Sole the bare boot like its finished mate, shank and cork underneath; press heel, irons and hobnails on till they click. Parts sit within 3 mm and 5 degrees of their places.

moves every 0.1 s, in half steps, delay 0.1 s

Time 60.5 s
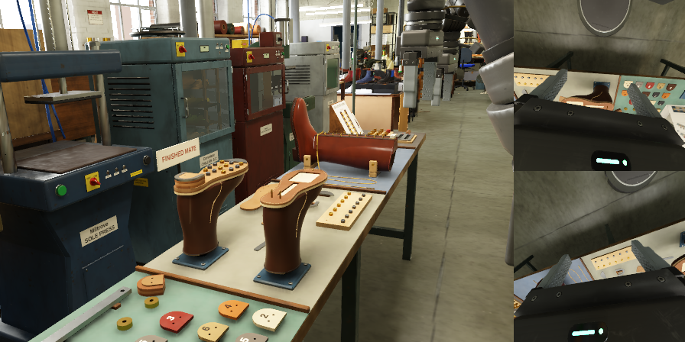C516 R624543550500600500442500418110e687466534 L575530456500600500442500418110e552455392

hold
R500494500 L500494500
R500482500e500482500 L500482500e500482500
R500466500e499464502 L501466498e499464502
R501452498e500452500 L501452498e500452500
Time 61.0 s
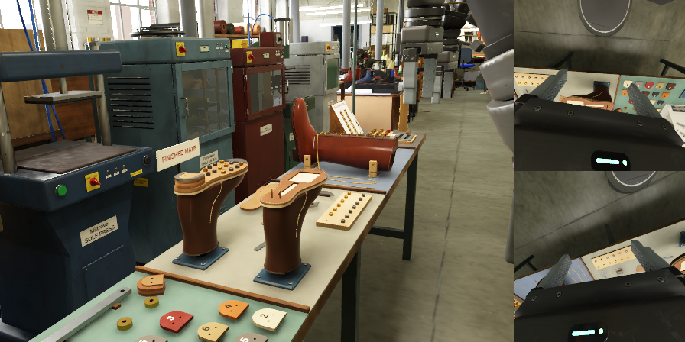C516 R624539550500600500442500418110e687462533 L575527456500600500442500418110e553451392

R501444498e500450496 L501444498e505452498
R500446500e500452496 L500446500e505454498
R500454500e499456497 L500454500e503456499
R500460500e500458500 L500460500e500458500
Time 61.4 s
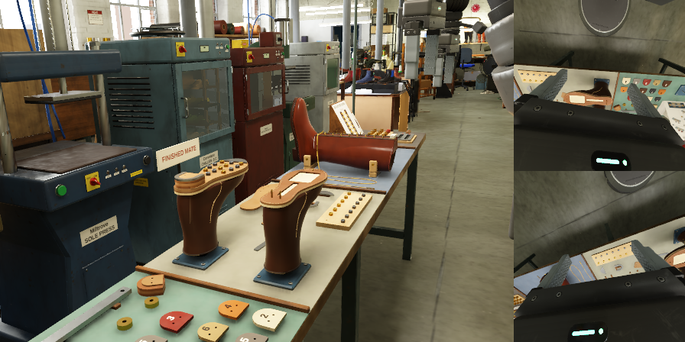C516 R624530550500600500442500418110e687455533 L575517456500600500442500419110e553444392

R500458500e500456500 L499458502e500456500
R500464500e500460504 L500464500e495458502
R501478498e501472509 L500480500e492470505
hold
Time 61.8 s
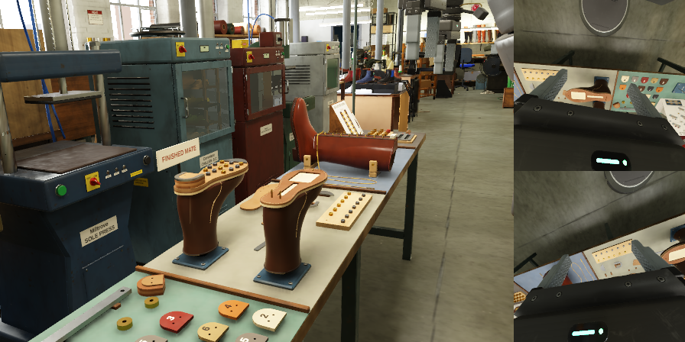C516 R625522550500600500442500418110e687446533 L575509456500600500442500418110e553435392

hold
hold
L501498498
hold
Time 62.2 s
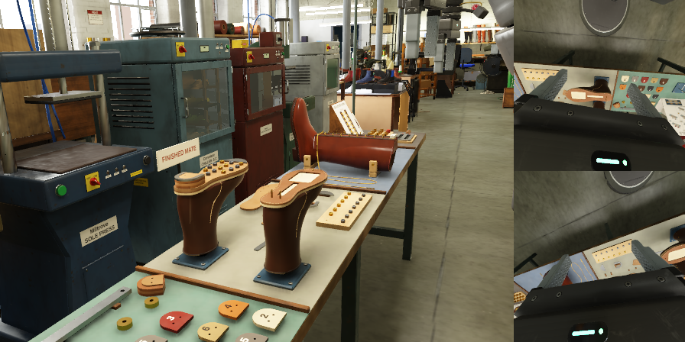C516 R624522550500600500442500418110e687445534 L575509457500600500442500418110e552433393

B501500500
B509500500
R497500501 B523500499
B538500498
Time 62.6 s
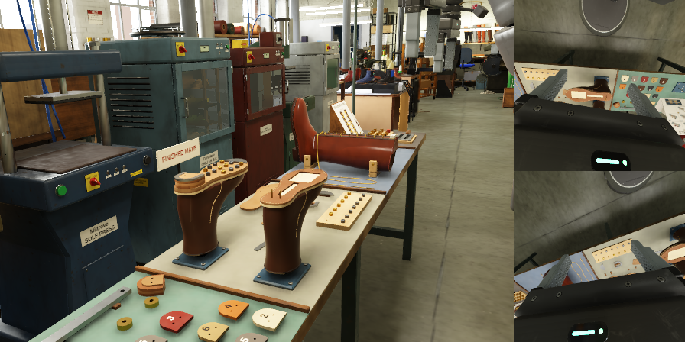C516 R624521551499600500442500418110e686445535 L574509457500600500442500419110e551433393

B549500497
B556500497
B557500497
B553500497
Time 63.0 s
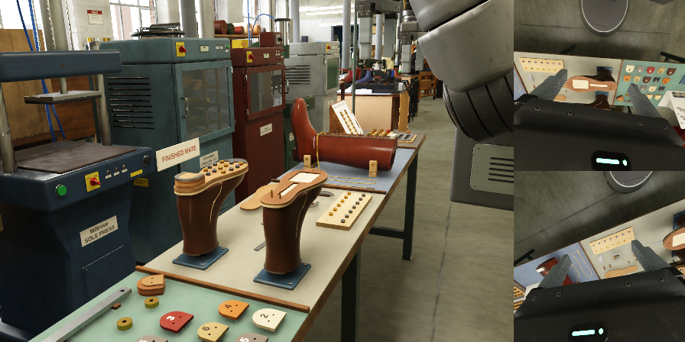C516 R605522565500600500442500419110e670445546 L555509471500600500441500419110e535433405

B545500497
B533500498
B519500499
B506500504
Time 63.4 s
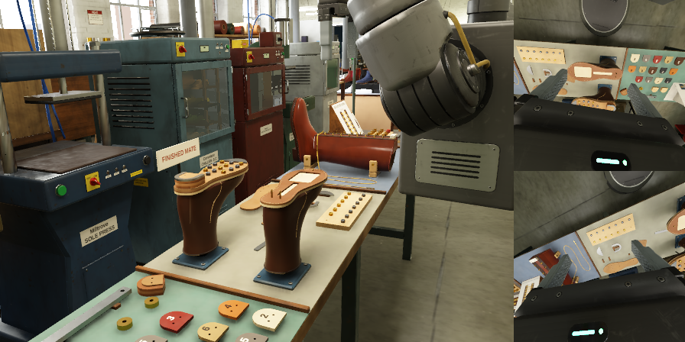C516 R592522575500600500441500419110e655445557 L541509482500600500441500419110e519433417

B501500516
B500500533
R497498497 L498498495 B501500549
B502500560
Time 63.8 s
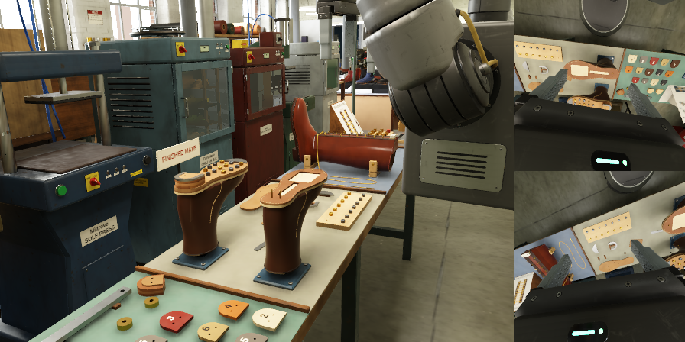C516 R584521574499600500446500416110e648445560 L540509478500600500446500416110e519433414

L489502500 B503500567
B503500567
R503498497 B503500565
B502500555
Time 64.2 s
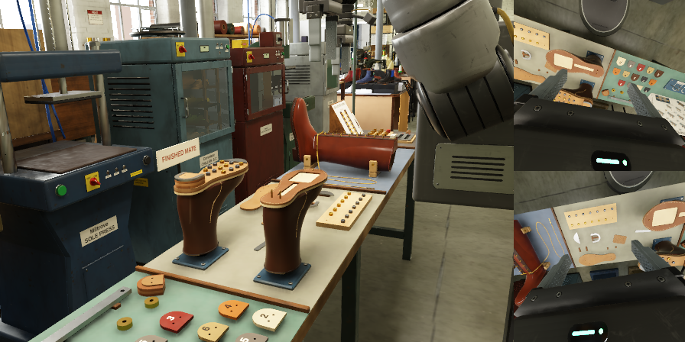C516 R555522567500600500464500407110e623445566 L530509464500600500464500407110e524433398

B501500541
B501500526
R502502505 L500500504
hold
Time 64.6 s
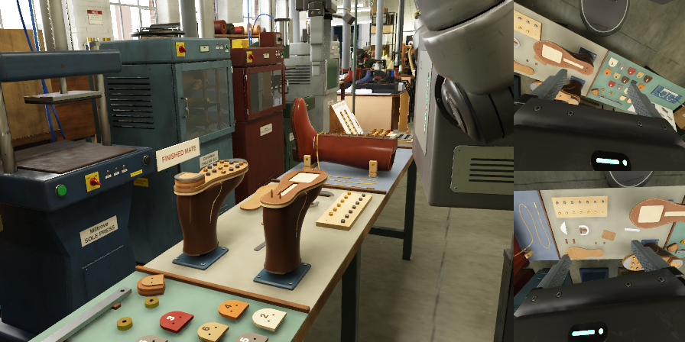C516 R541521560500600500475500403110e606444567 L528509455500600500474500403110e530433388

L503500503
hold
hold
hold
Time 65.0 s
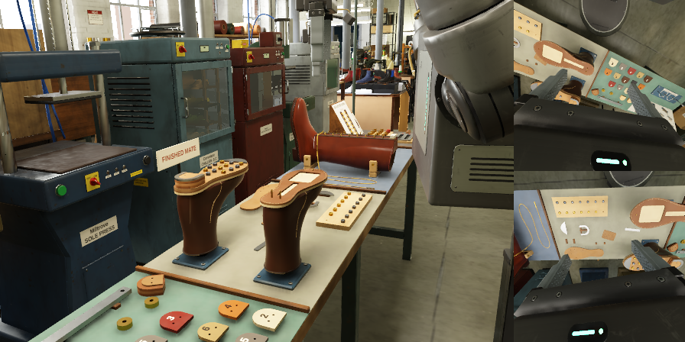C516 R542522561500600500474500403110e606445568 L528509456500600500474500403110e530433388

hold
R502500501
hold
hold
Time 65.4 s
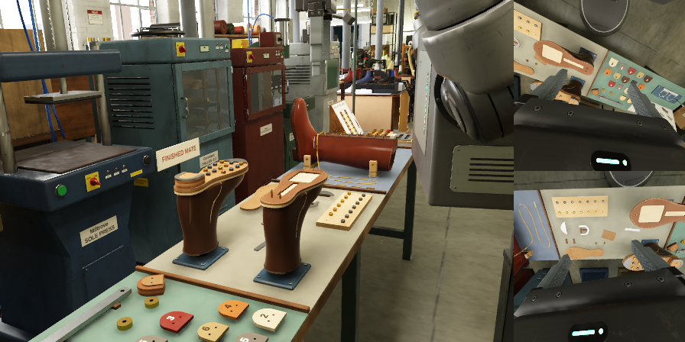C516 R542522561500600500474500403110e606445568 L528509456500600500474500403110e529433388

hold
hold
R501498503
R503496508499502504500
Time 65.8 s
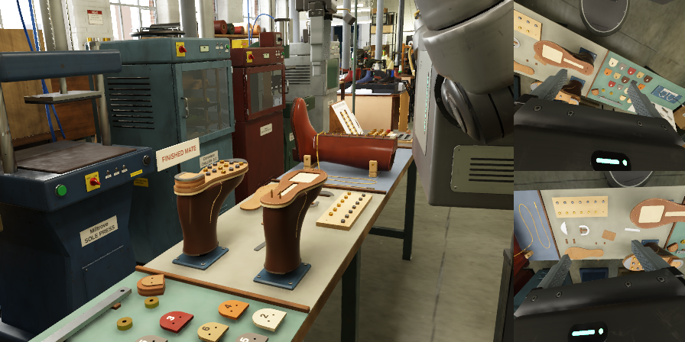C516 R542522561500600500474500403110e606445568 L528509456500600500474500403110e529433388

R507494516498504506500
R511494521499506508500
R514494525499506508500
R517492528498506510500e543514510
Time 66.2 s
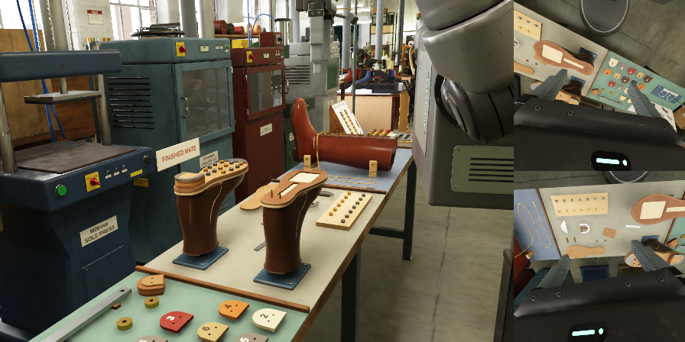C516 R543520565495600499471498404110e610446569 L528509456500600500474500403110e529433388

R517492532498508512500e549518512
R520494536495508513500e554524517
R523496539494508515500e557532520
R525500542493508517500e560538523
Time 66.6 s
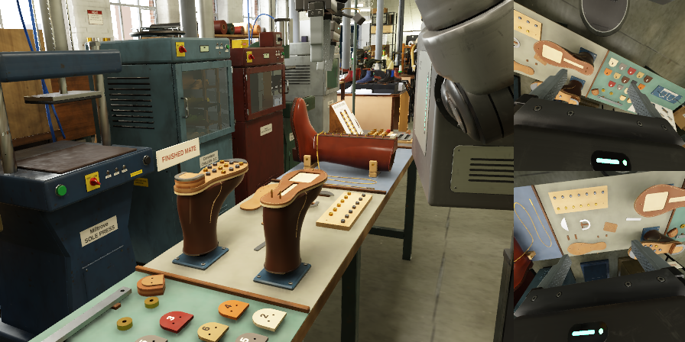C516 R547519572486599496467492406110e620450572 L528509456500600500474500403110e530433388

R525504542493508517500e559546525
R523508539493508517500e558552527
R522514538493506519500e556562528
R519518535491504518500e553568529
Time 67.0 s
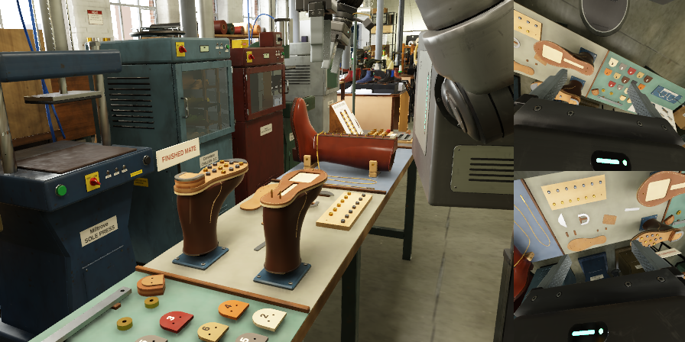C516 R553521581472596492463481409110e635463579 L528509456500600500474500403110e529433388

R515524534488502519500e546574531
R510530530488502519500e540578530
R501536524491500518500e528584532
R492538516491496518500e517590534
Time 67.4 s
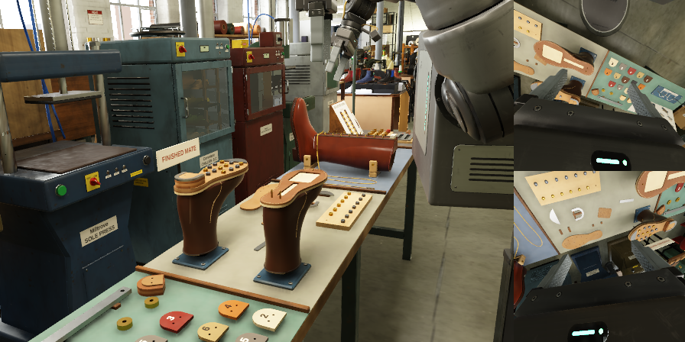C516 R555526587460591485465470411110e642475584 L528509456500600500474500403110e529433388

R481538510491492518500e504588534
R473538503492490516500e494584532
R465536495492488516500e477582532
R455532489494484515500e466576532
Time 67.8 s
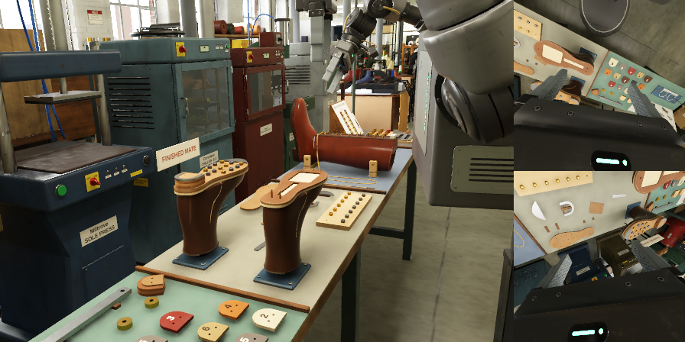C516 R551534588450584477475461412110e644494591 L528509456500600500474500403110e529433388

R447528482497482514500e454572531
R439524474501480513500e442564529
R432520465502476511500e432550527
R429520457503472510500e420538525
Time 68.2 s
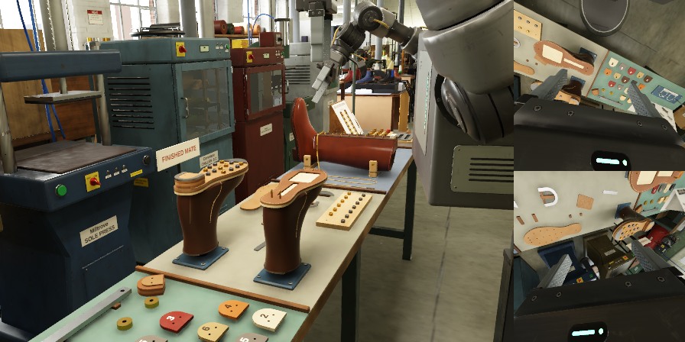C516 R540539585446578468492458410110e635509597 L528509456500600500474500403110e529433388

R424524447506466507500e409532518
R427528435507462503500e399516517 Le497500501
R431532428510460497500e396500509
R440534427513460494500e396488503
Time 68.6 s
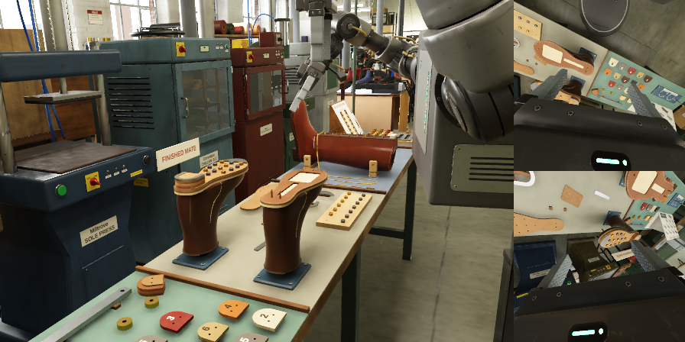C516 R522546571454578457519462410110e611515602 L528509456500600500474500403110e529433388

R450536429516460491500e398476497
R460532437516462491500e407466490
R469528447519464490500e413460486
R478524457521466489500e419456482
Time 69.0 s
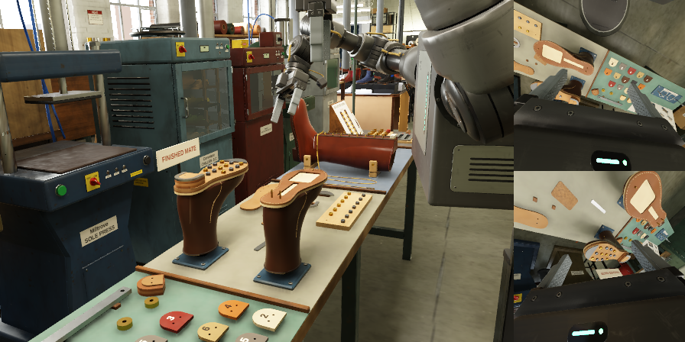C516 R514552559470585456540469413110e595511601 L528509456500600500474500403110e529433388

R483520468523470490500e428446476
R485514479525474490500e437442474
R489510489527476491500e444442472
R493506497524478492500e452440469
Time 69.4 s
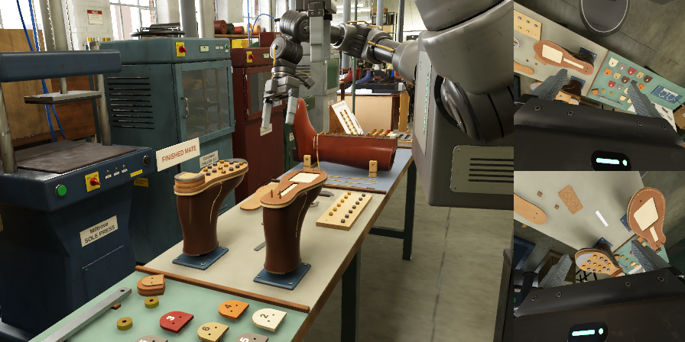C516 R510556553485593467555480419110e580500597 L528509456500600500474500403110e529434388

R496502505524480492500e460444470
R498498512524484492500e467446470
R499496514524486494500e473448470
R500494517522488493500e479452471
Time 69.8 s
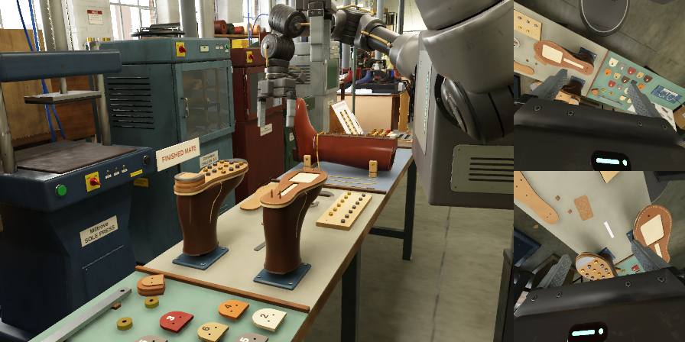C516 R509556555494598482565490425110e571489591 L528509456500600500474500403110e529433388

R502490518519492495500e482460474
R502488518517494496500e486462475
R502490518514494497500e491468479
R502492516512496496500e492474482
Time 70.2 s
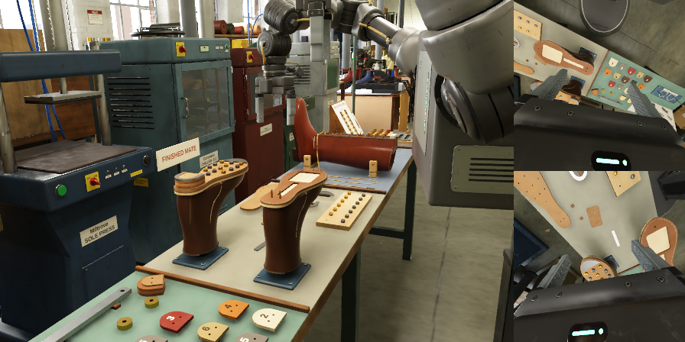C516 R510554559498600496570498429110e567478584 L528509456500600500474500403110e529434388

R502494511508498497500e494482487
R500496506505498498500
hold
hold
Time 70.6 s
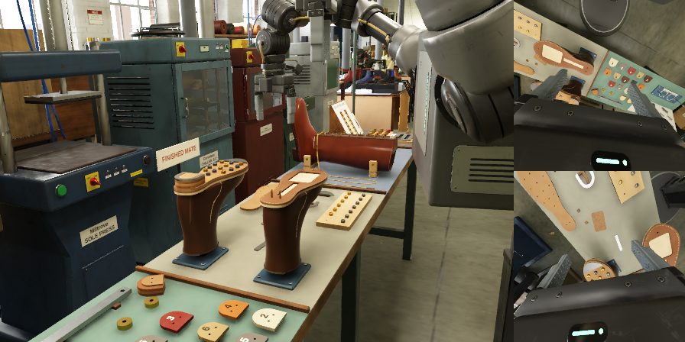C516 R510553561500600500571500430110e566476582 L528509456500600500474500403110e529434388

R502502501500500500460 L499500497
R502520501500500500460e500500500 L491500484500494500500
R500542500500500500460e497504501 L481500465500486500500
R499566497e489520506 L465500441500476500500
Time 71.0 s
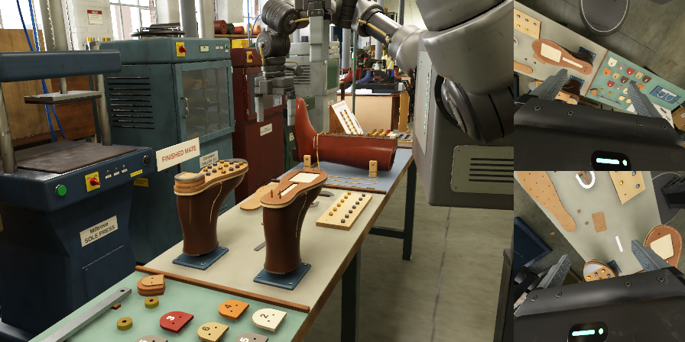C516 R510558561500600500571500430096e566476582 L526509453500600500478500402110e528434385

R500582496500500500472e484540513 L453500422500470500500
R499592497e483554517 L447500411500466500500
R498594499499500502500e483560517 L446500408500464500500
R500592500 L447498411500464500500
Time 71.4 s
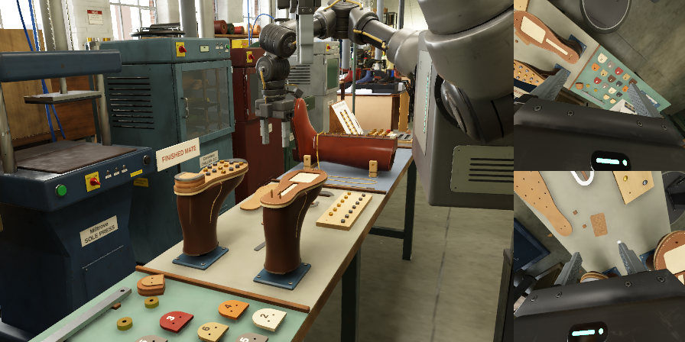C516 R510573561501600500571499430068e563483584 L517509438500600500498500400110e526435373

R502592501 L447498409500462500500
R502592501 L447500409497462501500
R500592500 L446500406497462501500e511512440
R498592499e484570507 L446500408499464502500e514512443
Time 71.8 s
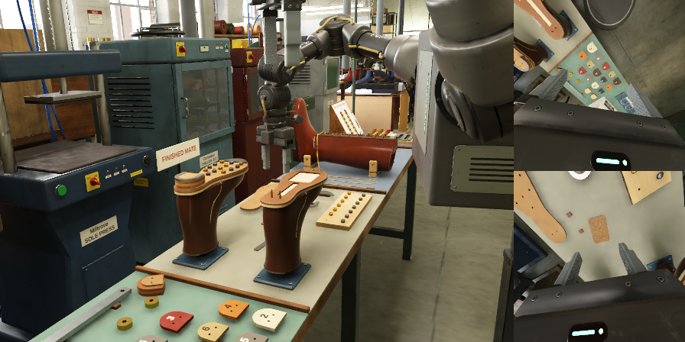C516 R510595561500600500571500430068e557498587 L505509417500600500529500404110e526439354

R500590500e486578508 L446500408499464502500e512514447
R502590501 L447500409498464499500e518508458
R500586500 L446498408498462499500e526502465
R500566500 L446498408499462502500e520506469
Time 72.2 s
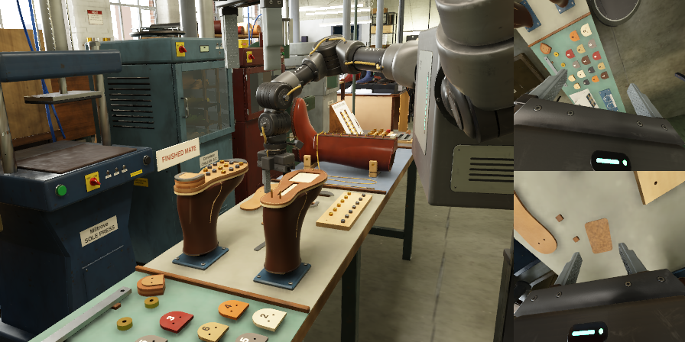C516 R510612561500600500571500430068e555509587 L495509400501600501549500413110e528442346

R502544501 L446498408499464502500e511510472
R502522501 L449498411497466501500e513502484
L453498422497468501500e513496494
L465498441497476501500
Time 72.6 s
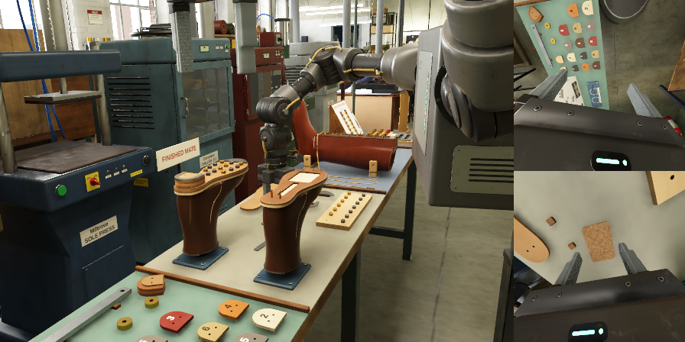C516 R510620561500600500571500430068e553516586 L484509382501600501570500428110e531443340

L478498463499486502500
L488498482499492502500
R500500500502500501500
L500498500497500501500
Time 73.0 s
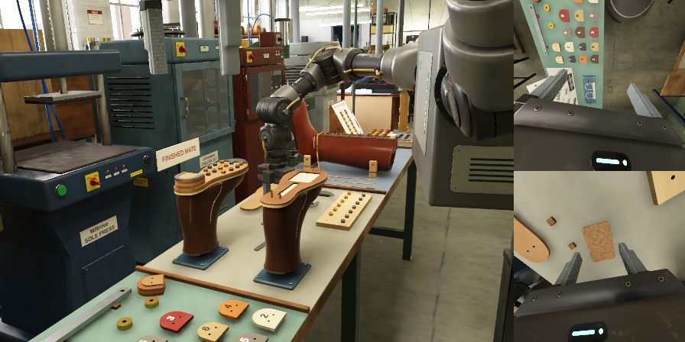C516 R510620561500600500571500430068e553516587 L480509375500600501577500436110e532443339

hold
L500500500
R500508500
R499524497
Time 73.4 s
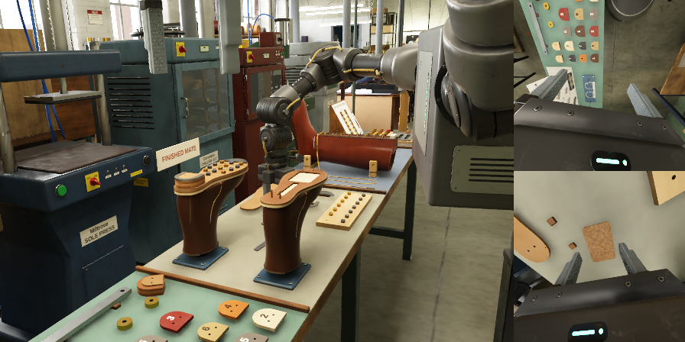C516 R510620561500600500571501430068e553516586 L480509375500600500576500435110e532443340

R499538497498500499500 L500500500
R498548499e495542496
R500546500e499544497
R500538500e501534498
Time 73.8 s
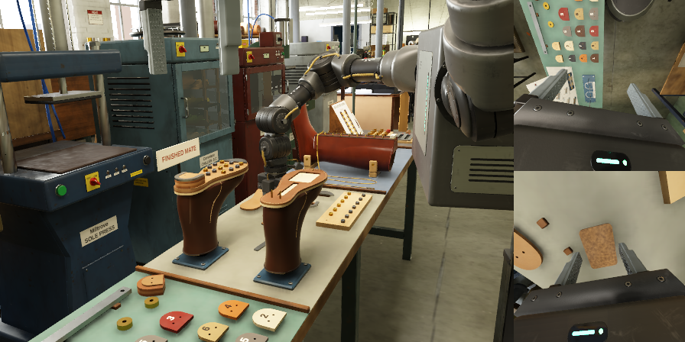C516 R509628561500600500571500430068e552521586 L480509375500600500576500435110e532443339

R500522500
hold
hold
hold
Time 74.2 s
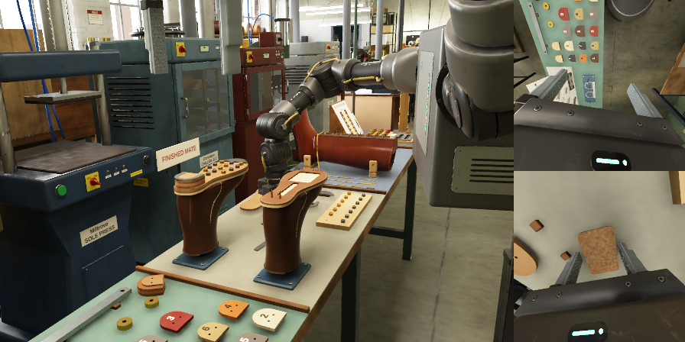C516 R509631561500600500571500430068e552525585 L480509375500600500576500435110e532443340

hold
R500504500
R500498500500500500460
R500498500500500500460
R500498500500500500460
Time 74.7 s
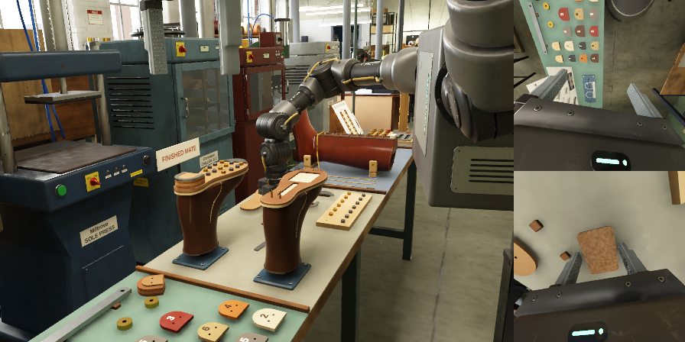C516 R509631561500600500571500430059e552525585 L480509375500600500576500435110e532443340

R501498498500500500460
R501498498500500500490
R500498500500500500490
R499500502500500500490
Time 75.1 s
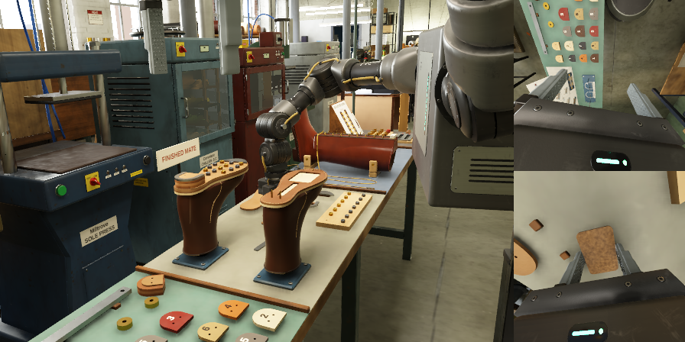C516 R509631560500600500571500430057e552525585 L480509375500600500576500435110e532443340

hold
hold
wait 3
R500478500
R501454498
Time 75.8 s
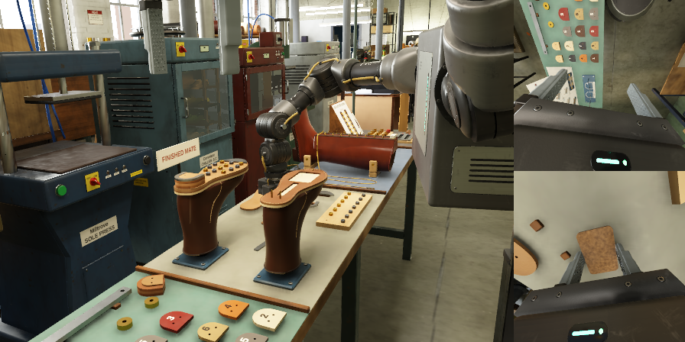C516 R509631561500600500571500430057e552525585 L480509375500600500576500435110e532443340

R501426496500498500500
R501406492
R499394480498494499500e509434504
R498394467498492499500e501432496
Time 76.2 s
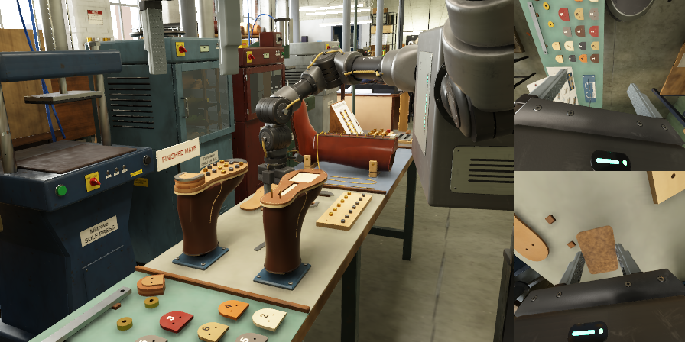C516 R509617560499600500572501430057e555517588 L480509375500600500576500435110e532443340

R496398449501486498500
R496410434501482498500
R493414424501478498500e469432464
R494414422501478498500e469420458
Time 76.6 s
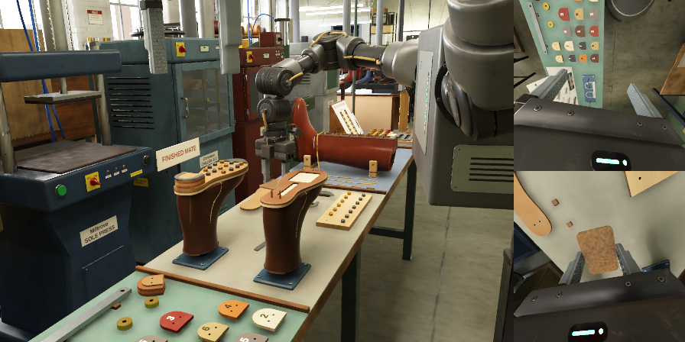C516 R509596550499600500578500437057e553504585 L480509375500600500576500435110e532443339

R498414422501480498500e471424454
R499416425498480499500e479424453
R502426434498484499500e486426454
R502442449500488500500e491442462
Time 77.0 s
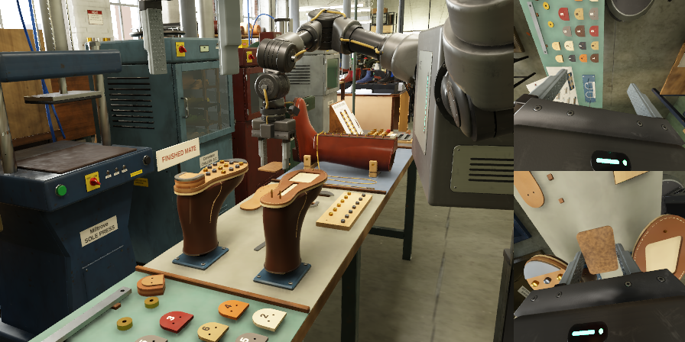C516 R508577533500600500587500451057e547484574 L480509375500600500576500435110e532443340

R502474467500492500500
R500500483
R500508494498498499500
hold
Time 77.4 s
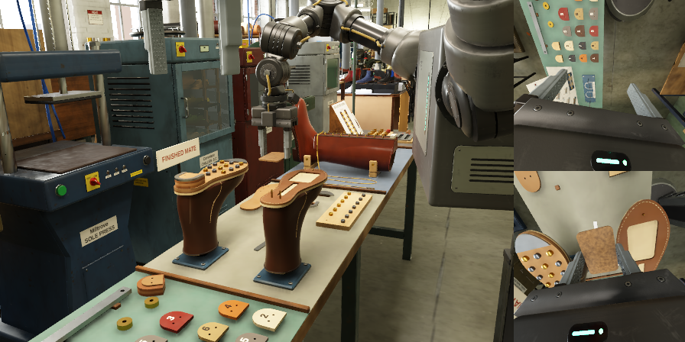C516 R508572527500600500589500455057e545481571 L480509375500600500576500435110e532443340

hold
hold
hold
hold
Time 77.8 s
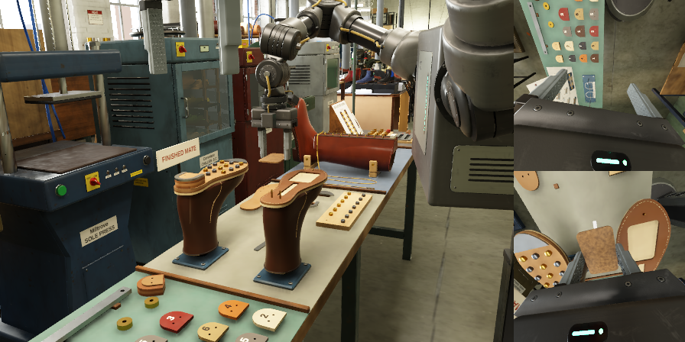C516 R508572527500600500589500455057e545481571 L480509375500600500576500435110e532443340

hold
R515502489
R534504474
R553508458
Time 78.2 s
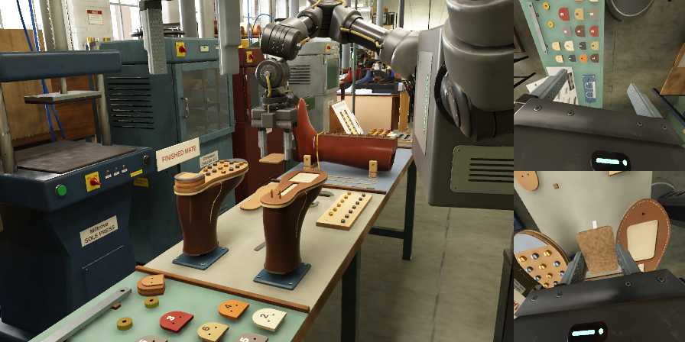C516 R509573526500600500589500455057e545481571 L480509375500600500576500435110e532443339

R565510448
R566514446e482492476
R559518452501498498500e477494472
R538524470
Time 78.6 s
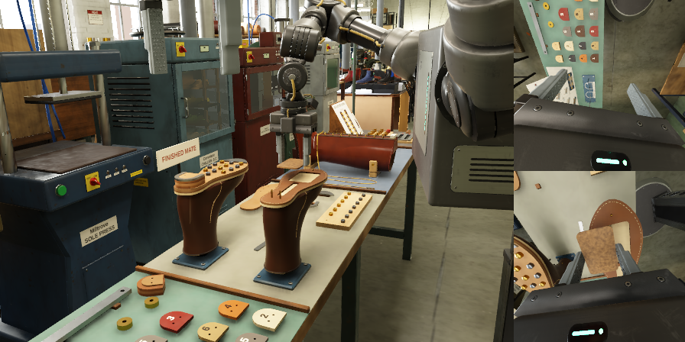C516 R523575515499600500589501455057e541480566 L480509375500600500576500435110e532443340

R516530487
R503528497
R501520503
R501510503
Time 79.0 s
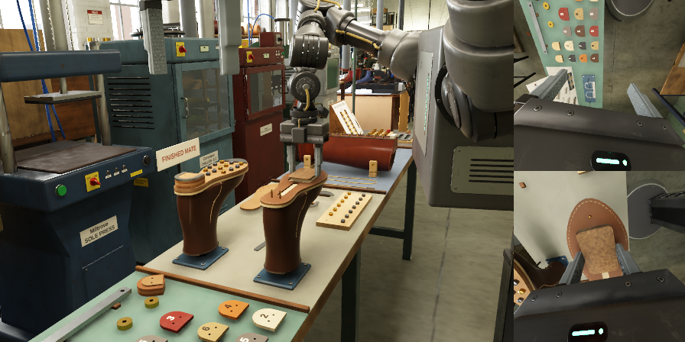C516 R526580512500600500590500456057e538484565 L480509375500600500576500435110e532443340

R501502503
hold
R497502501
R496502499
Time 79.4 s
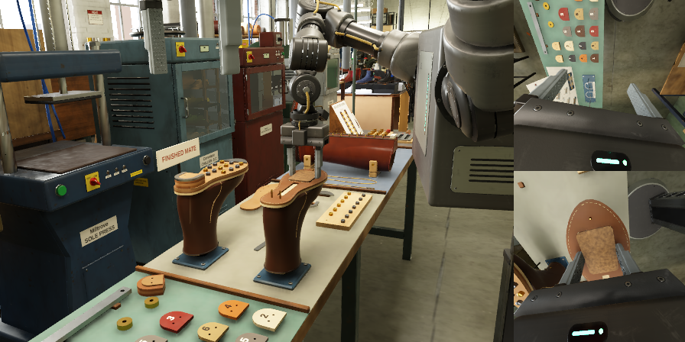C516 R526581512500600500590500456057e538485566 L480509375500600500576500435110e532443340

R497502497
R500502496
R503502497
R505502498
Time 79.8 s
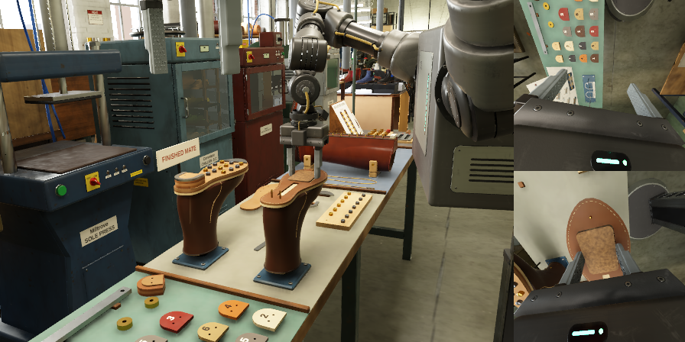C516 R526581512500600500590500456057e538485565 L480509375500600500576500435110e532443340

R504502500
R503502503
R501502503500500500500
hold
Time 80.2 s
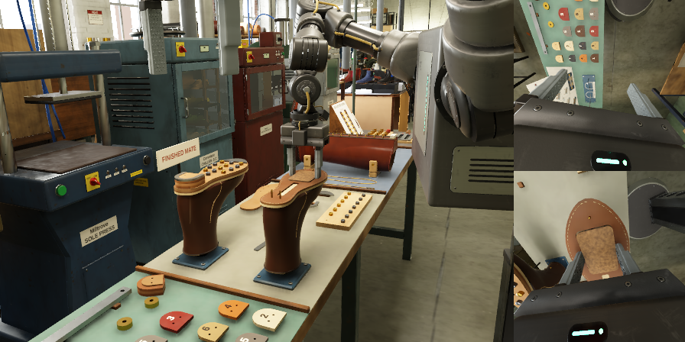C516 R526581512500600500590500455057e538485565 L480509375500600500576500435110e532443340

R500502500500500500512
hold
hold
hold
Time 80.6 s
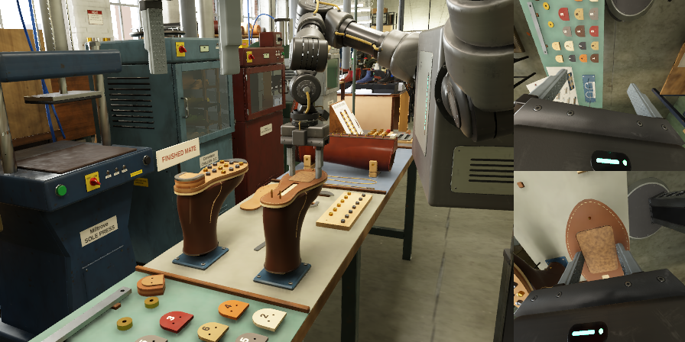C516 R526581512500600500589500455066e538485566 L480509375500600500576500435110e532443340

hold
hold
R500480500500500500460
R497460501
R488452515
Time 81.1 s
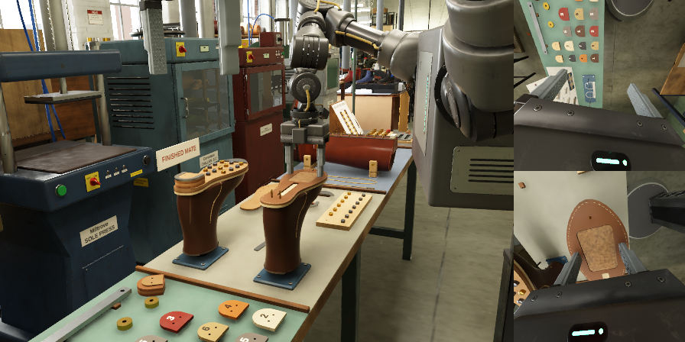C516 R526579512500600500589500455063e539484566 L480509375500600500576500435110e532443340

R479460533500502500500
R460482559500504500500
R444508579500504500500e530516539
R437532585500504500500e519530535
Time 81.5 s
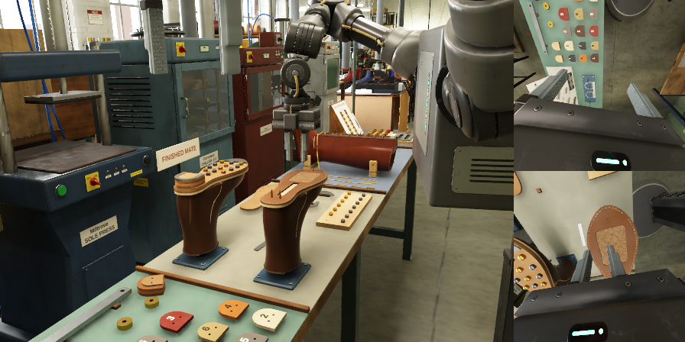C516 R520573521500600500589500454029e546480570 L480509375500600500576500435110e532443340

R441550580500504500500e505540526
R451574567502506501500
R466594549502506501500
R481608531502506501500
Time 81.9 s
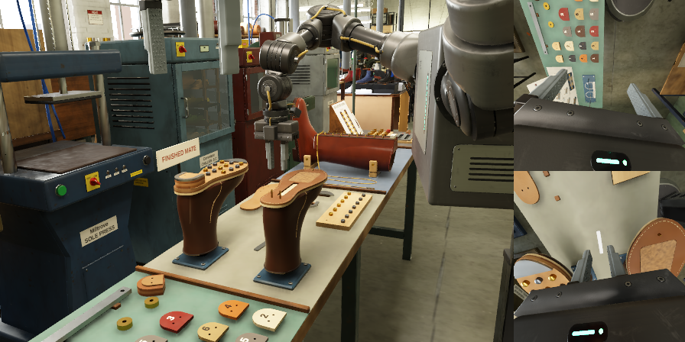C516 R509584536501600500587499451029e547488576 L480509375500600500576500435110e532443339

R490616520502506501500
R493618506501506503500e475574497
R492614493
R488596470499504502500
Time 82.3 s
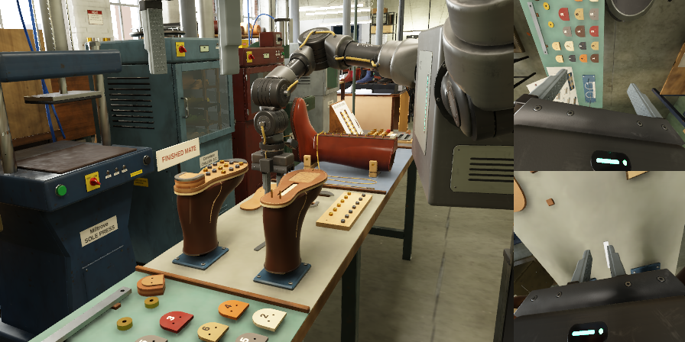C516 R506611539500600500585500447029e541508576 L480509375500600500576500435110e532443339

R482576448500506500500
R476548435
R475528432
R482518448499502502500
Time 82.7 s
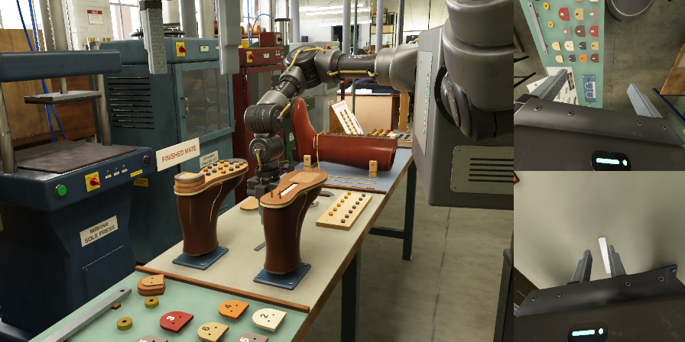C516 R503622529501600500584499445029e534516569 L480509375500600500576500435110e532443340

R490518470
R496512488
hold
hold
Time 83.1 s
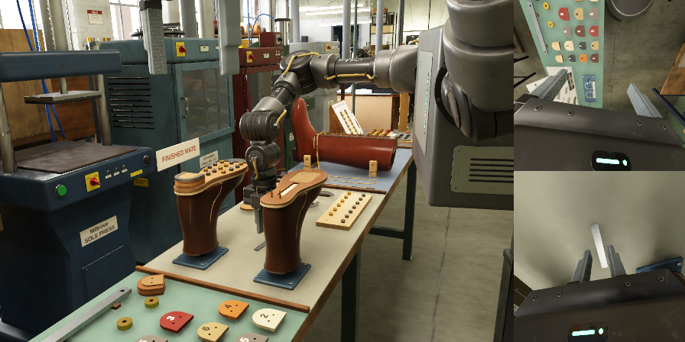C516 R500625523500600500583500444029e529520564 L480509375500600500576500435110e532443339

hold
hold
R503516503e497508497
R505532508e499514497
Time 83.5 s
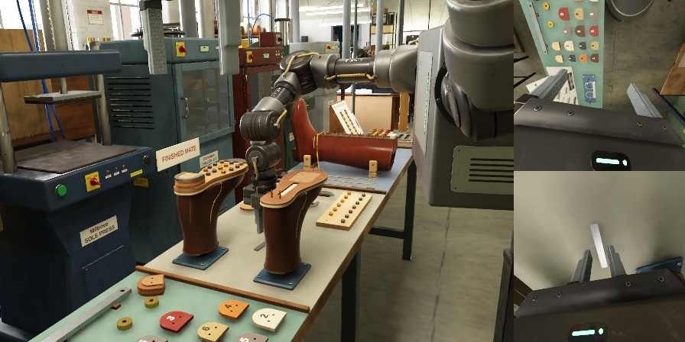C516 R500625523500600500583500444029e529520564 L480509375500600500576500435110e532443339

R504538506502500501500e498522495
R501530503
R503518499
R500506500
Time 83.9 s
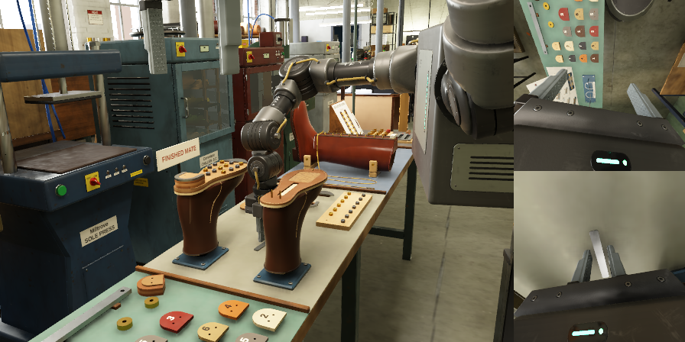C516 R501631524500600501583500444028e529524563 L480509375500600500576500435110e532443339

hold
hold
R500502500
R500498500500500500471
R500496500
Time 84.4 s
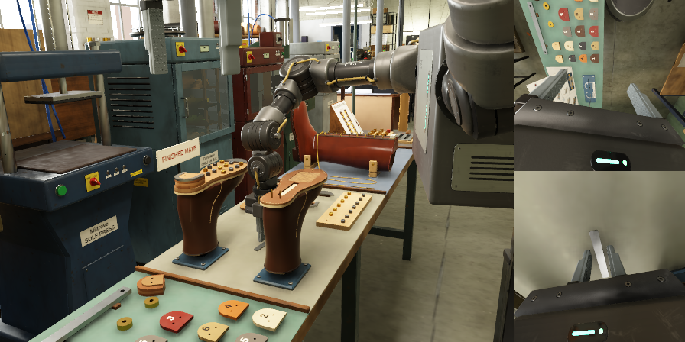C516 R501631524500600500583500444028e529524563 L480509375500600500576500435110e532443339

hold
hold
hold
hold
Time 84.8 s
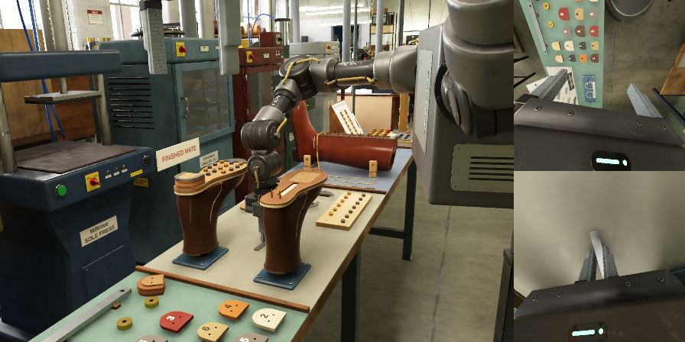C516 R501631524500600501583500444013e529523563 L480509375500600500576500435110e532443339

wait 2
R500482500
R501464503
R507460516
R513468533500498500500
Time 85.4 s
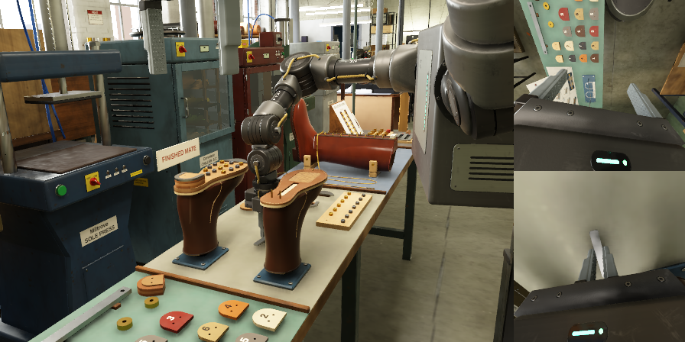C516 R501626524500600501583501445013e529521564 L480509375500600500576500435110e532443339

R522480560500496500500
R529486580500494500500
R528474577500494500500e561490564
R521454555500494500500
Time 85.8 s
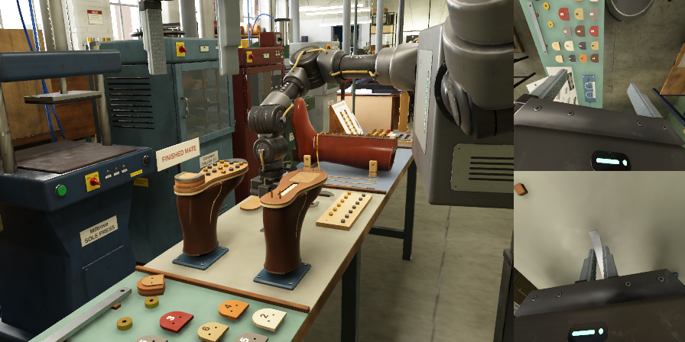C516 R506622537500600501585501447013e537517573 L480509375500600500576500435110e532443339

R511426521
R499404491500498500500
R493396467501498498500
R489398451e486426475
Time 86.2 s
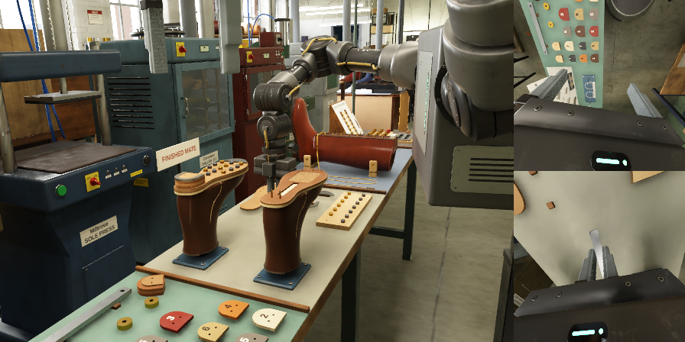C516 R508606541499600500586501449013e545509580 L480509375500600500576500435110e532443340

R486404437501498498500e472420455
R484412425500496500500e469426447
R484426414e465442441
R483436405498496499500e461454435
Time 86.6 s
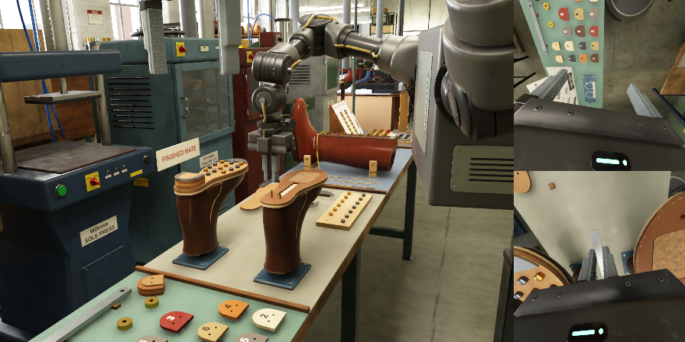C516 R505587527499600501587501451013e540494572 L480509375500600500576500435110e532443339

R484442404499496497500e459460428
R482442407501494498500e464458428
R485450421e474464439
R490462438500496500500e483470450
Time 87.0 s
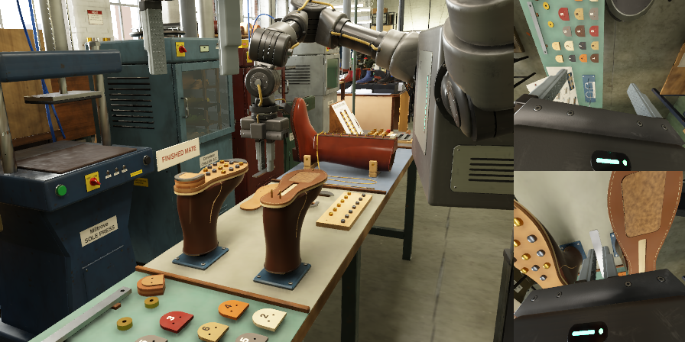C516 R501574508500600501589500454013e532485558 L480509375500600500576500435110e532443339

R496486462e487490472
R496504481
hold
hold
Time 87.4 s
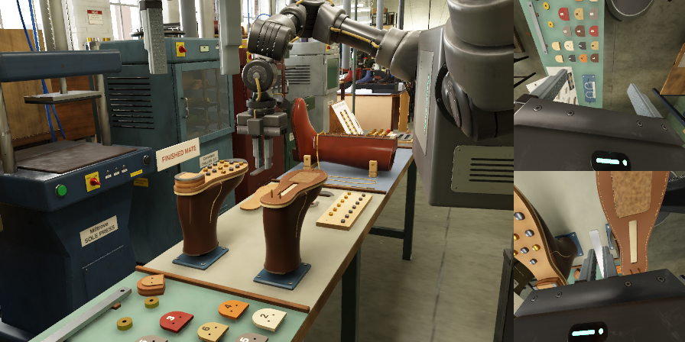C516 R500572501500600501589500455013e529482550 L480509375500600500576500435110e532443339

hold
R500500500499500502500
hold
hold
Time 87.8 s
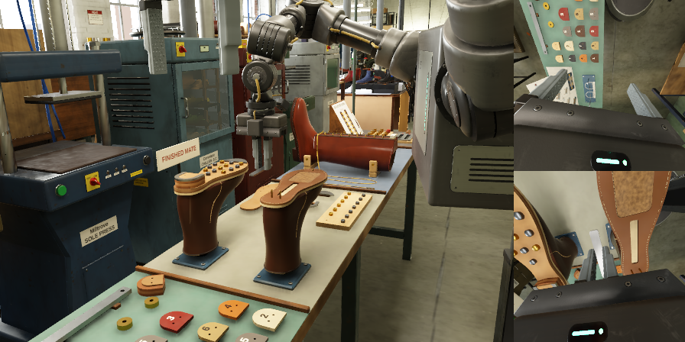C516 R500572501500600501589501455013e529482550 L480509375500600500576500435110e532443339

hold
R514502491
R531504480
R552508466
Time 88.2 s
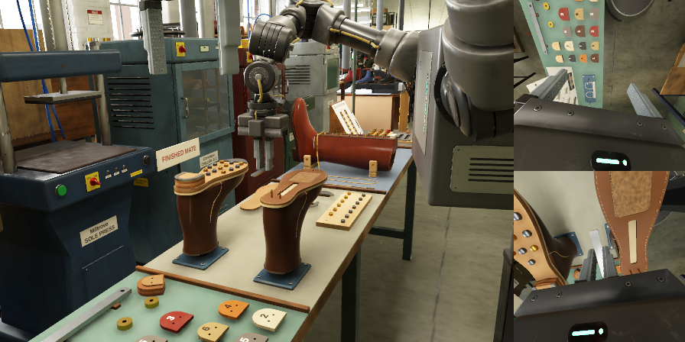C516 R502573500499600500589501455013e529482551 L480509375500600500576500435110e532443339

R563510460499500497500
R560516461
R546522469
R527528480e487512484
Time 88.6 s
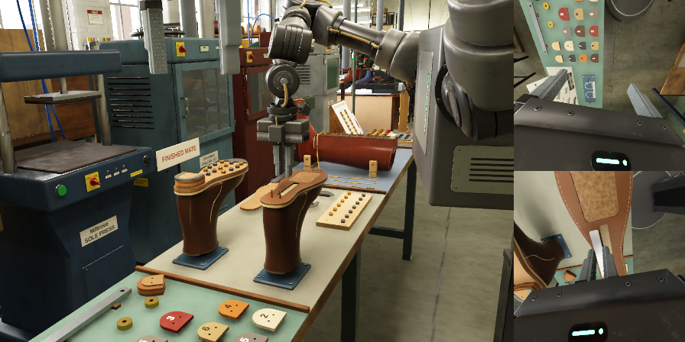C516 R513575492500600500589500455013e527483548 L480509375500600500576500435110e532443339

R511528494
R502524501
R502518501
R501508503
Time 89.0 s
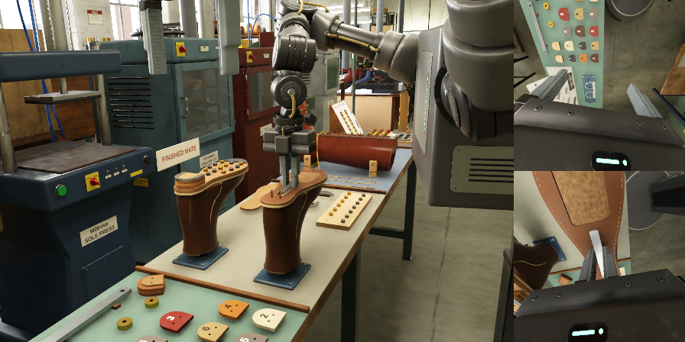C516 R515581490501600500589499455013e525487546 L480509375500600500576500435110e532443339

hold
R499502502
R497502501
R496502499
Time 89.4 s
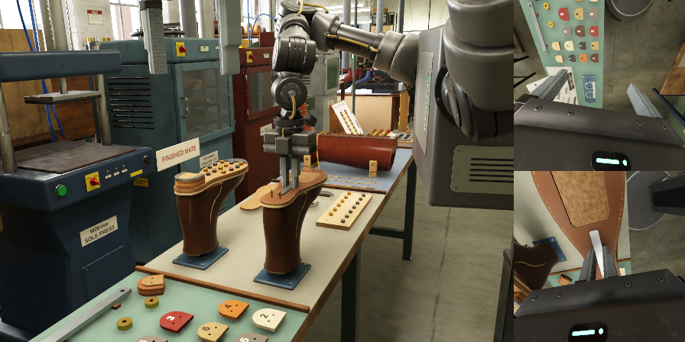C516 R515581491501600500589500455013e524487546 L480509375500600500576500435110e532443339

R497502497
R500500496
R503500497
hold
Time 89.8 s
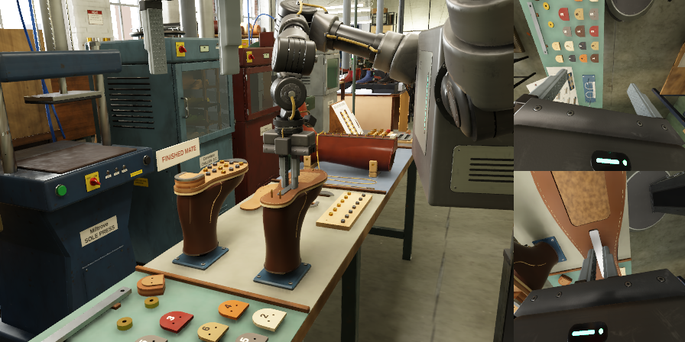C516 R515581490500600500589500455013e524487545 L480509375500600500576500435110e532443339

R504500500
R504500501
R503500503
R501500503
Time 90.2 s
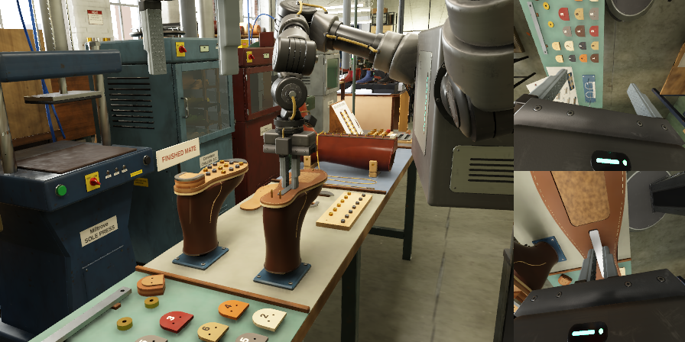C516 R515581490500600500589500455013e524487546 L480509375500600500576500435110e532443339

R500502500500500500512
hold
hold
hold
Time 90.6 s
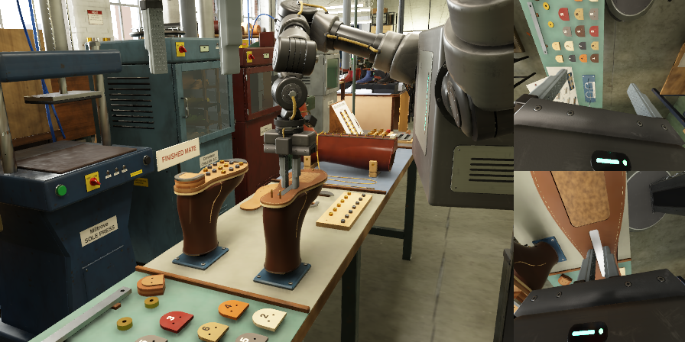C516 R515581491500600500589500455022e524487546 L480509375500600500576500435110e532443339

hold
hold
R502486501500500500540
R504472506500500500540
R516458525500500500537
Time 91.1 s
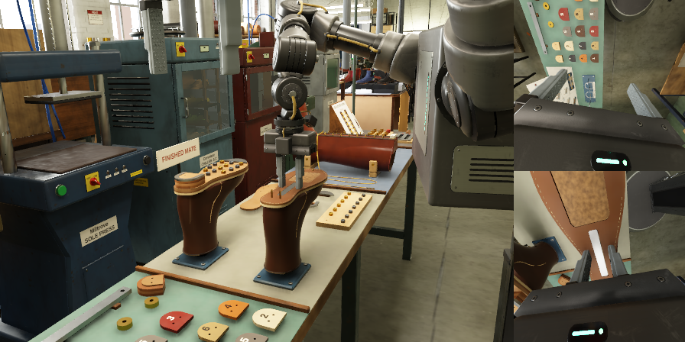C516 R516581491500600500589500455039e524487546 L480509375500600500576500435110e532443339

R532452549
R545442567
R551436573e576450575
R549438568e579452567
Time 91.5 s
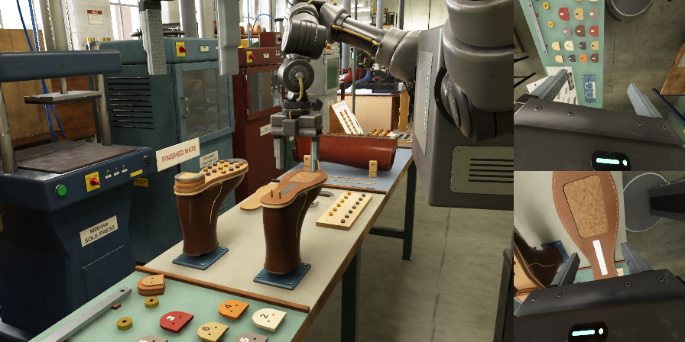C516 R521571499500600500589500455076e533480555 L480509375500600500576500435110e532443339

R539450554501502498500
R526474534
R513496516
R504506506
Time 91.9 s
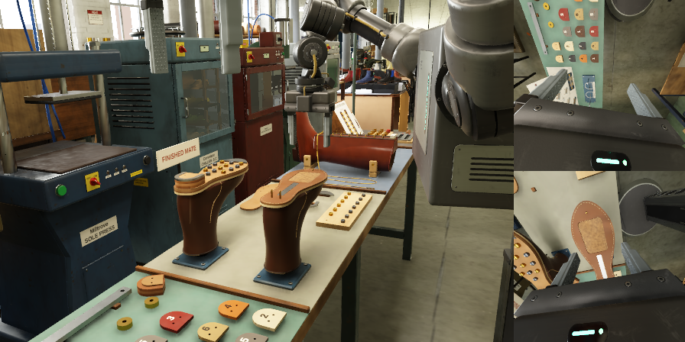C516 R530561510500600500589500454076e547473567 L480509375500600500576500435110e532443339

R499504502500500500500
hold
hold
R502482501
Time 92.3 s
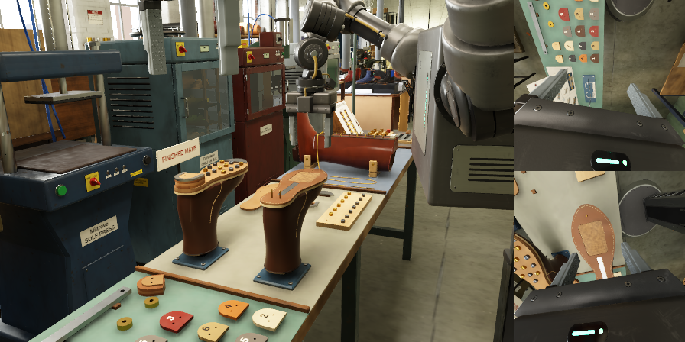C516 R530561511500600500589500454076e547473567 L480509375500600500576500435110e532443339

R499468502
R494476515e526476506
R488500532e525486512
R479526554e523514530
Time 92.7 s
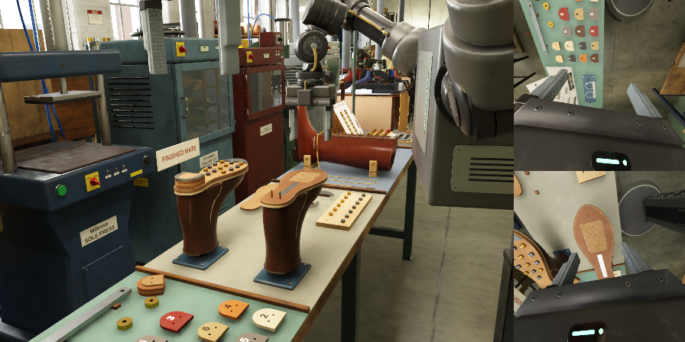C516 R529557513500600500589500454076e552469569 L480509375500600500576500435110e532443339

R471544575e519542544
R465556590e519556550
R461560594e520558548
R463560595e519556544
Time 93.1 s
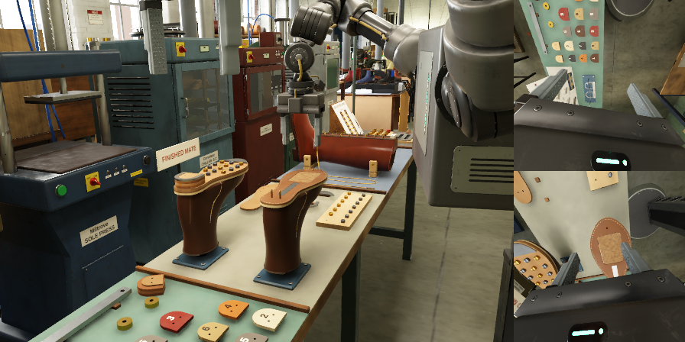C516 R524565526500600500589499454076e555476576 L480509375500600500576500435110e532443339

R465558591e521552540
R464558593e517550532
R463560595e515546527
R463558595
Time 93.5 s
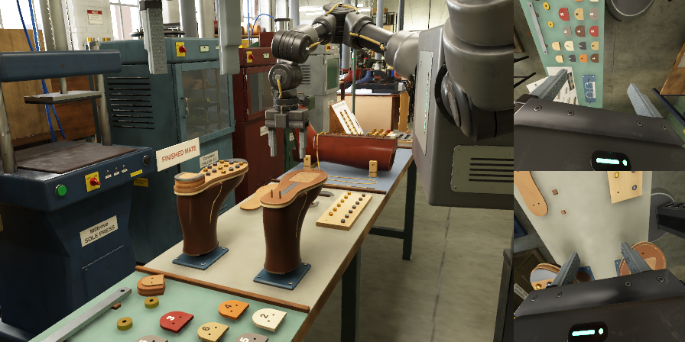C516 R516579548501600499589499454076e560490586 L480509375500600500576500435110e532443339

R463558595
R461558594
R462558593
R462558593
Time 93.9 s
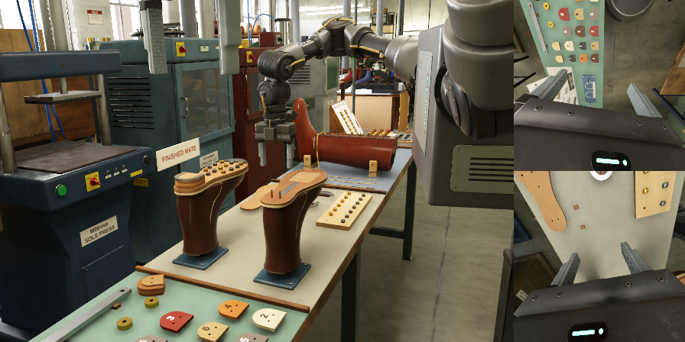C516 R509589565501600499589499454076e560496588 L480509375500600500576500435110e532443339

R462556593
R461556594
R461556596e473558492
R463554589e467566485
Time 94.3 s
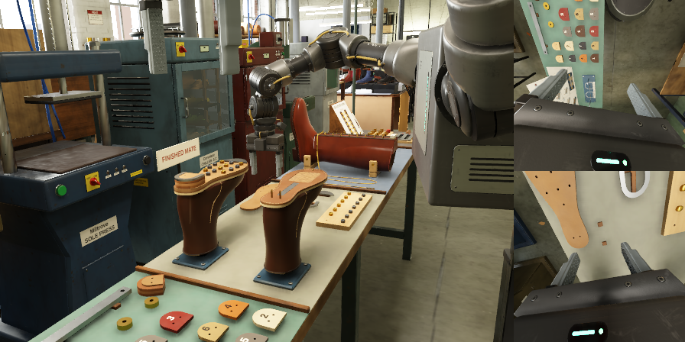C516 R501603587501600500589499454076e555508587 L480509375500600500576500435110e532443339

R468552578e461556478
R476544555
R484536530
R491534512
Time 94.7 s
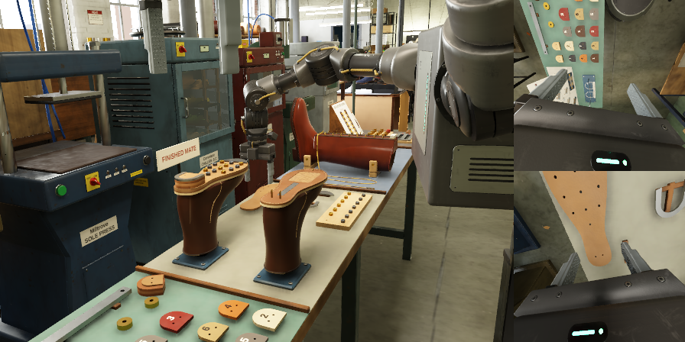C516 R496612601501600499589499454076e549516584 L480509375500600500576500435110e532443339

R497532503
R498520499
R498508499
hold
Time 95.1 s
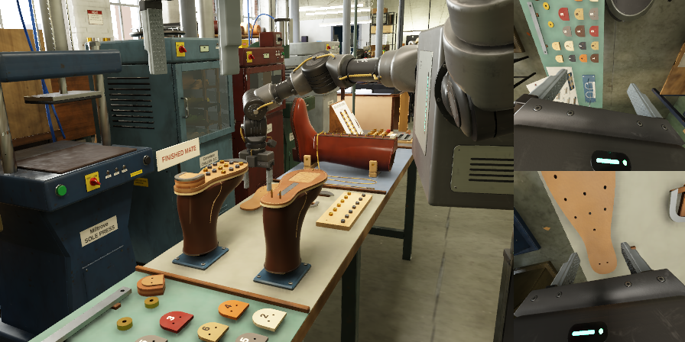C516 R495618603500600500589500454076e547521582 L480509375500600500576500435110e532443339

hold
hold
hold
R500512500
R501528503
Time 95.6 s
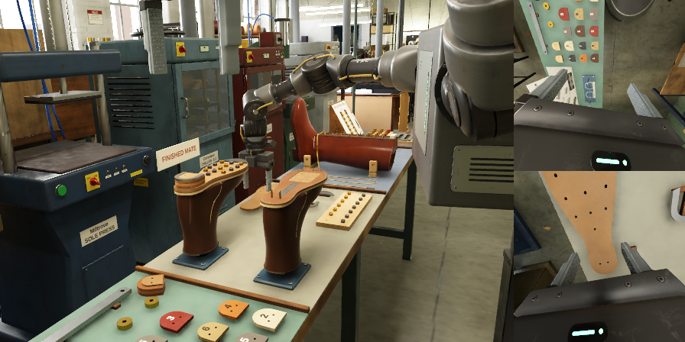C516 R495618603500600500589500454076e547521582 L480509375500600500576500435110e532443339

R501540503
R501544503
R499538502500498500500
R500526500
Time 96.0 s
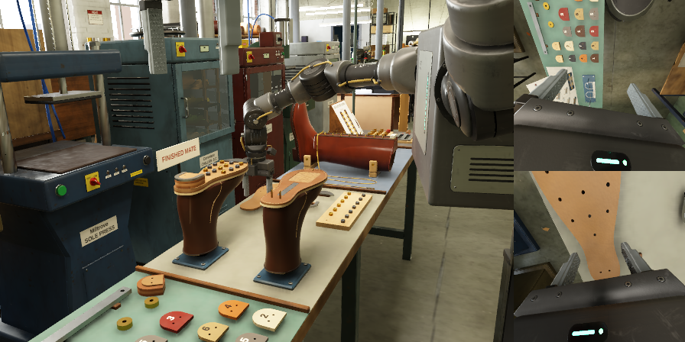C516 R495626603500600500589500454076e545526580 L480509375500600500576500435110e532443339

R500512500
R500504500
hold
R500500500500500500460
R500500500500500500460
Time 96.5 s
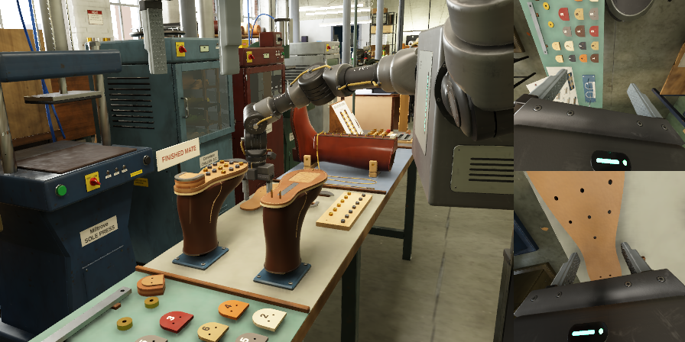C516 R495629603500600500589500455076e544529579 L480509375500600500576500435110e532443339

R500500500500500500460
R500500500500500500460
R500500500500500500490
R502500501500500500490
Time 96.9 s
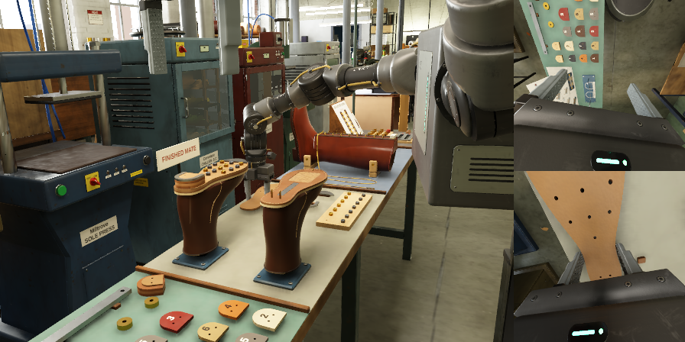C516 R495629603500600500589500455059e544529579 L480509375500600500576500435110e532443339

R503500499500500500490
hold
R500500500
hold
hold
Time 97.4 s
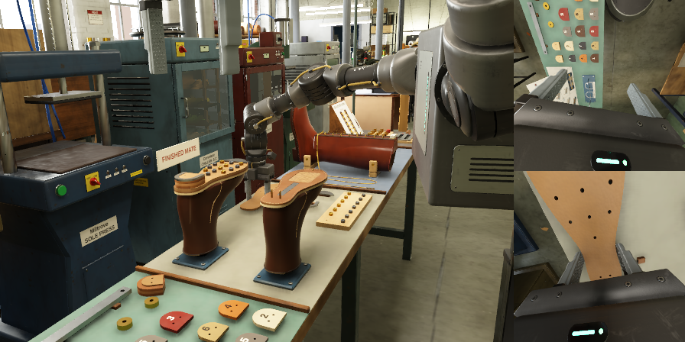C516 R495629603500600500589500455059e544529579 L480509375500600500576500435110e532443339

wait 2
R500480500
R500456500
R500424500
R501404496
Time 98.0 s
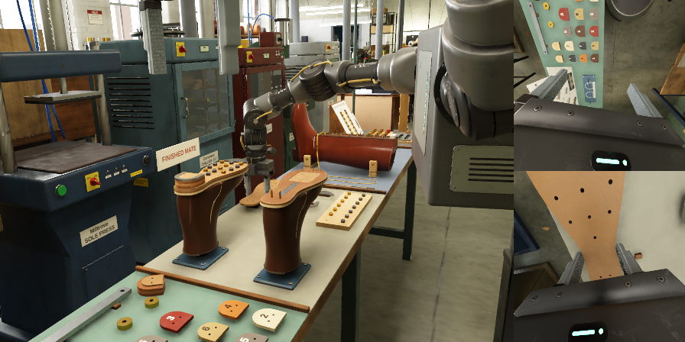C516 R495623603500600500589500455059e545526580 L480509375500600500576500435110e532443339

R503390493
R503386486
R505386481
R506390472
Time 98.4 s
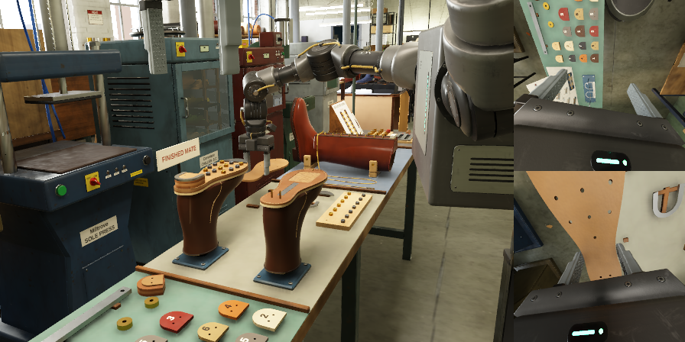C516 R495601601500600500589500455059e550512585 L480509375500600500576500435110e532443339

R509396461
R513402445e525430501
R517422423e525426497
R522444404e523440496
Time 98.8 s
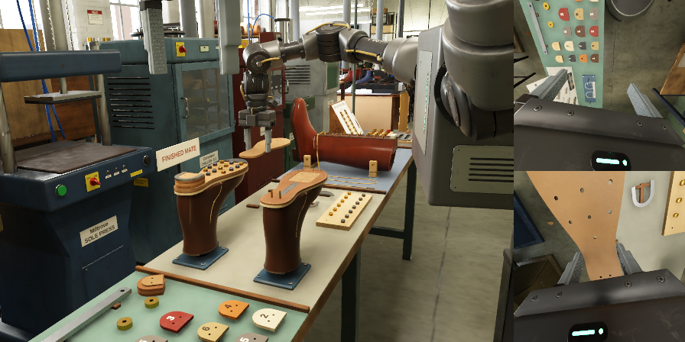C516 R497580592499600500589501455059e556499586 L480509375500600500576500435110e532443339

R524462394e514454492
R523472391e506462490
R519478389e494472487
R518482387e486476482
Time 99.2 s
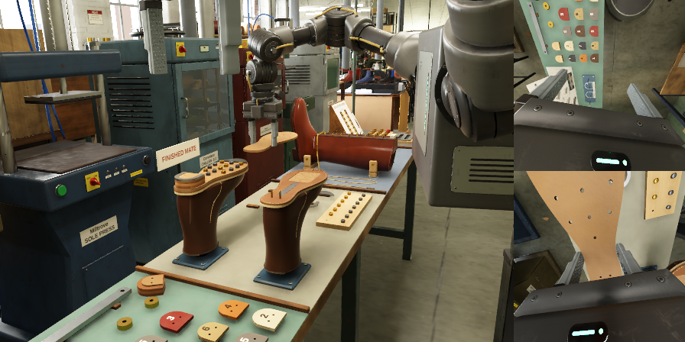C516 R502573571500600500589501455059e559488585 L480509375500600500576500435110e532443340

R515486384e476466469
R515490384e469470464
R513490383e462474460
R513494383e456482457
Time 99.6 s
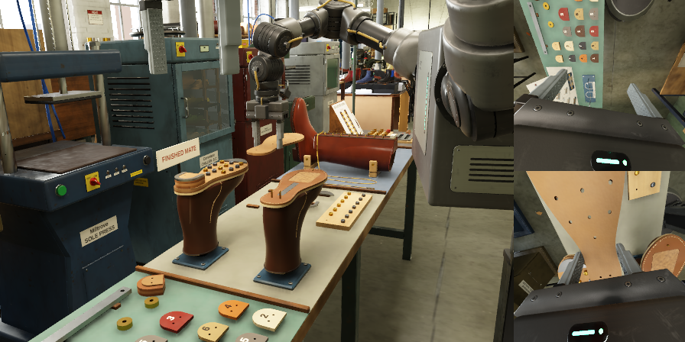C516 R505570548500600500589501455059e555482580 L480509375500600500576500435110e532443340

R515496384e452484451
R517498384e450486446
R516498382e447486439
R516494382e446486430
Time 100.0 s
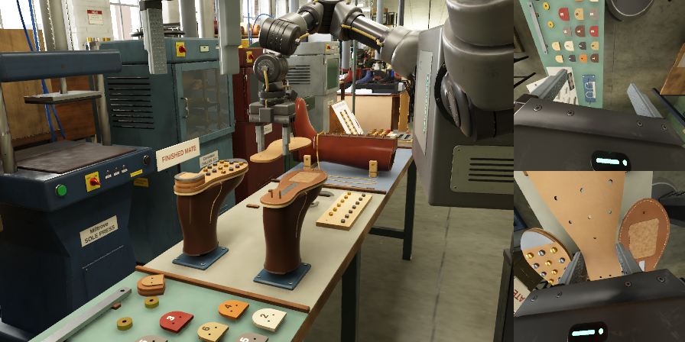C516 R507569524500600500589500455059e546479570 L480509375500600500576500435110e532443339

R515492384e448484424
R516490386
R516490388
R517496395
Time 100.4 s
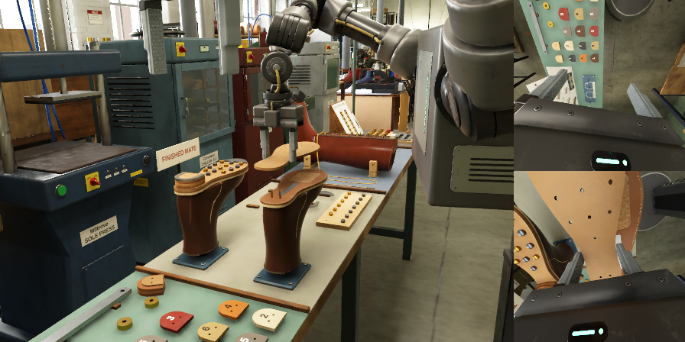C516 R510568501500600500589500455059e535476555 L480509375500600500576500435110e532443339

R513512417
R508526445
R504534474
R501532492
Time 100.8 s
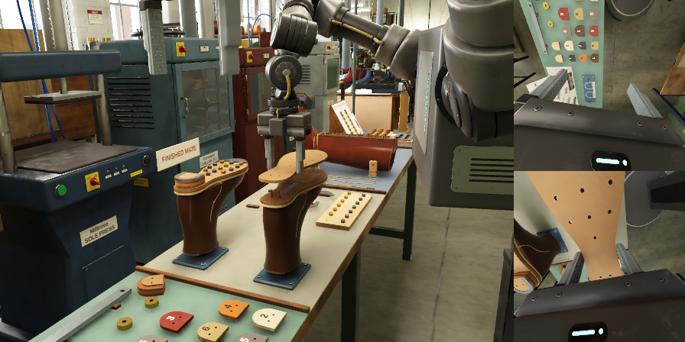C516 R512572485500600500589500455059e526478540 L480509375500600500576500435110e532443339

R499520502
hold
R502500501
R503500499502500501500
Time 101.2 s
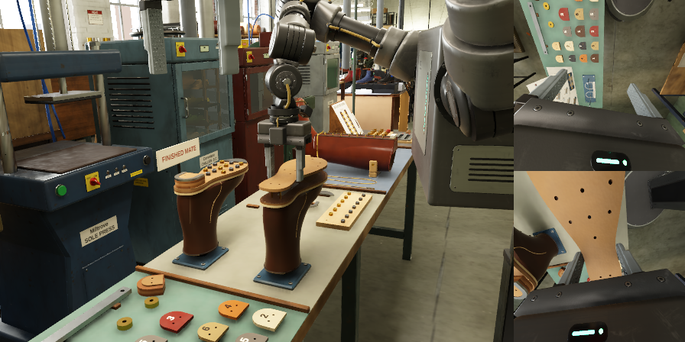C516 R512574485500600499589500455059e525480540 L480509375500600500576500435110e532443339

hold
R500498500
hold
R500500500
R500504500
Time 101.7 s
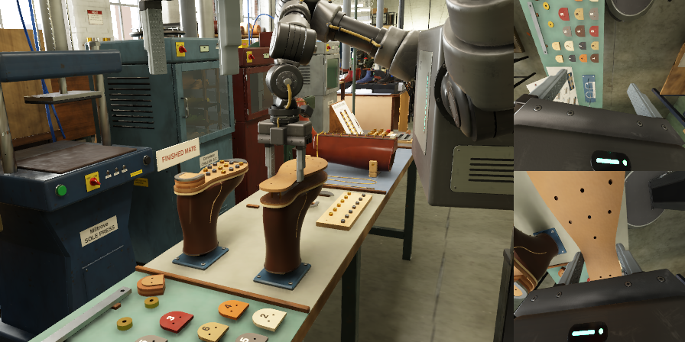C516 R512574485500600500589500455059e525480540 L480509375500600500576500435110e532443339

R500508500e499500497
R500512500e497504497
R501512503e496506499
Re498504499
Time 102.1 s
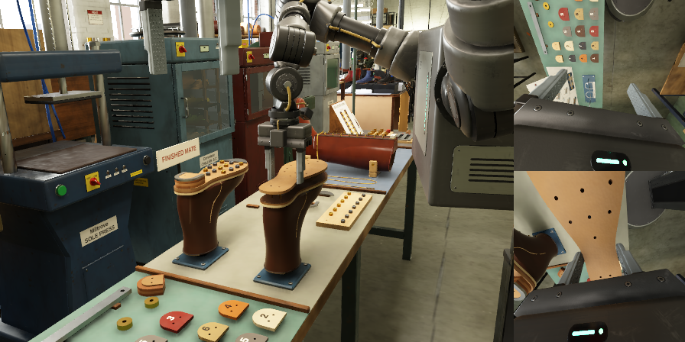C516 R512576485500600500589500455059e524481539 L480509375500600500576500435110e532443339

hold
hold
hold
R500506500
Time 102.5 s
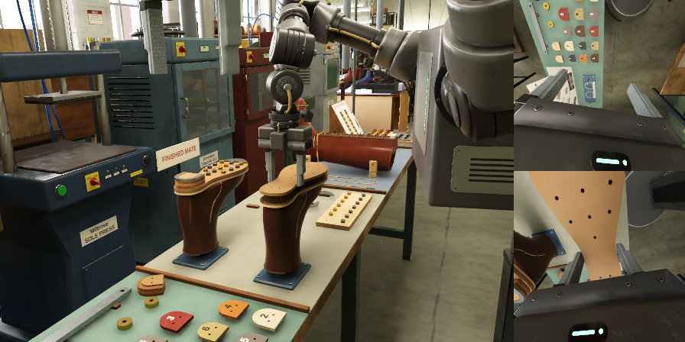C516 R512577485500600500589500455059e524481539 L480509375500600500576500435110e532443340

R500514500
R500520500
R500518500500500500512
R500510500
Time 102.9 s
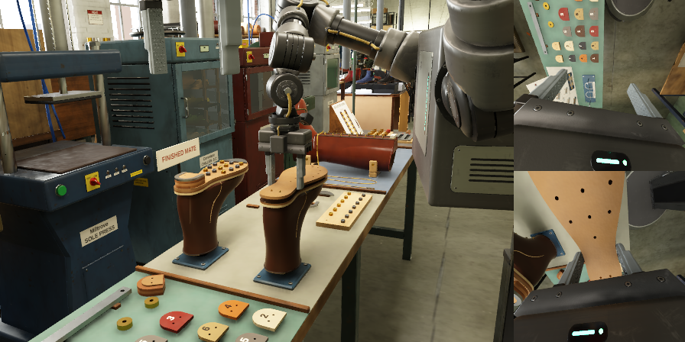C516 R512580485500600500589500455059e523483539 L480509375500600500576500435110e532443340

hold
hold
hold
hold
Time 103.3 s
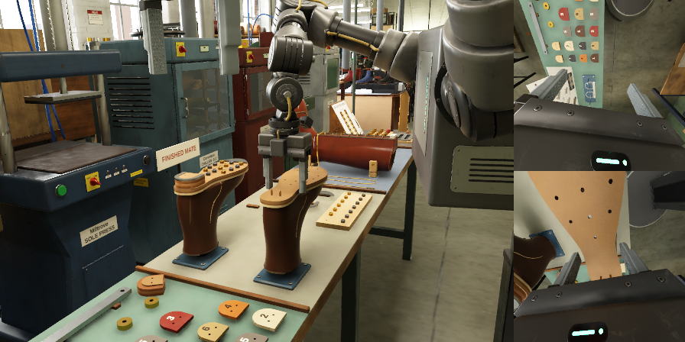C516 R512581485500600500589500455071e523484539 L480509375500600500576500435110e532443340

R500484500
R500464500
R500444500
R503436499
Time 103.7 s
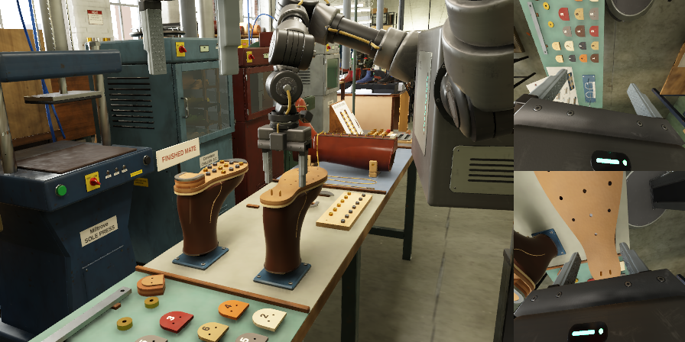C516 R512574485500600500589500455071e525480540 L480509375500600500576500435110e532443340

R503446499
R502462501e517470500
R499482502e509482499
hold
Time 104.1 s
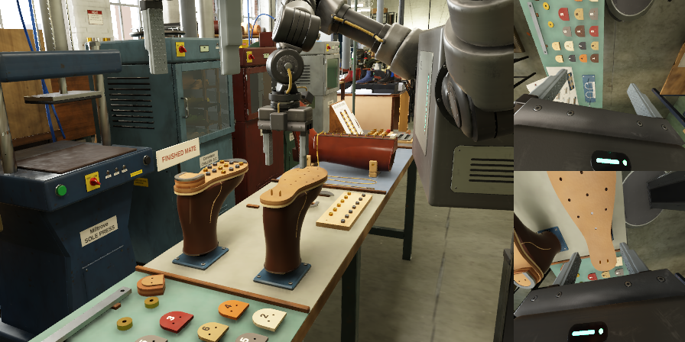C516 R512566485500600500589501455071e528473540 L480509375500600500576500435110e532443339

R500500500
hold
hold
B500500504
B500500515
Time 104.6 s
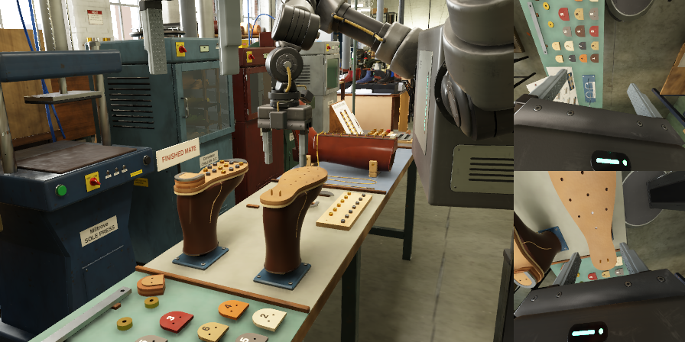C516 R512566485500600500589500455071e528473540 L480509375500600500576500435110e532443339

B500500532
R500500496 L502500494 B500500547
B500500559
R500498494 B500500566
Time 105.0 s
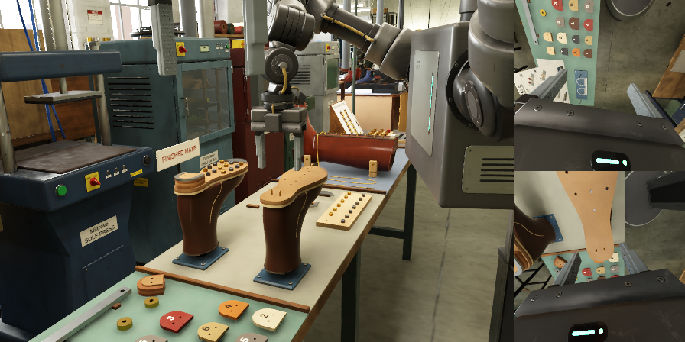C516 R507566473500600500594500467071e516473529 L489509359500600500584500446110e546443330

B500500571
B500500568
B500500563
B500500552
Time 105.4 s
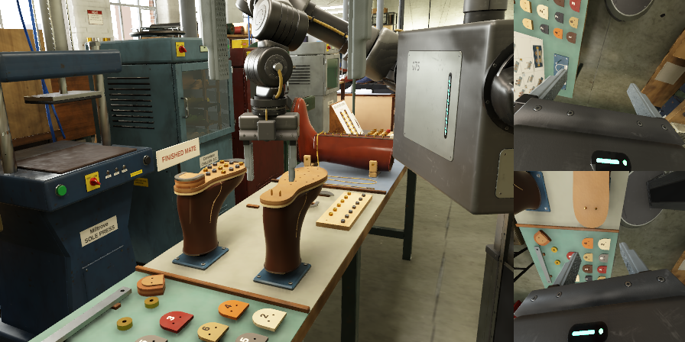C516 R503566454500600500599500485071e503473513 L506509339500600500593500462110e564443322

B500500541
B500500525
hold
R500500506 L496498505
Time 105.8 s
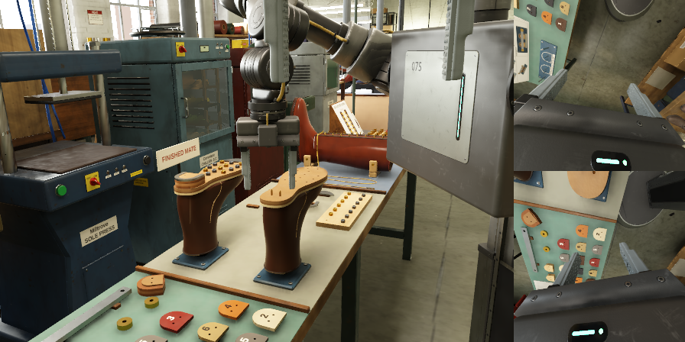C516 R502566442500600500600500495071e495473500 L518509329500600500596500472110e579443318

hold
L499500504
R501500498
hold
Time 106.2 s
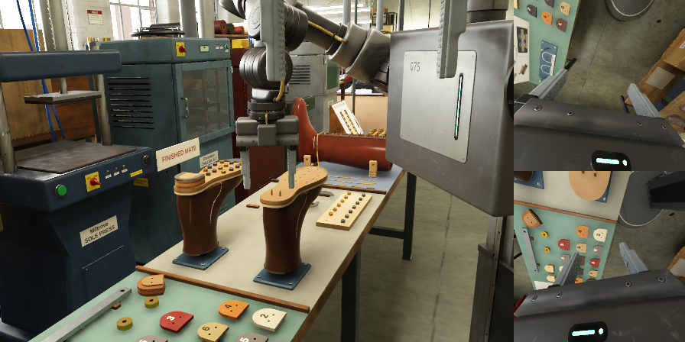C516 R502566444500600500600500495071e495473500 L517509330500600500596500472110e579443318

L501500498
hold
hold
R499482502
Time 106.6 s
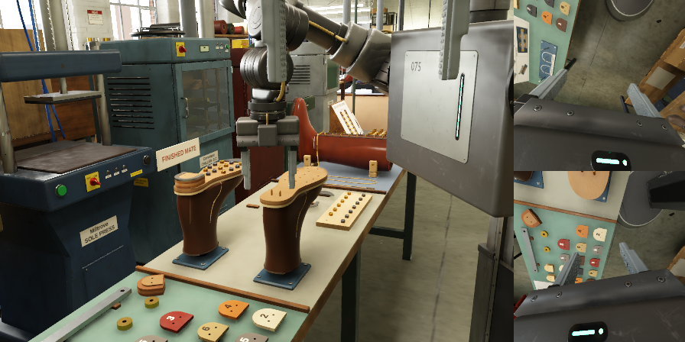C516 R502566443500600500600500495071e495473500 L517509330500600500596500472110e579443318

R498468499500500500506
R489476502
R473500509
R449526517500498500500
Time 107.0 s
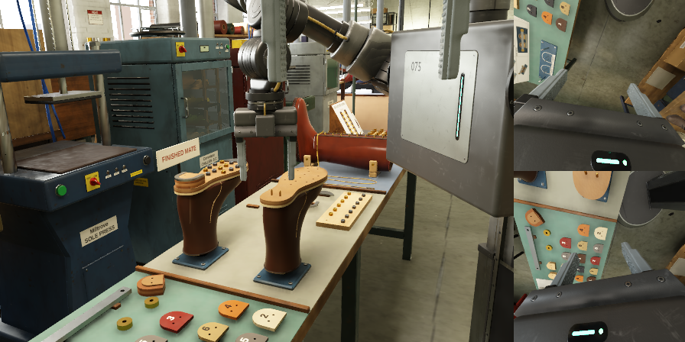C516 R501562444500600500600500495077e496471502 L517509330500600500596500472110e579443318

R427546521
R413558526500498500500
R408562527500498500500e480546514
R408562527e482544508
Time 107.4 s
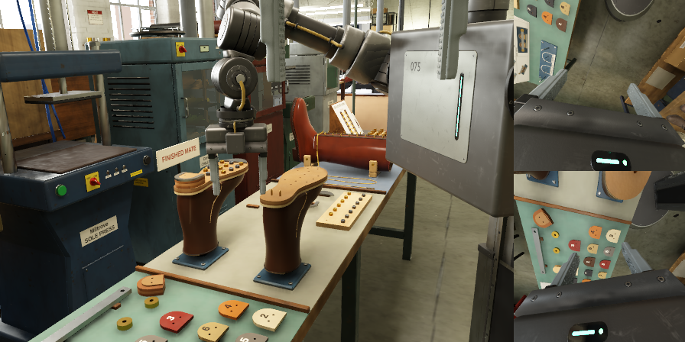C516 R486571448500600500600500496077e492478505 L517509330500600500596500472110e579443318

R406560526499498502500e483544506
R406560526e483546500
R404560527499498502500
R406560526
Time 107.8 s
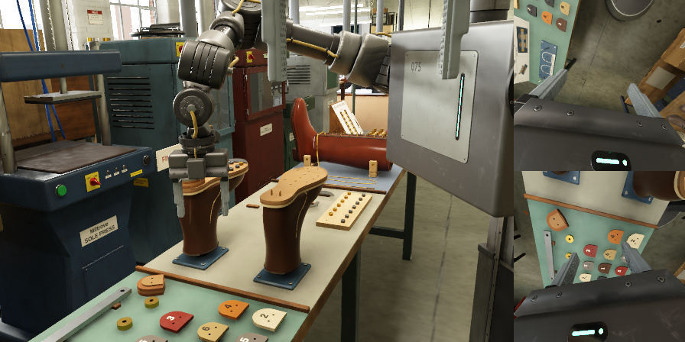C516 R467584454501600500600499498077e489487506 L517509330500600500596500472110e579443318

R406562526499498502500
R407562528
R410560534501498503500
R416564538e489574474
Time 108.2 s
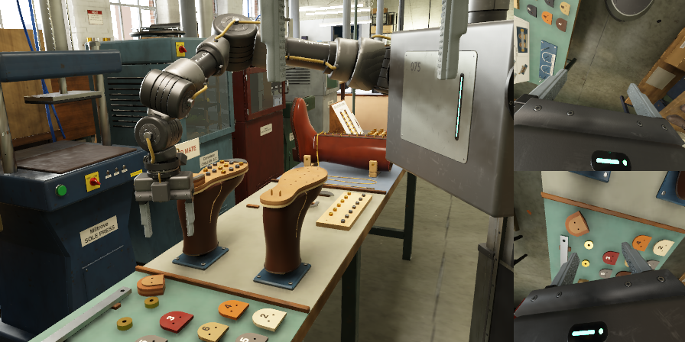C516 R447597460501600500600499499077e485499502 L517509330500600500596500472110e579443318

R429570539e492586477
R454576529
R477572515
R492560503
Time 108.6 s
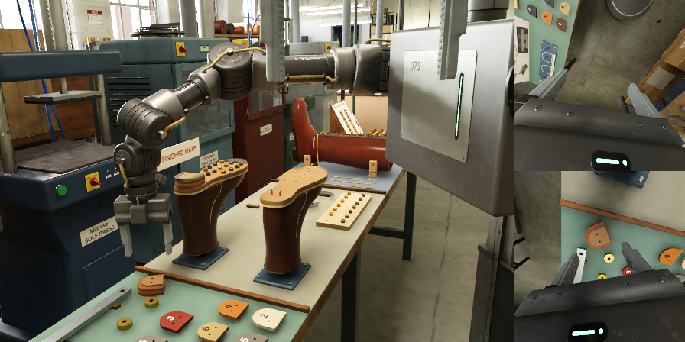C516 R435613467500600500600500500077e484517496 L516509330500600500596500472110e579443318

R498540499
R501520498
hold
hold
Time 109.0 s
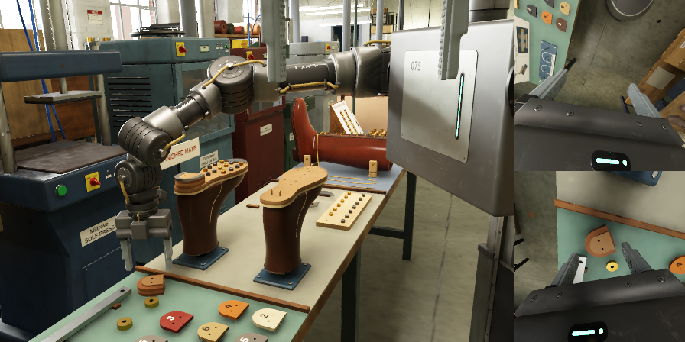C516 R434618467500600500600500499077e484521495 L517509330500600500596500472110e579443318

R500500500
hold
R501508498
R501522498
R501536498
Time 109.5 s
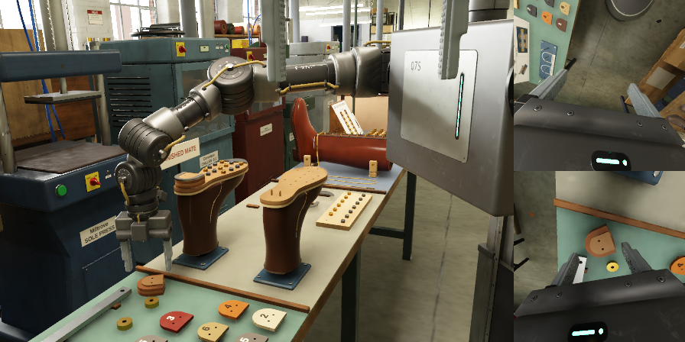C516 R434619467500600500600500500077e484522495 L517509330500600500596500472110e579443318

R500540500501498498500
R500536500e508540486
R500528500e507536492
R501520503e506524496
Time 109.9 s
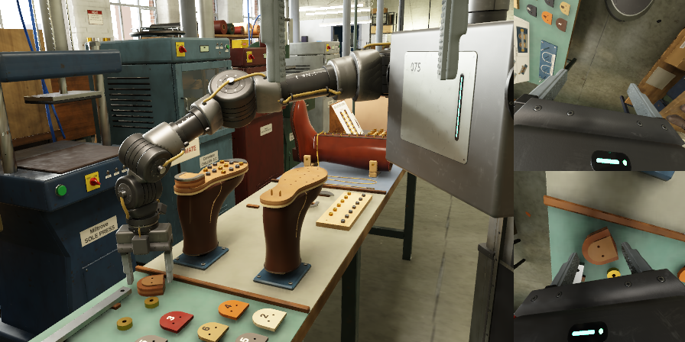C516 R434627467501600500600499501077e485529491 L517509330500600500596500472110e579443318

R500508500
R500504500
hold
hold
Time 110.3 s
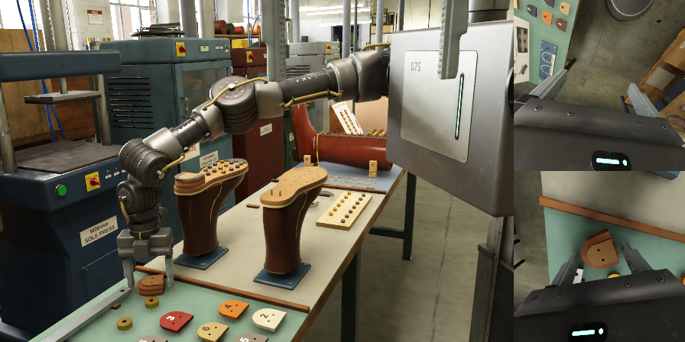C516 R434629467500600500600500501077e485532490 L517509330500600500596500472110e579443318

R500500500499500502460
R500498500499500502460
R499498502500500500460
R500500500498500499460
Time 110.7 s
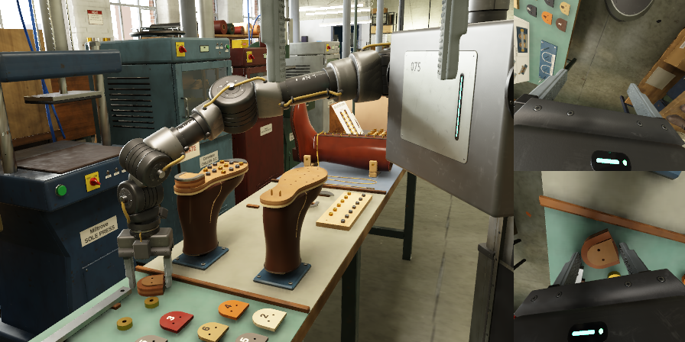C516 R434629467500600500600500500063e485532491 L517509330500600500596500472110e579443318

R502500501500500500490
R502500501500500500490
R500500500500500500490
hold
hold
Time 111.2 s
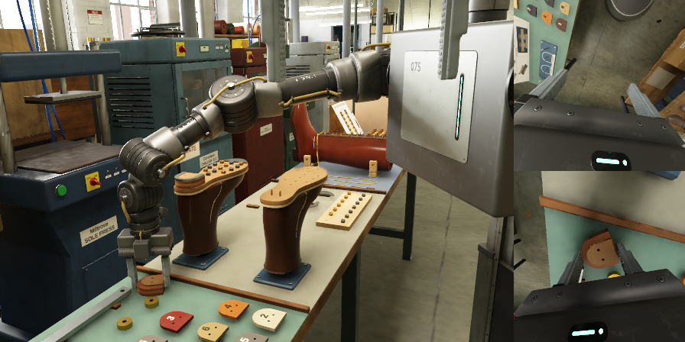C516 R434629467500600500600500500061e485532492 L517509330500600500596500472110e579443318

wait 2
R500484500
R501466498
R508458490
R521460480
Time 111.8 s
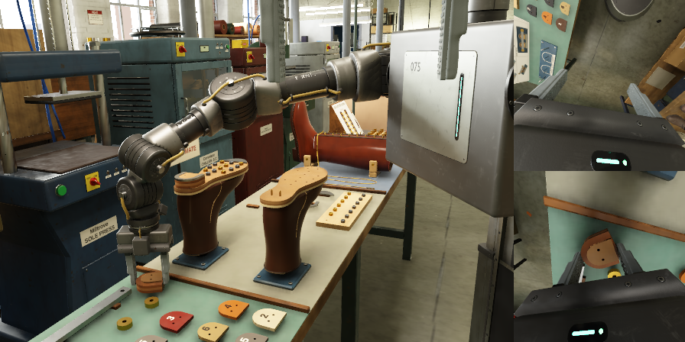C516 R434625467500600500600500500061e484528494 L517509330500600500596500472110e579443318

R536454462
R549448446
R560442433
R564438430
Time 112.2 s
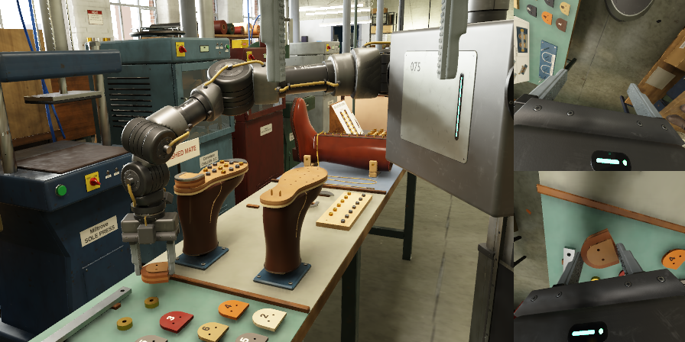C516 R441617460499600500600501500061e484522496 L517509330500600500596500472110e579443318

R564434428e504452480
R564434430e505450472
R565436431e508440462
R566438429
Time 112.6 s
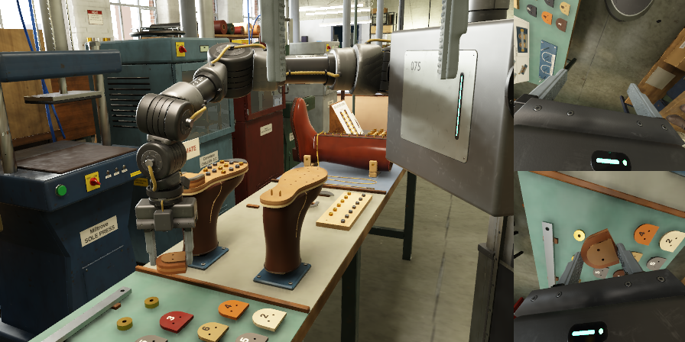C516 R454603445499600500600501500061e484512493 L517509330500600500596500472110e579443318

R565436431e514444458
R563436432e518440453
R558440439e519446456
R551448447e519454462
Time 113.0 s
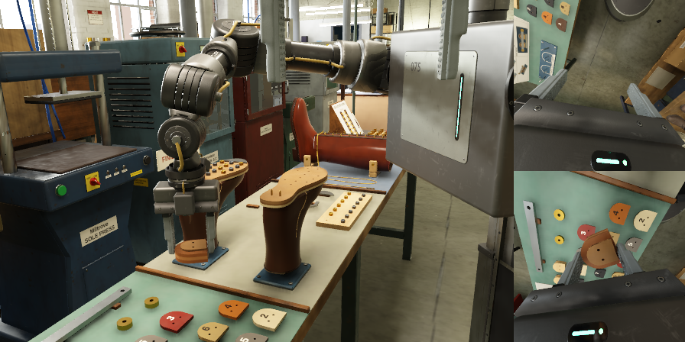C516 R467590431499600500600501500061e487500485 L517509330500600500596500472110e579443318

R536470462e516466470
R521490478e510482480
R509502493e504496491
Re501498498
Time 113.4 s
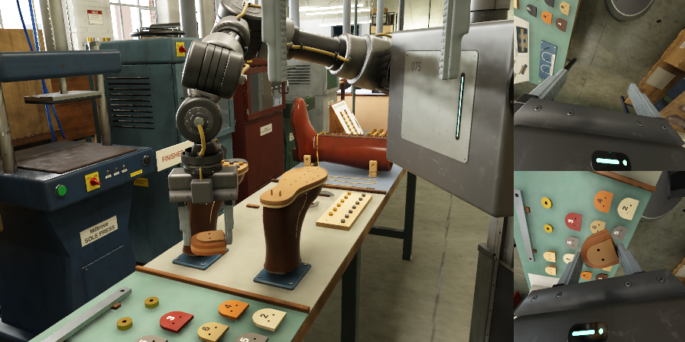C516 R475584422500600500600500500061e490493478 L517509330500600500596500472110e579443318

hold
hold
hold
B500500497
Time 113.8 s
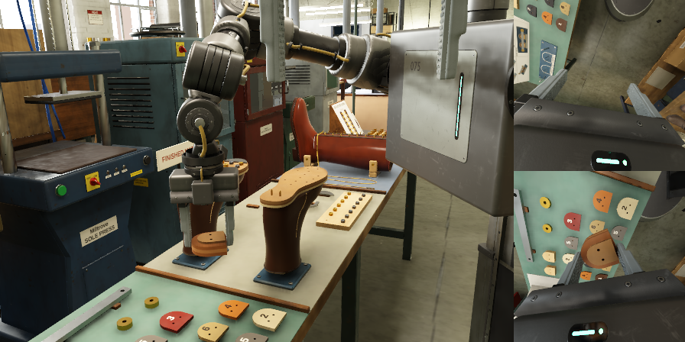C516 R475584422500600500600500500061e490493478 L517509330500600500596500472110e579443318

B500500488
B500500475
B500500461
R498500506 L497498507 B500500450
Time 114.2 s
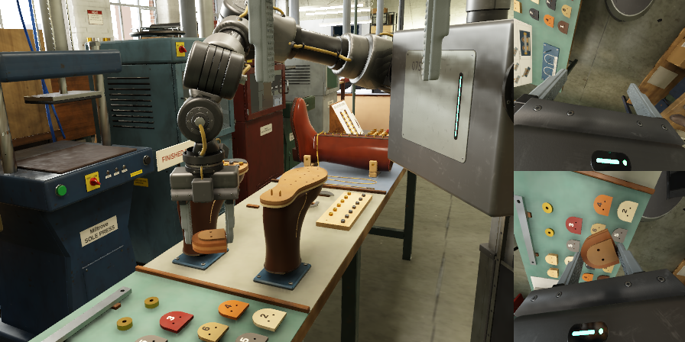C516 R475584426500600500600500497061e491493482 L513509332500600500595500468110e575443319

R498500506498502499500 B500500440
L499500504 B500500432
B500500428
B500500425
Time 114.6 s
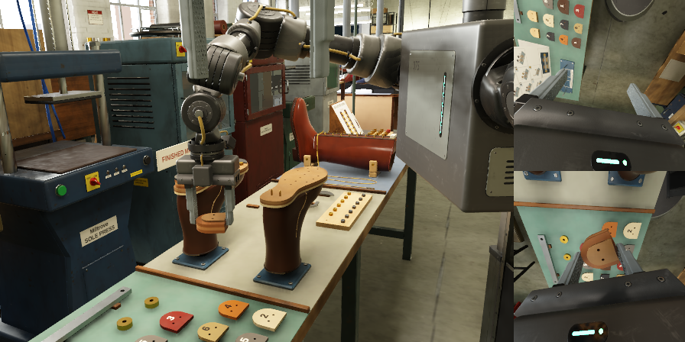C516 R474584453500600499597500476061e504493508 L493509354500600500587500450110e548443330

R502498501 L501498503 B500500425
L501498503 B500500428
B500500431
B500500439
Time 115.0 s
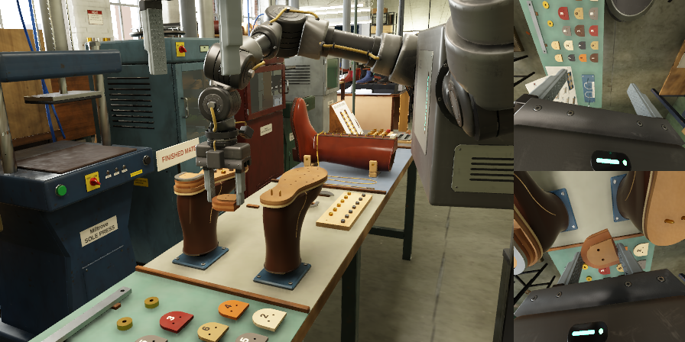C516 R481584482500600499589500455061e521493528 L477509382500600500573500432110e525443345

B500500448
L501500496 B500500459
L502500494 B500500472
R500500496 B500500485
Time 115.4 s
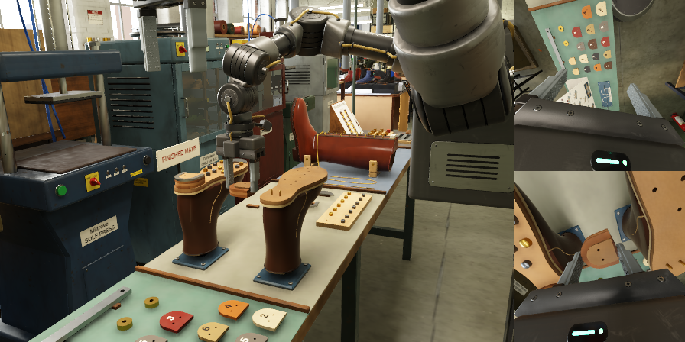C516 R488584499500600499583500443061e531493537 L470509400500600500563500423110e515443355

L500500494
hold
hold
R500498500
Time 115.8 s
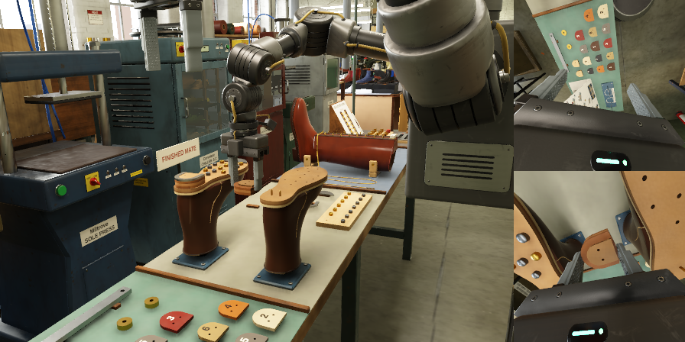C516 R489584502500600499581500441061e534493539 L469509402500600500561500421110e513443357

R500498500500498500500
hold
R500500500
hold
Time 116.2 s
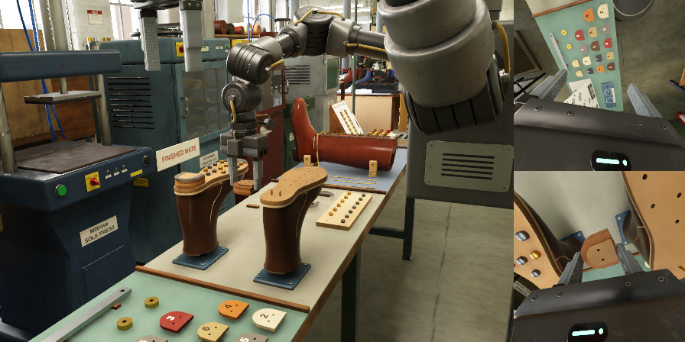C516 R489584502500600500581500442061e534493538 L469509403500600500561500421110e513443357

hold
hold
R502480501
R500462500
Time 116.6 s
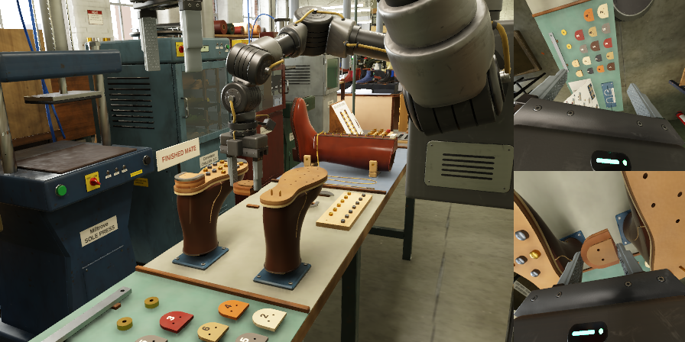C516 R489584501500600500582500442061e534493538 L469509402500600500561500421110e513443356

R501460498500496500500
R503472497502490501500
R502482494502480501500
R501488492501472498500
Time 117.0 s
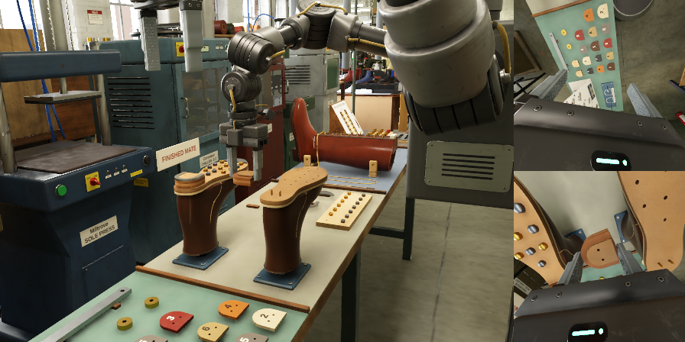C516 R489577501499600500583500445061e535488538 L469509402500600500561500421110e513443357

R502490490499466497500
R502490488500464500500
R504492489499460502500
R505492487500460500500
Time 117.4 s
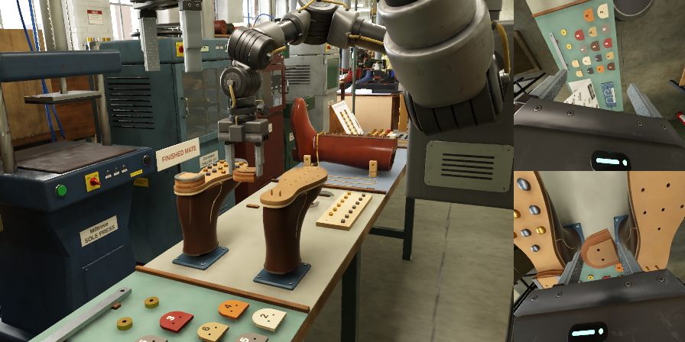C516 R489575499500600500595500468061e535485536 L469509402500600500561500421110e513443357

R504490489500462500500
R502488488500462500500e504478484
R502488488500460500500
R503490486500460500500
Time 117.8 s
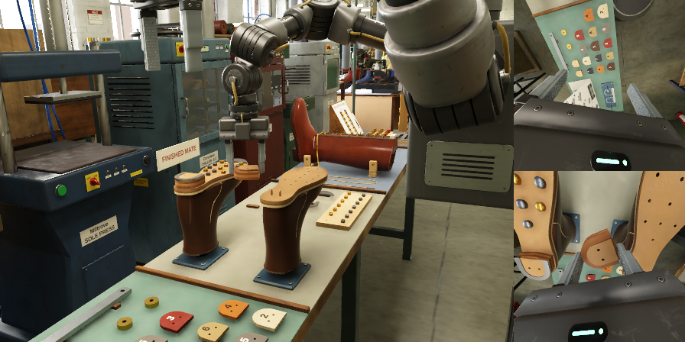C516 R490573497500600500600500493061e536482534 L469509402500600500561500421110e513443357

R505490487500462500500
R504490489500462500500
R504490489500462500500
R504490489500460500500
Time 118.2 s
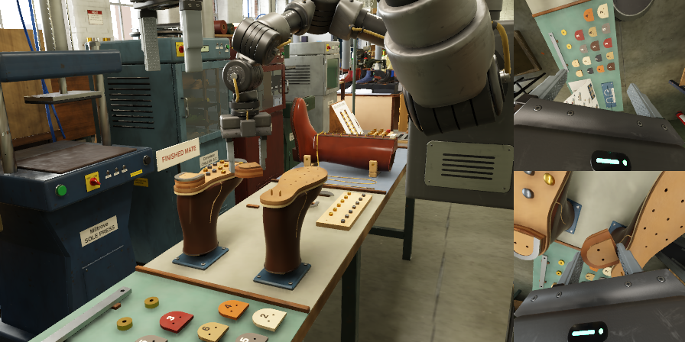C516 R491571494500600500598500521061e536479531 L469509402500600500561500421110e513443357

R504488489500460500500
R505488487500460500500
R505488487500462500500
R504488489500462500500
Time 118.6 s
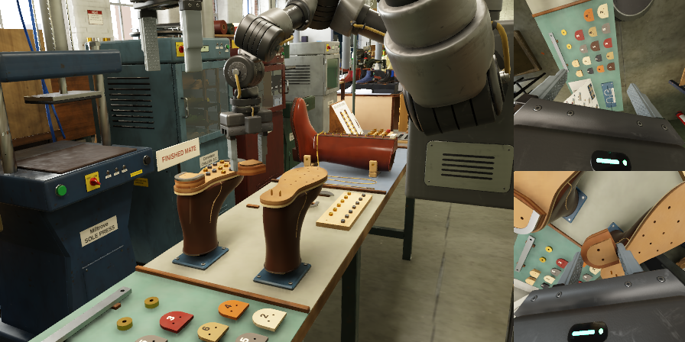C516 R491569492500600500588500548061e537476529 L469509402500600500561500421110e513443357

R504488489500460500500
R504488489500462500500e508480486
R504490489500466500500e507482488
R504494491498470499500e504488491
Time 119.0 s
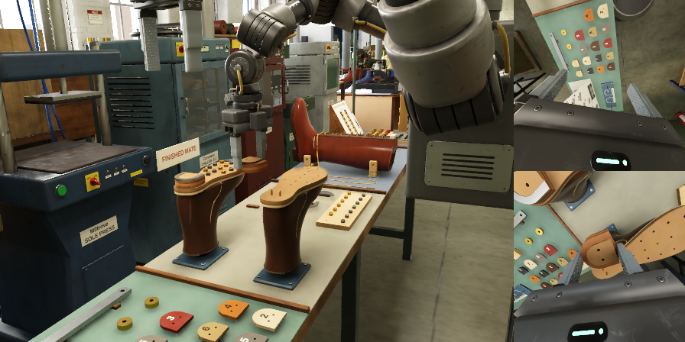C516 R492566489500600500569500573061e538472525 L469509402500600500561500421110e513443357

R502504494500480500500
R501510498500490500500
R501510498
hold
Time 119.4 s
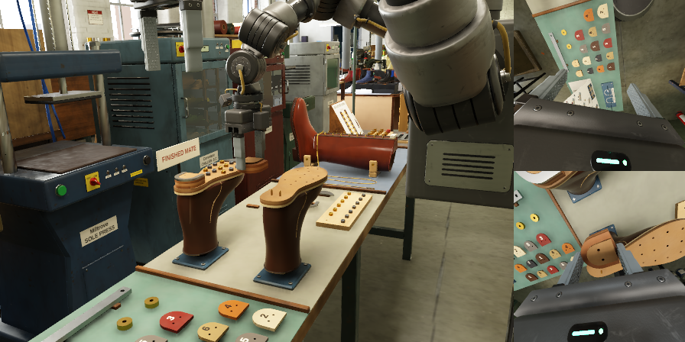C516 R493567488500600500559500581061e538472525 L469509402500600500561500421110e513443356

hold
R502498501
hold
hold
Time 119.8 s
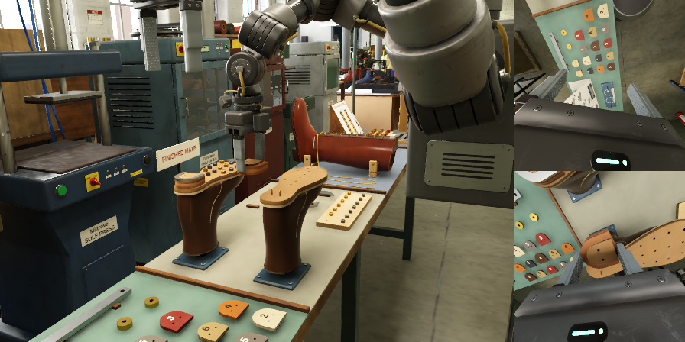C516 R493567488500600500559500581061e538472525 L469509402500600500561500421110e513443356

hold
R500484500
R501470498
R507472494
R515488484
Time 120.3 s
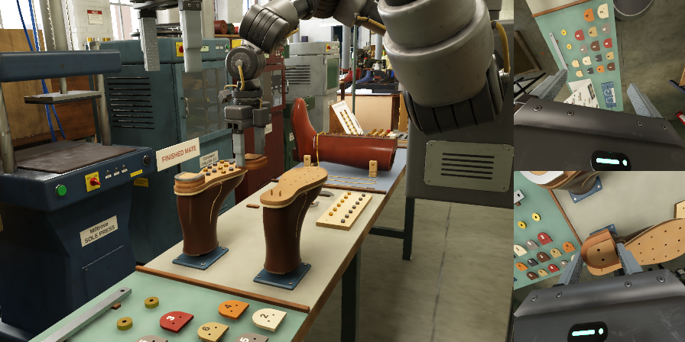C516 R493563487500600500559500581061e540470524 L469509402500600500561500421110e513443356

R528504468
R540514451500498500500
R550520442
R552518443
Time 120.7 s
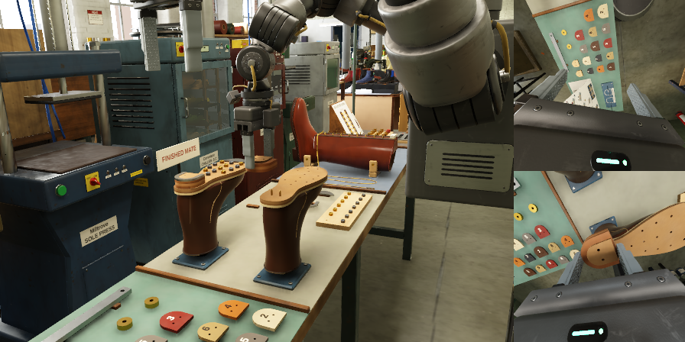C516 R499565480500600500559500581061e539470523 L469509402500600500561500421110e513443356

R541520456
R525522475
R511526489e494510493
R503526499
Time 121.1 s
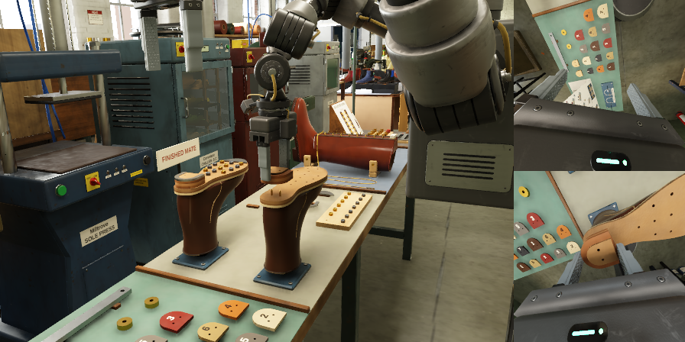C516 R506570472500600500559500581061e537472519 L469509402500600500561500421110e513443356

R500516500
hold
hold
hold
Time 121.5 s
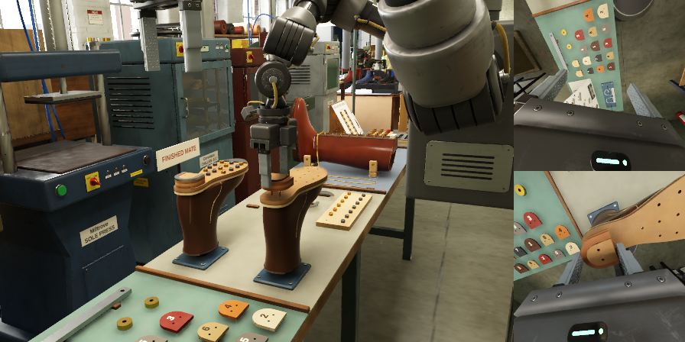C516 R506572472500600500559500581061e536473519 L469509402500600500561500421110e513443357

hold
hold
R501504503499502502500
R501508503
R502512501
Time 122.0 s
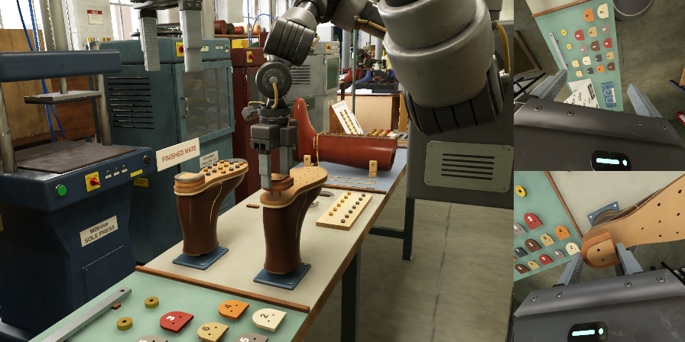C516 R506573472499600500559501580061e536473519 L469509402500600500561500421110e513443357

R502514501
hold
hold
hold
R497506501
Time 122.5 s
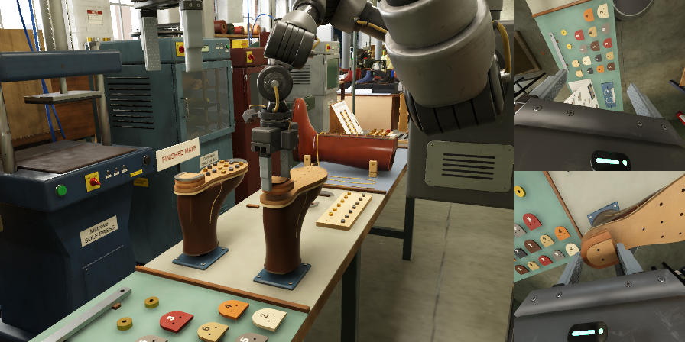C516 R507574472499600500559501580061e536475520 L469509402500600500561500421110e513443356

R497506503
hold
hold
hold
R497506501
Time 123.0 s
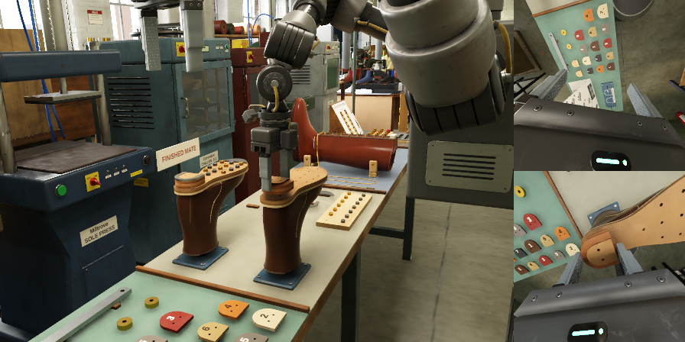C516 R506574472499600500559501580061e536475520 L469509402500600500561500421110e513443356

R496506499
hold
hold
R500498500
hold
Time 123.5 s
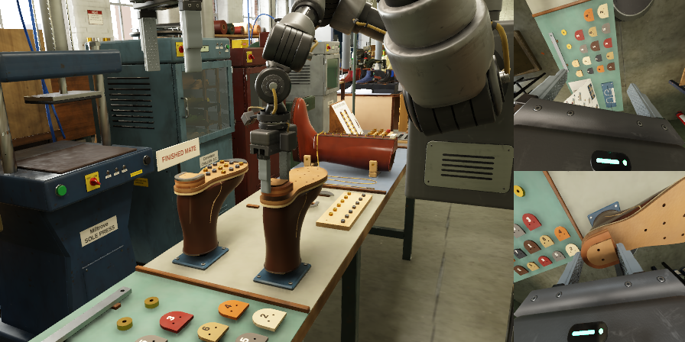C516 R506575472500600500559500581061e535475519 L469509402500600500561500421110e513443357

hold
R500506500
R500512500
R499516502
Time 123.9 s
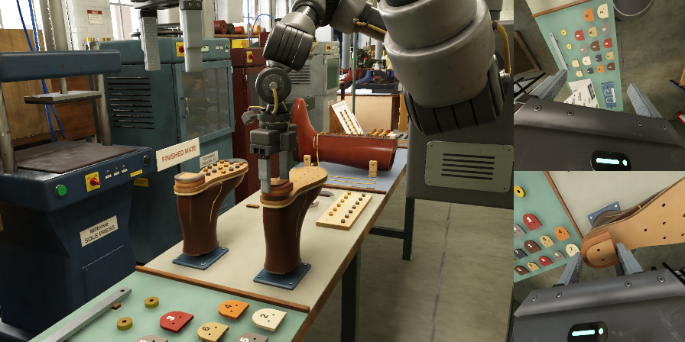C516 R506576472499600500559501581061e535476519 L469509402500600500561500421110e513443357

R501518503
R501518503
R501522503
hold
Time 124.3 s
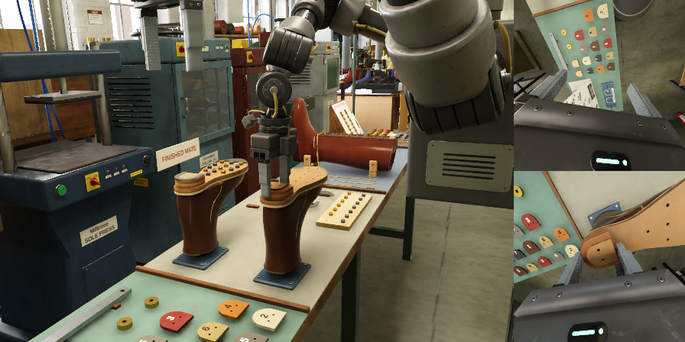C516 R506577472499600500559501580061e535477519 L469509402500600500561500421110e513443356

hold
hold
R499514502
R499506502500500500512
hold
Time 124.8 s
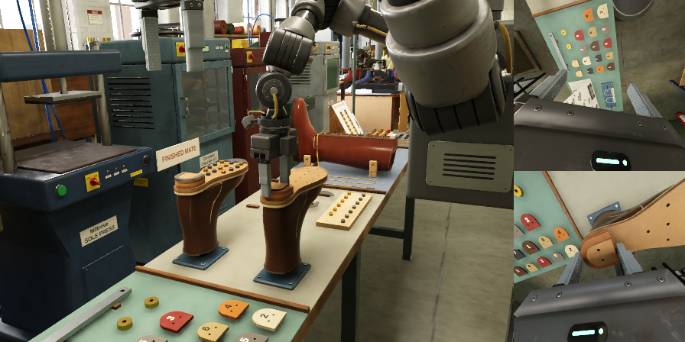C516 R506578472499600500559501581061e534477519 L469509402500600500561500421110e513443356

hold
R502500501
hold
hold
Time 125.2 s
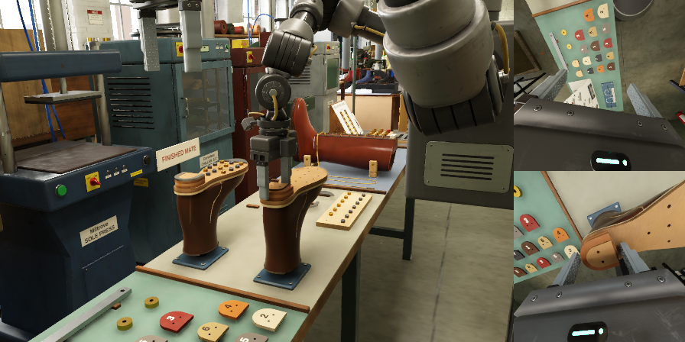C516 R506578472499600500559500581073e534478519 L469509402500600500561500421110e513443357

hold
hold
R497482501501500498500
R501466503501502498505
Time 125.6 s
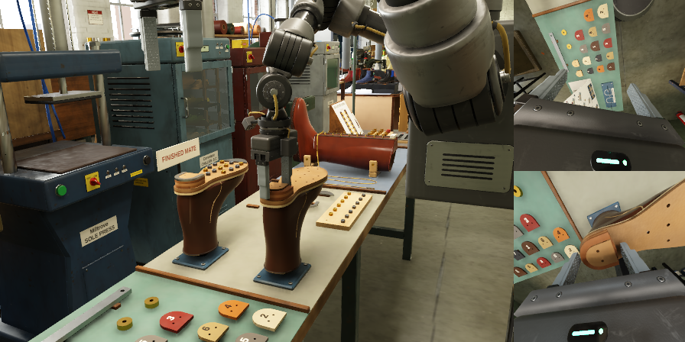C516 R506578472499600500559500581073e534478519 L469509402500600500561500421110e513443357

R505464515501506498500
R511472532500510500500
R515480560500518500500
R521486585498524499500e529482575
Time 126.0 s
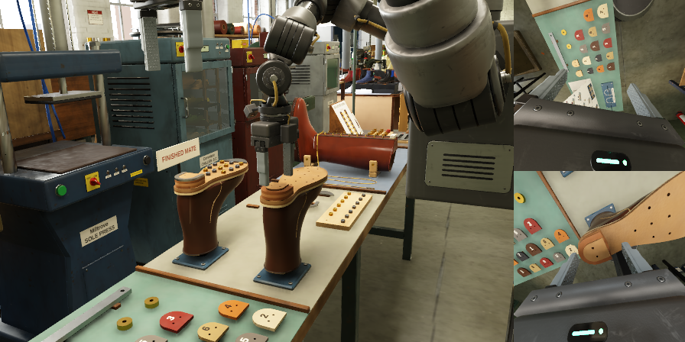C516 R507571477500600500563500577078e537473522 L469509402500600500561500421110e513443357

R526492604498530499500
R528494610500532500500
R529498612501534498500
R530504610501534498500
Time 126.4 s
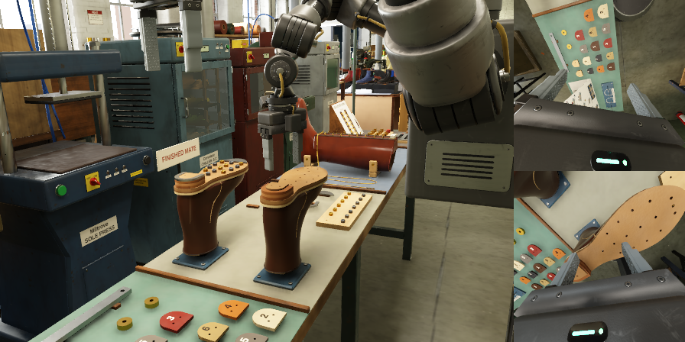C516 R513569498500600499579501562078e544471541 L469509402500600500561500421110e513443356

R529508612501534498500e552506587
R527512613500534500500e556508582
R528518612500534500500e556514577
R530524610502534501500
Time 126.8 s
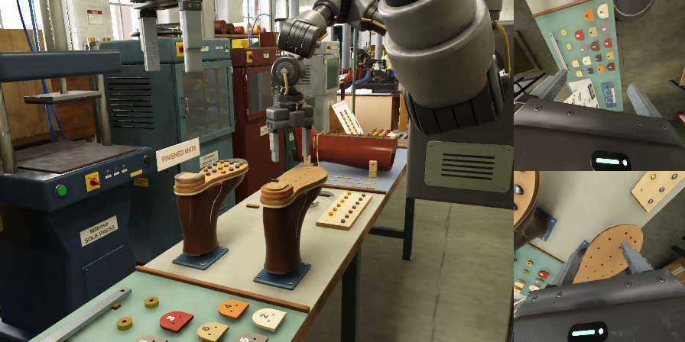C516 R518571521500600499591500541078e555472559 L469509402500600500561500421110e513443356

R532532607502532501500
R530538604501534498500
R529542601501534498500
R529544601500534500500e555556564
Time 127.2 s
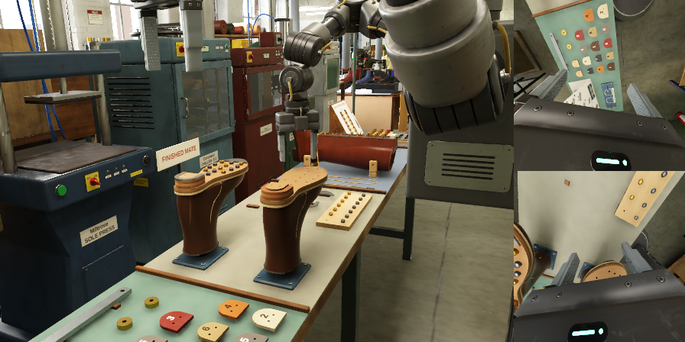C516 R525578543501600499599500517078e567478575 L469509402500600500561500421110e513443356

R531546602500534500500
R530544604502536501500e560558555
R530542604502536501500e562556550
R531542602502536501500
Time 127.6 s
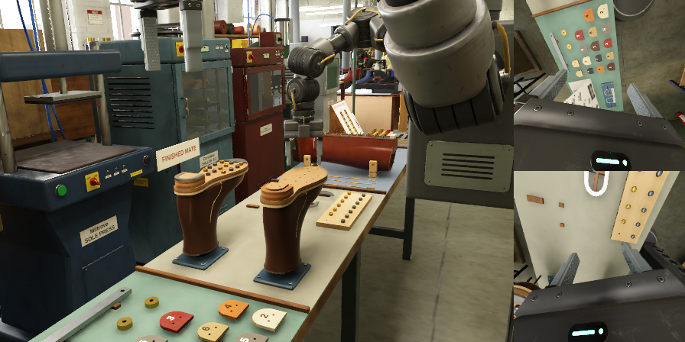C516 R531588564500600499600500492078e579490587 L469509402500600500561500421110e513443356

R531544602502536501500
R530552595500532500500
R524568582500528500500e531558520
R521584568502522501500e519566516
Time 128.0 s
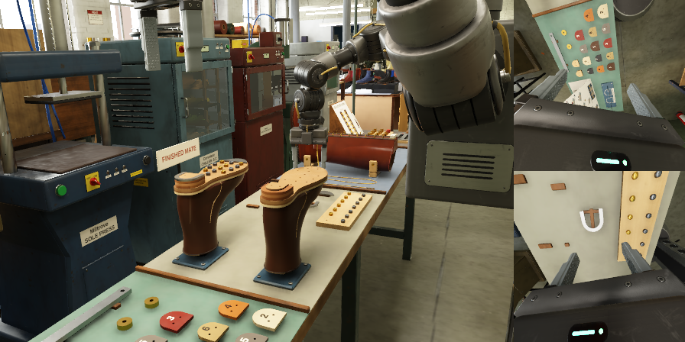C516 R538600587500600499594500466078e592503596 L469509402500600500561500421110e513443357

R512584541502514501500
R505576519502508501500
R500558504
R498540499
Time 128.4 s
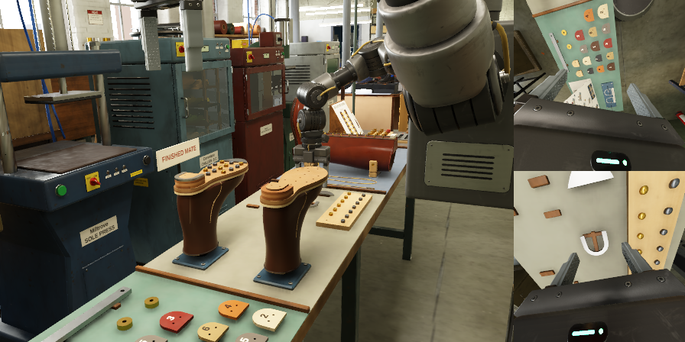C516 R540615593500600499591500459078e592512597 L469509403500600500561500421110e513443357

R499520497
R501508498
hold
hold
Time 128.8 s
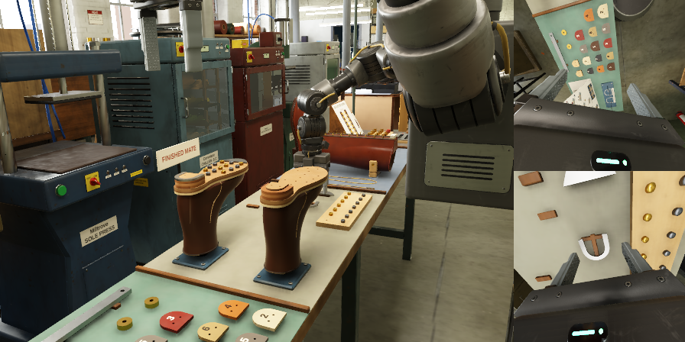C516 R540619592500600500591500459078e591515596 L469509402500600500561500421110e513443357

hold
R494512500500498500500
R487526499
R486538499
R486542499500498500500
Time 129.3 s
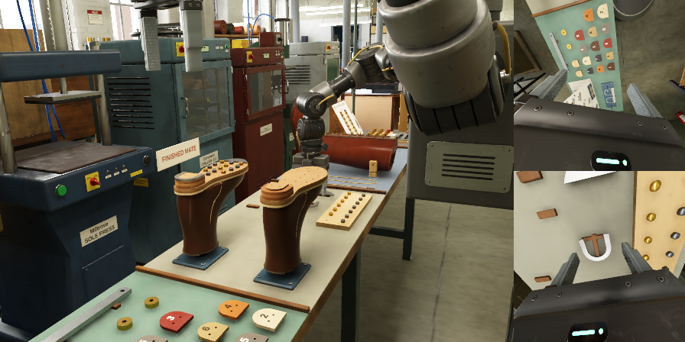C516 R539622592500600500592500460078e588518596 L469509402500600500561500421110e513443357

R490536498
R498526499
R500512500
hold
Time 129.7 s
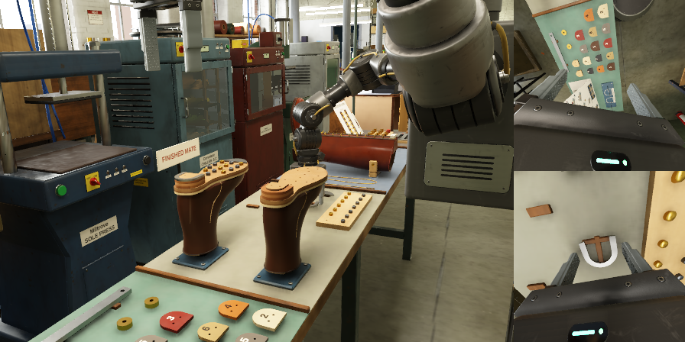C516 R537628592500600500592500461078e586521595 L469509402500600500561500421110e513443357

hold
R501500498500500500460
R500500500500500500460
R500500500500500500460
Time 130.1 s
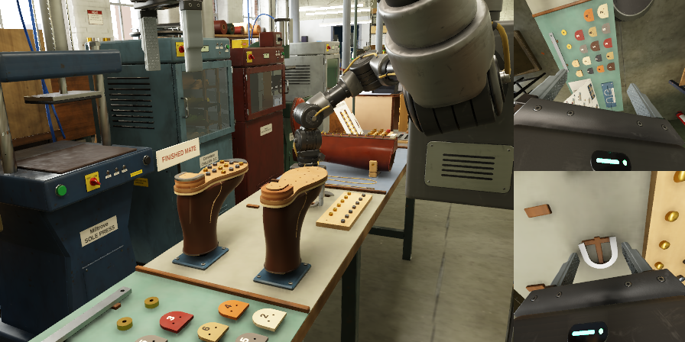C516 R537629592500600500592500461074e586522595 L469509402500600500561500421110e513443357

R502500501500500500460
R503500499500500500490
R500500500500500500490
R500500500500500500490
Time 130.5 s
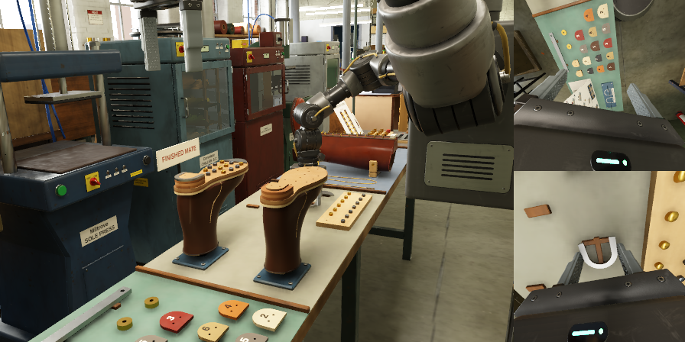C516 R537629592500600500592500461061e586522595 L469509402500600500561500421110e513443357

hold
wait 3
R500478500
R498454499
R496424494e511446504
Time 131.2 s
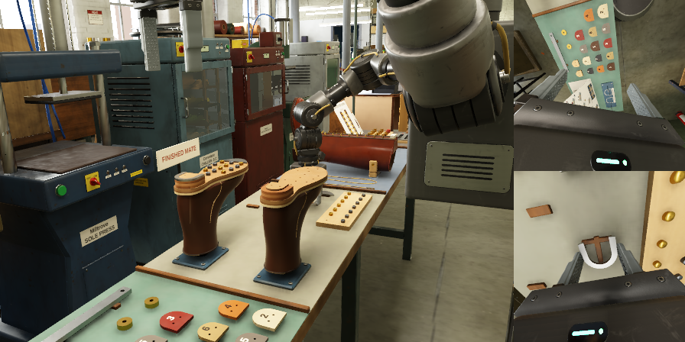C516 R537626592500600500592500461061e586521595 L469509402500600500561500421110e513443357

R497404486
R492394471
R486396454
R478410434
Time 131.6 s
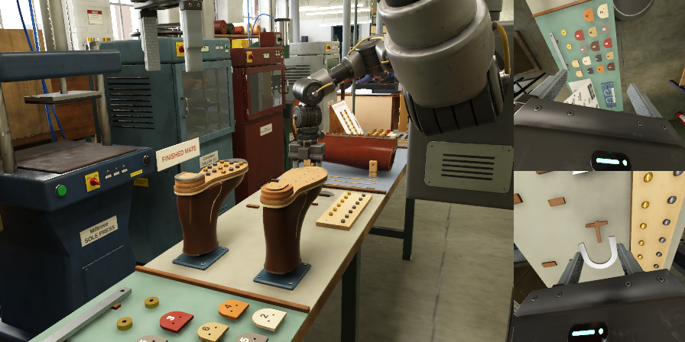C516 R535604587499600500592501461061e589507595 L469509402500600500561500421110e513443357

R472422418499502497500
R467436408
R466444401500502500500e446460468
R464448398e442458462
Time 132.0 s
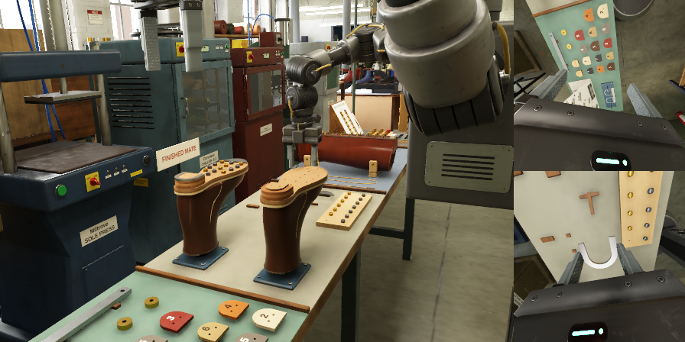C516 R530592571500600500592500460061e584501592 L469509402500600500561500421110e513443357

R466446399e443456459
R470446400498502499500e444446450
R469444402e446442445
R470446400498502499500e445452442
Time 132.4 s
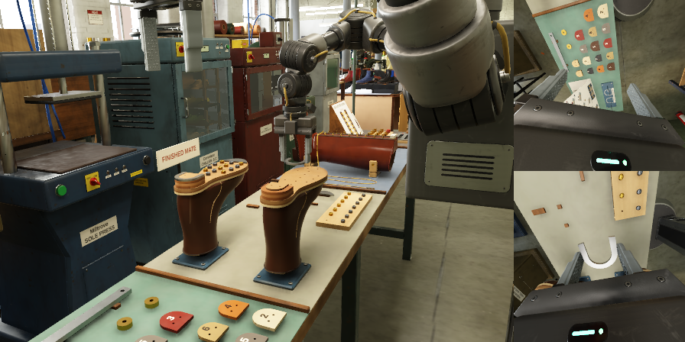C516 R523580551500600500591500459061e572491584 L469509402500600500561500421110e513443357

R471454397e445464442
R475464394500502500500e443472437
R476474390e441478432
R478482386e440486427
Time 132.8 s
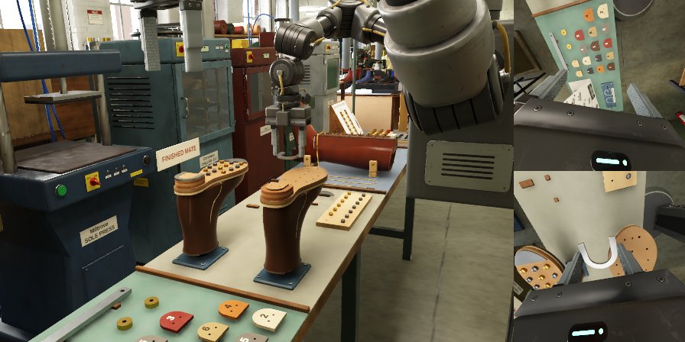C516 R517572529500600500590500457061e560482571 L469509402500600500561500421110e513443356

R479488387498502499500e442492424
R480492385e443494420
R480492385e447494415
R480488385e451494410
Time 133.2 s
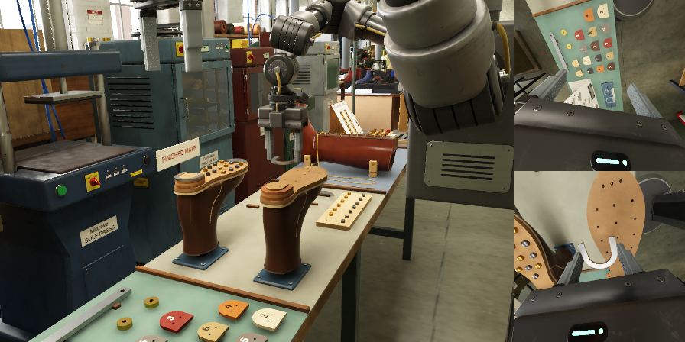C516 R512569506500600500590500457061e548480555 L469509402500600500561500421110e513443357

R482486386499502502500e458494409
R481486390e463494406
R483492399500502500500e470498411
R487500422
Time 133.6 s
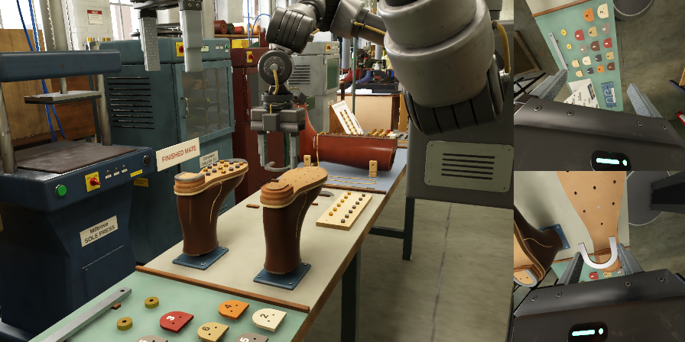C516 R508567480500600500589500455061e537478531 L469509402500600500561500421110e513443357

R491512447
R495522474
R500528496
R501518503
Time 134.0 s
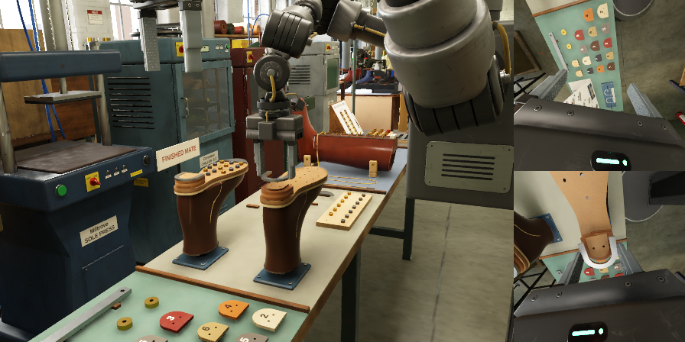C516 R506570473500600500589500455061e534480524 L469509402500600500561500421110e513443357

hold
R500500500
hold
hold
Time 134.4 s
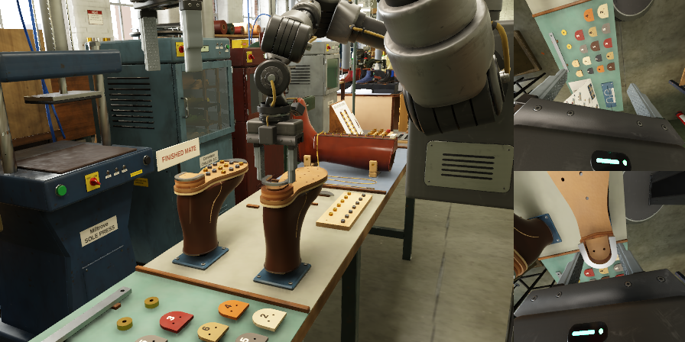C516 R506572473500600500589500455061e533482525 L469509402500600500561500421110e513443357

hold
hold
hold
R500504500
R500508500499502502500
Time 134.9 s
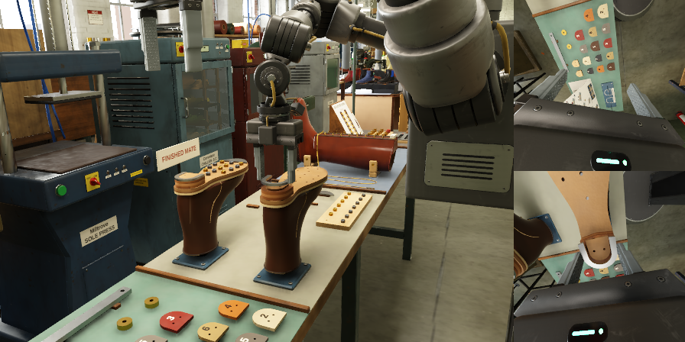C516 R506572473500600500589500455061e533482525 L469509402500600500561500421110e513443357

R500514500
R502514501
R502510501
hold
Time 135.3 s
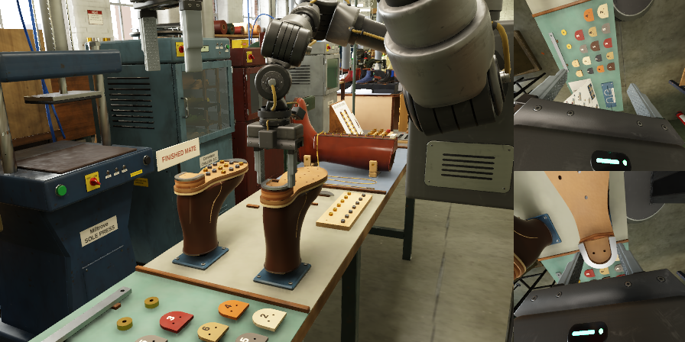C516 R506574473499600500589500454061e533484525 L469509402500600500561500421110e513443357

hold
hold
hold
R502506501
R502514501
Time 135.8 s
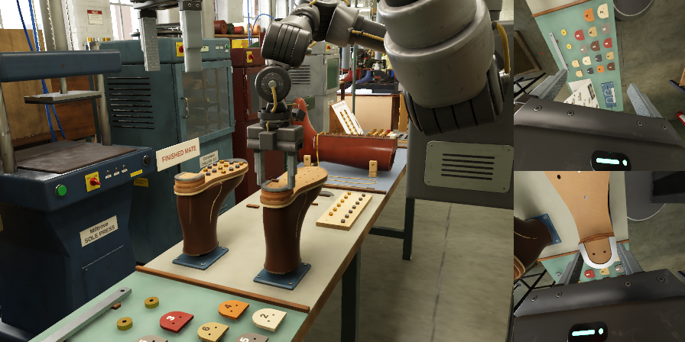C516 R506575473499600500589501454061e533484525 L469509402500600500561500421110e513443357

R502518501
R502524501
R500524500
hold
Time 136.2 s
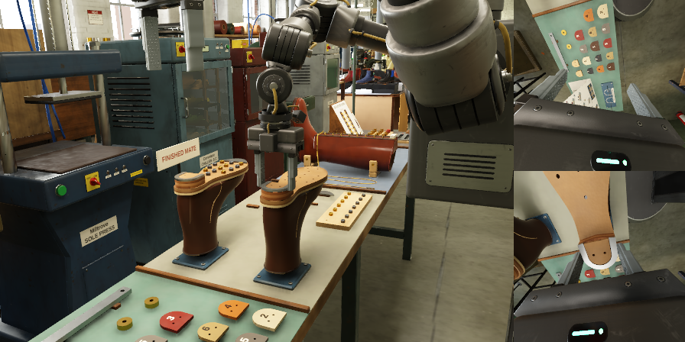C516 R506575473498600500589502454061e532485525 L470509402500600500561500421110e513443356

hold
R502526501
R502528501
R502530501
hold
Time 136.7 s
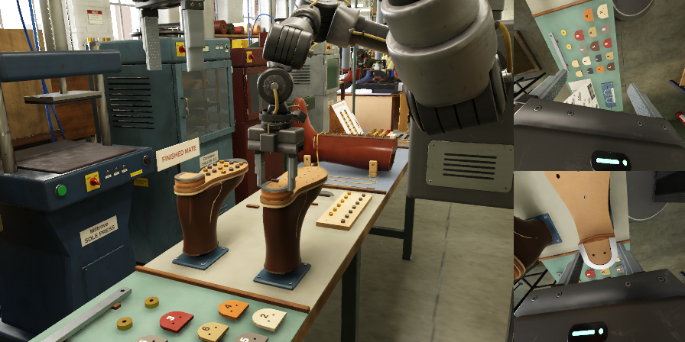C516 R506576473498600500589502454061e532485525 L470509402500600500561500421110e513443356

hold
R502516501
R502506501498500495512
R502504501
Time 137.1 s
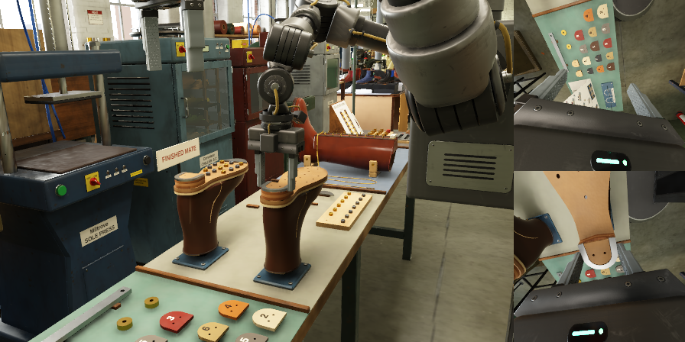C516 R506576473497600501589503454061e532485525 L469509402500600500561500421110e513443356

hold
hold
hold
hold
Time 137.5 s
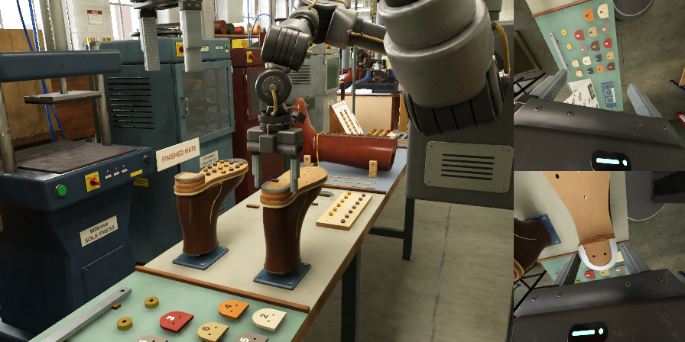C516 R506576473499600500589501454073e532486525 L469509402500600500561500421110e513443357

hold
hold
R500482500
R501466503500498500476
R505468515500494500500e513470510
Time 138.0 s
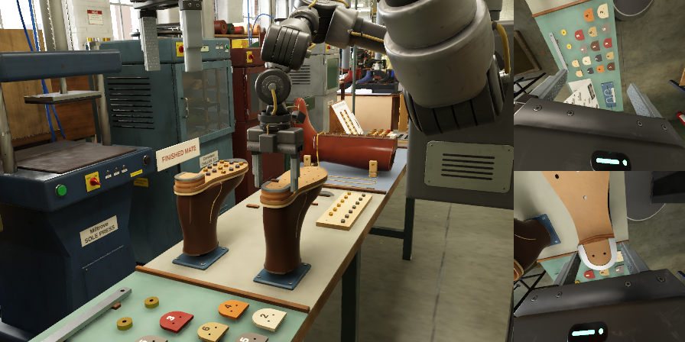C516 R506575473500600499589500454073e532485525 L469509402500600500561500421110e513443357

R509482531500490500500
R517492560500482500500
R522498586500476500500
R526502604500470500500
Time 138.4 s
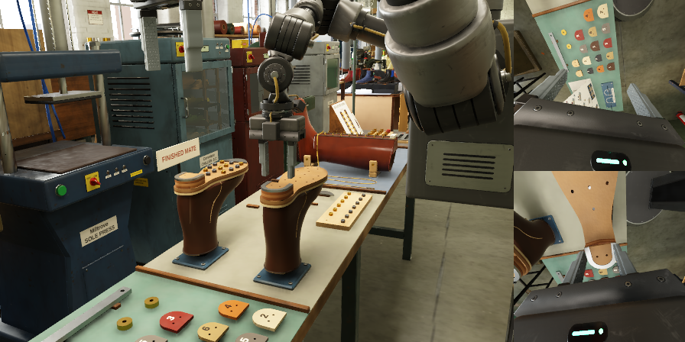C516 R508570479499600500592500461049e536480531 L469509402500600500561500421110e513443356

R528504610500468500500
R530504610500466500500e551494590
R533504609501466498500e557492586
R531506608501466498500e558498583
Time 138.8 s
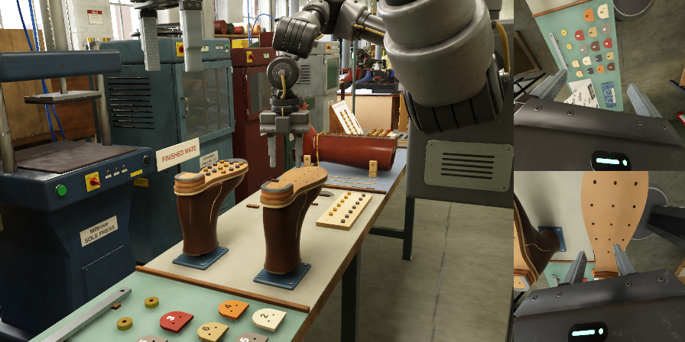C516 R514571501499600499598501483049e545479551 L469509403500600500561500421110e513443356

R531508608502468501500e561504580
R531510608502468501500e565506577
R533510609500466500500e569508572
R532514607501466498500e568510567
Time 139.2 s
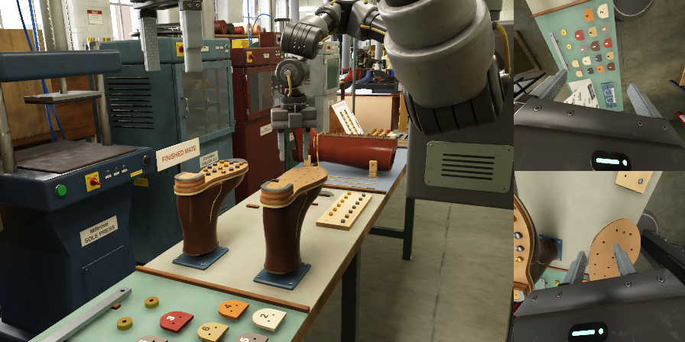C516 R521572524499600500600501507049e558480568 L469509402500600500561500421110e513443356

R533518607501466498500e568516563
R532524605502468501500e566522558
R533530603502468501500e567524554
R533536603500468500500e564528546
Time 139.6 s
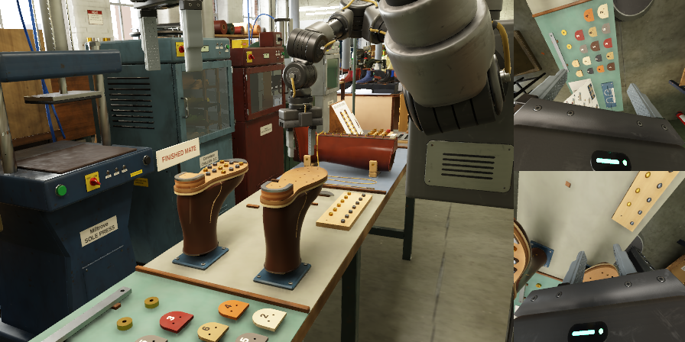C516 R528577548500600500594500533049e576484584 L469509402500600500561500421110e513443356

R533536603500466500500
R535532604502466501500
R537528602502466501500
R539520605502468501500
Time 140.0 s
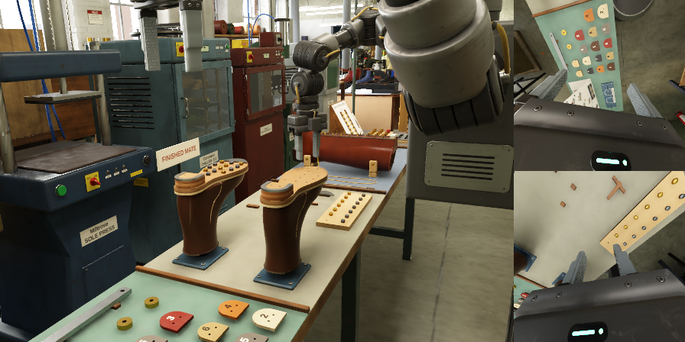C516 R535583567500600499585500552049e586489590 L469509402500600500561500421110e513443357

R539514603500468500500
R539508603500468500500e558524522
R540506606502468501500
R540510606502468501500
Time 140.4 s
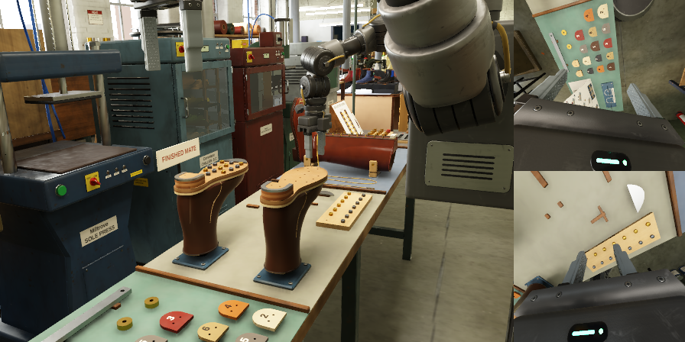C516 R544587591500600499569501572049e602495597 L469509402500600500561500421110e513443356

R540518601502468501500
R537538592500472500500e522534511
R531560581502476501500e513552511
R524586561503482499500e500568511
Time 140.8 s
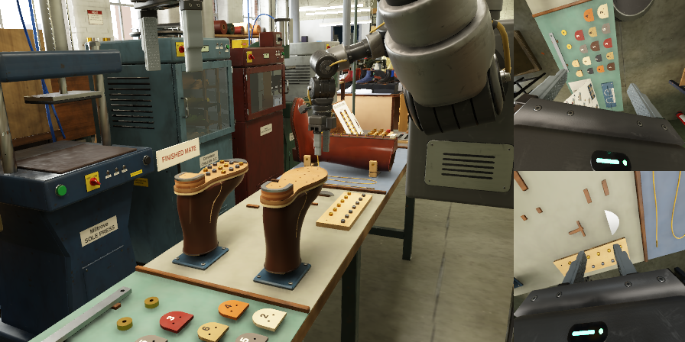C516 R552592612500600499553501585049e607502599 L469509402500600500561500421110e513443356

R515598540502486501500e497572507
R507594520 Le500500500
R502580507
R498558499
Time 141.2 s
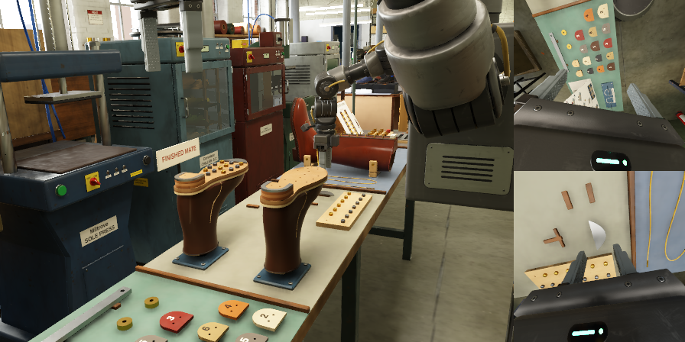C516 R555609619500600499546501589049e606512600 L469509403500600500561500421110e513443357

R499542497
R498520499
hold
hold
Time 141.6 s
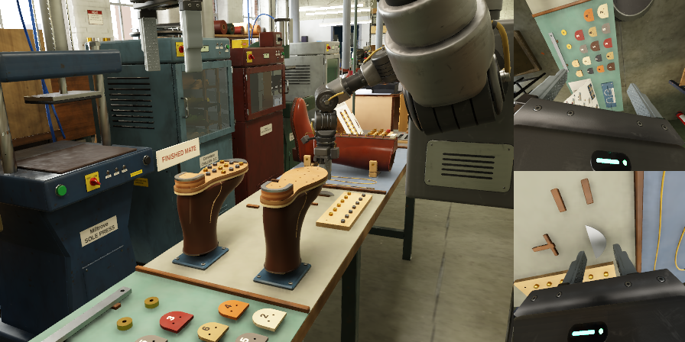C516 R555618619500600500546500589049e604517600 L469509402500600500561500421110e513443356

hold
hold
hold
R498514499501498498500
R496528500
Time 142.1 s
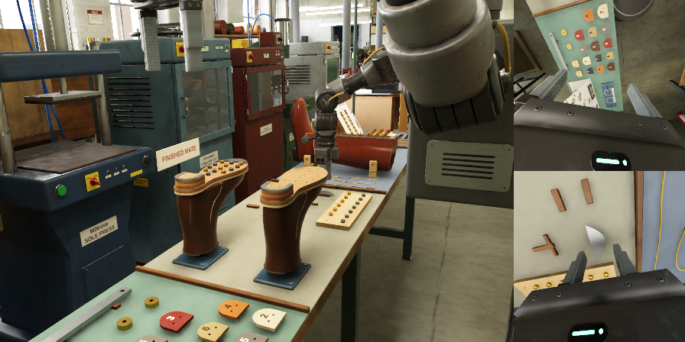C516 R555618619500600500545500589049e604517600 L469509402500600500561500421110e513443356

R496540500
R496542500
R497536501
R500524500
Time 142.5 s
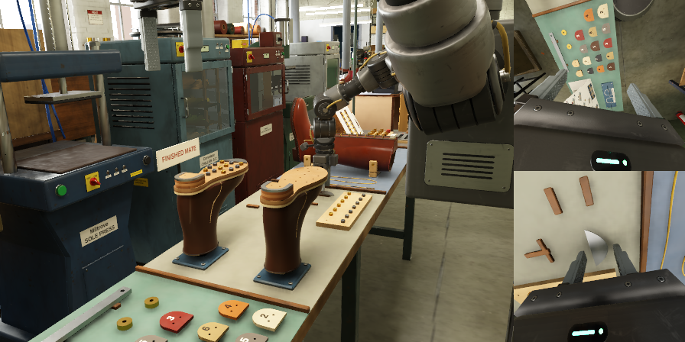C516 R554626619501600500545500589049e600521599 L469509402500600500561500421110e513443356

R500512500
hold
hold
R500498500500500500460
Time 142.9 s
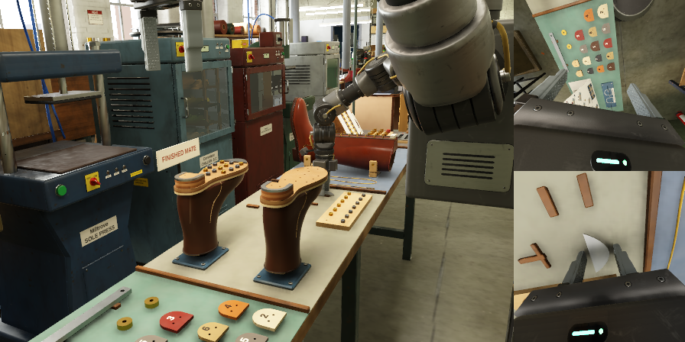C516 R554629619500600500545500589049e599523599 L469509402500600500561500421110e513443356

R500500500500500500460
R500500500500500500460
R500500500500500500460
hold
hold
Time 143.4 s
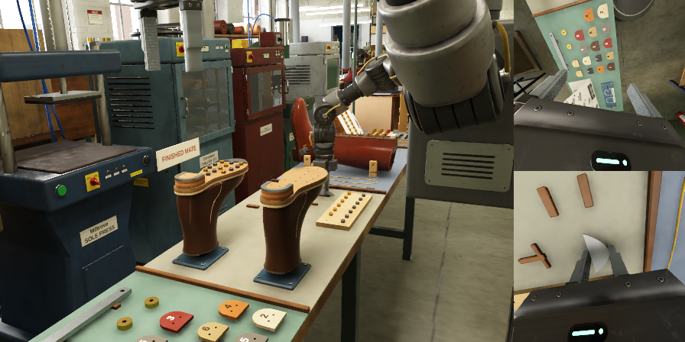C516 R554629620501600500545500589032e599523599 L469509402500600500561500421110e513443356

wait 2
R501478498
R501454498
R499424497
R497404492
R494390483
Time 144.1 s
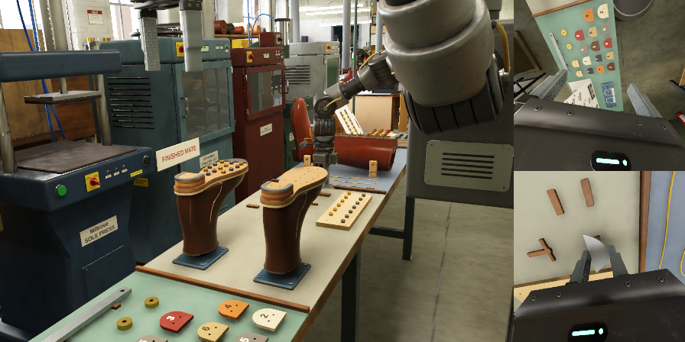C516 R554621619500600500545500589032e602518599 L469509403500600500561500421110e513443356

R489390472
R482394457
R477402442
R471420425
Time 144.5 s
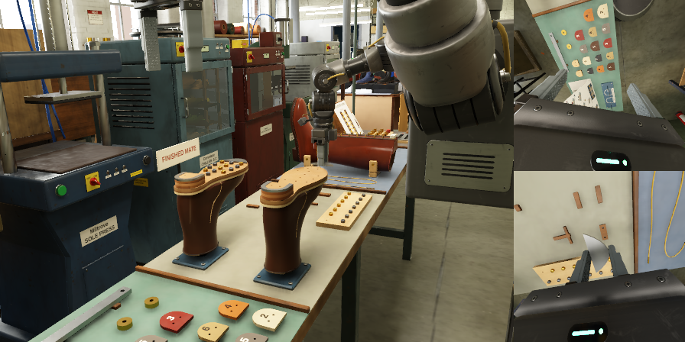C516 R552598614500600501545500589032e607507600 L469509402500600500561500421110e513443356

R464434411e471450487
R459456401e457454483
R457474395e453466484
R455488390498498499500e444478483
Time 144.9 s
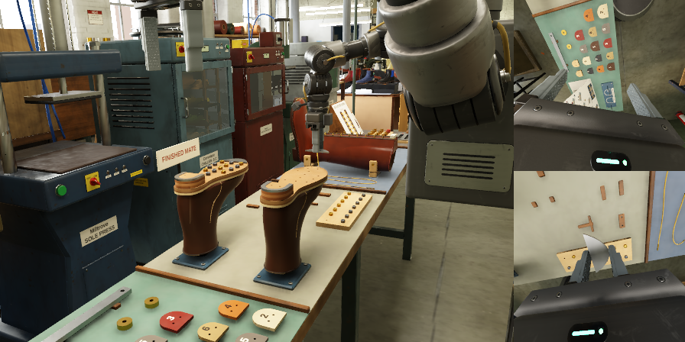C516 R545585597500600501545499589032e603498597 L469509402500600500561500421110e513443357

R455494388e435470475
R459498390e430472471
R461496390e431480469
R464490389e431484467
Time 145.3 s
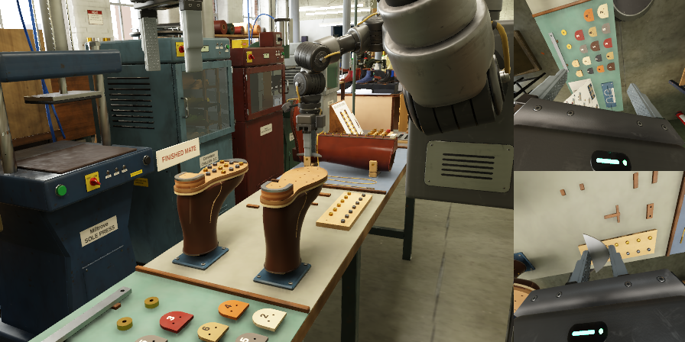C516 R536583575501600500544499590032e590492593 L469509402500600500561500421110e513443357

R471486397e436484465
R487480418
R501472436
R511460433
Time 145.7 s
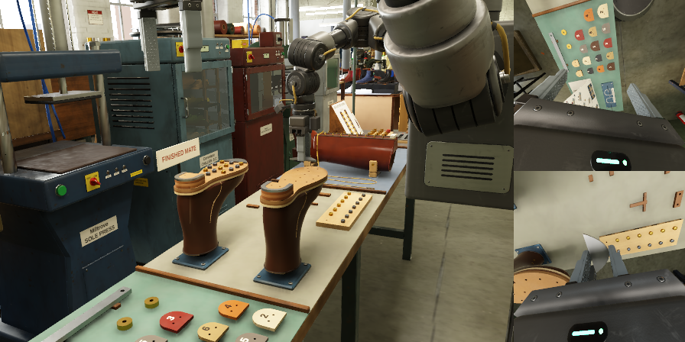C516 R530580554501600500544499590032e577489586 L469509402500600500561500421110e513443357

R515454422
R512464408500500500500
R505478403e452470453
R501494421
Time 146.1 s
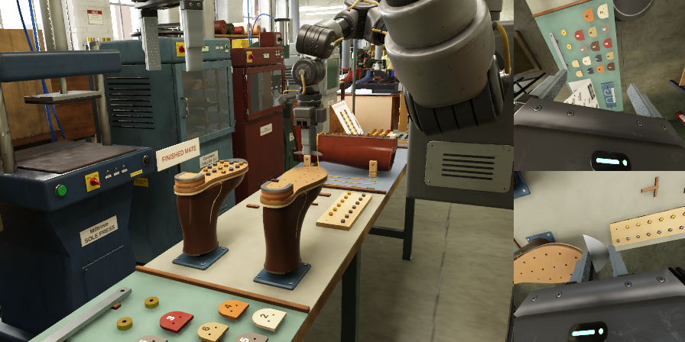C516 R533572536500600500544500590032e569481577 L469509402500600500561500421110e513443357

R499508448
R500522477
R502528494
R502518501
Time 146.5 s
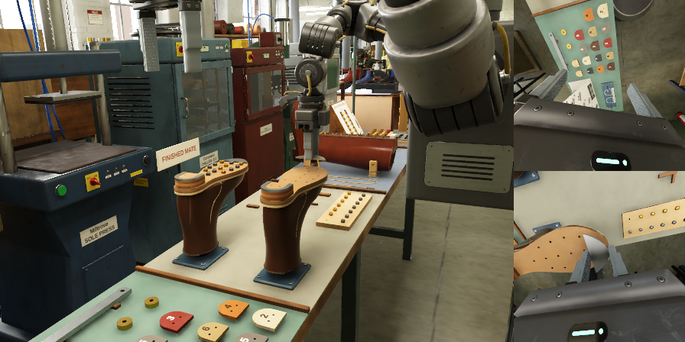C516 R532573526501600500544499590032e563482574 L469509402500600500561500421110e513443357

hold
hold
hold
hold
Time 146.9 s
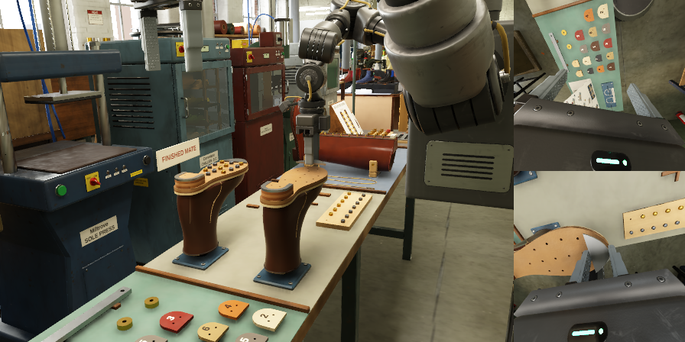C516 R532576526500600500544500590032e563483574 L469509402500600500561500421110e513443357

hold
hold
hold
R500506500500502500500
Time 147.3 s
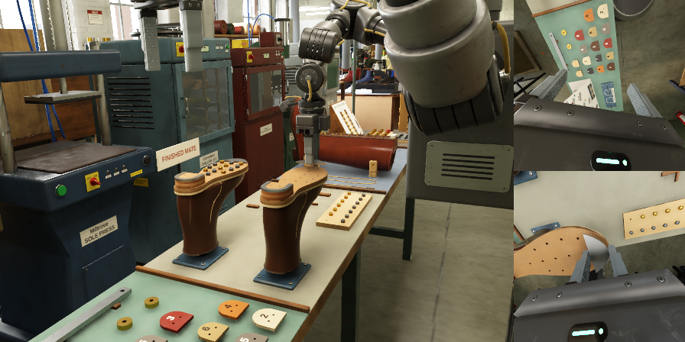C516 R532576526500600500544500590032e563483574 L469509402500600500561500421110e513443357

R502512501
R502516501499502502500
R499514502
R500510500
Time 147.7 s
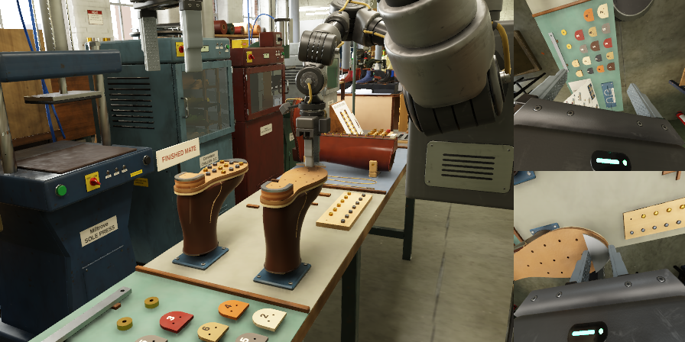C516 R533578526500600500545500589032e562486575 L469509402500600500561500421110e513443357

R500504500
hold
hold
R500506500
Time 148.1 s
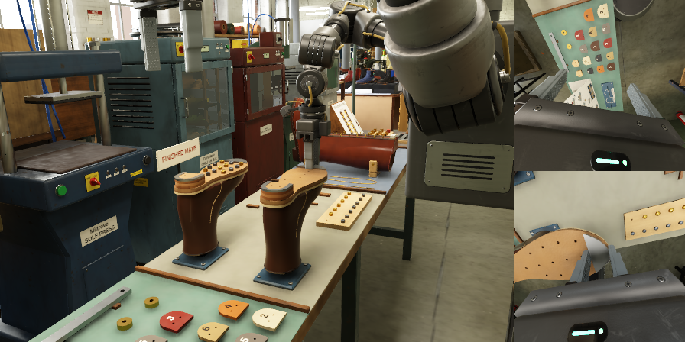C516 R532579526500600500545500589032e562486575 L469509402500600500561500421110e513443357

R500512500
R500516500
R500522500
R500522500
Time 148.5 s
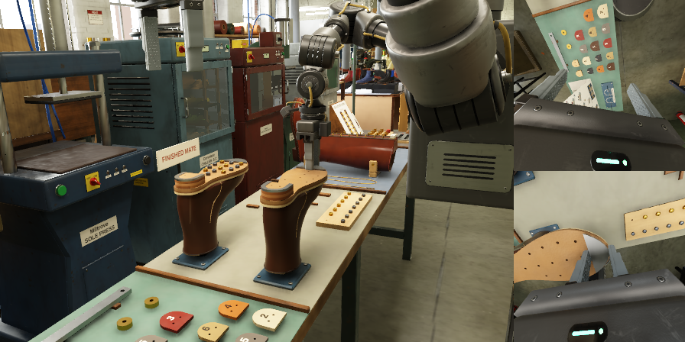C516 R533580526499600500545500589033e562487575 L469509402500600500561500421110e513443357

hold
hold
R500512500
R500506500501500498512
R500504500
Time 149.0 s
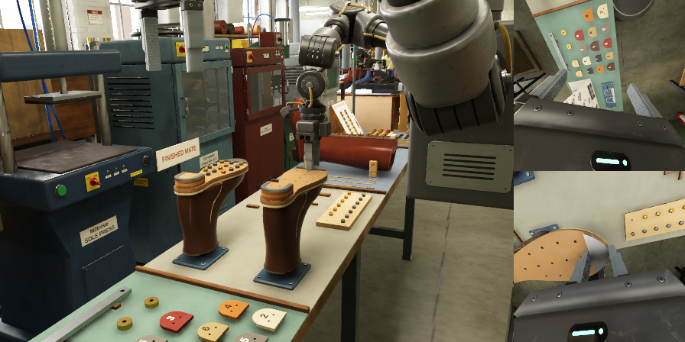C516 R533580526499600500545500589032e562487575 L469509402500600500561500421110e513443356

R500504500500500500500
hold
hold
hold
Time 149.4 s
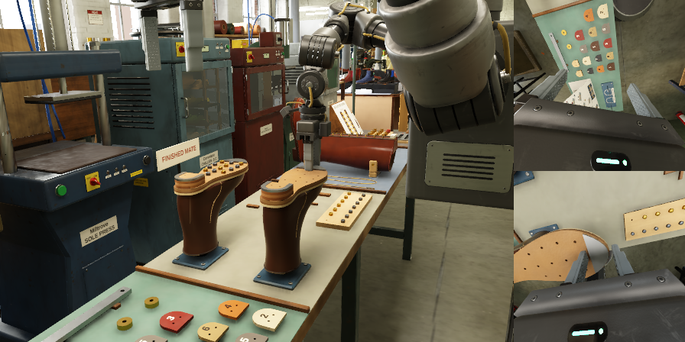C516 R533580527500600500545500589044e562487575 L469509402500600500561500421110e513443357

hold
R500488500500500500483
R500472500500502500500
R507470505500510500500
R516480508500518500500
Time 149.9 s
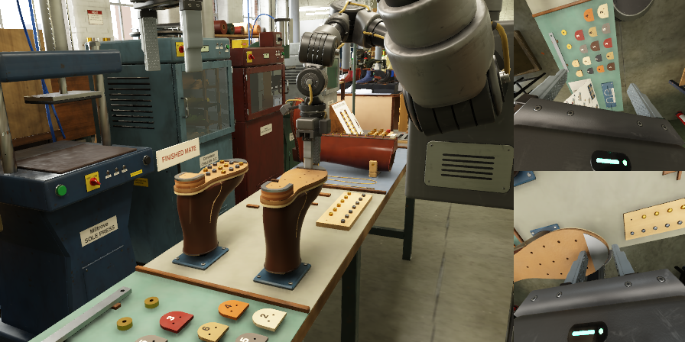C516 R532577527499600500546500589040e563485575 L469509402500600500561500421110e513443357

R524490516500528500500e524486511
R529496520500536500500
R531502520500540500500
R531504520500540500500
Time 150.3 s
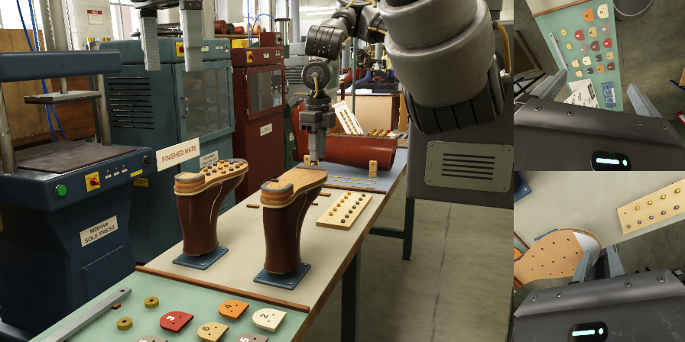C516 R537574529499600500562500579027e568482577 L469509402500600500561500421110e513443357

R528508522501540498500
R526510521501538498500
R527514519500538500500
R525516518500540500500
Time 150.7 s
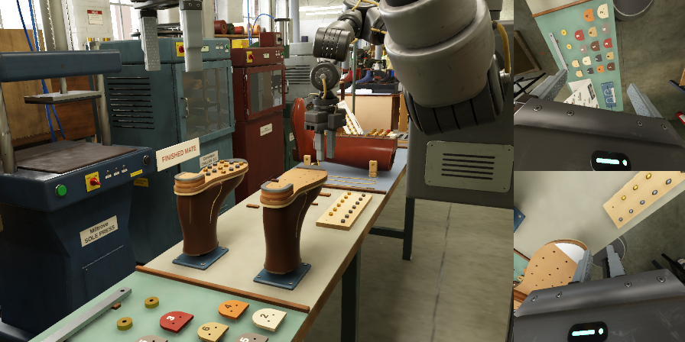C516 R543576534500600500581500558027e573484581 L469509402500600500561500421110e513443357

R522520521500540500500
R519522522500540500500
R515526521500540500500e517518517
R512528520500540500500e514518514
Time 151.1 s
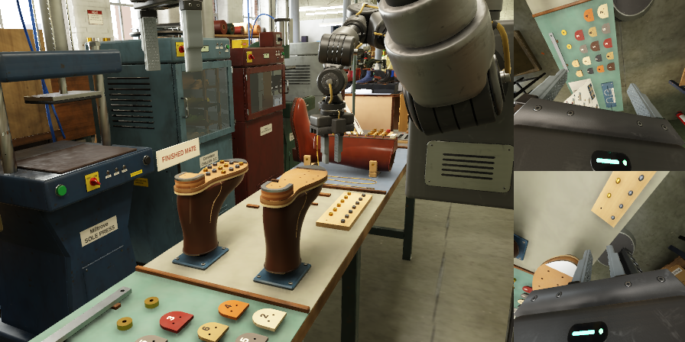C516 R547580538500600500595500533027e577488586 L469509402500600500561500421110e513443357

R512526520500540500500e514518514
R514520518500538500500
R517514517500538500500
R518512515500540500500
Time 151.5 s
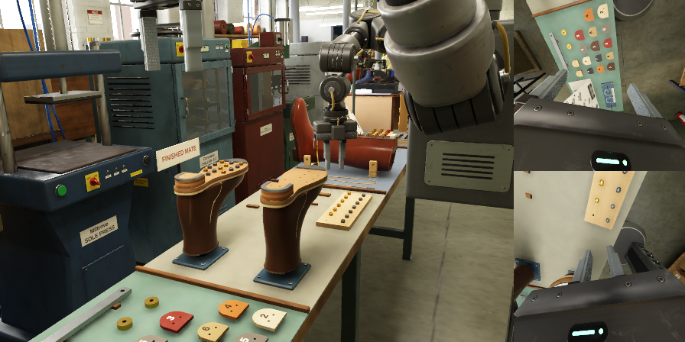C516 R551585542500600500600500501027e581492589 L469509402500600500561500421110e513443356

R520510514500540500500
R521512512500540500500
R519530512500536500500
R517554511500534500500
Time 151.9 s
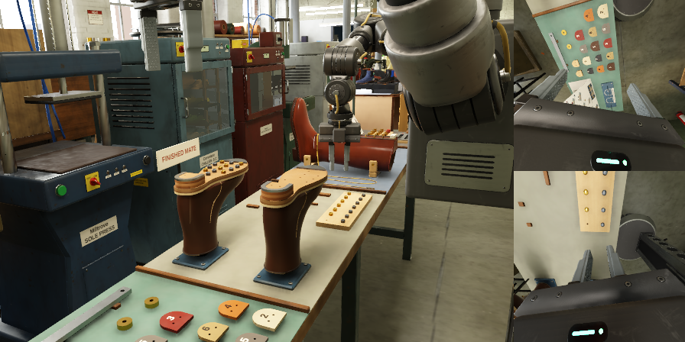C516 R554587545500600500597500476027e585494591 L469509402500600500561500421110e513443356

R513580510500526500500e493558508
R510600506500518500500e486570508
R507606505500512500500
R504598501
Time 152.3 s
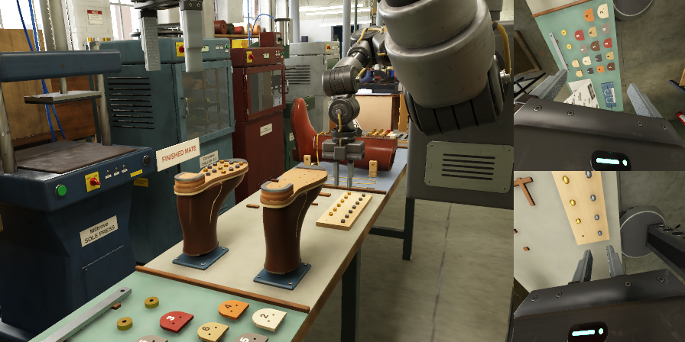C516 R557603547500600500590500457027e584505593 L469509402500600500561500421110e513443356

R502574501
R502548501
R500524500
hold
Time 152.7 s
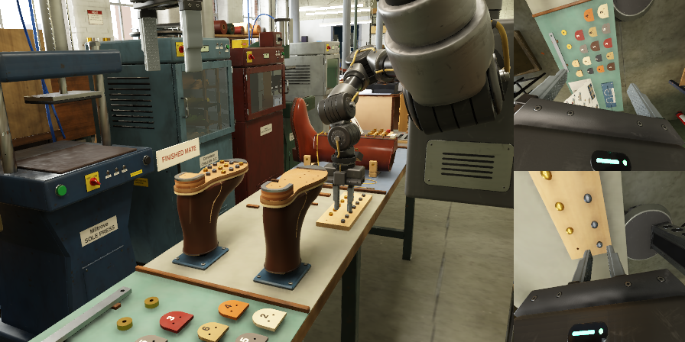C516 R557619547500600500589500455027e582518593 L469509402500600500561500421110e513443356

hold
hold
hold
R499514497
R500530496
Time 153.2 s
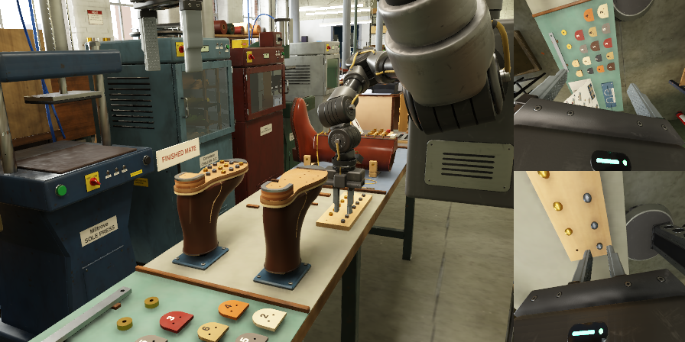C516 R557620547500600500589500455027e582519593 L469509402500600500561500421110e513443356

R499536497
R500528500
R500516500
hold
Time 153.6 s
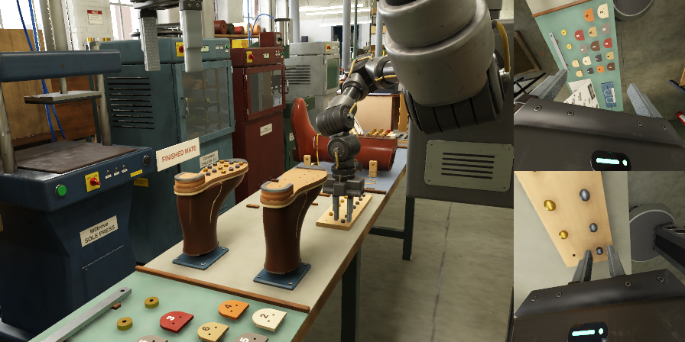C516 R557627547500600500589500455027e581524593 L469509402500600500561500421110e513443356

R500500500
R500500500500502500473
hold
R500500500500500500500
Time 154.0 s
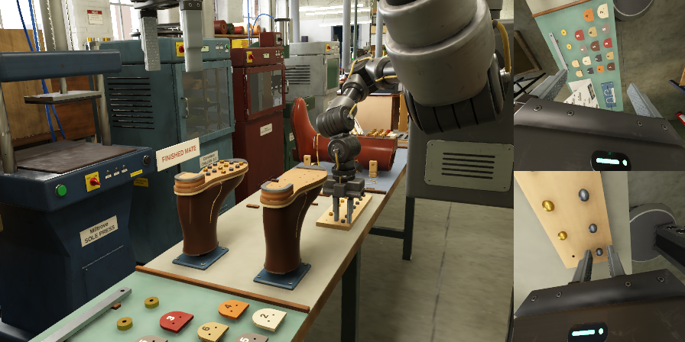C516 R557627547500600500589500454026e581525593 L469509402500600500561500421110e513443356

hold
hold
hold
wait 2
R500478500
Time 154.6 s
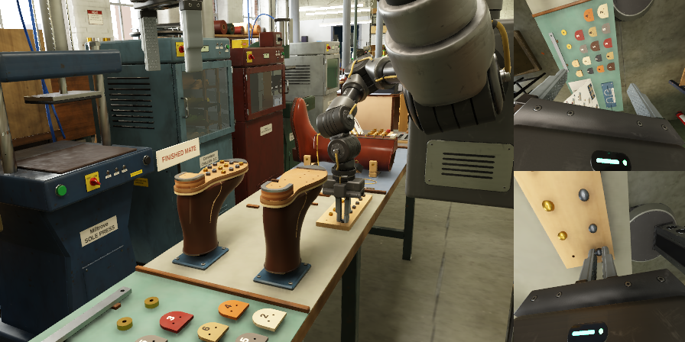C516 R557627547500600500589500455011e581525593 L469509402500600500561500421110e513443356

R500454500e499460502
R497424497
R495404492
R488392482
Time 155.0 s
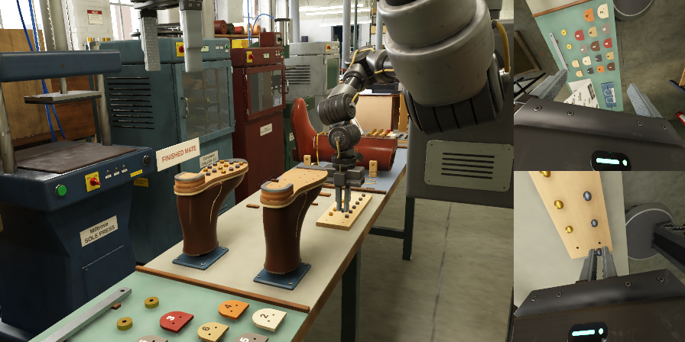C516 R557616546499600500589501455011e581518593 L469509402500600500561500421110e513443356

R480392475e481408482
R470394467
R467396459
R464400450
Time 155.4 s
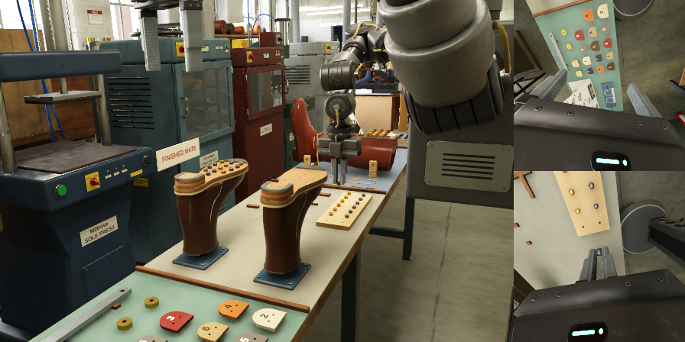C516 R552593541499600500589501455011e579500590 L469509402500600500561500421110e513443357

R462404442
R461416434e459420441
R458430426
R447454415
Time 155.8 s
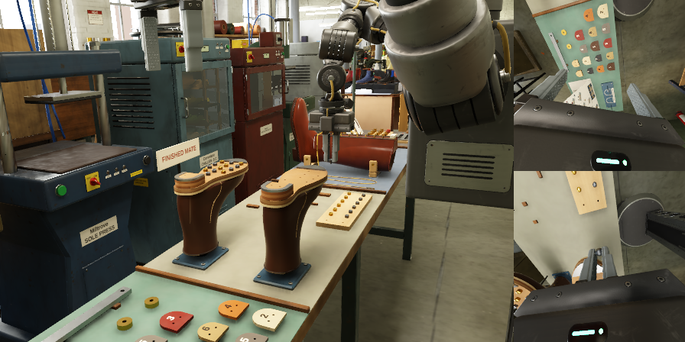C516 R544575529500600500589500455011e571483580 L469509402500600500561500421110e513443357

R436478411
R430494410
R427498412e427496412
R428496410e434496410
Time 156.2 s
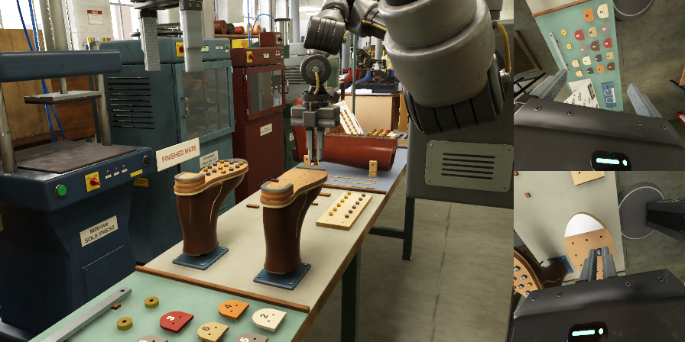C516 R529570508501600500589500455011e552476559 L469509402500600500561500421110e513443356

R431496413e442500411
R445500427e455504427
R457506445
R475516471
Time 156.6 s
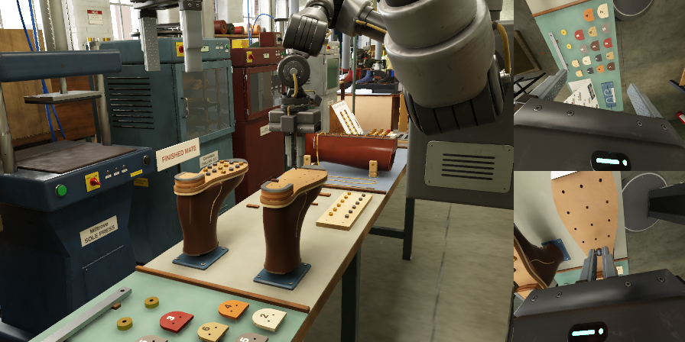C516 R518570494500600500589500455011e544476546 L469509402500600500561500421110e513443357

R491522490
R499516502
hold
R502500501
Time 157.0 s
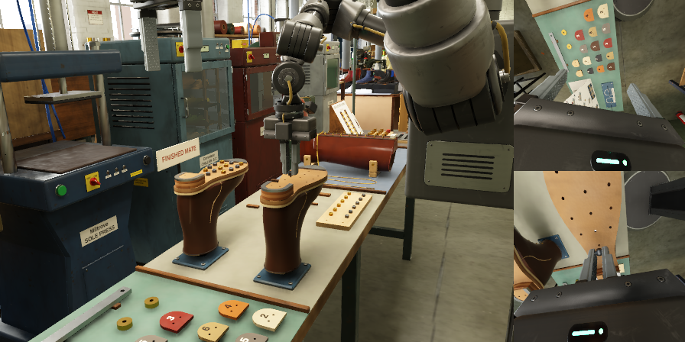C516 R516573492500600500589500455011e540479542 L469509402500600500561500421110e513443356

hold
hold
hold
hold
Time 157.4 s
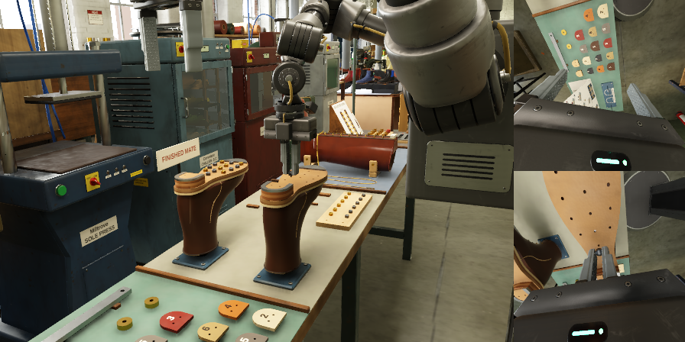C516 R516573491500600500589500455011e541479542 L469509402500600500561500421110e513443356

R499512502
R500524500
R500526500
R500520500
R500512500
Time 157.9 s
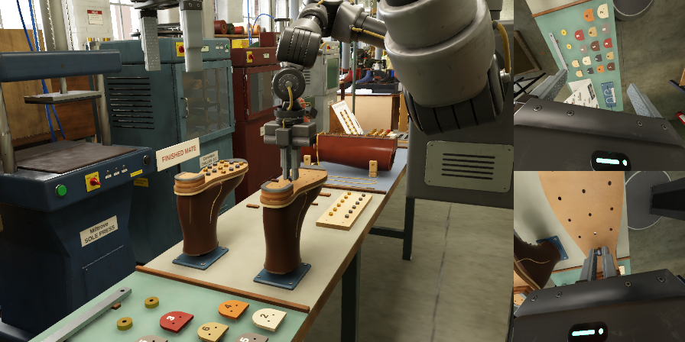C516 R516577492500600500589500455011e539482542 L469509402500600500561500421110e513443356

hold
hold
R501508498
R501514496500498500500
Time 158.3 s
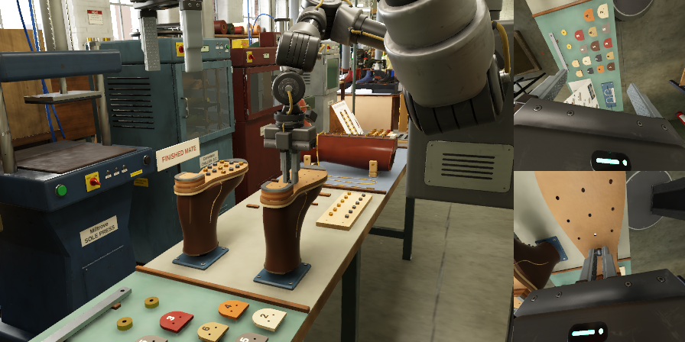C516 R516579491500600500589500455011e539484542 L469509402500600500561500421110e513443356

R501518496
R501520498
R501512498
R501502498501500498510
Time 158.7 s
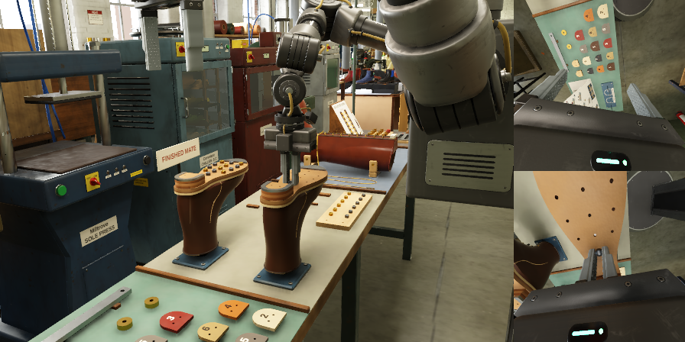C516 R516580491499600500589501455011e538484542 L469509402500600500561500421110e513443356

R501498498500500500506
hold
hold
hold
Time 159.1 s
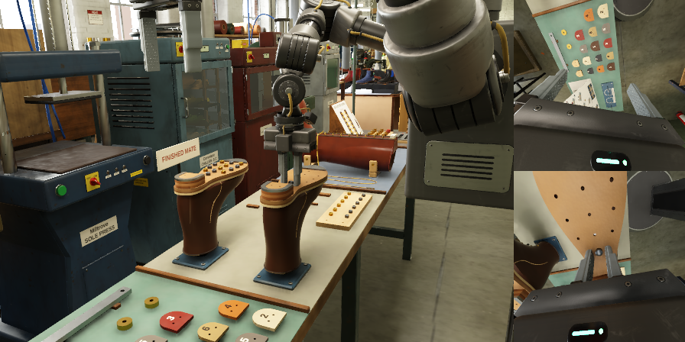C516 R516580491500600500590500455021e538484542 L469509402500600500561500421110e513443357

hold
hold
hold
hold
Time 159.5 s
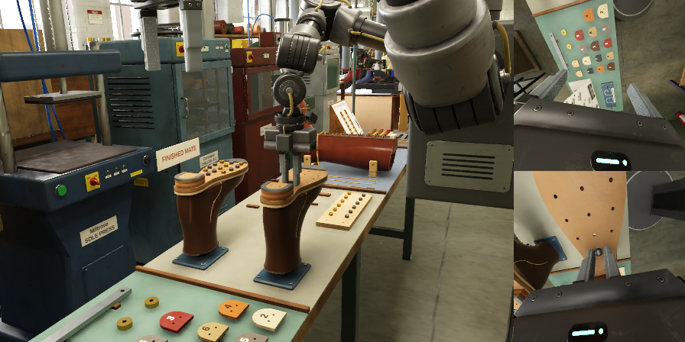C516 R516580491500600500590500455017e538484542 L469509402500600500561500421110e513443356

hold
R502480501500500500510
R502462505
R511458521
R520468542e533470536
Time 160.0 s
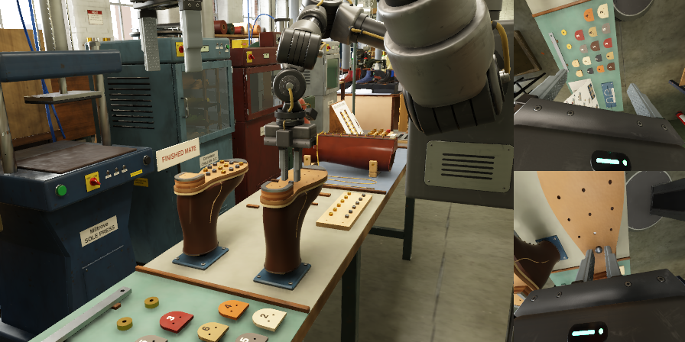C516 R516575492500600500590501455027e541480544 L469509402500600500561500421110e513443356

R533484569
R544498590
R549504601
R551500601
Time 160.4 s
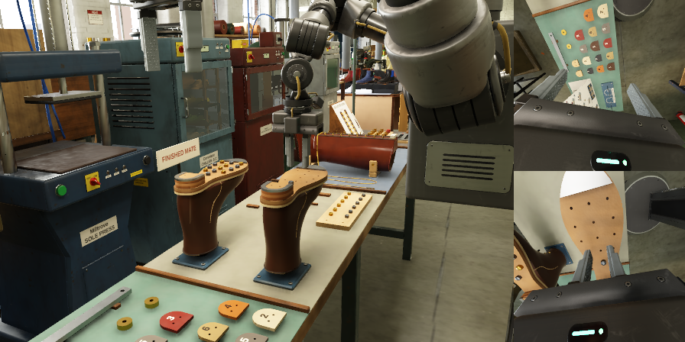C516 R522572504499600500589501455027e548478555 L469509402500600500561500421110e513443356

R551500601e575500583
R552502599e581502579
R549512596e579514573
R548522598501502498500e580526572
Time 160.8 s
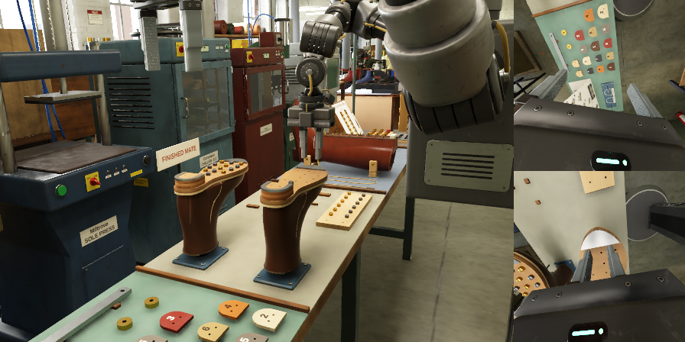C516 R534572527499600500590501455027e568480576 L469509402500600500561500421110e513443356

R547530600e580532565
R546534597e583536562
R544540590e578540554
R540548580e565544542
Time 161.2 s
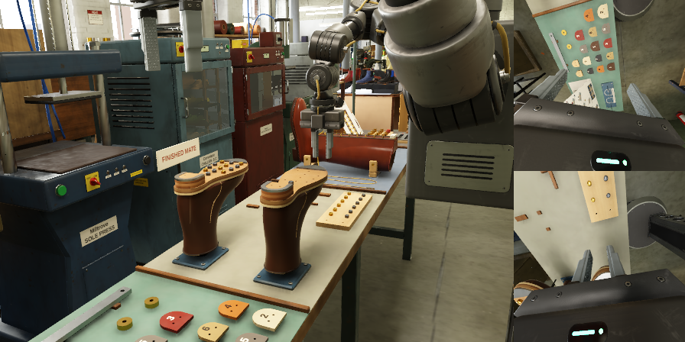C516 R544579548500600500589500455027e585487589 L469509402500600500561500421110e513443356

R532570562
R521590545
R514606529
R508608518
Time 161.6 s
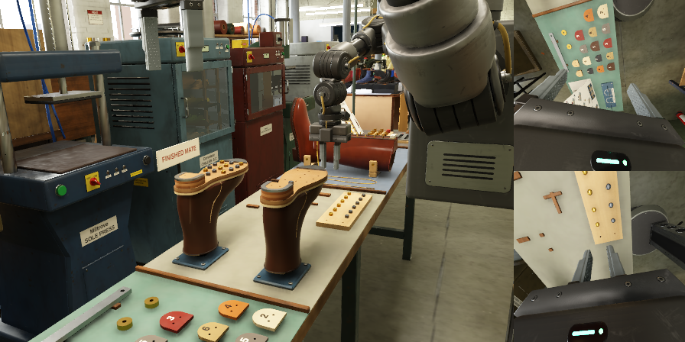C516 R550592559500600500589500455027e591497594 L469509402500600500561500421110e513443356

R505604510
R502594505e490578503
R502570501
R501546498
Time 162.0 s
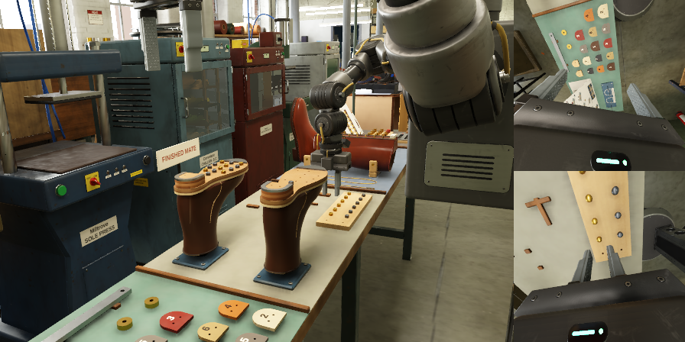C516 R551613562501600500589499455027e589513596 L469509402500600500561500421110e513443357

R498520499
hold
hold
hold
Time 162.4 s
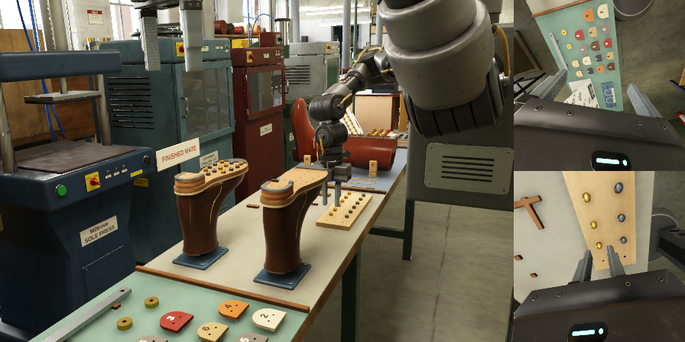C516 R551620562500600500589500455027e589518596 L469509402500600500561500421110e513443357

hold
R500518500
R498534499
R498538499
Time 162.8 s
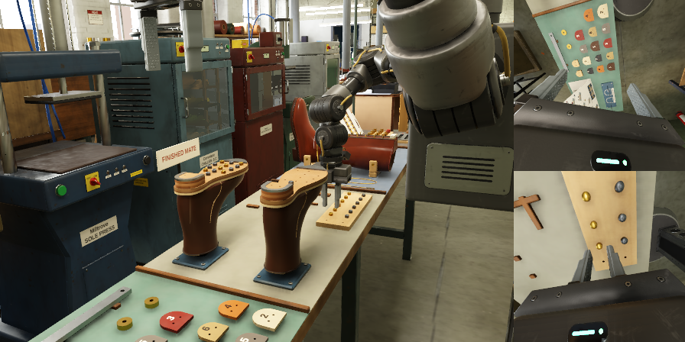C516 R551622562500600500589500455027e589518596 L469509402500600500561500421110e513443357

R498530499
R502516501
hold
R500500500
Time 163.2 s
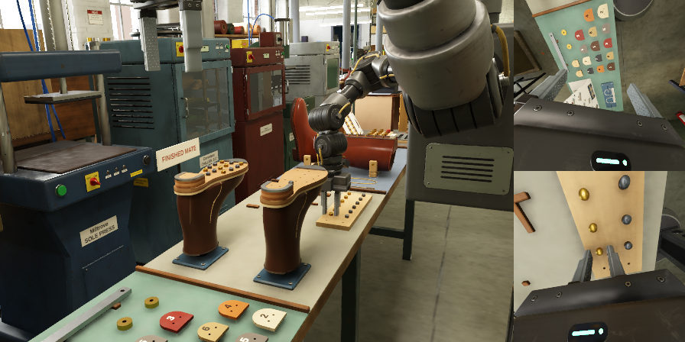C516 R551627562500600500589500455027e588523595 L469509402500600500561500421110e513443357

R500500500499500502473
hold
R500500500
hold
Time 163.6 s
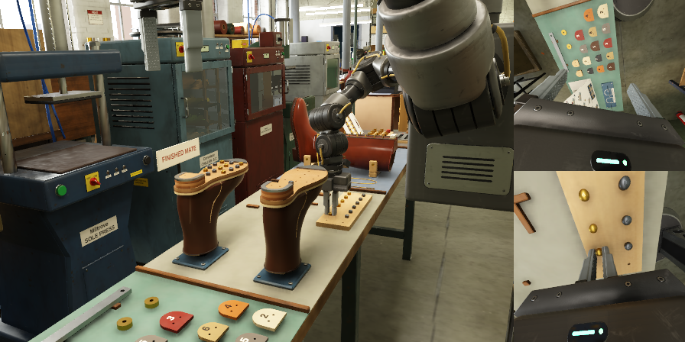C516 R551627562499600500589500455011e588523596 L469509402500600500561500421110e513443357

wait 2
R500480500
R500458500
R500428500e509448504
R500408496
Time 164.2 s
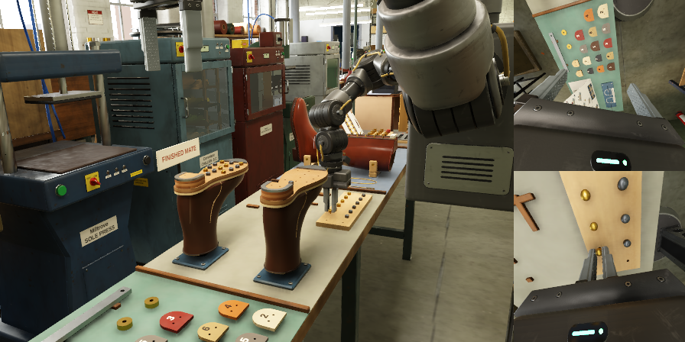C516 R550623562499600500589501455011e589520596 L469509402500600500561500421110e513443357

R496394494
R495392490
R491390486
R486394480e492424482
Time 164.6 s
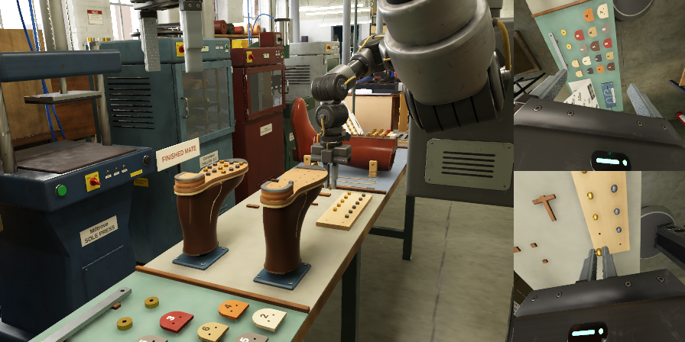C516 R550599560499600500589501455011e592503596 L469509402500600500561500421110e512443356

R477402465e476422474
R469414452e461416461
R457434434501498498500e439428453
R449454422e424446447
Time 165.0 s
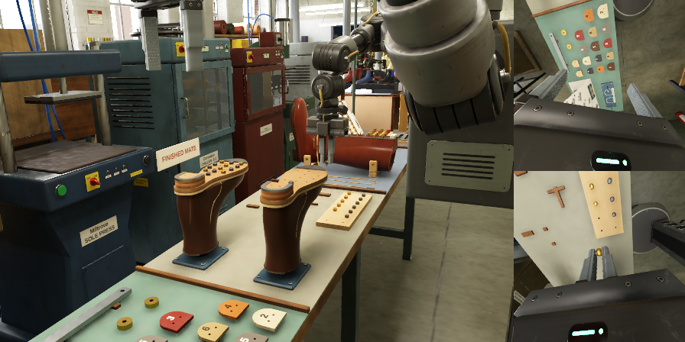C516 R546582554499600500589501455011e588491592 L469509403500600500561500421110e513443357

R443462416e419460443
R441462415e423464438
R442468411e423472434
R444478407e422480429
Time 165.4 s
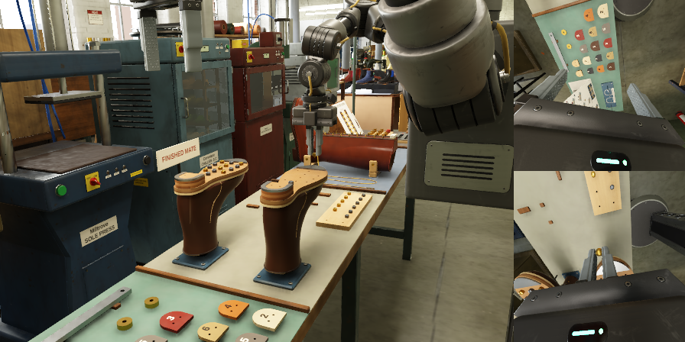C516 R534573538500600501589500455011e572481580 L469509402500600500561500421110e513443357

R445490404e423488427
R445496404e425494422
R445498404e430498419
R447498409e439500420
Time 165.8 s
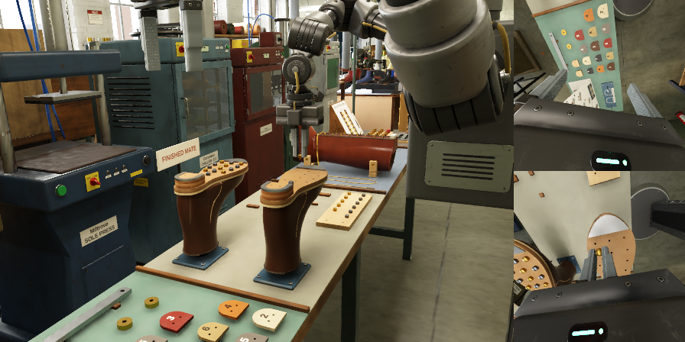C516 R523570518500600501590500455011e556478564 L469509402500600500561500421110e513443357

R459510428e450510436
R472524451e462518455
R484530475
R495530492
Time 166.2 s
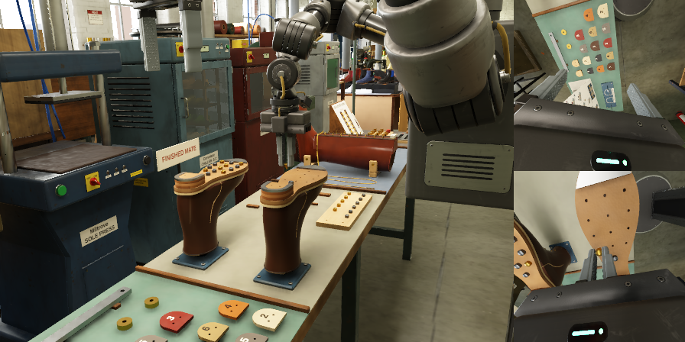C516 R513572502500600501590500456011e544479550 L469509402500600500561500421110e513443357

R500526500
R502522501
R502514501
hold
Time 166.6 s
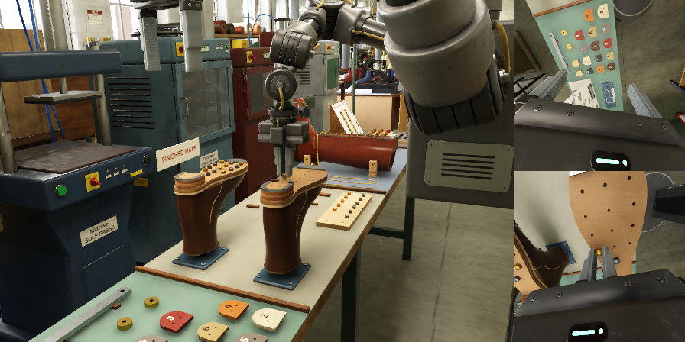C516 R513578501500600500589500455011e542484549 L469509402500600500561500421110e513443356

hold
hold
R500506500498502499500
R500514500
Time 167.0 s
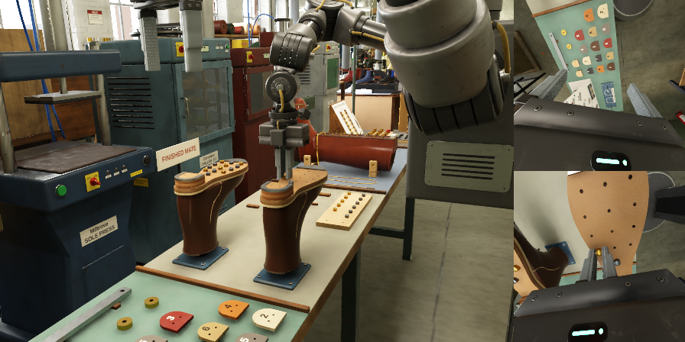C516 R513579501500600500590500455011e542484549 L469509402500600500561500421110e513443356

R500518500
R500520500
R500512500
R500502500501500498510
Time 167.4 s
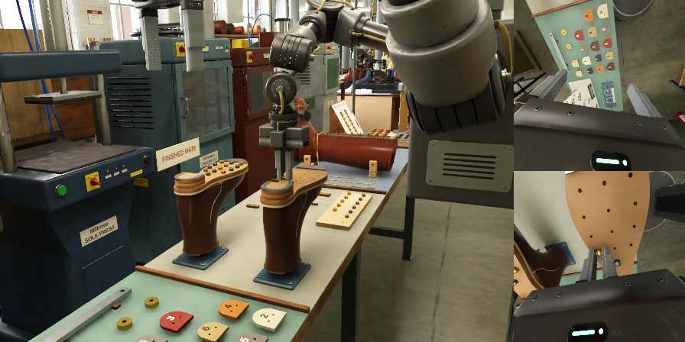C516 R513580501500600500589500455011e542485550 L469509402500600500561500421110e513443356

R500500500500500500506
hold
hold
hold
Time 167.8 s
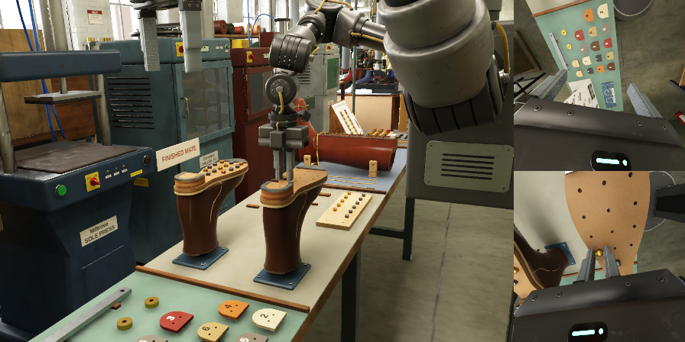C516 R513580501500600500589500454017e542485550 L469509402500600500561500421110e513443356

hold
hold
R500482500500500500510
R503468503
R514466518
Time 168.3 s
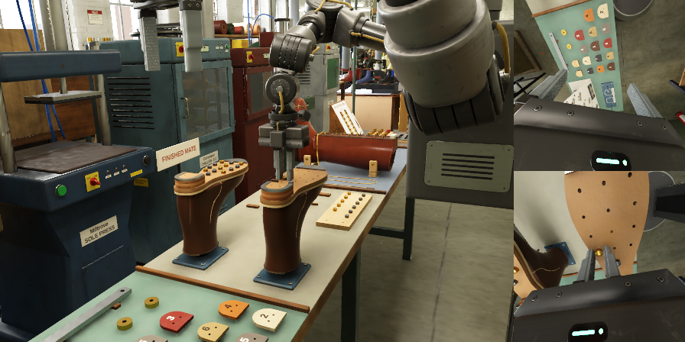C516 R513579501500600500589500455017e542485550 L469509402500600500561500421110e513443356

R529474537
R545486560e545484556
R557496580e559488570
R564498589
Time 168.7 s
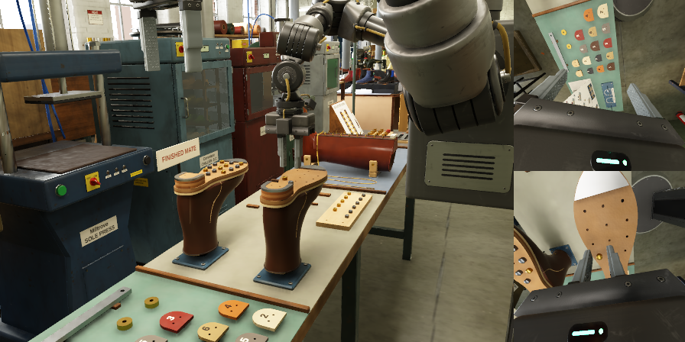C516 R520573510500600500589500455027e552480561 L469509402500600500561500421110e513443356

R566498590
R567502588
R567512586
R567534577e572526564
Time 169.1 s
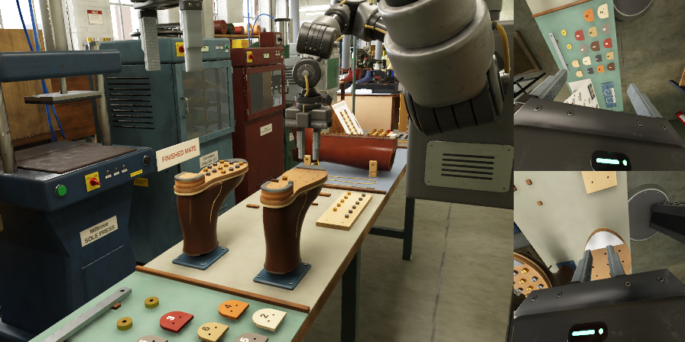C516 R532573527499600500589500455027e564480574 L469509402500600500561500421110e513443357

R566556568
R565566564
R566568562
R565570559
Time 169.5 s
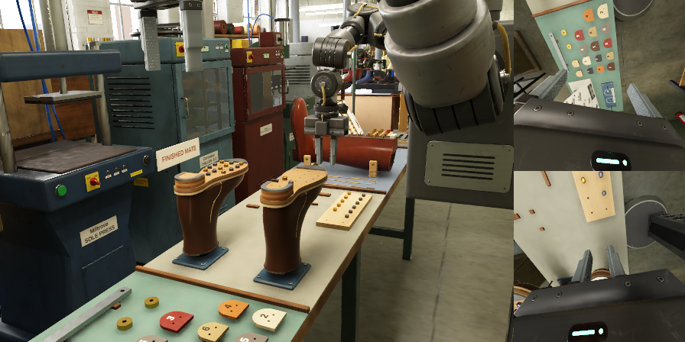C516 R547584543500600499589500455027e582492589 L469509402500600500561500421110e513443356

R563576554
R553586546e552566533
R542594536
R525596523
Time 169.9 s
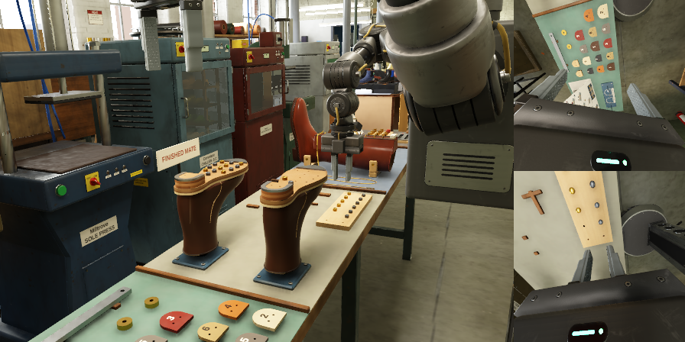C516 R559601553500600499589500455027e593506596 L469509402500600500561500421110e513443356

R514592514
R506568507e507562505
R504544501e506544502
R502520501e504524500
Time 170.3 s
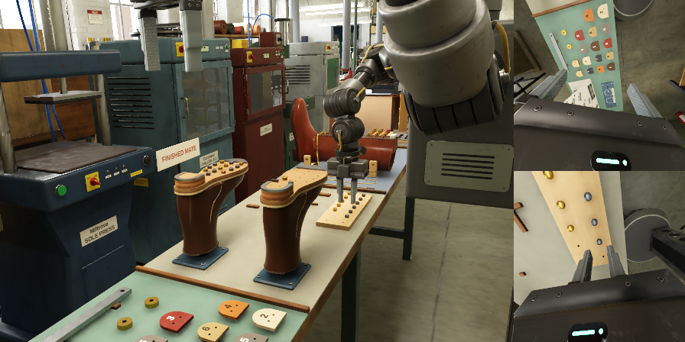C516 R562617556500600500589500455027e594517597 L469509402500600500561500421110e513443356

R500506500
hold
hold
hold
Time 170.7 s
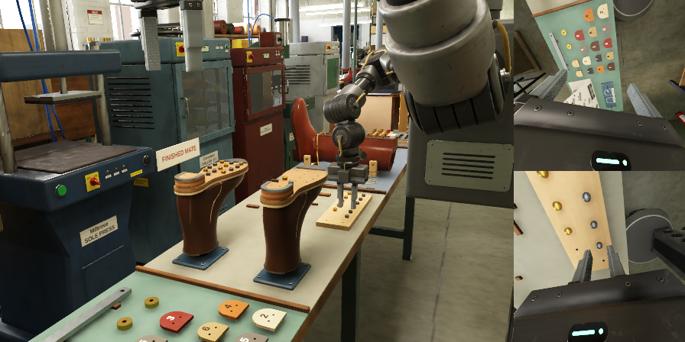C516 R562620556500600500589500454027e595520598 L469509402500600500561500421110e513443356

R500516500500498500500
R500532500
R500536500
R500528500
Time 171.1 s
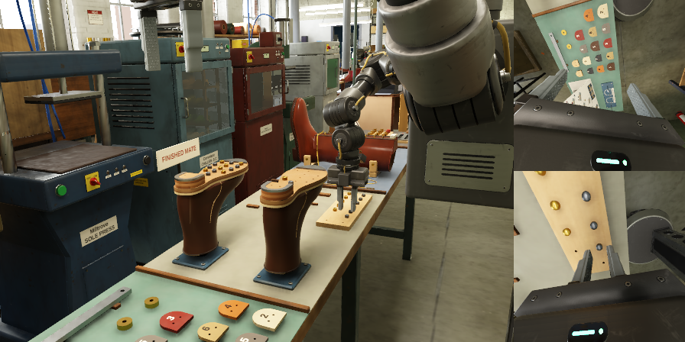C516 R562623556500600500589500455027e594522597 L469509402500600500561500421110e513443356

R500518500
hold
R500500500502500501500
R500498500502500501473
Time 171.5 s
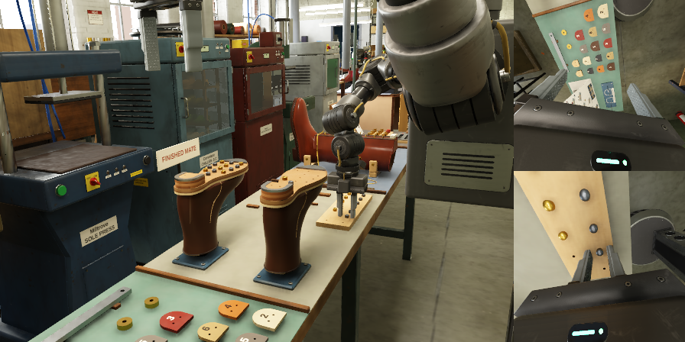C516 R562627556500600500589500455027e594525597 L469509402500600500561500421110e513443356

hold
R500500500
hold
hold
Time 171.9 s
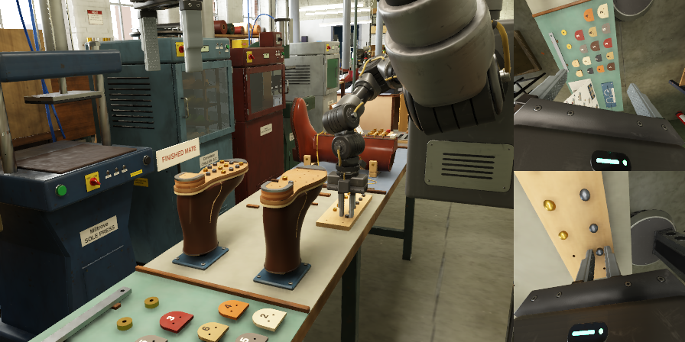C516 R562627556500600501589501455012e593525597 L469509402500600500561500421110e513443356

hold
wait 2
R500480500
R500458500
R500428500
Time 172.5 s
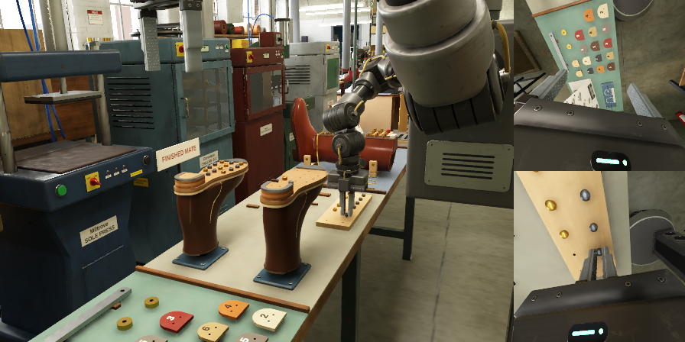C516 R562623556499600501589501455011e594522597 L469509402500600500561500421110e513443356

R500408496e506434502 Le502500501
R496394494e506422500
R493390491499500497500e504420495
R486390486e499422491
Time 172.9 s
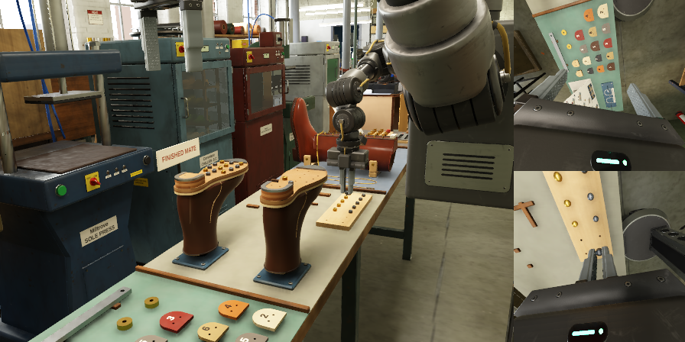C516 R561605555499600500589501455011e596512598 L469509402500600500561500421110e513443357

R481394478e488410482
R471406465e467404470
R459422452e447418460
R445442438e427440455
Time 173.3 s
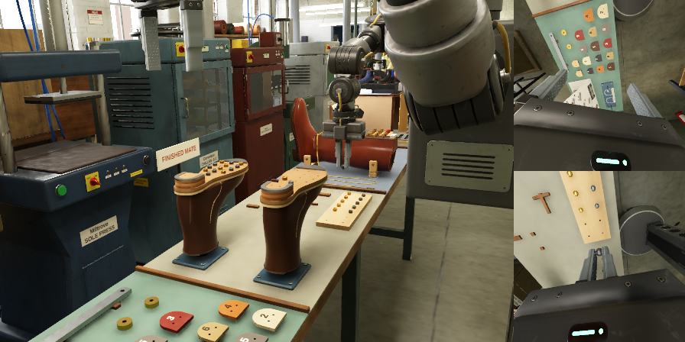C516 R557585550500600500589500455011e593494594 L469509403500600500561500421110e513443357

R438458427e416454446
R441460419e416456440
R445456414e424454436
R447462411e424460430
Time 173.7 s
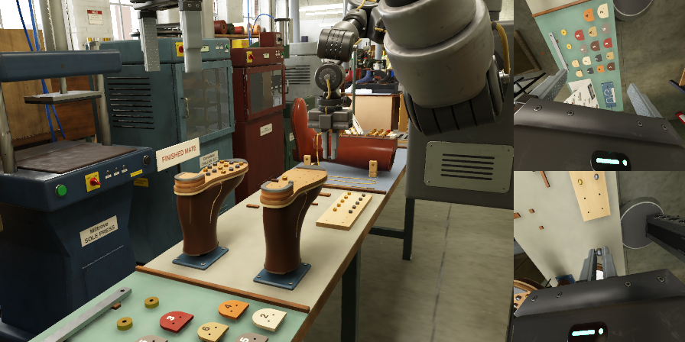C516 R543574533500600501589500455011e573480580 L469509402500600500561500421110e513443357

R446476408
R438488410
R434496410
R434498410
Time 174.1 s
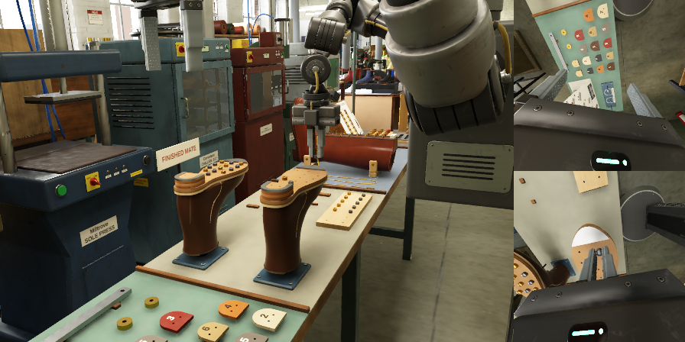C516 R532570516500600500589500455011e560477568 L469509402500600500561500421110e513443357

R439496414e439496419
R452506430e451502432
R466522450
R482530476
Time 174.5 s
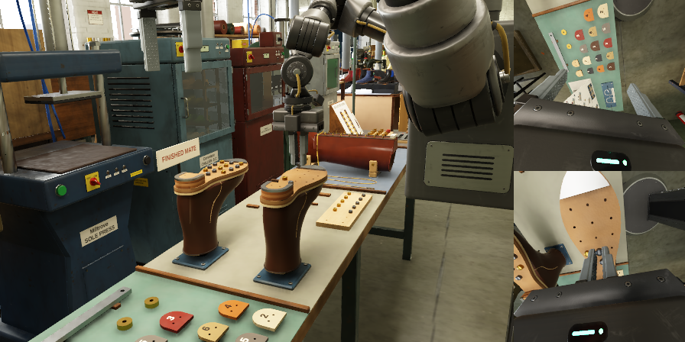C516 R521571500501600500589500455011e547477552 L469509402500600500561500421110e513443357

R493530495
R499528502
R502522501
R502512501
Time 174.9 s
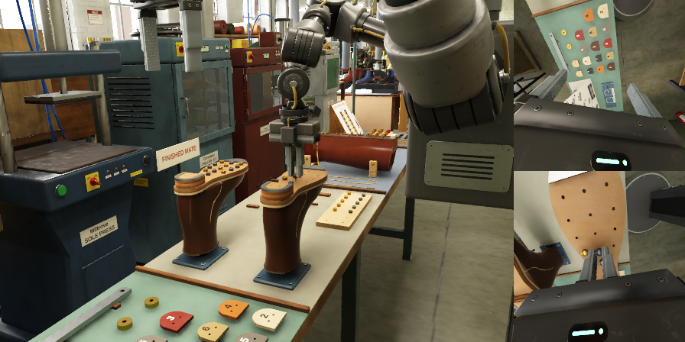C516 R519578498500600500589500455011e542482549 L469509403500600500561500421110e513443357

hold
hold
R500500500
hold
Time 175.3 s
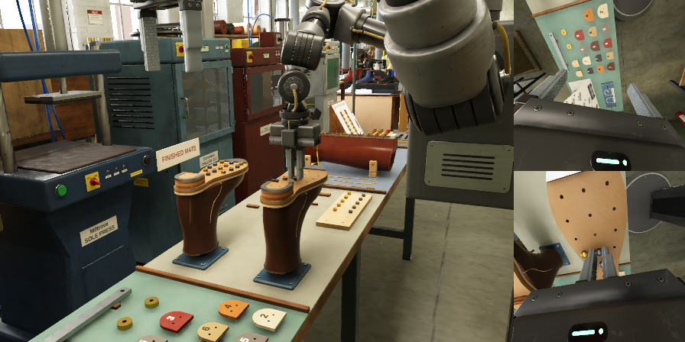C516 R519578498500600500589500455011e542483549 L469509402500600500561500421110e513443357

R500504500
R500512500
R500518500
R500520500
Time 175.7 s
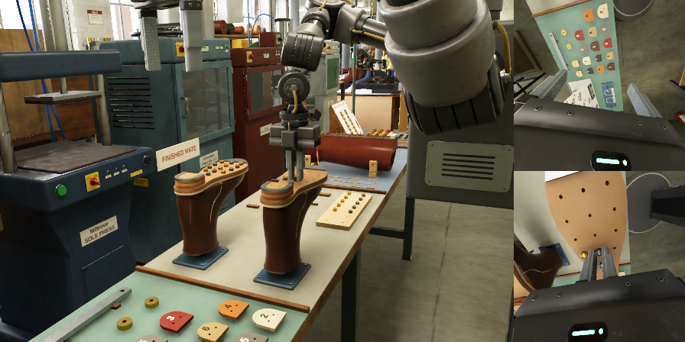C516 R519579498500600500589500455011e542483549 L469509402500600500561500421110e513443357

hold
R500506500
R500500500500502500510
R500498500500502500506
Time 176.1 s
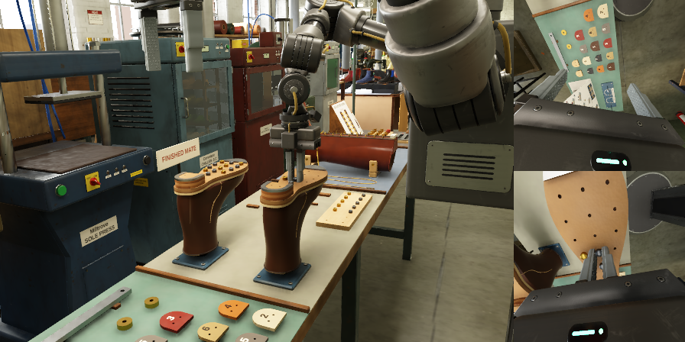C516 R519580498500600500589500455011e542484549 L469509402500600500561500421110e513443357

hold
hold
hold
hold
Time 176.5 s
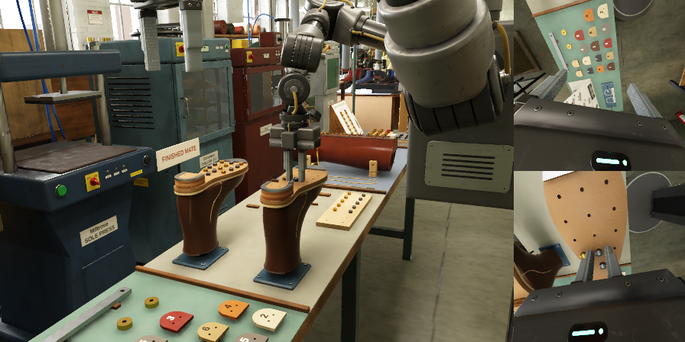C516 R519580498500600500589500455019e542484549 L469509402500600500561500421110e513443357

hold
hold
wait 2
R502480501500500500510
R502462505
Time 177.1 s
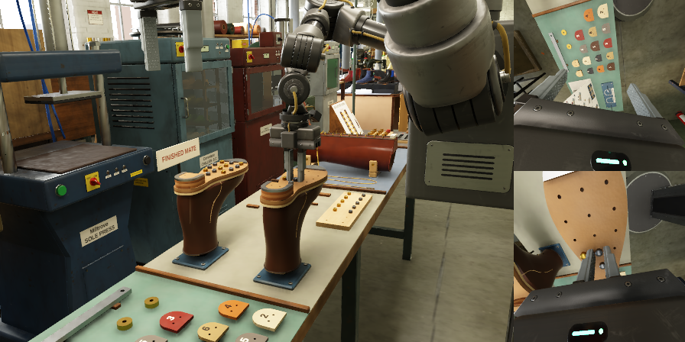C516 R519579498500600500589500454017e542484549 L469509402500600500561500421110e513443357

R510458523
R522468543e539470539
R535484571
R546498591500498500500
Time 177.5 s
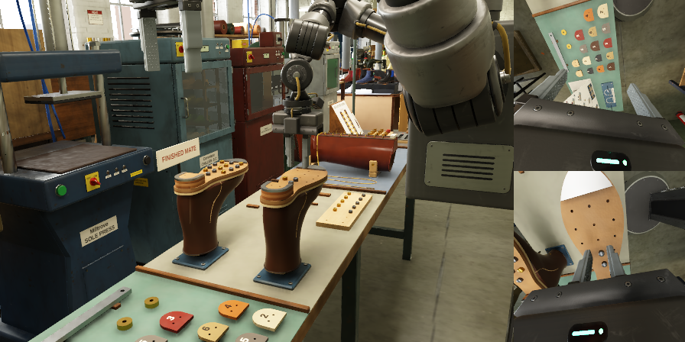C516 R522572504500600500589500454027e547478553 L469509402500600500561500421110e513443357

R551506601
R550508603
R550508603e582510581
R553512602e587512574
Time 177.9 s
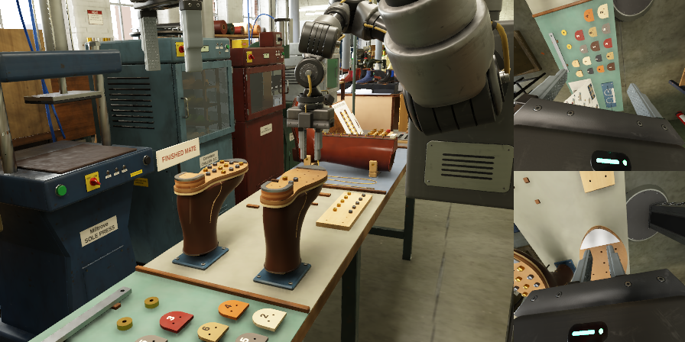C516 R532573525500600500589500455027e561479570 L469509403500600500561500421110e513443357

R550520599e587522570
R548528598e584532565
R547530600e586534559
R548528598e589534552
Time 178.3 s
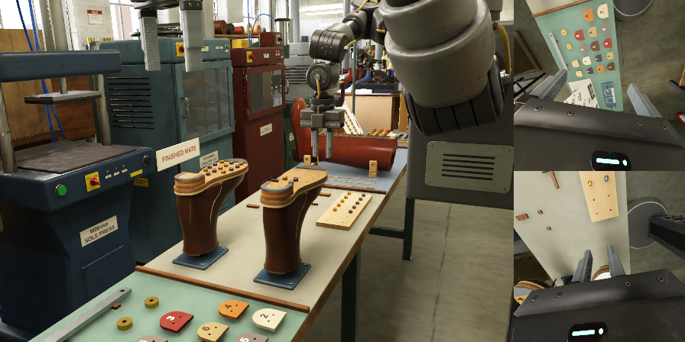C516 R544578548500600500589500455027e584485588 L469509402500600500561500421110e513443356

R547530593e588536545
R544536586e577538534
R535560569
R525586552
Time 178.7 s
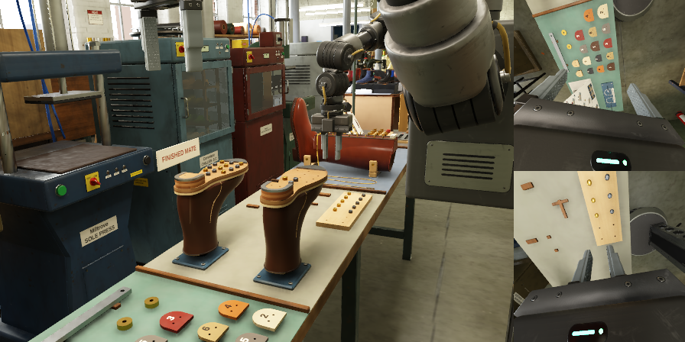C516 R553587566500600500589500455027e600494596 L469509402500600500561500421110e513443357

R515604534
R509608521
R505606510e489580506
R503596503e488570504
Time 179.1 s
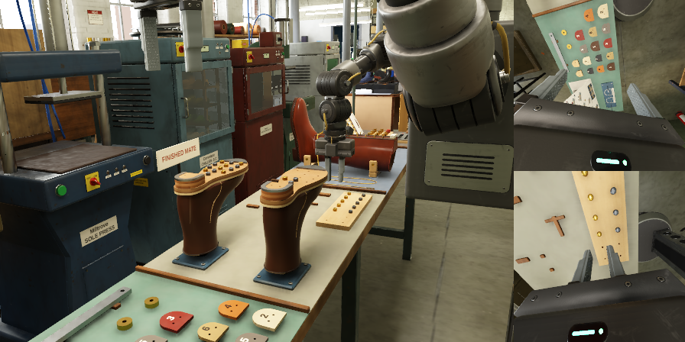C516 R555606571500600500589500455027e601505598 L469509402500600500561500421110e513443357

R502574501
R498546499
R499522497
hold
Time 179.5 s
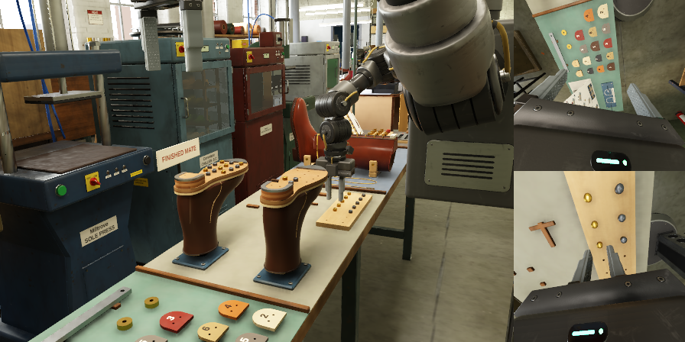C516 R555619571500600500589500455027e598516599 L469509402500600500561500421110e513443356

hold
hold
R500518500
R500534500
R501538498498500499500
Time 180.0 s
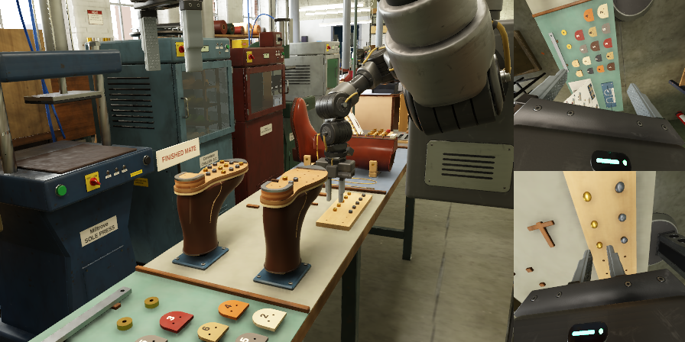C516 R556622571500600500589500455027e598519598 L469509402500600500561500421110e513443356

R501530498
R500516500
R500504500
hold
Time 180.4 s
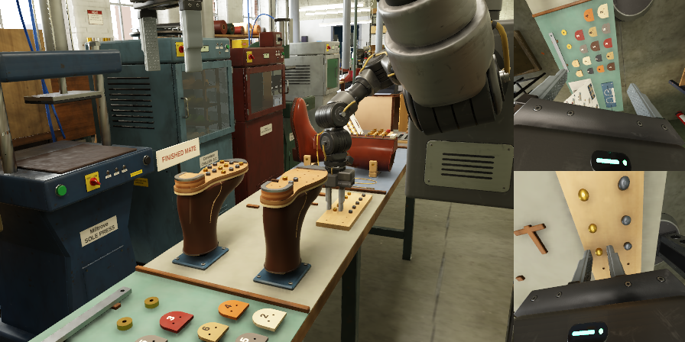C516 R556627571500600500589500455027e597521598 L469509402500600500561500421110e513443356

R500500500500500500473
hold
hold
hold
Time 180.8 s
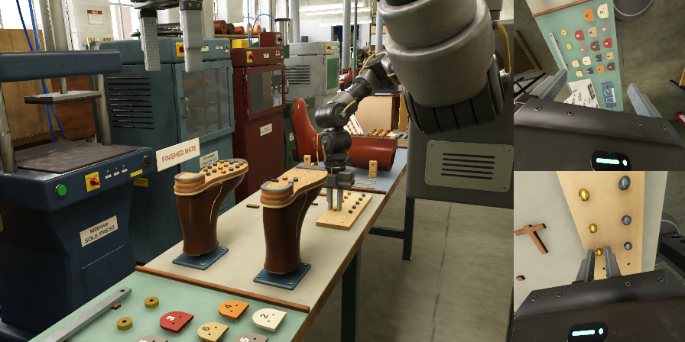C516 R555627571500600500589500455012e597521598 L469509402500600500561500421110e513443356

hold
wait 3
R500478500
R501454498
R501422498e522468504
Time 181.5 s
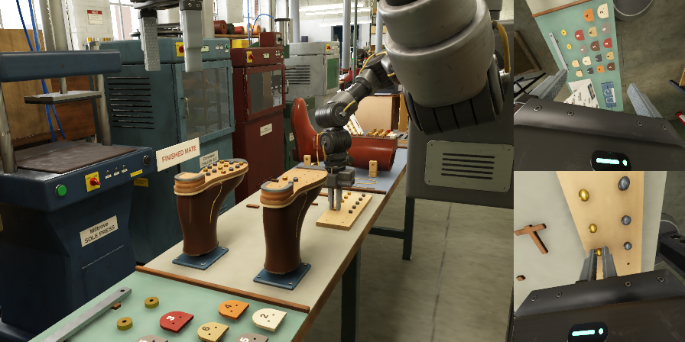C516 R555626571500600499589500455011e597521598 L469509402500600500561500421110e513443356

R500402496
R498388493e515438499
R494384487e508426497
R490386477e495424490
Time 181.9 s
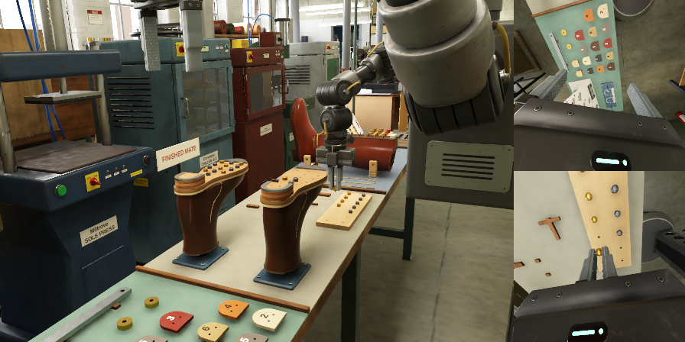C516 R555607570499600500589500455011e602511599 L469509402500600500561500421110e513443357

R486390464e485422483
R479408445e461426474
R473432425e439424464
R464452409e417432453
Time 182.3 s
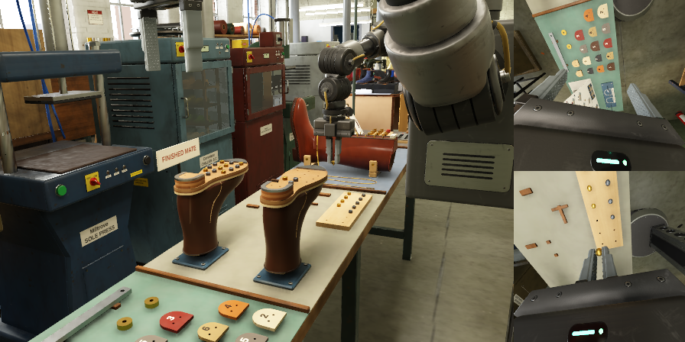C516 R552583561500600500589500455011e595492594 L469509402500600500561500421110e513443357

R462462399
R460464394
R460460394
R460464394e414456428
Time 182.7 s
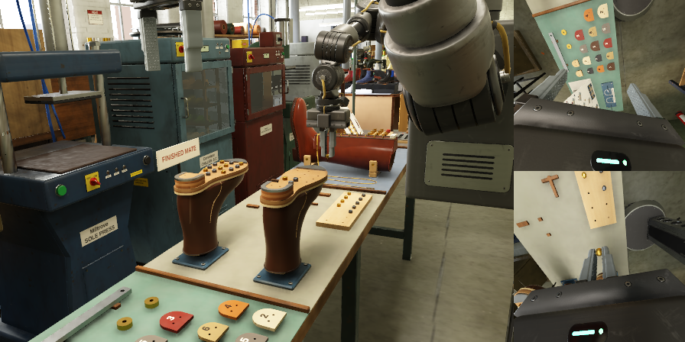C516 R545576543500600500589500455011e582484586 L469509402500600500561500421110e513443357

R460474394500500500500
R458486392
R456492391
R456494391
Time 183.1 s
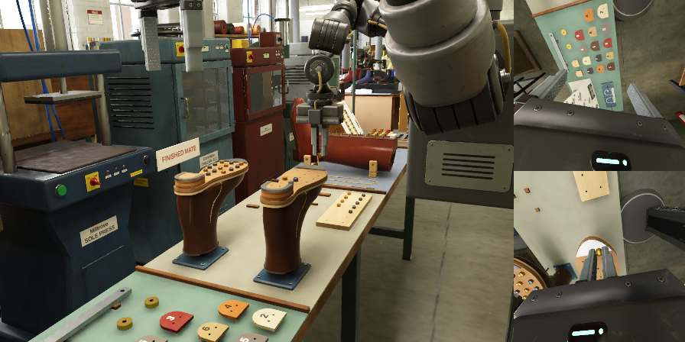C516 R535570518500600501589500455011e558476566 L469509402500600500561500421110e513443357

R459496396e432490409
R464508409e441500419
R474522430e452514436
R485530460
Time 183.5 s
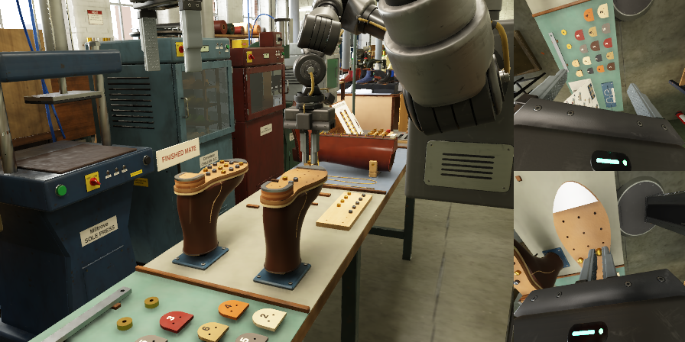C516 R527570500501600501589500455011e548475552 L469509402500600500561500421110e513443357

R494532487
R499528502
R501524503
R500514500
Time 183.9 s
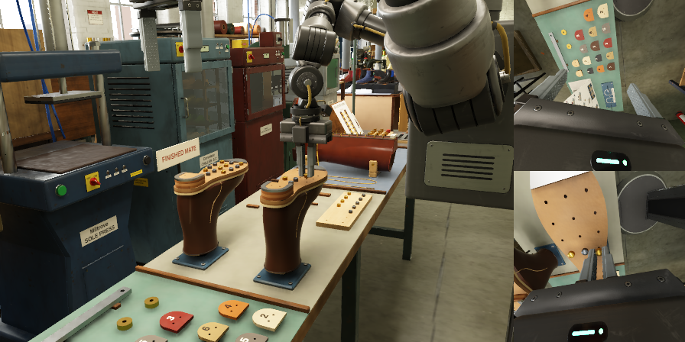C516 R525577495500600500589500455011e543480547 L469509402500600500561500421110e513443357

hold
hold
hold
hold
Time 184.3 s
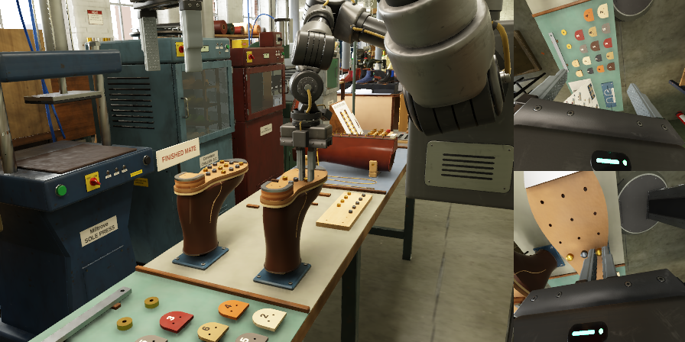C516 R525578495500600500589500455011e542481547 L469509402500600500561500421110e513443357

R502508501
R502516501
R502518501
R502520501500500500500
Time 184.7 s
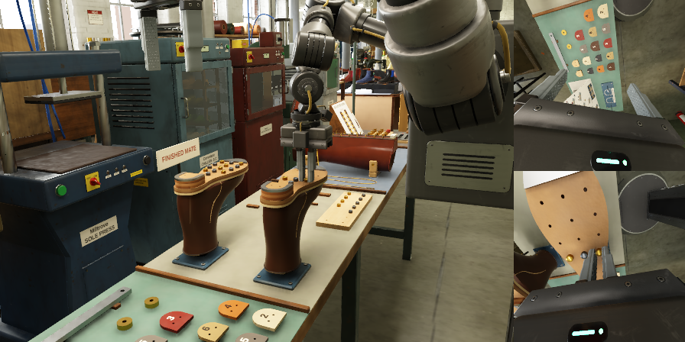C516 R525579495500600500589500455011e542482547 L469509402500600500561500421110e513443357

R502512501
R502502501498500499510
R502500501500500500506
R502498501500500500500
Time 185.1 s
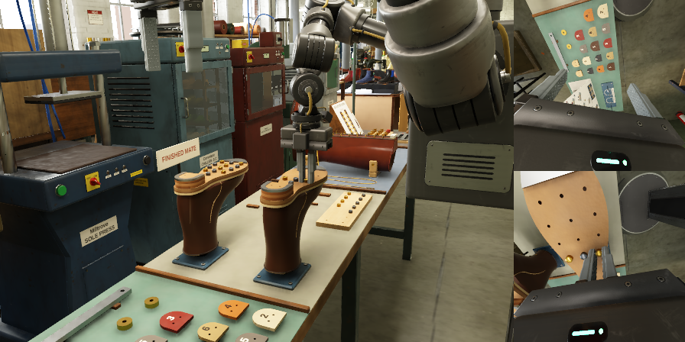C516 R525580495500600500589500455011e542483548 L469509402500600500561500421110e513443357

hold
hold
hold
hold
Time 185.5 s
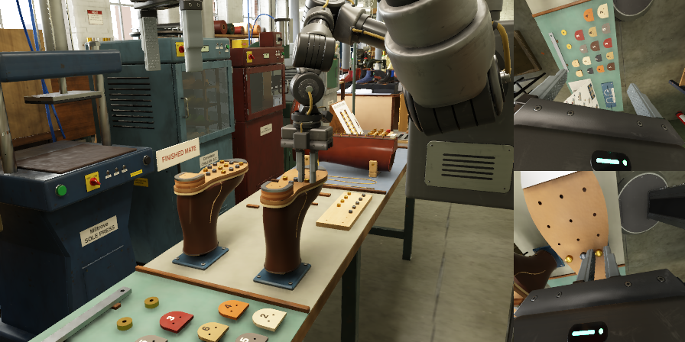C516 R526580495500600500589500455017e542483548 L469509402500600500561500421110e513443357

R499500502
hold
hold
hold
R500484500500500500510
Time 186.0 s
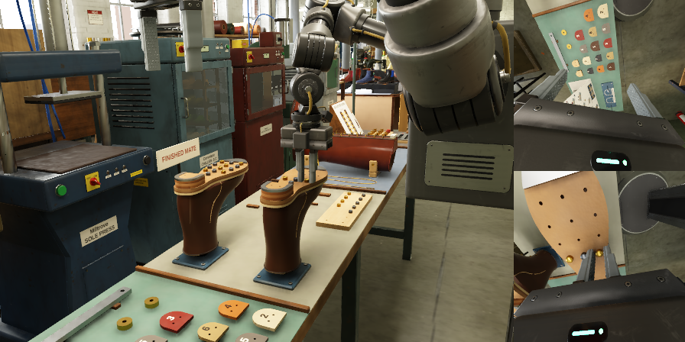C516 R525580495500600500589500455017e542483548 L469509402500600500561500421110e513443357

R501470503
R509468514
R521478534
R536486561e545482556
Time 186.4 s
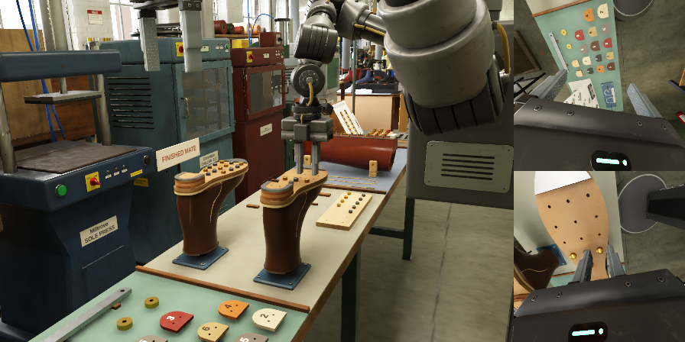C516 R527574497500600500589500455027e544479549 L469509402500600500561500421110e513443357

R547490585
R554494598
R556498599
R555502601
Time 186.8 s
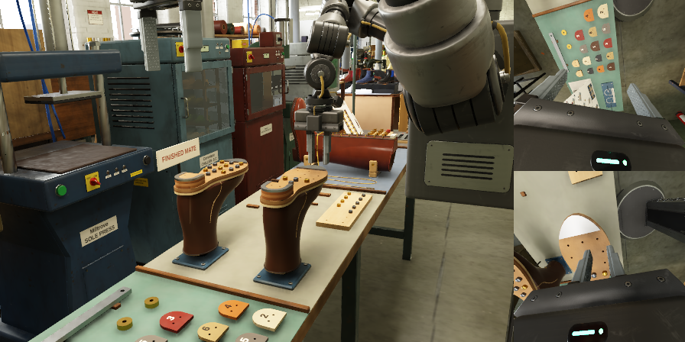C516 R536573514499600499589500455027e556477564 L469509402500600500561500421110e513443356

R553508600e591512580
R549522596
R545534595
R549538596
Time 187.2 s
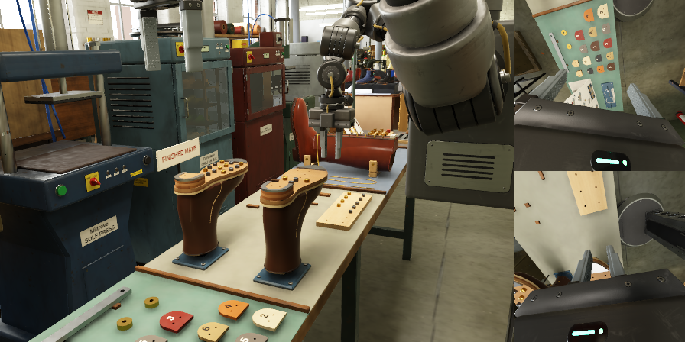C516 R548577537500600499589500455027e579483585 L469509402500600500561500421110e513443356

R553534596
R559532591e600538545
R559536585
R551554569
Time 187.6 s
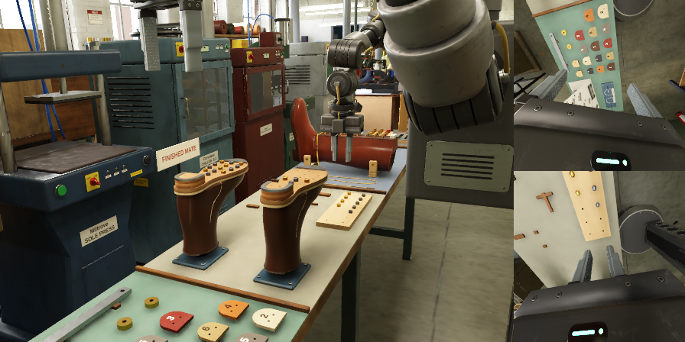C516 R560584556500600499589500455027e600492596 L469509402500600500561500421110e513443357

R539580554
R524600537
R514606525
R508604514
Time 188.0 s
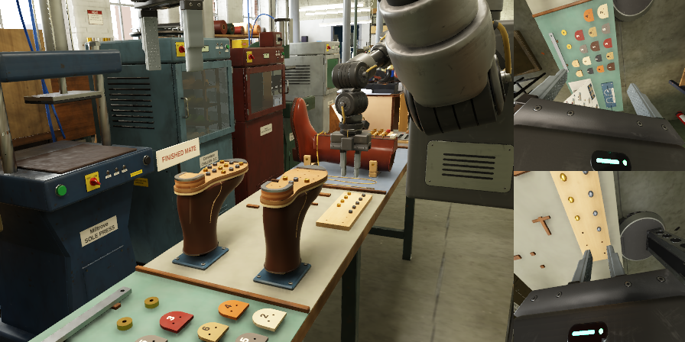C516 R566600564500600499589500455027e608503599 L469509402500600500561500421110e513443356

R504594506502500501500e489568502 Le500500500
R502572501
R501548498
R498522499
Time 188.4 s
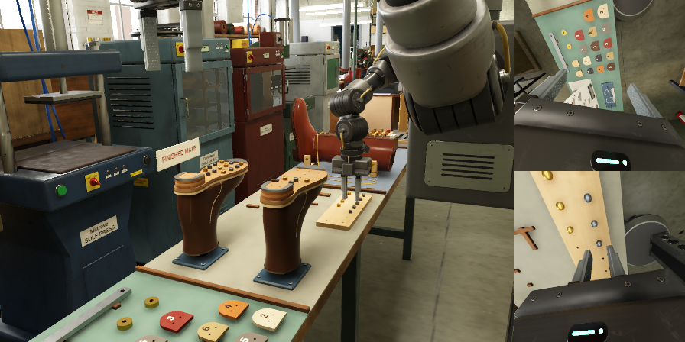C516 R567618566500600500589500455027e606517600 L469509402500600500561500421110e513443357

hold
hold
hold
hold
R501516498
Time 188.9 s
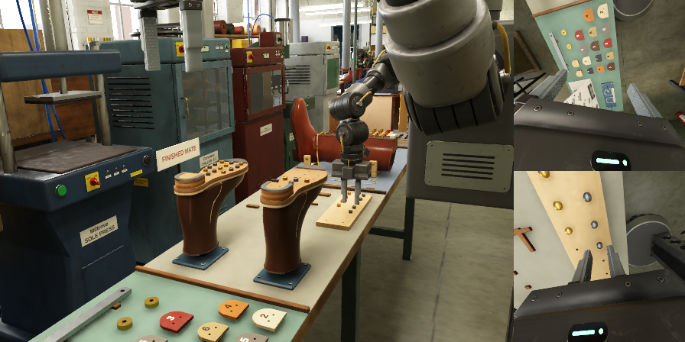C516 R567620566500600500589500455027e606519600 L469509402500600500561500421110e513443357

R499532497
R501536498
R500530500
R500518500
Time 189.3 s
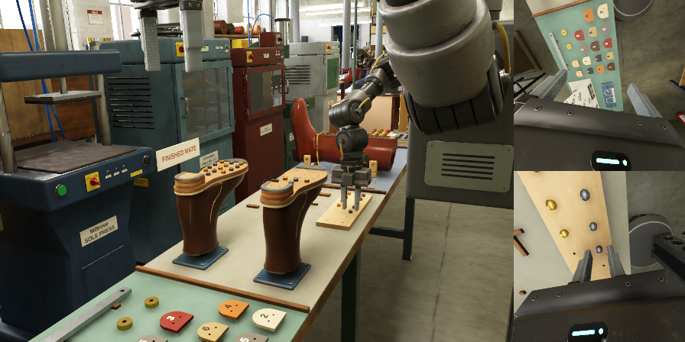C516 R567626565500600500589500455027e604523600 L469509402500600500561500421110e513443357

hold
hold
R500498500500500500473
hold
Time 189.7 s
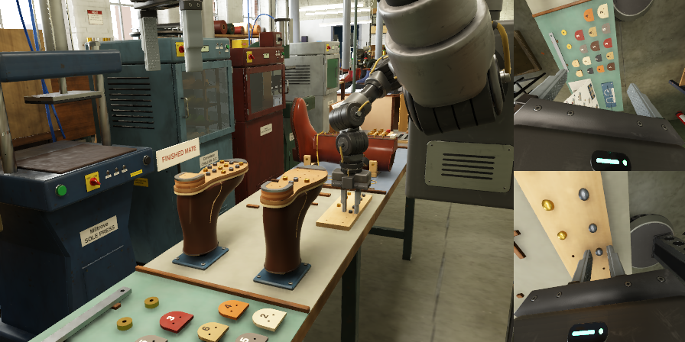C516 R567627565500600500589500455027e604523599 L469509402500600500561500421110e513443357

hold
hold
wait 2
R501480498
R501456498
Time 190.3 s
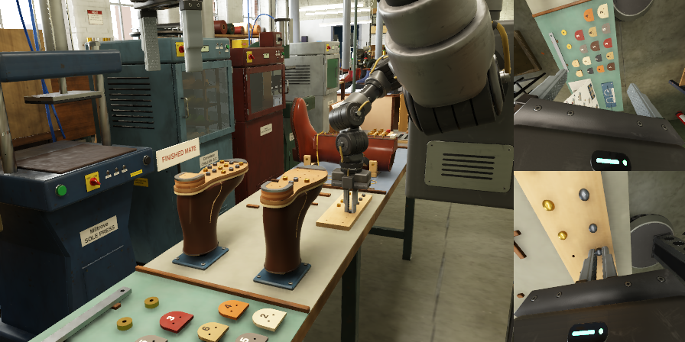C516 R567627565500600500589500455011e604523600 L469509402500600500561500421110e513443357

R498426499
R499406497e511442500
R496392494e513430501
R493388491e508430497
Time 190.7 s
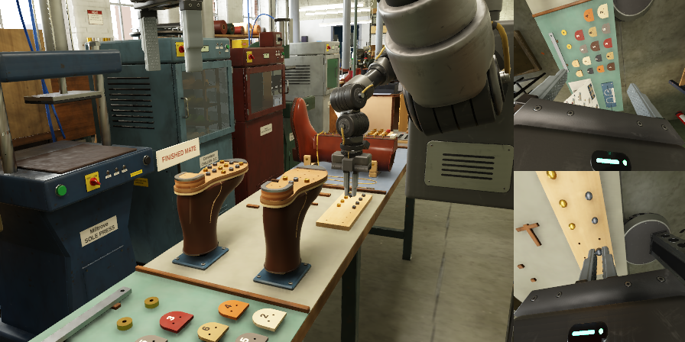C516 R566611565499600500589501455011e607515600 L469509402500600500561500421110e513443357

R485388483e497430492
R477394476e482428486
R463410462e454416476
R449426448e431420467
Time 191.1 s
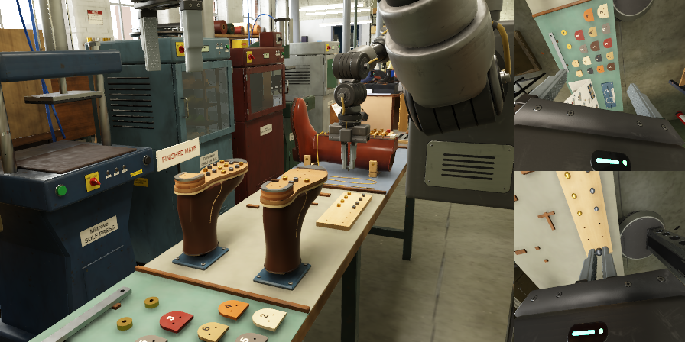C516 R563588561499600500589501455011e607501599 L469509402500600500561500421110e513443357

R438450433e410440461
R429464423e398456454
R426466420e398458448
R426462420e408458443
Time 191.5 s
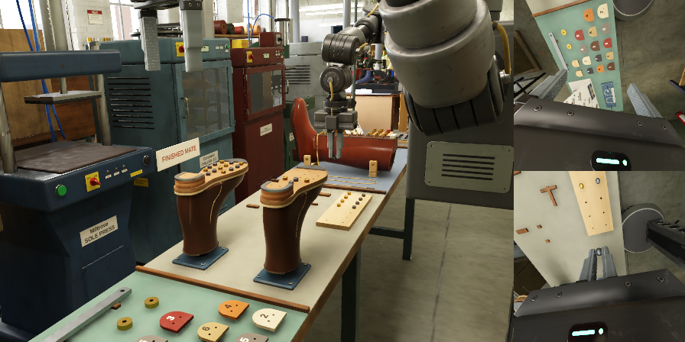C516 R550578547500600501589500455011e589487591 L469509402500600500561500421110e513443357

R428462421e414462439
R429468419e416470433
R427478418e419480432
R426488415e419488426
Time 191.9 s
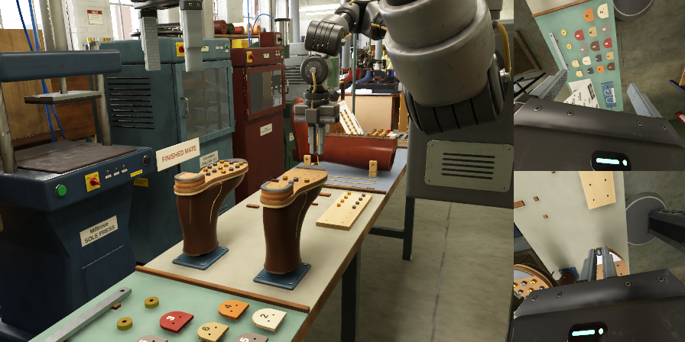C516 R533571528500600500589500455011e566478574 L469509402500600500561500421110e513443357

R424492415e423492423
R427496418e429498423
R441510432e441508436
R457524449
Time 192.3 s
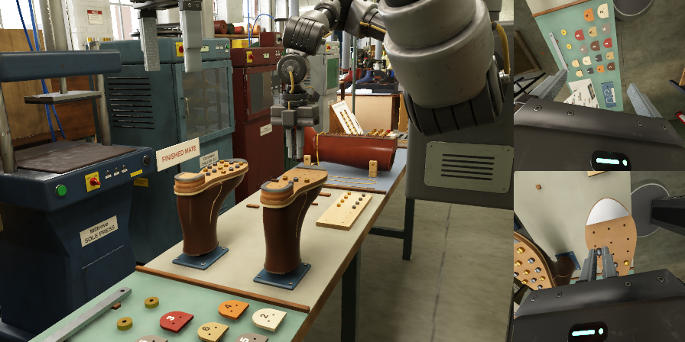C516 R519570514500600500589500455011e554477562 L469509402500600500561500421110e513443357

R478530474
R492530493
R499528502
R502524501
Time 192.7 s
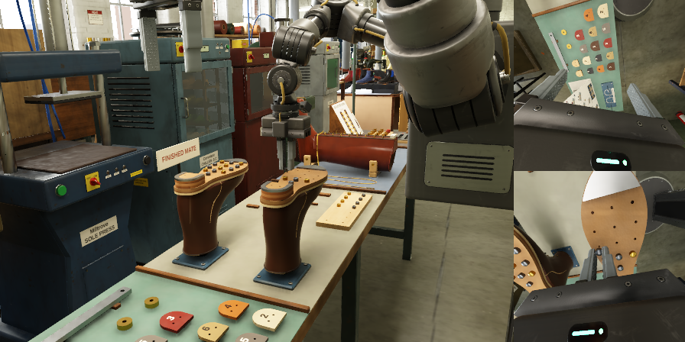C516 R515576509500600500589500455011e547482555 L469509402500600500561500421110e513443357

R502514501
hold
R500500500
hold
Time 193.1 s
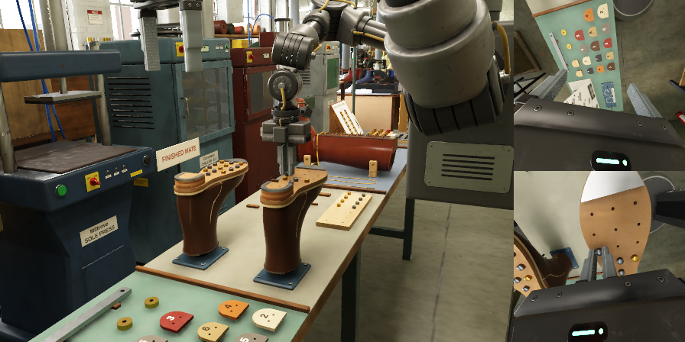C516 R515578509500600500589500455011e546484556 L469509402500600500561500421110e513443357

hold
R500508500
R500516500
R500518500
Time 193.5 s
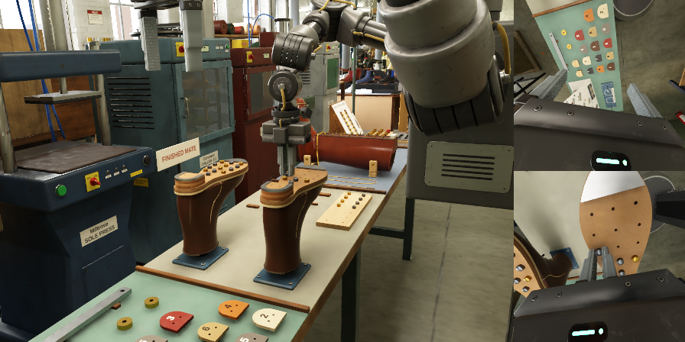C516 R515579509500600500589500455011e546484556 L469509402500600500561500421110e513443357

R500522500
R500512500
R500504500498500499510
R500500500498500499506
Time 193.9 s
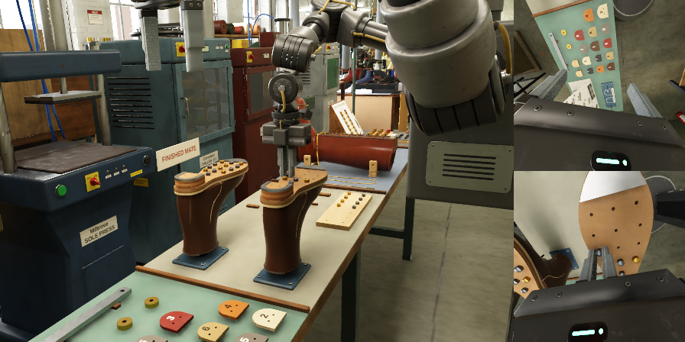C516 R515580509500600500589500455011e545485555 L469509402500600500561500421110e513443357

hold
hold
hold
hold
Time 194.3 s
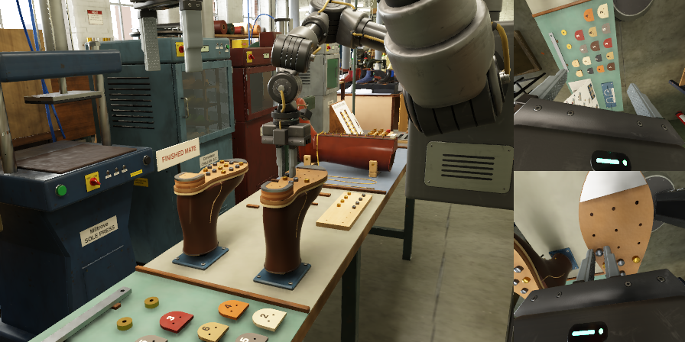C516 R515580509500600500589500455017e545485556 L469509402500600500561500421110e513443357

hold
R500484500
R503470503500500500510
R511468515
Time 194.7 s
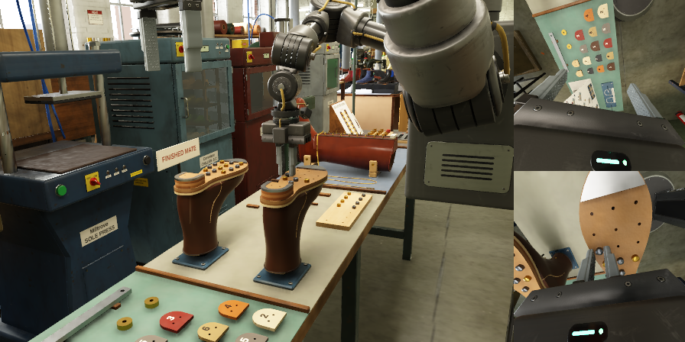C516 R515578509500600499589500455017e546485556 L469509402500600500561500421110e513443357

R519476533
R531482557e545480545
R545486578500498500500
R553490589
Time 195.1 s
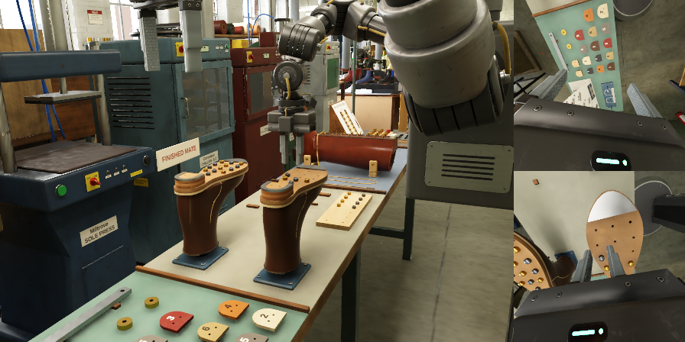C516 R519573517500600500589500455027e552481562 L469509402500600500561500421110e513443357

R556498593
R555512590
R556528588e573522565
R551546584e566532558
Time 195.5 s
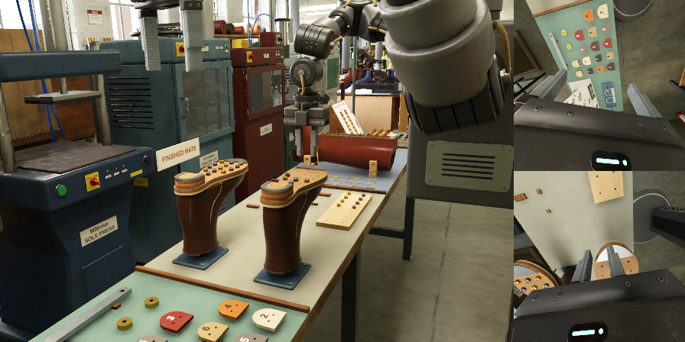C516 R531574536500600499590500456027e567481577 L469509402500600500561500421110e513443357

R549558579
R547566572
R544570569
R544574569
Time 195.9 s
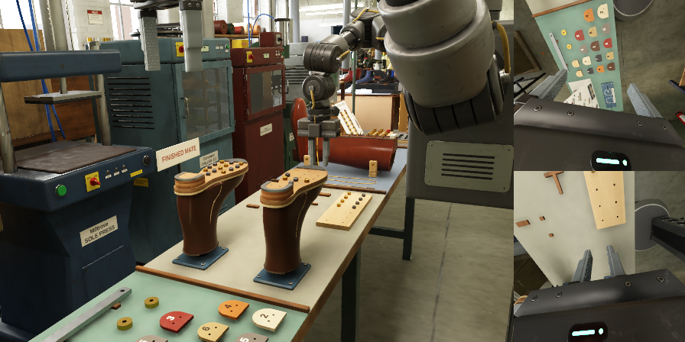C516 R541586551500600499590500456027e581490588 L469509402500600500561500421110e513443356

R544574569
R546570569e559548529
R548568570e565554527
R546568569e566562523
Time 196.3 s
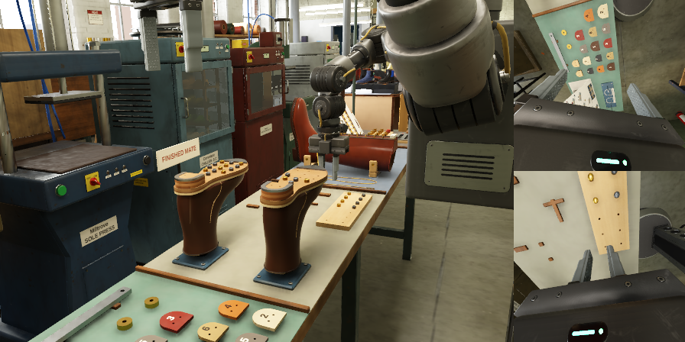C516 R551601566500600499590500456027e593502596 L469509402500600500561500421110e513443356

R544568569502502501500e567558522
R538560558e553556512
R527550541e539542509
R515540521e520532504
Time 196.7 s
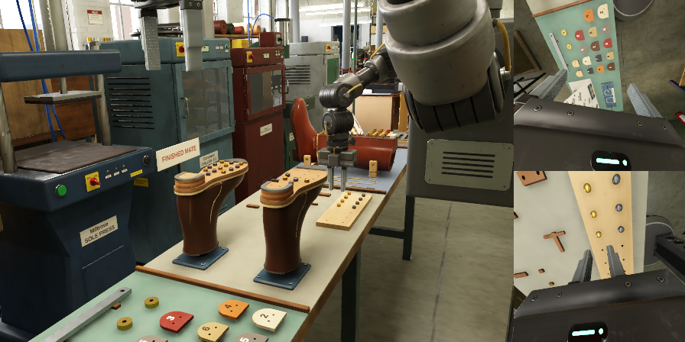C516 R560616579500600500589500455027e608516600 L469509402500600500561500421110e513443356

R503526508
R500518500
hold
hold
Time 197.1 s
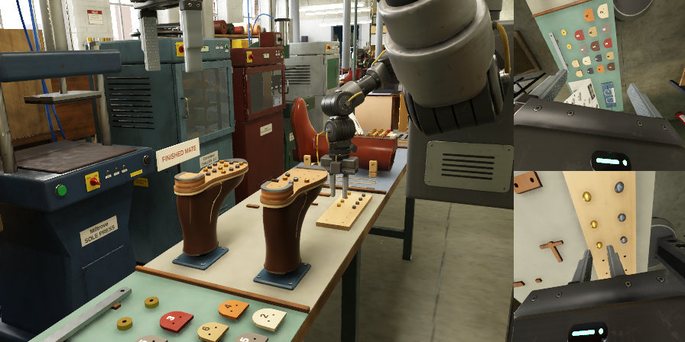C516 R560620580500600500589500455027e608518600 L469509402500600500561500421110e513443357

hold
R502514501
R501530503
R499536502
R497530501
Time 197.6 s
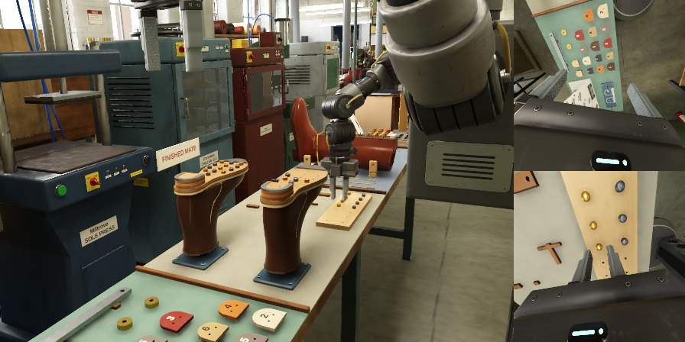C516 R560624581500600500589500455027e607521600 L469509402500600500561500421110e513443357

R500518500
hold
hold
R500498500500500500473
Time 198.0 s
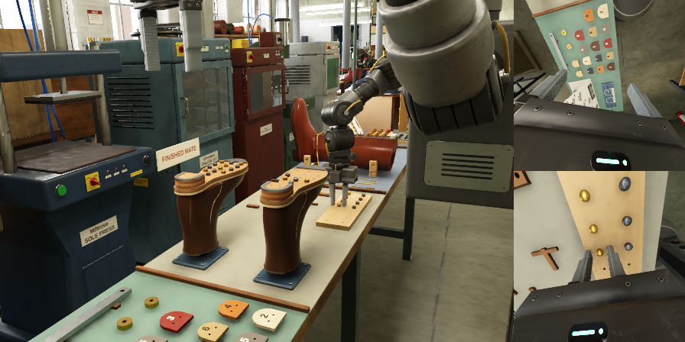C516 R560627581500600500589500455027e606522600 L469509402500600500561500421110e513443357

hold
hold
hold
hold
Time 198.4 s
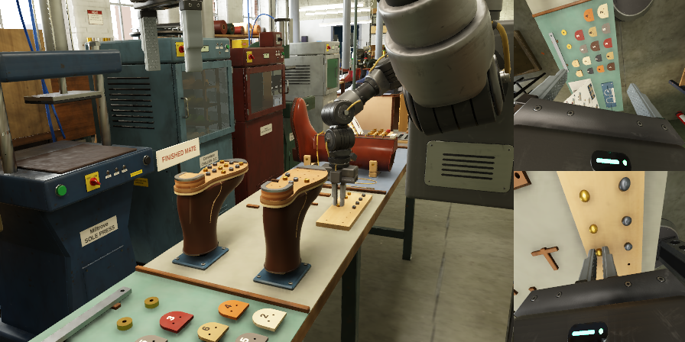C516 R560627581500600500589500455011e606522600 L469509402500600500561500421110e513443357

hold
R500482500
R499464497
R492452486
R487446472
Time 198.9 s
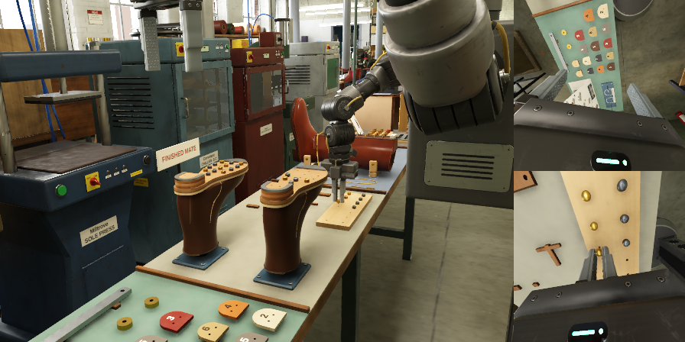C516 R560622580500600500589500455011e607520600 L469509402500600500561500421110e513443357

R478436453e468462494
R468428438
R463424430
R462424425
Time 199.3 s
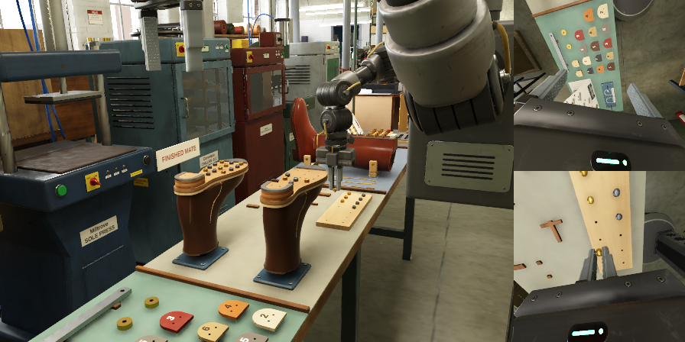C516 R555609570499600500589501455011e602513599 L469509402500600500561500421110e513443357

R464426426
R465426429e434434470
R465422429e435418462
R465422431e441422458
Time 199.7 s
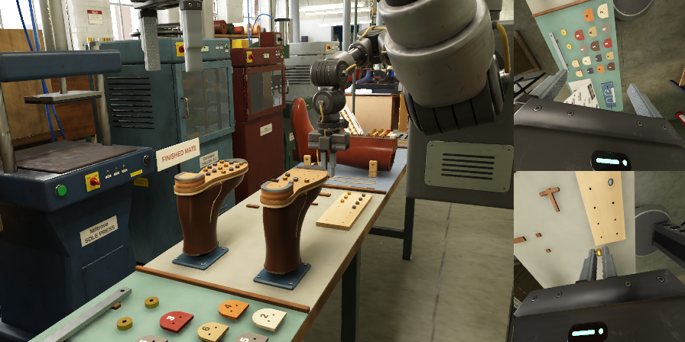C516 R547593555500600501589501455011e589503595 L469509402500600500561500421110e513443357

R464422428e446434457
R464426426e447438454
R463432424e446442447
R460442416e440448440
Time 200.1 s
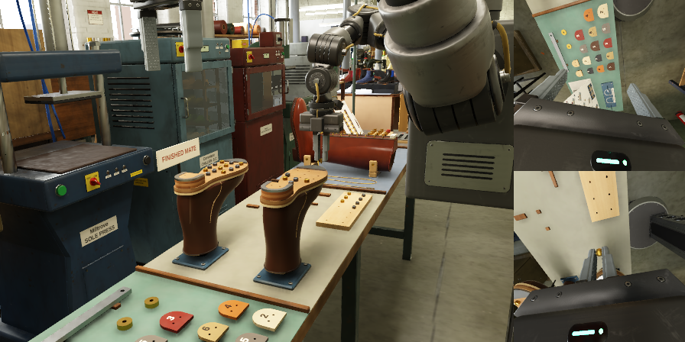C516 R539575538500600500589500455011e574485582 L469509402500600500561500421110e513443357

R457460411e433464435
R453478405e424478430
R452500402e421492427
R453512405
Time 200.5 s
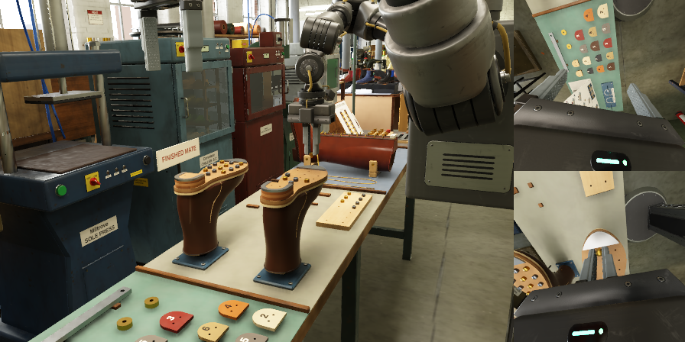C516 R529570519500600501589500455011e558479568 L469509402500600500561500421110e513443357

R462518421
R472518440
R486520464
R495522485
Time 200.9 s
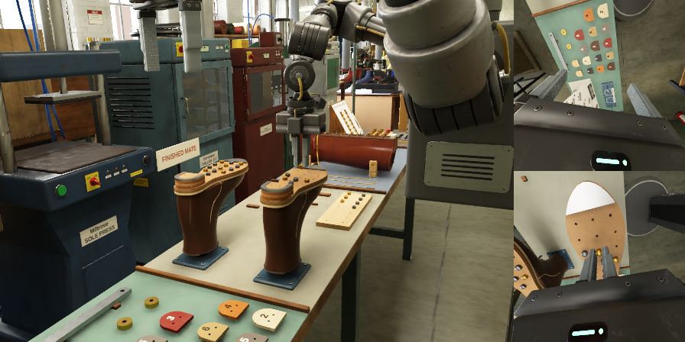C516 R523573506500600500589500455011e549481558 L469509402500600500561500421110e513443357

R499524497
R499522502
R499514502
hold
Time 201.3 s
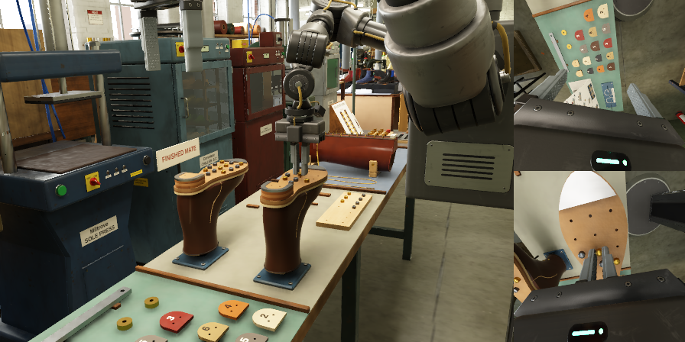C516 R523578505500600500589500455011e546485556 L469509402500600500561500421110e513443357

hold
hold
hold
R500508500
R500516500
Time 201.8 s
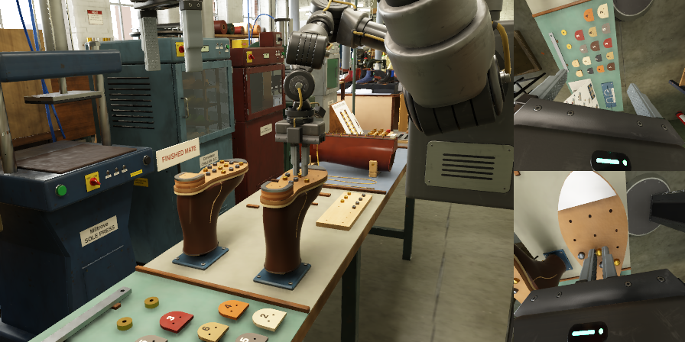C516 R523578505500600500589500455011e546485557 L469509402500600500561500421110e513443357

R500518500
R500520500
R500512500
R500502500498500499510
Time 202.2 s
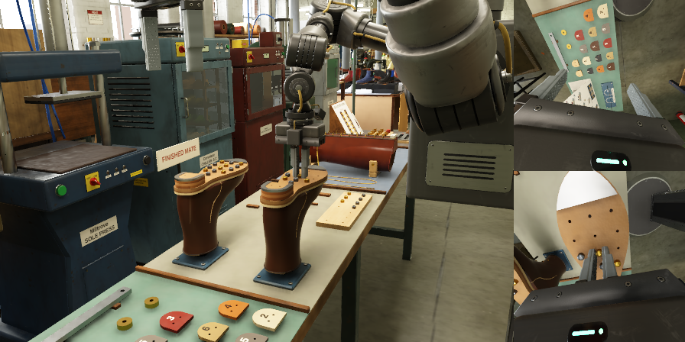C516 R523580505500600500589500455011e545486557 L469509402500600500561500421110e513443356

R500500500500500500506
hold
hold
hold
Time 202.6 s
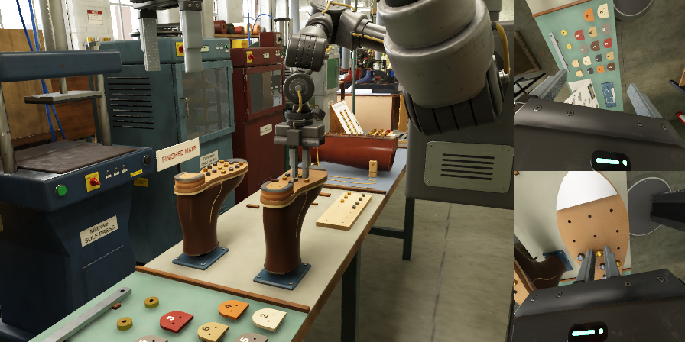C516 R522580505500600500589500455017e545486556 L469509402500600500561500421110e513443357

hold
hold
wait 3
R502484501
R503470503500500500510
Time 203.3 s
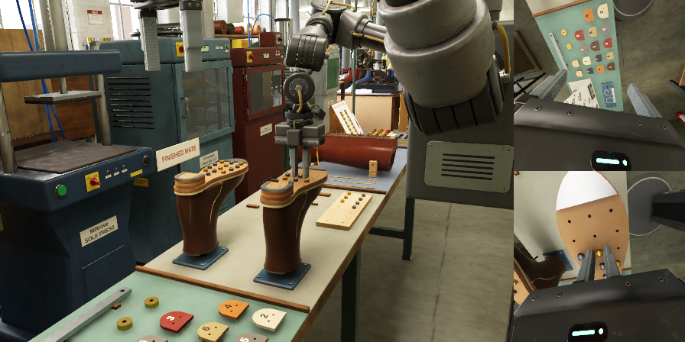C516 R522580505500600500589500455017e545486556 L469509402500600500561500421110e513443357

R509470514e521472512
R521478529e530478527
R535484554e546486552
R548488575e563492570
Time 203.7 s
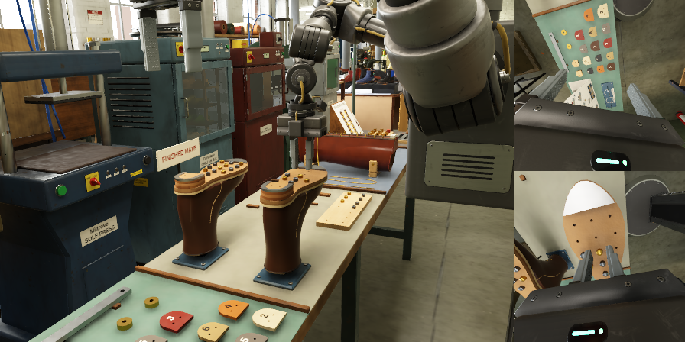C516 R524574508500600500589501455027e549482559 L469509402500600500561500421110e513443357

R558492589e575496576
R561500592e582504577
R560512590e582518577
R557526584e578528569
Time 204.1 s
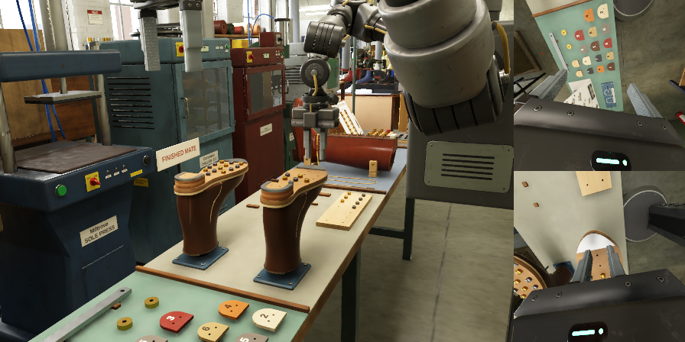C516 R537573527499600500589501455027e569482578 L469509402500600500561500421110e513443357

R555542579e572540562
R552558576e566552556
R550568571e562560550
R547572566e562564545
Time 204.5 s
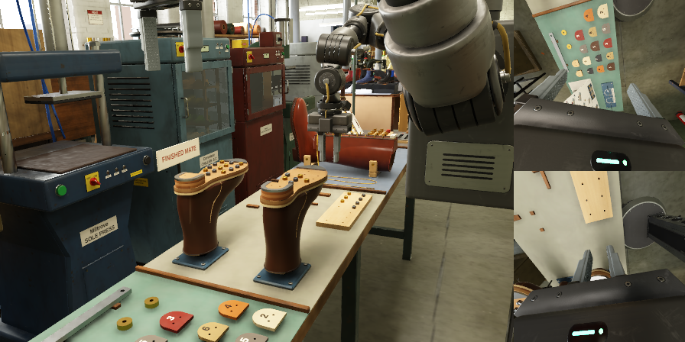C516 R547581541500600500589500455027e580489588 L469509402500600500561500421110e513443356

R547572566e565562538
R547570566e571558534
R549568568500500500500e580554531
R551568569
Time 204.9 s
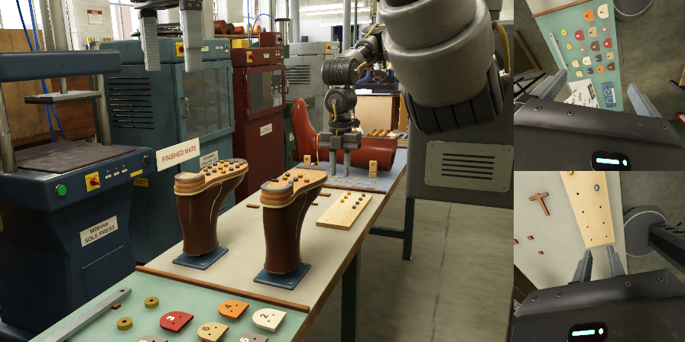C516 R558598557500600500589500455027e599505598 L469509402500600500561500421110e513443356

R551568569
R547566566
R539558554
R530550539
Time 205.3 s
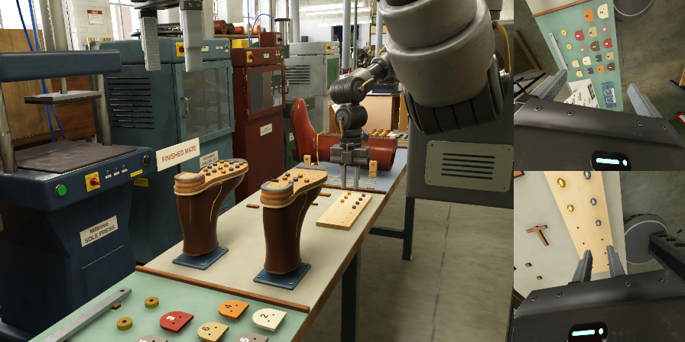C516 R567610569500600499589500455027e611513600 L469509402500600500561500421110e513443356

R515540521
R505530508e509524499
R499516502e503520499
R500506500
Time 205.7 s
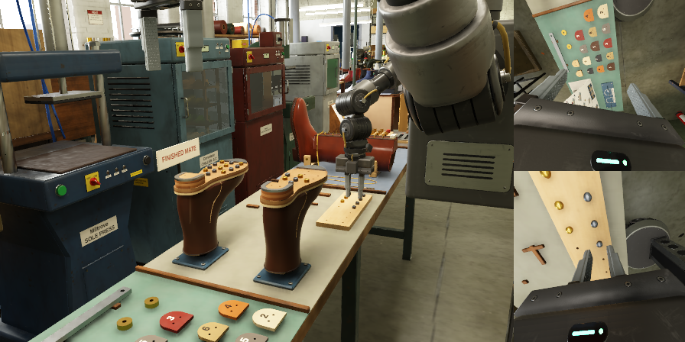C516 R571620575500600500589500455027e617520601 L469509402500600500561500421110e513443357

hold
hold
hold
R501514498
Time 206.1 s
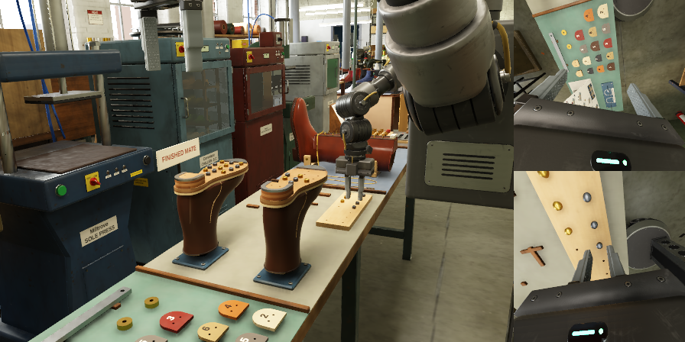C516 R571620575500600500589500455027e617520601 L469509402500600500561500421110e513443357

R501530498
R500536500
R500530500
R500518500
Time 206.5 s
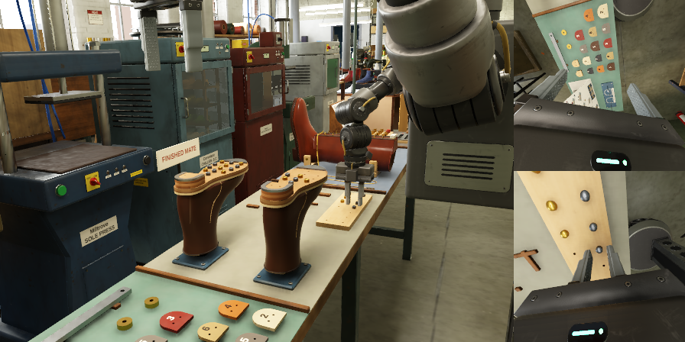C516 R571625575500600500589500455027e616522601 L469509402500600500561500421110e513443357

hold
hold
R500498500500500500473
hold
R500500500
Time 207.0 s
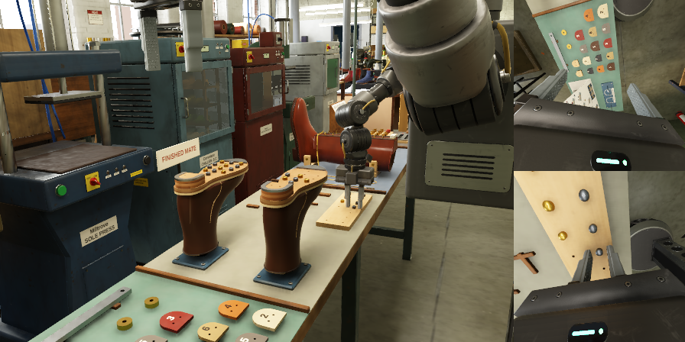C516 R571627575500600500589500455027e615523601 L469509402500600500561500421110e513443357

hold
hold
hold
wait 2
R500478500
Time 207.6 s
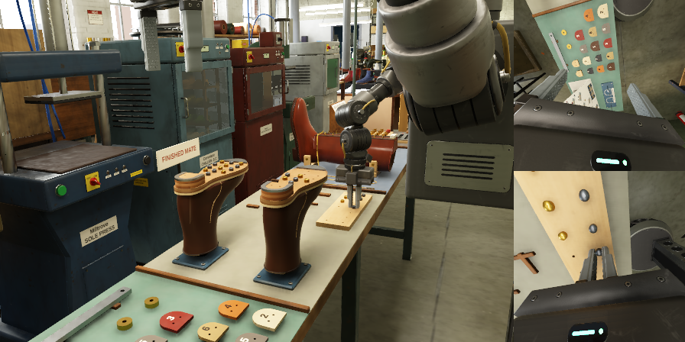C516 R571627575500600500589500455011e615523601 L469509402500600500561500421110e513443357

R500454500
R499424497
R500402496e514450501 Le500500500
R495388492e511444498
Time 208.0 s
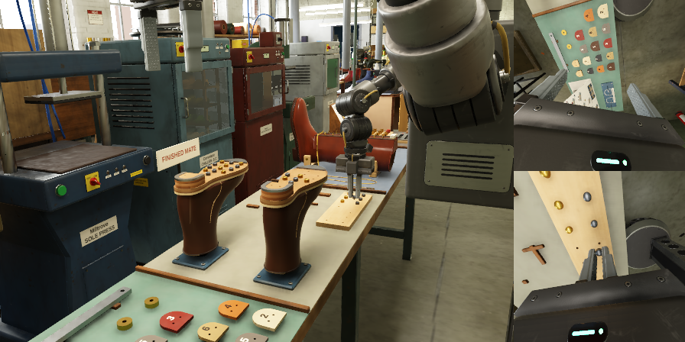C516 R571616575499600500589500455011e618520601 L469509402500600500561500421110e513443357

R492386486e505438498
R485388477e488430493
R476390467e470414488
R466410448e446418483
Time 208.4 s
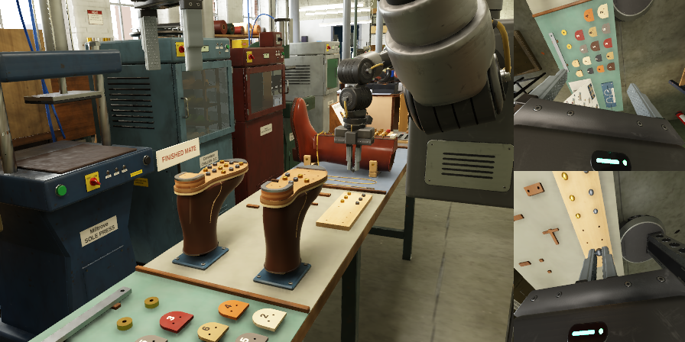C516 R569592571499600500589501455011e619507600 L469509402500600500561500421110e513443356

R455428429e420422475
R446456413e396438470
R440472406e384450461
R438478401
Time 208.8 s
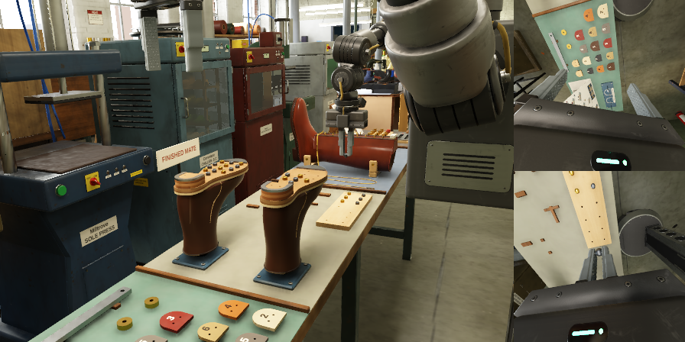C516 R558579554500600501589500455011e598489594 L469509402500600500561500421110e513443356

R441474398
R448472396
R453474394e399460429
R456480393e404464422
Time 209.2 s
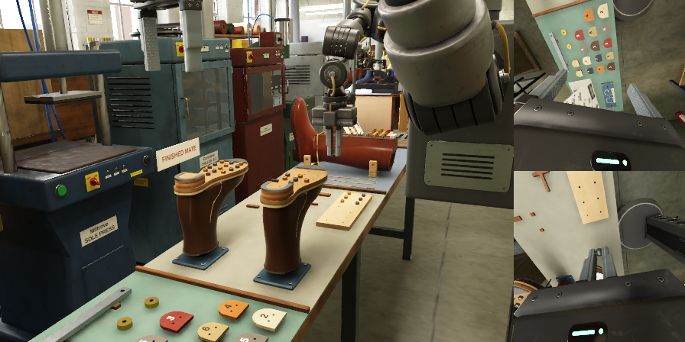C516 R548574536500600500589500455011e580482585 L469509402500600500561500421110e513443357

R454486392e406472416
R451492395e411484414
R447496400e419492415
R450504414e433500425
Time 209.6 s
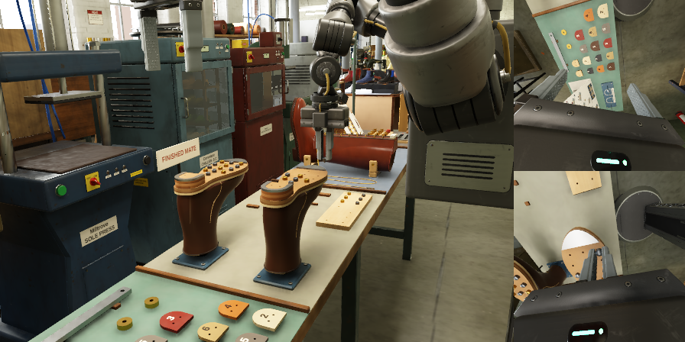C516 R538571514500600500589500455011e560476568 L469509402500600500561500421110e513443357

R458512430
R475518458
R491524484
R498526499
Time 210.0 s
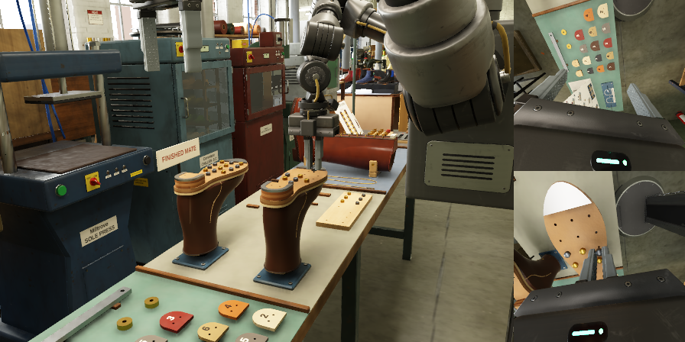C516 R530574501500600500589500455011e548478554 L469509402500600500561500421110e513443357

R499524502
R500514500
hold
hold
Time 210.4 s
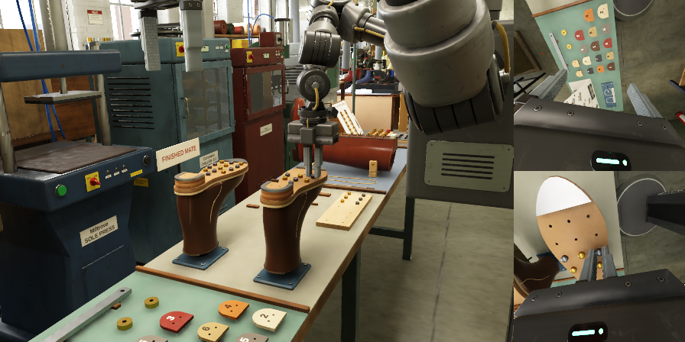C516 R530578501500600500589500455011e546481554 L469509403500600500561500421110e513443356

R502500501
hold
hold
R500508500
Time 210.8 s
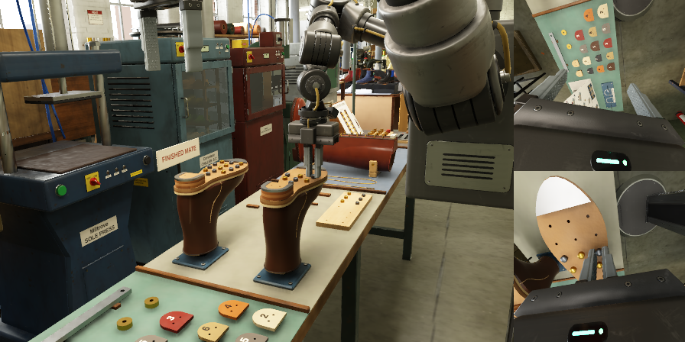C516 R530578501500600500589500455011e546481554 L469509402500600500561500421110e513443356

R500516500
R500520500
R500520500
R500514500
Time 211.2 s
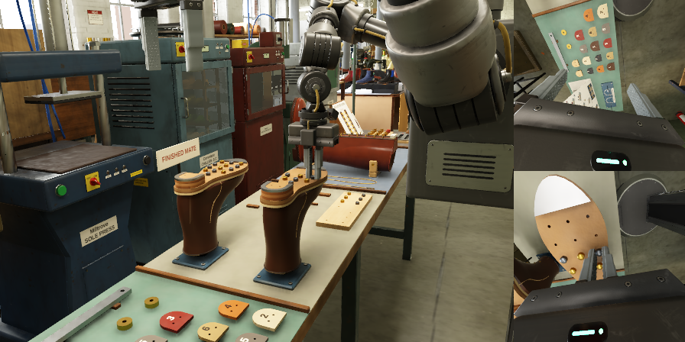C516 R530579501500600500589500455011e545482554 L469509402500600500561500421110e513443356

R500502500500500500510
R500498500500500500506
hold
hold
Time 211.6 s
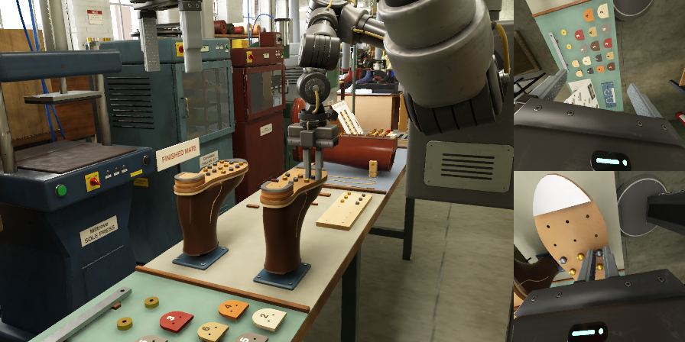C516 R530580501500600500589500455017e545483554 L469509402500600500561500421110e513443357

hold
hold
hold
R500484500
R503470503500500500510
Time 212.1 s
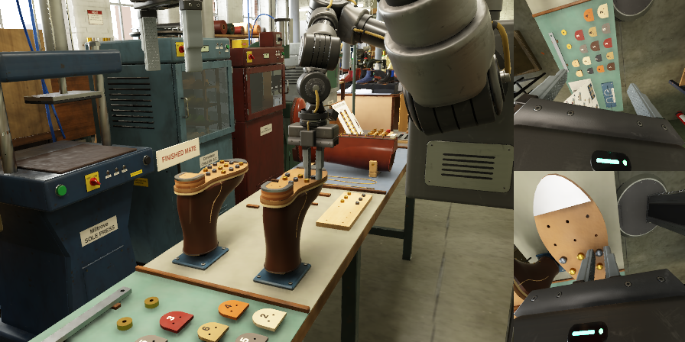C516 R530580501500600500589500455017e545483554 L469509402500600500561500421110e513443357

R509470516
R519478535
R530484561e550484554
R542488581e566488568
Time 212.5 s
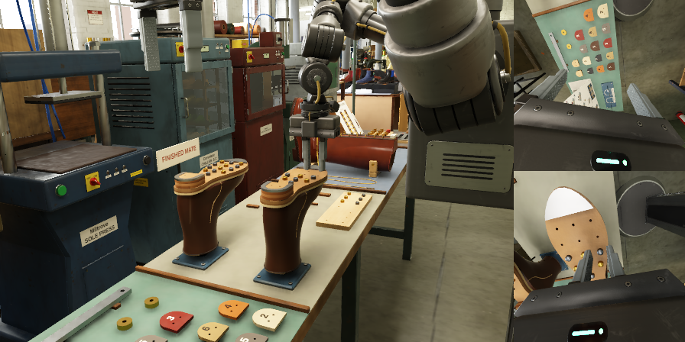C516 R532574504500600500589500455027e550479557 L469509402500600500561500421110e513443356

R547494593e578498582
R552502599e584508582
R551510601
R549518596
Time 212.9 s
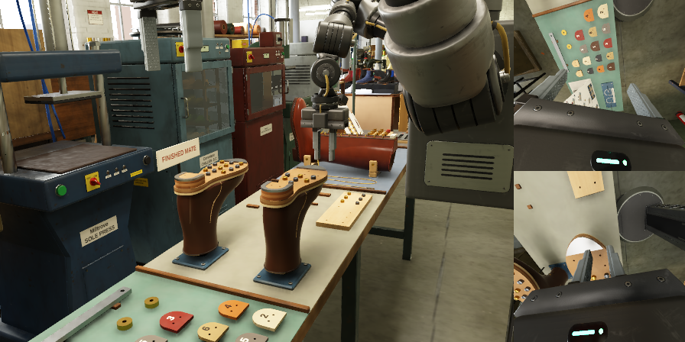C516 R542573525500600500589500455027e570479577 L469509402500600500561500421110e513443356

R547528595
R547536593
R548542592
R551544590e591548546
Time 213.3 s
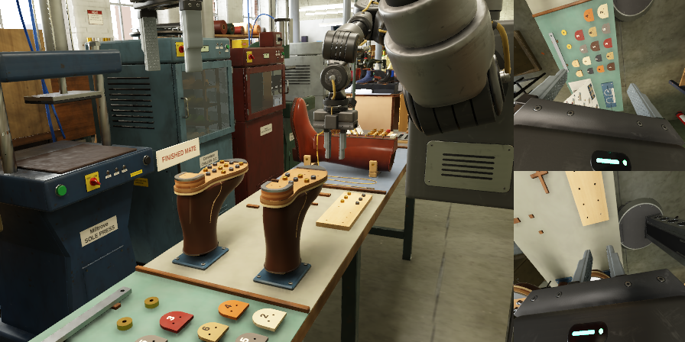C516 R551578542500600500589500455027e584486588 L469509402500600500561500421110e513443356

R553540589e600542541
R553532589e605540532
R555524590e608540525
R556522593
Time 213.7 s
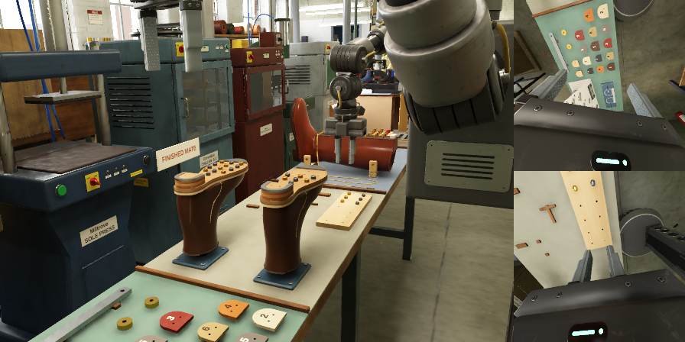C516 R563587563500600499589500455027e611498598 L469509402500600500561500421110e513443357

R552536587
R546556574
R534578556
R522594538
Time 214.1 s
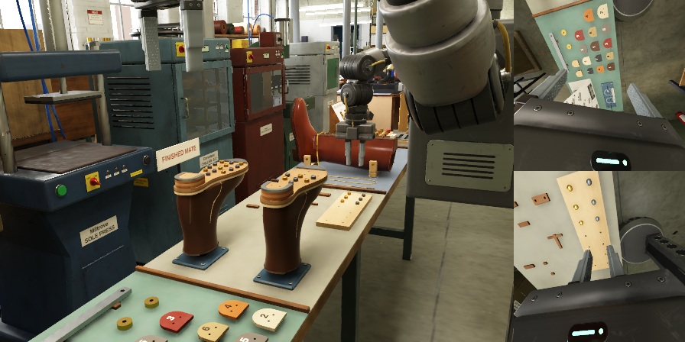C516 R574596580500600499589500455027e628508600 L469509402500600500561500421110e513443356

R511598521
R505592510e488552504
R499570502e488542504
R498546499e490526498
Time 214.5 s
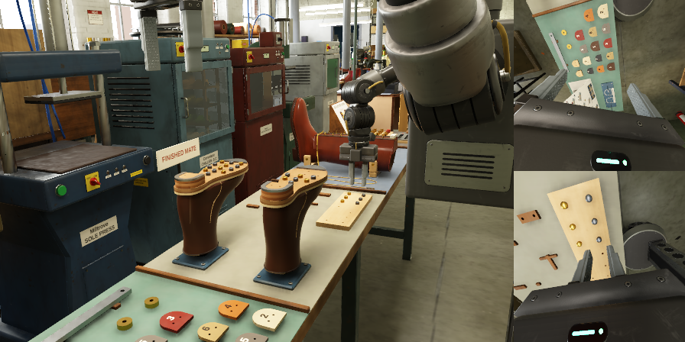C516 R576616585501600500589499455027e626517601 L469509402500600500561500421110e513443356

R496520499e494510500
R499506497e498506499
hold
hold
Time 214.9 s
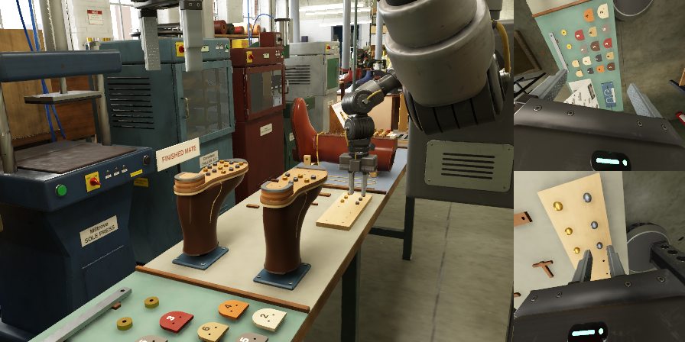C516 R576620584500600500589500455027e626519601 L469509402500600500561500421110e513443356

hold
R500516500
R499532497
R499538497
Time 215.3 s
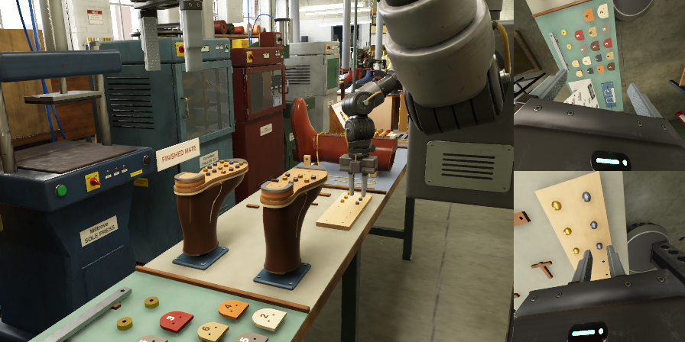C516 R576623584500600500589500455027e625520601 L469509402500600500561500421110e513443357

R500530500
R500516500
R501506498
hold
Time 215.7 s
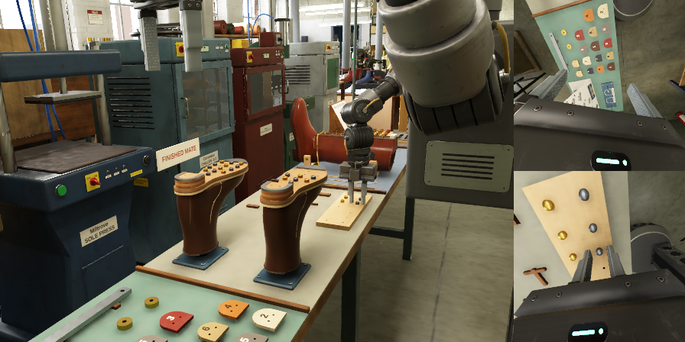C516 R576627584500600500589500455027e623522601 L469509402500600500561500421110e513443357

R500500500500500500473
hold
hold
hold
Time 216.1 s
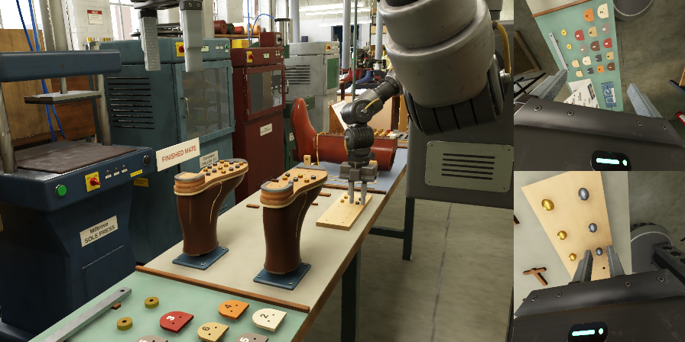C516 R576627584500600500589500455019e623522601 L469509402500600500561500421110e513443357

hold
hold
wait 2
R500480500
R500458500
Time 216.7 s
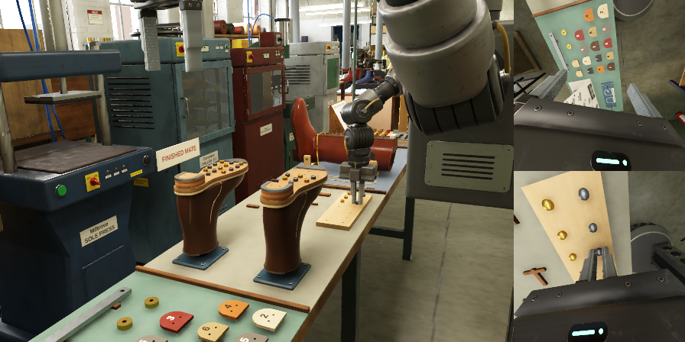C516 R576627584500600500589500455011e623522601 L469509402500600500561500421110e513443357

R499430497
R498412495
R491398490
R486396482e498452499
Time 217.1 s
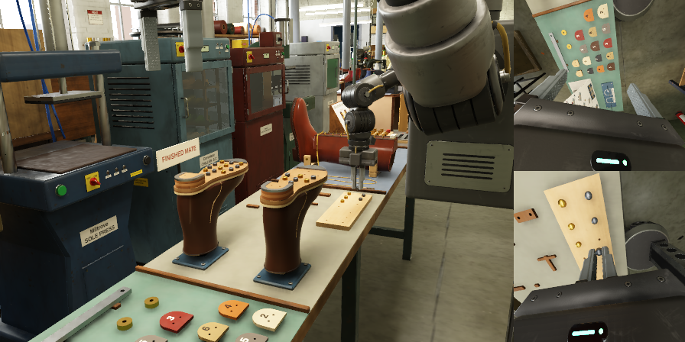C516 R576611583499600500589501455011e627517601 L469509402500600500561500421110e513443357

R473402470e475450499
R458410458e451440498
R445432442e421438493
R435452430e403444490
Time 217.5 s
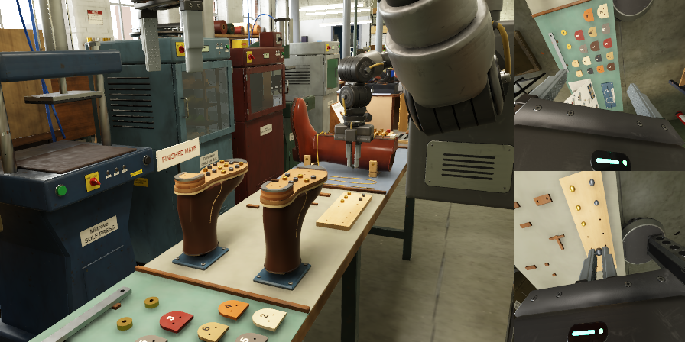C516 R569592577499600500589501455011e624508600 L469509402500600500561500421110e513443357

R430470421e389444481
R426474420e385442470
R427472422
R431468424
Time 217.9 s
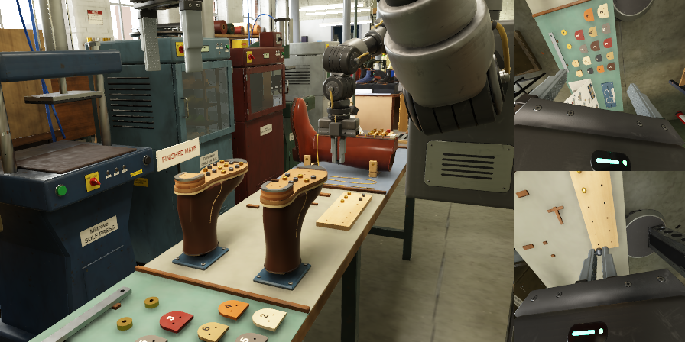C516 R555585561500600501589500455011e601495596 L469509402500600500561500421110e513443357

R431462424
R433460425
R430460426e418460445
R431464424e421462439
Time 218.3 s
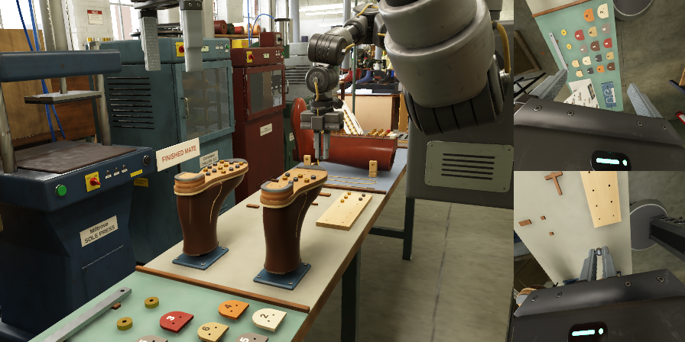C516 R540578545500600500589500455011e582487588 L469509402500600500561500421110e513443357

R433470423
R437480420
R443492420
R451500423
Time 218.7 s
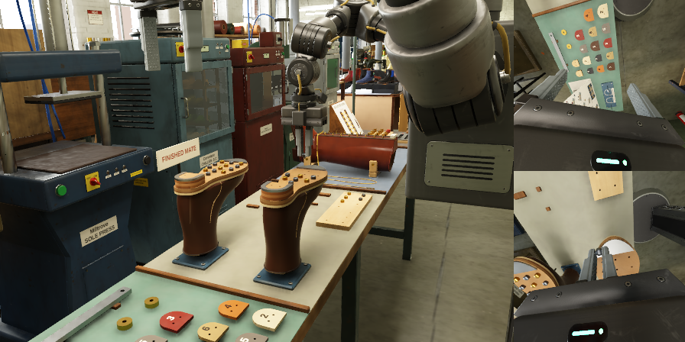C516 R526572529500600500589500455011e565481575 L469509402500600500561500421110e513443357

R458504432
R467510446e456502453
R481516467
R492522486
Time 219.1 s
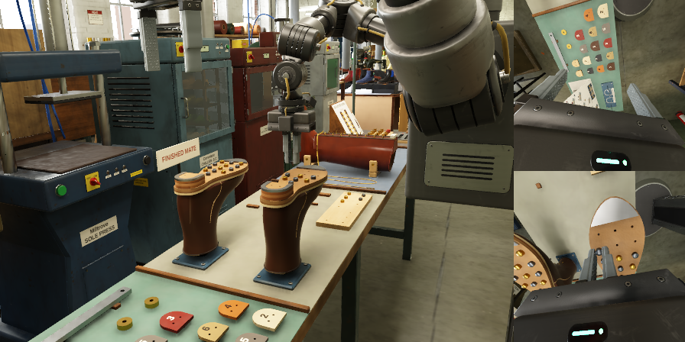C516 R518574516500600500589500455011e551482562 L469509402500600500561500421110e513443357

R499524497
R501522503
R501514503
hold
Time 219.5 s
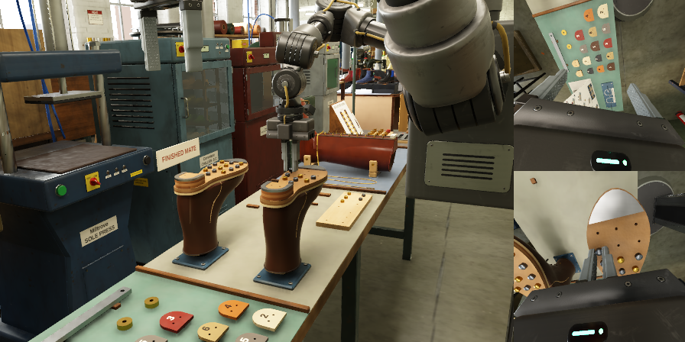C516 R518578516500600500589500455011e550485562 L469509402500600500561500421110e513443357

hold
hold
hold
R502508501
R500514500
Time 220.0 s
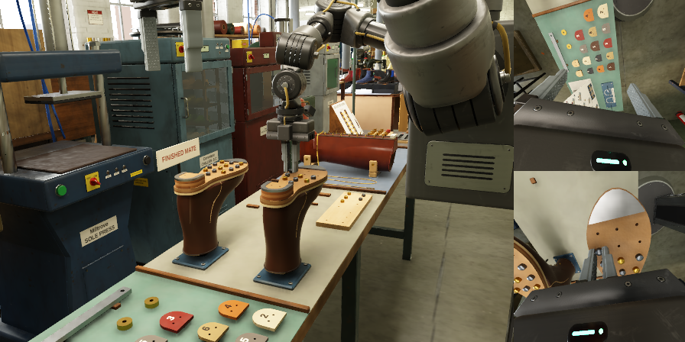C516 R518579515500600500589500455011e550485562 L469509402500600500561500421110e513443357

R500518500
R500520500
R502512501
R502502501500500500510
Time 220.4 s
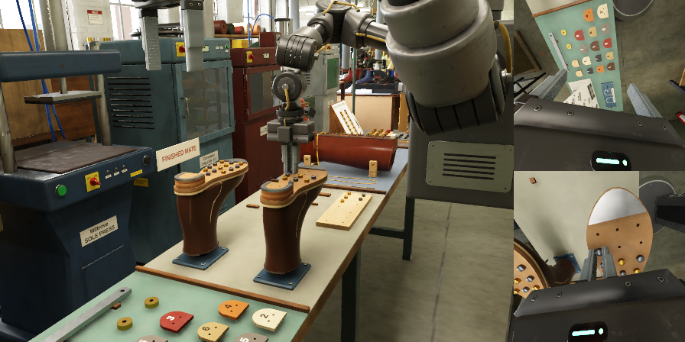C516 R518580515499600500589501455011e549486562 L469509402500600500561500421110e513443356

R502500501500500500506
hold
hold
hold
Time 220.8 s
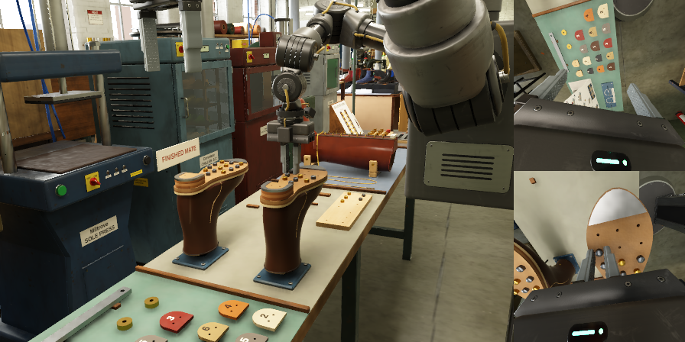C516 R518580516500600500589501455017e550486562 L469509402500600500561500421110e513443357

hold
hold
R500484500
R501470503500500500510
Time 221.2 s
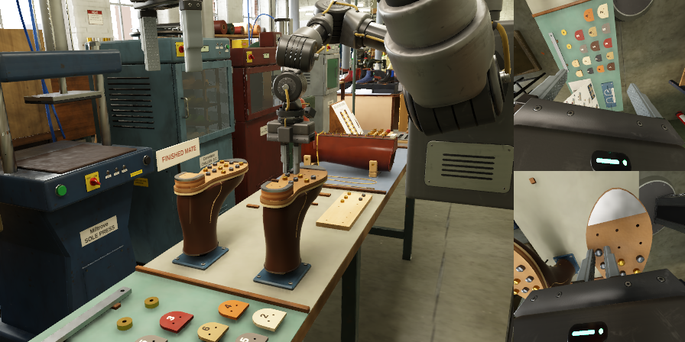C516 R518580515500600500589501455017e550486562 L469509402500600500561500421110e513443357

R509468516
R517476534
R528484560
R538490584500498500500e565492559
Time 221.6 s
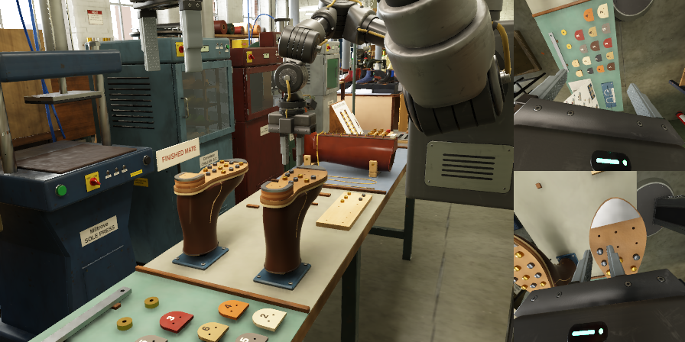C516 R519574519499600500589501455027e554483565 L469509402500600500561500421110e513443357

R549500596e576498568
R555510596e579508567
R558524593e578522565
R558532589e578530560
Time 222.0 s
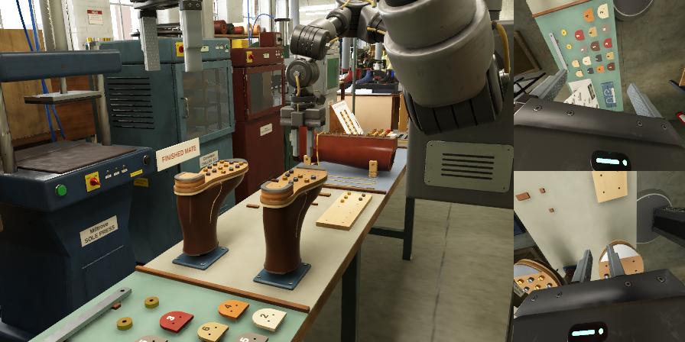C516 R529574537499600500590501456027e569482578 L469509402500600500561500421110e513443356

R557540584e577536556
R557544584501500498500e579538552
R557546584e579540546
R557544584e581540540
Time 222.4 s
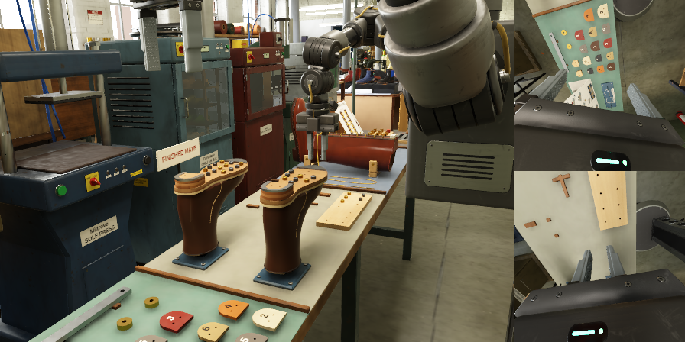C516 R541582555500600500590500456027e585490590 L469509402500600500561500421110e513443356

R559542585e585538535
R559540585e585538529
R558544583e581538523
R555552579500502500500e574540518
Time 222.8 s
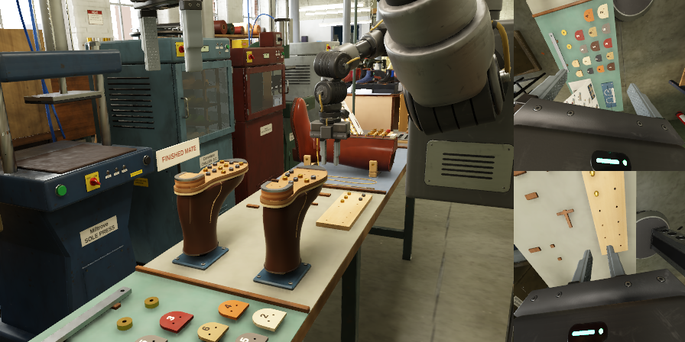C516 R553591573500600500590500456027e603498597 L469509402500600500561500421110e513443356

R549568568e559548514
R538582556e543560510
R526590538e523568507
R514588520e507562505
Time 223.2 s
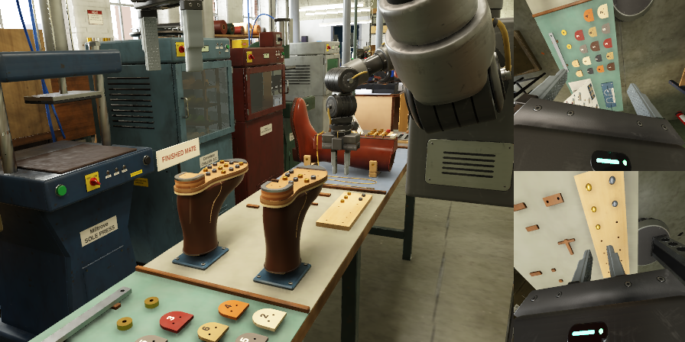C516 R563604587500600499589500455027e615508600 L469509402500600500561500421110e513443356

R505566508
R502544501
R499520497
hold
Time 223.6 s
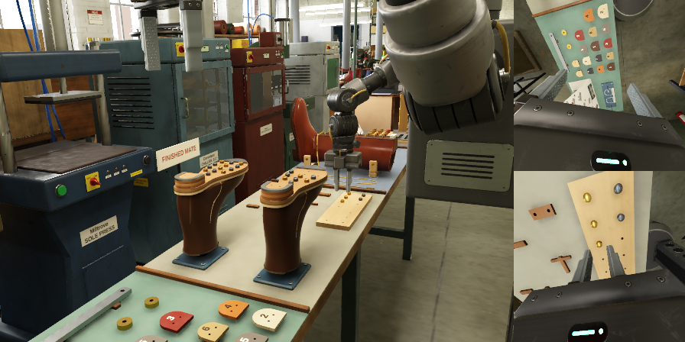C516 R565619590500600500589500455027e616517601 L469509403500600500561500421110e513443356

hold
R500500500
hold
R500510500
R497524501
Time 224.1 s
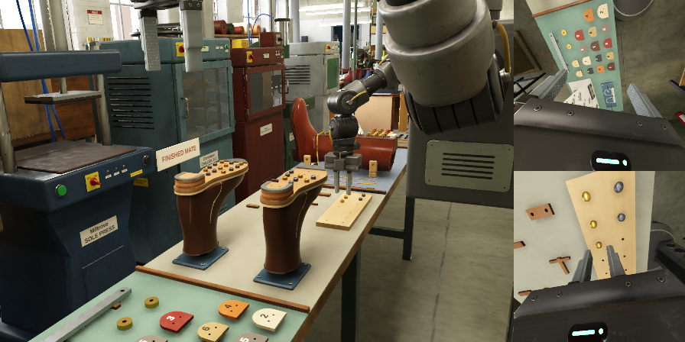C516 R565620590500600500589500455027e615518601 L469509402500600500561500421110e513443356

R497534501
R500534500
R502524501
R500512500
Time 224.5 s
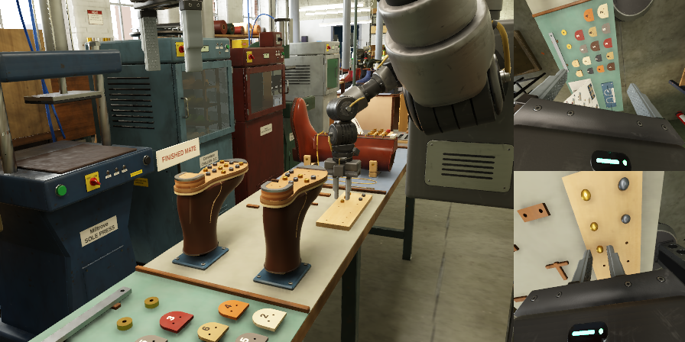C516 R565626590500600500589500455027e613521601 L469509402500600500561500421110e513443356

R500502500502500501500
hold
R500498500500500500473
R500500500
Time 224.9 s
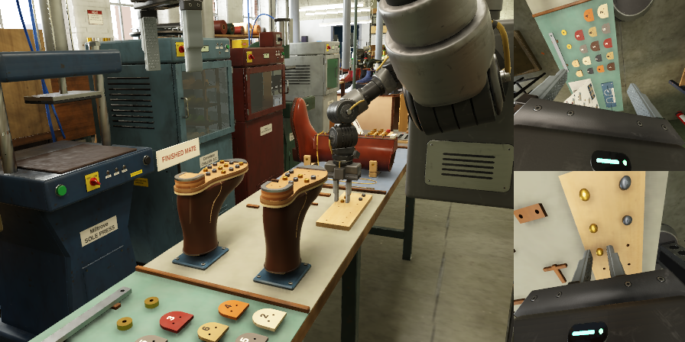C516 R565627590500600501589500455027e613522601 L469509402500600500561500421110e513443356

hold
hold
hold
hold
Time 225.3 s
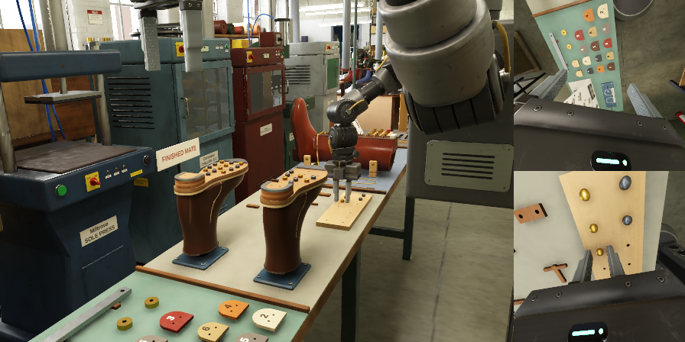C516 R565627590500600500589500455020e613522601 L469509402500600500561500421110e513443356

hold
hold
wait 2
R500478500
R500454500
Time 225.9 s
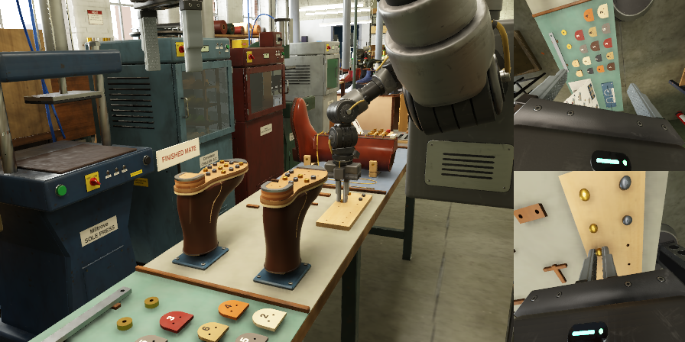C516 R565626590500600500589500455011e613521601 L469509402500600500561500421110e513443356

R499426497
R497406492
R491392484e515450499
R489390474e501446496
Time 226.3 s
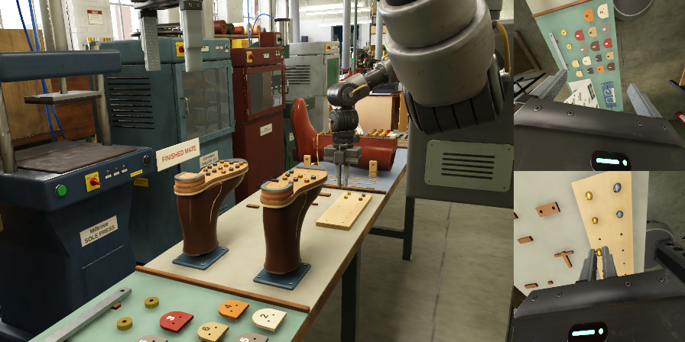C516 R564611589499600500589501455011e617516601 L469509402500600500561500421110e513443356

R481400456e482446495
R469412436e458440492
R459436418e434442487
R453456405e418452483
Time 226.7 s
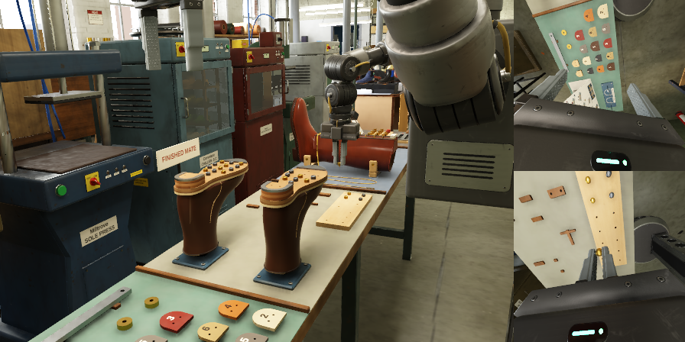C516 R559591579499600501589501455011e614504600 L469509402500600500561500421110e513443357

R451464399e407454475
R450464401e406442466
R454460403e409440458
R454454403e412444451
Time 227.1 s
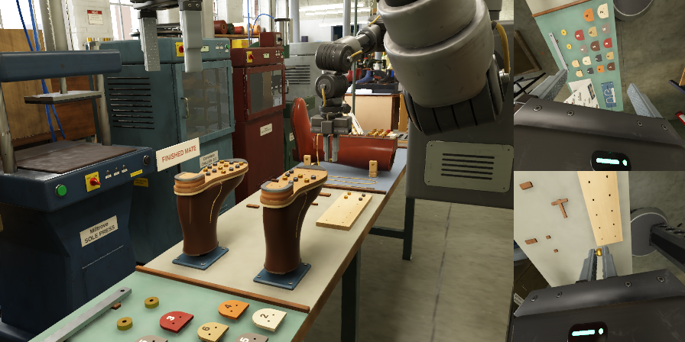C516 R548582557500600501589500455011e591490592 L469509402500600500561500421110e513443357

R452454402e415452448
R451458404e417456442
R451464404
R452474402
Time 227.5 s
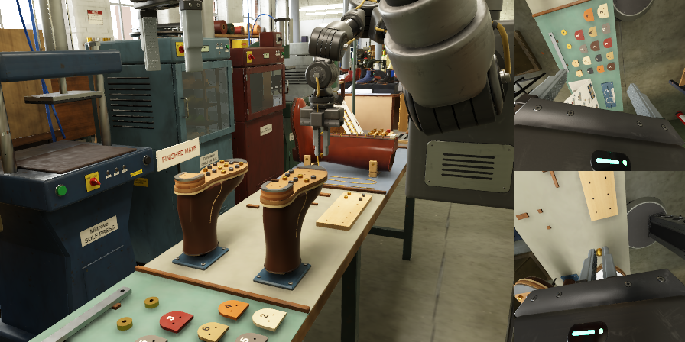C516 R539574539500600501589500455011e578483584 L469509402500600500561500421110e513443357

R452488402
R453498405
R460506416e432498433
R468512432e446502445
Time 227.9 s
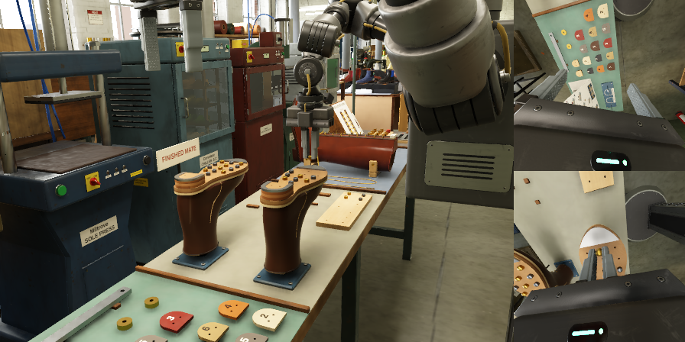C516 R530572519500600501589500455011e560479570 L469509402500600500561500421110e513443357

R480518458e464510467
R492524482e479516488
R499526497
R501524503
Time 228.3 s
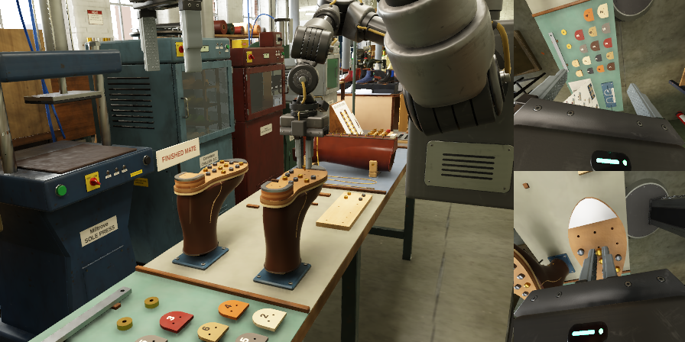C516 R526576511500600500589500455011e552481561 L469509402500600500561500421110e513443356

hold
R500504500
hold
hold
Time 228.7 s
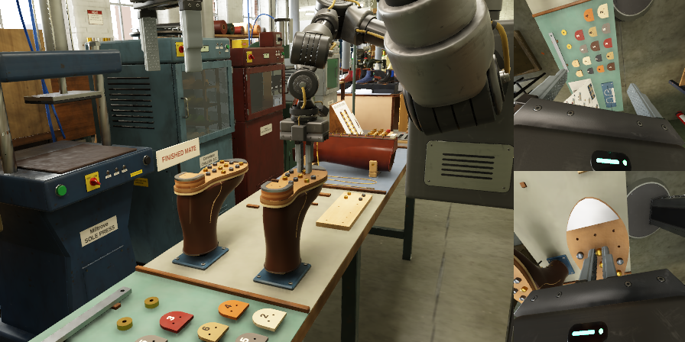C516 R526578512500600500589500455011e551483561 L469509402500600500561500421110e513443356

hold
R500510500
R501518498
R501518498
R502520501
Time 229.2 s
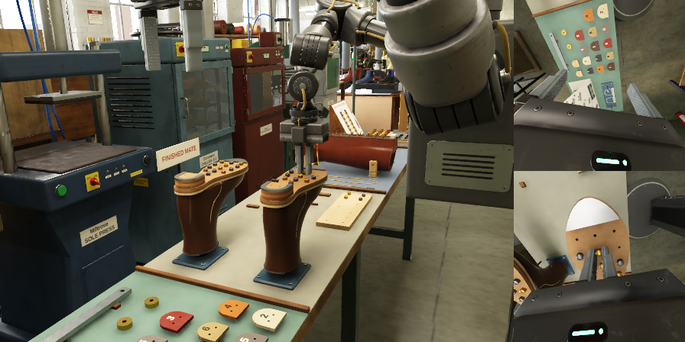C516 R526579512500600500589501455011e550484561 L469509402500600500561500421110e513443356

R502512501
R502502501498500499510
R502500501500500500506
hold
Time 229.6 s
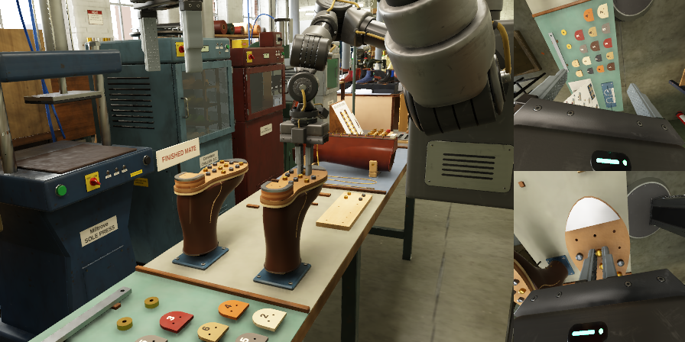C516 R526580512500600500589500455011e550484562 L469509402500600500561500421110e513443356

hold
hold
hold
R500486500
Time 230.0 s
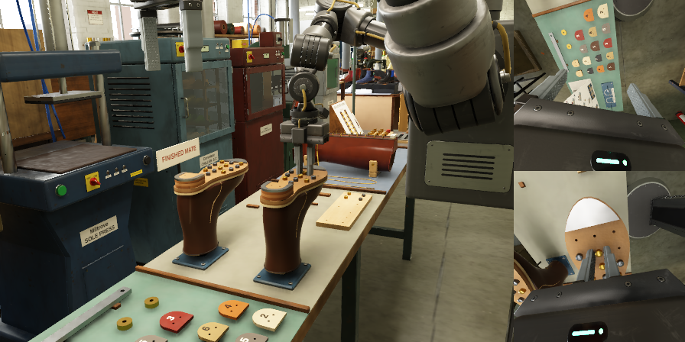C516 R526580512500600500589500455017e550484561 L469509402500600500561500421110e513443357

R501472503500500500510
R509470514
R520478531
R533484558
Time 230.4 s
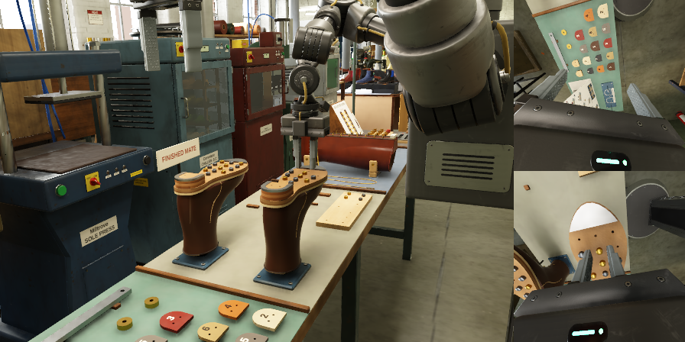C516 R527575513500600500589500455027e552481563 L469509402500600500561500421110e513443357

R545490578e570492564
R553498589e580498570
R558504593e588508573
R561516592e590520571
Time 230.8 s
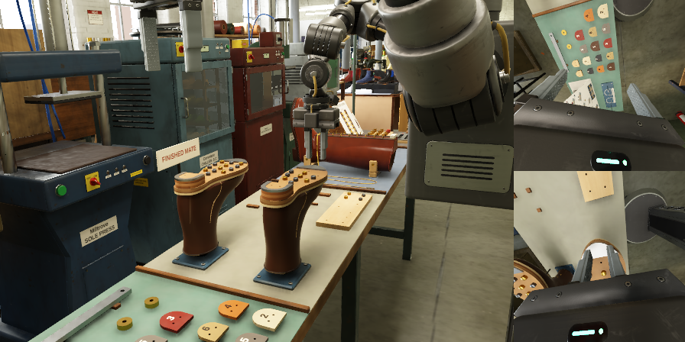C516 R537574529500600500589500455027e566480574 L469509402500600500561500421110e513443357

R560524588
R560530588
R560532588
R561534586
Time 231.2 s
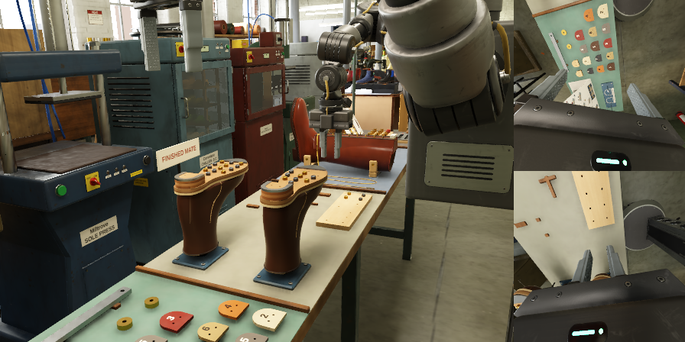C516 R549579548500600500589500455027e585486588 L469509402500600500561500421110e513443357

R563534587e601540539
R561536586e603542533
R559536585e598542523
R557536584
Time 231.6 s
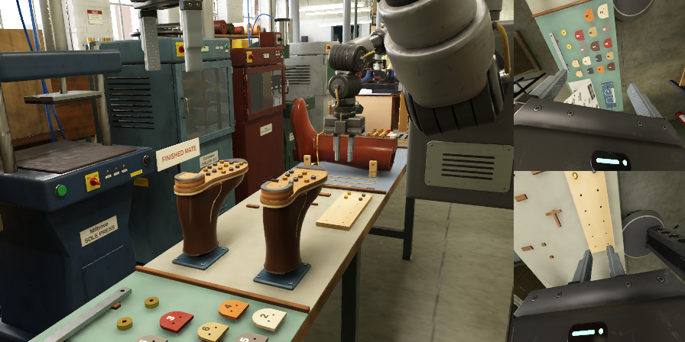C516 R562586566500600500589500455027e606495597 L469509402500600500561500421110e513443357

R557538586
R555544584
R553554579
R545568567
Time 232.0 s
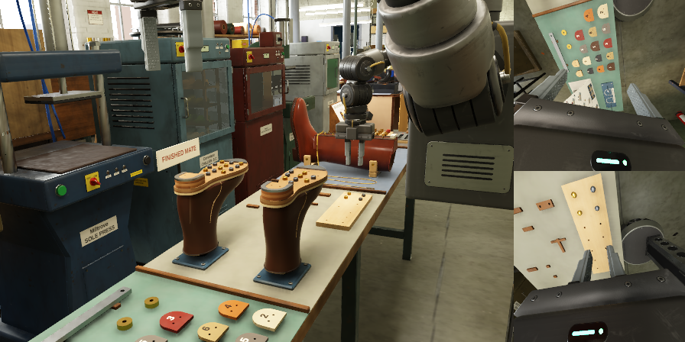C516 R574595583500600499589500455027e626505600 L469509402500600500561500421110e513443357

R535580554
R522588537
R512586520e497542503
R503568508e493538502 Le503500503
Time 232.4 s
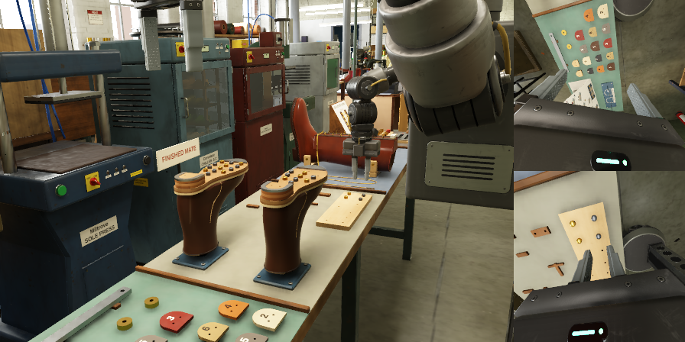C516 R581612593500600500589500455027e634514600 L469509402500600500561500421110e513443357

R499544502e493530502 Le501496503
R496520499
hold
hold
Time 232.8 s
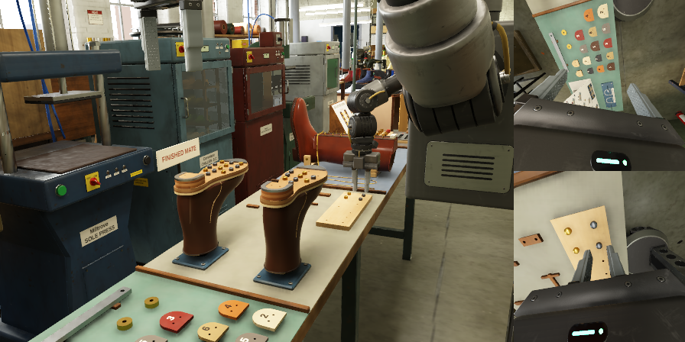C516 R581620594500600500589500455027e633520600 L469509402500600500561500421110e513443357

hold
hold
R500516500
R500532500
R500536500
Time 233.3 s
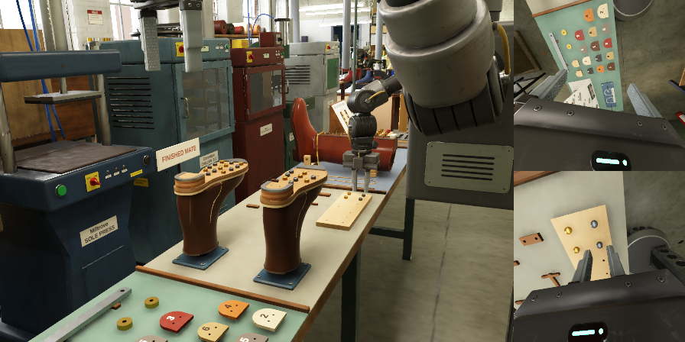C516 R581621594500600500589500455027e632520600 L469509402500600500561500421110e513443357

R499528502
R500516500
hold
hold
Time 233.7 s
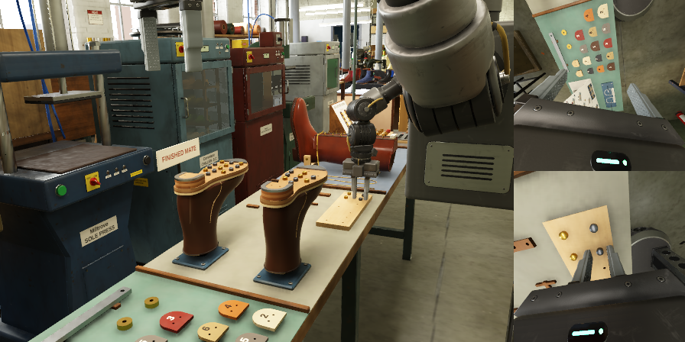C516 R581627594500600500589500455027e630522600 L469509402500600500561500421110e513443357

R500500500500500500473
hold
R500500500
hold
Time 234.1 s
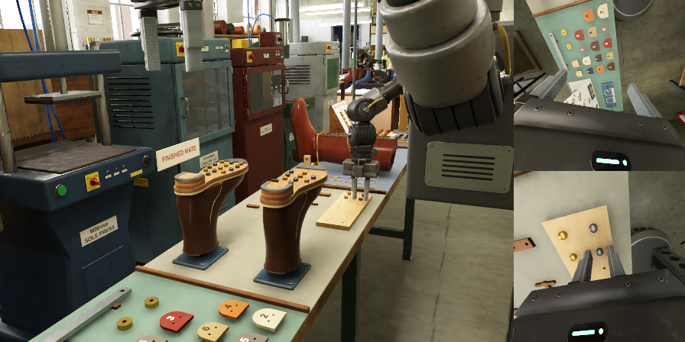C516 R581627594500600500589500455023e630522600 L469509402500600500561500421110e513443357

hold
hold
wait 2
R500480500
R500456500
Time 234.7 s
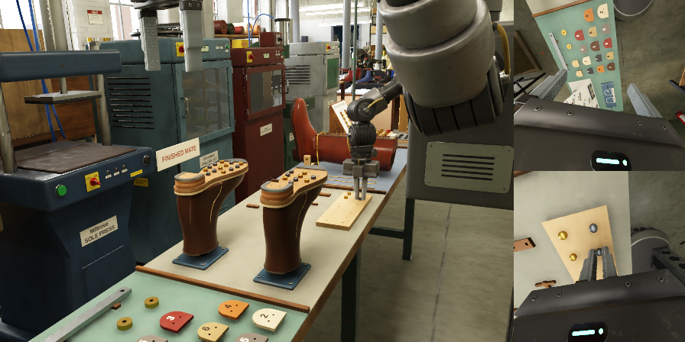C516 R581626594500600500589500455011e631522600 L469509402500600500561500421110e513443357

R500428496
R497408490
R488398480
R480398469
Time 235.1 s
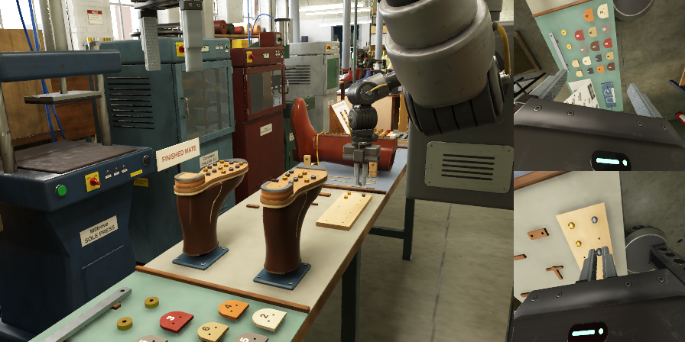C516 R580608592499600500589501455011e635517599 L469509402500600500561500421110e513443357

R466412448e464456503
R457432430e438450504
R447456415e413446503
R443474405e396448498
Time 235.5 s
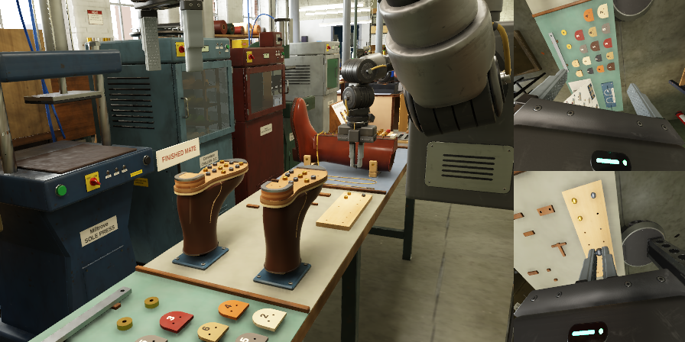C516 R573594581500600501589501455011e629510600 L469509402500600500561500421110e513443357

R441482402e389452493
R443482403e386462484
R446472406e390460474
R448460407e395458468
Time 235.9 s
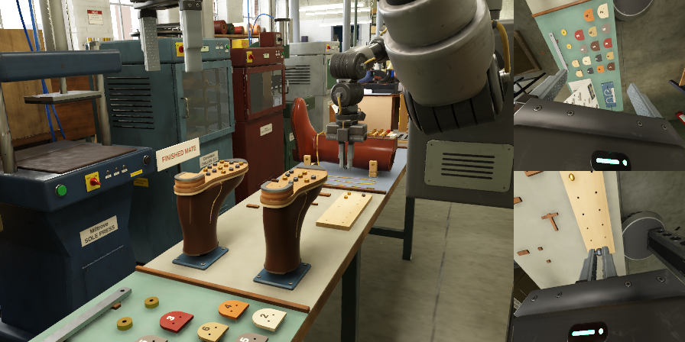C516 R561590561500600501589500455011e606501598 L469509402500600500561500421110e513442357

R452452408e402450460
R454450407e407448453
R456452408e412446444
R458454404e413448436
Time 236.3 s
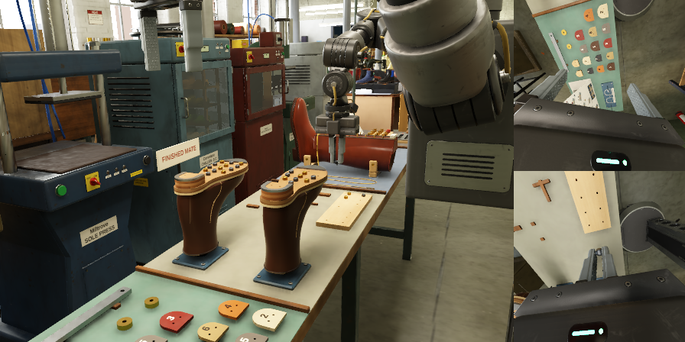C516 R551580542500600500589500455011e585491590 L469509402500600500561500421110e513443357

R458462404e416454433
R456470404e417464427
R456482408e421476427
R458492415e429486429
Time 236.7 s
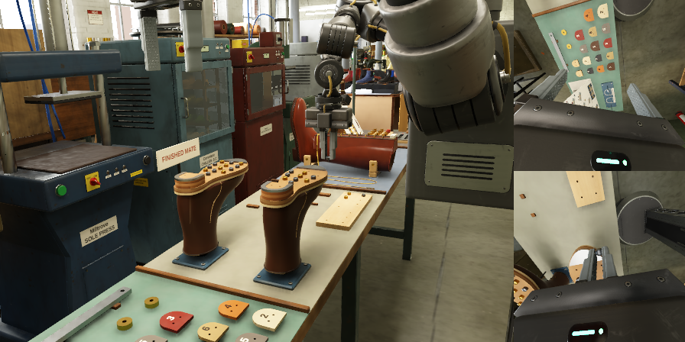C516 R542573523500600501589500455011e567481576 L469509402500600500561500421110e513443357

R462500425
R469508441
R482516463
R493522484
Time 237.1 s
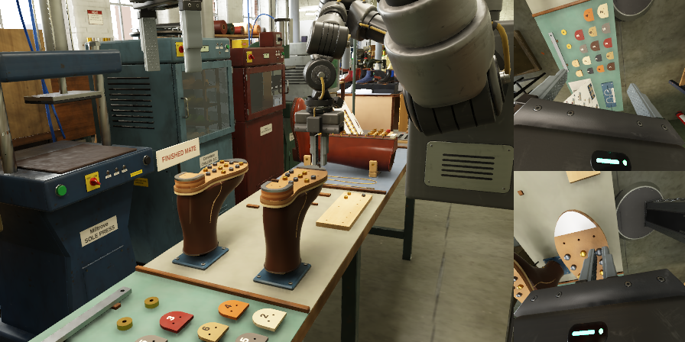C516 R534574508500600500589500455011e553479562 L469509402500600500561500421110e513443357

R499524497
R501522503
R501514503
hold
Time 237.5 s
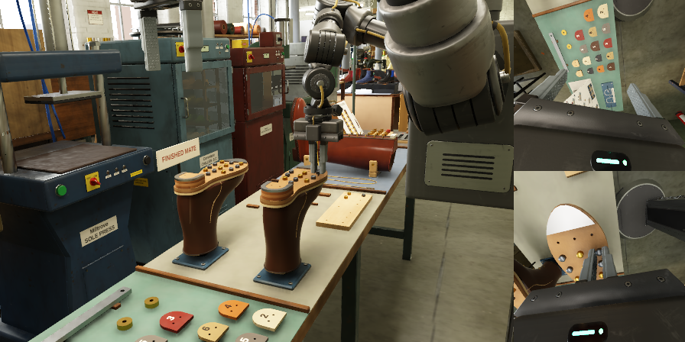C516 R534578508500600500589500455011e550483561 L469509402500600500561500421110e513443357

hold
hold
hold
R500508500
R500516500
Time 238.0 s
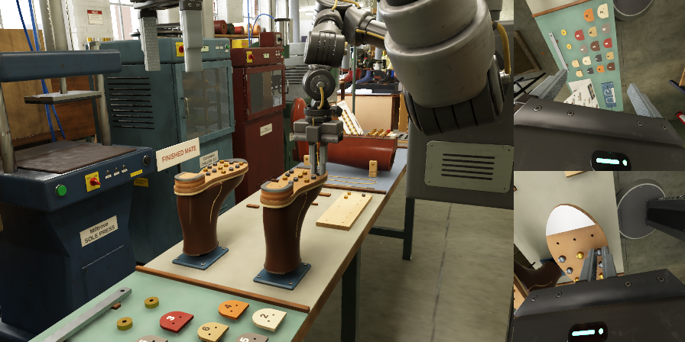C516 R534578508500600500589500455011e550484561 L469509402500600500561500421110e513443357

R500518500
R500518500
R502512501
R502502501498500499510
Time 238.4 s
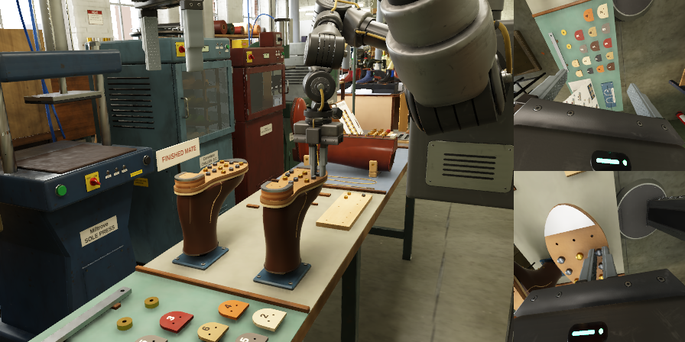C516 R534580507500600500589501455011e549485561 L469509402500600500561500421110e513443357

R502500501500500500506
R502498501
hold
hold
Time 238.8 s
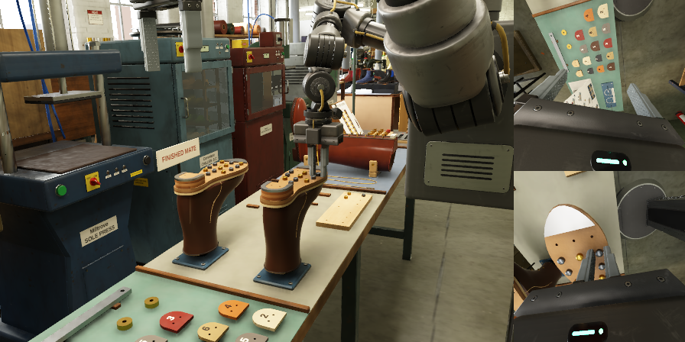C516 R534580508500600500589500455017e549485561 L469509402500600500561500421110e513443357

hold
hold
R500486500500500500510
R501470503
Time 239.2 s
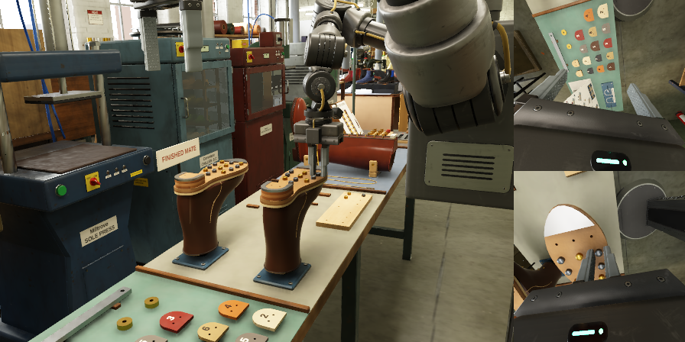C516 R534579508500600500589500455017e549484561 L469509402500600500561500421110e513443357

R506468517
R514476536e538478534
R524484565e557488557
R533490588e575498572
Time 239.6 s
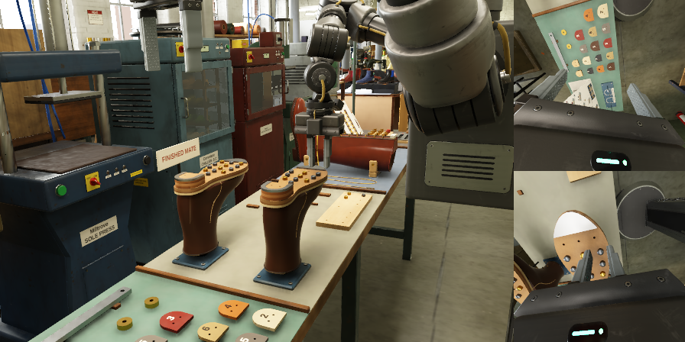C516 R535574511500600500589501455027e554481564 L469509402500600500561500421110e513443357

R537502602e587510581
R539510603e590518578
R537520602e588530573
R536528600e588538566
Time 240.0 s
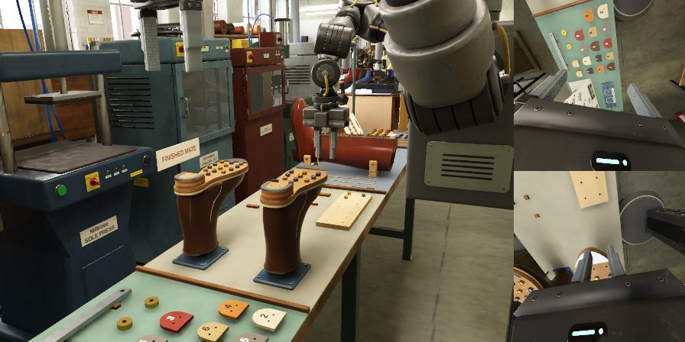C516 R543574531500600500589500455027e571482580 L469509403500600500561500421110e513443357

R536538600e588544560
R534542599e586546550
R534544599e586548544
R534542599e583542534
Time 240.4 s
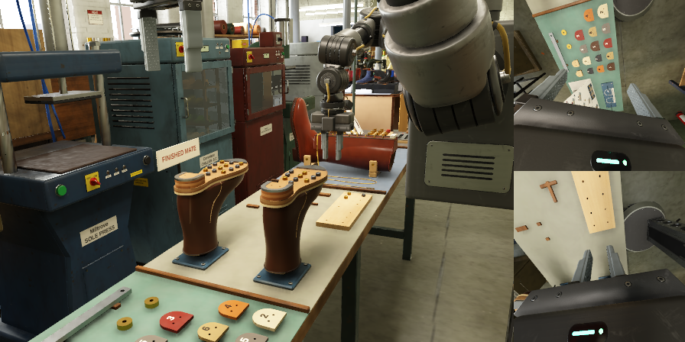C516 R551582554500600500589500455027e594493594 L469509402500600500561500421110e513443357

R538534601
R539524599
R542516602
R544514603
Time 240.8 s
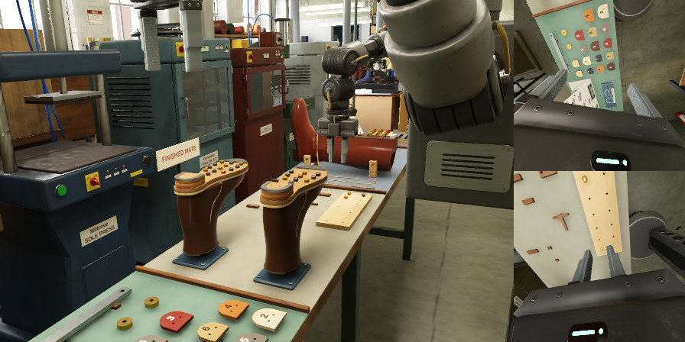C516 R558588572500600500589500455027e608499598 L469509402500600500561500421110e513443357

R540528595
R537548587e548528504
R527572568
R517590550
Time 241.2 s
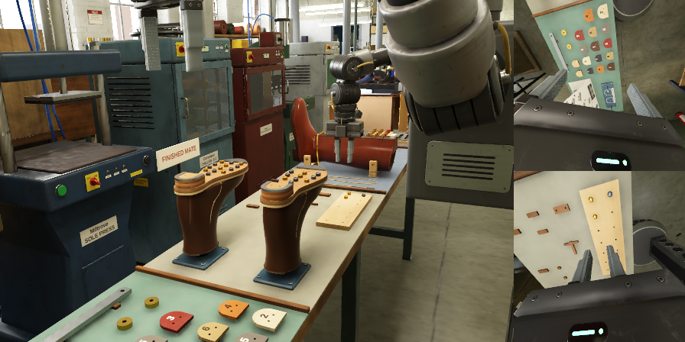C516 R567595592500600500589500455027e623506600 L469509402500600500561500421110e513443357

R511598528
R505592515e486546503
R499570504e488542504
R498546499e493536502
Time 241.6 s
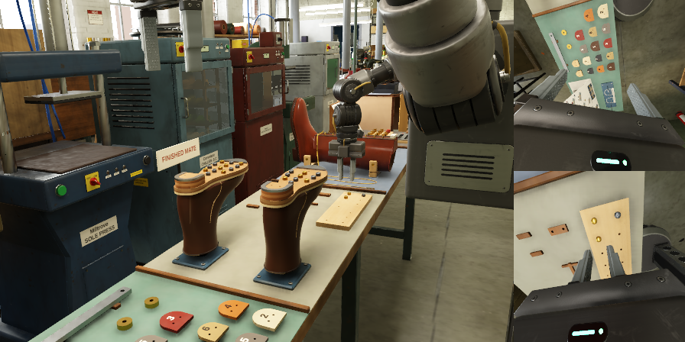C516 R570613599500600500589500455027e623514601 L469509402500600500561500421110e513443357

R497522497
R499506497500500500500
hold
hold
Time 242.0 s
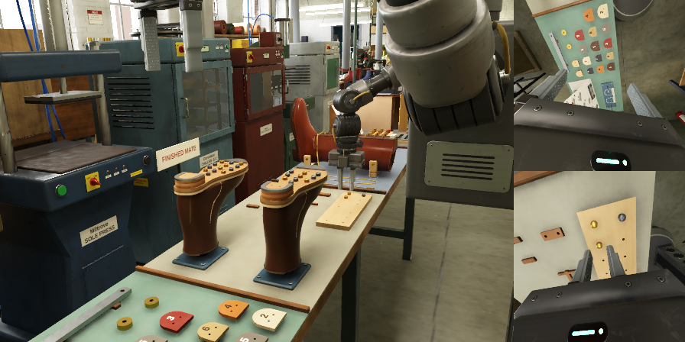C516 R570620599500600500589500455027e622519601 L469509402500600500561500421110e513443357

hold
R500518500
R500534500
R500538500
R500530500
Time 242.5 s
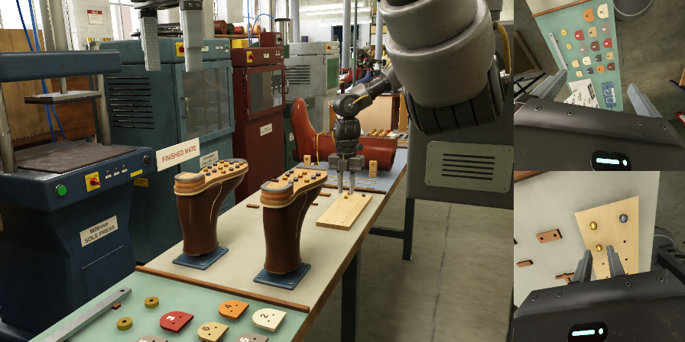C516 R570624599500600500589500455027e620520601 L469509402500600500561500421110e513443357

R500516500
hold
hold
R500498500499500502473
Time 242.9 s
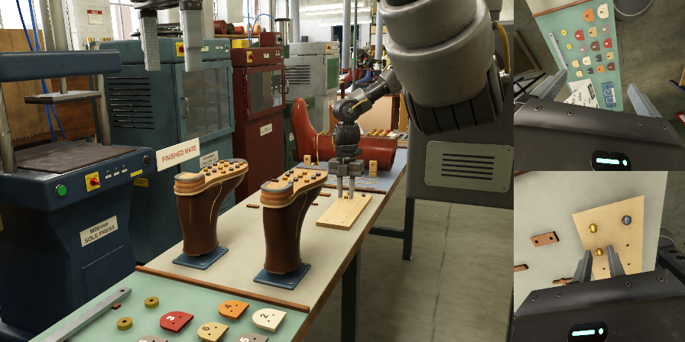C516 R570627599500600500589500455027e619522601 L469509402500600500561500421110e513443357

R500500500
hold
hold
hold
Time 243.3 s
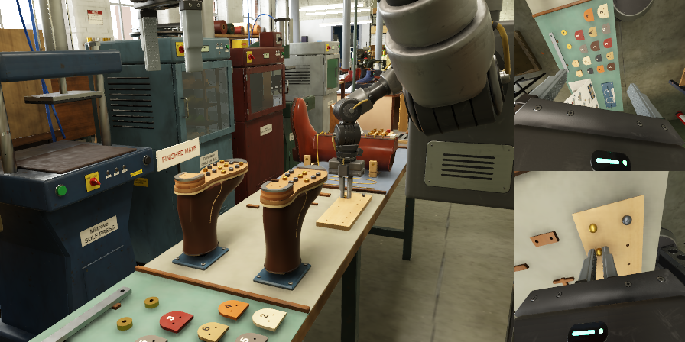C516 R570627599499600500589500455011e620522601 L469509402500600500561500421110e513443357

hold
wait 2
R500480500
R500458500
R499430497
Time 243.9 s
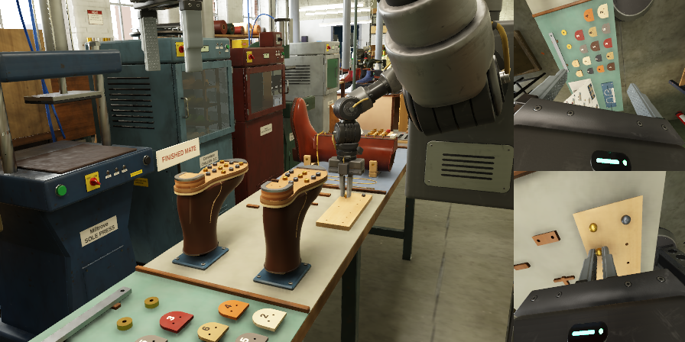C516 R569624599499600500589501455011e620522601 L469509403500600500561500421110e513443357

R496412494
R492400486
R485398477e499456497
R477400465e486448497
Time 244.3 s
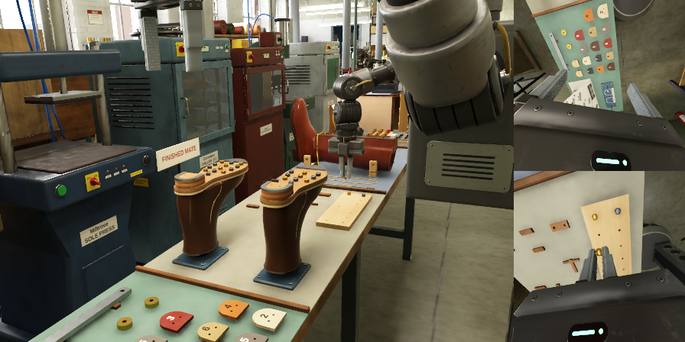C516 R569606597499600500589501455011e625516601 L469509402500600500561500421110e513443357

R467410453e467442496
R456428436e447436492
R449446422e429442490
R443466414
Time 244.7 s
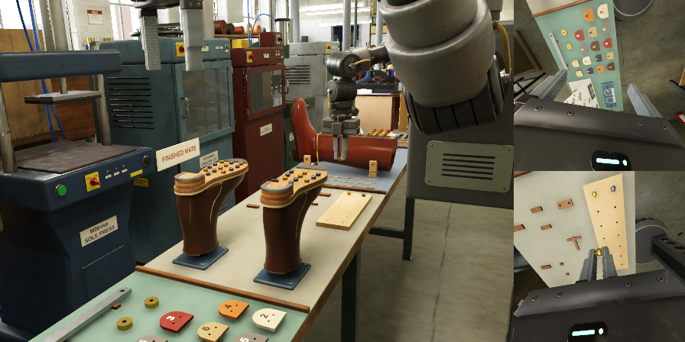C516 R561589586499600500589501455011e619504600 L469509402500600500561500421110e513443357

R440474410
R441480409e408462477
R443478409e404450465
R444476407e407452462
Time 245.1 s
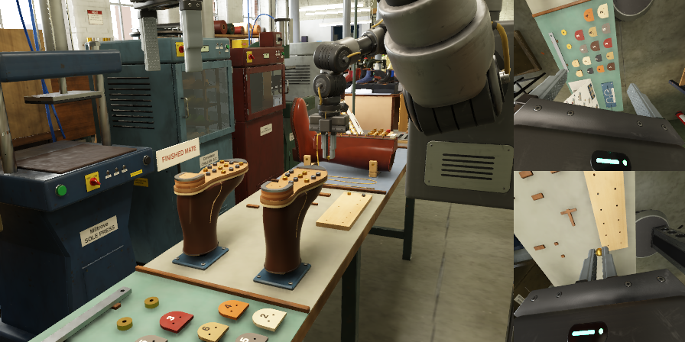C516 R549584568500600500589500455011e601496597 L469509403500600500561500421110e513443357

R446472408e410464456
R445470410e415470454
R445470410e415470448
R445474410e418472445
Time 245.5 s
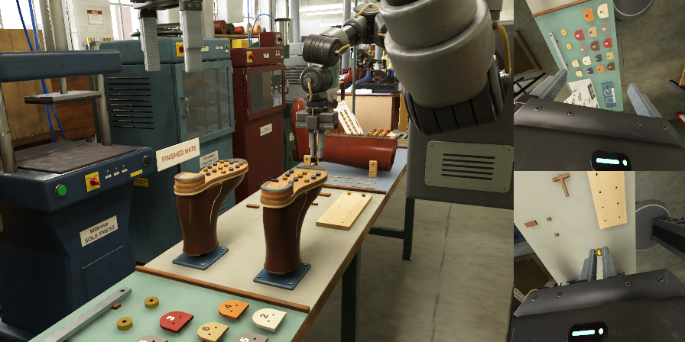C516 R536577547500600500589500455011e578486585 L469509402500600500561500421110e513443357

R449476411
R453482415
R460488420
R470496433
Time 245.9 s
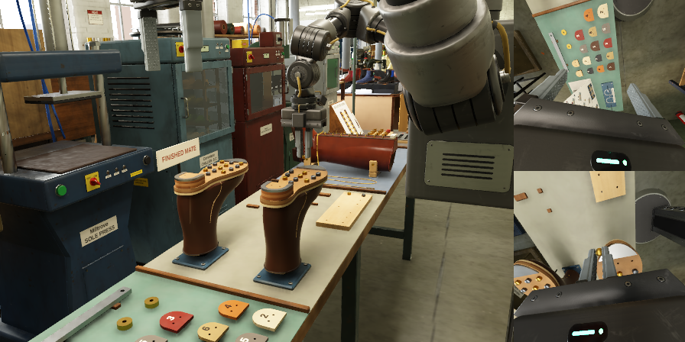C516 R527574531500600500589500455011e566482576 L469509402500600500561500421110e513443357

R478502446
R484512468
R494520489
R498522499
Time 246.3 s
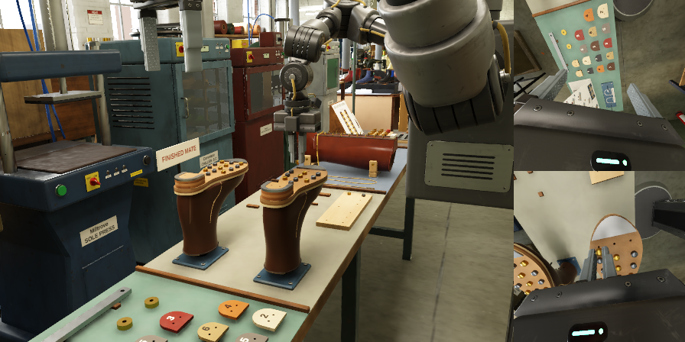C516 R522576522500600500589500455011e556484568 L469509402500600500561500421110e513443357

R502522501
R502514501
hold
hold
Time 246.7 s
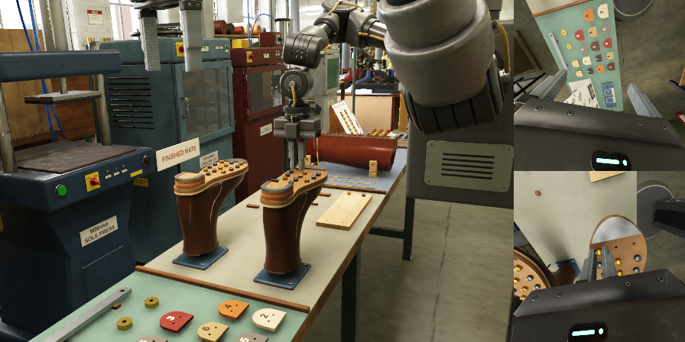C516 R522579522500600500589500455011e555486568 L469509402500600500561500421110e513443357

hold
hold
R500508500e496498494
R500516500
R500518500501500498500
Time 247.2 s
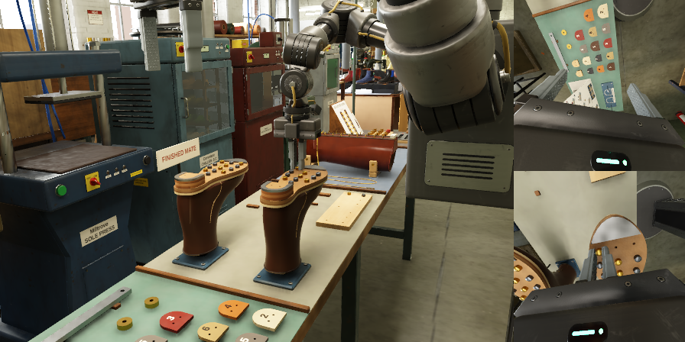C516 R522579522500600500589500455011e555485568 L469509402500600500561500421110e513442357

R500520500
R500512500
R500502500500500500510
R500500500500500500506
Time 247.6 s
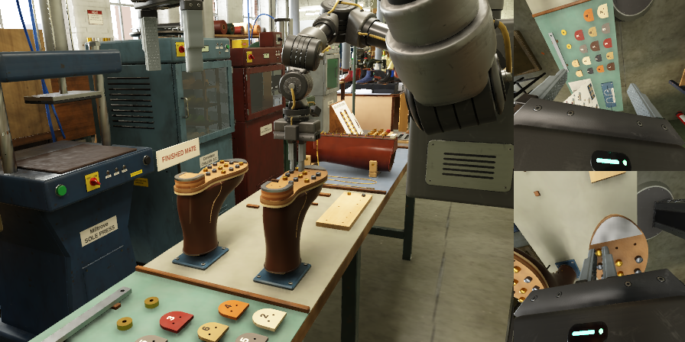C516 R522580522500600500589500455011e554486567 L469509402500600500561500421110e513443356

hold
hold
hold
hold
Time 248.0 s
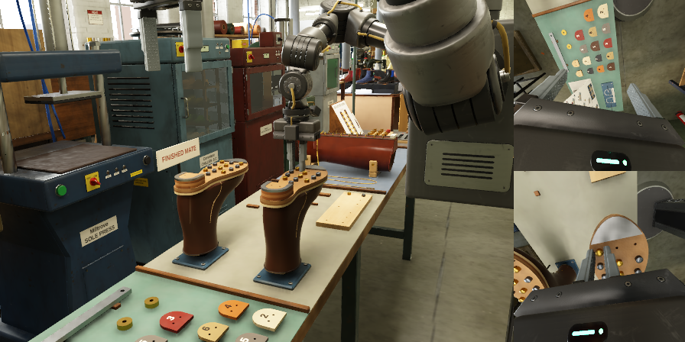C516 R522580522500600500589500455017e554486567 L469509402500600500561500421110e513443357

hold
R500484500
R503470503500500500510
R513470516
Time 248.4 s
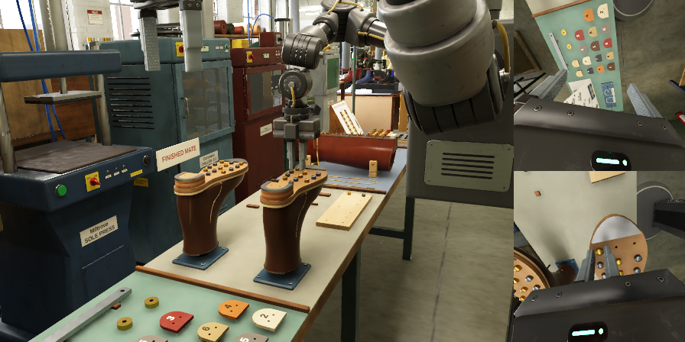C516 R522578522500600500589500455017e554485567 L469509402500600500561500421110e513442357

R524482533
R539492554
R550498571
R558504583e581504563
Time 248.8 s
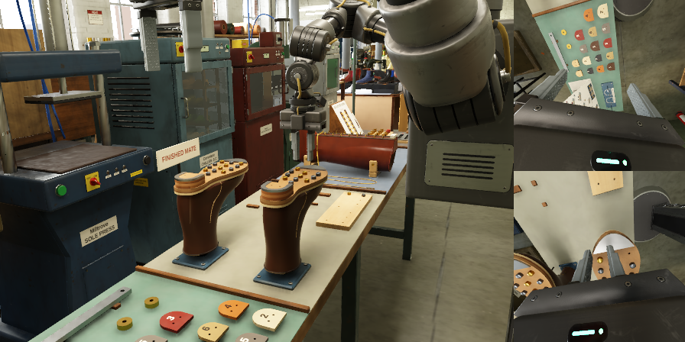C516 R528574530500600500589500455027e562482573 L469509402500600500561500421110e513443356

R565512587e588510562
R566522585500498500500
R566530584
R564538583
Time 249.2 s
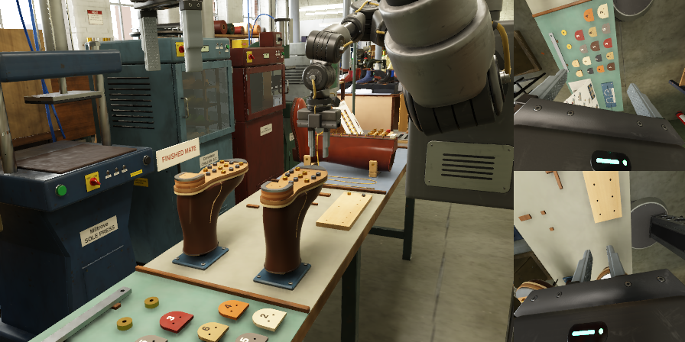C516 R543578549500600500590500456027e584487589 L469509402500600500561500421110e513443357

R564544583
R564546583e592544540
R564544583e595540532
R563540580e592538523
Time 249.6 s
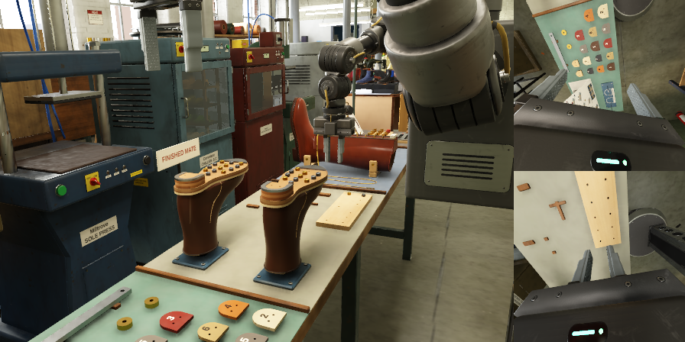C516 R554587564500600500590500456027e599494596 L469509402500600500561500421110e513443357

R564540583e594540517
R564536583
R567532586
R570530585500502500500
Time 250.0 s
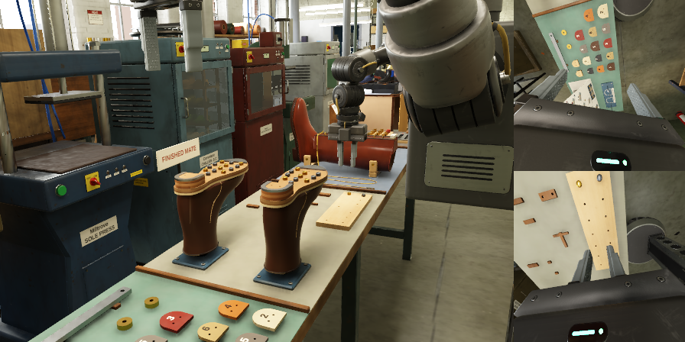C516 R570595584500600500590500456027e624505600 L469509402500600500561500421110e513443357

R567530582
R563546576
R552564565
R536580546
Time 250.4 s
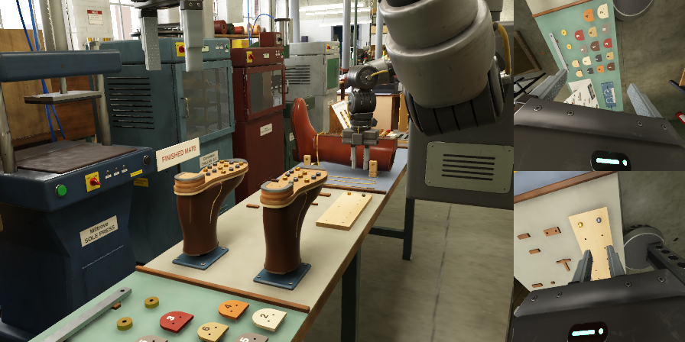C516 R582603598500600499589500455027e637511599 L469509402500600500561500421110e513443357

R520584527e502536501 Le500498500
R508568512e491532501
R501544503e491520501
R496520499e493510502
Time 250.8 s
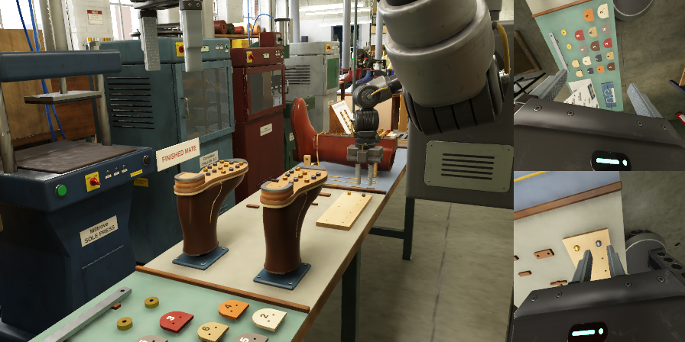C516 R586618603500600499589499455027e639518599 L469509403500600500561500421110e513443357

R499506497502500501500
hold
hold
hold
R498518499
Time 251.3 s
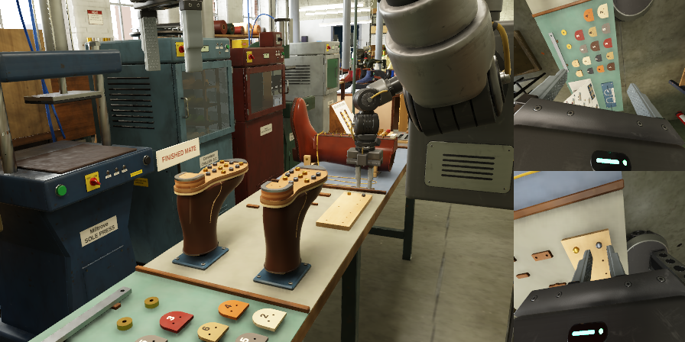C516 R586620603500600500589500455027e638519599 L469509402500600500561500421110e513443357

R498532499
R500536500
R500530500
R500518500
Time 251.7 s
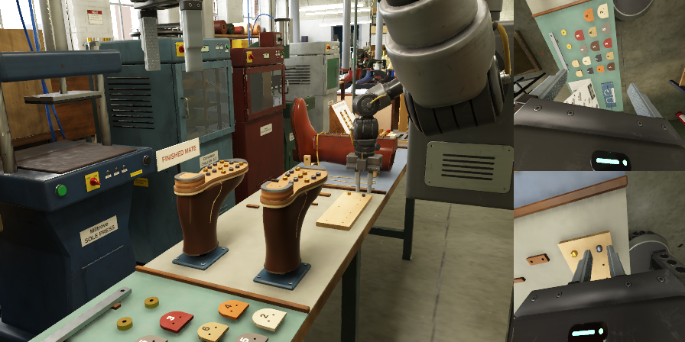C516 R585625603500600500589500455027e636521599 L469509402500600500561500421110e513443357

hold
hold
R500498500500500500473
hold
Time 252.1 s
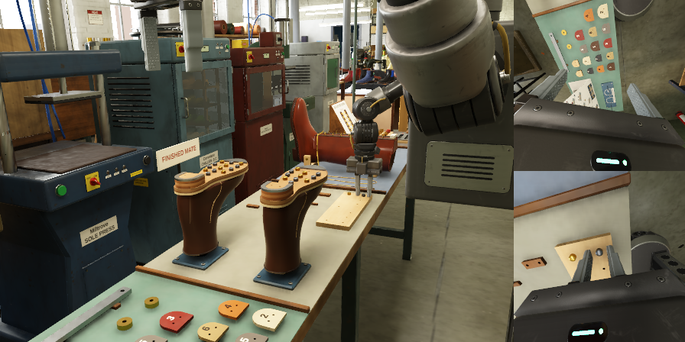C516 R585627603500600500589500455027e635522600 L469509402500600500561500421110e513443357

hold
hold
hold
hold
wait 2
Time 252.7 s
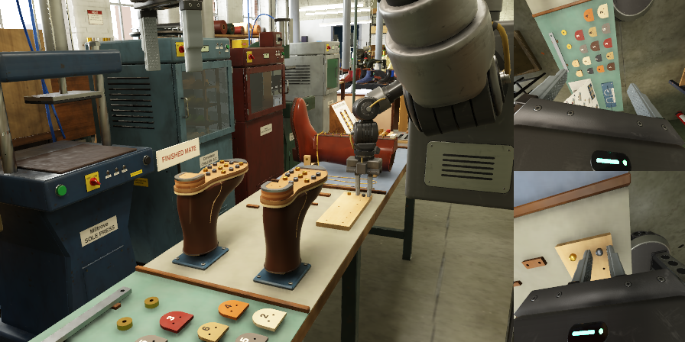C516 R585627603500600500589500455023e635522600 L469509402500600500561500421110e513443357

hold
hold
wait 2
R500480500
R501456498
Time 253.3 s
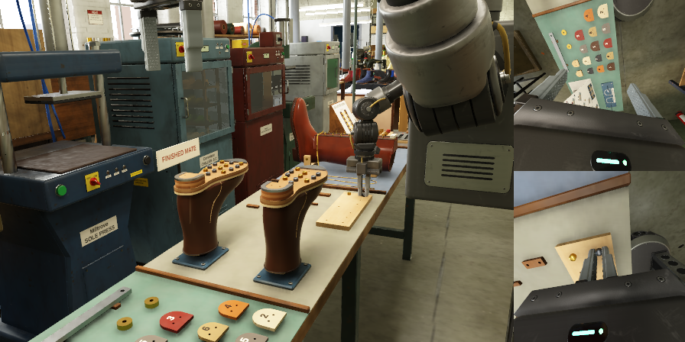C516 R585627603500600500589500455011e635522600 L469509402500600500561500421110e513443357

R498426495
R492408486
R481402471
R469408454
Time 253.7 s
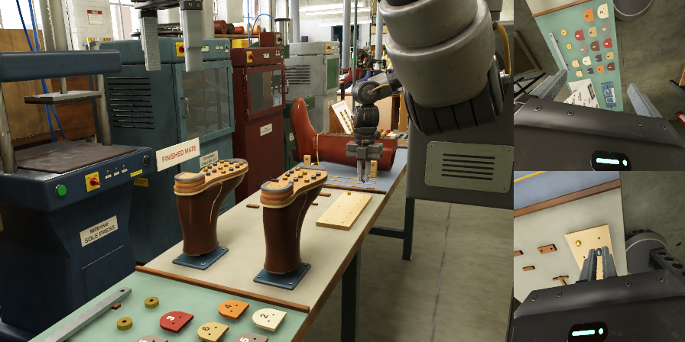C516 R584611601499600500589501455011e640518599 L469509402500600500561500421110e513443357

R454430435e458470507
R443452420e434466511
R438466412e415460508
R437470407e408458505
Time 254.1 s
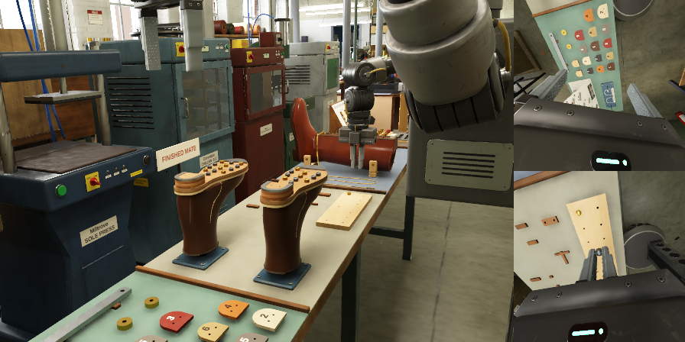C516 R575598587500600501589500455011e633513600 L469509402500600500562500421110e513442356

R441466409e405452497
R441458409e399442489
R443454414e402444481
R443450414e404446476
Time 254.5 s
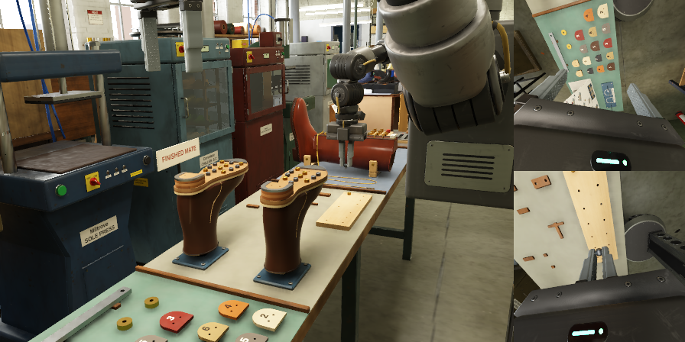C516 R561589567500600501589500455011e608500598 L469509402500600500561500421110e513443357

R442450411e403446469
R444452412e403434456
R442456411e405430446
R442460411e409442441
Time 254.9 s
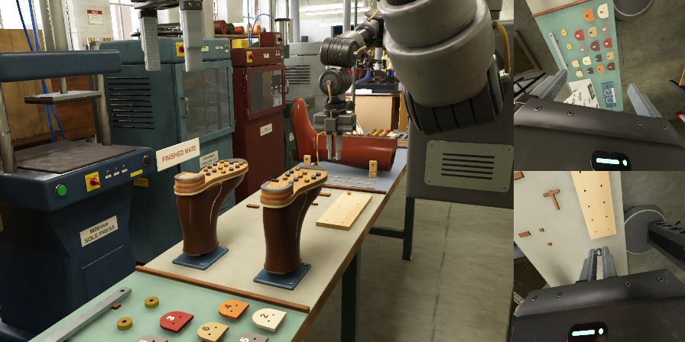C516 R550580551500600501589500455011e592490593 L469509402500600500561500421110e513442357

R443466409e412458440
R442472411e415468437
R447480415e421478437
R449486420e428484438
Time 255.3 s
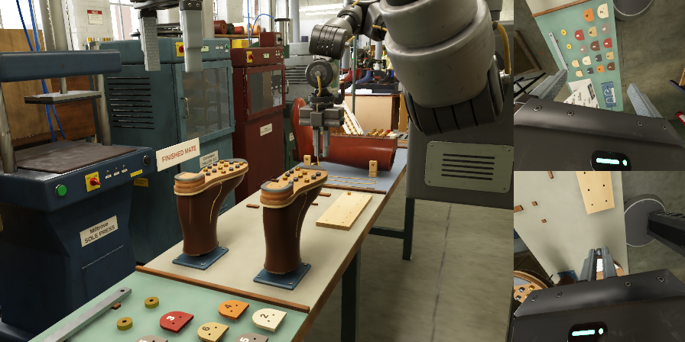C516 R538573532500600500589500455011e573480580 L469509402500600500561500421110e513443357

R457498430e437492446
R465506441
R479518466
R492524486
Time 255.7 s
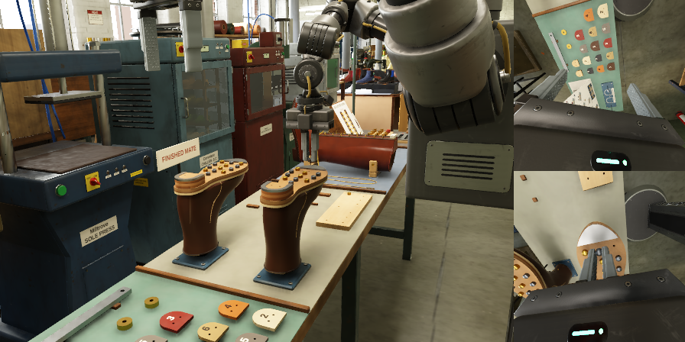C516 R530573519500600500589500455011e559478568 L469509402500600500561500421110e513442357

R498526499
R499522502
R502514501
hold
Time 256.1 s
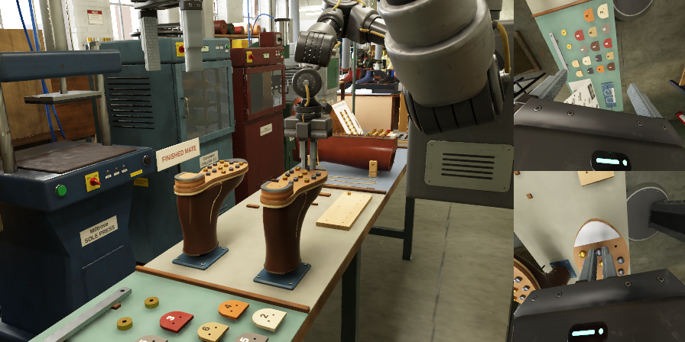C516 R529578518500600500589500455011e556482567 L469509403500600500561500421110e513442357

R500500500
hold
hold
R500508500
R500516500499502502500
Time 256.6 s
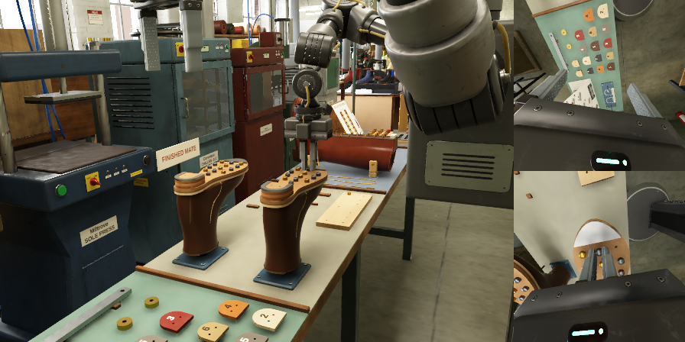C516 R529579518500600500589500455011e555483567 L469509402500600500561500421110e513443357

R500520500
R500522500
R501512498
R500502500501500498510
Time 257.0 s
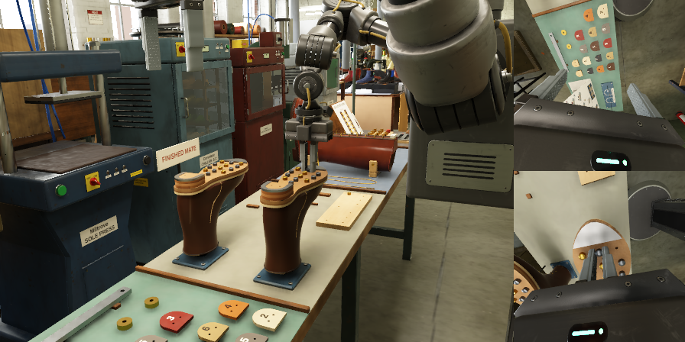C516 R529580518499600500589501454011e555484567 L469509402500600500561500421110e513442357

R500500500500500500506
hold
R503500499
hold
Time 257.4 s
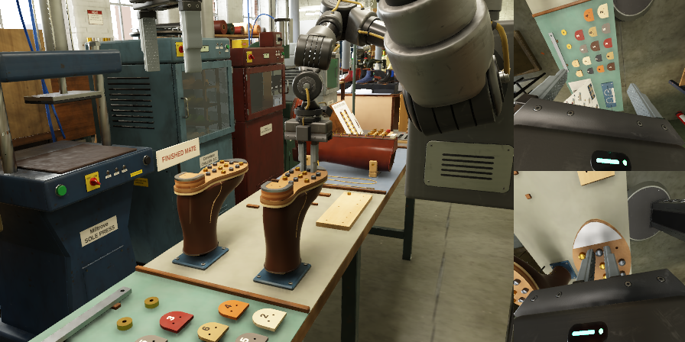C516 R529580518500600500589500454017e555484567 L469509402500600500561500421110e513443357

hold
hold
R500484500500500500510
R501470503
R509470516
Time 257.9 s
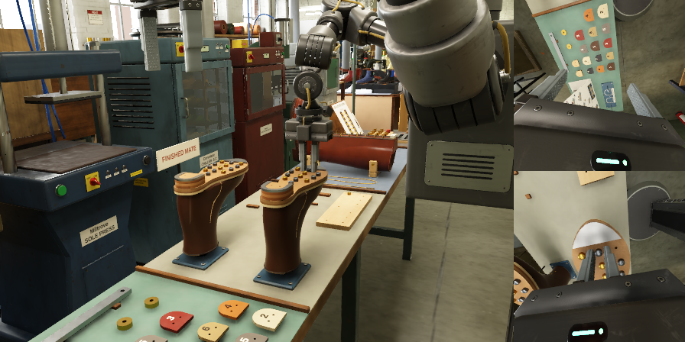C516 R529579518499600500589500454021e555483567 L469509402500600500561500421110e513442357

R519482535
R531492559e554494544
R538500579e568500556
R544508590500498500500e580510565
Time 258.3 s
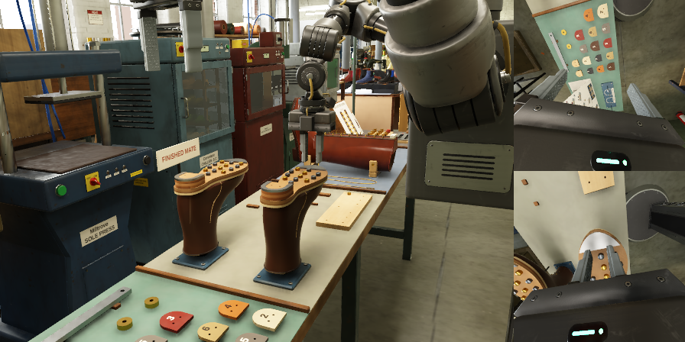C516 R533574525499600500589501454027e563480572 L469509402500600500561500421110e513443357

R549518596e584522565
R548526598
R548532598501500498500
R547536595
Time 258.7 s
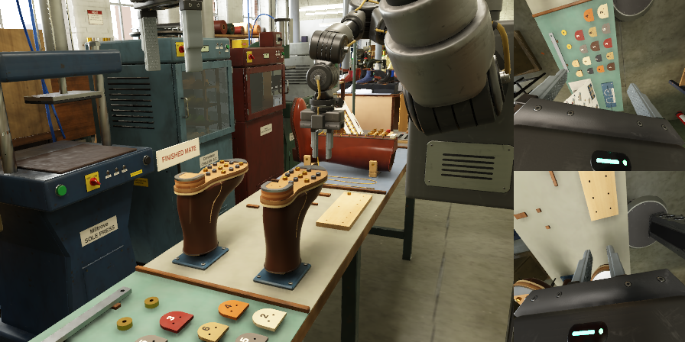C516 R542578544499600500589501455027e581484586 L469509402500600500561500421110e513443357

R546538597
R546538597e587538536
R548536598e587534530
R547530595e584530522
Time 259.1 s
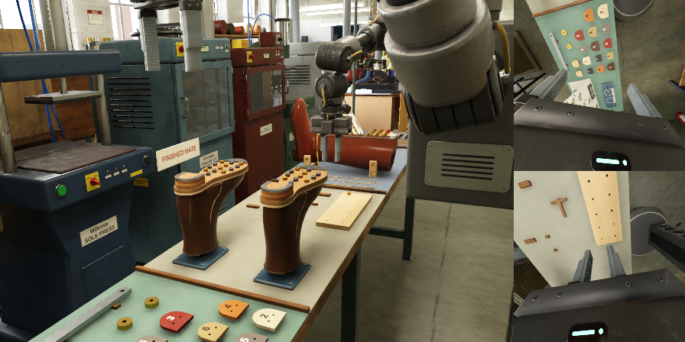C516 R552585564500600499589500455027e599493595 L469509402500600500561500421110e513443357

R549526596
R548522598
R550520599
R549526596
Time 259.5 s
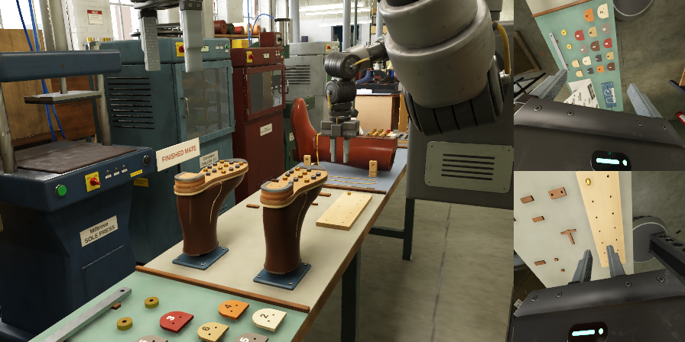C516 R562591584500600499589500455027e617500599 L469509402500600500561500421110e513443357

R546538593
R538560579
R530580561
R518592537e502550505
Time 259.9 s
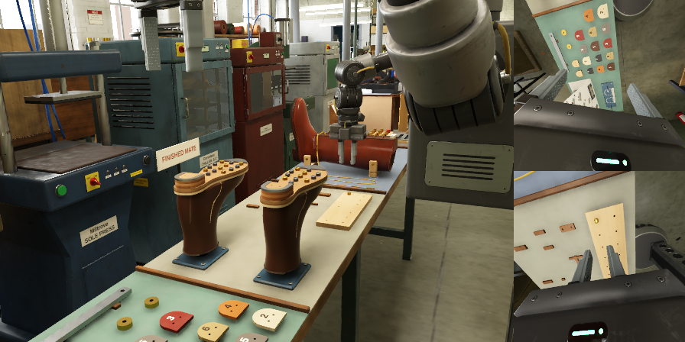C516 R572599603500600499589500455027e628507600 L469509402500600500561500421110e513443357

R509590521e492558503
R502570507e489542502
R497546501
R496522499
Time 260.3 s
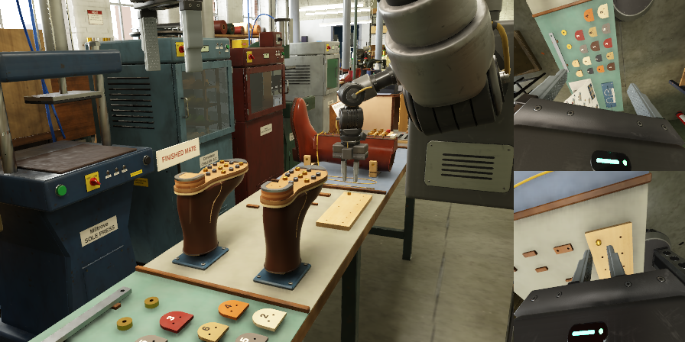C516 R575618609500600500589500455027e626518601 L469509403500600500561500421110e513442357

hold
hold
hold
R500516500
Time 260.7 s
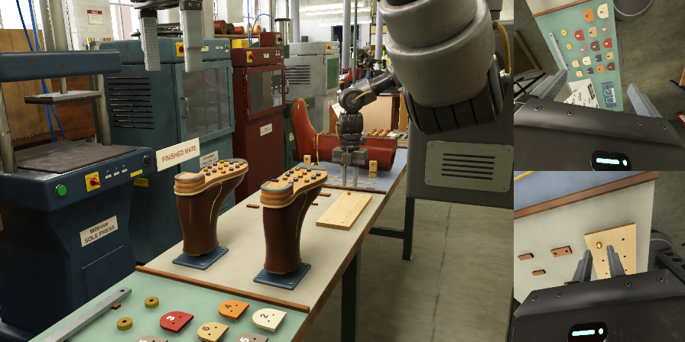C516 R574620608500600500589500455027e626518601 L469509402500600500561500421110e513443357

R500530500
R500536500
R499530502
R498516499
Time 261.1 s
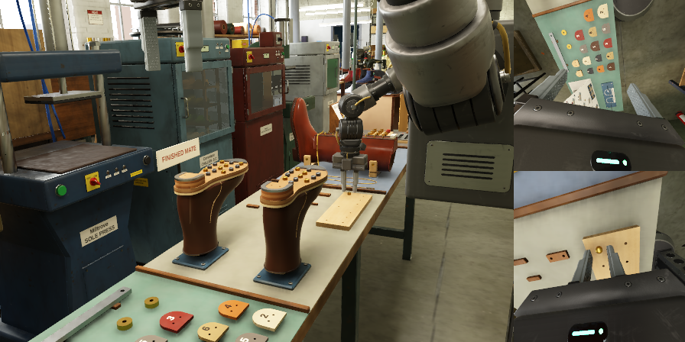C516 R574626609500600500589500455027e624520601 L469509402500600500561500421110e513443357

hold
hold
R500500500500502500473
hold
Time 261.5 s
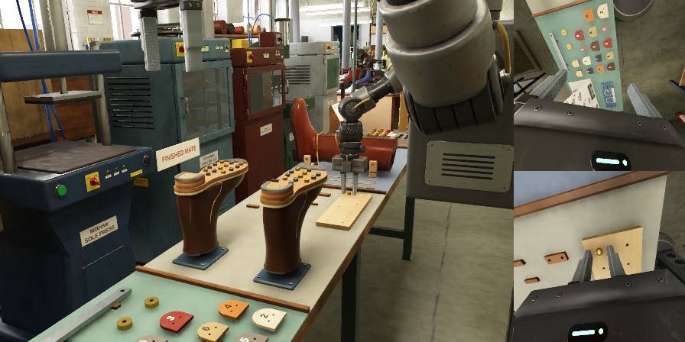C516 R574627608500600500589500455027e623521601 L469509402500600500561500421110e513443357

R500500500500500500500
hold
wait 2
R500484500
R499468497
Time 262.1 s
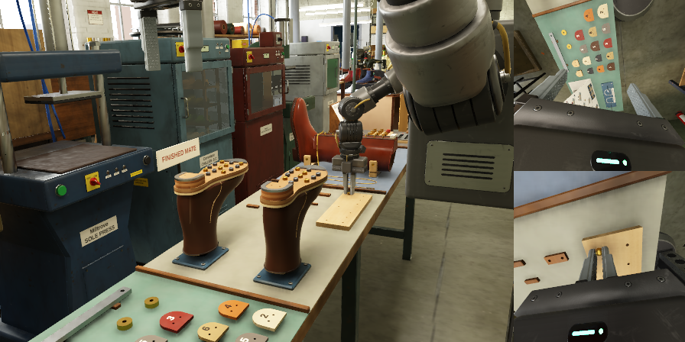C516 R574627609500600500589500455011e623521601 L469509402500600500561500421110e513443357

R494462487
R490464470
R480460445
R473454425
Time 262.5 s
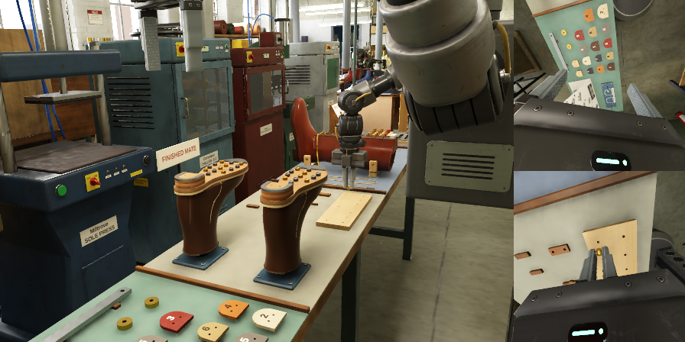C516 R573619604500600500589500455011e625518601 L469509402500600500561500421110e513443357

R467450412
R465448407e458476499
R463448406e449470499
R465448407e439470496
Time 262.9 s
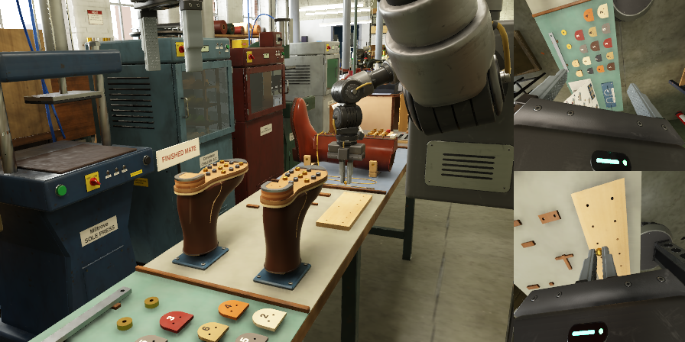C516 R566609586500600501589501455011e618514601 L469509402500600500561500421110e513443357

R466446405e434466494
R466446405e425462488
R465446407e415446480
R466446405e413438475
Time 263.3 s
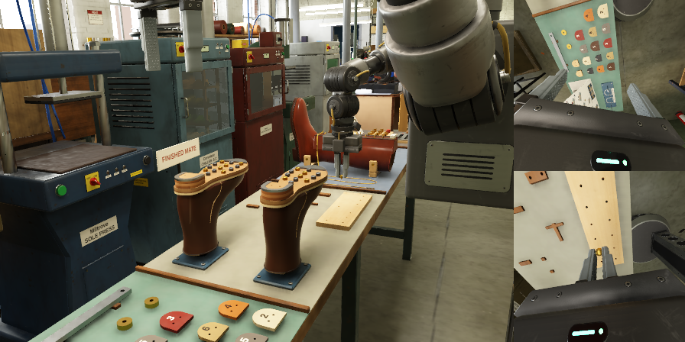C516 R560599570500600501589501455011e607508600 L469509402500600500561500421110e513443357

R466444405
R468442406
R468442406e413424447
R467444408e417420438
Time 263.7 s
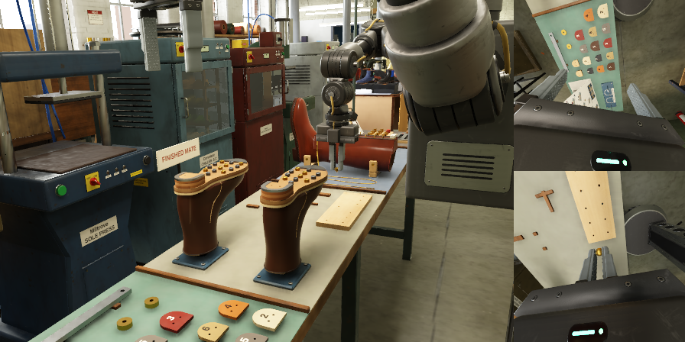C516 R552586548500600501589500455011e584492590 L469509402500600500561500421110e513443357

R466446405e422432435
R463452406e427450435
R459464411e427460433
R458478419e433472435
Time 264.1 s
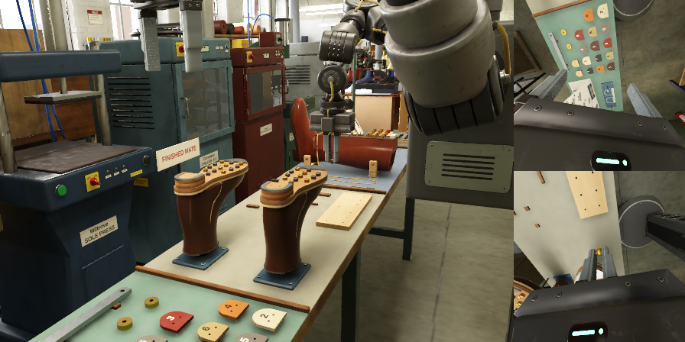C516 R545576531500600501589500455011e572482580 L469509402500600500561500421110e513443357

R462490432
R468498445
R479510466
R491520484
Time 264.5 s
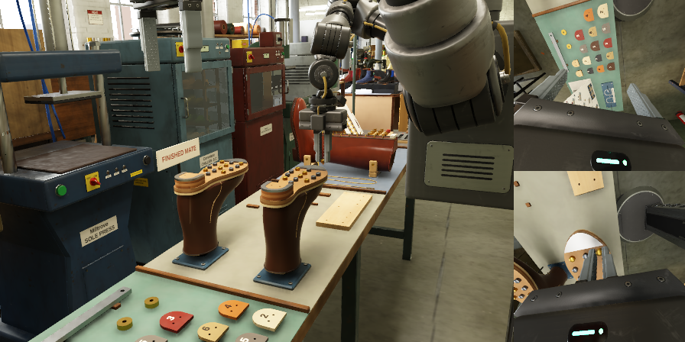C516 R537573517500600500589500455011e559478568 L469509402500600500561500421110e513443357

R499524497
R500522500
R502514501
R500506500
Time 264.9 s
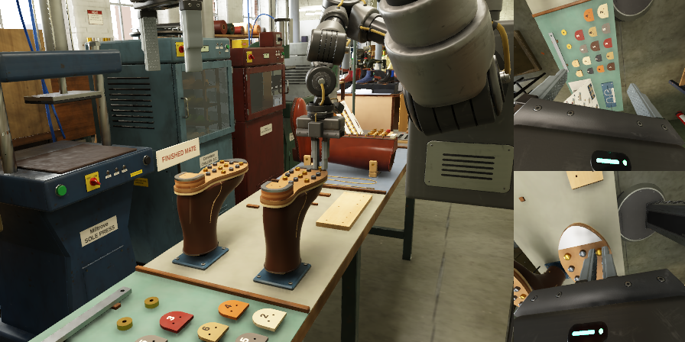C516 R536578515500600500589500455011e555482566 L469509402500600500561500421110e513443357

hold
hold
hold
R502506501
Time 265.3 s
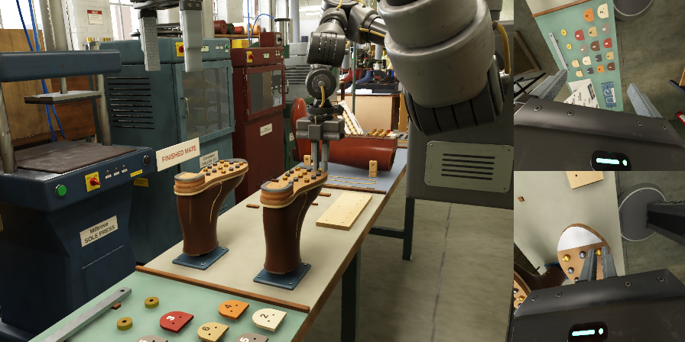C516 R536579515500600500589500455011e555482566 L469509402500600500561500421110e513443357

R502514501
R502518501
R502520501
R502510501
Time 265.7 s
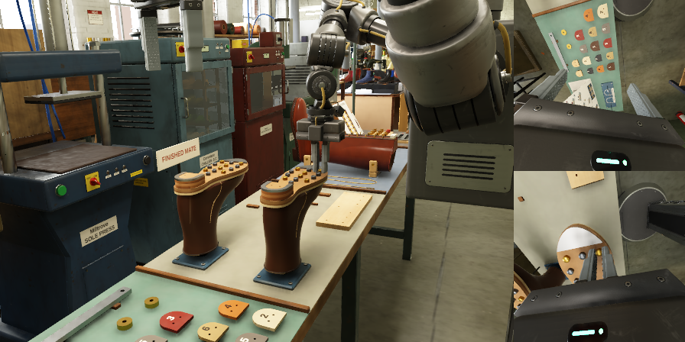C516 R536579515499600500589501455011e555483566 L469509402500600500561500421110e513443357

R502502501500500500510
R502498501500500500506
hold
hold
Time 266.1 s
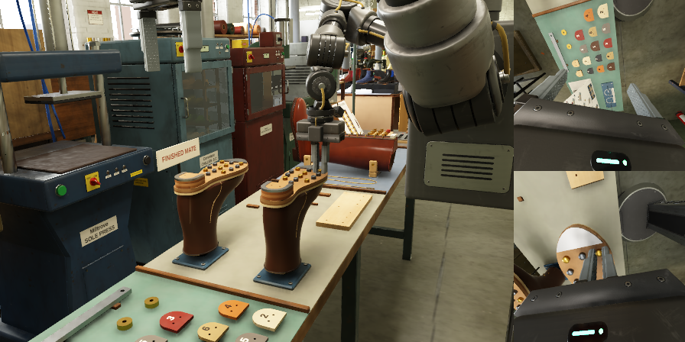C516 R536580515500600500589500455017e555483566 L469509402500600500561500421110e513443357

hold
hold
hold
R500482500
R502460501500500500540
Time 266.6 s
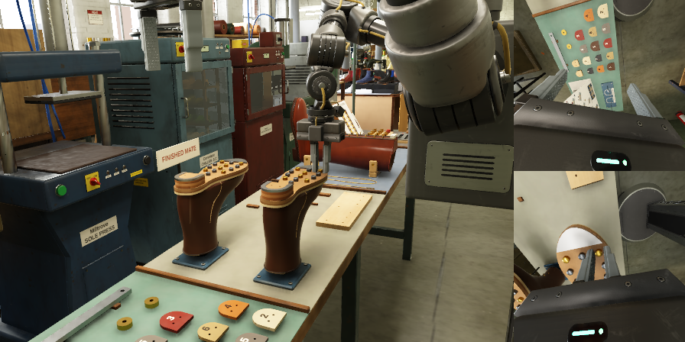C516 R536579515500600500589500455017e555483566 L469509402500600500561500421110e513443357

R505440510500498500540e538448508
R506426524500498500540
R508414535500500500540
R507408542500500500540
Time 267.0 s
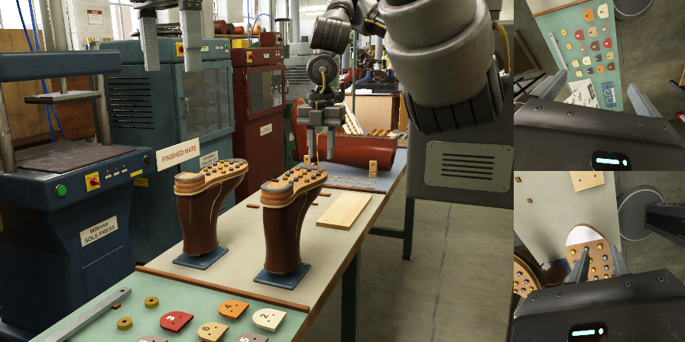C516 R537568517500600500590500456044e562474568 L469509402500600500561500421110e513443357

R509414538500500500540
R509428531500500500537
R507456520
R502482511
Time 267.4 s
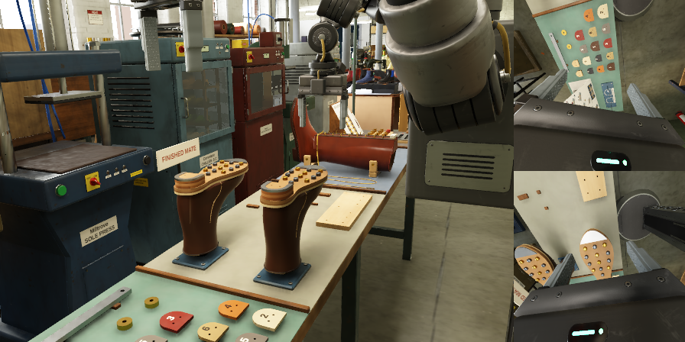C516 R539551525499600500590501456102e576465572 L469509402500600500561500421110e513443357

R500498506501502498500
hold
hold
hold
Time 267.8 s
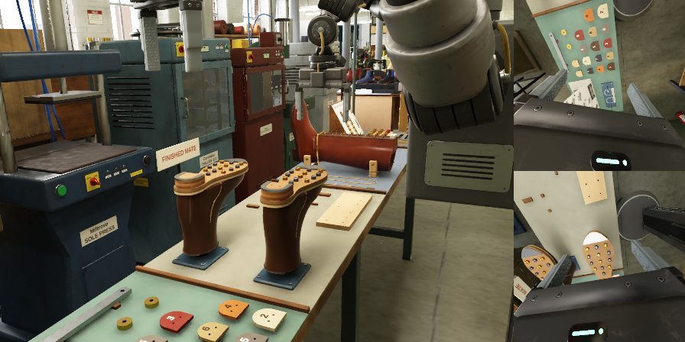C516 R539548526500600500589500455110e578464573 L469509402500600500561500421110e513443357

hold
hold
hold
R500500500
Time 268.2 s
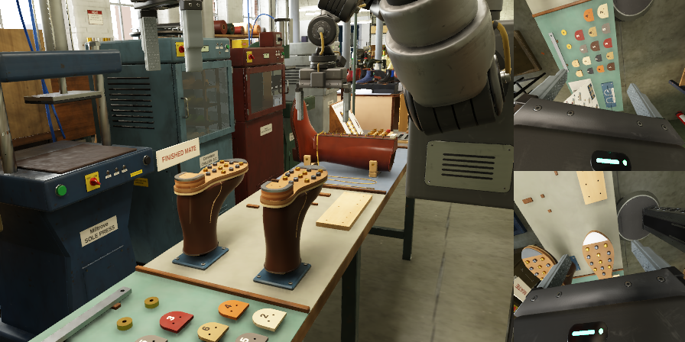C516 R539549526500600500589500455110e578464573 L469509402500600500561500421110e513443357

hold
hold
hold
hold
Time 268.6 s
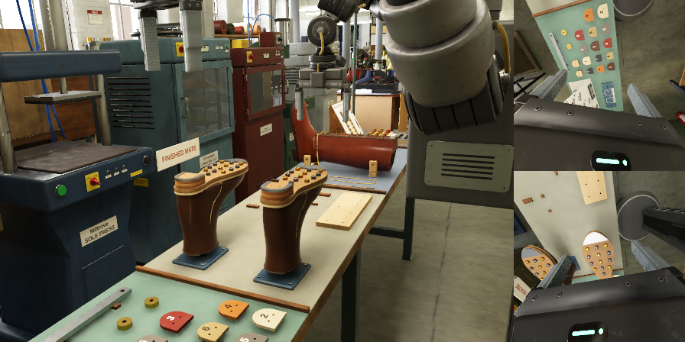C516 R539549526500600500589500455110e578464573 L469509402500600500561500421110e513443357

hold
hold
hold
hold
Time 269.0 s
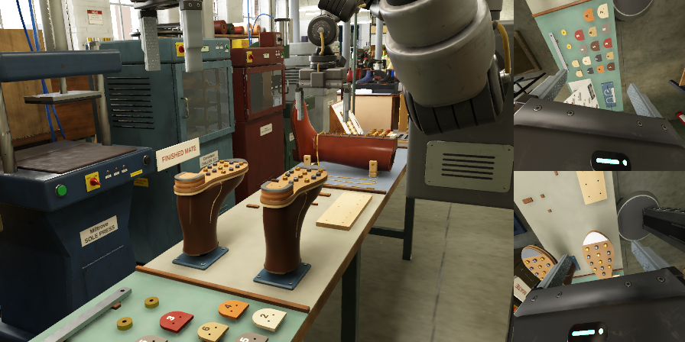C516 R539549526500600500589500455110e578464573 L469509402500600500561500421110e513443357

done
